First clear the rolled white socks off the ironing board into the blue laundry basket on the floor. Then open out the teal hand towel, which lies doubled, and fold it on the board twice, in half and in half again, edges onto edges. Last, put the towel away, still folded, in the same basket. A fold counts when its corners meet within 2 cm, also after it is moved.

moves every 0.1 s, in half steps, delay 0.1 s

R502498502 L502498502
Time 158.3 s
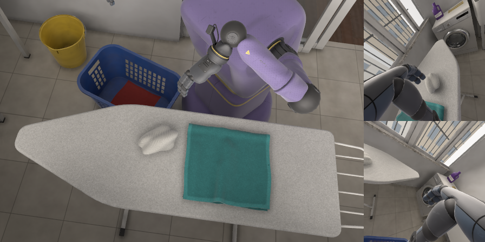C564 R465709467499600500420499440083t517489604i526592607m507592607e472706544 L524722387501600500580499561083t517511604i526408607m507408607e604711370

R509504487498494502500 L503496484
R517514462497484506500 L502496458500498500500
R525522440497476510500 L504496431500496500500
R532526427497470514500 L505494413500496502500
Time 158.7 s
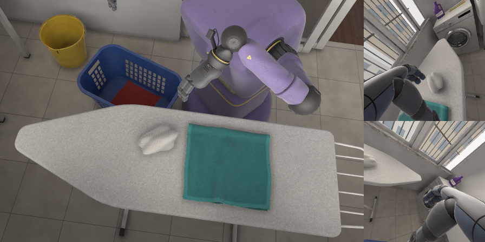C564 R467711461496600498425496434083t517489604i526592607m507592607e472706542 L524722380501600500579499561083t517511604i526408607m507408607e604712369

R535528423495468514500 L506492403500496502500
R535530423493468515500e494510456 L508492401498494500500e507514491
R534530423493466515500e496510454 L506494405498494500500e501510494
R534530423495466514500e496514448 L504492409e496510496
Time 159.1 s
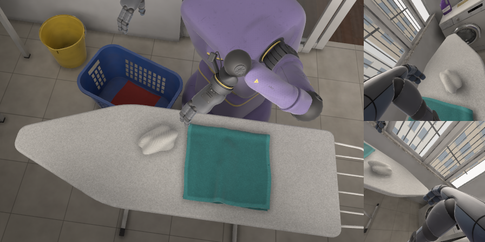C564 R474718443486599493444486418083t517489604i526592607m507592607e470708533 L526721359501600500577499564083t517511604i526408607m507408607e607716366

R534530423495468514500e495518446 L503494421500498502500e490508497
R532530423493468515500e497520446 L504494433500496500500e488504499
R532528423493468515500e499520446 L504494448498496500500
R532530423495468514500e501522446 L503496460
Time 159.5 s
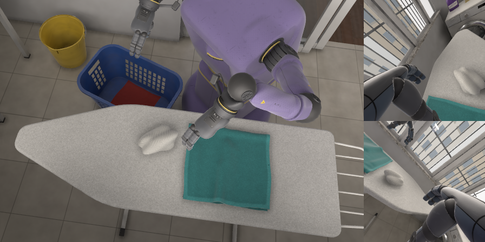C564 R481725425477596484468478408083t517489604i526592607m507592607e470711521 L526720341500600501575499566083t517511604i526408607m507408607e606718365

R532530425495466514500 L502496474
R532530425493466515500
R532530423493468513500
R532528425493468513500
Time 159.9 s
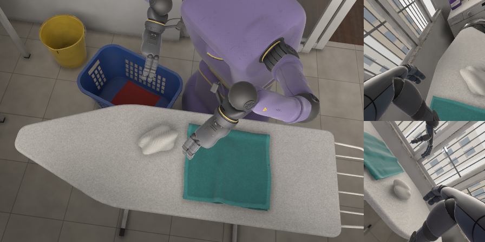C564 R488732407472593475496472404083t517489604i526592607m507592607e471716509 L527720336500600500575500566083t517511604i526408607m507408607e605718365

R532528425493468515500e517528440
R532530425493468515500e523528438
R532530425495468514500
R530528425495468514500
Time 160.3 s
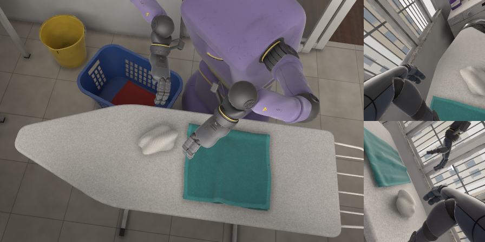C564 R495739389470588464522470407083t517489604i526592607m507592607e475722496 L527720336500600500575500566083t517511604i526408607m507408607e605718365

R526526433493470513500
R523522442495474510500e534522453
R518516454495480510500e533512461
R517510464495484508500e527518468 L502496504
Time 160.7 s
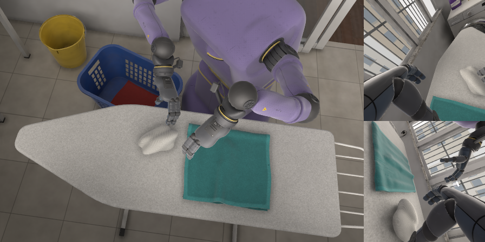C564 R500745374470584455544471415083t517489604i526592607m507592607e482728484 L527720336500600500575500566083t517511604i526408607m507408607e605718365

R510510479498490504500
hold
hold
R500496504
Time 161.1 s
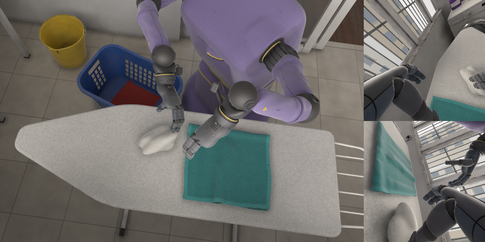C564 R502747369471583452550471419083t517489604i526592607m507592607e486730479 L527720336500600500575500566083t517511604i526408607m507408607e605718365

hold
L500496504
L501494506
hold
hold
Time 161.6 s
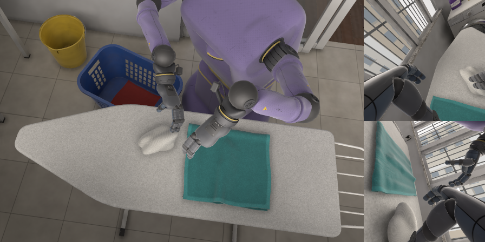C564 R502747369471583452550471419083t517489604i526592607m507592607e486730479 L527720337500600500575500566083t517511604i526408607m507408607e605718365

hold
R495518492 L500496504
R490540483
R488552477
R488550477
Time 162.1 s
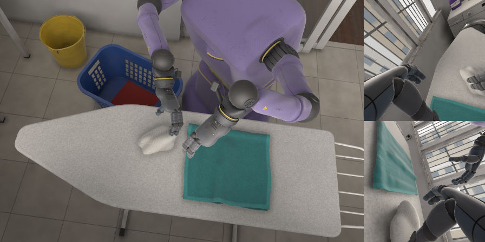C564 R501751367471583453550471418083t517489604i526592607m507592607e487734477 L527720337500600500575500566083t517511604i526408607m507408607e605717366

R488546479
R490540483
R493532487
R495524490
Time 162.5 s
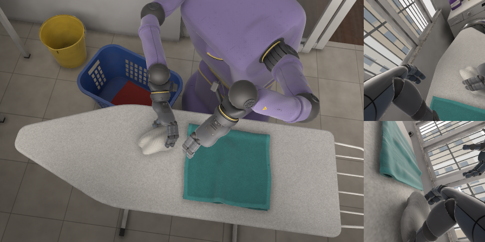C564 R498762361471583453550471418083t517489604i526592607m507592607e490741473 L527720337500600500575500566083t517511604i526408607m507408607e605717366

R496512496
hold
R500498504
Rt500502501
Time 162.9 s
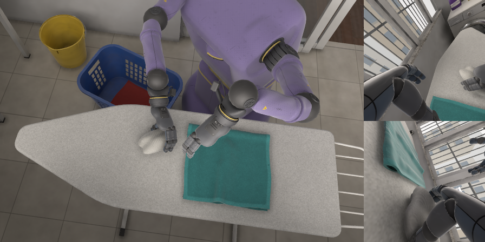C564 R497766359471583453550471418083t517488604i526592607m507592607e492744471 L527720337500600500575500566083t517511604i526408607m507408607e605717366

Rt500507502i500494500m500494500
Rt500513502i500488500m500488500
Ri500488500m500488500
Rt500514501i500488500m500488500
Rt500501500i500488500m500488500
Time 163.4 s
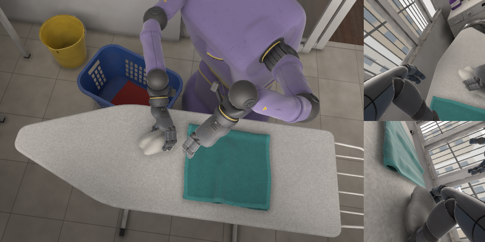C564 R497766359471583453550471418072t516495605i526583607m507583607e492744471 L527720337500600500575500566083t517511604i526408607m507408607e605717366

Ri500488500m500488500
Ri500488500m500502500
Ri500488500
Ri500488500
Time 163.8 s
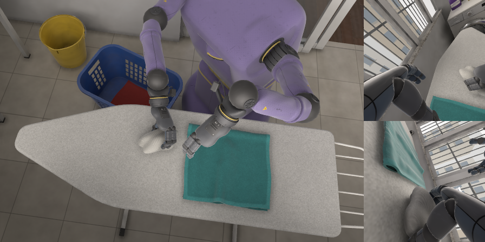C564 R497766359471583453550471418066t516493605i526575607m507575607e492744471 L527720337500600500575500566083t517511604i526408607m507408607e605717366

Ri500488499
Ri500489499
hold
Ri500488499
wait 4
Rt500504501i500495499m500500499
Rt500510502i500496499m500498499
Rt501516502i500492499m500496499
Rt501520502i500489499m500494500
Ri500489499
Rt501516500i500489498m500494499
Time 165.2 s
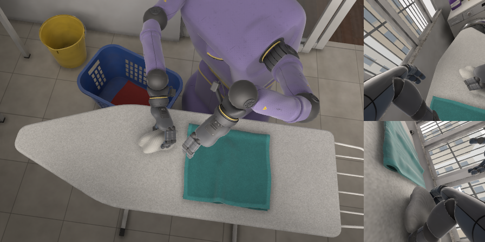C564 R497766359471583453550471418057t517501606i526573607m507573607e492744471 L527720337500600500575500566083t517511604i526408607m507408607e605717366

Rt500515500
Ri500489498m500494499
Rt500514500i500489499m500494500
hold
R503496506t500514499i500490498
R503494510i500490498m500495499
Rt500514499i500489498m500494499
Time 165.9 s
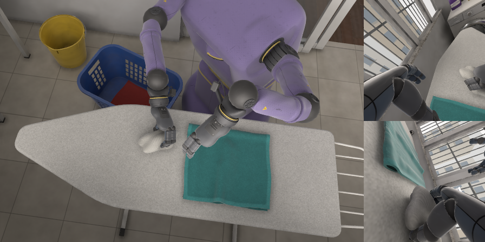C564 R497766359471583453550471418048t517506606i526569606m507569606e492744471 L527720337500600500575500566083t517511604i526408607m507408607e605717366

Rt500514499i500488498m500493499
Rt500514499
Rt501515498i500488498m500493499
R503492508
R500476524500506496500t500515498i500488497m500493499
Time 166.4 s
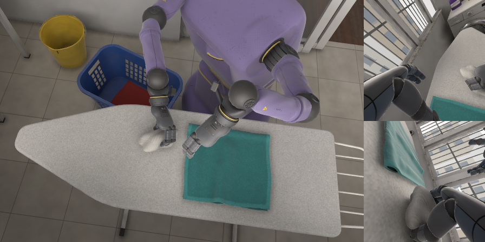C564 R497766360471583453550471418042t517508606i526567606m507567606e491744472 L527720337500600500575500566083t517511604i526408607m507408607e605717366

R496458543503512494500t500516498i500488497m500493499e470462529
R493442557505518490500m500493499e467446539
R493434563505522488500i500488497m500493499
R493436563505522488500t500516498m500493499
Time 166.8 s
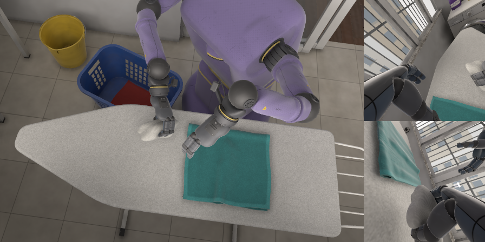C564 R496758367471585457542470414039t517510605i526564606m507564606e485735478 L527720337500600500575500566083t517511604i526408607m507408607e605717366

R495444555505518490500i500488497
R497464532503510494500m500493499
hold
Rt500516498
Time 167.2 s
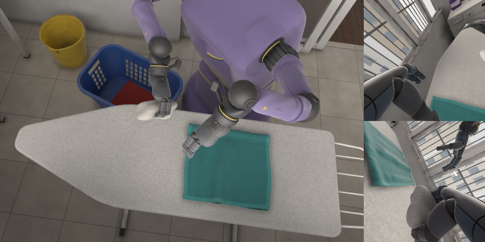C564 R495747378472588463528470409036t517511605i526562606m507562606e481726486 L527720337500600500575500566083t517511604i526408607m507408607e605717366

Ri500489497
Rm500494499
Rt501517498
hold
R498498502m500494499
Ri500489497
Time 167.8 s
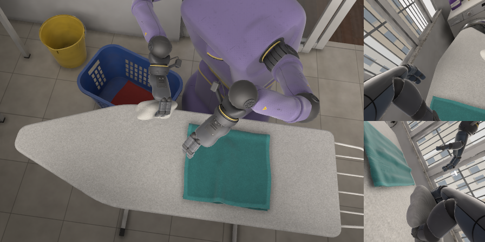C564 R495747378472589463528471409034t517512605i526561606m507561606e481727486 L527720337500600500575500566083t517511604i526408607m507408607e605717366

hold
R502496504
Rm500494499
R495498516504500500500i500489497
R483500540508500495500
R469502565513500491500t500517498e465500539
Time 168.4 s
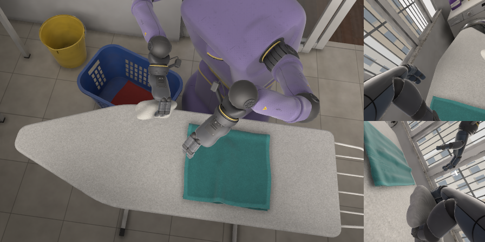C564 R494747379472589464528472408033t518512605i526561606m507561606e480727486 L527720337500600500575500566083t517511604i526408607m507408607e605717366

R461504582517500490500e459500556
R458506590519500488500i500489497m500494499e457506560
R458510592521498486500t500517497e459514560
R458520592523498486500m500493498e463518557
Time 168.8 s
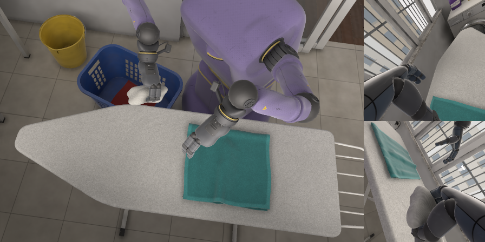C564 R486748395479594475526481405033t518513606i526561606m507561606e471726498 L527720337500600500575500566083t517511604i526408607m507408607e605717366

R462532590525498486500i500488496e467524555
R471544581519506484500e469528555
R480558568507520483500e469530563
R487570559498528482500
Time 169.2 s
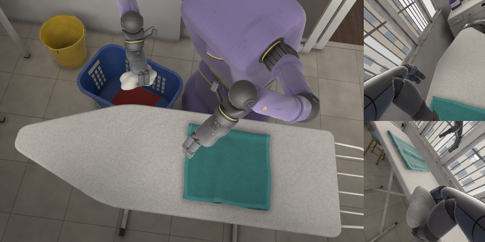C564 R478756414490599490524493403031t518513605i526560606m507560606e463730512 L527720337500600500575500566083t517511604i526408607m507408607e605717365

R494580551494530480500 L502496504
R500588542494528480500
R503594538496528482500
R505596538496530482500e489548539
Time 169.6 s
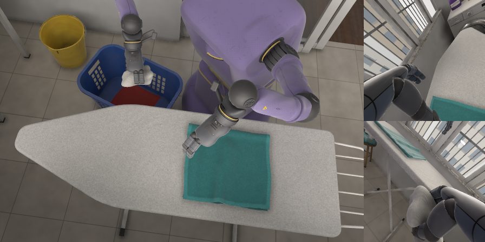C564 R476774425502599488501488401031t518514605i526560606m507560606e458739526 L527720337500600500575500566083t517511604i526408607m507408607e605717365

R505594538494530482500e491550539
R505594538494528482500e495560535
R505596538496528480500e497568536
R505594540496528480500i500489497e503572536
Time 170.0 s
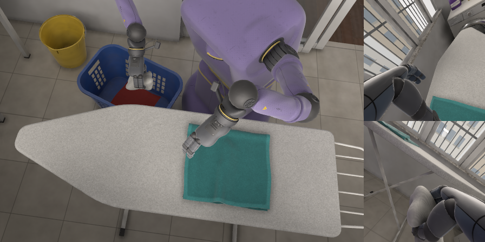C564 R477796433512598483477486404030t518514605i526560606m507560606e456751535 L527720337500600500575500566083t517511604i526408607m507408607e605718365

R506594542494530482500e507576540
R508592543494530482500e514576541
R508590547496528482500e518572543
R508586549503524484500e519558536
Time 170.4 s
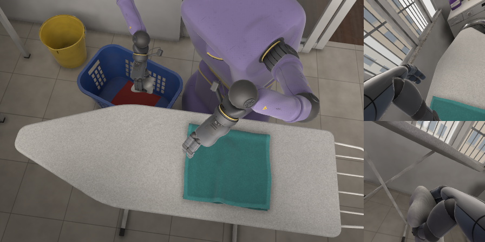C564 R478818442522595476455488412030t518514605i526560606m507560606e457767545 L527720337500600500575500566083t517511604i526408607m507408607e605717365

R508588551513520487500e516544525
R509586553517516488500e514532517
R509584555519514488500i500489497
R509582559519514486500
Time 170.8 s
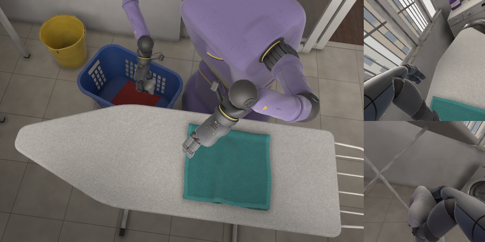C564 R480838453528593478440499420030t518514605i526560606m507560606e461778552 L527720337500600500575500566083t517511604i526408607m507408607e605717365

R509580561519516486500
R511578561519516488500m500494499
R511578561519514488500
R511580563521514488500e511518507
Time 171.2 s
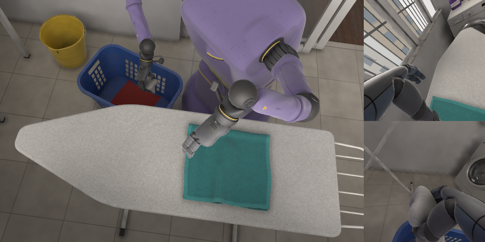C564 R482856466536593488432517428030t518514605i526559606m507559606e465784557 L527720337500600500575500566083t517511604i526408607m507408607e605717365

R509578563519514488500t500516497e508516503
R509578559519514486500i500489496m500494498
R511582559519516486500
R511584553519514488500
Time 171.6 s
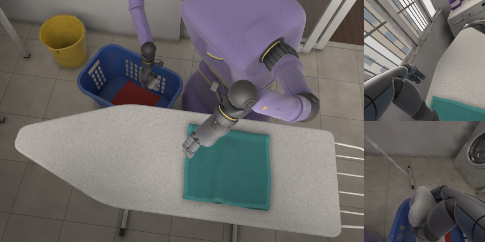C564 R484875480544590497428534440029t518514605i526559606m507559606e467788559 L527720337500600500575500566083t517511604i526408607m507408607e605718365

R510588547519514488500
R511592539515512491500i500489497m500494499e518540470
R511594531e521546468
R510596521
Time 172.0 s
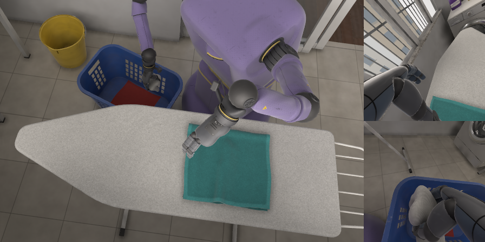C564 R487895491552585504426548453028t518515605i526559606m507559606e471796556 L527720337500600500575500566083t517511604i526408607m507408607e605717366

R511600515t500516497
R509594509m500494498
R508590505
R506582503
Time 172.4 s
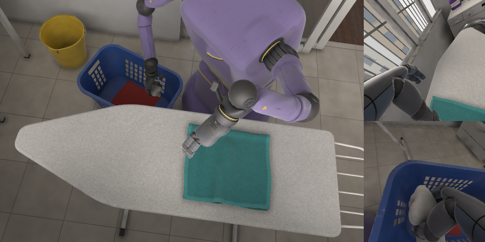C564 R489917494553585505426549454028t518515605i526558606m507558606e479809548 L527720337500600500575500566083t517511604i526408607m507408607e605718365

R506570505500500500500
R504552504
R500532502
R503522506e522510448
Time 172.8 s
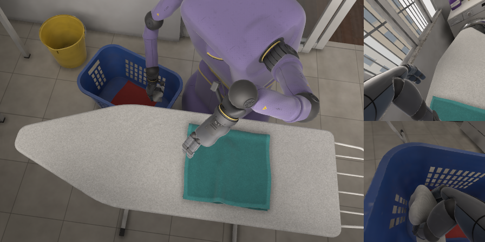C564 R490934495554584505426549454027t518515605i526558606m507558606e489818535 L527720337500600500575500566083t517511604i526408607m507408607e605718365

R502518504
R498506498
hold
R500496504
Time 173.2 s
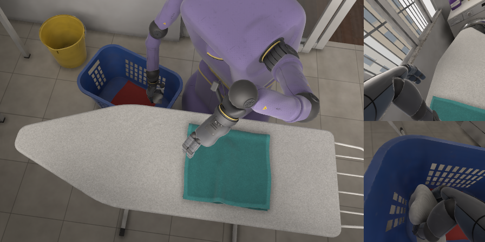C564 R490938495553585504426549453027t518515605i526558606m507558606e493820525 L527720337500600500575500566083t517511604i526408607m507408607e605717365

R502496504500500502500
hold
hold
hold
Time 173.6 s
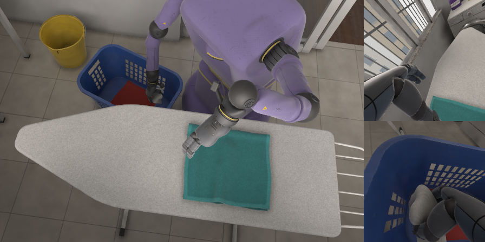C564 R490938495552585504426548454027t518515605i526558606m507558606e494820526 L527720337500600500575500566083t517511604i526408607m507408607e605718365

R504498502e499502494 L502494504
R504504502e496508498 Le490506501
R504512502500500500500e491518507 Le486510499
R504520502e487526517 Le484514499
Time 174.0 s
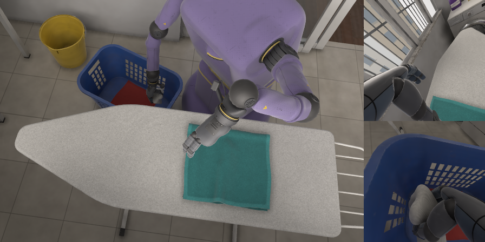C564 R490939495552585504426548454027t518515605i526558606m507558606e494821525 L527719337500600500575500566083t517511604i526408607m507408607e605718365

R502524500e488534523 Le482516500
R502528500e490540529 Le480518500
R502532502e495546531 Le478520500
R500534500e496548528 Le476522502
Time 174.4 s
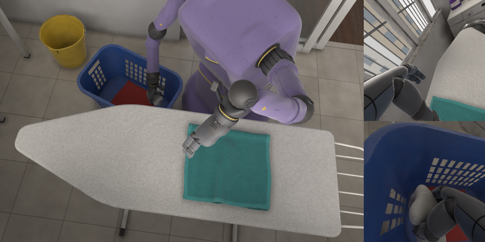C564 R491946495553585505426549454027t518515605i526558606m507558606e492828530 L527720337500600500575500566083t517511604i526408607m507408607e602721365

R502534500e498548524 L502494504e474520502
R502532500e502548522 Le474520502
R500530498e504546520 Le474520502
R498530498e506544518 L502498502e476518504
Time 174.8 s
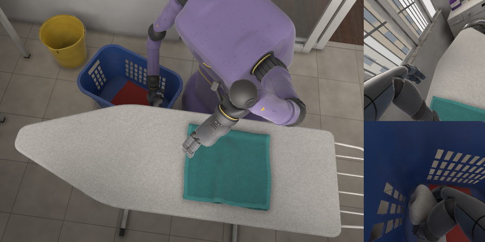C564 R491954495553585505426549454027t518515605i526558606m507558606e491839537 L527719337500600500575500566083t517511604i526408607m507408607e598726366

R500524498e507538513 Le478516504
R500518500e511532511 Le480514502
R498512500e513524507 L500498502e484510501
R502508500498500500500e514518505 Le488508501
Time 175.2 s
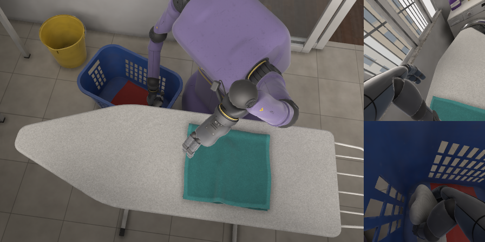C564 R490961495553585505426549454027t518516605i526558606m507558606e493847541 L527719337500600500575500566083t517511604i526408607m507408607e594729366

R502500498m500494498e512510503 L500500502
hold
hold
hold
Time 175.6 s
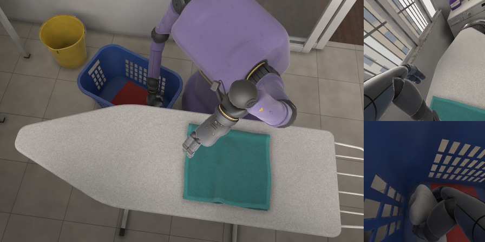C564 R490962495553585504426549453027t518516605i526558606m507558606e495850542 L527719337500600500575500566083t517511604i526408607m507408607e593730367

hold
Ri500489497
Re510504497 L502498502
R500498500e520508500
R500498500500500502500e522508500
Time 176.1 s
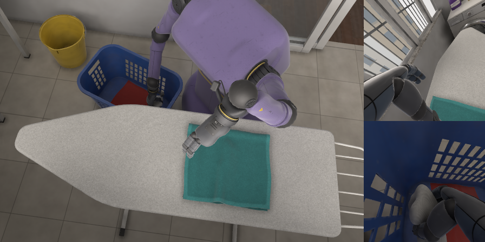C564 R490962495553585504426549454026t518516605i526557606m507557606e496850542 L527720337500600500575500566083t517511604i526408607m507408607e593730366

Rt500516498e522508500
Re522508498
Re522508496
R502496500t500516497m500494499e522508496
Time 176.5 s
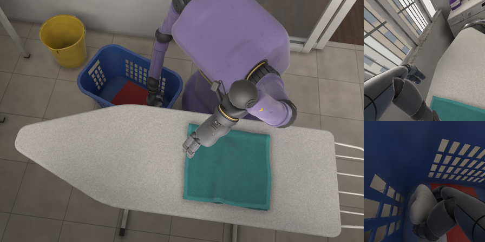C564 R490962495552585504426548454025t518516605i526557606m507557606e501852543 L527720337500600500575500566083t517511604i526408607m507408607e593730366

R500496500e522506494
R500500500i500489496e521508486
R500518500m500493498
R502534496t500516497i500489496
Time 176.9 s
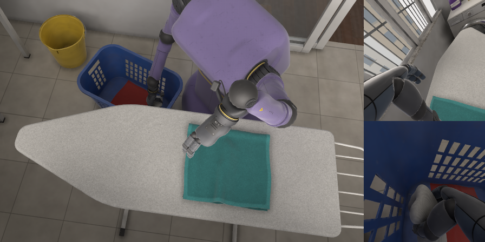C564 R490962495553585504426548454024t518517605i526557607m507557607e506853543 L527719337500600500575500566083t517511604i526408607m507408607e593730366

R499534494
R498524498500502502500
R496510502502502504500
hold
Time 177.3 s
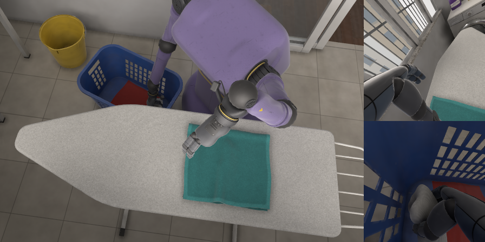C564 R490969494553585504426548454023t518517605i526556606m507556606e505854527 L527720337500600500575500566083t517511604i526408607m507408607e593730366

Ri500489496
hold
hold
hold
R502494500
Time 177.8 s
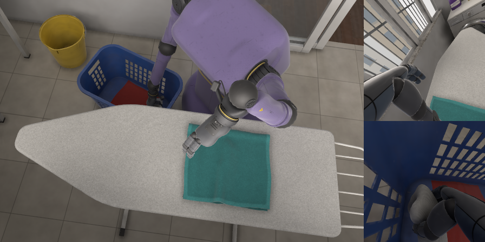C564 R490970494552585504425548455022t518518605i526555606m507555606e505854525 L527720337500600500575500566083t517511604i526408607m507408607e593730366

R502494498
hold
hold
Rt499512498i500493498m500498500
Rt499499501i500508501m500511501
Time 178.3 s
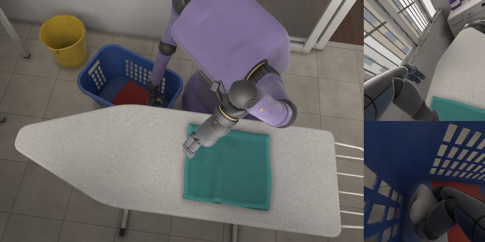C564 R490970494552585505425548455022t518518605i526555606m507555606e505854525 L527720337500600500575500566083t517511604i526408607m507408607e593730366

Rt498483501i500524501m500523501
Rt499480499i500526499m500525499
Rt499484499i500520498m500520498
Rt500490498i500513497m500513497
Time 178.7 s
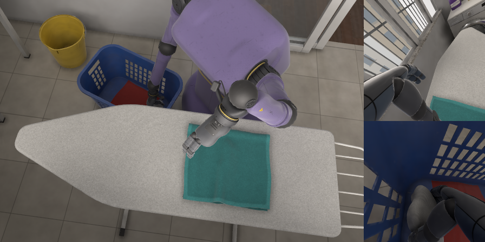C564 R490970494552585504425548455068t517498606i526581607m507581607e505854525 L527720337500600500575500566083t517511604i526408607m507408607e593730366

Rt500496499i500504499m500507498
Rt500501500i500499500m500499500
Rt500503500i500496501m500496501
Rt500503501
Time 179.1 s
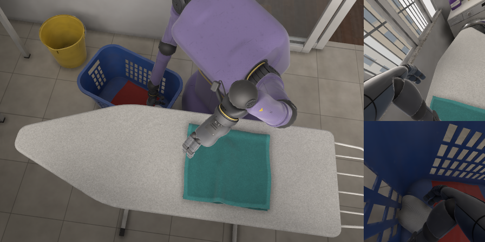C564 R490970494552585504425548455080t517493605i526588606m507588606e505854525 L527720337500600500575500566083t517511604i526408607m507408607e593730366

hold
hold
L500498502
R500490500e499494490
R500484500e501486484 L500500502
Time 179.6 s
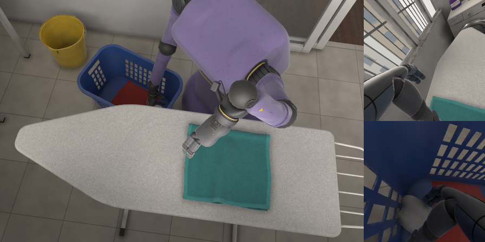C564 R490970494552585505425548455075t517495606i526586606m507586606e505854525 L527720337500600500575500566083t517511604i526408607m507408607e593730366

R496476498e500480478 Le506496495
R496472500e500472472 Le506492495
R498464498498500502500e498466474 Le508490497
R497456494e499462486 Le510488495
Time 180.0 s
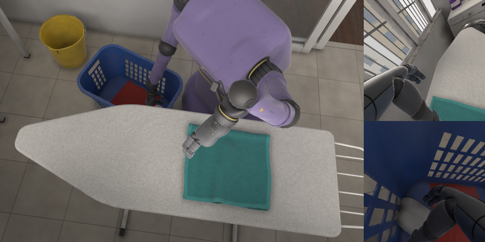C564 R489966494552585504425548454075t517495606i526586606m507586606e505850521 L527720337500600500575500567083t517511604i526408607m507408607e595729366

R487450491496500504500e500460496 Le512486497
R485446489496500504500e502458500 Le514484497
R485442487496500504500e502454500 Le514482499
R483436487497500506500e502452502 L500500502e514480499
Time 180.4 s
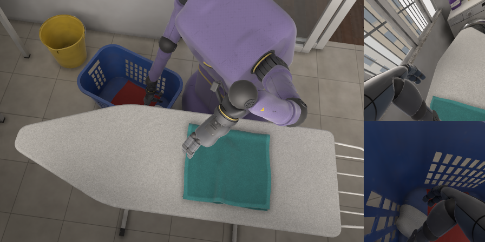C564 R486955491549587502424544453075t517495606i526586606m507586606e505841520 L527720337500600500575500566083t517511604i526408607m507408607e599725365

R483434487497500506500e502448502 Le514480499
R483434489495500506500e502448500 L500498502e514478501
R483434489495500506500e500448500 Le514476501
R487436489496500504500e502448500 Le512476503
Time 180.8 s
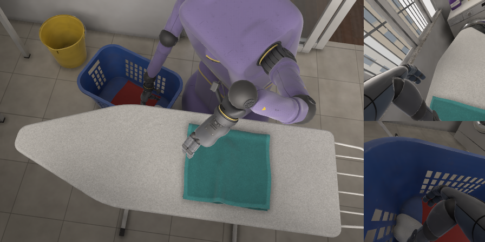C564 R482942488545589499421539452075t517495606i526586606m507586606e506829520 L527720337500600500575500566083t517511604i526408607m507408607e603720365

R487438489496500504500e502450500 Le510476503
R487440491496500504500e502454500 Le510478503
R489444491496500504500e502456502 L502496502e508480503
R491448493e502460500 Le506482503
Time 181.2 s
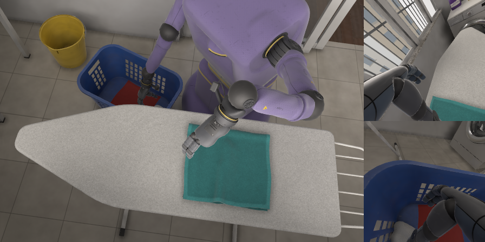C564 R478930485542591496420535451075t517495606i526586606m507586606e506819520 L527720337500600500575500566083t517511604i526408607m507408607e607715366

R492456497498500502500e502466500 L500496504e504484502
R492460495496500504500e502470500 Le502486502
R498468496e502476500 Le500488502
R498474498e500482500 L502494502
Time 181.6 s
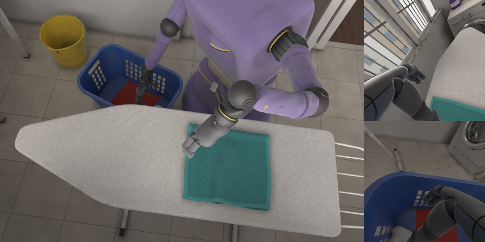C564 R476921484540592495420532450075t517495606i526586606m507586606e507811521 L526720337500600500575500566083t517511604i526408607m507408607e609711366

R498484500e500490498
Re498496498
hold
hold
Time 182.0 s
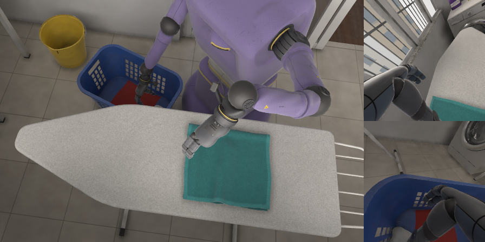C564 R476919483540592495420532450075t517495606i526586606m507586606e507809521 L526720337500600500575500566083t517511604i526408607m507408607e610709366

hold
hold
R482484504498500504500t500504499i500494500m500494500e503508532 Lt500494501i500507500m500507500
R488476501498500502500t500504499e508516568 Lt500489501i500512500m500512500
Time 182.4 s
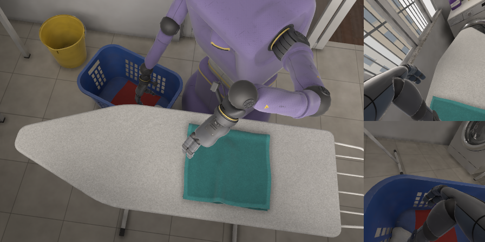C564 R475919483539592494419531450074t517495606i526585606m507585606e507809521 L527720337500600500575500566083t517511604i526408607m507408607e610709366

R516478499500500498500t500504499i500494500m500494500e508514570 Lt500488501i500512500m500512500
R522480496500500496500t500501500i500498500m500499500e506510550 Lt500487500i500512500m500512500
R508478497t500507501i500495500m500497500e505506534 Lt500488500i500512500m500512500
R500476500t500503500i500499500m500499500e504502526 Lt500487500i500512500m500512500
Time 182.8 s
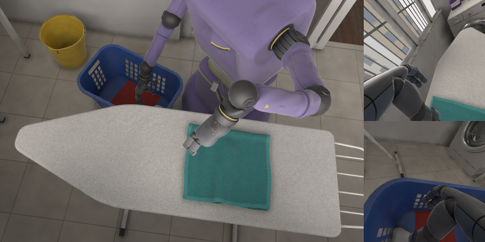C564 R476915483539592495420532450064t517500605i526579606m507579606e509812534 L527720337500600500575500566057t517496606i526424607m507424607e610709366

R498476500e502500522 Lt500495500i500502500m500501500
R498466498t500499500 Lt500498500i500503500m500503500
R496442496 Lt500497500i500504500m500504500
R494422495
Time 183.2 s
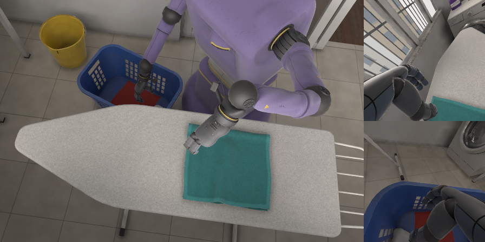C564 R475909482539592495419532450060t517503605i526578606m507578606e510812541 L527720337500600500575500566042t517488606i526431607m507431607e610709367

R492408495488496501500 Lt500488498i500508498m500505499
R489398493476492500500 Lt500499500i500501500m500501500
R487392493468490501500 Lt500501500
R487390491466490501500
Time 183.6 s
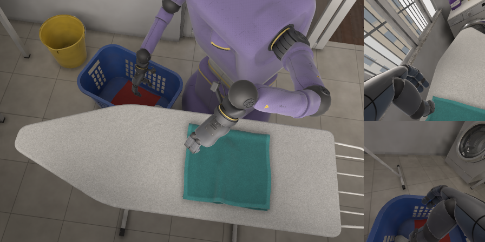C564 R472888481539591486421525444060t517502606i526578606m507578606e509810557 L527720337500600500575500566030t517482605i526436606m507436606e610709367

R487390491466490501500
R485390493466490501500
R485392493468490499500
R485392493468490499500
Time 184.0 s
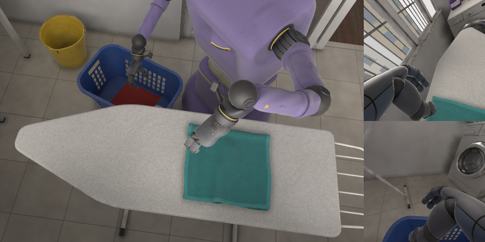C564 R469864479540585466426509434060t517502606i526578606m507578606e504803570 L527720337500600500575500566034t517484605i526435607m507435607e610709367

R487394489466490501500
R487396487466490501500
R487394485468490501500
R488394481468490501500
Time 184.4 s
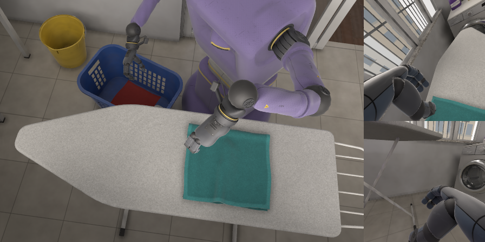C564 R466841476543575450431491428060t517502606i526578606m507578606e499796578 L527720337500600500575500566034t517484605i526435607m507435607e610709367

R492396475474492498500
R491396471483492493500
R493396466489494491500
R495398464491496491500e460480477
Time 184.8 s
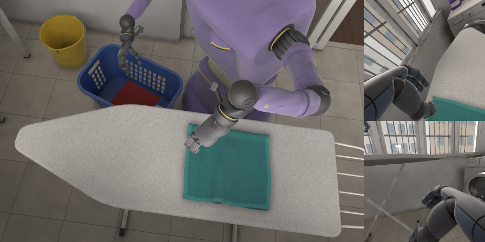C564 R464818470548565441436480426060t517502606i526578606m507578606e495793578 L527720337500600500575500566034t517484605i526435607m507435607e610709367

R495400460493494491500e457480470
R494400456493494493500
R496402454493496493500
R498402454493496491500
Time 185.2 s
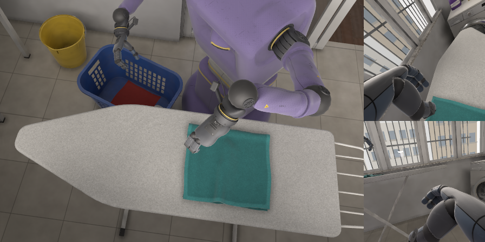C564 R463796460554558440437480425060t517502606i526578606m507578606e486788572 L526720337500600500575500566034t517484605i526435607m507435607e610709367

R498402454493494491500
R496402454493494493500
R496402454493496493500
R498402454493496491500
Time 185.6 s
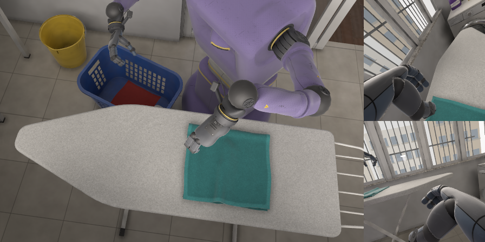C564 R462775450561552439439481423060t517502606i526578606m507578606e478785560 L527720337500600500575500566034t517484605i526435607m507435607e610709367

R498402454491496491500
R496402454491496493500 L502498502500498500500
R496402454493494493500 L501516492500490500500
R496402454493494493500 L500538476500478502500
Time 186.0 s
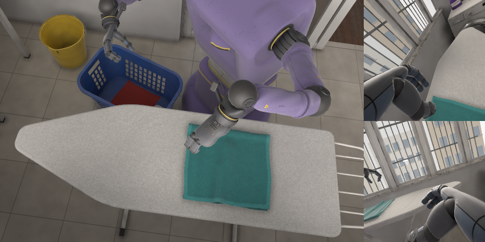C564 R461753439566544439441480422060t517502606i526578606m507578606e472779546 L527720337500600500574500568034t517484605i526435607m507435607e610709367

R500404452493496493500 L501554464500470502500
R506406449493496491500 L501560462500466500500
R525422442497496488500 L501562462500464500500
R548446434503494486500e498460432 L499562462498464500500
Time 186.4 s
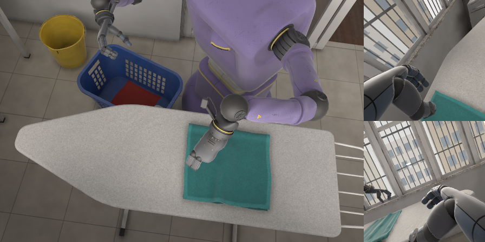C564 R462732428571536440443481420060t517502606i526578606m507578606e467769530 L526733328500600500556500583034t517484605i526435607m507435607e610713365

R563474434507496487500 L499562460498464500500
R569498442511496487500 L499562460500466502500e474518496
R568510452511496489500 L499560464500468500500e470518499
R559510461507498491500 L499552468498470500500e470514501
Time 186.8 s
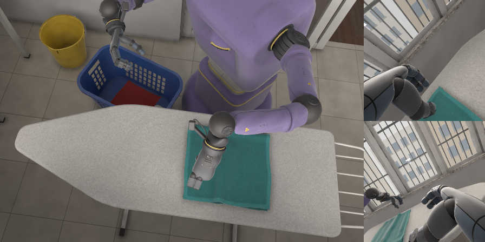C564 R476729413577532446445493417060t517502606i526578606m507578606e468763517 L526748319499600500532501595034t517484605i526435607m507435607e607718364

R548508470505498494500 L500542474498474500500
R538508477505498494500 L502532480500480500500
R521504486 L501518490500488500500
R508500497 L500504498
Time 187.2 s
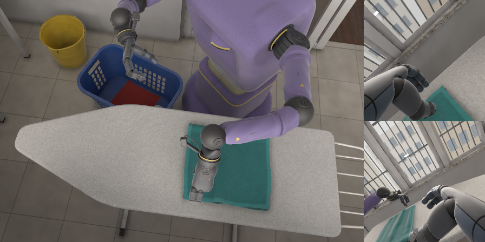C564 R486731406580531448446499416060t517502606i526578606m507578606e470763511 L526757313500600499514501599034t517484605i526435607m507435607e602721364

hold
hold
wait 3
R499498506
hold
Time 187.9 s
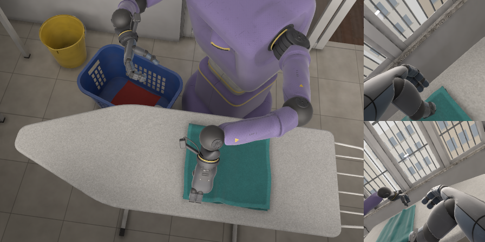C564 R486731406580531448445499416060t517502606i526578606m507578606e471763510 L526757313500600499514501599034t517484605i526435607m507435607e601721364

hold
hold
L499514494504500500500
L499532486510500499500
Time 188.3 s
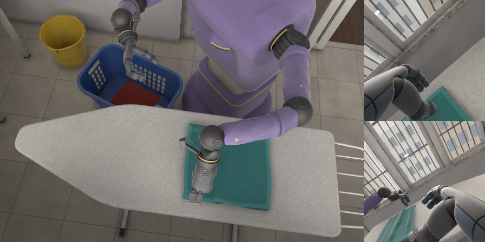C564 R486731407580531448445499416060t517502606i526578606m507578606e470763511 L526757313500600499514501599034t517484605i526435607m507435607e601721364

L499538488510500499500
L499534494506500499500
L500526498
L500518502
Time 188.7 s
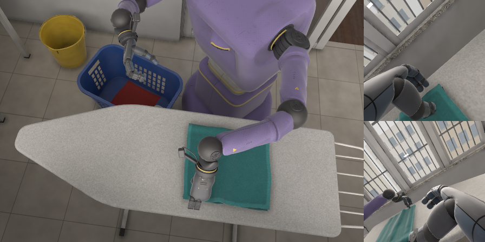C564 R486731407580531448445499416060t517502606i526578606m507578606e470763511 L525766310501600505514495599034t517484605i526435607m507435607e599725363

L502508504
hold
hold
L500496502
hold
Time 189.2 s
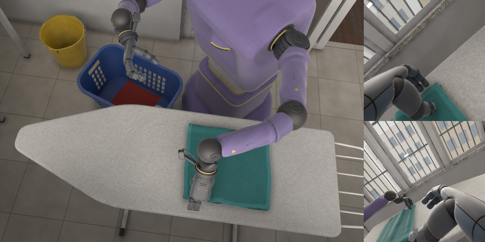C564 R486731407580531448445499416060t517502606i526578606m507578606e470763511 L525768310500600505514495599034t517484605i526435607m507435607e599726363

hold
L502500504
L502504504
hold
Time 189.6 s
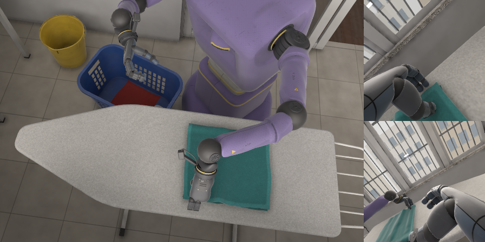C564 R486731407580531448445499416060t517502606i526578606m507578606e470763511 L525768310500600505514495599034t517484605i526435607m507435607e599726363

hold
hold
Lt500496500i500506500m500506500
L500498502
Lt500496500i500506500m500506500
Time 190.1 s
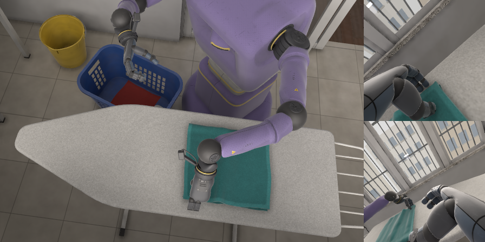C564 R486731407580531448445499416060t517502606i526578606m507578606e470763511 L525769310500600505514495599032t517484605i526436607m507436607e599727363

Lt500496500i500506500m500506500
Li500506500m500506500
Lt500496500i500506500m500506500
Lt500496500i500506500m500506500
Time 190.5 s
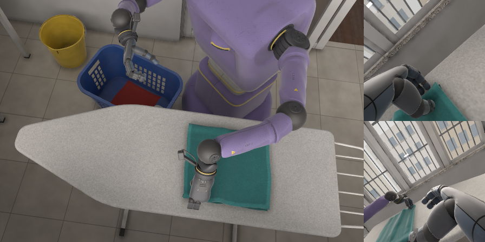C564 R486731407580531448445499416060t517502606i526578606m507578606e470763511 L525769310500600505514495599020t517480606i526444607m507444607e599727363

Lt500495500i500506500m500506500
Lt500495500i500506500m500506500
Lt500495500i500506500m500506500
Lt500494500i500506500m500506500
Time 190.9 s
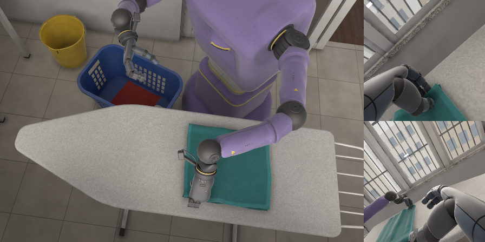C564 R486731407580531448445499416060t517502606i526578606m507578606e470763511 L525769310500600505514495599009t517476606i526451607m507451607e599727363

Lt500494500i500506500m500506500
Lt500493499i500505499m500505499
Lt500491497i500506497m500504498
Lt502478492i500514492m500509495
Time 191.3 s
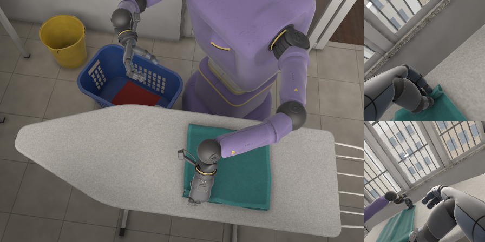C564 R486731407580531448445499416060t517502606i526578606m507578606e470763511 L525769310500600505514495599000t517473606i526457607m507457607e599727363

Lt503468486i500520487m500513493
Lt504465483i500522485m500513492
Lm500513493
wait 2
R510498497 L503472514500504500500
R515498493 L506448528500506500500
R521496490 L507430540498508500500
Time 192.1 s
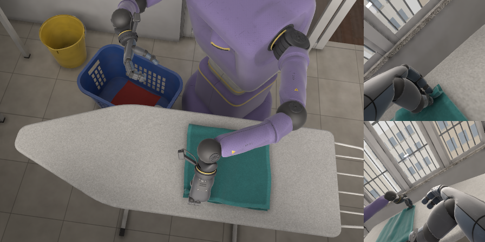C564 R487732406580531448445499416060t517502606i526578606m507578606e471763510 L525767311501600505515495599000t517472606i526458607m507458607e599726363

R521496490500500498500 L506424546498510500500e512466505
R521496488500498496500 L505420556498510500500e513462507
R519496488498498496500 L505424562498508500500
R517496488496498496500 L504428564496508502500
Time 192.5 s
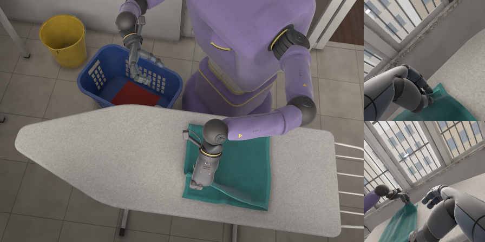C564 R491731403580530448446500416060t517502606i526578606m507578606e472763507 L526752320501600504521496598000t517472606i526458607m507458607e604719364

R517496490496498496500 L504430566496510500500
R517496490498496496500 L504432568496510500500
R517496488498496496500 L502436572498508500500
R517496488498498496500 L503442576498508500500e499470512
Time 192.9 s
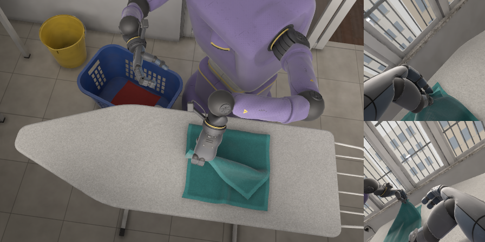C564 R495731400582526450448500415060t517502606i526578606m507578606e474764504 L527737334500600501528499596000t517472606i526458607m507458607e607713365

R517496488498498496500 L501448580498510500500e499472512
R517496490498496496500 L503454584500510500500e497474512
R517496488497496494500 L503460586502510500500
R515496489497498494500 L501464584500510500500
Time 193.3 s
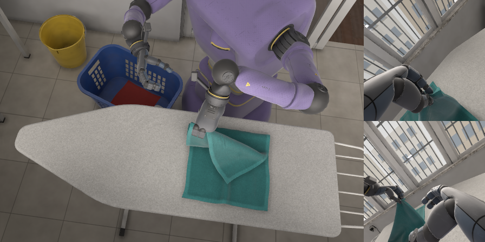C564 R498730397584523451450500413060t517502606i526578606m507578606e476765501 L527726351499600500535501594000t517472606i526458607m507458607e608707368

R515494491498498496500 L501466580500508500500
R515496493498498498500 L502470570500508500500
R511496493498498498500 L501476560
R508496495498498498500 L502480548502504498500
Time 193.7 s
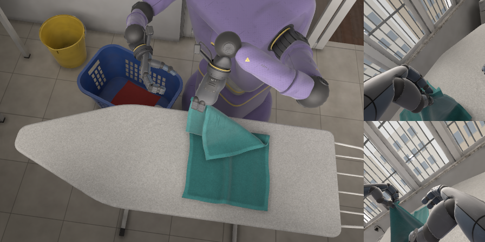C564 R502730394586519453452500412060t517502606i526578606m507578606e478765498 L527719368499600499541501591000t518472606i526458607m507458607e606702371

R508496497498498498500 L499484538502506498500
R506496499 L500490522
hold
L502496504
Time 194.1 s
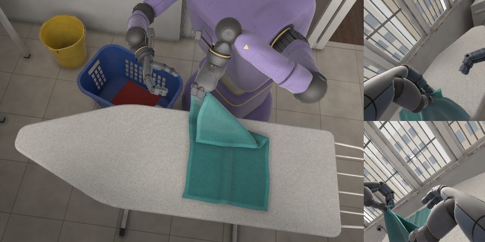C564 R503730393587518454453500412060t517502606i526578606m507578606e479765497 L527716376500600500544500590000t518472606i526458607m507458607e604700372

hold
hold
hold
hold
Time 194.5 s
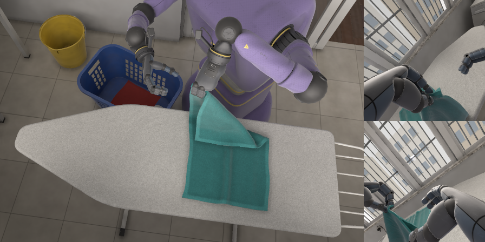C564 R503730393587518454453500412060t517502606i526578606m507578606e479765497 L527716376500600500544500590000t518472606i526458607m507458607e604699372

hold
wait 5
R524488496498504496500t500505500i500495500m500495500
R549480488495506492500
R561478481493508491500i500495500m500495500
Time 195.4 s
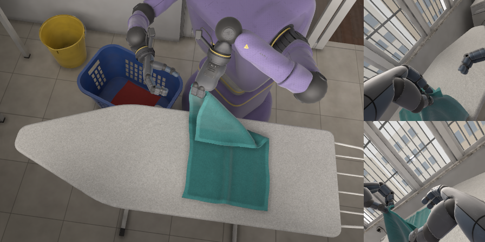C564 R505729392586517452452500412058t517503606i526577606m507577606e479766496 L527716376500600500544500590000t518472606i526458607m507458607e604699372

R560480479495508490500t500504500i500496500m500496500
R556486479497506492500t500502500i500498500m500499500e518494476
R550494478t500507500i500495500m500497500e507478483
R540498480t500502500i500498500m500499500e499470488
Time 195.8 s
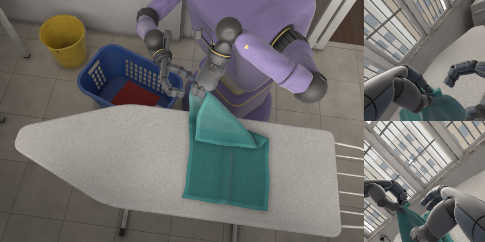C564 R517725387585509447447500415048t517508606i526572606m507572606e484766491 L527716376500600500544500590000t518472606i526458607m507458607e604699372

R529500485t500507500i500494500m500496500e497474492
R515500493t500499500i500501500m500501500e497486494
Rt500498500i500501500m500501500
hold
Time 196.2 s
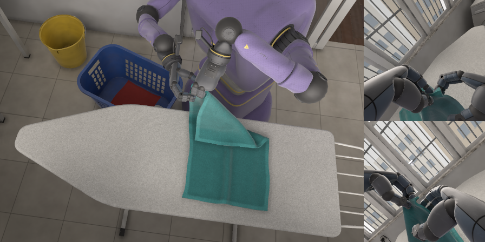C564 R524726383584509447447500415040t517513606i526569606m507569606e483761489 L527716376500600500544500590000t518472606i526458607m507458607e604699372

L500496504
hold
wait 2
Rt500505500i500495500m500495500
hold
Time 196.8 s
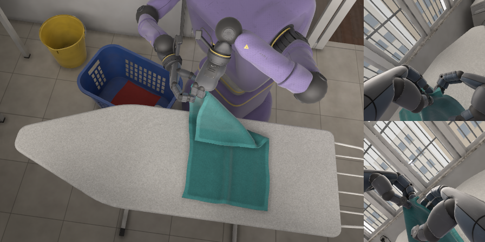C564 R524726383584509447447500415044t517510606i526570606m507570606e483761489 L527716376500600500544500590000t518472606i526458607m507458607e604700372

Rt500505500i500495500m500495500
Rt500504500i500495500m500495500
Rt500504500i500495500m500495500
Rt500504500i500495500m500495500
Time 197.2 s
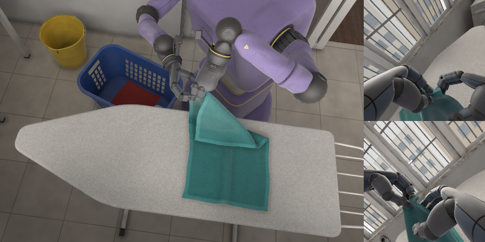C564 R524726383584509447447500415031t517516606i526563606m507563606e483761489 L527716376500600500544500590000t518472606i526458607m507458607e604700372

Rt500504500i500495500m500495500
Rt500504500i500495500m500495500
Rt500505500i500495500m500495500
Rt500505500i500495500m500495500
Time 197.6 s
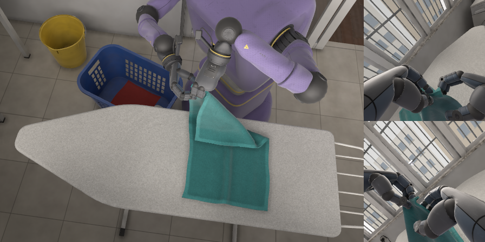C564 R524726383584509447447500415021t517521606i526557606m507557606e483761489 L527716376500600500544500590000t518472606i526458607m507458607e604700372

Rt500505500i500495500m500495500
Rt500505500i500495500m500495500
Rt500505500i500495500m500495500
Rt499505500i500495500m500495500
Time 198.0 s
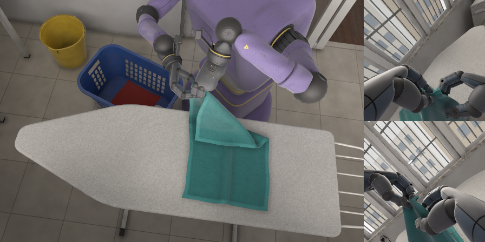C564 R524726383584509447447500415009t517527606i526551606m507551606e483761489 L527716376500600500544500590000t518472606i526458607m507458607e604700372

Rt499506500i500495500m500495500
Rt500506500i500495500m500495500
Rt500506500i500495500m500495500
Rt500507500i500494500m500494500
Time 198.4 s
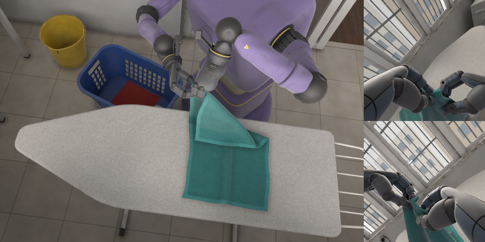C564 R524726383584509447447500415000t517531607i526546607m507546607e483761489 L527716376500600500544500590000t518472606i526458607m507458607e604700372

Rt500508498i500495498m500497499
Rt502522491i500486492m500491495
Rt503534484i500479486m500486492
Rt504537481i500476485m500485492
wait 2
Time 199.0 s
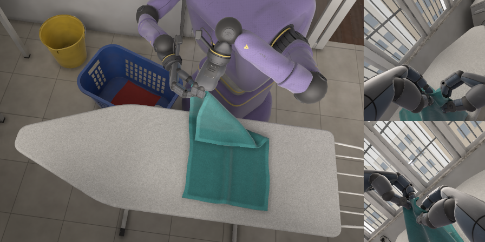C564 R524726383584509447447500415000t517534607i526545607m507545607e483761489 L527716376500600500544500590000t518472606i526458607m507458607e604700372

Lt503469485i500519487m500511494
Lt501484494i500505495m500499498
Lt499503499i500487499m500487500
Lt499512500i500479500m500482500
Lt499515500i500480500m500484500
Lt500511500i500488499m500488499
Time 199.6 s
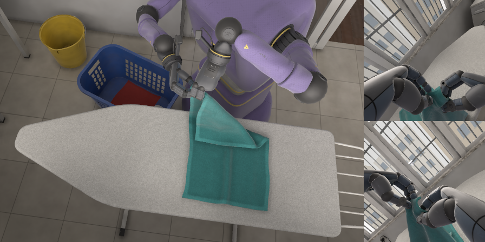C564 R524726383584509447447500415000t517534607i526544607m507544607e483761489 L527716376500600500544500590012t517474605i526446607m507446607e604700372

Lt500504500i500496500m500496500
Li500499500m500499500
hold
hold
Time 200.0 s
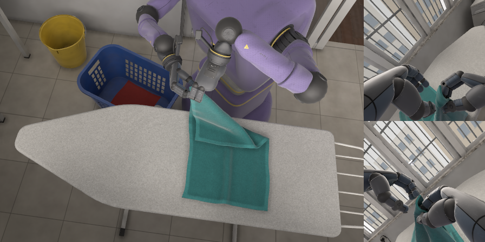C564 R524726383584509447447500415000t517534607i526544607m507544607e483761489 L527716376500600500544500590033t517484606i526436607m507436607e604700372

hold
hold
hold
hold
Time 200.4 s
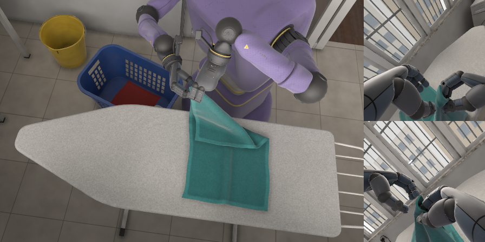C564 R524726383584509447447500415000t517534607i526544607m507544607e483761489 L527716376500600500544500590033t517484606i526436607m507436607e604699372

hold
L506482479498508502500e512498499
L512470455498518502500
L513480439498526502500
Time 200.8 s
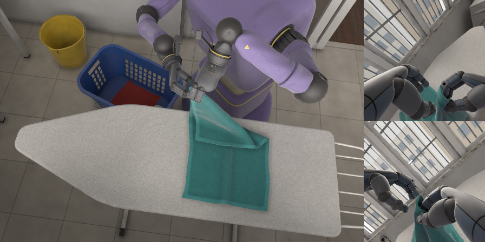C564 R524726383584509447447500415000t517534607i526544607m507544607e483761489 L527715374500600500546500589033t517484606i526436607m507436607e606699372

L506500433498532502500
L502522434496536504500
L498536436495536506500
L497542438495536506500
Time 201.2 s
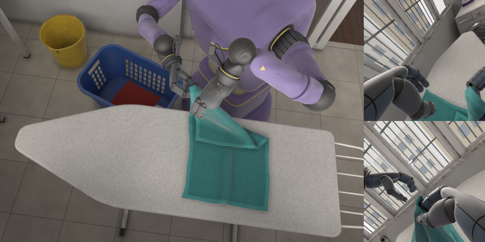C564 R524726383584509447447500415000t517534607i526544607m507544607e483761489 L529715359498600499565502576033t517484606i526436607m507436607e613706368

L497542438495536506500
L497540438495536506500
L495542438495534506500
L495544436495534506500e503530492
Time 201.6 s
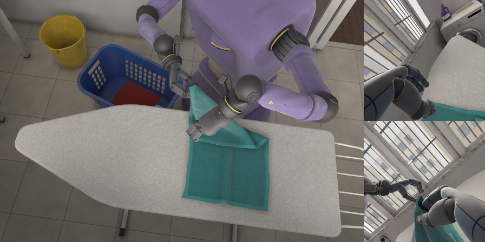C564 R524726383584509447447500415000t517534607i526544607m507544607e483761489 L528725344492600497583508555033t517484606i526436607m507436607e618716364

L495544438494536505500
L495550442496536502500
L493558446498534500500
L492566451498530496500
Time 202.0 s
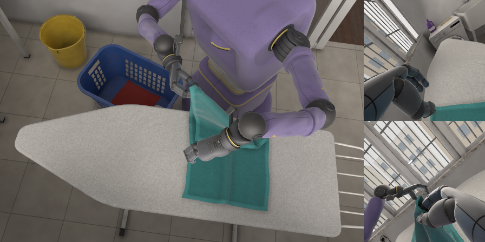C564 R524726383584509447447500415000t517534607i526544607m507544607e483760489 L527736330488599497595512530033t517484606i526436607m507436607e618723362

L490570455499528490500
L489566465499524488500
L490556473499520490500
L494544480499516492500
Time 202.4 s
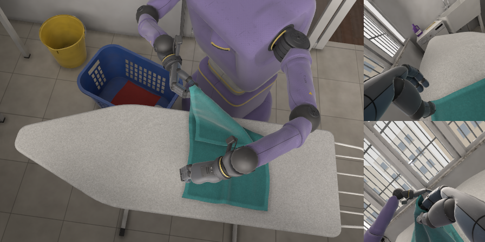C564 R524726383584509447447500415000t517534607i526544607m507544607e483761489 L525752320494600499599506509033t517484606i526436607m507436607e608729361

L497534486499512494500
L497516494
L500502502
hold
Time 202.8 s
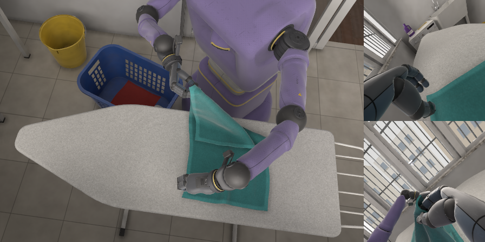C564 R524726383584509447447500415000t517534607i526544607m507544607e483761489 L524760315498600500600502500033t517484606i526436607m507436607e600731362

hold
L502514504
L504530504500498500500
L506534503500496500500e510514497
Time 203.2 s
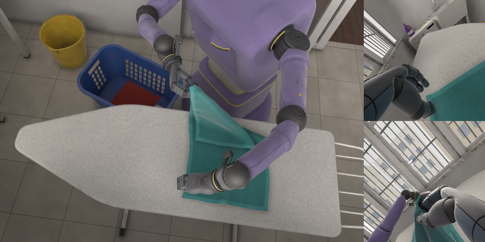C564 R524726383584509447447500415000t517534607i526544607m507544607e483760489 L524761316498600500600502500033t517484606i526436607m507436607e601732362

L508530503500496500500
L506524505500496500500
L504518504
L502508504
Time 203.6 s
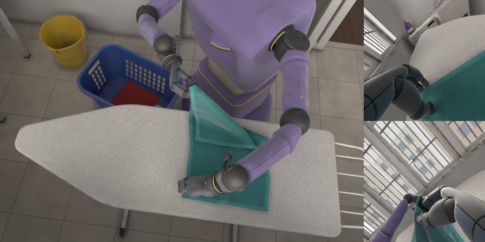C564 R524726383584509447447500415000t517534607i526544607m507544607e483761489 L525769316498600500600502503033t517484606i526436607m507436607e604735361

hold
hold
Lt500495500i500505500m500505500
hold
Lt500495500i500505500m500505500
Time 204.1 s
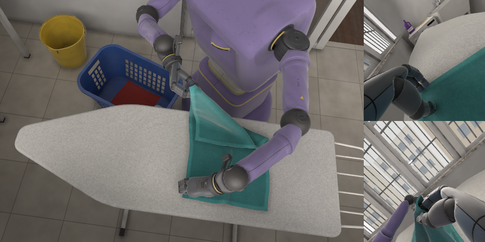C564 R524726383584509447447500415000t517534607i526544607m507544607e483761489 L525770316498600500600502503031t517483606i526437607m507437607e605735361

Lt500495500i500505500m500505500
Lt500495500i500505500m500505500
Lt500494500i500505500m500505500
Lt500494500i500505500m500505500
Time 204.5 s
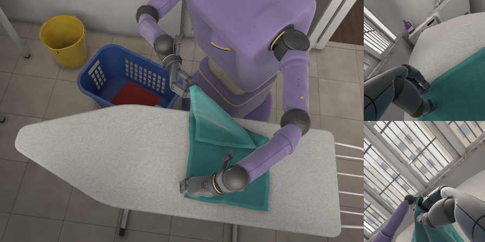C564 R524726383584509447447500415000t517534607i526544607m507544607e483761489 L525770316498600500600502504021t517480606i526443607m507443607e605735361

Lt500493500i500505500m500505500
Lt500492499i500505500m500505500
Lt500492499i500505500m500505500
Lt500492499i500505500m500505500
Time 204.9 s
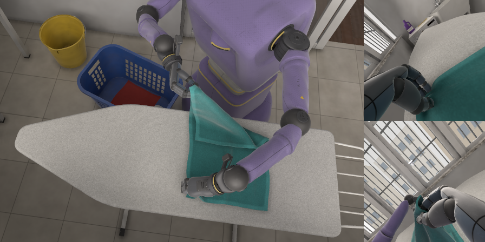C564 R524726383584509447447500415000t517534607i526544607m507544607e483761489 L525770316498600500600502504011t516475606i526449607m507449607e605735361

Li500506500m500506500
Lt500493500i500506500m500506500
Lt500498499i500507499m500507499
Lt501491497i500506497m500504498
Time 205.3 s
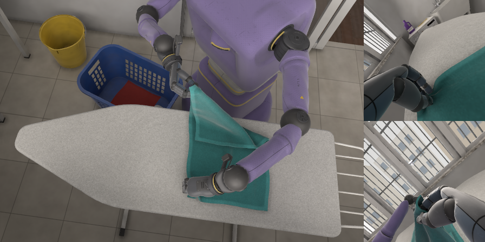C564 R524726383584509447447500415000t517534607i526544607m507544607e483761489 L525770316498600500600502503003t516472607i526453608m507453608e605735361

Lt502477492i500514493m500509496
Lt504467485i500520487m500512493
Lt505464482i500522486m500513493
hold
hold
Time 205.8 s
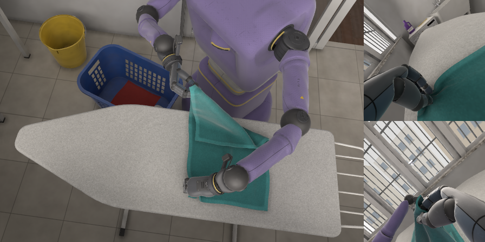C564 R524726383584509447447500415000t517534607i526544607m507544607e483761489 L525770316498600500600502504000t517470606i526456607m507456607e605735361

R495492510495498516500 L505482508500496500500
R489486517493496531500 L509466511500494500500
R488480519493496535500 L509454515500494500500
R488482519493498535500 L509454513500494498500t504474485
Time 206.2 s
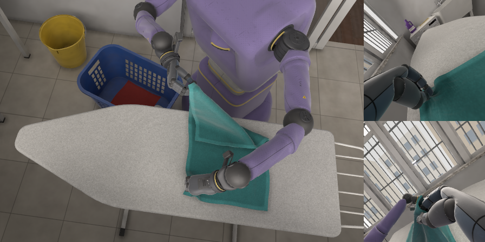C564 R522724385583520448449489414000t517534607i526544607m507544607e481758491 L526766317498600500600502506000t517461604i526459606m507459606e607734361

R488484519493498535500 L509456513500494498500
R488484519493496535500 L509456513500494500500
R488482519493496537500 L511456513500494500500t503482491i500512492m500506496
R490484519493496535500 L511456513500494498500
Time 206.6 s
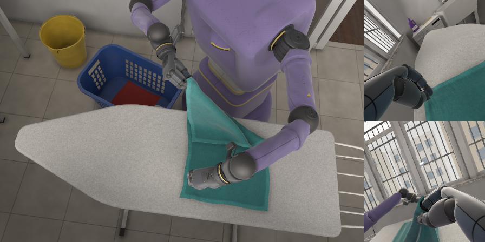C564 R519722388577539449457472414000t517534607i526544607m507544607e477751493 L528756319499600500599501511000t517461604i526459606m507459606e609730361

R490484519493496535500 L511456513500494498500t503481490i500513491e498476502
R487484517493496535500 L509456515500494500500t503483492i500512493m500506497
R487482517493496535500 L511458515500494500500t503488494i500509495m500503498
R488482519493498535500 L515458517500494498500t502495498i500504498m500501500
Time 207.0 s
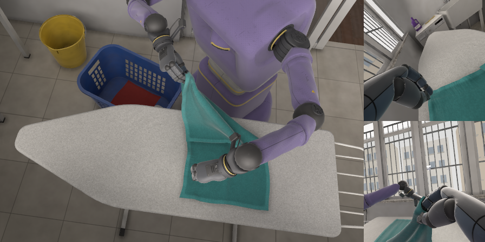C564 R516719391565555448469457415000t517534607i526544607m507544607e475745496 L530748321500600500599500516000t517462604i526458606m507458606e612726362

R488484519493498535500 L518458519500494498500t502502500i500499500m500498501
R490482519493496535500e491472513 L518458519500494500500
R490482519493494535500e493472511 L518460521498494500500
R487482517493492535500e497476508 L520460522498492502500
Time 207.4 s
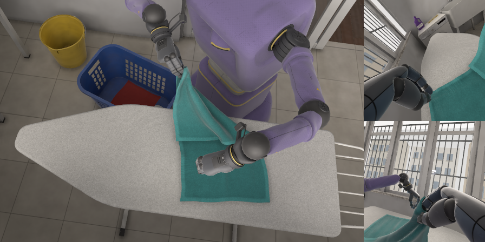C564 R513716395550568446484446417000t517534607i526544607m507544607e473739498 L534739324501600500598499521000t517465604i526456607m507456607e615723362

R487482517495492535500 L522458524498492504500
R487482517495492535500 L524460526496492504500
R487484517495490533500 L526462526497492506500
R488482519495490535500 L528462528497492506500
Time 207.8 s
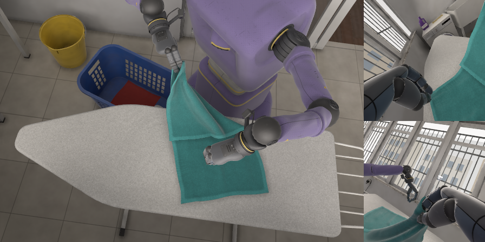C564 R509713398534577446504441419000t517534607i526544607m507544607e472733500 L539731329498600498596503527000t517465604i526456607m507456607e621721363

R488482519495490535500 L531462529498492504500
R485482517497490534500 L531460531499490506500
R485482517497490534500 L531462531497490506500
R487482517495492535500 L531462531496492504500
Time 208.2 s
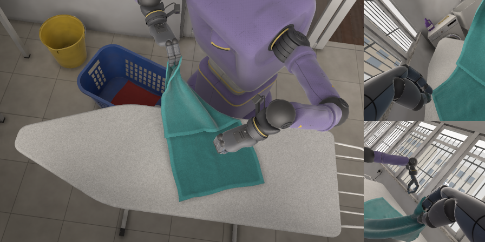C564 R506710401517582446526443422000t516534606i526544607m507544607e472728502 L545723335493600495594508534000t517465604i526456607m507456607e628721364

R488482519495492535500 L533464531496492504500e525490508
R488484519495490535500 L533464533497492506500m500501500
R487484517495490535500 L533466533499492506500
R487484517495490535500 L531466533498492504500
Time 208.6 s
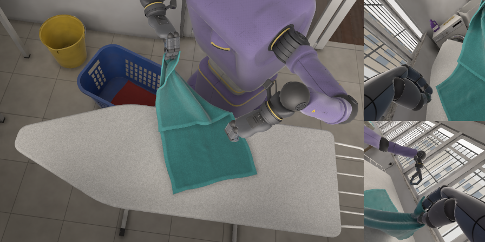C564 R502707404499582443546450427000t516535606i526544607m507544607e472724503 L552716341489599492591513539000t517465604i526456607m507456607e635720365

R487484517495490535500 L531468535496492504500
R487486517497490532500 L533470535497492506500
R487486517497490532500e501482508 L535470537499492508500
R489486517497488534500e501482510 L535470539499492508500
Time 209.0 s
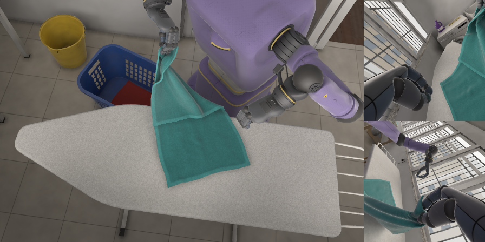C564 R499704407483578440563462432000t516535606i526544607m507544607e472721504 L559709348485598489588518545000t517465604i526456606m507456606e640720367

R487486517497488534500 L536472541499494508500
R487486517497488532500 L536474541501494510500
R487488517499488532500 L538476541501494510500
R489488517499488534500 L538476543501496510500
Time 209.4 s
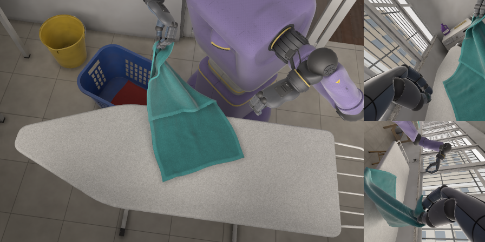C564 R496701410470571436577478439000t516535606i526544607m507544607e472717507 L567704357479597488583525549000t517465604i526456606m507456606e646721369

R489488517497488534500 L538478543501494510500
R489488517497488534500 L538480543499494510500
R489488517499488534500 L538480545499494508500
R489488517499488532500 L538478545501494510500
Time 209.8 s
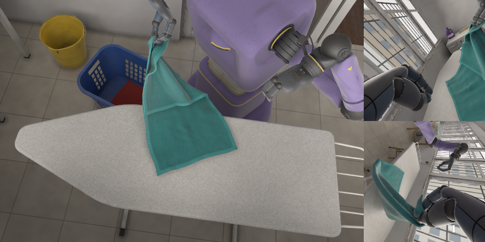C564 R493699413458560432585499447000t516535606i526544607m507544607e472715508 L575700366472595487579531553000t517465604i526456606m507456606e650723370

R489488517497488532500 L538480543501494510500
R489490517497486534500 L538482543501494508500
R489490517499486534500 L536480545499494510500
R487490515499488532500 L536480545499496510500e500500500
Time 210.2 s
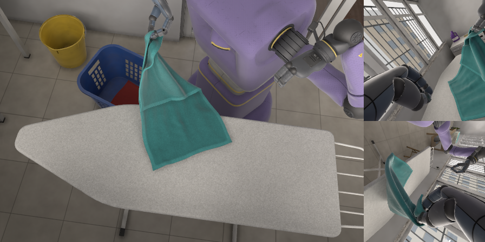C564 R490697416451547426587521456000t517535606i526544607m507544607e472713510 L583696375465593485574537557000t517465604i526456606m507456606e654724372

R489490515498490528500 L533482539501496508500
R491492513498492522500 L525486530501496506500
R497494508499496512500 L514490519
hold
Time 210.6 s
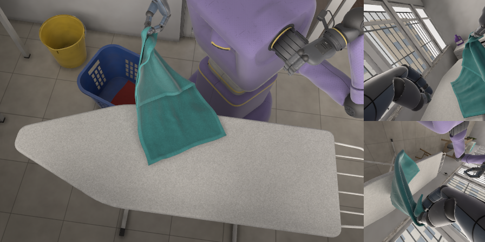C564 R488695418449537423585537461000t517535606i526544607m507544607e471712513 L589693382460590483569541559000t517465604i526456606m507456606e654724372

hold
hold
L500496504
hold
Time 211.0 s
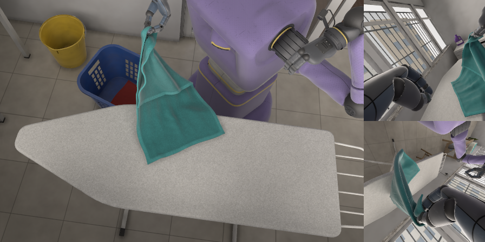C564 R488695418448537423584537461000t517535606i526544607m507544607e471712513 L589693382460590484570541559000t517465604i526456606m507456606e654723372

hold
hold
hold
hold
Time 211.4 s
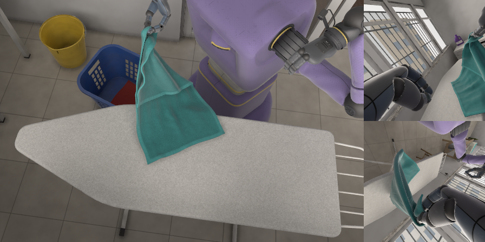C564 R488695418448537423584537461000t517535606i526544607m507544607e471712513 L589693382460590484570541559000t517465604i526456606m507456606e654723372

hold
hold
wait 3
L479510492502502496500
L454524478501502492500t501504500i500495500m500496500
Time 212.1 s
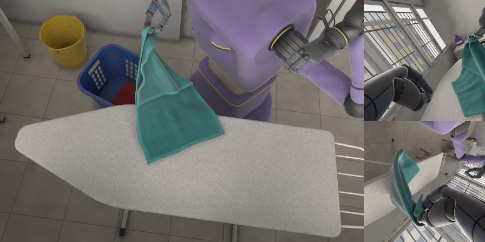C564 R488695418448537423584537461000t517535606i526544607m507544607e471712513 L588693382461590484570541559000t517465604i526456606m507456606e654723372

L435536467501504490500t501515501i500484501m500486501
L426542462501506488500t501522501i500480501m500478501
L420546459501504486500t500519500i500480500m500483500
L418546459501504486500m500489499
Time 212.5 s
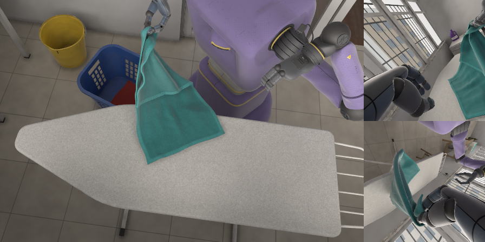C564 R488695418448537423584537461000t517535606i526544607m507544607e471712513 L574702373469594487575533557025t518481605i526440608m507440608e651724370

L416546459503506486500t499505500
L418546459503506486500
L419548463501504488500i500499500
L417550467501504488500t499499501
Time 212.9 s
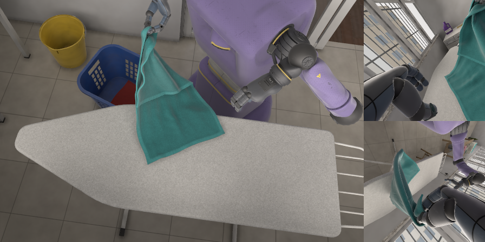C564 R488695418448537423584537461000t517535606i526544607m507544607e471712513 L556713363479597490581523554041t517488605i526432607m507432607e641724366

L415552469501506488500t499499500e445496487
L415554471503506490500
L418552475503506494500
L418556479502506496500
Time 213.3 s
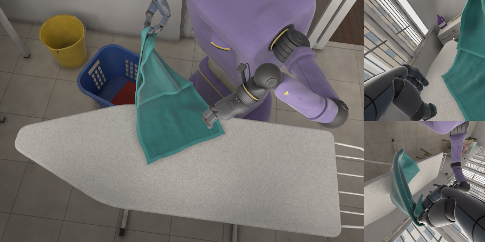C564 R488695418448537423584537461000t517535606i526544607m507544607e471712513 L537726356488599493585514551040t517487605i526432607m507432607e629723363

L418556483502506496500
L416558485503506494500
L414558485503508494500
L418556485502506496500
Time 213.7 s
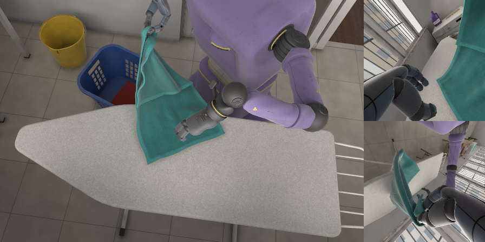C564 R488695418448537423584537461000t517535606i526544607m507544607e471712513 L518740351492600496588509547040t517487605i526432607m507432607e614725362

L423554487502506496500e428508508
Re498498504 L429550488502506496500e429508512
L437542489502504496500
L447536493502504496500
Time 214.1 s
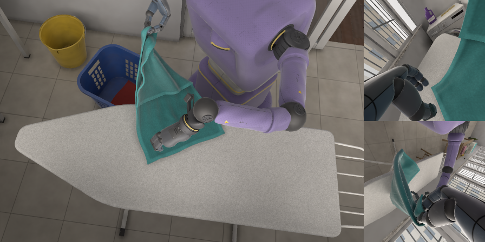C564 R488695418448537423584537461000t517535606i526544607m507544607e471712513 L501752348496600498590504543040t517487605i526432607m507432607e599728363

L459528493
L470520497500502500500
L484510499
L496500502500500500500
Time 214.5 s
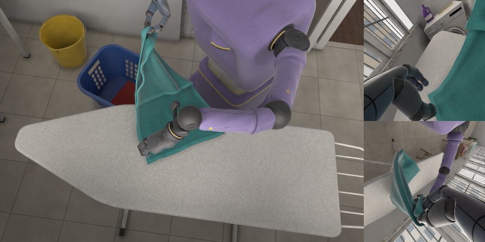C564 R488695418448537423584537461000t517535606i526544607m507544607e471711513 L493758346498600499591502541040t517487605i526432607m507432607e588730366

hold
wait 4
L502496500
hold
hold
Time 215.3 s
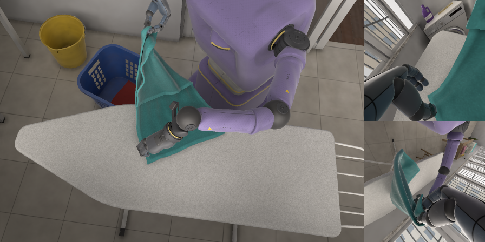C564 R488695418448537423584537461000t517535606i526544607m507544607e471711513 L493758346498600499591502541040t517487605i526432607m507432607e588731366

hold
L503516506500502500500
L503534506500504500500
L502540504500504500500
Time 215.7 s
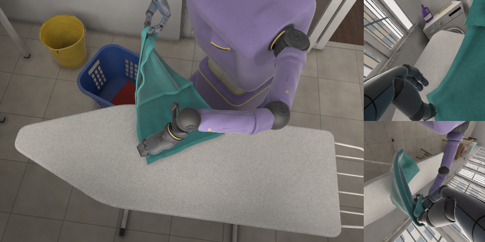C564 R488695418448537423584537461000t517535606i526544607m507544607e471711513 L493761346498600499592502540040t517487605i526432607m507432607e588731366

L502536504
L502530504500502500500
L502524504
L502510504500502500500
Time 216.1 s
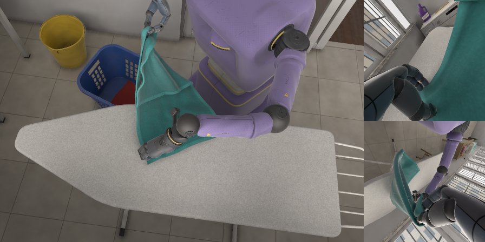C564 R488695418448537423584537461000t517535606i526544607m507544607e471711513 L493769346498600500592502538040t517487605i526432607m507432607e589736365

hold
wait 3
Lt500495500i500505500m500505500
hold
Li500505500m500505500
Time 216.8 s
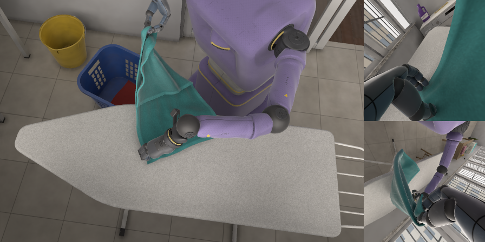C564 R488695418448537423584537461000t517535606i526544607m507544607e471711513 L493770347498600500593502538038t516487605i526433607m507433607e589737365

Lt500496500i500505500m500505500
Lt500496500i500505500m500505500
Li500505500m500505500
Lt500495500i500506500m500506500
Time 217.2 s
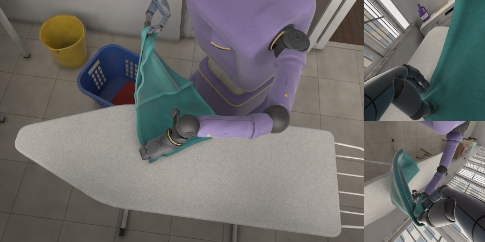C564 R488695418448537423584537461000t517535606i526544607m507544607e471711513 L493770347498600500593502538029t516484606i526439607m507439607e589737365

Li500506500m500506500
Lt500495500i500506500m500506500
Lt500494500i500506500m500506500
Li500506500m500506500
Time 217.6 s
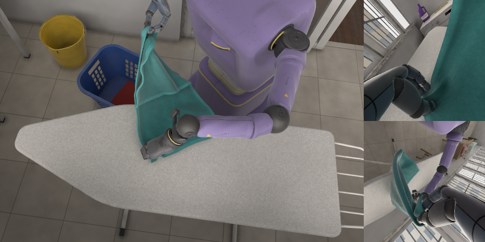C564 R488695418448537423584537461000t517535606i526544607m507544607e471711513 L493770347498600500593502538019t516481606i526446607m507446607e589737365

Lt500494500i500506500m500506500
Lt500493500i500506500m500506500
Lt500493500i500506500m500506500
Lt500492499i500506499m500506499
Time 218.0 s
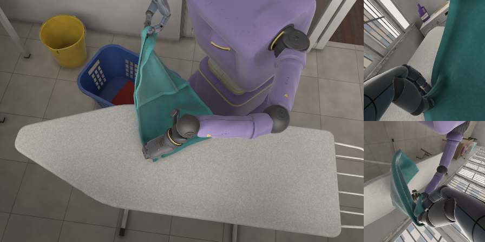C564 R488695418448537423584537461000t517535606i526544607m507544607e471711513 L493770347498600500593502538008t516476606i526453607m507452607e589737365

Li500506499m500506499
Lt502484495i500510495m500506497
Lt503472489i500517490m500510494
Lt505464483i500522485m500514492
hold
Lm500513493
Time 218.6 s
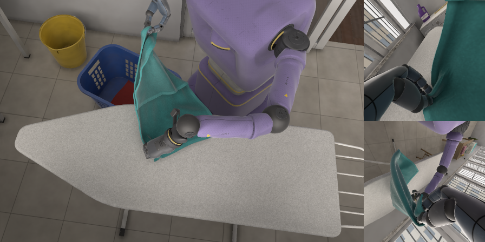C564 R488695418448537423584537461000t517535606i526544607m507544607e471711513 L493770347498600500593502538000t516471606i526456607m507456607e589737365

hold
Li500522485
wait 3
L506482505
L515460507500498498500
L521434510500496498500e506468499
L527420514500496500500e512460499
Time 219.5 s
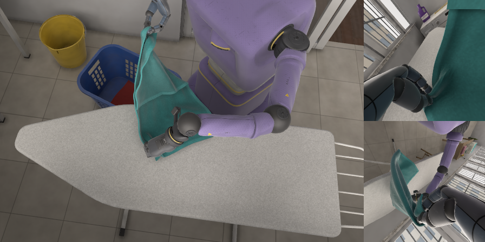C564 R488695418448537423584537461000t517535606i526544607m507544607e471711513 L494766347499600500592501538000t516471606i526456607m507456607e590735365

L535420515500496500500
L543420514498496500500
L554428515496496502500
L562434517496496504500
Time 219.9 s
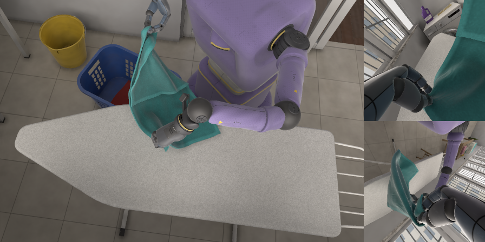C564 R488695418448537423584537461000t517535606i526544607m507544607e471711513 L502750350499600499591501541000t516471606i526456607m507456607e596727364

L564438517497496506500
L566440516495496506500
L568442518494496505500
L570442518494496505500e550484500
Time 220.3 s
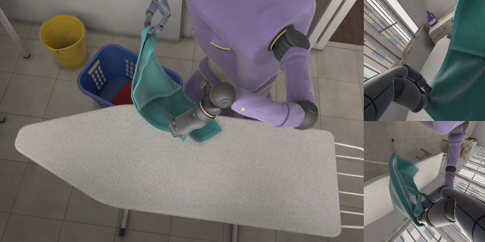C564 R488695418448537423584537461000t517535606i526544607m507544607e471711513 L515736353494600495590507544000t516471606i526456607m507456607e608724362

L568442518496496504500e549482504
L568442518496496504500
R500496504498500502500 L568444520494498505500
L570448522494496505500
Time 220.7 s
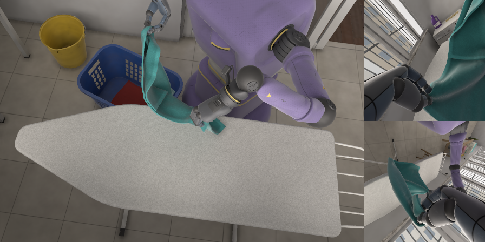C564 R488695418448537423584537461000t516535606i526544607m507544607e471711513 L530724356491599492588512547000t516471606i526456607m507456607e620720363

L570448524497496506500
L571450528497496508500
L573452532497494510500
L573456532501492512500m500514492
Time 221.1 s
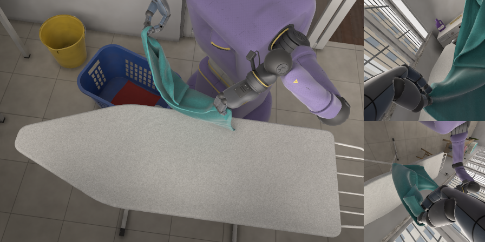C564 R488695418448536422584538461000t516535606i526544607m507544607e471711513 L545713361486598488585518549000t516471606i526456607m507456607e630720364

L573458534503494514500
L574460538503494516500
L574464540501492516500
L574466540501492514500e546506516
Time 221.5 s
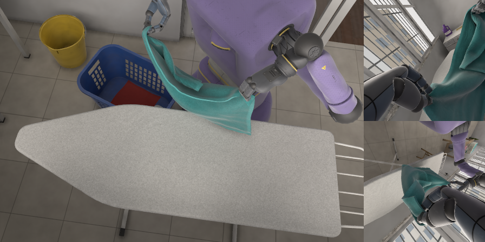C564 R488695418448536422584538461000t517535606i526544607m507544607e471711513 L561704368476596488580527553000t516470606i526456607m507456607e641721367

L574466542503494514500
L572466542503494514500
L565470537501494514500
L557474531501496512500
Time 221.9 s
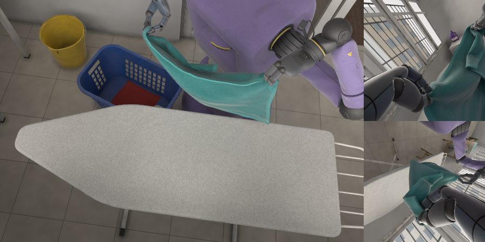C564 R488695418448536422584538461000t517535606i526544607m507544607e471712513 L577697377465593488573535558000t516470606i526456607m507456607e650723370

L545478528503496508500
L534482521503496506500
L519488512500498504500
hold
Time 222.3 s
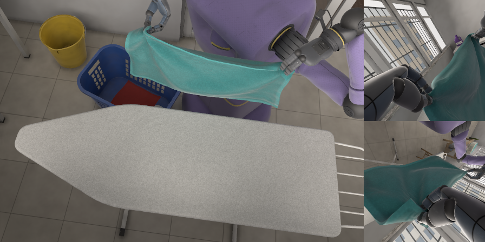C564 R488695418448536422584538461000t517535606i526544607m507544607e471712513 L587693382459590487569540561000t516470606i526456607m507456607e653723372

L500498504
hold
hold
hold
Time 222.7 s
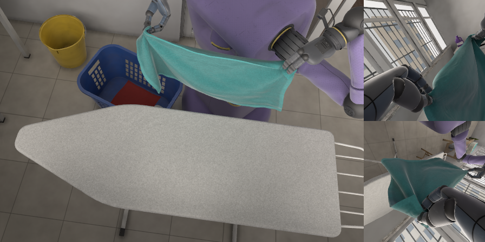C564 R488695418448536422584538461000t517535606i526544607m507544607e471712513 L588693383459590487568540561000t516470606i526456607m507456607e653723372

L500496504
L498496504
hold
hold
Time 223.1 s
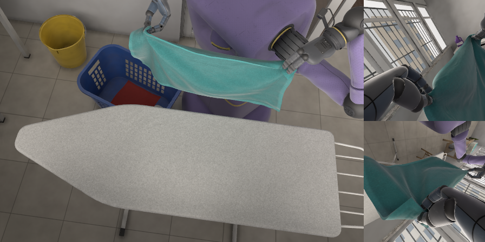C564 R488695418448536422584538461000t517535606i526544607m507544607e471712513 L588693383459590487568540561000t516470606i526456607m507456607e653723372

hold
hold
hold
hold
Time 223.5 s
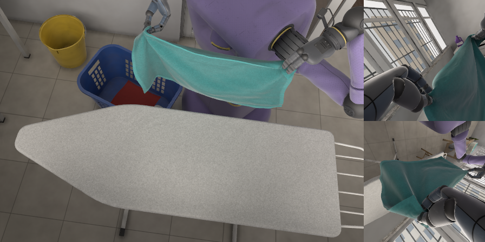C564 R488695418448536422584538461000t517535606i526544607m507544607e471712513 L588693383459590487568540561000t516470606i526456607m507456607e653723372

hold
hold
hold
hold
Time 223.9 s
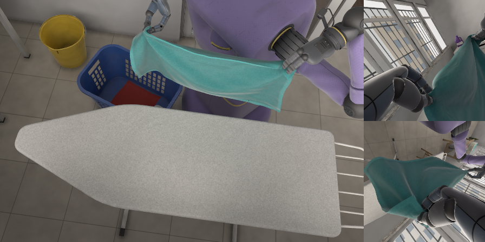C564 R488695418448536423584538461000t517535606i526544607m507544607e471712513 L588693383459590487568540561000t516470606i526456607m507456607e653723372

hold
hold
hold
hold
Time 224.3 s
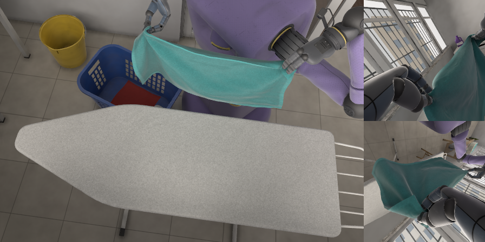C564 R488695418448536423584538461000t517535606i526544607m507544607e471712513 L588693383459590487568540561000t516470606i526456607m507456607e653723372

hold
hold
hold
hold
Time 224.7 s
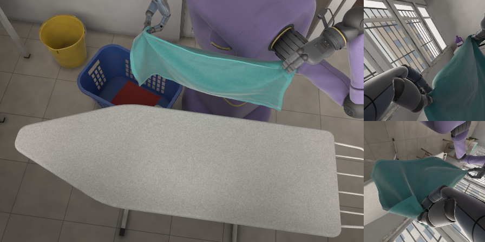C564 R488695418448536423584538461000t517535606i526544607m507544607e471712513 L588693383459590487568540561000t516470606i526456607m507456607e653723372

hold
hold
hold
hold
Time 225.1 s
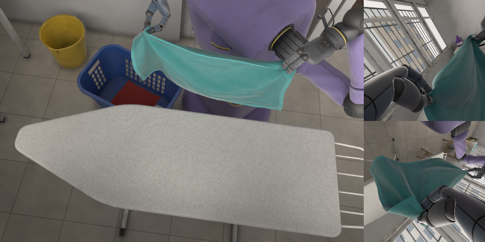C564 R488695418448536422584538461000t517535606i526544607m507544607e471712513 L588693383459590487568540561000t516470606i526456607m507456607e653723372

hold
hold
hold
hold
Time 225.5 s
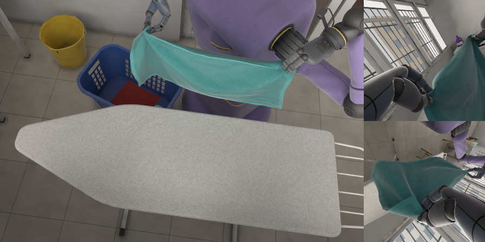C564 R488695418448536422584538461000t517535606i526544607m507544607e471712513 L588693383459590487568540561000t516470606i526456607m507456607e653723372

hold
hold
hold
hold
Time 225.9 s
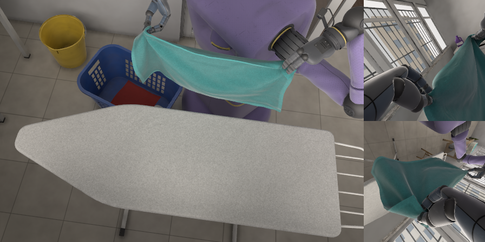C564 R488695418448536423584538461000t517535606i526544607m507544607e471712513 L588693383459590487568540561000t516470606i526456607m507456607e653723372

hold
hold
hold
hold
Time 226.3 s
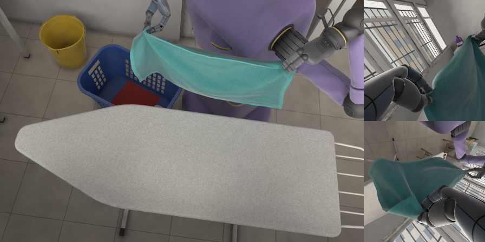C564 R488695418448536422584538461000t517535606i526544607m507544607e471712513 L588693383459590487568540561000t516470606i526456607m507456607e653723372

hold
hold
hold
hold
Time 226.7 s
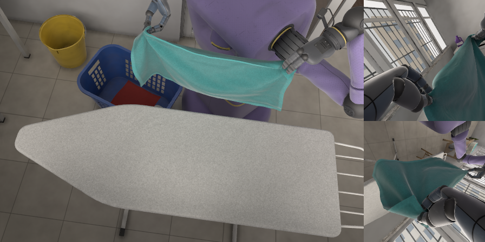C564 R488695418448536422584538461000t517535606i526544607m507544607e471712513 L588693383459590487568540561000t516470606i526456607m507456607e653723372

hold
hold
hold
hold
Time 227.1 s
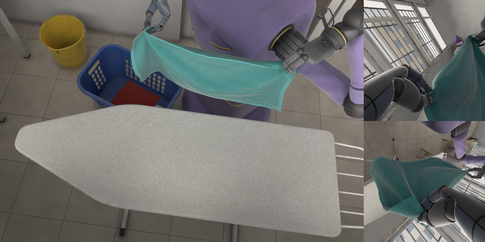C564 R488695418448536423584538461000t517535606i526544607m507544607e471712513 L588693383459590487568540561000t516470606i526456607m507456607e653723372

hold
hold
hold
hold
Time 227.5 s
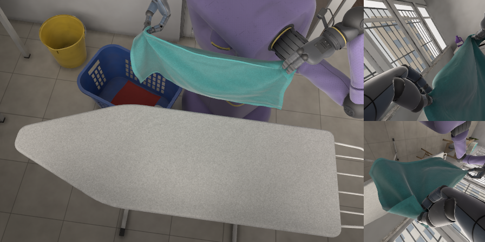C564 R488695418448536423584538461000t517535606i526544607m507544607e471712513 L588693383459590487568540561000t516470606i526456607m507456607e653723372

hold
hold
hold
hold
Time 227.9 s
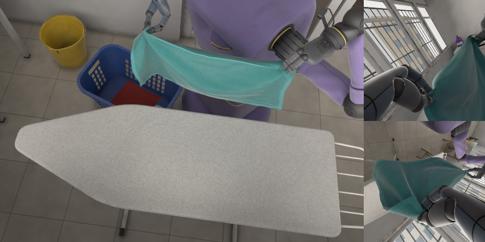C564 R488695418448536423584538461000t517535606i526544607m507544607e471712513 L588693383459590487568540561000t516470606i526456607m507456607e653723372

hold
hold
hold
hold
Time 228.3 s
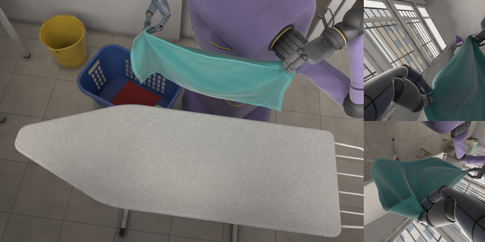C564 R488695418448536422584538461000t517535606i526544607m507544607e471712513 L588693383459590487568540561000t516470606i526456607m507456607e653723372

hold
hold
hold
hold
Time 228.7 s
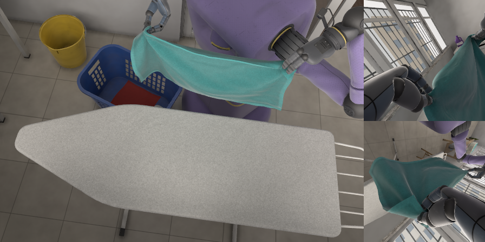C564 R488695418448536423584538461000t517535606i526544607m507544607e471712513 L588693383459590487568540561000t516470606i526456607m507456607e653723372

hold
hold
hold
hold
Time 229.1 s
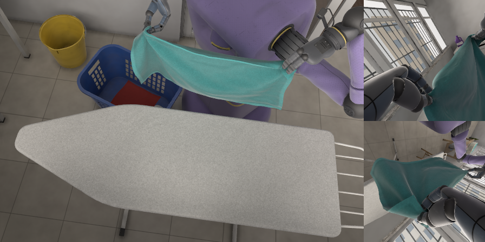C564 R488695418448536423584538461000t517535606i526544607m507544607e471712513 L588693383459590487568540561000t516470606i526456607m507456607e653723372

hold
hold
hold
hold
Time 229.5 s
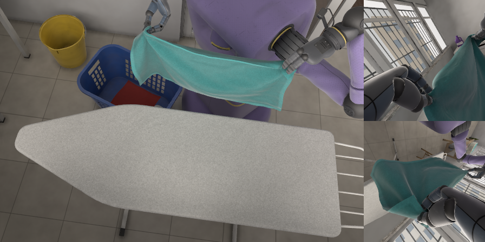C564 R488695418448536423584538461000t517535606i526544607m507544607e471712513 L588693383459590487568540561000t516470606i526456607m507456607e653723372

R498506502499494512500 L500504504
R494512501500490526500 L500510502500498498500
R492516499501490532500 L498512500
R494514501499490530500 L498512500502498496500
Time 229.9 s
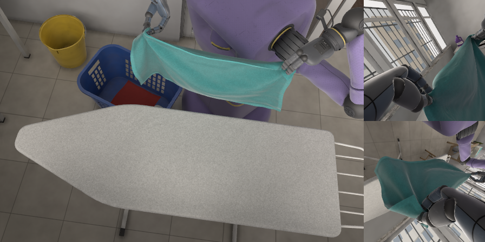C564 R487697418448531421582546464000t517535606i526544607m507544607e471712513 L588694383459590487568540561000t516470606i526456607m507456607e654724372

R494516501499488530500 L498512500502496496500
R494516501501488530500 L498512500
R492516499501490532500 L500512500500498498500
R492514499499490532500 L500512500500498496500
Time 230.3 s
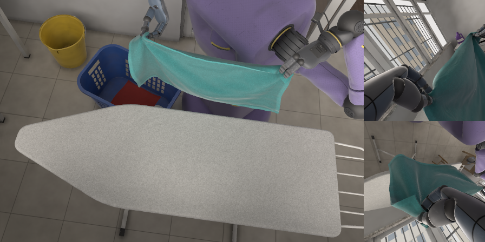C564 R485700417449519416571564471000t517535606i526544607m507544607e469714515 L587697382462591487568537563000t516470606i526456607m507456607e655725372

R492514501499490530500 L498512500500498496500
R492514501501490530500 L498512502500496498500
R492514499501488530500 L498512502500496498500
R492514499499488530500 L498512500500498496500
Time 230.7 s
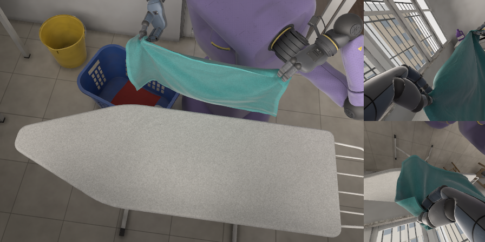C564 R483704416452507412556579476000t517535606i526544607m507544607e468716516 L587701381464592486567536565000t516470606i526456607m507456607e656727373

R492516501499490530500 L498512500502498496500
R492516501499490530500e495506510 L498512500
R492514499499490530500 L500512500500498498500
R492512501500490528500 L500510500500496498500
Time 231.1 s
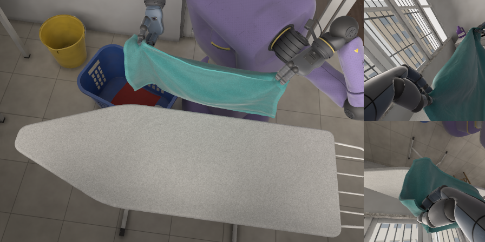C564 R482707415460496409538590479000t517535606i526544607m507544607e467718518 L586704381467593487567534566000t516470606i526456607m507456607e656728373

R496508502502494518500 L500504502500498498500
R498500502501498506500
hold
hold
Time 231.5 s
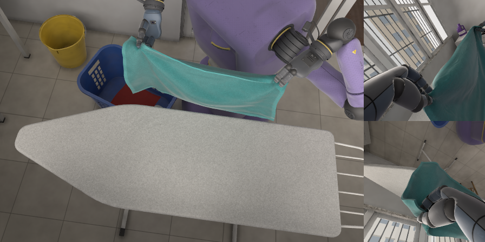C564 R481709414465491407526595481000t517535606i526544607m507544607e466719519 L586706380468594486567533567000t516470606i526456607m507456607e657729373

hold
hold
L500498504
hold
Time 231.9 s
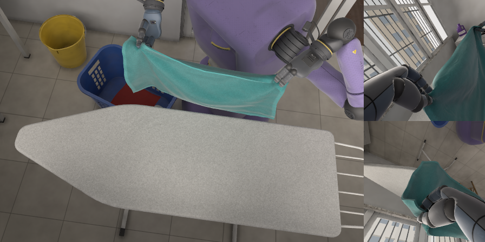C564 R481709414465491407526595481000t517535606i526544607m507544607e467719519 L586706380468594486567533567000t516470606i526456607m507456607e657729373

hold
hold
hold
hold
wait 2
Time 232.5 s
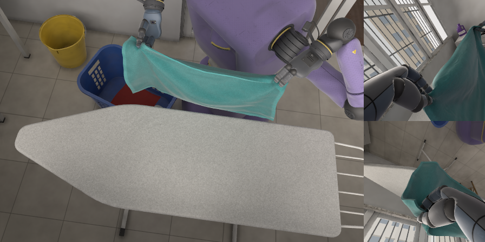C564 R481709414465491407527595481000t517535606i526544607m507544607e466719519 L586706380468594486567533567000t516470606i526456607m507456607e657729373

hold
hold
R513512487498500502500 L511512485502496496500
R526530472 L523528466503490490500
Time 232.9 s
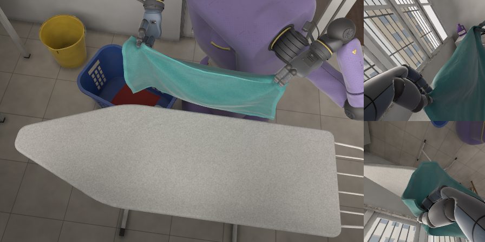C564 R481709414465491407526595481000t517535606i526544607m507544607e467719519 L586707380468594486567533567000t516470606i526456607m507456607e657729373

R537542459498498502500 L532538451503488488500
R540544454496498504500 L534542447503486486500
R536544453 L529546445503486486500
R530546451496500502500 L523546444503486486500
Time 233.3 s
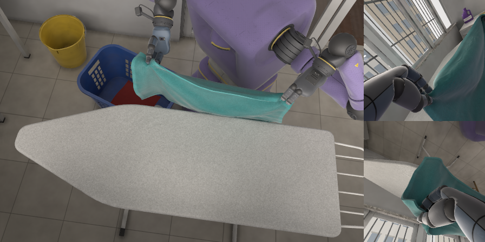C564 R489719404466488407524595479000t517535606i526544607m507544607e468722511 L593716369479597486563524574000t516470606i526456607m507456607e663735377

R522546452496500502500 L517548442497486490500e523530516
R516544452496502502500 L509552443492488497500e526534520
R506540453494504503500 L499552444488490501500
R500536456 L493550446486492503500
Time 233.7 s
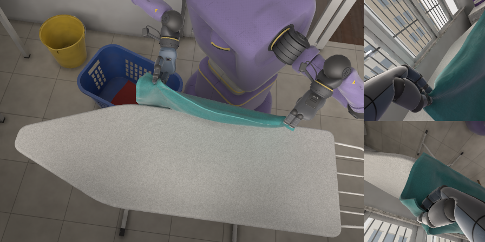C564 R493729392465485407522595476000t517535606i526544607m507544607e472728501 L596728355486597482557523579000t515470606i526456607m507456607e669743381

R496538456496502502500 L489552447486492503500
R494536454494504503500 L487552445486492503500
R494536454494504501500 L487552445486490503500
R494534454494504501500 L485550443486490503500
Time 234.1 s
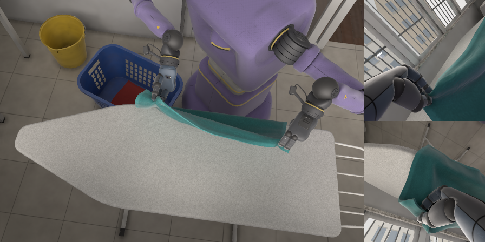C564 R492738381463482409521594473000t517535606i526544607m507544607e477734493 L594741342486595472551532580000t515470606i526456607m507456607e674747387

R494532454494504503500 L485548441486492505500e500504498
R492530455496504502500e531506465 L485546439488492505500e493504493
R492526453496504500500e535494467 L483542437494494505500
R494518452494502501500e541500462 L483536437498496504500
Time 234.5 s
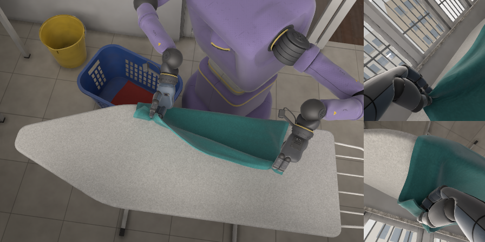C564 R490746370460478411519593469000t517535606i526544607m507544607e483738486 L590752328485592463545540580000t515470606i526456607m507456607e675748388

R492520453496502500500 L482538435500496504500
R492516455496504502500 L480534435501496506500
R495514460496502502500 L483528441
R495510466496502500500 L486522451498498504500
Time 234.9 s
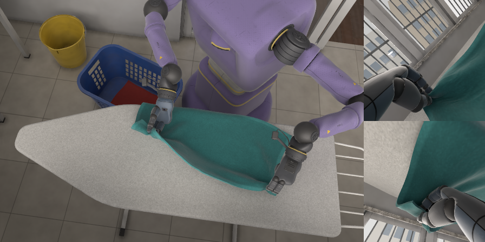C564 R488750359459475412517592466000t517535606i526544607m507544607e492739478 L586761313483591463542541581000t515470606i526456607m507456607e671745383

R494508472 L489518461500498504500
R498506480498502500500 L491512471500498502500
R499500492 L495504486
hold
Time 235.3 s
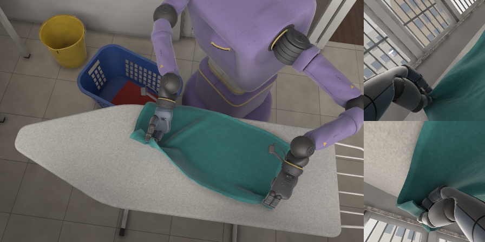C564 R487753352458474413517592464000t517535606i526544607m507544607e501741472 L584766304482591463540541582000t515470606i526456607m507456607e666743379

L500496504
hold
hold
hold
hold
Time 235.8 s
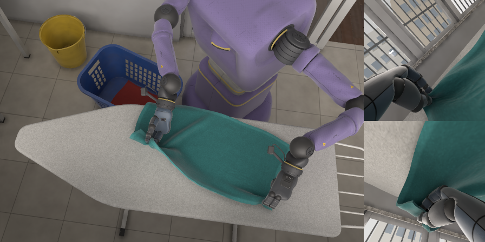C564 R487752352458474413517592464000t517535606i526544607m507544607e502741471 L584766304482591463540541582000t515470606i526456607m507456607e666743379

R503496508
hold
hold
hold
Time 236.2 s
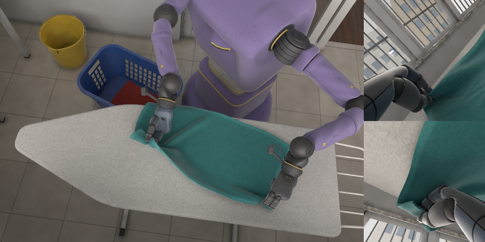C564 R487752353458474413517592464000t517535606i526544607m507544607e501741472 L584766304482591463540541582000t515470606i526456607m507456607e666743379

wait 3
Rt504533482i500478485 L500496502m500514493
Rt503524488i500486490m500493495 Lt504476489i500514490m500507495
R500498504t501501497i500505498m500508500 Lt502496498i500496498m500492499
Rt501486500i500519500m500517500 Lt501513500i500482499m500481500
Rt500479500i500517500m500516500 Lt501517500i500480499m500484499
Rt500479500i500517499m500516499 Lt501518500i500483499m500484499
Rt500489499i500508499m500508499 Lt500508500i500493500m500493500
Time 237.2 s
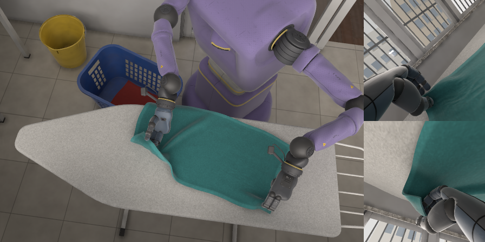C564 R487752353458474413517592464018t517525606i526559607m507559607e502741472 L584766304482591463540541582022t516478606i526441607m507441607e666743379

Rt500496500i500503500m500503500 Lt500502500
hold
Rt500501500 Lt500499500i500501500m500501500
Rt500501500
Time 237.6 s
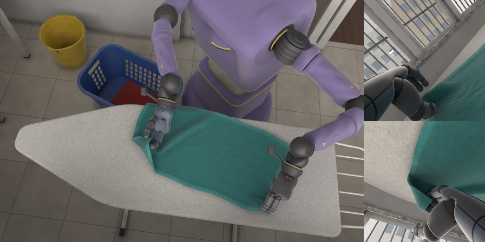C564 R487753353458474413517592464036t517514606i526566607m507566607e502741472 L584766304482591463540541582037t517486605i526434607m507434607e666743379

hold
hold
hold
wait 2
R500468504494500501500 L498476504502502500500t500502500i500498500m500498500
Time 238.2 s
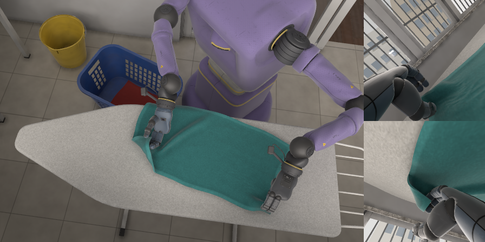C564 R487753353458474413517592464035t517515606i526566607m507566607e502741472 L584766304482591463540541582035t517485605i526434607m507434607e666743379

R500440504486500501500 L494454505504504500500
R499424510484502497500 L483438508504506498500i500498500m500498500
R495420516483504489500 L471436513506508495500
R494438525490506479500e481468514 L454444520506512497500
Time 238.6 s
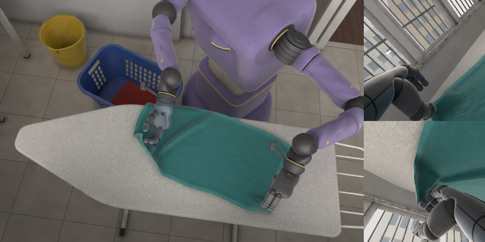C564 R487740353456466417518588455035t517515606i526566607m507566607e500738472 L581756305482592466543538582039t517487605i526433606m507433606e664741377

R495462531497508470500e479466516 L440456527504514498500
R493474535501508464500e477470518 L432464532504516496500
R493478539503508464500e476474522 L429468532504516496500
R493480539503508464500e478470522 L427468532504514498500
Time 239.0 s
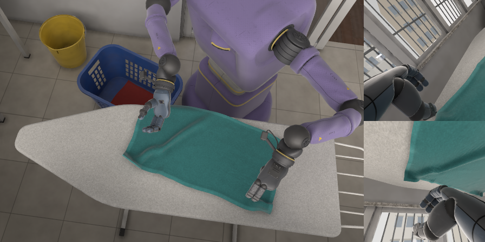C564 R485732360445476420535580452035t517515606i526566607m507566607e495731476 L567748310481594472553534577039t517487605i526432606m507432606e656737371

R493480539501508464500e478470524 L429468532504514498500
R491480537501508466500e480478522 L429468532504516498500
R491478537503508464500e484478519 L429466532504516498500
R493480539503508464500e484476521 L429470532504516496500e440466485
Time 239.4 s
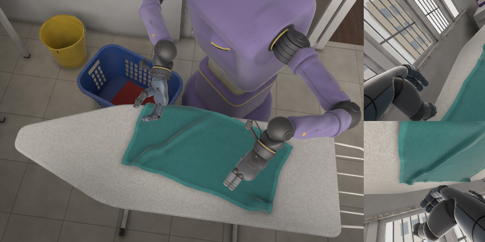C564 R482729367436494424553569450035t517515606i526566607m507566607e489724482 L551741317480595477563530572039t517487605i526432606m507432606e644731366

R493482539501508466500e482484522 L429472534504516496500
R493486541501510466500e480494522 L429478536504514498500
R496492543503510466500 L429490536504514496500
R498498546505512465500 L431500538504512496500
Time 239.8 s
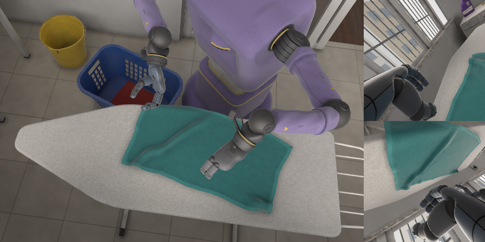C564 R481726376432514428566553447035t517515606i526566607m507566607e484720488 L535737324481597483571526565039t517487605i526432606m507432606e632725363

R498504546505516467500 L431506542504512496500
R498506548505516467500 L432510544505512494500e436484498
R498508550505516467500 L432514544505512494500e434484502
R498510550505516465500 L430516544503512494500e432492504
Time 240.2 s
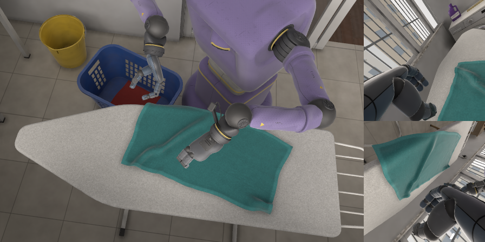C564 R480728386430534437572537441035t517515606i526566607m507566607e479720494 L519739332484598488578520559039t517487605i526432606m507432606e618721363

R500512548505514467500 L432518544503512494500e430494506
R500510548505514467500 L432516544503512494500
R500508548505516467500 L432514544503512494500
R498508546505516469500 L435514542504510496500
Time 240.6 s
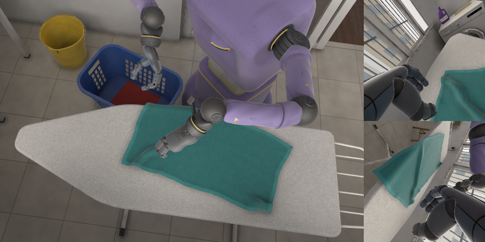C564 R480732396435554446572521434035t517515606i526566607m507566607e474721501 L504744342489599492584514552039t517487605i526432606m507432606e604719364

R497508540504512474500 L443514537504510496500
R499506532502510478500 L456508530502508496500
R500504526503508484500 L468506525502506498500
R501500516501504492500 L483502514
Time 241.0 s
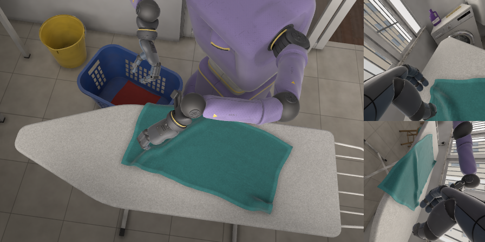C564 R479734404442567454568509427035t517515606i526566607m507566607e470723507 L492747349492600495588509546039t517487605i526432606m507432606e591719367

hold
L502498502500500500500
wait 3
L502496502
R502498500
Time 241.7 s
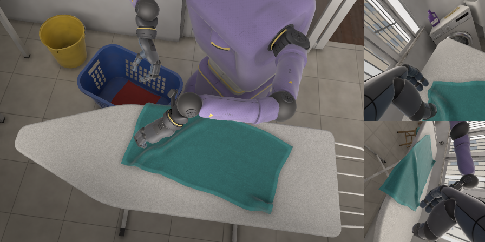C564 R480735405443568455568508427035t517515606i526566607m507566607e469724508 L490747350492600496589509545039t517487605i526432606m507432606e589720368

hold
L502496502
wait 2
Re501520488
Re501540484 L502498502
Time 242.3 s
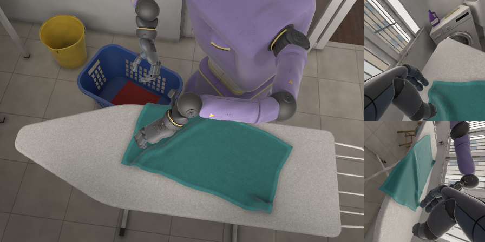C564 R480735405443568455568508427035t517515606i526566607m507566607e470724508 L491747349492600496589509546039t517487605i526432606m507432606e589720368

Re504548476 L502498502
R500496502e506548475
Re508546477
Re512546473
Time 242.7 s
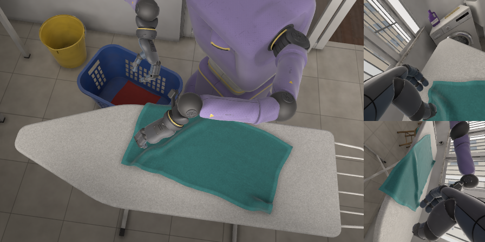C564 R480735405443569455568508427035t517515606i526566607m507566607e470733503 L491747349492600496589509546039t517487605i526432606m507432606e589720367

Re516546473
R502498502e518544472
R505502506494502499500t500488500i500512500m500512500e509540487 L516494505500504500500t500499500i500501500m500501500
R507512509485504493500e495542512 L543492504504510500500e535500487
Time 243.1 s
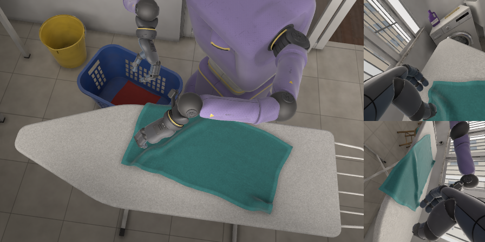C564 R480735405443569455568508427035t517515606i526566607m507566607e473743498 L491747349492600496589509545039t517487605i526432606m507432606e589720367

R509516515475508490500t500490500 L567488504506516499500
R515522517471510488500 L581486507506520497500
R515526517469508487500 L587486509508522497500
R514528517467508485500i500501500m500501500 L587486507508522499500
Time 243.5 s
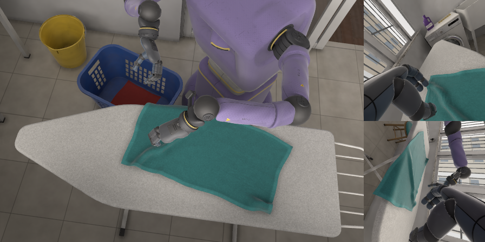C564 R482739407445564447564491423058t517503606i526577607m507577607e472754503 L504746350492600501593507536038t517486605i526433607m507433607e602721364

R514526519467510485500 L587486507508520499500
R514526519469510487500 L587486509508520497500
R515526517469510487500 L587486509508522497500e562508501
R514528517467510487500 L587488507508522497500
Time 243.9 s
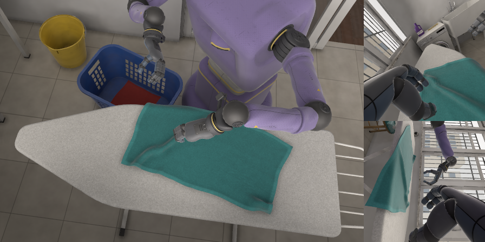C564 R484745410448556436556465425060t517503606i526578607m507578607e474771511 L523743352494599508598505521037t517486605i526433607m507433607e618724362

R513526515467508487500 L587490507508522497500
R513530513469508487500 L587494505510522497500
R513526511469508485500 L585498505506520499500
R513526509469504485500 L583502505502518500500
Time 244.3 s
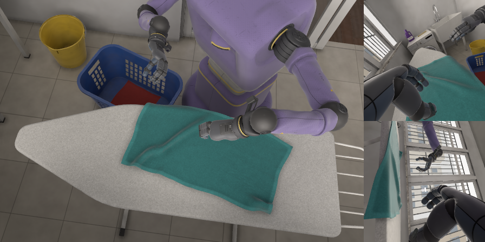C564 R487752413448544427546442433060t517503606i526578607m507578607e483789517 L542741353497599515600503504037t517486605i526433607m507433607e632728363

R513526507469498485500 L581504505498516498500
R510528505469496485500 L581508505494514499500
R508528505468494483500 L581512505492512501500
R510526503466494483500 L581516503494512501500
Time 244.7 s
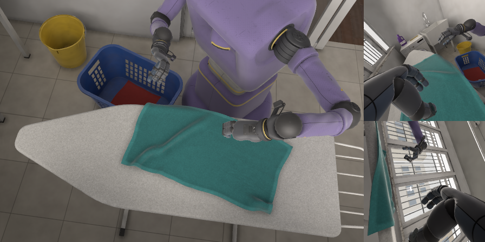C564 R490758413453532418537423449060t517503606i526578607m507578607e498803523 L561743354499599514600502491037t517486605i526433607m507433607e646732367

R510526501466494483500 L581518503494514499500
R510528501469494485500 L581518503494514499500
R510528501469492485500 L579518503492514501500
R510528499468494483500 L581518503492514501500e547524532
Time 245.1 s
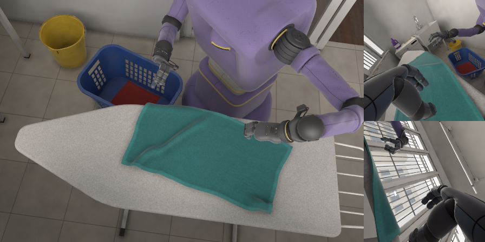C564 R492764413461516409529409471060t517503606i526578607m507578607e510811526 L579748354500600509598502481037t517486605i526433607m507433607e659736373

R508526499468494483500 L579518503494512501500e541526529
R508526499468494483500 L578518501494512501500e539524533
R510524501469494485500 L577516503494512501500e535518533
R510524501471494486500e515500485 L571516504494512499500e529516530
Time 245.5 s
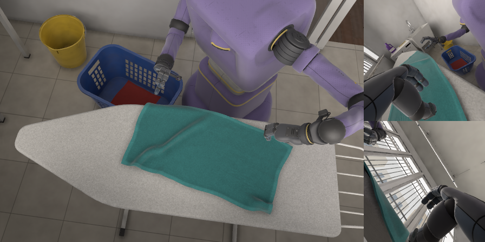C564 R494771412467499406517401496060t517503606i526578607m507578607e519814525 L596752354499600504596502471037t517486605i526433607m507433607e669742382

R508520499477496488500e509498483 L558512503494510499500
R506514499481496490500 L546508502496508500500
R504510502487498493500 L530506501498506500500
L512502503
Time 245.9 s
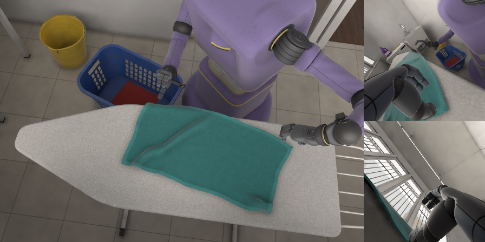C564 R496776412469484406507401514060t517503606i526578607m507578607e522814522 L610756354499600500593501464037t517486605i526433607m507433607e675746388

hold
hold
L500496502
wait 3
L498496502
hold
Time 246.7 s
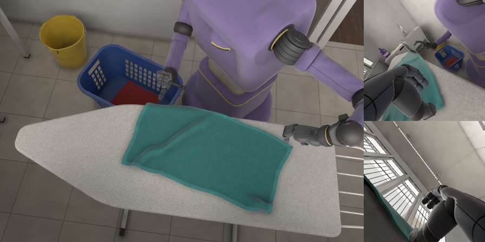C564 R497776412469483406506402516060t517503606i526578607m507578607e523814521 L611756354500600500593501462037t517486605i526433607m507433607e676746389

hold
hold
R498500496 L495514508500506500500
R497504490 L487530513500514500500
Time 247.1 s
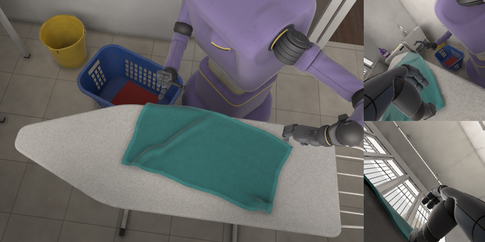C564 R496776412469483406506402516060t517503606i526578607m507578607e523814521 L611757354499600500592501462037t517486605i526433607m507433607e676746389

R497504486 L485538513500518502500
R495504484e484490481 L485538513500516502500
R494502476e476486476 L491534511500510502500
R489500469e473482468 L495530506
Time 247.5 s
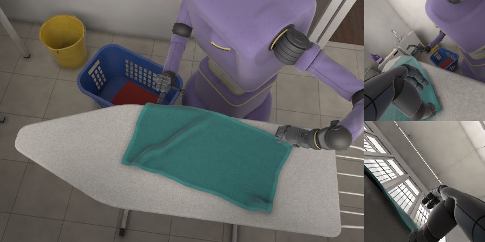C564 R495778408469482406506402517060t517503606i526578607m507578607e521813518 L608766356499600501587502451037t517486605i526433607m507433607e676746389

R489496469e477482468 L498522504500502500500
R494496478e482484475 L500514504
R497498490e491490487 L500506504
Re497496492
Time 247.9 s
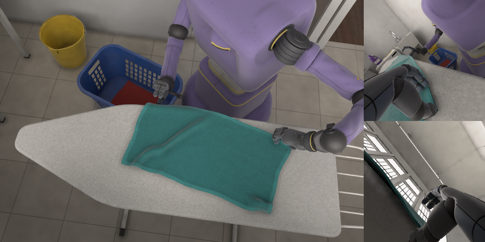C564 R493778401469482406506402517060t517503606i526578607m507578607e516809512 L607770357498600501587502450038t517487605i526433606m507433606e677746390

hold
R500496502 Li500499500m500499500
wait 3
R500496502
hold
Lt501500501
hold
Li500499501m500499501
R500496504t500504500i500495500m500495500 Lt500495500i500504501m500504501
R501496506 L502504502i500505500m500505500
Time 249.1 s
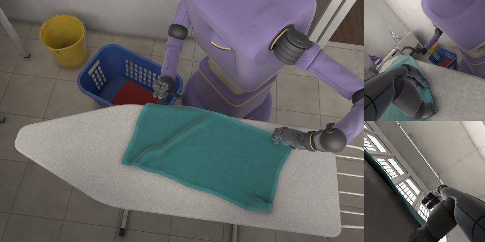C564 R493778401469482406506402517060t517503606i526578607m507578607e516809511 L607770357499600501587502450038t516486606i526433607m507433607e677746390

R501496508t500504500i500495500m500495500e490500505 Lt500494500i500506500m500506500
R503494508t500504500i500495500m500495500e486498505 Lt500498499i500506499m500506499
R501494508t500504500i500495500m500495500 Li500506500m500506500
R503494506t500504500i500495500m500495500 Li500506500m500506500
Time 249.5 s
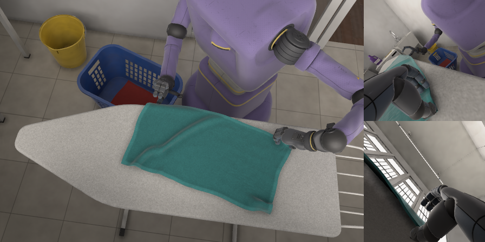C564 R493777402469482406506402517048t517508606i526571607m507571607e515809513 L607770357498600501587502450032t516486606i526439607m507439607e677746390

R503496506t500504500i500495500m500495500 Lt500499500i500505500m500505500
R503496508t500504500i500495500m500495500 Li500506499m500506499
R503496508t500504500i500495500m500495500 Li500507499m500507499
R503496506t500504500i500494500m500494500
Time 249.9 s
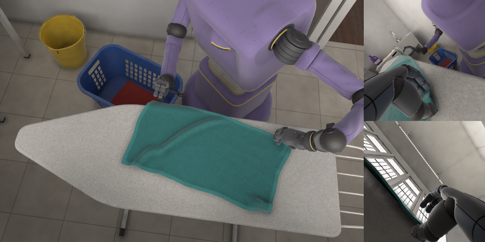C564 R494777404469482406506402517037t517512606i526565607m507565607e515809514 L607770357498600501587502450028t516487606i526443607m507443607e677746390

R501494506t500504500i500494500m500494500 Li500505500m500505500
R501494508t500504500i500494500m500494500 Li500505500m500505500
R503496508t500505500i500494500m500494500 Li500505500m500505500
R503496508t500505500i500494500m500494500 Li500506500m500506500
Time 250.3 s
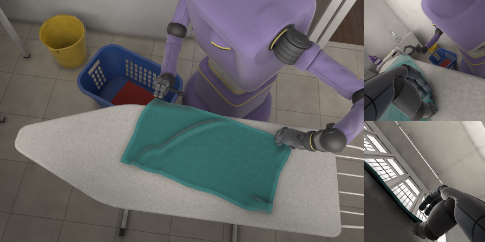C564 R494776405469483406506402516025t517517606i526558607m507558607e515810515 L607770357498600501587502450023t516486606i526448607m507448607e677746390

Rt500505500i500494500m500494500 Li500506500m500506500
R502496504t500505500i500494500m500494500 Li500507499
Rt500505500i500494500m500494500 Lt501496500i500503499m500502499
Rt499505500i500494500m500494500 L504506500t501483497i500510495m500506497
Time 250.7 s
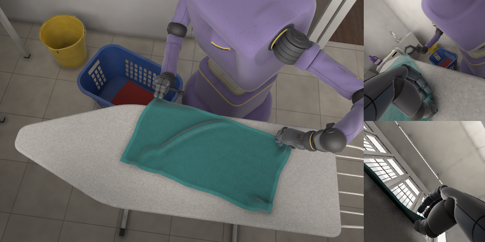C564 R494776405469482406506402517012t517522606i526550607m507550607e515810516 L607770357498600501587502450019t516486606i526452607m507452607e677746390

Rt499506500i500494500m500494500 Lt502472493i500516491m500510495
Rt500506500i500494500m500494500 Lt504466488i500521487m500512494
Rt500506500i500494500m500494500 Li500518489m500509496
Rt500507499 Lm500509496
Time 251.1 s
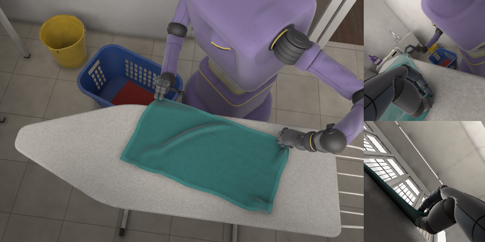C564 R495776405469483406506402516000t517528606i526544607m507544607e515810516 L607771357498600501587502450000t516473604i526458604m507458604e677746390

Rt500507499i500497499m500497499 Lt504474489i500518489m500510496
Rt501516495i500490494m500493496 Li500519489m500511496
Rt503527489i500482489m500489494 Lt504473488i500520488m500511495
Rt505535482i500477484m500486492 Lt504472488m500512495
Li500520487
R500494502502500500500 L505500508500498498500t504471487i500521487m500512494
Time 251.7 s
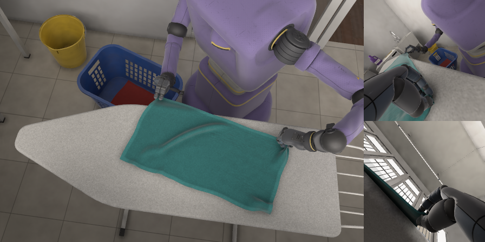C564 R494776405469482406506402517000t516531606i526541607m507541607e515810516 L607770357498600501587502450000t516474604i526459606m507459606e677746390

R501490506506500497500 L508498519500494498500t504470487
R503486508510500497500 L513494531500490498500t504469487
R503484510512500497500 L515488535500490498500e516514525
R503484510512500495500 L513486535500490498500t504468486e514514523
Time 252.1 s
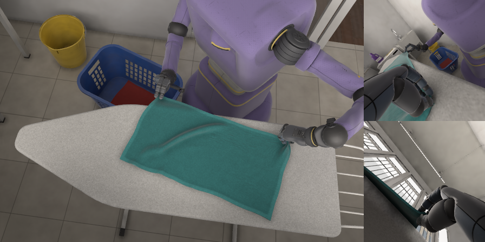C564 R495774406469488406504401511000t516531606i526541607m507541607e516811517 L609770361499600500589501454000t516474605i526460606m507460606e679747393

R503486510512500495500 L511486531500490500500m500512493e514510523
R503488508508500497500 L508488523500494500500e512504517
R503494506504500500500 Le502504502
R500498502 L500496504
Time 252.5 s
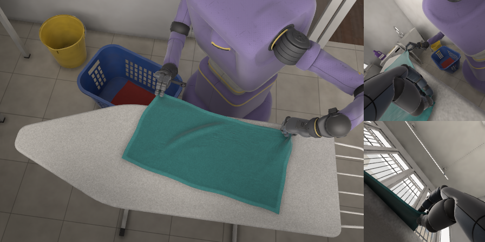C564 R495772407469496405502400504000t516531606i526541607m507541607e519813520 L610768367499600500591501459000t516474605i526460607m507460607e682749398

hold
hold
hold
hold
Re508506495
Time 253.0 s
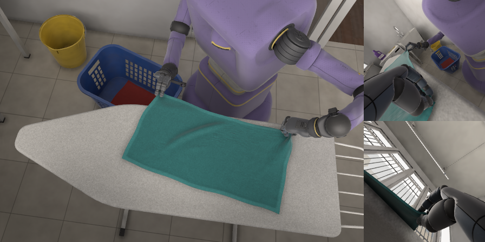C564 R495773407469496405502400503000t516531606i526541607m507541607e519812520 L610767366500600500591501459000t516474605i526460607m507460607e682750398

Re519508492
R500496502e525506490
Re525502490
Re525502490
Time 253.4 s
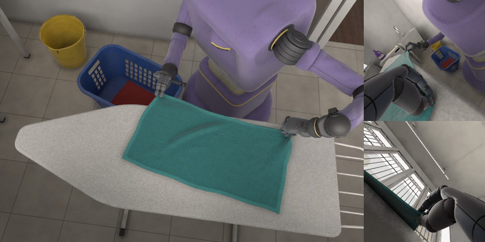C564 R495772407469496405502400503000t516531606i526541607m507541607e522813519 L610767366500600500591501459000t516474605i526460607m507460607e681751398

Re523500490
Re523500490
Re523500490
R500494504e521500490 L500496504
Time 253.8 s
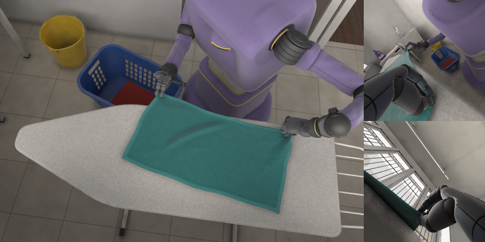C564 R495772407469496405501400503000t516531606i526541607m507541607e528814517 L610767366499600500591501459000t516474605i526460607m507460607e681750398

R501478506504500500500e508500495 L498480504500498502500
R499458508510500497500e490498499 L499462506501496506500
R497436510516500495500 L497442508503494508500
R497422512521498492500 L493426511503492510500
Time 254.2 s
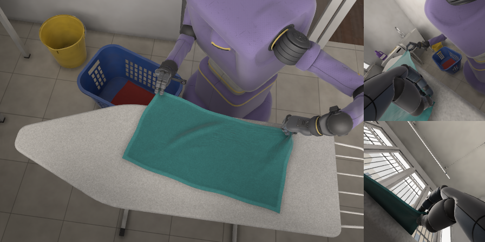C564 R495768408469500405500400500000t516531606i526541607m507541607e530814516 L610764367498600501592503460000t516474605i526460607m507460607e681750397

R497414512524498494500e433484490 L493420511503492512500
R497412514524500494500e414472483 L493418511505492512500
R493410515523502492500 L493418509505492512500
R493410513525500492500 L493416511505492512500
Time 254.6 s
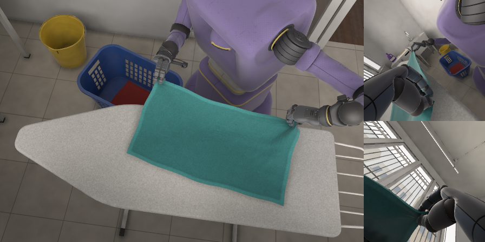C564 R494751410470518406495402483000t516531606i526541607m507541607e516810514 L608747369489599503593511466000t516474605i526459607m507459607e679748394

R497412510525498492500e398426463 L495416510503492512500
R497414508523500492500e385404468 L495416510501494512500
R495412508523500492500e383382474 L495414510499494512500
R493414509524500494500e394368481 L495414510497494512500
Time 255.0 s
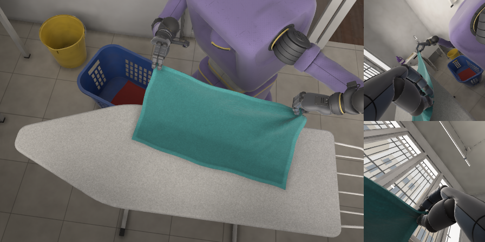C564 R493731412471536411489407466000t516531606i526541607m507541607e494794506 L606729370480598505594520472000t516474605i526459607m507459607e675744388

R493412507522500494500e413360487 L497414512497494512500
R490412505520500494500e433360492 L497416512497494512500
R495420506518500494500e452370500 L497424510497494510500
R495430506516500495500e465382509 L497434510497494510500
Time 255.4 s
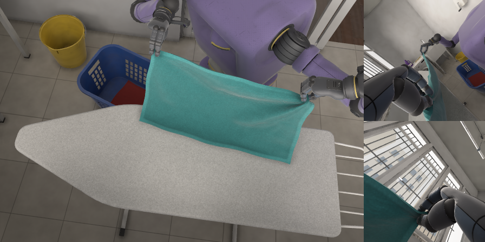C564 R491713413474552418485414451000t516531606i526541607m507541607e475764503 L605710372471596501593529476000t516473605i526459607m507459607e668739380

R497442506514500497500e482412504 L497446508497496508500i500521485
R497454506510500497500e496444496 L499456506499498506500
R498472502506500497500 L500474504
L500490504
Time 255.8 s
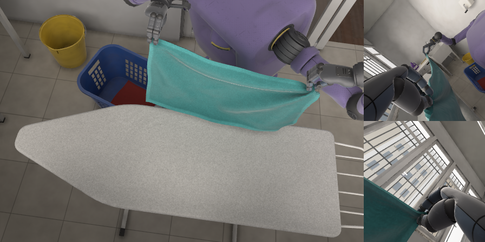C564 R491701414475561425482421442000t516531606i526541607m507541607e470744504 L604698373465594499592534478000t516473605i526459607m507459607e661733375

R502496504
hold
hold
hold
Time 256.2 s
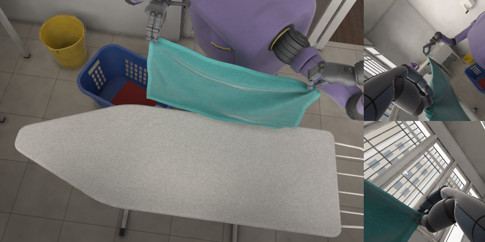C564 R491700414476562425481421441000t516531606i526541607m507541607e470743503 L604698373465594499592534478000t516473605i526459607m507459607e661733375

hold
hold
L501498506
hold
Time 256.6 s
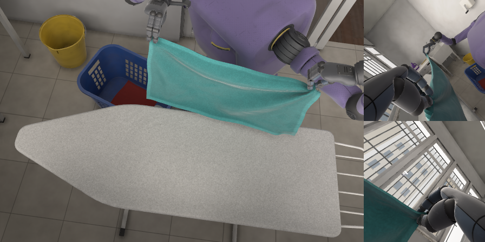C564 R491700414476562425481421441000t516531606i526541607m507541607e470743503 L604698373465594499591534478000t516473605i526459607m507459607e661733375

hold
hold
hold
hold
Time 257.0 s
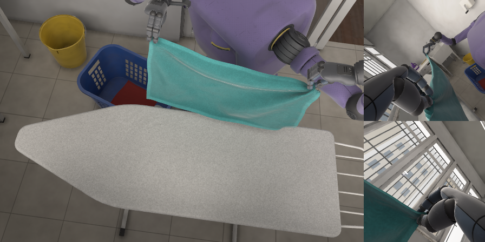C564 R491700414476562425481421441000t516531606i526541607m507541607e470743503 L604698373465594499591534478000t516473605i526459607m507459607e661733375

hold
hold
hold
hold
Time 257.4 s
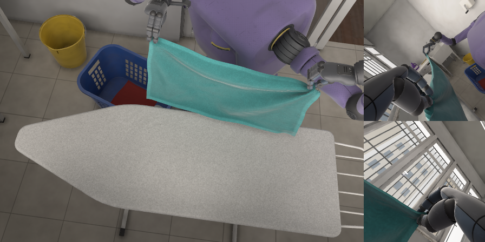C564 R491700414476562425481421441000t516531606i526541607m507541607e470743503 L604698373465594499591534478000t516473605i526459607m507459607e661733375

hold
hold
hold
hold
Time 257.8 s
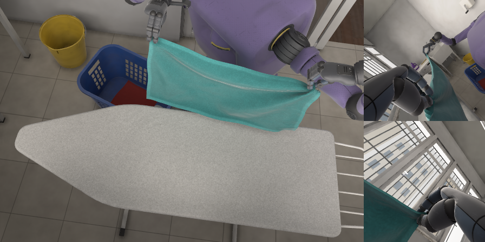C564 R491700414476562425481421441000t516531606i526541607m507541607e470743503 L604698373465594499591534478000t516473605i526459607m507459607e661733375

hold
R500524498 L493510485496498496500
R497550492502500500500 L485524465491498493500
R494560482504500498500 L480532456491500491500
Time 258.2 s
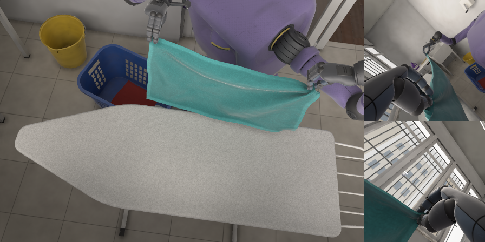C564 R491702413476562425481421441000t516531606i526541607m507541607e470744504 L603699371466594497592533478000t516473605i526459607m507459607e661733375

R492556475504500498500 L480532452489500491500
R489548461 L480534452487500491500
R484538449 L482534451485502493500
R479528446 L482532453486502495500
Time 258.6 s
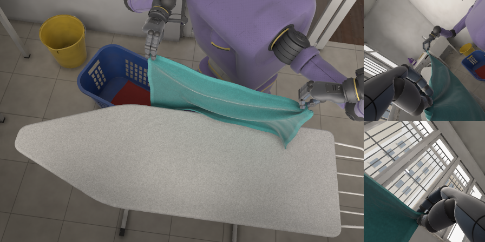C564 R488715407476564427480423439000t516531606i526541607m507541607e471753503 L599707360473596490594524476000t516473605i526459607m507459607e661734375

R479526442 L482532453486502495500
R477522442 L482530453484502495500
R479524442 L484532453484502495500
R479522444e518494472 L482532451488502495500
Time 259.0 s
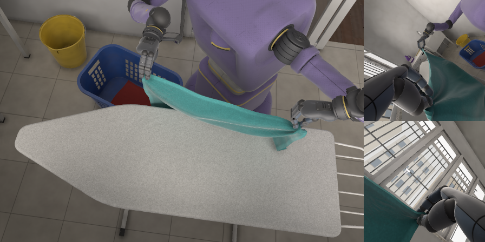C564 R484722393476564427480423439000t516531606i526541607m507541607e475755497 L595715349476595480594518471000t516473605i526459607m507459607e660735375

R479522444 L481532447490502495500
R477520444498500500500 L479532448492502495500
R479518444496500502500 L481532447494500495500
R481518447e522478472 L481530447495500494500
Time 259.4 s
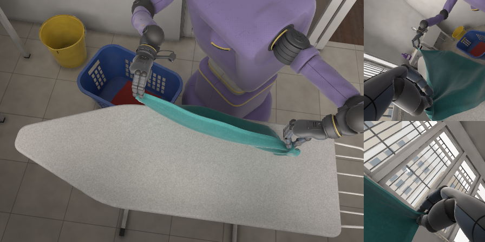C564 R479727379476564427480423439000t516531606i526541607m507541607e480754491 L591723336480594473594511469000t516473605i526459607m507459607e658734373

R482518451496500500500e514464477 L482528451495500494500
R483512461e514466479 L485522461494500497500
R487508471e516474481 L489516471496500496500
R495500486e511484487 L495506484
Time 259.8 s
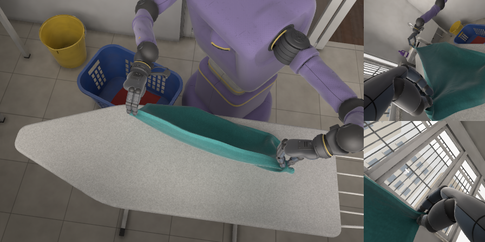C564 R474732368476562425481421441000t516531606i526541607m507541607e484748485 L587730325483594470595507468000t516473605i526459607m507459607e654734371

Re505494494
L500496504498500500500
hold
hold
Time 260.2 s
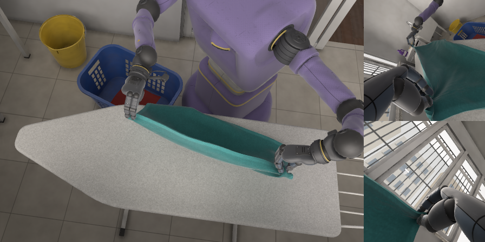C564 R474732366476562425481421441000t516531606i526541607m507541607e485746484 L587731322484594469594505468000t516473605i526459607m507459607e652733370

hold
R500498504
hold
hold
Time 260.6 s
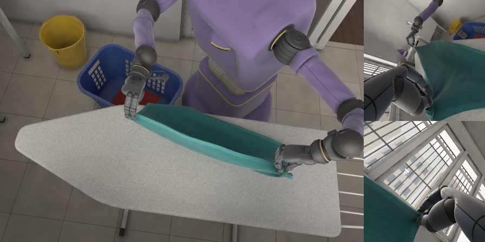C564 R474732366476562425481421441000t516531606i526541607m507541607e485746484 L587732322484594469595505468000t516473605i526459607m507459607e652734370

hold
hold
hold
hold
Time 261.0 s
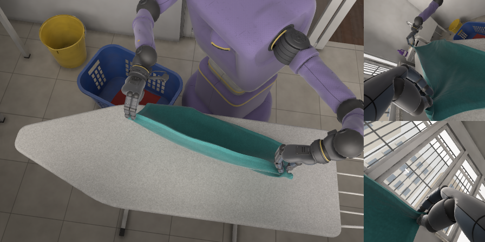C564 R474732366476562425481421441000t516531606i526541607m507541607e485746484 L587731322484594469595505468000t516473605i526459607m507459607e652734370

hold
hold
R499498486496500502500e515486485 L502498498
R497500468e530474471 L503500494
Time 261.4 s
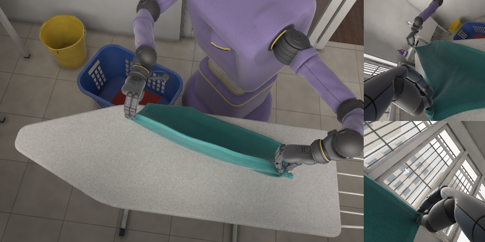C564 R474732366476562425481421441000t516531606i526541607m507541607e485746484 L587731322484594469595505468000t516473605i526459607m507459607e652734370

R501502464496500500500e539474465 L505506492502500500500
R501508470494500501500e537482469 L507510493504500500500
R507514493e513504489 L510516501504500498500
R516520519496500502500e483526514 L513524513504500498500
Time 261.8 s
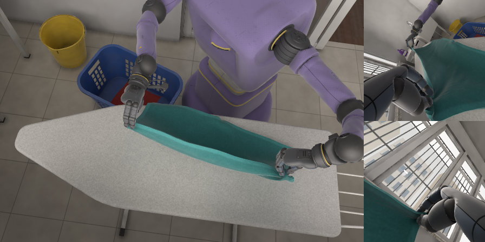C564 R473734357475559423482419444000t516531606i526541607m507541607e491741478 L588733320484594471594506468000t516473605i526459607m507459607e652734370

R520524542494502503500e461534535 L515524529506500497500
R525524558e452532548 L520522542508500497500
R528522564494500501500e456534552 L522520550510500497500
R528524564490500503500e466544547 L525522552512502495500
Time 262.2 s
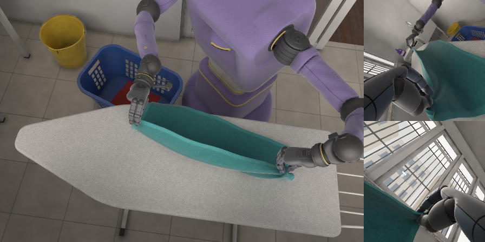C564 R477739365474556421483417447000t516531606i526541607m507541607e483748486 L591739326486596475595505468000t516474605i526459607m507459607e658736373

R525524562490500503500e476554544 L523522554512502495500
R525526560490502503500e484558542 L523522556514500495500
R525526560490502503500 L523524554514500497500
R523530558488500505500 L523530552514502497500
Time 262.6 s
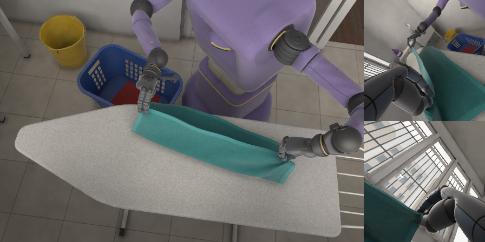C564 R483745378472549418484413453000t516531606i526541607m507541607e477759496 L596745337489598484595505468000t516474605i526459607m507459607e666738379

R519532553486500505500 L518532549514502495500e524512522
R516534545488500503500 L516530543514500495500e517514517
R513528537490500503500 L513526535512500495500e515506517
R511520529492500503500e514546521 L510520527508502497500e511502511
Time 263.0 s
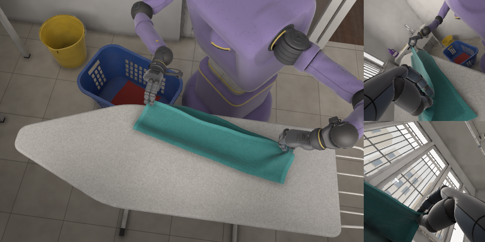C564 R487752389470541414487409461000t516531606i526541607m507541607e477772505 L600752348492600495595506468000t516474605i526459607m507459607e673740385

R505512516494500503500 L503510516
hold
R500498502500500500500 L502498502
hold
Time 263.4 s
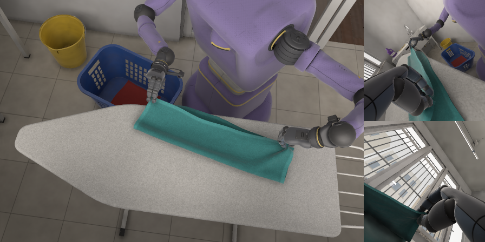C564 R488755393470537412489407465000t516531606i526541607m507541607e479779509 L602756351493600498594506467000t516474605i526459607m507459607e674741387

hold
hold
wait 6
R503506512496502500500 L501504508497500486500
R506516520492502503500 L501510514493500470500
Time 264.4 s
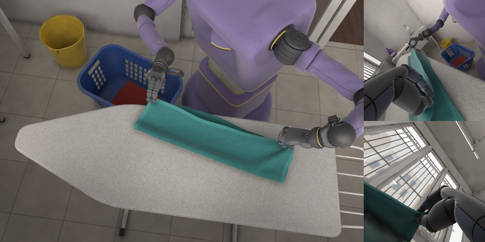C564 R488756392470537412488407465000t516531606i526541607m507541607e479778509 L602756351493600498594506468000t516474605i526459607m507459607e674741387

R504522524492502503500 L501512516493502464500
R504520522492502503500 L501514514491502467500
R506524522490502503500 L501516514489502467500
R506526520490502503500e522534518 L501516514489502469500
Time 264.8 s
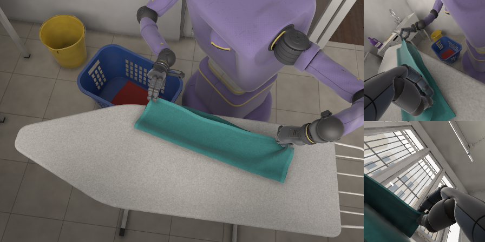C564 R489760396468532411489405470000t516531606i526541607m507541607e482786513 L603759353517598493593482467000t516474605i526460606m507460606e671739384

R504526518490502505500e519528514 L501516512490502473500i500520486
R503524514490502505500e519524510 L501514510492502477500
R501514508e512516505 L501506508495502486500
hold
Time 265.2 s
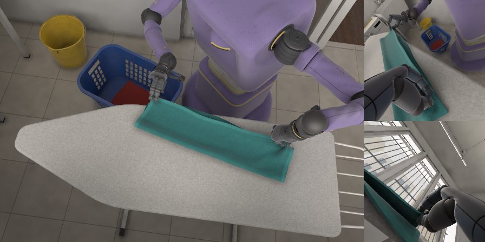C564 R490766400465525409492403477000t516531606i526541607m507541607e486792516 L603763355537592486586460468000t516474605i526460606m507460606e668738380

hold
hold
R500496504
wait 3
R503498508498500500500 L504498504500500496500
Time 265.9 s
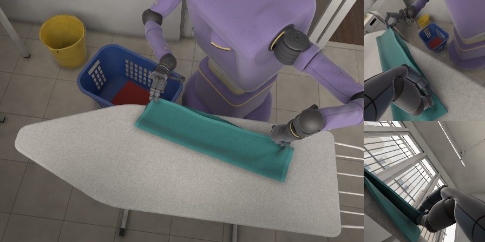C564 R490767400465524409492403477000t516531606i526541607m507541607e487793517 L603763356539591485585458467000t516474605i526460606m507460606e667738380

R503498512496500500500 L508498505497500492500
R503498510
hold
L502498502
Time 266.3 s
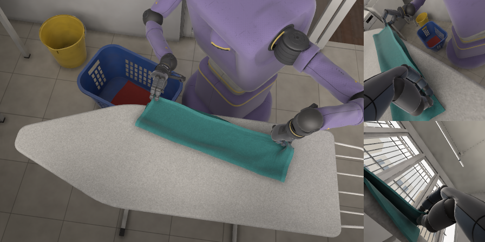C564 R490767401465523409492403479000t516531606i526541607m507541607e487794518 L604763356542589484583455468000t516474605i526460606m507460606e667738380

hold
Rt505531485i500480486m500488493 Lt504469487m500511494
R500494502t503518493i500493494m500500498 Lt503478492i500509493m500502497
Rt501489501i500520501m500525502 Lt501498499i500488500m500489500
R498492504498500502500t500467501i500535501m500540501 Lt500514500i500475500m500472501
R501492506496500502500t500463500i500538499m500535500 Lt500518501i500477500m500477500
R505494510494500503500t500474498i500523497m500520498 L502496502i500481499m500484499
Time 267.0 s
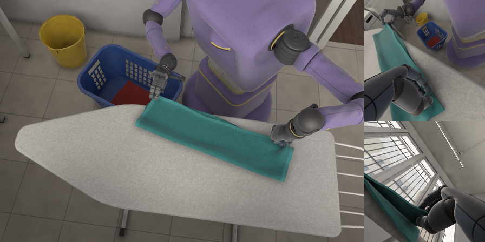C564 R490767401465522409493402479023t517522607i526561609m507561609e487794518 L604763356542589484583455468011t517474605i526448607m507448607e667738380

R507496513494500501500t500490498i500509498m500509498 L504496502t500507500i500492499m500492499
R508498521494500501500 L506494501t500501500i500497500m500497500
R510500525492500503500 L508490499500500502500
R511500531492496503500 L515478489505500512500
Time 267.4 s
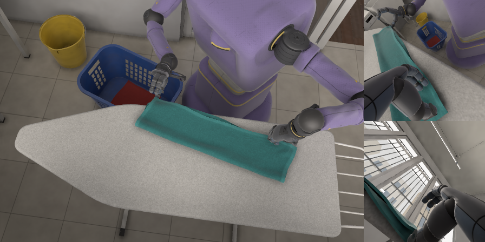C564 R491766404465518408494402483069t517498606i526582607m507582607e488796520 L605763356542589484583455468042t516489606i526431606m507431606e668738380

R509504535492492503500 L518466478508500523500
R507504536492486503500e485494533 L511466469511500529500
R503504532492480503500e475484534 L503474464513500531500
R496502526494474501500 L496480458513502531500
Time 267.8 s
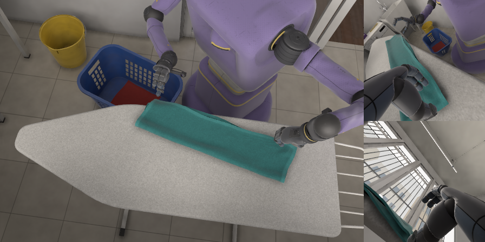C564 R493767410470512405497401489070t516497606i526583607m507583607e487797526 L608758351528595489589470466042t517488606i526431606m507431606e670738382

R492502523496470500500 L494482456511502529500
R488502521496468500500 L495484460510502527500
R487502517496470500500 L495486470508502521500
R493498511498480498500 L499492484503500512500
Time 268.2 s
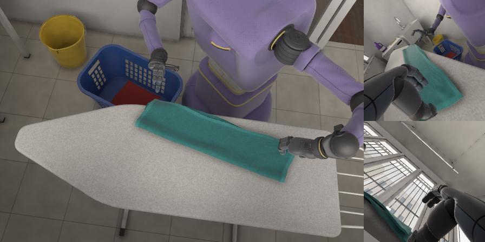C564 R492768415491508401500400492070t516497606i526583607m507583607e479790533 L606755341505600498593495463042t517488606i526431606m507431606e668738381

R499498506
L502496504500500500500
L500496504
L498502502500500502500t500505500i500495500m500495500
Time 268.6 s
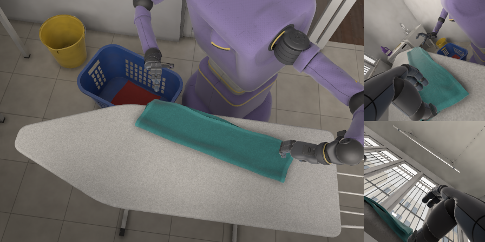C564 R492768416500507400500400493070t516497606i526583607m507583607e476786534 L606754339500600500593500463042t517488606i526431606m507431606e667738380

L496524498503500510500t500506500
L496546496507500515500
L496554496505500516500i500498500m500498500
L496552498503500510500
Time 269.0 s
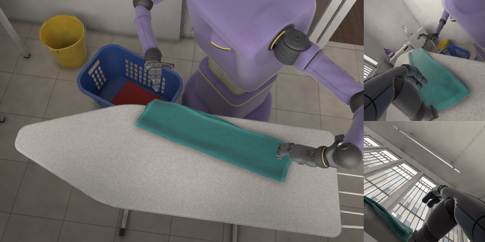C564 R492768416500507400500400493070t516497606i526583607m507583607e476786534 L605760338493600503593507463051t516493606i526427606m507427606e669739381

L498542502
L500530502500500502500
L500514502
hold
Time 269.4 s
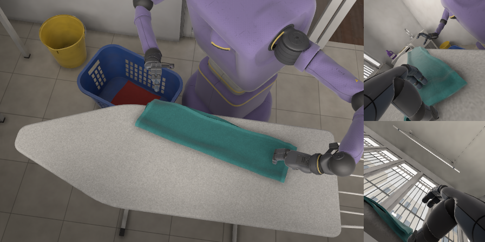C564 R492768416500507400500400493070t516497606i526583607m507583607e476786534 L604769338488599504592513463053t517494606i526426606m507426606e671739383

hold
L498504504t500496500i500505500m500505500
L496504504502500502500
L494504505i500505500m500505500
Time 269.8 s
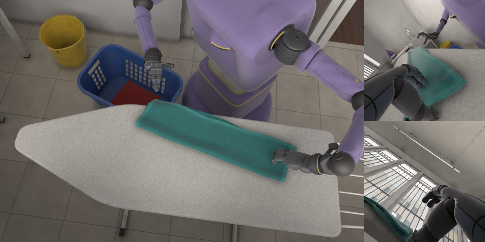C564 R492768416500507400500400493070t516497606i526583607m507583607e476786534 L604770338489599504592512463053t516495606i526427607m507427607e671739383

L493504507502500504500i500505500m500505500
L493504507i500505500m500505500
L493506507502500504500i500505500m500505500
L493506507503500506500t501499500i500505500m500505500
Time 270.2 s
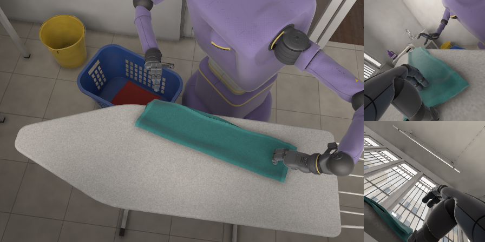C564 R492768416500507400500400493070t516497606i526583607m507583607e476786534 L603769338487599505592513463047t516496606i526433607m507433607e671739383

L495506506i500505500m500505500e498512496
L494506505503502506500i500505500m500505500e496508496
L494508505i500505500m500505500
L495508506502500504500t500497500i500505500m500505500
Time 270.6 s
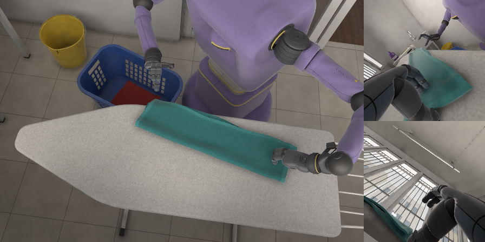C564 R492768416500507400500400493070t516497606i526583607m507583607e476786534 L602769339485599505592516463044t517499605i526439607m507439607e670740383

L493508507i500505500m500505500
L493508507505500506500t500497500i500505500m500505500
L493508507i500505500m500505500
L493508507i500505500m500505500
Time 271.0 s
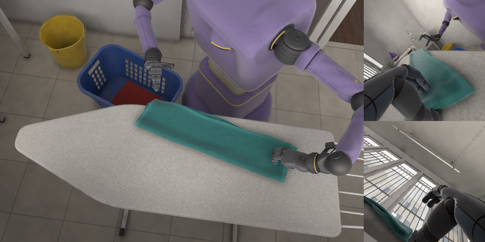C564 R492768416500507400500400493070t516497606i526583607m507583607e476786534 L600769339484598506591517463038t516499605i526445607m507445607e670740383

L492508505i500505500m500505500
L494508505i500505500m500505500
L496508504i500505500m500505500
Li500505500m500505500
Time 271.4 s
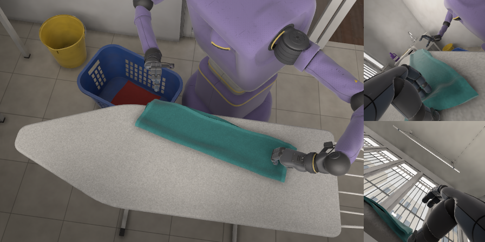C564 R492768416500507400500400493070t516497606i526583607m507583607e476786534 L599769340483598506591518464031t516498605i526451607m507451607e670740382

L498508504i500506500m500506500
Li500506500m500506500
Lt501484500i500507496m500504498
Lt502470497i500514491m500507495
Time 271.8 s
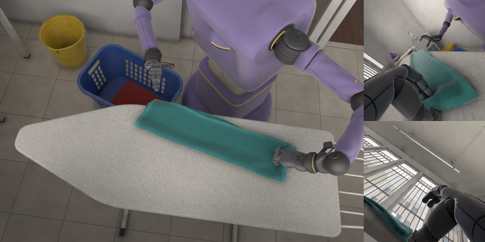C564 R492768416500507400500400493070t516497606i526583607m507583607e476786534 L599769340483598506591518464025t516498605i526458607m507458607e670740382

Lt503460492i500519486m500510493
Lt503465490i500517489m500509496
Lt502472490
L500500504t502472490
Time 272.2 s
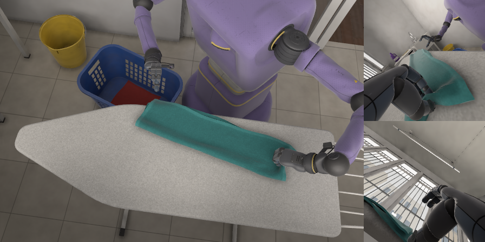C564 R492768416500507400500400493070t516497606i526583607m507583607e476786534 L599770340483598507591519464001t517481605i526464603m507464603e670740383

L500482504500500502500t503471490
L500460504500500504500t503470489
L500436504t503470489
L500422504502500504500t503470489
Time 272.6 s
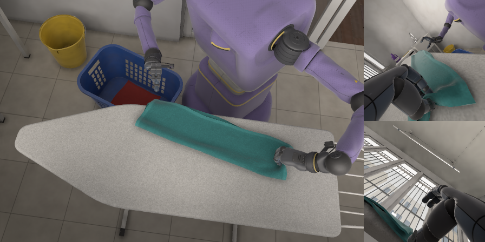C564 R492768416500507400500400493070t516497606i526583607m507583607e476786534 L599766340481598507591520464001t517480605i526464604m507464604e670740383

L500414502
L502412502500500502500t503469489
L502418504500502502500
L502426504500502504500
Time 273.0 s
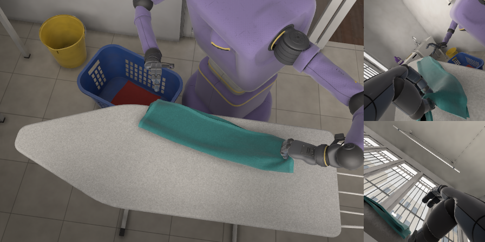C564 R492768416500507400500400493070t516497606i526583607m507583607e476786534 L599748340479597508591522464001t517480605i526464604m507464604e667738380

L500438504i500516488
L500450504502500502500t503470488
L500470502
L502488502
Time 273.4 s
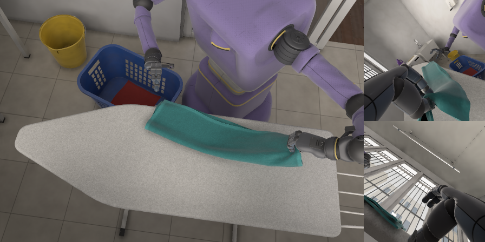C564 R492768416500507400500400493070t516497606i526583607m507583607e476786534 L599735340477597509590525464001t517480605i526463605m507463605e662737376

hold
L500498504
hold
hold
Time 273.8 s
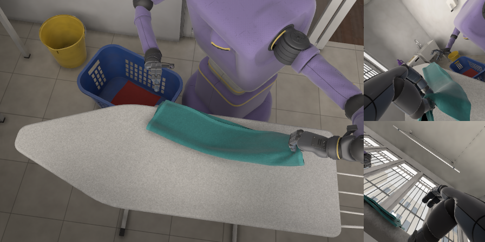C564 R492768416500507400500400493070t516497606i526583607m507583607e476786534 L599734340477597510590525464000t517479605i526463605m507463605e662736375

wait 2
R500494502516500501500t500505500i500495500m500495500 L479484516498498496500
R500494500530498501500 L456470530497498494500
R500494502532498501500t500505500 L445464537495498494500
R502494502528498502500m500499500e486480505 L445468535495498494500
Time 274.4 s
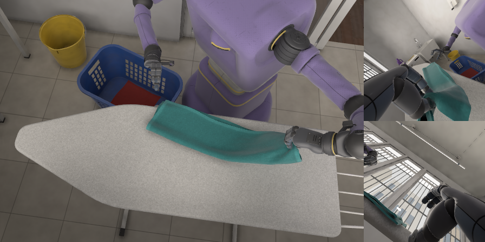C564 R491768416500518402501402482063t517501606i526579607m507579607e476786536 L594731343479597508591522464000t517480605i526463605m507463605e660736374

R504492502526496502500t500502500i500498500m500498500e462440499 L441470535497498492500
R502492500530496499500t500509501i500493500m500497500e447406493 L431474538497500490500
R500494500532498499500t500502500i500499500m500499500e469440495 L421480539495500488500e441476473
R498496500534496501500t501512499i500492499m500496499e463400487 L415484539495500486500e433472474
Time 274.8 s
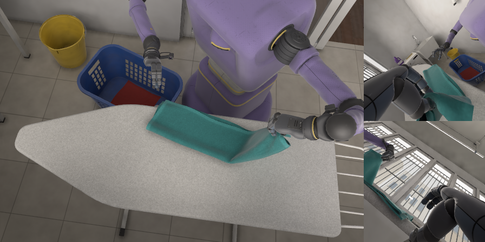C564 R492768415502540408502408460056t517505606i526576607m507576607e468774536 L581725350486599506592515465000t517480605i526464605m507464605e651733369

R500498500532488501500t500497500i500501500m500501500 L413490540495500484500e426474476
R494494501528480504500t500496500 L409500538493500485500e422476477
R496496500522474502500 L409508538493500487500e422476481
R498498498510472499500 L411516538495500484500e423478487
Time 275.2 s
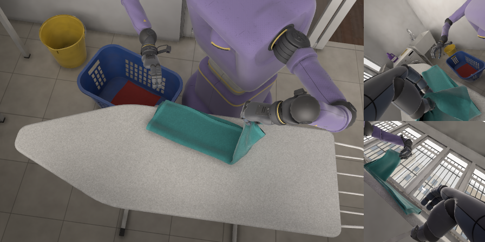C564 R492768415509560420508420441052t517507606i526575607m507575607e462754534 L561724358497600501593503464000t517480605i526464604m507464604e636727364

R500498496500472496500 L415524537495500484500
R500502496487474493500 L415532537493500485500t503470488
R502500496477476490500 L419538535493500485500
R500504498473478488500 L421544535493500485500
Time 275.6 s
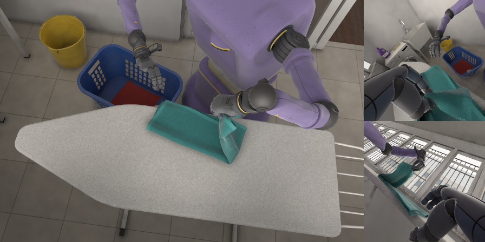C564 R492768414526560424518420443055t517505606i526576607m507576607e464762532 L542730365509599496593490465000t517479605i526464604m507464604e619723362

R500504498473478488500 L425548533495500484500
R502504498473478486500 L428550530495500484500
R502504496473478486500 L434552528493500487500
R501504494473478488500 L444548525495500488500
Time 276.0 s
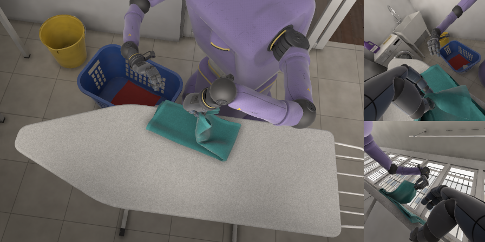C564 R492770413545541421518409463055t517505606i526576607m507576607e475783527 L525741371522597492591477465000t517479605i526464604m507464604e602723363

R502502496475480488500 L454542522495500488500
R502500498485488493500 L465532517495500492500e455502514
L475524514497500494500e467498513
L489510507i500515489e479500508
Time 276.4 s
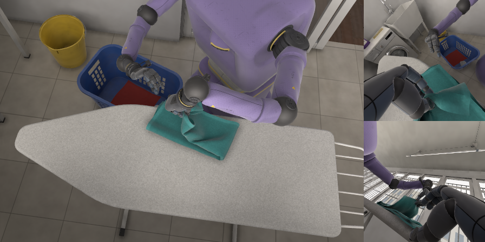C564 R492771412558524422515403481055t517505606i526576607m507576607e482789518 L514751376530595488588468466000t517479605i526464604m507464604e590724366

hold
L500498502
hold
R502496504
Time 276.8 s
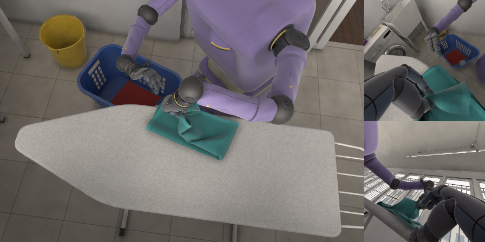C564 R492771411558524422515403481055t517505606i526576607m507576607e482788518 L512753376531594488588466467000t517479605i526464604m507464604e588724367

L502496502
L504496500
hold
L502496502
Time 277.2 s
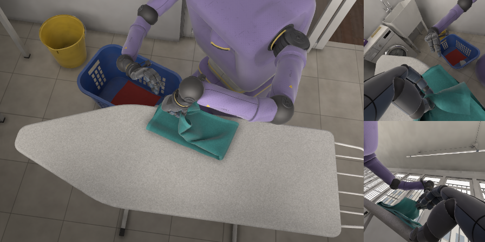C564 R492771412558524422515403481055t517505606i526576607m507576607e482789518 L513752376531594488588467467000t517479605i526464604m507464604e589724367

hold
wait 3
L491508507495500488500
L479520512492500479500
L473524514490500477500
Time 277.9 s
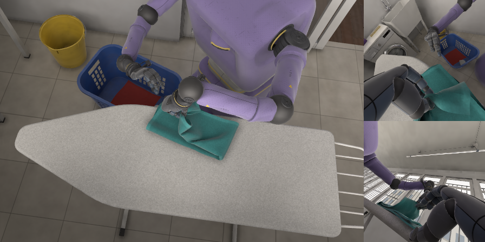C564 R493771412558525422515403481055t517505606i526576607m507576607e482788518 L512753376534593487587463467000t517479605i526464604m507464604e586723368

L475524512490500477500
L477524512490500477500
L477526512490500477500
L481524510490500479500
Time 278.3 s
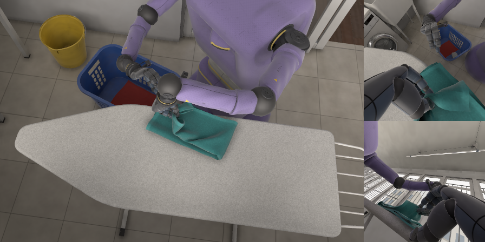C564 R492771412558524422515403481055t517505606i526576607m507576607e482788518 L506759378551584481579446470000t517479605i526464604m507464604e574723374

L487518509492500483500
L495508506497500490500
hold
hold
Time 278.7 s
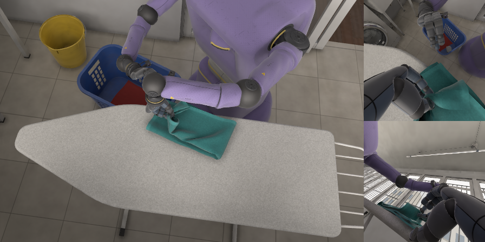C564 R492771412558524422515403481055t517505606i526576607m507576607e482789518 L503763380561576477571435473000t517479605i526464604m507464604e565724381

hold
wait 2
L494498505498496498500
L487500509498492498500
L487500511500492498500
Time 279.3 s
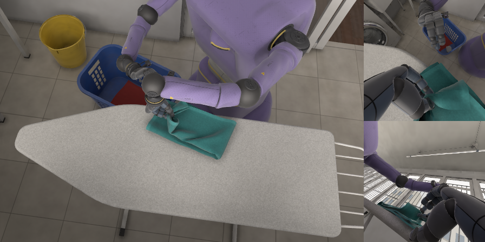C564 R492771412558524422515403481055t517505606i526576607m507576607e482789518 L503763380562575478571434474000t517479605i526464604m507464604e564724382

L491500509500492498500
hold
hold
L502496502
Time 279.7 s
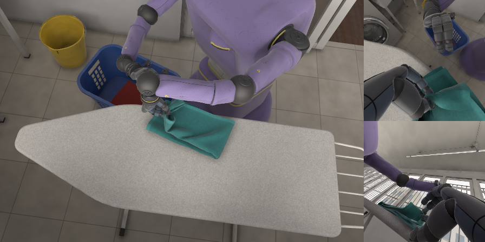C564 R492771412558524422515403481055t517505606i526576607m507576607e482789518 L500763382564574481571433478000t516479605i526464604m507464604e561724385

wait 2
Lt503471489
Lt502479494i500504496m500497500
L502498502t501497500i500482503m500483503
Lt500510501i500468503m500467503
Lt500515501i500471502m500472502
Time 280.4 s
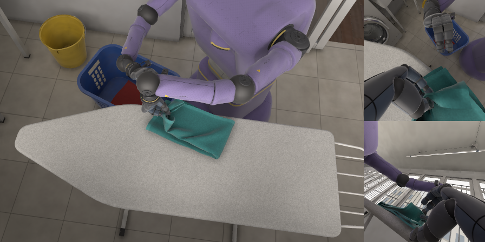C564 R492771412558524422515403481055t517505606i526576607m507576607e482789518 L500763381564575481571433478002t517477605i526459605m507459605e560724385

Li500480499
Lt500506500i500492499m500492499
Lm500497500
Li500499500m500499500
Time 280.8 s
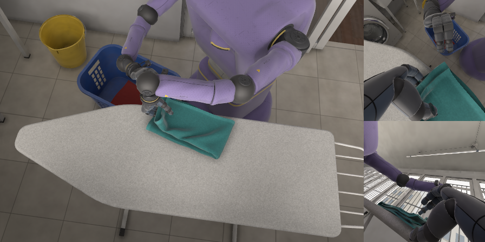C564 R492771412558524422515403481055t517505606i526576607m507576607e482789518 L500763381564575480571433478044t517490606i526430607m507430607e560724385

hold
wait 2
L502496502
L502494502
L502492502
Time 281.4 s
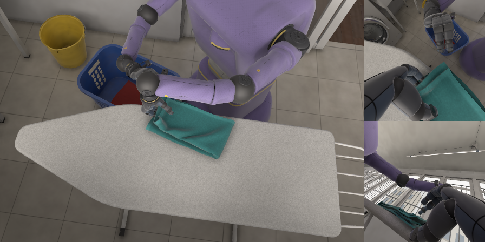C564 R492771412558524422515403481055t517505606i526576607m507576607e482789518 L500763381564574480571433478046t517491606i526429607m507429607e560724385

L500492504
L498492504
L494492505500500502500
L490490505500500504500
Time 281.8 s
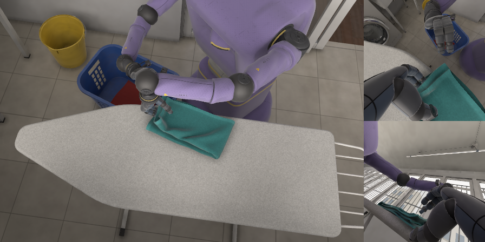C564 R492771412558524422515403481055t517505606i526576607m507576607e482789518 L499762382564575481571433478046t517491606i526429607m507429607e560724386

L487488509503500506500
L483486512503500510500
L481478510505500516500
L485466507506500522500
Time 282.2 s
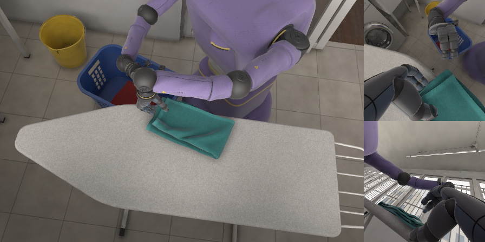C564 R492771412558524422515403481055t517505606i526576607m507576607e482789518 L495760383559579482575438477046t517491606i526429607m507429607e558723388

L496456498506500526500
L505448490508500525500e532480475
L509450483508500523500
L511454483506500522500
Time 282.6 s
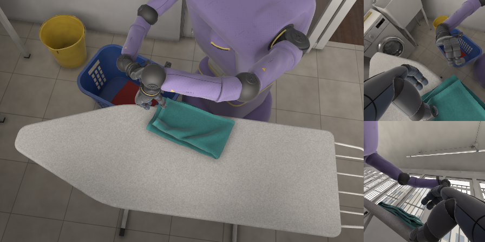C564 R492771412558524422515403481055t517505606i526576607m507576607e482788518 L493750382543589486585455474046t517491606i526429607m507429607e563719384

L511462487505500516500
L509470489505500512500
L506482495503500508500
hold
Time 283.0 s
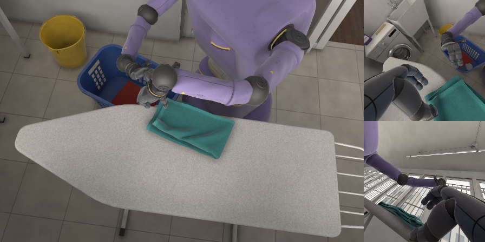C564 R492771412558524422515403481055t517505606i526576607m507576607e482788518 L494744379533594490590466472046t517491606i526429607m507429607e569717380

hold
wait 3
L504500502
hold
hold
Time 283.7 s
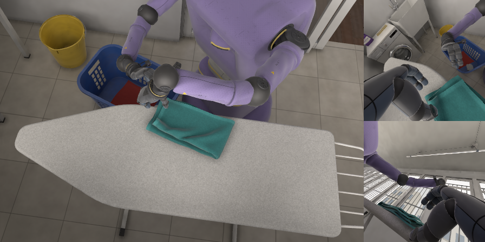C564 R492771412558524422515403481055t517505606i526576607m507576607e482788518 L494744379532594490590466472046t517491606i526429607m507429607e570717379

hold
L519512508503500510500
L537528515506500520500
L552538516508500525500
L556542521510502527500
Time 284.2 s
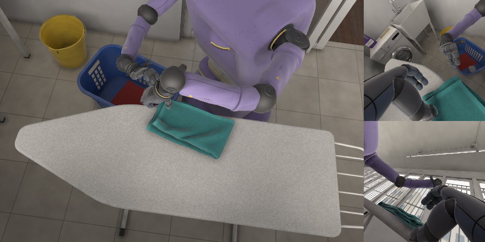C564 R492771412558524422515403481055t517505606i526576607m507576607e482788518 L498747381525596492592473472046t517491606i526429607m507429607e577721373

L554544521510502527500e591548456
L550544522508502527500e589546466
L538544517508502519500e561540481
L521542510505502510500
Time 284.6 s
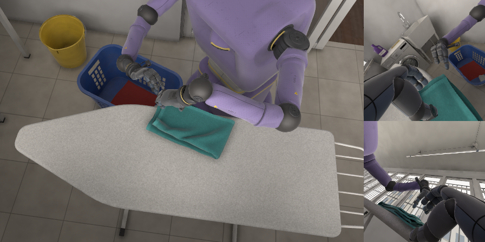C564 R492771412558524422515403481055t517505606i526576607m507576607e482789518 L509758385504600498595495470046t517491606i526429607m507429607e598732363

L508538505
L502530504500500500500
L500514502
hold
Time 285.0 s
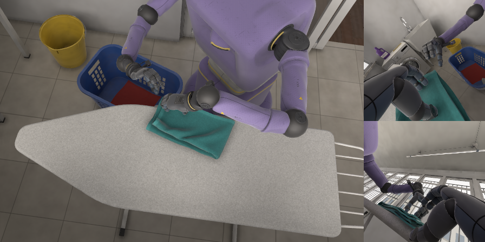C564 R492771412558524422515403481055t517505606i526576607m507576607e482789518 L511766386500600500595500469046t517491606i526429607m507429607e603737361

L502498502
Lt500499500
Lt500499499
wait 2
L498498502
L494498505
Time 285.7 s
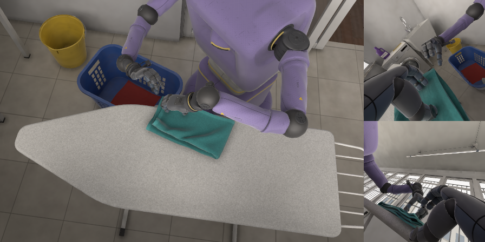C564 R492771412558524422515403481055t517505606i526576607m507576607e482789518 L511767386500600500595500469045t517490605i526429607m507429607e603737361

L490500505
L486498505
L486498505t500499501
L488498505
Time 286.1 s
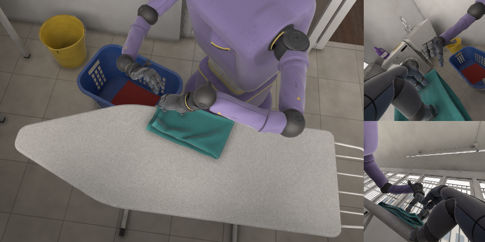C564 R492771412558524422515403481055t517505606i526576607m507576607e482789518 L509767387500600500595500469045t517490605i526430607m507430607e601737362

L492498505
hold
hold
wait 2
L500500502500500504500
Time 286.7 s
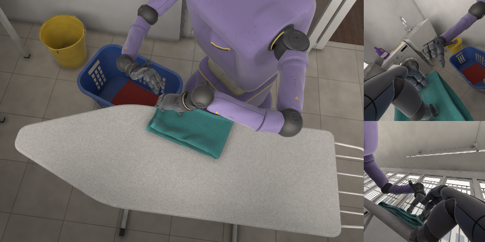C564 R492771412558524422515403481055t517505606i526576607m507576607e482789518 L507767387500600500595500469045t517490606i526430607m507430607e599737362

L500500500503500508500t501499499
L496500500
L492498501
L490498501t500499500
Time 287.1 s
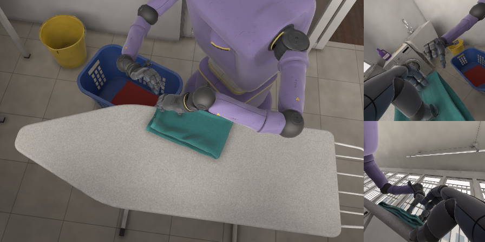C564 R492771412558524422515403481055t517505606i526576607m507576607e482789518 L507767387496600501595504469045t517490605i526430607m507430607e600738362

L490498501
hold
Lt499498500
L500498502
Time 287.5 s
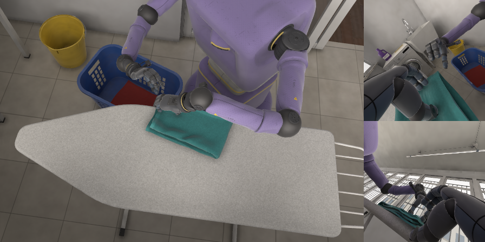C564 R492771412558524422515403481055t517505606i526576607m507576607e482789518 L505767386496600501595504469045t518491605i526430607m507430607e599738362

hold
L500496502
L502476502
L504454498500498500500
L513444487500494500500
L524442474500490498500t500501500e514470499
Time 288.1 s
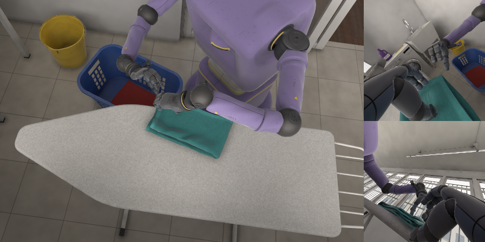C564 R492771412558524422515403481055t517505606i526576607m507576607e482789518 L505763386496600501595504470044t517489605i526429607m507429607e598736362

L529446465498488496500
L529452465498486496500
L525460470500488498500
L522466476500490498500
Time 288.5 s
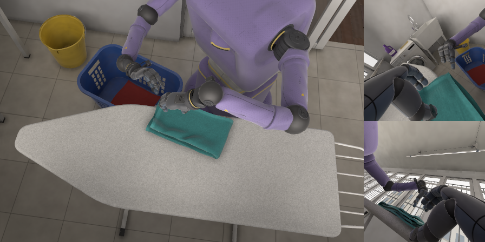C564 R492771412558524422515403481055t517505606i526576607m507576607e482789518 L510752379499600500598501478045t517490605i526429607m507429607e603730362

L513480487
hold
hold
hold
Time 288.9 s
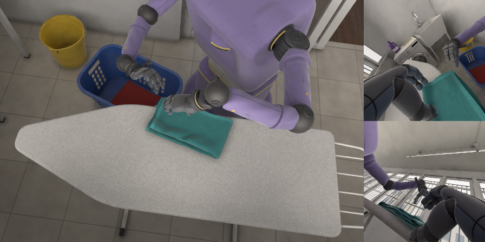C564 R492771412558524422515403481055t517505606i526576607m507576607e482789518 L513747375499600500599501483045t517490605i526429607m507429607e605729362

hold
hold
L500498504
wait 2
L500496502
hold
R502498500498500498500
R505498494487500491500
R509500489479500484500
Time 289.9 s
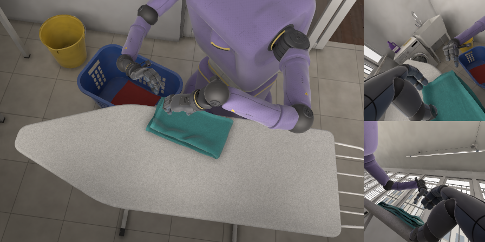C564 R492771411558524422515403481055t517505606i526576607m507576607e482789518 L513747375500600500598500483045t517490605i526429607m507429607e605729362

R511502485474500480500
R511500485472500480500
R511500483472500480500
R512500481474500480500
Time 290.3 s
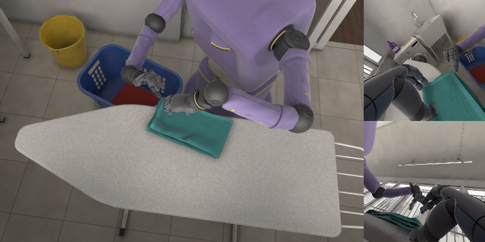C564 R494771408560501420501400500055t517505606i526576607m507576607e492794509 L513747375499600500598501483045t517490605i526429607m507429607e605729362

R518500476479500484500e531486443
R522500474483500487500e523474446
R520498476489500491500e520472450
R518496480494500495500e517476460
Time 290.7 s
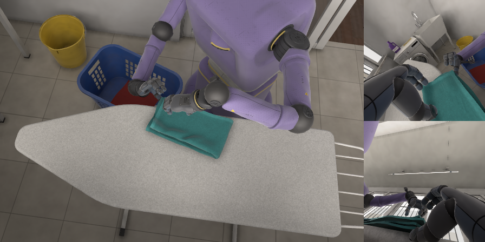C564 R498771402559480422488402516055t517505606i526576607m507576607e499792497 L513747375499600500598501483045t517490605i526429607m507429607e605729362

R511498491496502498500e508484475
Re501492490
hold
L500498504
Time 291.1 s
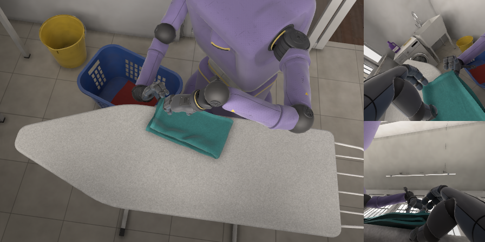C564 R500771399558476422486403520055t517505606i526576607m507576607e501789493 L513747375499600500598501483045t517490605i526429607m507429607e605729362

hold
hold
R502496504
R503496506
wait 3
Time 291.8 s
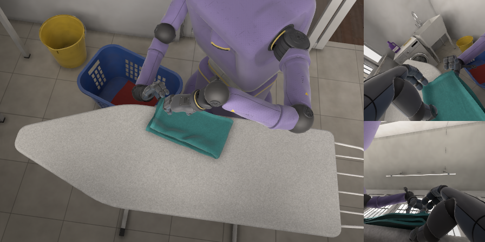C564 R500771400558476422486403520055t517505606i526576607m507576607e501790493 L513747375499600500598501483045t517490605i526429607m507429607e605729362

R500496502t500504500i500495500m500495500 L508482481500486500500
R500496498 L515466461500470500500
R502494496i500495500m500495500 L520458450500464500500
R502494498t500503500i500495500m500495500e495484486 L520458450500464500500
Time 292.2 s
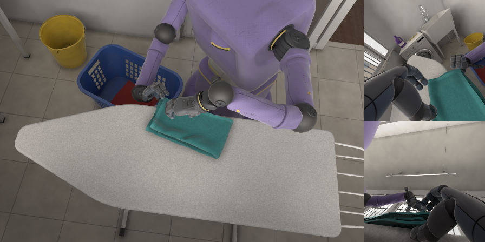C564 R500771399558476422486403520048t517508606i526572607m507572607e501789492 L515743369499600500600501497045t517490605i526429607m507429607e606727362

Rt500503500i500495500m500495500e491486491 L520458448500464500500
R500496502500500500500t500503500i500495500m500495500 L520458450500464500500
Rt500504500i500494500m500494500 L520458450500464500500
Rt500504500i500494500m500494500 L520458448500462500500
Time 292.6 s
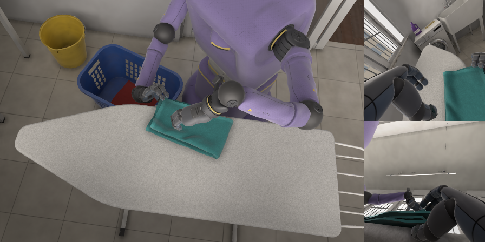C564 R500771398558476422486403520039t517511606i526566607m507566607e500787491 L520734357499600500597501525045t517490605i526429607m507429607e610723362

R502496504t500504500i500494500m500494500e494492495 L518458448498462500500
Rt500504500i500494500m500494500e492490495 L518460450498464498500e495474506
R502496504t500505500i500494500m500494500 L518460452500466498500
Rt500505500i500494500m500494500 L518460454500466500500
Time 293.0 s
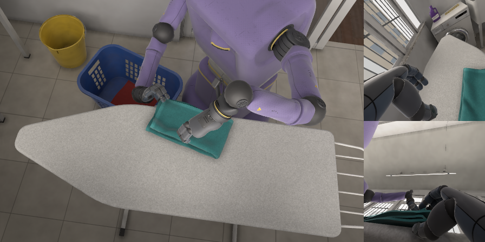C564 R500771398558476422486403520027t517516606i526558607m507558607e499786491 L524726345500600500586500551045t517490605i526429607m507429607e610718363

R504496502t500506500i500494500m500494500 L517468460500472500500
Rt500506500i500494500m500494500e495488492 L512474471500478500500
Rt500506500i500494500m500494500 L507484487498488500500
Rt500506500i500494500m500494500 L502492500
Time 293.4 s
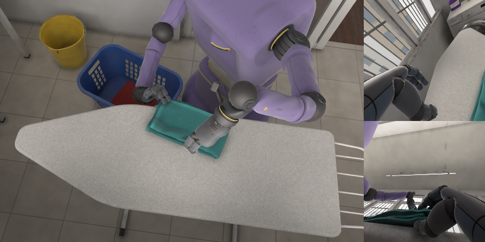C564 R501771397558476422486403519014t517522606i526551607m507551607e499785491 L527720337500600501574500567045t517490605i526429607m507429607e608714365

Rt499507499i500494499m500494499
R502496504t499508499i500493499m500493499 L500498504500500500500
Rt500504499i500493499m500493499e497490492 L500498504
Ri500493499m500497499
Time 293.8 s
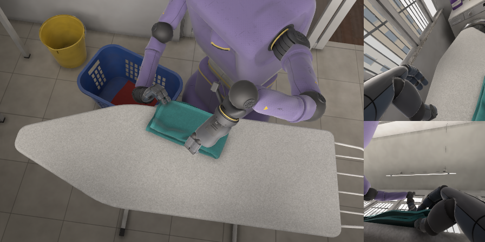C564 R501771397558476422486403520008t517524607i526547608m507547608e498785491 L527720337500600500574500567045t517490605i526429607m507429607e608714365

R500496504t500512497i500493497m500495498
Rt502525492i500486492m500492495
Rt503535486i500479487m500488493
Rt504537483i500478485m500487492
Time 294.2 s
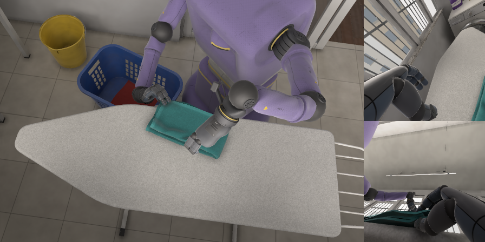C564 R501771397558476422486403520005t517524606i526545607m507545607e498784491 L527720337500600500574500567045t517490605i526429607m507429607e608714365

hold
hold
R501480506511500507500
R501462510521500516500m500486492
R501454514526498520500m500486493e431482558
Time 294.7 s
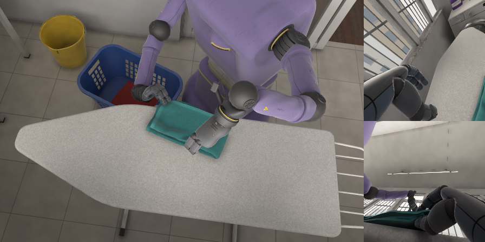C564 R501768397559483421490402514004t517526606i526545607m507545607e495785493 L527720337500600500574500567045t517490605i526429607m507429607e608714365

R503452514528498522500e432464548
R503446512530500522500
R501440510528500522500i500478486
R501436508528498522500
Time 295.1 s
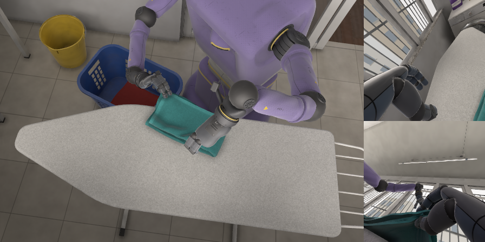C564 R501758399560510421506400493004t517525606i526545607m507545607e480778506 L527720337500600500574500567045t517490605i526429607m507429607e608714365

R499432506528498522500
R501430506528498524500t504536483i500478486
R501430506530496524500
R501430506530496524500
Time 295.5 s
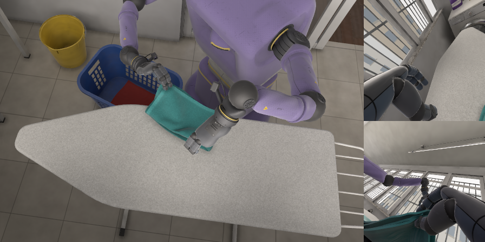C564 R501745400557536426523407472004t517525606i526544607m507545607e469759510 L527720337500600500574500567045t517490605i526429607m507429607e608714365

R501430506528498522500
R499426508528496522500
R497420510528496524500
R497418512528496524500
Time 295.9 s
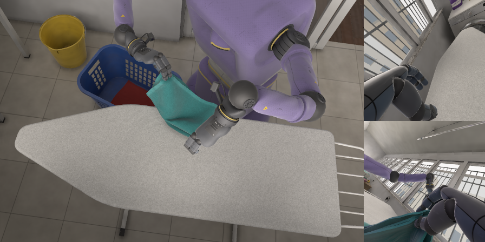C564 R500730402551560438539420454004t517525606i526544607m507544607e467731511 L527720337500600500574500567045t517490605i526429607m507429607e608714365

R497416514528496524500i500478486m500487493
R497420512526496524500
R497426512524496520500
R499454510515496513500
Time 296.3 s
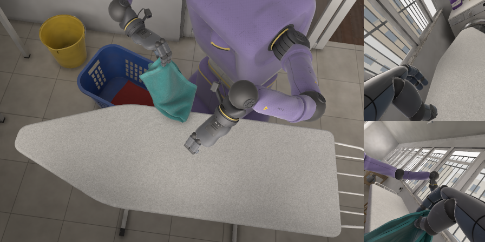C564 R499713404540579454553439441004t518525606i526544607m507544607e476707508 L527720337500600500574500567045t517490605i526429607m507429607e608714365

R501480506506498505500
hold
R500498504
hold
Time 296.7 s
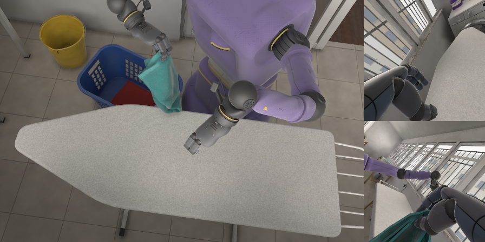C564 R499709405537583459556445438004t518525606i526544607m507544607e480701506 L527720337500600500574500567045t517490605i526429607m507429607e608714365

hold
hold
R500498502
hold
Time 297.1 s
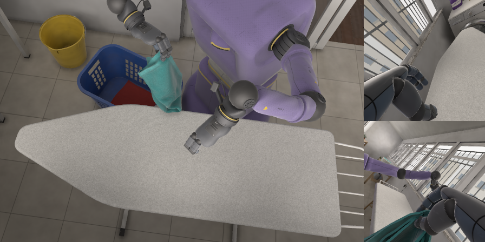C564 R499710405537583459556444438004t518525606i526544607m507544607e480701506 L527720337500600500574500567045t517490605i526429607m507429607e608714365

hold
R502498504
hold
hold
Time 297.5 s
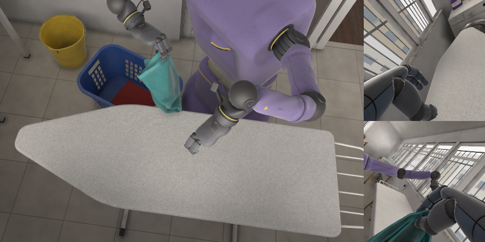C564 R499710405537583459556444438004t518525606i526544607m507544607e480701506 L527720337500600500574500567045t517490605i526429607m507429607e608714365

hold
hold
hold
hold
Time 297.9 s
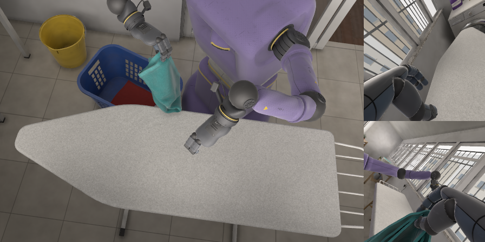C564 R499710405537583459556444438004t518525606i526544607m507544607e480701506 L527720337500600500574500567045t517490605i526429607m507429607e608714365

hold
hold
hold
hold
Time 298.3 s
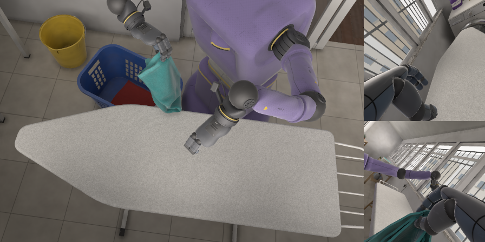C564 R499710405537583458556444438004t518525606i526544607m507544607e480701506 L527720337500600500574500567045t517490605i526429607m507429607e608714365

hold
hold
hold
hold
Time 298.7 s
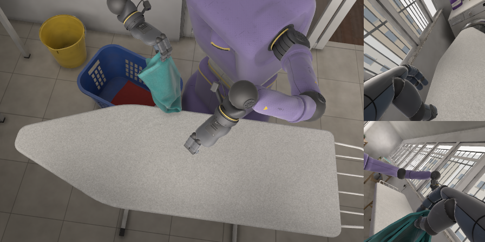C564 R499710405537583458556444438004t518525606i526544607m507544607e480701506 L527720337500600500574500567045t517490605i526429607m507429607e608714365

hold
hold
hold
hold
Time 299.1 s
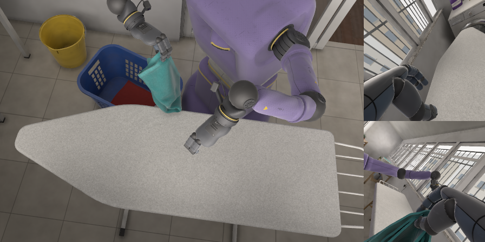C564 R499710405537583458556444438004t518525606i526544607m507544607e480701506 L527720337500600500574500567045t517490605i526429607m507429607e608714365

hold
hold
hold
hold
hold
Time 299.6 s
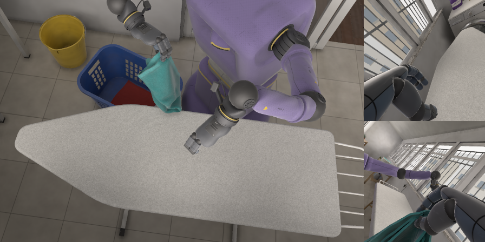C564 R499710405537583458556444438004t518525606i526544607m507544607e480701506 L527720337500600500574500567045t517490605i526429607m507429607e608714365

hold
hold
R488500523502498504500
R474504542505494506500
R459504562509492507500
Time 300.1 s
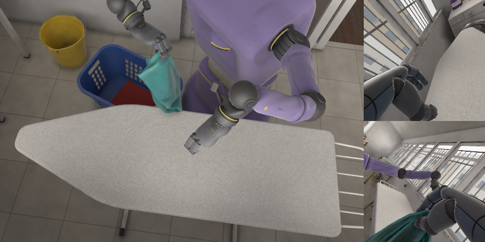C564 R498710406536584459557445438004t518525606i526544607m507544607e479701507 L527720337500600500574500567045t517490605i526429607m507429607e608714365

R452508572511490511500
R449514581513490513500t503537483
R449524583513490513500
R449534581511488513500e485504535
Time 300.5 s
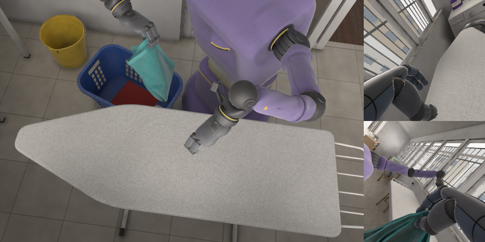C564 R488713421532589468564455438003t518525607i526544607m507544607e476701515 L527720337500600500574500567045t517490605i526429607m507429607e608714365

R452544574511488515500
R458554568511488515500
R460560568511488515500
R459564566511488515500
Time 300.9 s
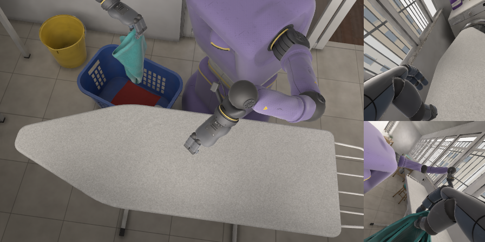C564 R476723437524594478574467441003t518525607i526544607m507544607e472702525 L527720337500600500574500567045t517490605i526429607m507429607e608714365

R461566564512488517500
R461566564510490517500
R461564564509490515500
R461566564511488515500
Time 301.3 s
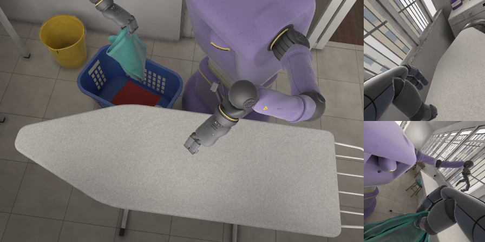C564 R467739451514598487582481445003t518524607i526543607m507543607e469706533 L527720337500600500574500567045t517490605i526429607m507429607e608714365

R461566562511488515500
R463566561509490515500e494514523
R463566561509490515500
R463566559511488515500
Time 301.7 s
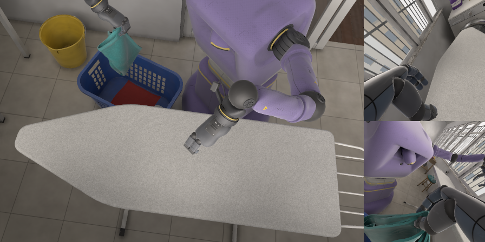C564 R457754465504600496587495451003t518524607i526543607m507543607e466710540 L527720337500600500574500567045t517490605i526429607m507429607e608714365

R463570557511488515500
R465574557507488515500
R465572557505488514500e488544521 L502496502
R465574555503488512500e488546519
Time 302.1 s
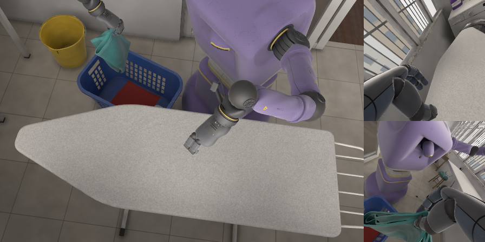C564 R448771478492600503591508459003t518524607i526543606m507543606e465715545 L527720337500600500574500567045t517490605i526429607m507429607e608714365

R464576553503488512500
R466578551503488512500
R466576549503488512500e493548513
R466578551503488512500e493548509
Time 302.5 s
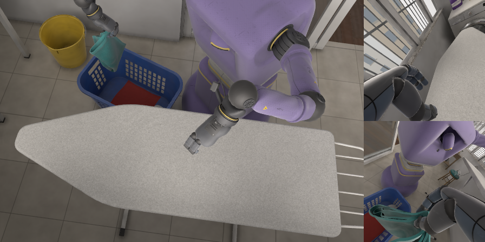C564 R439788489484599504593517468003t518524607i526543606m507543606e463724550 L527720337500600500574500567045t517490605i526429607m507429607e608714365

R466580551503488512500
R466580549503488512500
R466576549503488512500
R466578549503488512500
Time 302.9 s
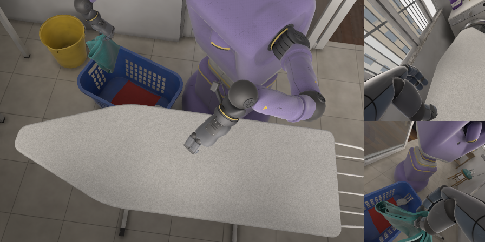C564 R431807500475597505594525477003t519524607i526543606m507543606e462733553 L527720337500600500574500567045t517490605i526429607m507429607e608714365

R466578549503488514500
R468578547503488514500e500550496
R468580545503488512500
R471578539501490510500
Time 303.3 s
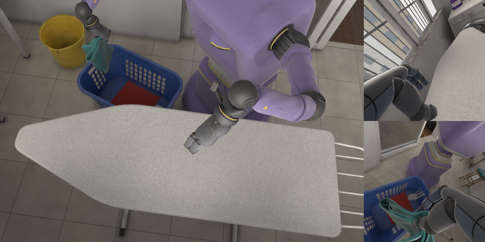C564 R422825511466594504593534486003t519524607i526543606m507543606e462742553 L527720337500600500574500567045t517490605i526429607m507429607e608714365

R474570528501492510500
R478562522501492510500
R481554518501494510500
R487544513501496508500
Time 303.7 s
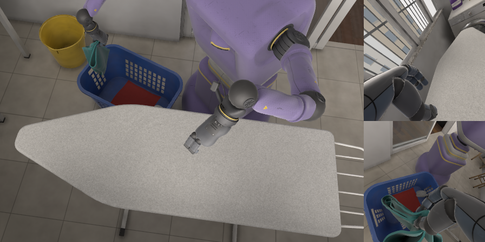C564 R416842518459591503591541493003t519524607i526543606m507543606e462753550 L527720337500600500574500567045t517490605i526429607m507429607e608714365

R491532509
R497516506
R502502502500498502500
hold
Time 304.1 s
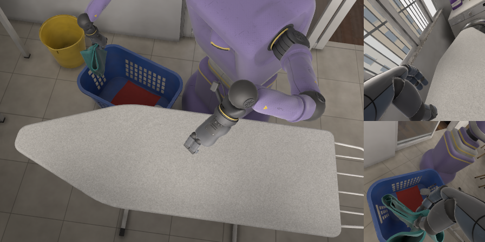C564 R413850520457590502590543495003t519524607i526543606m507543606e463759546 L527720337500600500574500567045t517490605i526429607m507429607e608714365

R502494502500500502500
hold
R502496500
hold
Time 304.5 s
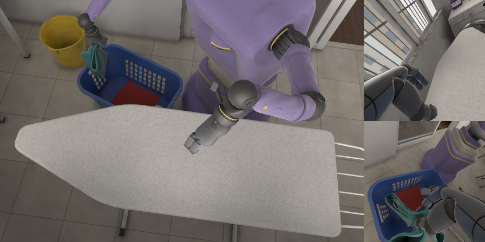C564 R413850520456590502590544495003t519524607i526543606m507543606e463759547 L527720337500600500574500567045t517490605i526429607m507429607e608714365

hold
hold
hold
hold
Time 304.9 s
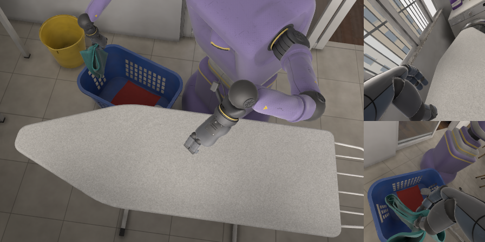C564 R413850520456590502590544495003t519524607i526543606m507543606e463759546 L527720337500600500574500567045t517490605i526429607m507429607e608714365

hold
hold
hold
hold
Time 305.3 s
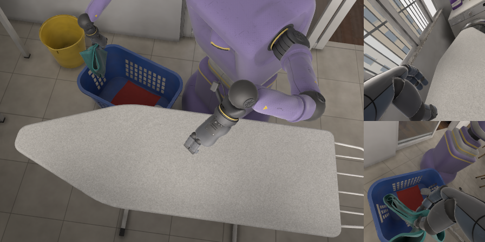C564 R413850520456590502590544495003t519524607i526543606m507543606e463759546 L527720337500600500574500567045t517490605i526429607m507429607e608714365

hold
hold
hold
hold
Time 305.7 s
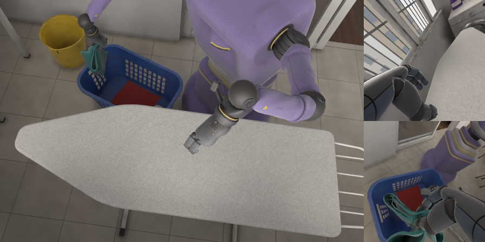C564 R413850520456590502590544495003t518525607i526543606m507543606e463759546 L527720337500600500574500567045t517490605i526429607m507429607e608714365

hold
hold
hold
hold
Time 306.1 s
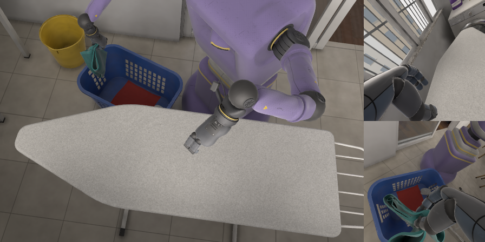C564 R413850520456590502590544495003t518525607i526543606m507543606e463759546 L527720337500600500574500567045t517490605i526429607m507429607e608714365

hold
hold
hold
hold
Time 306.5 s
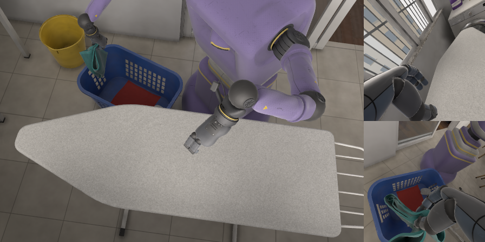C564 R413850520456590502590544495003t518525607i526543606m507543606e463759546 L527720337500600500574500567045t517490605i526429607m507429607e608714365

hold
hold
hold
hold
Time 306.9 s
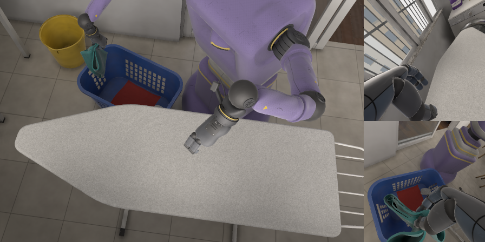C564 R413850520456590502590544495003t518525607i526543606m507543606e463759546 L527720337500600500574500567045t517490605i526429607m507429607e608714365

hold
hold
hold
hold
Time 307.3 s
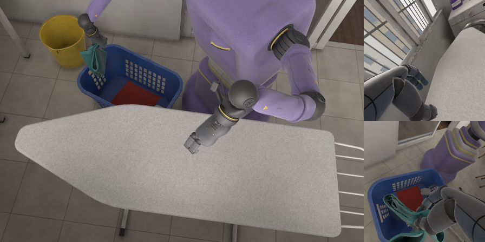C564 R413850520456590502590544495003t518525607i526543606m507543606e463759546 L527720337500600500574500567045t517490605i526429607m507429607e608714365

hold
hold
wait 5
R502498502 L502496502
R502502502
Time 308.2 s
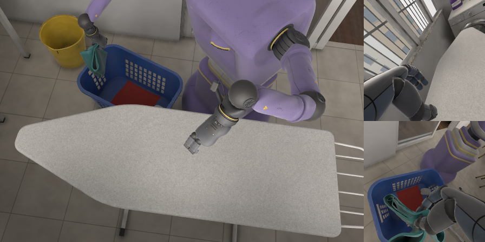C564 R413850520456590502590544495003t518525607i526543606m507543606e463759546 L527720337500600500574500567045t517490605i526429607m507429607e608714365

R502508500500500500500e498518498 Le492504501
R502514500e494526503 L502496502e488510499
R502520502e493528507 Le486514497
R502520502e493530507 Le486514497
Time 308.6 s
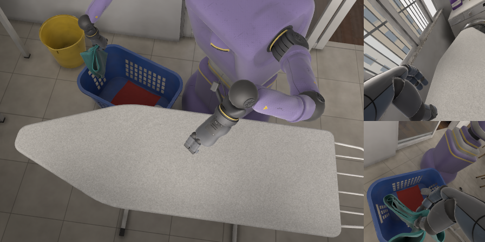C564 R413852520456590502590544495003t518525607i526543606m507543606e463762547 L527720337500600500574500567045t517490605i526429607m507429607e607715365

R502524502500500500500e493534507 L504494504e484518497
R504530500e490538505 Le482520498
R502534500e489540507 Le480522498
R500534500e489542509 L504496502e478522498
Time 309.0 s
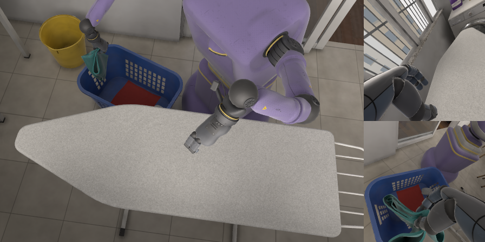C564 R413859520456590503590544496003t518525607i526543606m507543606e461768550 L527719337500600500574500567045t517490605i526429607m507429607e605719364

R502536502e489544509 Le478522498
R502536502e491544507 Le476522498
R502538502e490546505 Le476520500
R502538500e490548505 Le476520500
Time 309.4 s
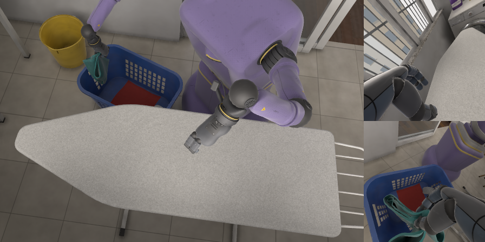C564 R413868520456590502590544495003t518525607i526543606m507543606e459777553 L527719337500600500574500567045t517490605i526429607m507429607e601724364

R502538500e490548505 Le474522500
R502536500e491546507 L502498500e474520500
R502532502e491544509 Le476518502
R502528502e491544509 Le474518502
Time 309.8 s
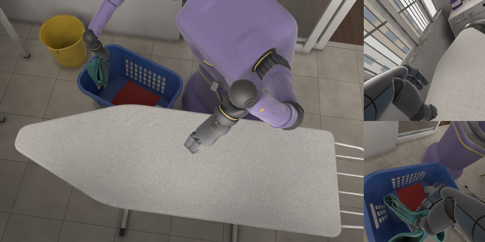C564 R413878520456590502590544495003t518525607i526543606m507543606e457787555 L527719337500600500574500567045t517490605i526429607m507429607e596728364

R502526500e493542509 L502498502e472518504
R502522500e495538506 Le476516504
R500516500e496532504 L502498502e480512504
R500512500e498528500 Le484510501
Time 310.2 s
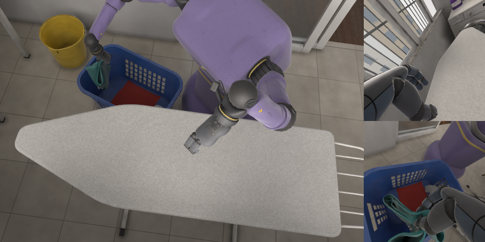C564 R413885520456590503590544495003t518525607i526543606m507543606e456795559 L527720337500600500574500567045t517490605i526429607m507429607e592731364

R502510500e500524498 L502500500
Re502518500
hold
R502498500500500502500
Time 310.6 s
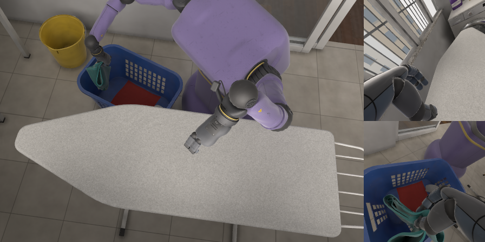C564 R413887520456590502590544495003t518525607i526543606m507543606e456800560 L527720337500600500574500567045t517490605i526429607m507429607e590733365

hold
hold
hold
hold
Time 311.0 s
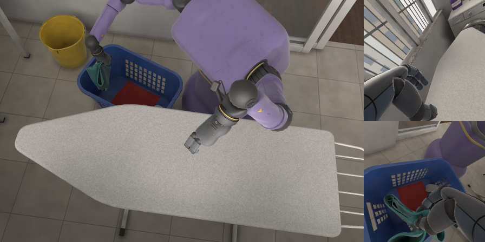C564 R413887520456590502590544495003t518525607i526543606m507543606e456800560 L527720337500600500574500567045t517490605i526429607m507429607e590733365

hold
hold
hold
hold
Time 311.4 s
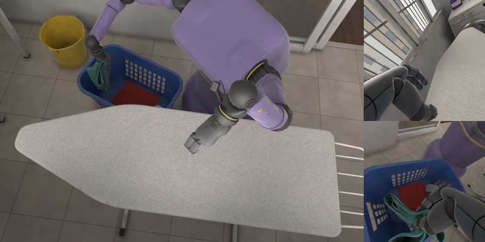C564 R413887520456590502590544495003t518525607i526543606m507543606e456800560 L527720337500600500574500567045t517490605i526429607m507429607e590733365

hold
L502498502
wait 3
R500498504
R495516514
R490534525500502502500
R488544529500504504500
R489548531500504504500
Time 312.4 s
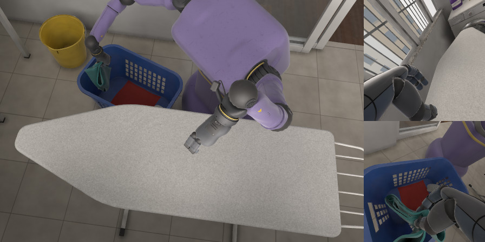C564 R412891523455590503589545495003t518525607i526543606m507543606e456802560 L527720337500600500574500567045t517490605i526429607m507429607e590733365

R490550529
R490550525500502504500
R494552519
R497556512
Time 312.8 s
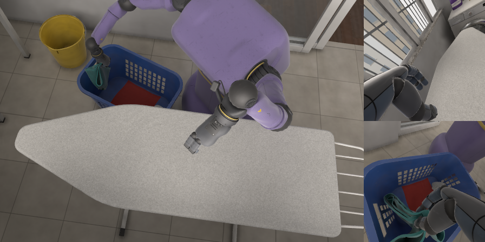C564 R409903529454588504588547493003t518525607i526543606m507543606e457809556 L527720337500600500574500567045t517490605i526429607m507429607e590733365

R502556504
R508554495498498500500
R519544482498492500500
R531532469500484502500
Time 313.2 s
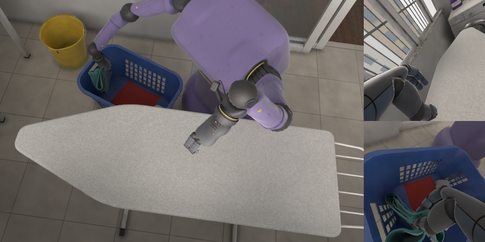C564 R408916530454589503588547493003t518525607i526543606m507543606e459818546 L527720337500600500574500567045t517490605i526429607m507429607e590733365

R537524463500480502500
R541520458500480500500
R543518460500482500500
R545518462500484500500
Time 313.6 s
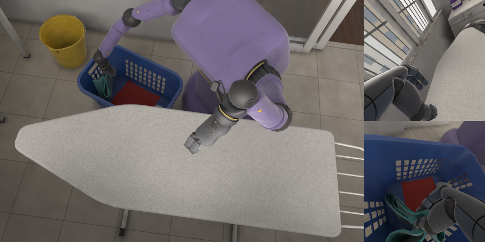C564 R416923522453588497588547505003t518525607i526543606m507543606e461822543 L527720337500600500574500567045t517490605i526429607m507429607e590733365

R543516466500486500500
R542516470500486500500
R534514475500488500500
R527510482500492500500
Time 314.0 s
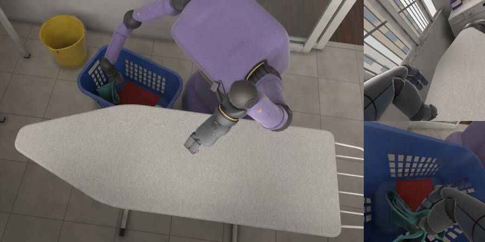C564 R425928514454588492587547515003t518525607i526543607m507543607e462824542 L527720337500600500574500567045t517490605i526429607m507429607e590733365

R513502491
L502498502
hold
hold
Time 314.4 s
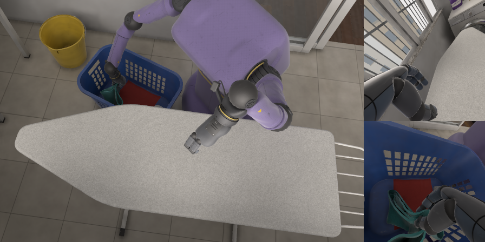C564 R428930511454589490587547518003t518525607i526543607m507543607e463825541 L527720337500600500574500567045t517490605i526429607m507429607e590733365

R502496500
hold
hold
hold
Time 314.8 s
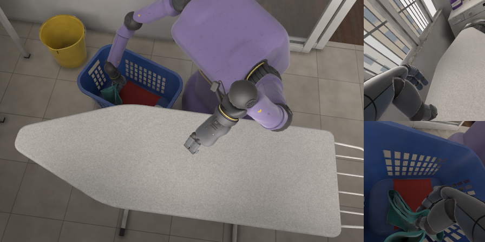C564 R428930511454589490587547518003t518525607i526543607m507543607e463825541 L527720337500600500574500567045t517490605i526429607m507429607e590733365

hold
hold
hold
hold
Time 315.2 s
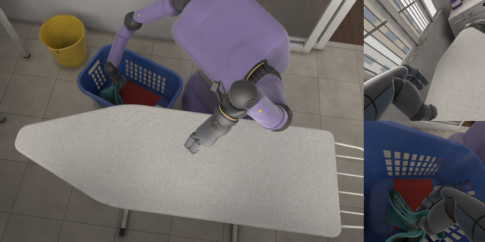C564 R428930511455589490587547518003t518525607i526543607m507543607e463825541 L527720337500600500574500567045t517490605i526429607m507429607e590733365

hold
hold
hold
hold
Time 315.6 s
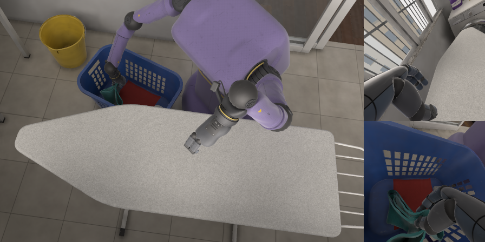C564 R428930511455589490587547518003t518525607i526543607m507543607e463825541 L527720337500600500574500567045t517490605i526429607m507429607e590733365

hold
hold
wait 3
R485484513500498504500
R468472527
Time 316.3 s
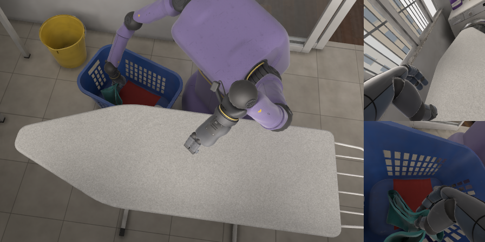C564 R428930511455589490587547518003t518525607i526543607m507543607e463825541 L527720337500600500574500567045t517490605i526429607m507429607e590733365

R459466534498500504500
R461468533498500504500
R459470536499500506500
R459476538499500506500
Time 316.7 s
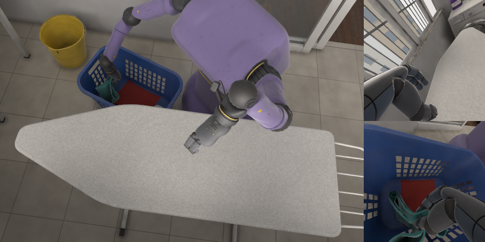C564 R420924518452587490585549518003t518525607i526543607m507543607e461821546 L527720337500600500574500567045t517490605i526429607m507429607e590733365

R459486542499502510500
R464496545497504514500
R466504547497506516500
R470508549498508518500
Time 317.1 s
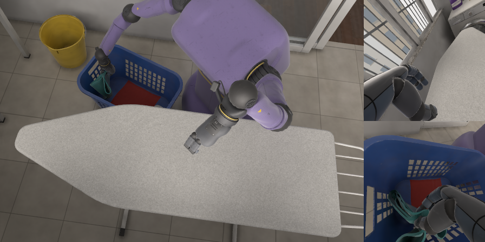C564 R410922527446583489582556516003t518525607i526543606m507543606e461819549 L527720337500600500574500567045t517490605i526429607m507429607e590733365

R476506546499516516500
R478502544499526516500
R482500542499530516500
R486500543501528514500
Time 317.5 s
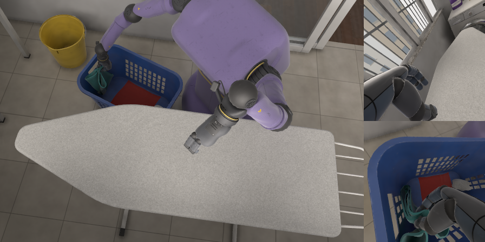C564 R404923537435576496576565505003t518525607i526543606m507543606e463821550 L527720337500600500574500567045t517490605i526429607m507429607e590733365

R487500539501524512500
R490498529501520510500
R495496514501512506500
R500496504
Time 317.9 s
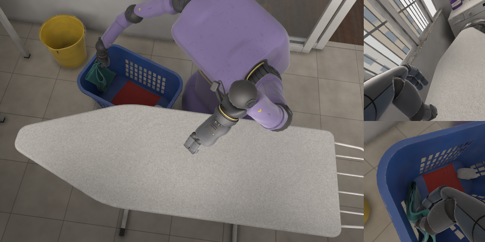C564 R400924546429570509569571491003t518525607i526543606m507543606e464823551 L527720337500600500574500567045t517490605i526429607m507429607e590733365

hold
hold
hold
hold
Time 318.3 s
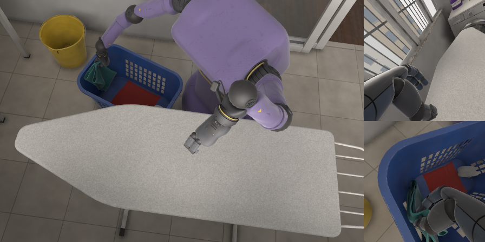C564 R400924547429569510569572490003t518525607i526543606m507543606e464823551 L527720337500600500574500567045t517490605i526429607m507429607e590733365

R502494498
R504492496
hold
hold
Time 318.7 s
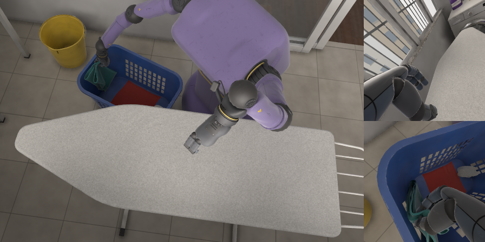C564 R400924546429570510569572490003t518525607i526543606m507543606e464823551 L527720337500600500574500567045t517490605i526429607m507429607e590733365

hold
hold
hold
hold
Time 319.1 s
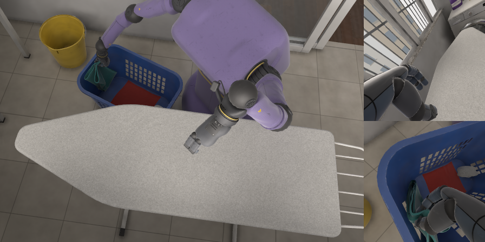C564 R400924546429570510569572490003t518525607i526543606m507543606e464822551 L527720337500600500574500567045t517490605i526429607m507429607e590733365

hold
hold
hold
hold
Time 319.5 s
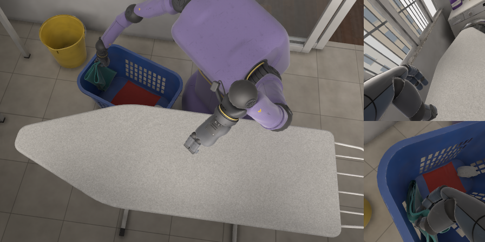C564 R400924546429570510569572490003t518525607i526543606m507543606e464822551 L527720337500600500574500567045t517490605i526429607m507429607e590733365

hold
hold
R519484484500500500500
R539474467
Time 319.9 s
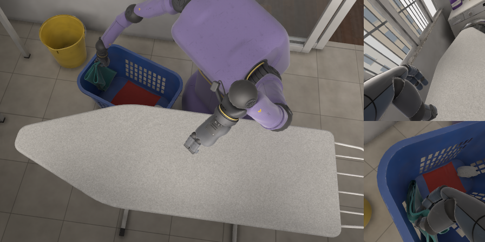C564 R400924546429570510569572490003t518525607i526543606m507543606e464822551 L527720337500600500574500567045t517490605i526429607m507429607e590733365

R551474459500502498500
R557486459e491476513
R557504465
R556520469
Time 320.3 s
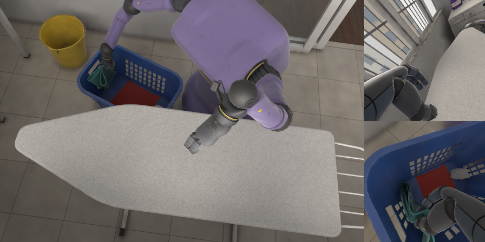C564 R410920538430571510570571490003t518525607i526543606m507543606e461815558 L527720337500600500574500567045t517490605i526429607m507429607e590733365

R558534473
R556538475
R554538479
R554540479
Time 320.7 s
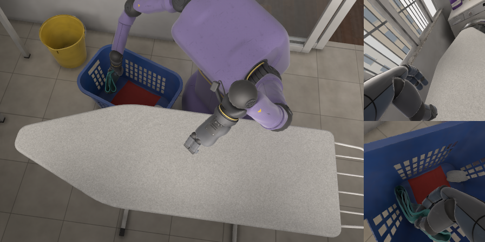C564 R422927531430571510570571490003t518525607i526543606m507543606e463818556 L527720337500600500574500567045t517490605i526429607m507429607e590733365

R553542481
R551544484500500502500
R551546486
R551546486
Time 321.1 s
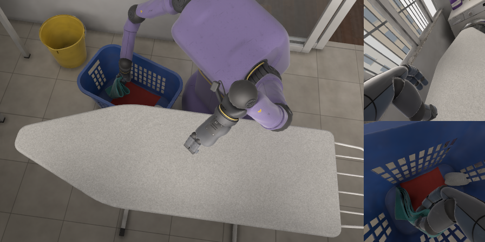C564 R434938527430570510570571490003t518525607i526543606m507543606e467826553 L527720337500600500574500567045t517490605i526429607m507429607e590733365

R551546486500500502500
R551546486
R551546488500500504500
R551546490
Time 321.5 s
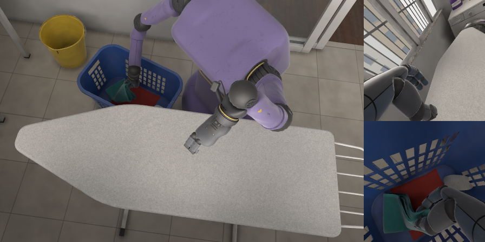C564 R445949524429570510569571490003t518525607i526543606m507543606e474835547 L527720337500600500574500567045t517490605i526429607m507429607e590733365

R551546490500500504500
R551546488
R547542490500500502500
R543536492500500504500
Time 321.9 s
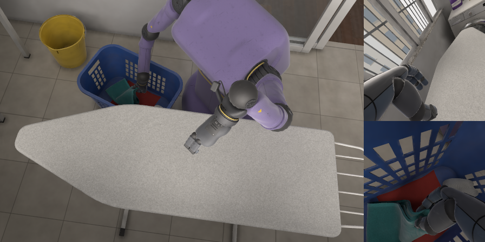C564 R456960522428568511568573490003t518525607i526543606m507543606e484845540 L527720337500600500574500567045t517490605i526429607m507429607e590733365

R536528495
R526518496
R512508497
hold
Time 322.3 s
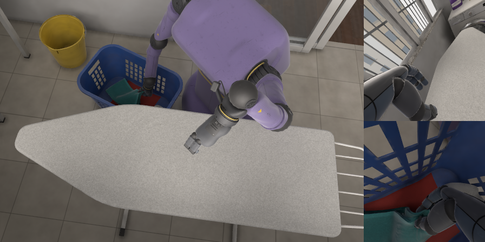C564 R463967520427567511566574490003t518525607i526543606m507543606e494850531 L527720337500600500574500567045t517490605i526429607m507429607e590733365

hold
hold
R513496493499502506500
R523498486499504512500
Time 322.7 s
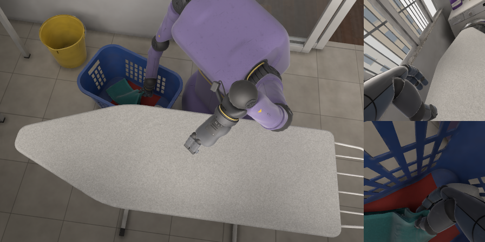C564 R464968520427567511567574490003t518525607i526543606m507543606e496851529 L527720337500600500574500567045t517490605i526429607m507429607e590733365

R525498486499506512500e511504489
R523496488499506510500e500500482
R519496490499504508500e502500474
R521498490499504508500e509502467
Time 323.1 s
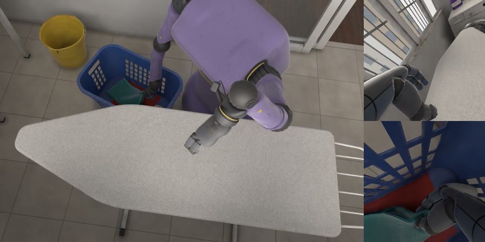C564 R469968517422561513560579488003t518525607i526543606m507543606e497852528 L527720337500600500574500567045t517490605i526429607m507429607e590733365

R517498490499506510500e511502469
R509496493e508502481
hold
hold
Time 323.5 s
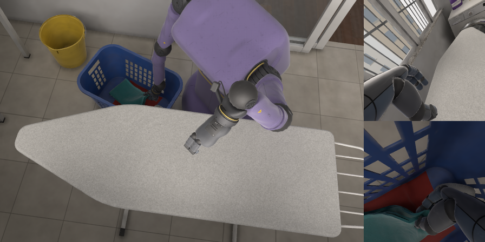C564 R472968515419557514556582485003t517525607i526543606m507543606e499852522 L527720337500600500574500567045t517490605i526429607m507429607e590733365

hold
hold
hold
R500496504
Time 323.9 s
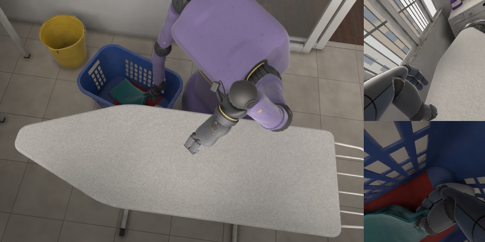C564 R472968515419557515556582485003t517525607i526543606m507543606e499852522 L527720337500600500574500567045t517490605i526429607m507429607e590733365

hold
hold
R504496500
R512496495500500502500
R521494488502502502500
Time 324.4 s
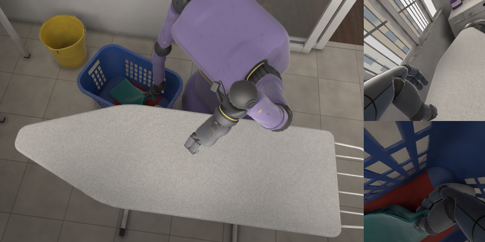C564 R472968515419557515556582485003t517525607i526543606m507543606e499852523 L527720337500600500574500567045t517490605i526429607m507429607e590733365

R523494484504502502500
R519494484
R511496493
R504496500500500502500
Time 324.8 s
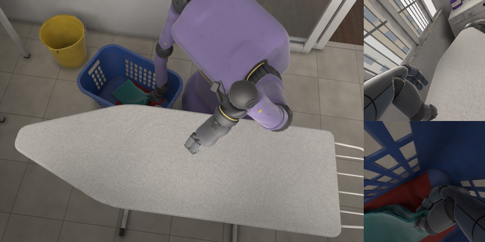C564 R476968512419557517555582486003t517525607i526543606m507543606e501852521 L527720337500600500574500567045t517490605i526429607m507429607e590733365

hold
hold
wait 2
R498496500
hold
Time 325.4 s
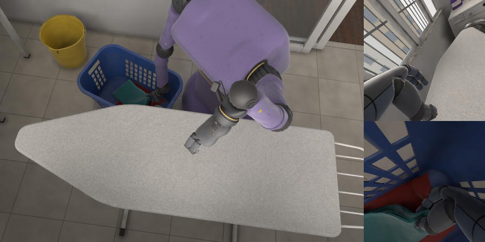C564 R477968512419556517554583486003t517525607i526543606m507543606e501852520 L527720337500600500574500567045t517490605i526429607m507429607e590733365

hold
hold
hold
R498492500
R481482508500502502500
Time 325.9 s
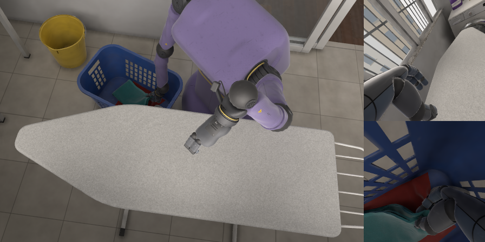C564 R476968512419556517554583486003t517525607i526543606m507543606e501852520 L527720337500600500574500567045t517490605i526429607m507429607e590733365

R457468518
R444460523502502502500
R438454525504502504500
R436452524502504504500
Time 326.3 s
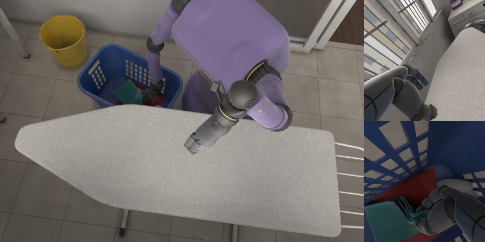C564 R467962515418555518553584487003t517525607i526543606m507543606e489848525 L527720337500600500574500567045t517490605i526429607m507429607e590733365

R434450524502504504500
R434450524503502508500
R438448521503500512500
R437448519503500512500m500488494
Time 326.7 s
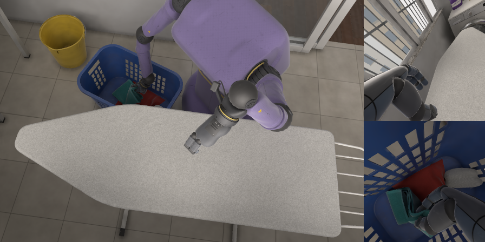C564 R452951521416551521549586487003t517525607i526543606m507543606e476839533 L527720337500600500574500567045t517490605i526429607m507429607e590733365

R437446517503500514500
R439446517503500514500
R439446519503500514500e466464507
R439446519505500514500e466460499
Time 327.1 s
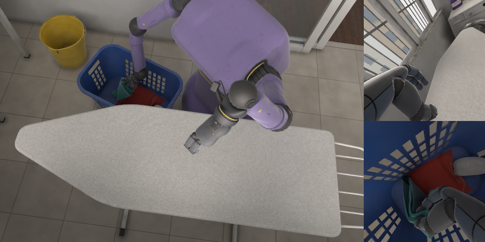C564 R438939524412542522541591489003t517524607i526542606m507543606e468831539 L527720337500600500574500567045t517490605i526429607m507429607e590733365

R439446519505500512500e470462501
R440448523503500512500e472462502
R442450523503500512500e476464500
R448454521503500512500e480468500
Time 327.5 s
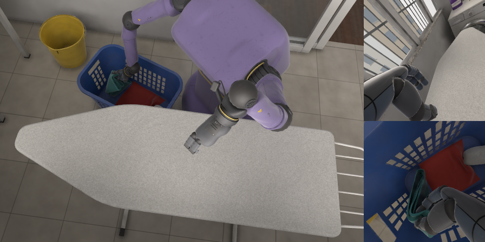C564 R424928529409533523532594492003t517524607i526542606m507542606e460822540 L527720337500600500574500567045t517490605i526429607m507429607e590733365

R455458516503500510500e484474497
R463466515503500508500t504538482e488480497
R473474512501500508500e492486497
R486484505e498496496
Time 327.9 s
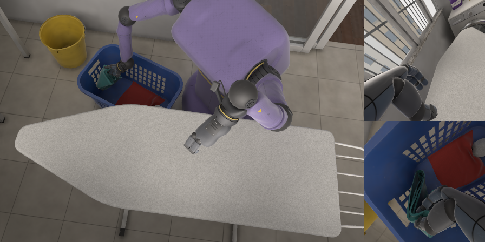C564 R415920533407527523526596493003t518524607i526542606m507542606e456815540 L527720337500600500574500567045t517490605i526429607m507429607e590733365

R496492500
hold
hold
hold
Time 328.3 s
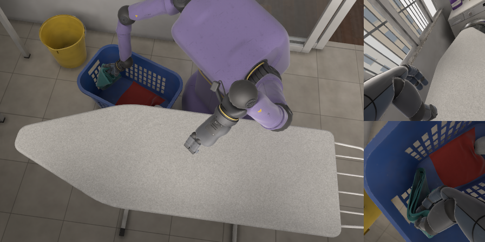C564 R414919533406526523525597493003t518524607i526542606m507542606e456814541 L527720337500600500574500567045t517490605i526429607m507429607e590733365

hold
hold
hold
hold
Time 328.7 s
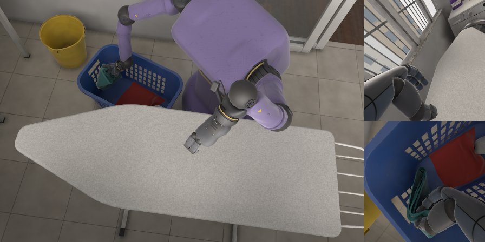C564 R414919533406526523525597493003t518524607i526542606m507542606e456814540 L527720337500600500574500567045t517490605i526429607m507429607e590733365

hold
hold
hold
hold
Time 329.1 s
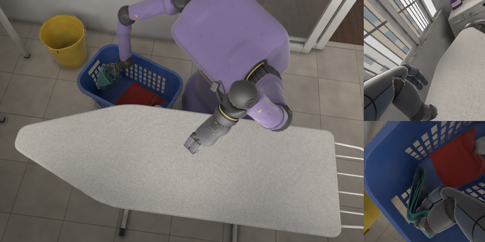C564 R414919533406526523525597493003t518524607i526542606m507542606e456814540 L527720337500600500574500567045t517490605i526429607m507429607e590733365

hold
hold
hold
hold
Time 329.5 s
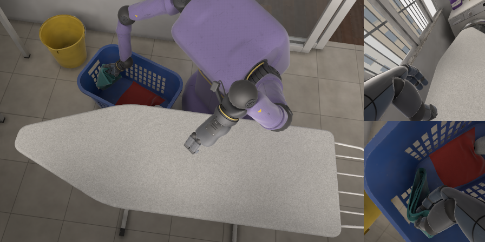C564 R414919533406526523525597493003t518524607i526542606m507542606e456814540 L527720337500600500574500567045t517490605i526429607m507429607e590733365

hold
hold
hold
hold
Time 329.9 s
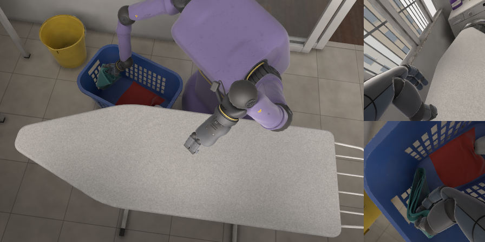C564 R414919533406526523525597493003t518524607i526542606m507542606e456814540 L527720337500600500574500567045t517490605i526429607m507429607e590733365

hold
hold
hold
hold
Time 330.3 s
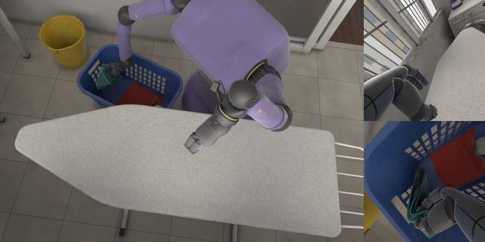C564 R414919533406526523525597493003t518524607i526542606m507542606e456814540 L527720337500600500574500567045t517490605i526429607m507429607e590733365

hold
hold
hold
hold
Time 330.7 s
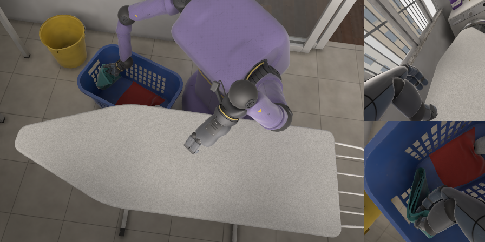C564 R414919533406526523525597493003t518524607i526542606m507542606e456814540 L527720337500600500574500567045t517490605i526429607m507429607e590733365

hold
hold
hold
hold
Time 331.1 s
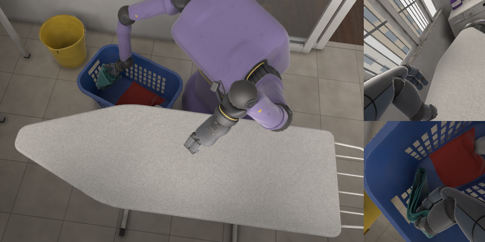C564 R414919533406526523525597493003t518524607i526542606m507542606e456814540 L527720337500600500574500567045t517490605i526429607m507429607e590733365

hold
hold
R514518495502500504500e507522465
R529538487503500508500e519544446
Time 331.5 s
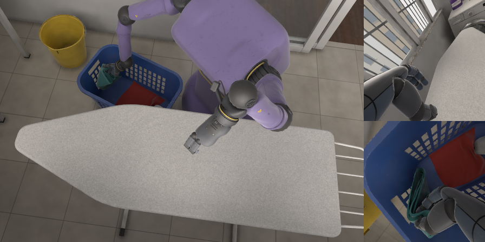C564 R414919533406525524525597493003t518524607i526542606m507542606e456814540 L527720337500600500574500567045t517490605i526429607m507429607e590733365

R539546483503500508500e530554453
R543546484501500506500e535556465
R547544484e538552471
R551540482500500502500e538546477
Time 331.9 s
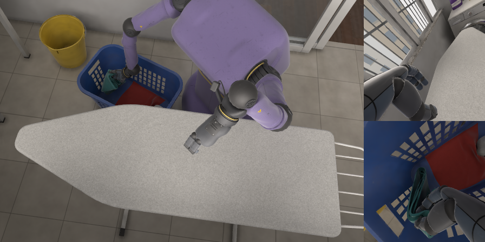C564 R422930529405521524520598494003t518524607i526542606m507542606e461824531 L527720337500600500574500567045t517490605i526429607m507429607e590733365

R551536482e540544480
R553538483
R553536485
R555534485
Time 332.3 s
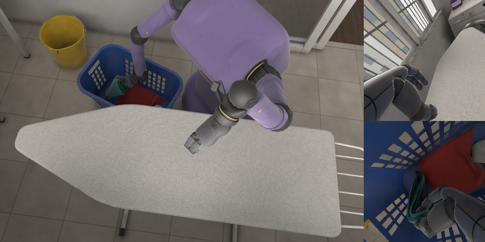C564 R434940525405521524520598495003t518524607i526542606m507542606e470834527 L527720337500600500574500567045t517490605i526429607m507429607e590733365

R555532485
R555534485
R553534487497500494500
R553536487497500486500
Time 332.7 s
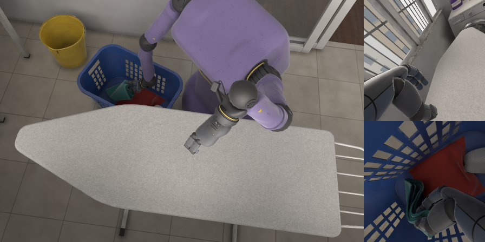C564 R446948522405521524521598494003t518524607i526542606m507542606e480842523 L527720337500600500574500567045t517490605i526429607m507429607e590733365

R551538488496500482500e538522501
R549538488494500476500e534520503
R540536495492498473500e520510504
R534530493489498471500e510506505
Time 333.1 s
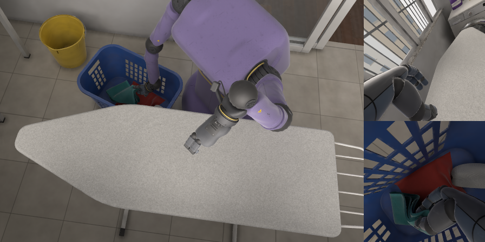C564 R457957519410537523536593491003t518525607i526543606m507543606e488847523 L527720337500600500574500567045t517490605i526429607m507429607e590733365

R532528493491498467500e507504509
R526524494491498467500i500479486e509506509
R522520496490498473500m500487493e512506505
R518516498492498479500e516508499
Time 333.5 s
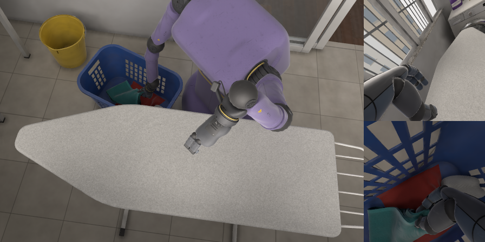C564 R463965518421559518557581486002t518525607i526543607m507543607e490848525 L527720337500600500574500567045t517490605i526429607m507429607e590733365

R510508497495498486500e512506497
Re506502497
hold
hold
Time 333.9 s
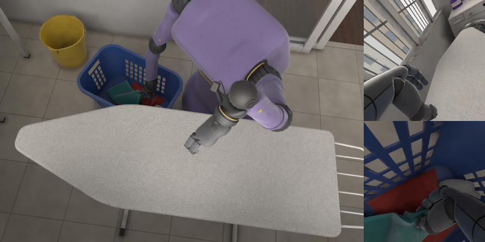C564 R465967517426566515564575484002t518525607i526543607m507543607e492849525 L527720337500600500574500567045t517490605i526429607m507429607e590733365

hold
hold
R504494502
hold
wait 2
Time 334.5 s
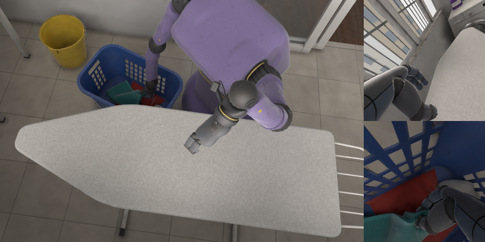C564 R465967517426566515564575484002t518525607i526543607m507543607e492849525 L527720337500600500574500567045t517490605i526429607m507429607e590733365

R494480495501498510500
R487466485502496520500
R484464479500496522500e469482489
R486468479500496520500e475484462
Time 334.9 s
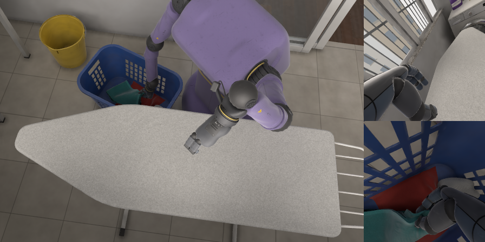C564 R464964516421560514558580485002t518525607i526543607m507543607e488847527 L527720337500600500574500567045t517490605i526429607m507429607e590733365

R484476475498494518500e486488455
R483488469495492512500e502496458
R489502465492492503500e517506464
R501518470492496495500e534516481
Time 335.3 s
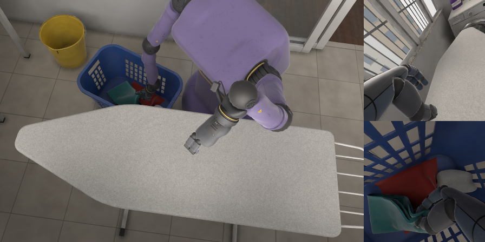C564 R460959510414550509549586486002t518525607i526543607m507543607e484844519 L527720337500600500574500567045t517490605i526429607m507429607e590733365

R510526481493500489500e548526494
R513524491495500488500
R510514497495500492500
R508504499
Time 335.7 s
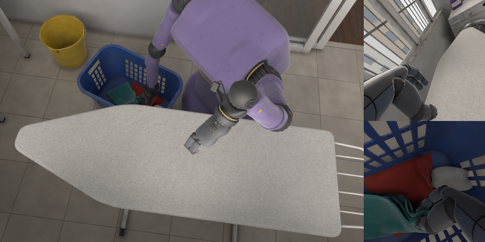C564 R461965505417556505554582483002t517525607i526543607m507543607e493849517 L527720337500600500574500567045t517490605i526429607m507429607e590733365

hold
hold
hold
hold
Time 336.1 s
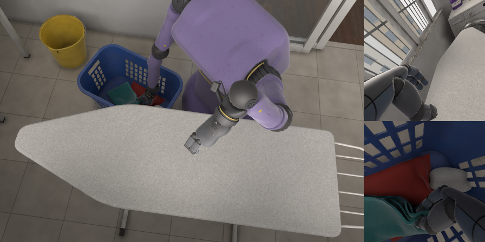C564 R462966504418557505556581482002t517525607i526543607m507543607e496850516 L527720337500600500574500567045t517490605i526429607m507429607e590733365

hold
R500496504
hold
R502494502
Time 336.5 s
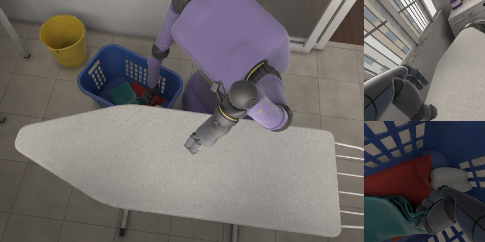C564 R462966505418557505555581482002t517525607i526543607m507543607e496850517 L527720337500600500574500567045t517490605i526429607m507429607e590733365

hold
hold
R492480503499512492500
R484464503499522484500e417460513
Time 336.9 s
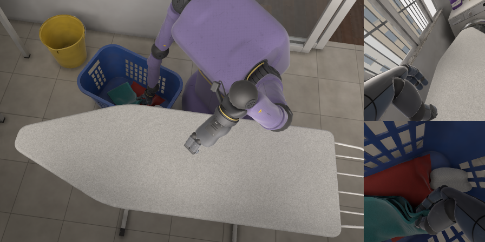C564 R462966505419558506556581481002t517525607i526543607m507543607e495850517 L527720337500600500574500567045t517490605i526429607m507429607e590733365

R480456502498526482500e417456519
R484456499498526482500e433458518
R480454500496526482500e439458515
R478452504496524480500e445456517
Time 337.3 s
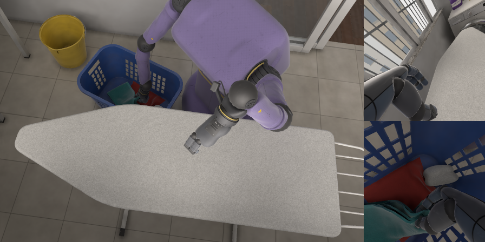C564 R458957505430568520562572469002t517525607i526543607m507543607e478840520 L527720337500600500574500567045t517490605i526429607m507429607e590733365

R476452506494520480500e452458520
R476456504492516481500e460462520
R476456506492516479500e466466523
R476454506492516479500e473468530
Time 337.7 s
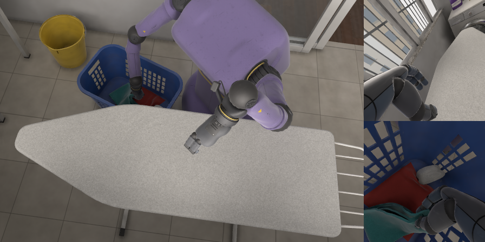C564 R452948506444579525566561456002t517525606i526543607m507544607e467831525 L527720337500600500574500567045t517490605i526429607m507429607e590733365

R476454504492514479500e479476536
R480460502492512481500
R484468501495508486500i500478485
R494482503497504492500
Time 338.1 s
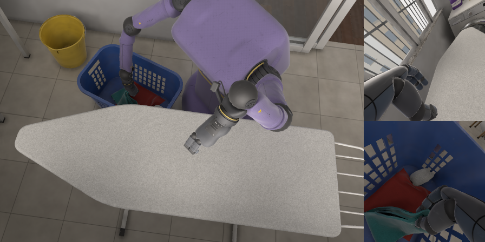C564 R447940507459588526569548446002t517526606i526544607m507544607e461824533 L527720337500600500574500567045t517490605i526429607m507429607e590733365

hold
hold
R500496500
hold
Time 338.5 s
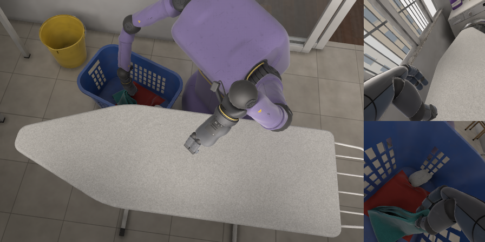C564 R446939507461589525570546445002t517526606i526544607m507544607e461824535 L527720337500600500574500567045t517490605i526429607m507429607e590733365

hold
hold
hold
hold
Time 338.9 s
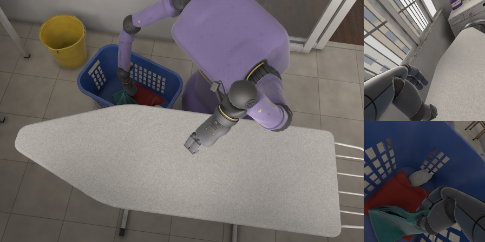C564 R446939507461589525570546445002t517526606i526544607m507544607e461824535 L527720337500600500574500567045t517490605i526429607m507429607e590733365

hold
hold
hold
hold
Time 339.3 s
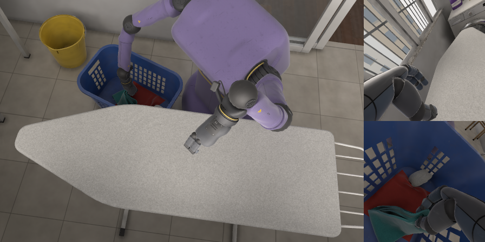C564 R446939507461589525570546445002t517526606i526544607m507544607e461824535 L527720337500600500574500567045t517490605i526429607m507429607e590733365

hold
hold
hold
hold
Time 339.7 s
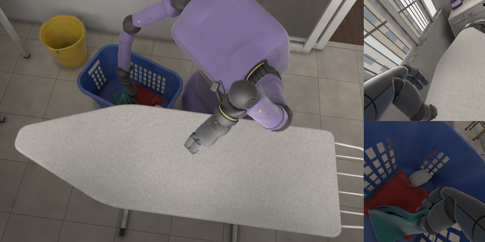C564 R446939507461589525570546445002t517526606i526544607m507544607e461824535 L527720337500600500574500567045t517490605i526429607m507429607e590733365

hold
hold
hold
hold
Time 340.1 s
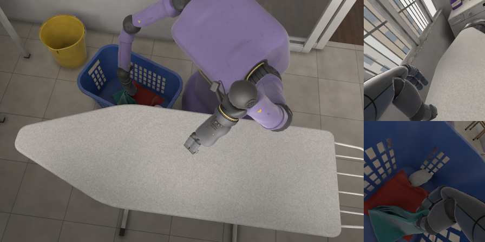C564 R446939507461589525570546445002t517526606i526544607m507544607e461824535 L527720337500600500574500567045t517490605i526429607m507429607e590733365

hold
R485478515500492500500
R469458531502484500500
R457446540502480500500
R453442542502476498500
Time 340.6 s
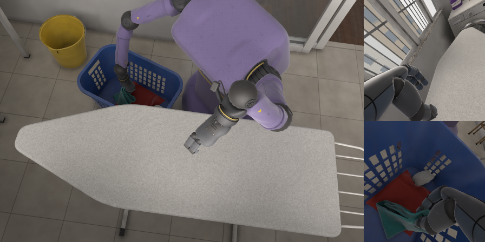C564 R441934511459588523574547452002t517526606i526544607m507544607e459820538 L527720337500600500574500567045t517490605i526429607m507429607e590733365

R448442547502476498500
R446446549502476500500
R442454549502476500500
R438462550502478500500
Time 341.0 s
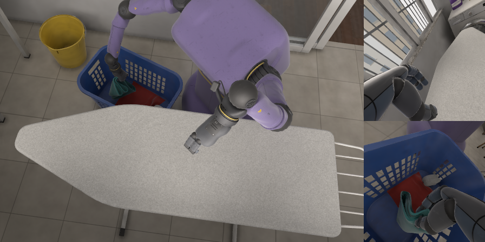C564 R429922521456588517582547467002t517526606i526544607m507544607e456812548 L527720337500600500574500567045t517490605i526429607m507429607e590733365

R436472552500480500500
R436478552500480500500
R442484547500482500500
R449486541498486500500
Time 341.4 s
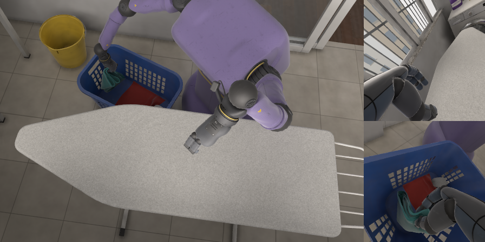C564 R415917533454588510586547480002t518526606i526544607m507544607e457811551 L527720337500600500574500567045t517490605i526429607m507429607e590733365

R459488532500488500500
R466488525500490502500
R483492514500494502500
hold
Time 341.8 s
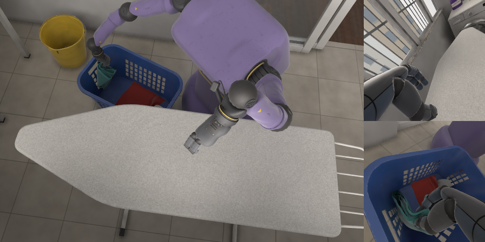C564 R406915539454588507587547487002t518526606i526544607m507544607e457815547 L527720337500600500574500567045t517490605i526429607m507429607e590733365

hold
hold
hold
hold
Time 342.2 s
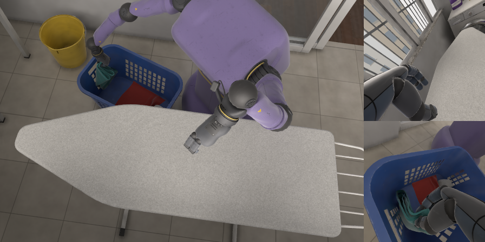C564 R406915539454588506587547487002t518526606i526544607m507544607e458815546 L527720337500600500574500567045t517490605i526429607m507429607e590733365

R504496498
R504496496
hold
hold
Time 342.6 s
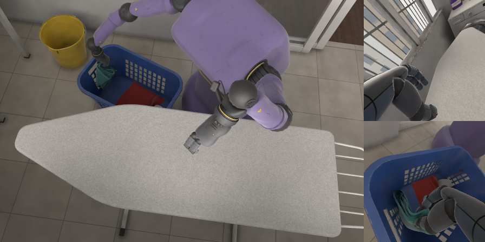C564 R406915539453588507587547487002t518526606i526544607m507544607e458815546 L527720337500600500574500567045t517490605i526429607m507429607e590733365

hold
hold
hold
hold
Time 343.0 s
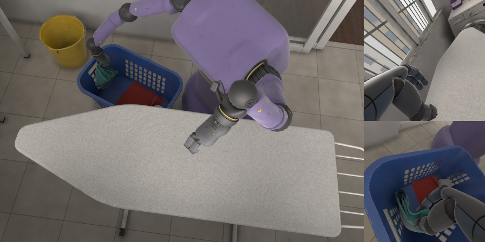C564 R406915539453588507587547487002t518526606i526544607m507544607e458815546 L527720337500600500574500567045t517490605i526429607m507429607e590733365

hold
hold
hold
hold
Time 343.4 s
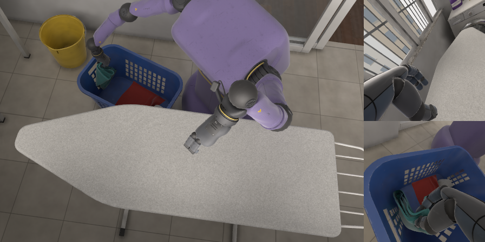C564 R406915539453588507587547487002t518526606i526544607m507544607e458815546 L527720337500600500574500567045t517490605i526429607m507429607e590733365

hold
hold
hold
hold
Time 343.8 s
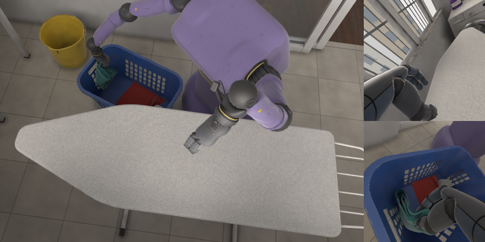C564 R406915539453588507587547487002t518526606i526544607m507544607e458815546 L527720337500600500574500567045t517490605i526429607m507429607e590733365

hold
hold
hold
hold
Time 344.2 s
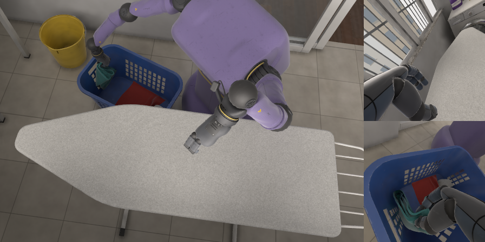C564 R406915539453588507587547487002t518526606i526544607m507544607e458815546 L527720337500600500574500567045t517490605i526429607m507429607e590733365

hold
hold
hold
hold
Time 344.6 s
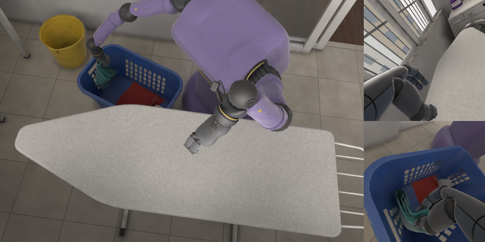C564 R406915539453588507587547487002t518526606i526544607m507544607e458815546 L527720337500600500574500567045t517490605i526429607m507429607e590733365

R515514493500504500500
R529536483500508500500
R536546477500512500500
R538546473500514500500
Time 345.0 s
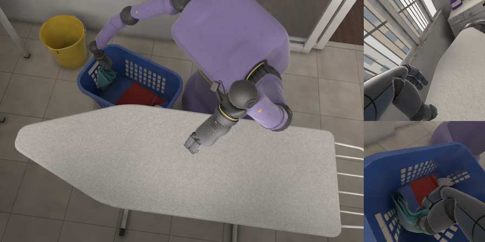C564 R410921536454588508587547484002t518526606i526544607m507544607e459818544 L527720337500600500574500567045t517490605i526429607m507429607e590733365

R538546471498516502500
R537544469496522504500
R537542467495528506500
R537540463493530507500
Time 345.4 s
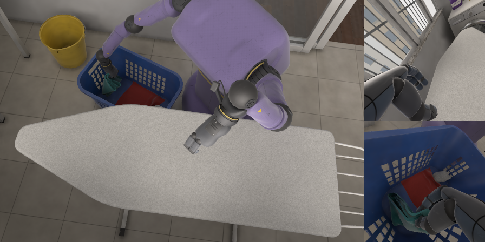C564 R417932530454588514582548470002t517526606i526544607m507544607e463827538 L527720337500600500574500567045t517490605i526429607m507429607e590733365

R537538461491530507500
R539536461491530509500
R541534460493530511500
R541534458493528511500
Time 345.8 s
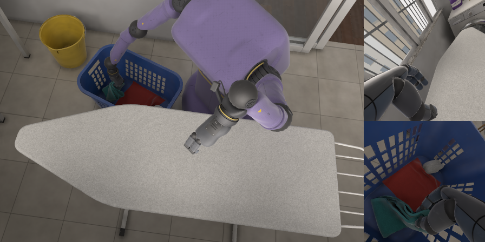C564 R425942522453586519570550448002t517526606i526544607m507544607e468832535 L527720337500600500574500567045t517490605i526429607m507429607e590733365

R541532460493526511500
R537528465493524511500
R533522469493520511500
R526516478495516508500
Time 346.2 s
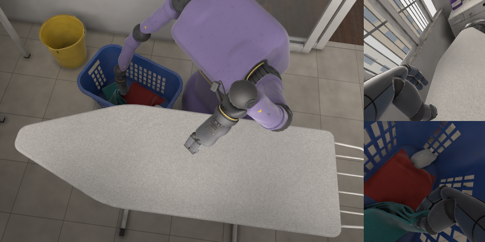C564 R433950513450584523555551434002t516526606i526544607m507544607e472837533 L527720337500600500574500567045t517490605i526429607m507429607e590733365

R515506487
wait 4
R502494502
hold
hold
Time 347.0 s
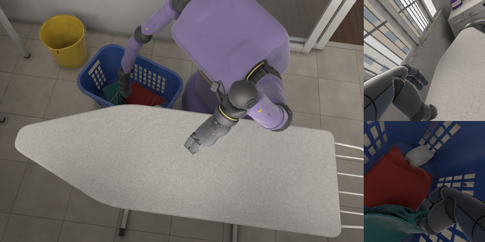C564 R436952511450583524550551430002t516526606i526544607m507544607e474838532 L527720337500600500574500567045t517490605i526429607m507429607e590733365

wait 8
R518508500501502506500
R534520499501500510500
R544526498501498512500
R542526498501500512500
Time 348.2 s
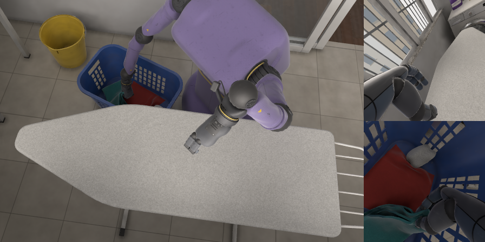C564 R439955511447581525548553430002t516526606i526543607m507544607e476839531 L527720337500600500574500567045t517490605i526429607m507429607e590733365

R542524498501498510500
R542522500501496508500
R542522502503496506500
R545520506504494504500
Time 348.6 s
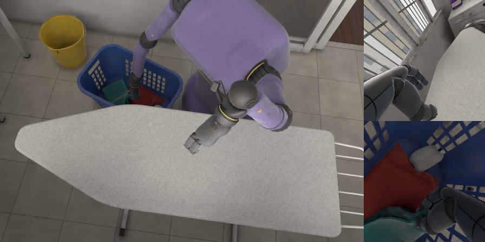C564 R448961510440577524545557431002t516526606i526543607m507543607e481844527 L527720337500600500574500567045t517490605i526429607m507429607e590733365

R543518510506486503500
R541516513512480503500
R540514517516476503500
R536510517516472503500
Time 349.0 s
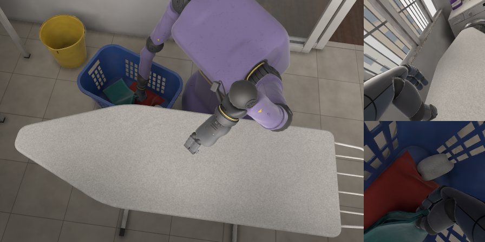C564 R457966512436574522551562440002t517526606i526543607m507543607e490848524 L527720337500600500574500567045t517490605i526429607m507429607e590733365

R532508517516472501500
R529506516516472499500
R527504514516470499500
R523502514514470499500
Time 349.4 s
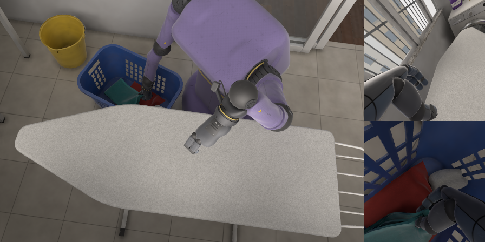C564 R464969516432571517561568460002t517526606i526543607m507543607e499852523 L527720337500600500574500567045t517490605i526429607m507429607e590733365

R523502512514472497500
R519500512514474497500
R513498507508484499500
hold
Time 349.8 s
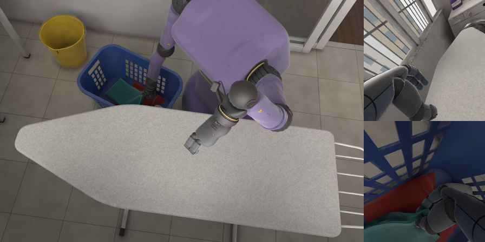C564 R468971518430571510569570482002t518526606i526543607m507543607e503853522 L527720337500600500574500567045t517490605i526429607m507429607e590733365

hold
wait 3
Rt503534485i500481488m500487493
Rt501522493i500491493m500499498
Rt499493502i500519501m500527502
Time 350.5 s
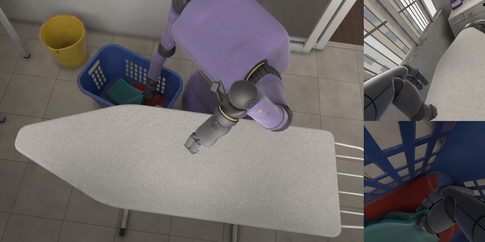C564 R469971518430571509569571484002t518526607i526544607m507544607e504853522 L527720337500600500574500567045t517490605i526429607m507429607e590733365

Rt499460495i500550496m500555494
Rt499446487i500561487m500559488
Rt499457486i500543486
Rt500475485
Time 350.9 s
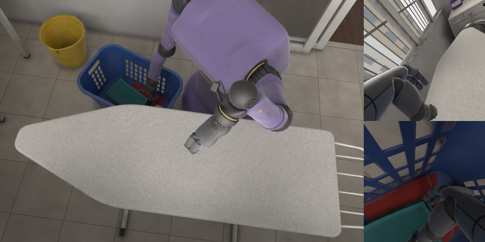C564 R469971518430571509569571484083t517485602i526598602m507598602e504853522 L527720337500600500574500567045t517490605i526429607m507429607e590733365

Ri500510493m500508494
Rm500505495
hold
Rm500501499
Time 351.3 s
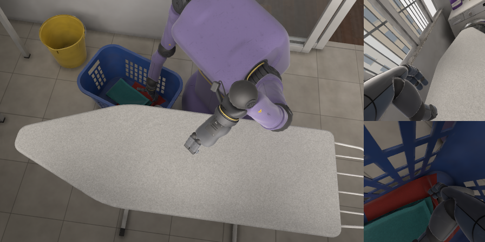C564 R469971518430571509569571484083t517470591i526612593m507612593e504853522 L527720337500600500574500567045t517490605i526429607m507429607e590733365

R500494500500498500500
R502496498498496500500
R502496498496492500500e496500502
R502496496494488501500
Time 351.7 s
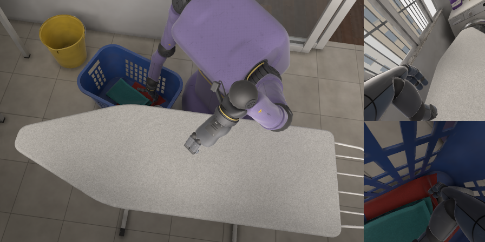C564 R469971518429571507569571485083t517469590i526613592m507613592e504853522 L527720337500600500574500567045t517490605i526429607m507429607e590733365

R499496494492486503500
R497496490490484505500
R495494490490480505500
R493492491491478509500e485496513
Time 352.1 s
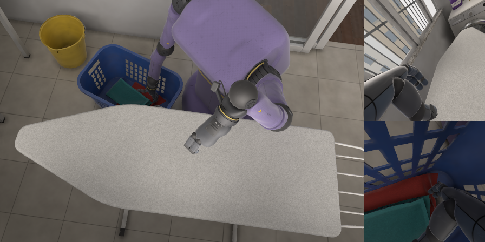C564 R468971516428569494569571489083t517469590i526613592m507613592e502853524 L527720337500600500574500567045t517490605i526429607m507429607e590733365

R491490489491478513500e487496515
R487486489491476515500e485496517
R483484491493476517500e485494515
R481482492498478518500e485494513
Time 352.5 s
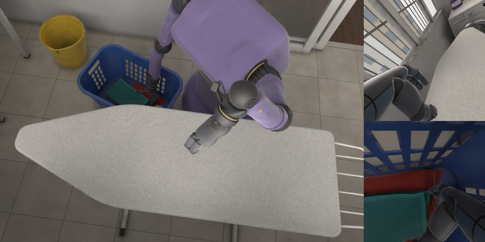C564 R465970513424561478563577496083t517469590i526613592m507613592e499852527 L527720337500600500574500567045t517490605i526429607m507429607e590733365

R481480494500480518500e487494511
R482480498502482518500e487494511
R484480497504484518500e489496511
R484482499503488516500e493498509
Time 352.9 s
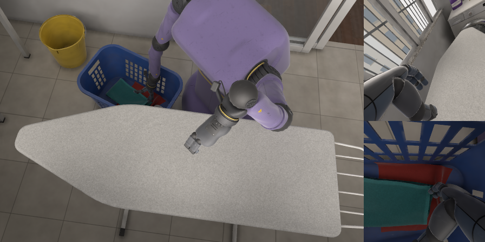C564 R461966512420550467552585504083t517469590i526613592m507613592e496851530 L527720337500600500574500567045t517490605i526429607m507429607e590733365

R486484501503490512500e495498506
R490488501503492510500e496498504
R494490501503494506500e498500502
hold
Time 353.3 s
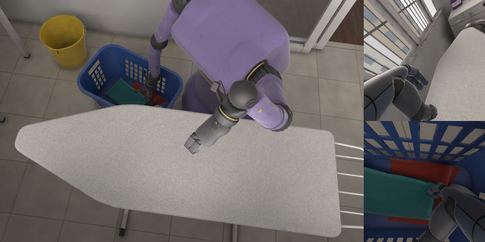C564 R458964512418544463544589510083t517469590i526613592m507613592e494850532 L527720337500600500574500567045t517490605i526429607m507429607e590733365

hold
hold
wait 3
R500498500
hold
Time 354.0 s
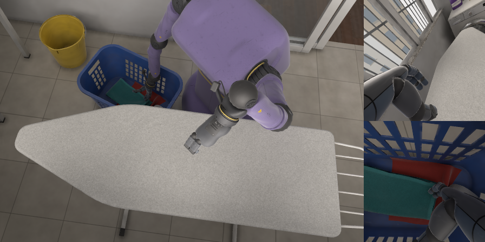C564 R458963512418544463544589511083t517469590i526613592m507613592e494850532 L527720337500600500574500567045t517490605i526429607m507429607e590733365

hold
hold
Rt508504503i500501500m500501500
Rt534525509i500506499m500506499
Rt553554502i500510497m500510497
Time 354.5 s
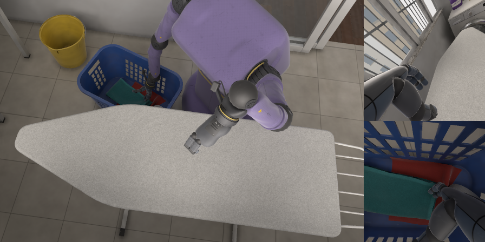C564 R458964512418544463544589511083t518470591i526613592m507613592e494850532 L527720337500600500574500567045t517490605i526429607m507429607e590733365

Rt548580484i500513494m500513494
Rt514589468i500511494m500511494
Rt484570468
Rt476539483
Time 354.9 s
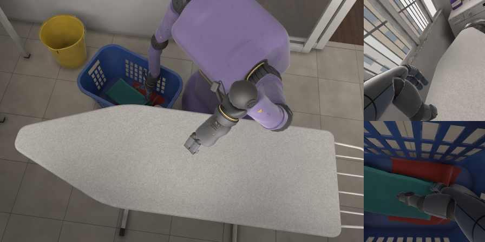C564 R458964512418544463544589511064t579548581i526627587m507627587e494850532 L527720337500600500574500567045t517490605i526429607m507429607e590733365

Rt483515494
Rt490506499i500500499m500500499
R504498498t494503500i500501499m500501499
R506504495i500500499m500500499
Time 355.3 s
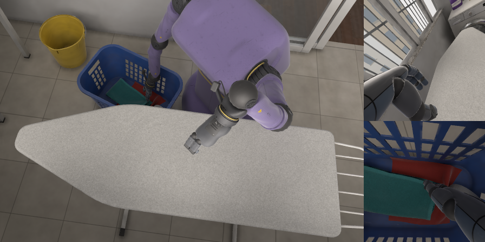C564 R458964512418544463544589511028t555586564i526630585m507630585e494850532 L527720337500600500574500567045t517490605i526429607m507429607e590733365

R508508495t499501499i500500501m500500501
R508506495t500500499
R508500497e544512476
R508498495t499500500e527506486
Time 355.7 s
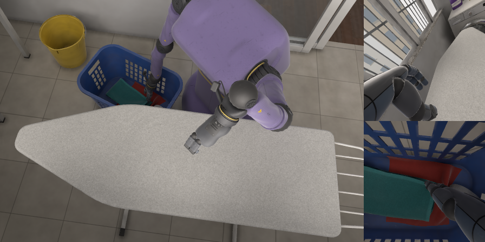C564 R459966511419544463544589511026t552588563i526630585m507630585e502853527 L527720337500600500574500567045t517490605i526429607m507429607e590733365

R512498495i500501499m500501499e509502493
R509496493e504500496
R508496495e504500498
Re502500498
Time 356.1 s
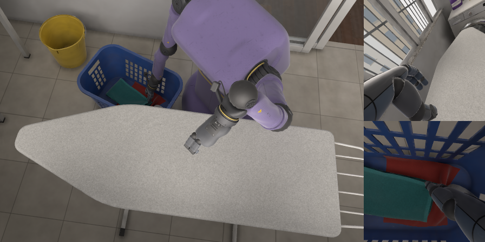C564 R461966510419544463544589511027t551588563i526630584m507630584e506854525 L527720337500600500574500567045t517490605i526429607m507429607e590733365

hold
R502494500
hold
R506496505e479496516
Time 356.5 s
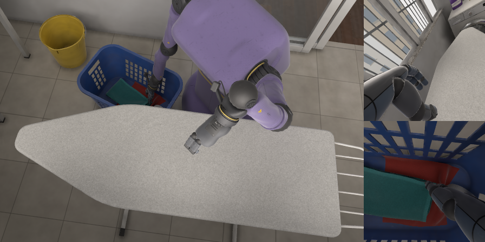C564 R462966510418544463544589510027t551588563i526630584m507630584e507854525 L527720337500600500574500567045t517490605i526429607m507429607e590733365

R511492509502502498500e447486543
R504478502502502496500e431478560
R499470494502500496500e442476551
R502472496502500496500e459480534
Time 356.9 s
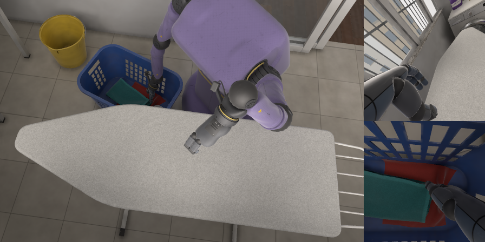C564 R463964511419546465546588511027t551588563i526630584m507630584e497852533 L527720337500600500574500567045t517490605i526429607m507429607e590733365

R512476499503502492500e466482523
R528476498507504485500
R542474494510506479500
R552478494512508475500
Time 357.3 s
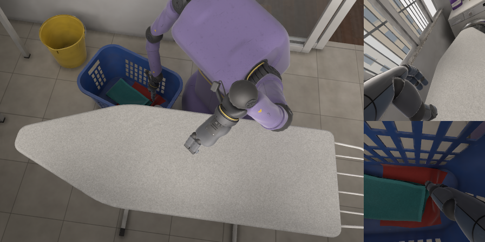C564 R467959510422555469553583513027t551588563i526631584m507631584e488846540 L527720337500600500574500567045t517490605i526429607m507429607e590733365

R554484493514510475500
R552492496512508479500
R550498498511506485500
R544502498509506487500
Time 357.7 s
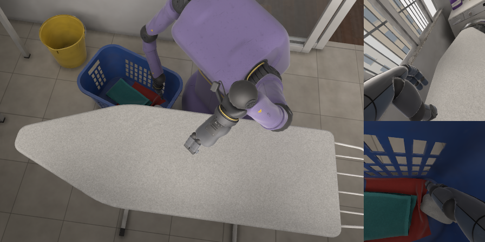C564 R478958509431570479568572517027t551588563i526631584m507631584e481843537 L527720337500600500574500567045t517490605i526429607m507429607e590733365

R536504497505504490500
R528502502
R527498506
R525496506500502500500
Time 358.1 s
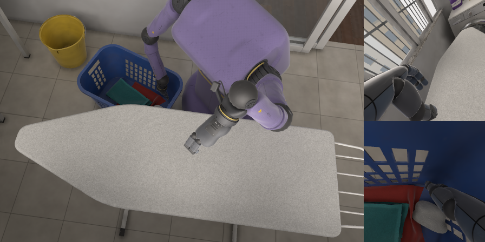C564 R486959509435574483572567518027t551588563i526631584m507631584e482844535 L527720337500600500574500567045t517490605i526429607m507429607e590733365

R525498506
R525498506500500500500
R525496506
R529498508
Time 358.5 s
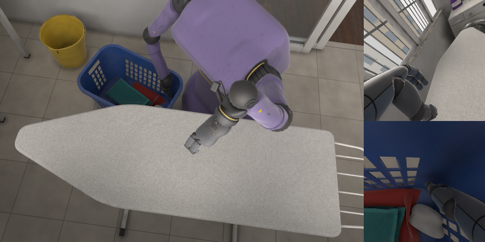C564 R491959510435574484572567518026t551588563i526629586m507629586e484845536 L527720337500600500574500567045t517490605i526429607m507429607e590733365

R531498509i500502497
R533498507i500503496m500502498
R533498507i500504495m500502497
R531498505m500502496
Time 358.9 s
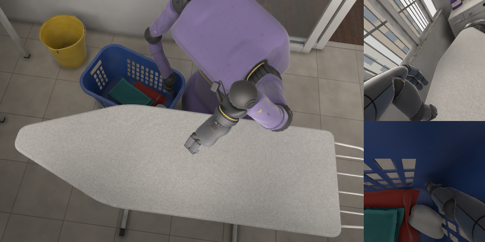C564 R496959512434574484571568518024t551588563i526628587m507628587e486846538 L527720337500600500574500567045t517490605i526429607m507429607e590733365

R527498506i500504494m500503496
R520498502m500503496
Rm500503495
Ri500503496
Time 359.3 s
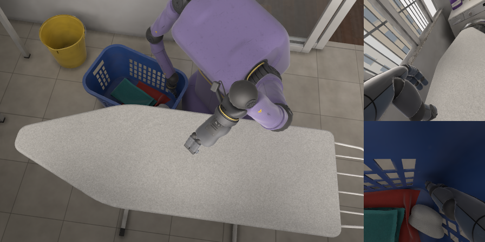C564 R499959512434574484571568518025t551588563i526628586m507628586e488847539 L527720337500600500574500567045t517490605i526429607m507429607e590733365

Ri500503495m500503496
Ri500501498m500501498
Ri500501498
Ri500501499m500501498
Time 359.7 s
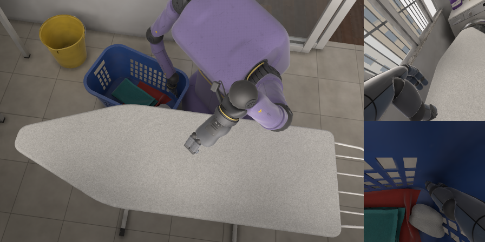C564 R500959512435574484572567518026t551588563i526630584m507630584e488847539 L527720337500600500574500567045t517490605i526429607m507429607e590733365

Ri500501500m500501499
Ri500500501
Rm500501500
R496496500
R474494500497498506500m500501499
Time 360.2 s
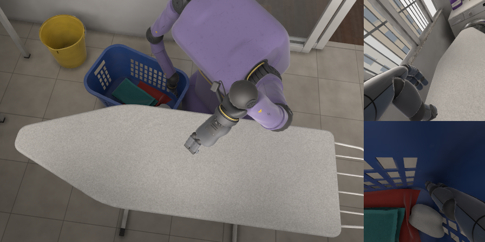C564 R500959512435574484572567518026t551588563i526630584m507630584e488847539 L527720337500600500574500567045t517490605i526429607m507429607e590733365

R448492500491494515500
R434490500490494519500m500499500
R430490500490494519500
R428496500488492521500
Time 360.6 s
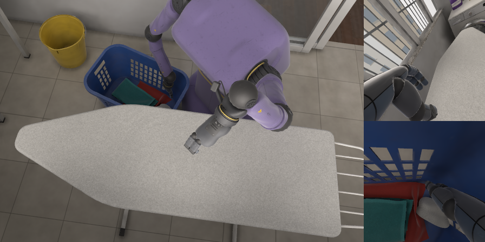C564 R490957512429567478565574516027t551588563i526630584m507630584e486845541 L527720337500600500574500567045t517490605i526429607m507429607e590733365

R426506506488492521500
R431516512488492521500
R437524513490492521500e531520485
R451530512491494517500e542526470
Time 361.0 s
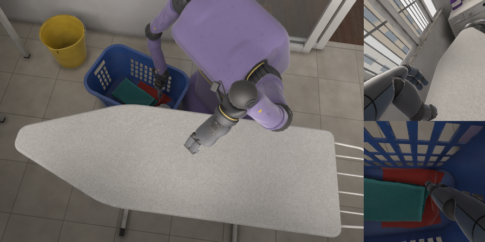C564 R474958513421553468552585513026t551588563i526629585m507629585e488846544 L527720337500600500574500567045t517490605i526429607m507429607e590733365

R463530509493494513500
R480528506
R492522505
R500510500
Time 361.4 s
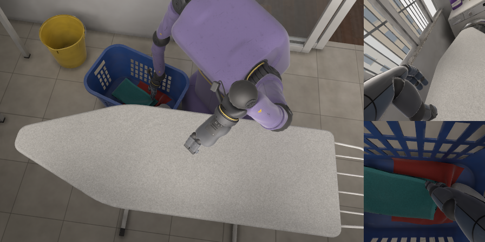C564 R465965515418544462543590510026t551588563i526629585m507629585e498852536 L527720337500600500574500567045t517490605i526429607m507429607e590733365

hold
R504496498
R508496495
R507496493
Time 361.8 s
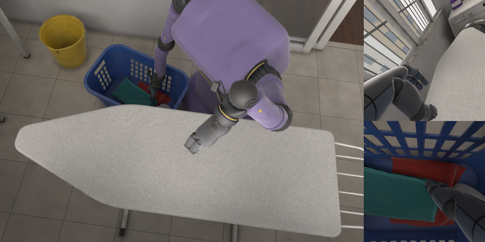C564 R466967514418544463543589510026t551588563i526629585m507629585e503853532 L527720337500600500574500567045t517490605i526429607m507429607e590733365

R507496493
hold
hold
hold
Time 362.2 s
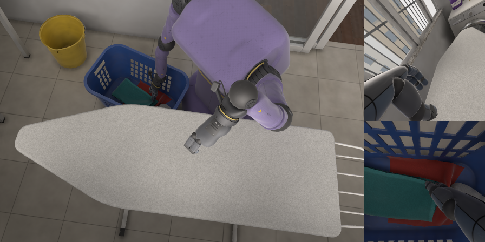C564 R467967513418544463543589511026t551588563i526629585m507629585e503854532 L527720337500600500574500567045t517490605i526429607m507429607e590733365

R502500500502498498500
R502504500503496494500
R504502498e524506474
Re524506476
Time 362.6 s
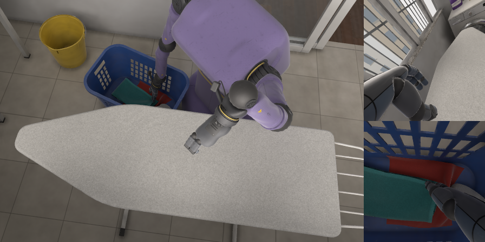C564 R467968513420546462545588512026t551588563i526629585m507629585e505854530 L527720337500600500574500567045t517490605i526429607m507429607e590733365

R506498497
R506498497i500501500
R510498497
R510496497
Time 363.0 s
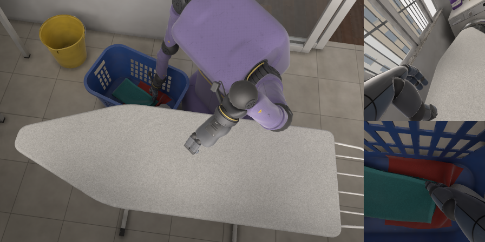C564 R468969512420547462546588513026t551588563i526629585m507629585e508855527 L527720337500600500574500567045t517490605i526429607m507429607e590733365

R508496495
R506496495e500500498
R506496497e498500500
Ri500501499
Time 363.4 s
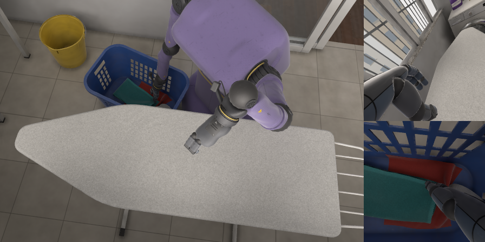C564 R470969512420547462546588513026t551588563i526629585m507629585e509855526 L527720337500600500574500567045t517490605i526429607m507429607e590733365

R500494500500500500500
hold
hold
Re504500498
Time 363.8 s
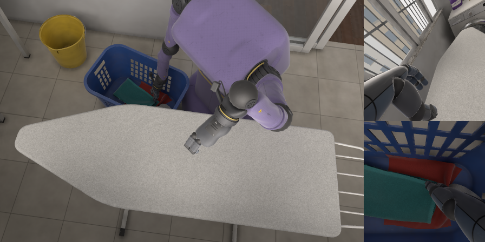C564 R470969511420547462546588513026t551588563i526629585m507629585e509855526 L527720337500600500574500567045t517490605i526429607m507429607e590733365

hold
hold
hold
R502496504498510498500
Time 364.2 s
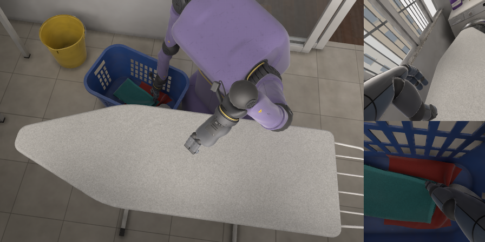C564 R470969511420547462546588513026t551588563i526629585m507629585e509855526 L527720337500600500574500567045t517490605i526429607m507429607e590733365

R503498508496518496500i500501499
R503498508494520497500
R503496506494520499500
R505496506494520499500
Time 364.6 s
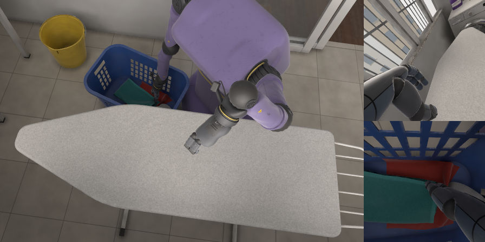C564 R470969513418548469549587506026t551588563i526629585m507629585e509855526 L527720337500600500574500567045t517490605i526429607m507429607e590733365

R505498506496520498500i500502498
R505498506496520496500e498500502
R504496504496518496500
R502496502498510498500
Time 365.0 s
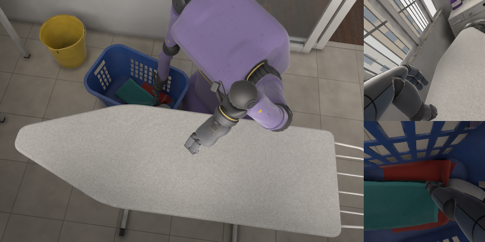C564 R471970514415549481550586495026t551588563i526629585m507629585e509855526 L527720337500600500574500567045t517490605i526429607m507429607e590733365

hold
hold
hold
hold
R502496502498510498500e496500504
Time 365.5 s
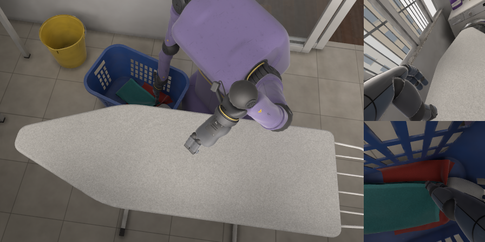C564 R471970515415549484551586492026t551588563i526629585m507629585e509855526 L527720337500600500574500567045t517490605i526429607m507429607e590733365

R504496504498518496500
R505498506500522496500
R504498504499524494500e497498494
R504498502499524494500
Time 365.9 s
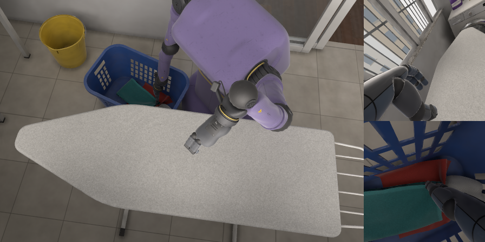C564 R472970516415552495552584485026t551588563i526629585m507629585e509855527 L527720337500600500574500567045t517490605i526429607m507429607e590733365

R502498504499522494500e497498492
R504496502
hold
R502496502500502500500
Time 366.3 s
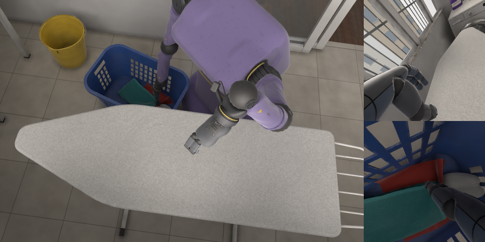C564 R472971517417555505553582478026t551588563i526629585m507629585e507855527 L527720337500600500574500567045t517490605i526429607m507429607e590733365

Ri500502497
hold
hold
R498494498499488506500
R498490498499478512500
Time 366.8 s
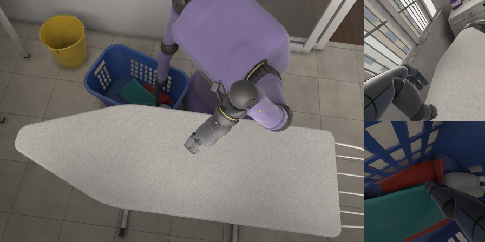C564 R472971517417555506553582478026t551588563i526630584m507630584e507855527 L527720337500600500574500567045t517490605i526429607m507429607e590733365

R496490500501474510500i500501499
R490492503501472508500m500499501
R488494501503474506500e513502483
R488494501504480504500i500500501e514502479
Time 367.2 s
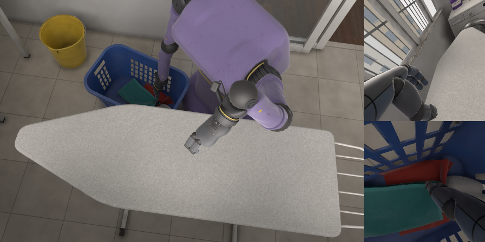C564 R471970516414549490550586487027t551588563i526631583m507631583e508855528 L527720337500600500574500567045t517490605i526429607m507429607e590733365

R488492503504482504500e505500490
R490492505506482503500i500499501
R490492503506482503500
R492492503504484504500
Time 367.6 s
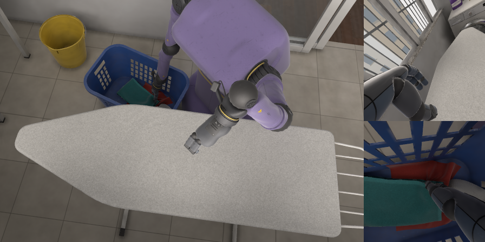C564 R468969516415548479550587498027t551588563i526630584m507630584e510855526 L527720337500600500574500567045t517490605i526429607m507429607e590733365

R492492505504488504500
R492492505504490504500i500500501
R496494502502492502500
R496494504500494500500i500499501
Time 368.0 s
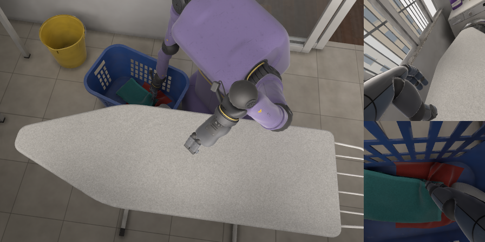C564 R467968516416547472547588506026t551588563i526630584m507630584e509855527 L527720337500600500574500567045t517490605i526429607m507429607e590733365

R498494502500496500500i500499501
hold
hold
Ri500499501
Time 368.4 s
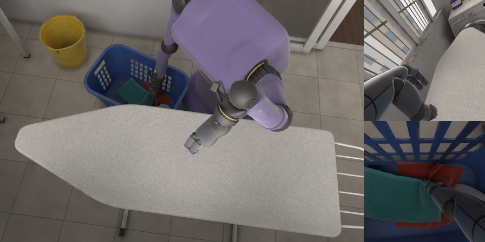C564 R466968517417547470547588508026t551588563i526629585m507629585e508855528 L527720337500600500574500567045t517490605i526429607m507429607e590733365

hold
hold
Ri500499502
R502496502
Ri500498502
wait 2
Ri500499501
R507498511502502500500e492498503
R516496521504506496500i500499502e462490527
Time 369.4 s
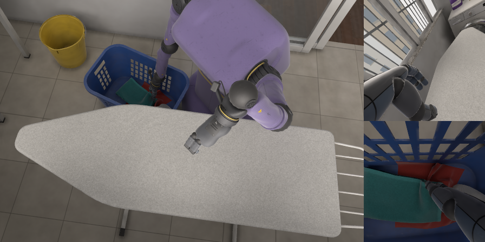C564 R467969517417547470547588508025t551588563i526628586m507628586e508855528 L527720337500600500574500567045t517490605i526429607m507429607e590733365

R503480512502508498500e430478554
R492468499500510498500e431474560
R489468489498510498500i500500501e455480540
R497474494498510496500i500501499e470484527
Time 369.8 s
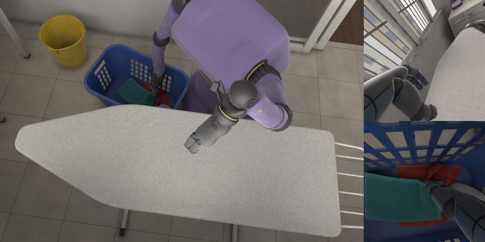C564 R466965517416549475549587505025t551588563i526629586m507629586e497851537 L527720337500600500574500567045t517490605i526429607m507429607e590733365

R504478496497520494500e477488518
R509482493497528492500i500501499m500501499
R514484495499532492500
R512482497499532492500
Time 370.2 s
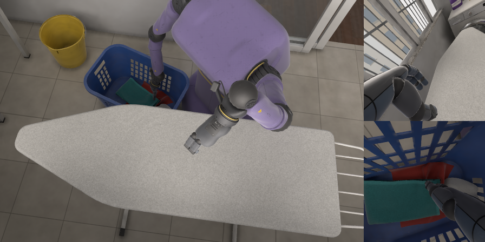C564 R467961517416553489554584495026t551588563i526630585m507630585e491848542 L527720337500600500574500567045t517490605i526429607m507429607e590733365

R510484495497532492500
R510484495497534492500i500500499m500500499
R510484495499534492500m500501499
R510486497499528492500m500500499
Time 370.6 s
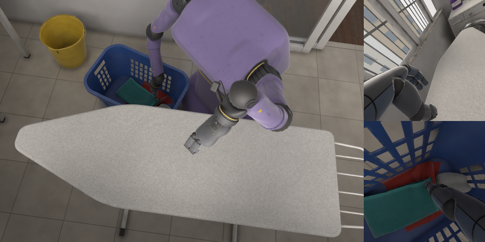C564 R470958517419558509556581480027t551588563i526630584m507630584e488846544 L527720337500600500574500567045t517490605i526429607m507429607e590733365

R506490497499516494500m500499500
R502496500500506498500i500499501m500499501
hold
hold
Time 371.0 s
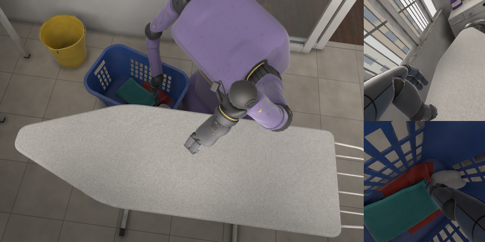C564 R471957516423561518556579474026t551588563i526630585m507630585e487845544 L527720337500600500574500567045t517490605i526429607m507429607e590733365

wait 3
R500498502
hold
hold
R500498500
Rt507496502
Rt522476511i500498501m500496503
Rt522447525i500489506m500491505
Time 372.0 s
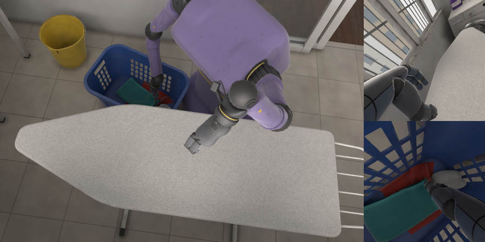C564 R471957517423561518556579474028t556585565i526629585m507629585e487845544 L527720337500600500574500567045t517490605i526429607m507429607e590733365

Rt498422532i500488506m500486506
Rt460411521i500488504m500487504
Rt447430505
Rt459462495
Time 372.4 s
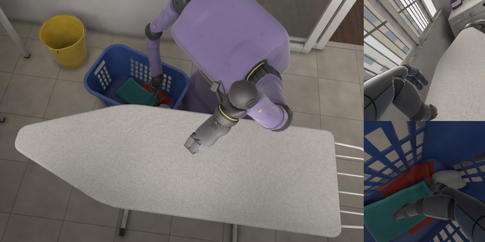C564 R471957517423561517556579474083t550498600i526615592m507615592e487845544 L527720337500600500574500567045t517490605i526429607m507429607e590733365

Rt479483492i500499500m500499500
Rt491491494
Rt495495495
Rt498497496i500495506m500495506
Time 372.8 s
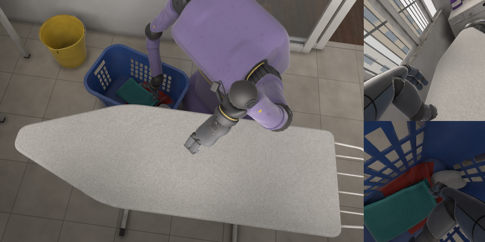C564 R471957517423561517556579474083t519471592i526613592m507613592e487845544 L527720337500600500574500567045t517490605i526429607m507429607e590733365

Ri500498504m500498504
Ri500500502m500500502
Ri500504499m500504499
Ri500505499m500505499
Ri500505499m500505499
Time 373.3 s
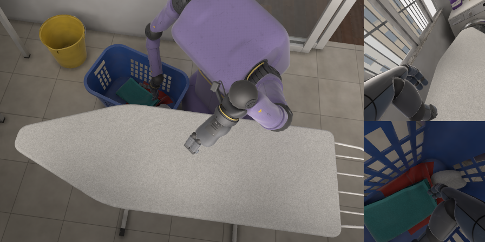C564 R471957517423561517556579474083t517469590i526612595m507612595e487845544 L527720337500600500574500567045t517490605i526429607m507429607e590733365

Ri500505498m500505498
Ri500506497m500506497
Ri500506496m500506496
Ri500505496m500505496
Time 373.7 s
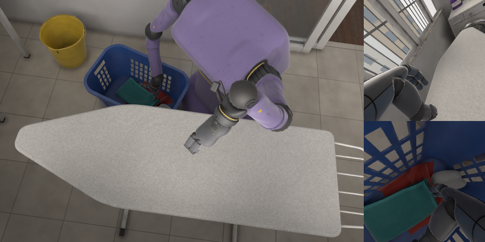C564 R471957517423561517556579474083t517469590i526620593m507620593e487845544 L527720337500600500574500567045t517490605i526429607m507429607e590733365

Ri500505496m500505496
Ri500504497m500504497
Ri500503497m500503497
R500498502500496502500i500503497m500503497
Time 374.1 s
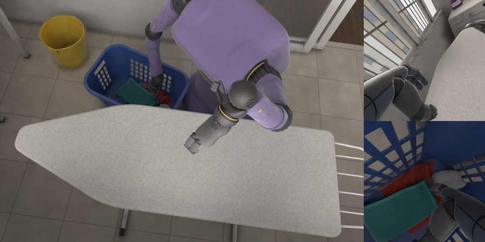C564 R471957517423561517556579474083t517469590i526626588m507626588e487845544 L527720337500600500574500567045t517490605i526429607m507429607e590733365

R500502502500486504500i500503497m500503497
R498506504501474508500
R497508506499468510500
R497508506499468510500
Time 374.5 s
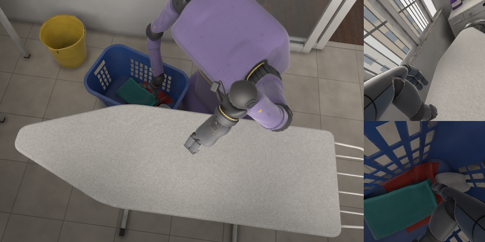C564 R470958517418557507555581482083t517469590i526629585m507629585e488846544 L527720337500600500574500567045t517490605i526429607m507429607e590733365

R496506504501470510500
R498506504501470508500
R497508506501470508500
R495512506501472510500
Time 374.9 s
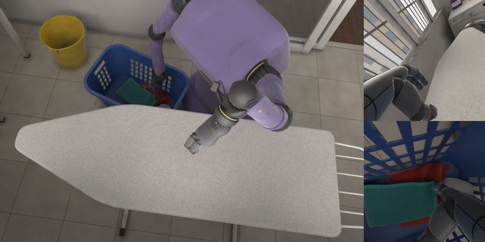C564 R469960517415552487552585495083t517469590i526629585m507629585e491847544 L527720337500600500574500567045t517490605i526429607m507429607e590733365

R496522504501480508500
R496528504500488504500
R498526502
R500520502
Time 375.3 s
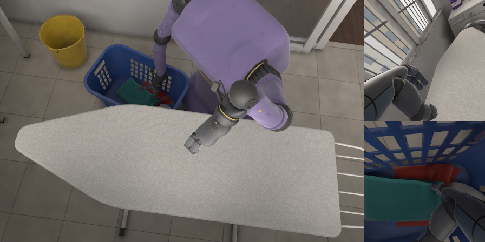C564 R468966518415548476548587503083t517469590i526629585m507629585e498851540 L527720337500600500574500567045t517490605i526429607m507429607e590733365

R504508498
R506500495
R507498493
R509498493
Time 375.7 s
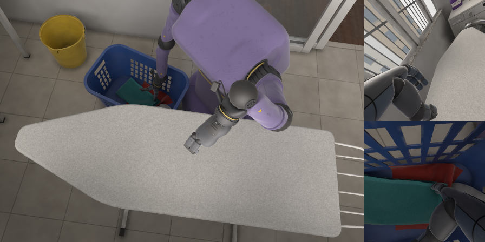C564 R469968517415548476549587503083t517469590i526629585m507629585e504853534 L527720337500600500574500567045t517490605i526429607m507429607e590733365

R509498493
R509498491
hold
hold
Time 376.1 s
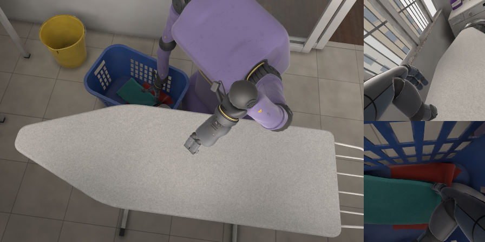C564 R471968516416548476549587503083t517469590i526629585m507629585e505854532 L527720337500600500574500567045t517490605i526429607m507429607e590733365

hold
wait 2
R500494500
hold
hold
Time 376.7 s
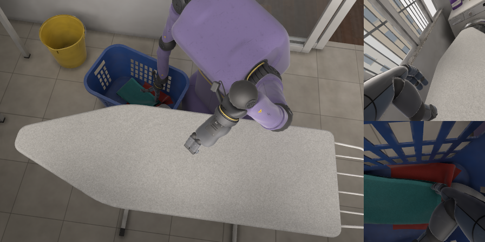C564 R471968516416548476549587503083t517469590i526629585m507629585e505854533 L527720337500600500574500567045t517490605i526429607m507429607e590733365

R502494500
R504482498498502500500
R504468496498504500500
R504472500500514498500
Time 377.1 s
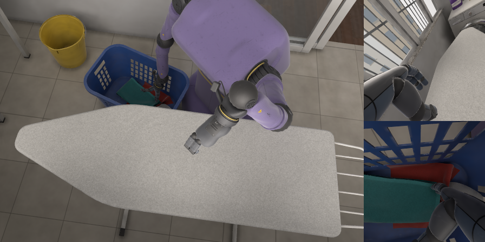C564 R471966515415548477549587502083t517469590i526629585m507629585e502853536 L527720337500600500574500567045t517490605i526429607m507429607e590733365

R506488501500526496500
R506498501497532494500
R508500503495536494500
R508500503496536496500
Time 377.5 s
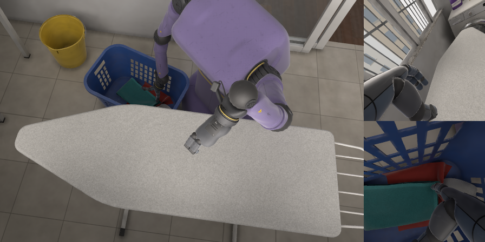C564 R472964516414551493551586491083t517469590i526629585m507629585e498851540 L527720337500600500574500567045t517490605i526429607m507429607e590733365

R508500503498534496500
R506500505497534494500
R505500506497534494500
R504498504500524496500
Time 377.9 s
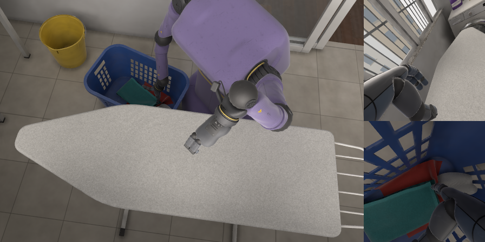C564 R474965518417554515550583475083t517469590i526629585m507629585e499852539 L527720337500600500574500567045t517490605i526429607m507429607e590733365

R502498500500510498500
hold
hold
R493504515500492502500
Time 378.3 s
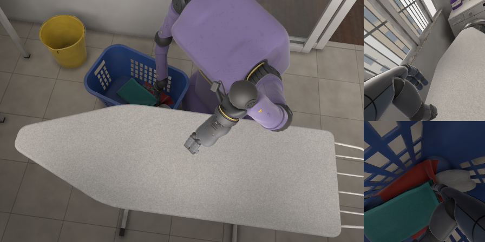C564 R474965518419555521549582471083t517469590i526629585m507629585e500852538 L527720337500600500574500567045t517490605i526429607m507429607e590733365

R488512525500486502500
R492518519500488502500
R497518506
R500510496
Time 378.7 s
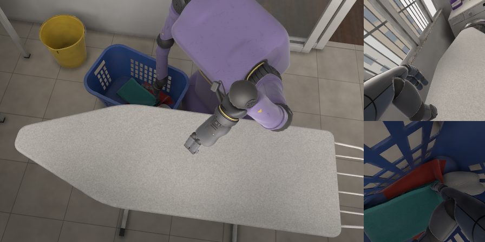C564 R472968521417554515550583475083t517469590i526629585m507629585e502853535 L527720337500600500574500567045t517490605i526429607m507429607e590733365

R497500490
R497496488
R499496488
R499496488
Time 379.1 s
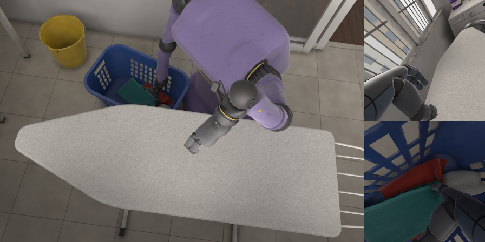C564 R472970519417554515550583475083t517469590i526629585m507629585e505854529 L527720337500600500574500567045t517490605i526429607m507429607e590733365

R497496486
R497496486
R499496488
R501494492
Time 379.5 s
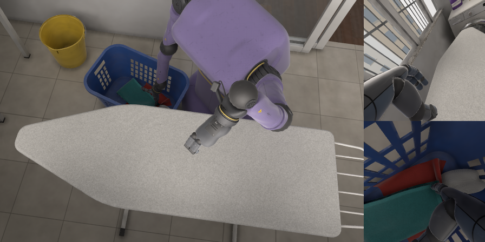C564 R471970517417554515550583475083t517469590i526629585m507629585e507854526 L527720337500600500574500567045t517490605i526429607m507429607e590733365

R501492494
R500484496
R499474494500502500500
R490466497500510496500
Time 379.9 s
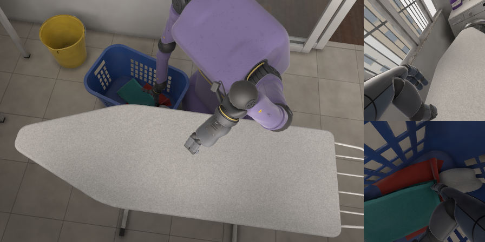C564 R471968515417554515550583475083t517469590i526629585m507629585e504854529 L527720337500600500574500567045t517490605i526429607m507429607e590733365

R478462496499518492500e445478535
R480470498499514494500
R494486501500506498500
hold
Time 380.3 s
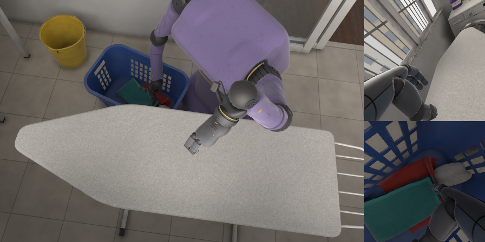C564 R468962514421557523550581470083t517469590i526629585m507629585e494850538 L527720337500600500574500567045t517490605i526429607m507429607e590733365

hold
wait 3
R500500500
hold
hold
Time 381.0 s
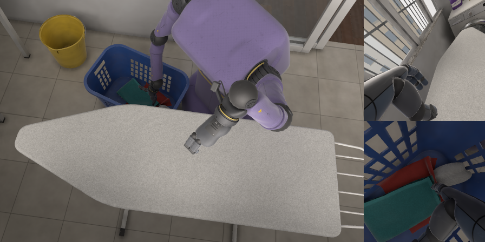C564 R468962514421557523550581470083t517469590i526629585m507629585e494850538 L527720337500600500574500567045t517490605i526429607m507429607e590733365

R485478507502498504500
R465458515507496507500
R448444521509496509500
R438436521509496511500
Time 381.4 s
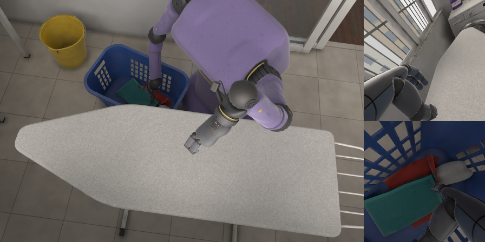C564 R464958516420555523548583472083t517469590i526629585m507629585e490848541 L527720337500600500574500567045t517490605i526429607m507429607e590733365

R432432526509494513500
R428434526509492513500
R426436526509492513500
R424438527507492515500
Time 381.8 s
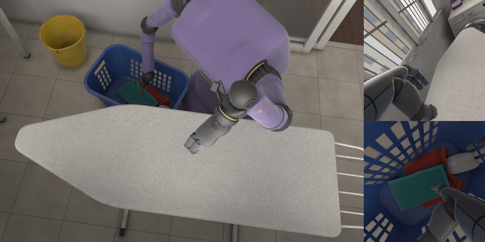C564 R449943521414545523542589480083t517469590i526629585m507629585e481840551 L527720337500600500574500567045t517490605i526429607m507429607e590733365

R424438529507492515500
R424438529507494515500
R424440527507494515500
R424440527507492515500
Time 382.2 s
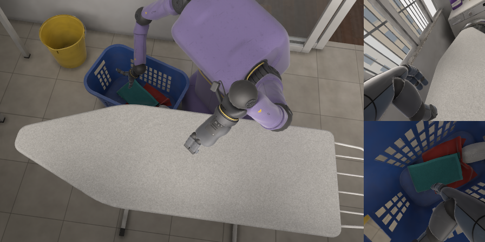C564 R432930527408534521532594488083t517469590i526629585m507629585e474831557 L527720337500600500574500567045t517490605i526429607m507429607e590733365

R422444529507492515500
R420450531507492515500e481472508
R423458535505494516500e482478502
R427466534503494516500
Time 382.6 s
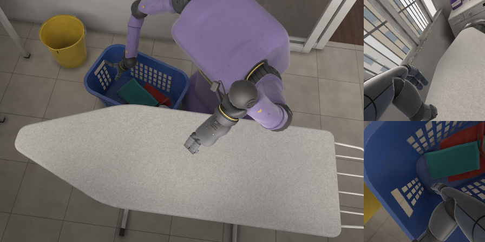C564 R415917533404522517522598495083t517469590i526629585m507629585e469824561 L527720337500600500574500567045t517490605i526429607m507429607e590733365

R436472530503494514500
R446478527503496510500
R458484522501498508500
R467486517501498508500
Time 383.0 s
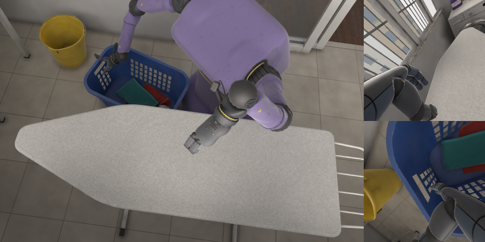C564 R400911540402512514512599498083t517469590i526629585m507629585e467821561 L527720337500600500574500567045t517490605i526429607m507429607e590733365

R483490510
hold
hold
hold
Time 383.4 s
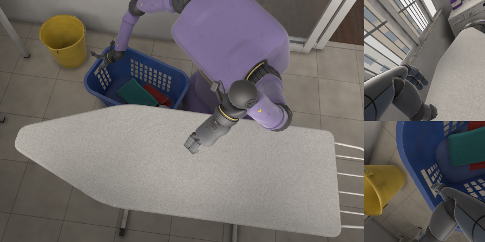C564 R395910542401509513509600499083t517469590i526629585m507629585e467821561 L527720337500600500574500567045t517490605i526429607m507429607e590733365

R492496503
R480492506
R474492506
R474492506
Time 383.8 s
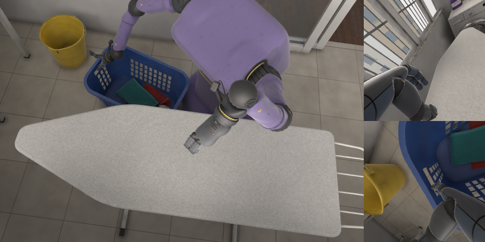C564 R393909543401509513509600498083t517469590i526630584m507630584e467821561 L527720337500600500574500567045t517490605i526429607m507429607e590733365

R472494506i500499502m500499502
R470496505i500496505m500496505
R470496501i500495507m500495507
R470494501i500493508m500493508
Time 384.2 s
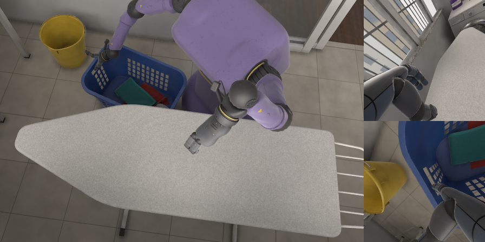C564 R387909543401511513510599498083t517469590i526631584m507631584e466822558 L527720337500600500574500567045t517490605i526429607m507429607e590733365

R470494503i500493508m500493508
R470494503i500495506m500495506
R470494503i500497502m500497502
R470494503i500503495m500503495
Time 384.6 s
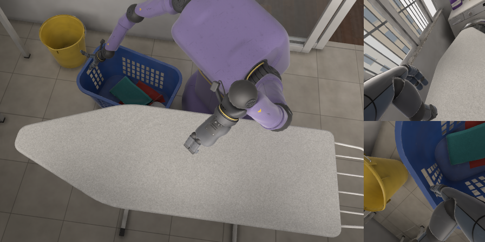C564 R381909543401510513510599498083t517469590i526627589m507627589e465824553 L527720337500600500574500567045t517490605i526429607m507429607e590733365

R470494501i500505493m500505493
R472494500i500505493m500505493
R474498502i500504493m500504493
R480496500i500503494m500503494
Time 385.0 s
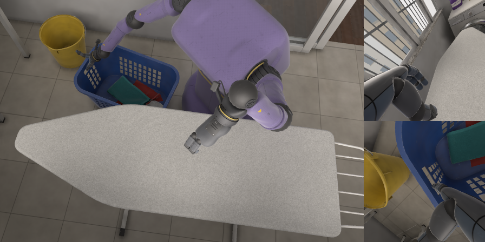C564 R375909544401510513510599498083t517469590i526633581m507633581e465826545 L527720337500600500574500567045t517490605i526429607m507429607e590733365

R496490496i500500499m500500499
R514484497i500494507m500494507
R522484498i500492511m500492511
R526486496i500494508m500494508
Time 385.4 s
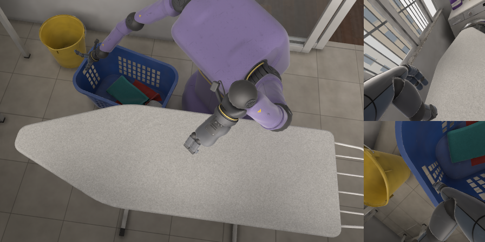C564 R374908543401509513509600499083t517469590i526632581m507632581e464827542 L527720337500600500574500567045t517490605i526429607m507429607e590733365

R528486494i500499503m500499503
R528484496i500501499m500501499
R520488496
R508494499i500501499m500501499
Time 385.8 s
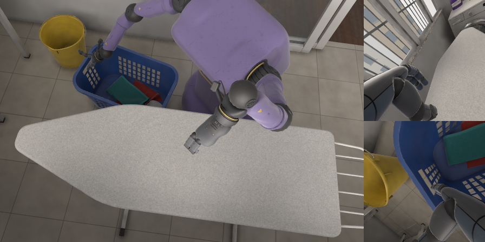C564 R380906542401509513509600499083t517469590i526629585m507629585e464822552 L527720337500600500574500567045t517490605i526429607m507429607e590733365

hold
hold
R522480494497502492500
R543460486496508480500
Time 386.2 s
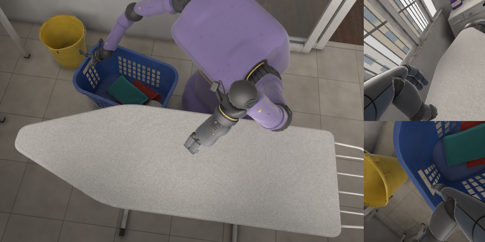C564 R380906541401510513510600498083t517469590i526630585m507630585e464822553 L527720337500600500574500567045t517490605i526429607m507429607e590733365

R557448485496512472500
R568448478495512470500
R576452471493512468500
R581458463491514469500
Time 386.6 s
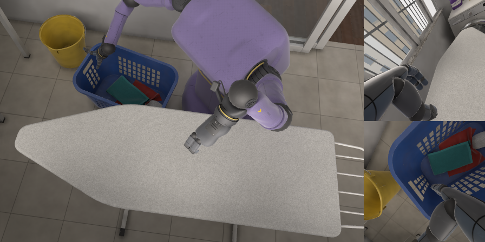C564 R394896537407530520529595493083t517469590i526630585m507630585e461809564 L527720337500600500574500567045t517490605i526429607m507429607e590733365

R586466454491516469500e493472509
R588474448491516469500
R586480448489514471500
R580480453490514475500
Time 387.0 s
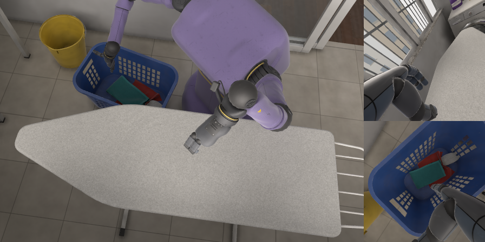C564 R413891527419553527550585482083t517469590i526630585m507630585e461802568 L527720337500600500574500567045t517490605i526429607m507429607e590733365

R571482458492512477500
R559486463494510478500
R550488470494508482500
R540490476495508488500
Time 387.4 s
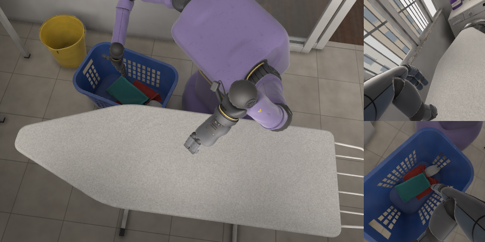C564 R428888518432567529562574473083t517469590i526630585m507630585e460802568 L527720337500600500574500567045t517490605i526429607m507429607e590733365

R523494488497504492500
R508496497
R500496500500500500500
hold
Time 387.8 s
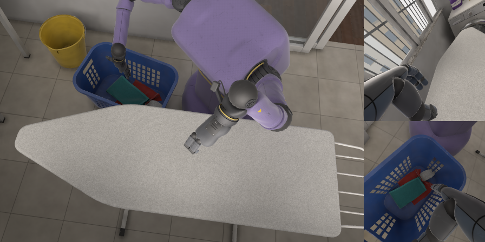C564 R432887516436571530564570470083t517469590i526630585m507630585e460802567 L527720337500600500574500567045t517490605i526429607m507429607e590733365

hold
hold
hold
hold
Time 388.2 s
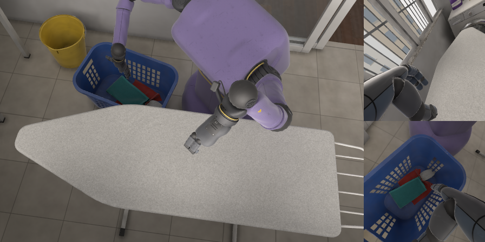C564 R432887516436571530564571470083t517469590i526630585m507630585e460802567 L527720337500600500574500567045t517490605i526429607m507429607e590733365

hold
hold
hold
hold
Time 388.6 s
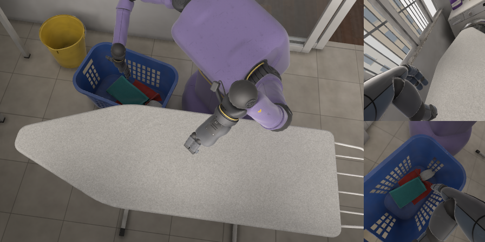C564 R432887516436571530564571470083t517469590i526630585m507630585e460802567 L527720337500600500574500567045t517490605i526429607m507429607e590733365

done
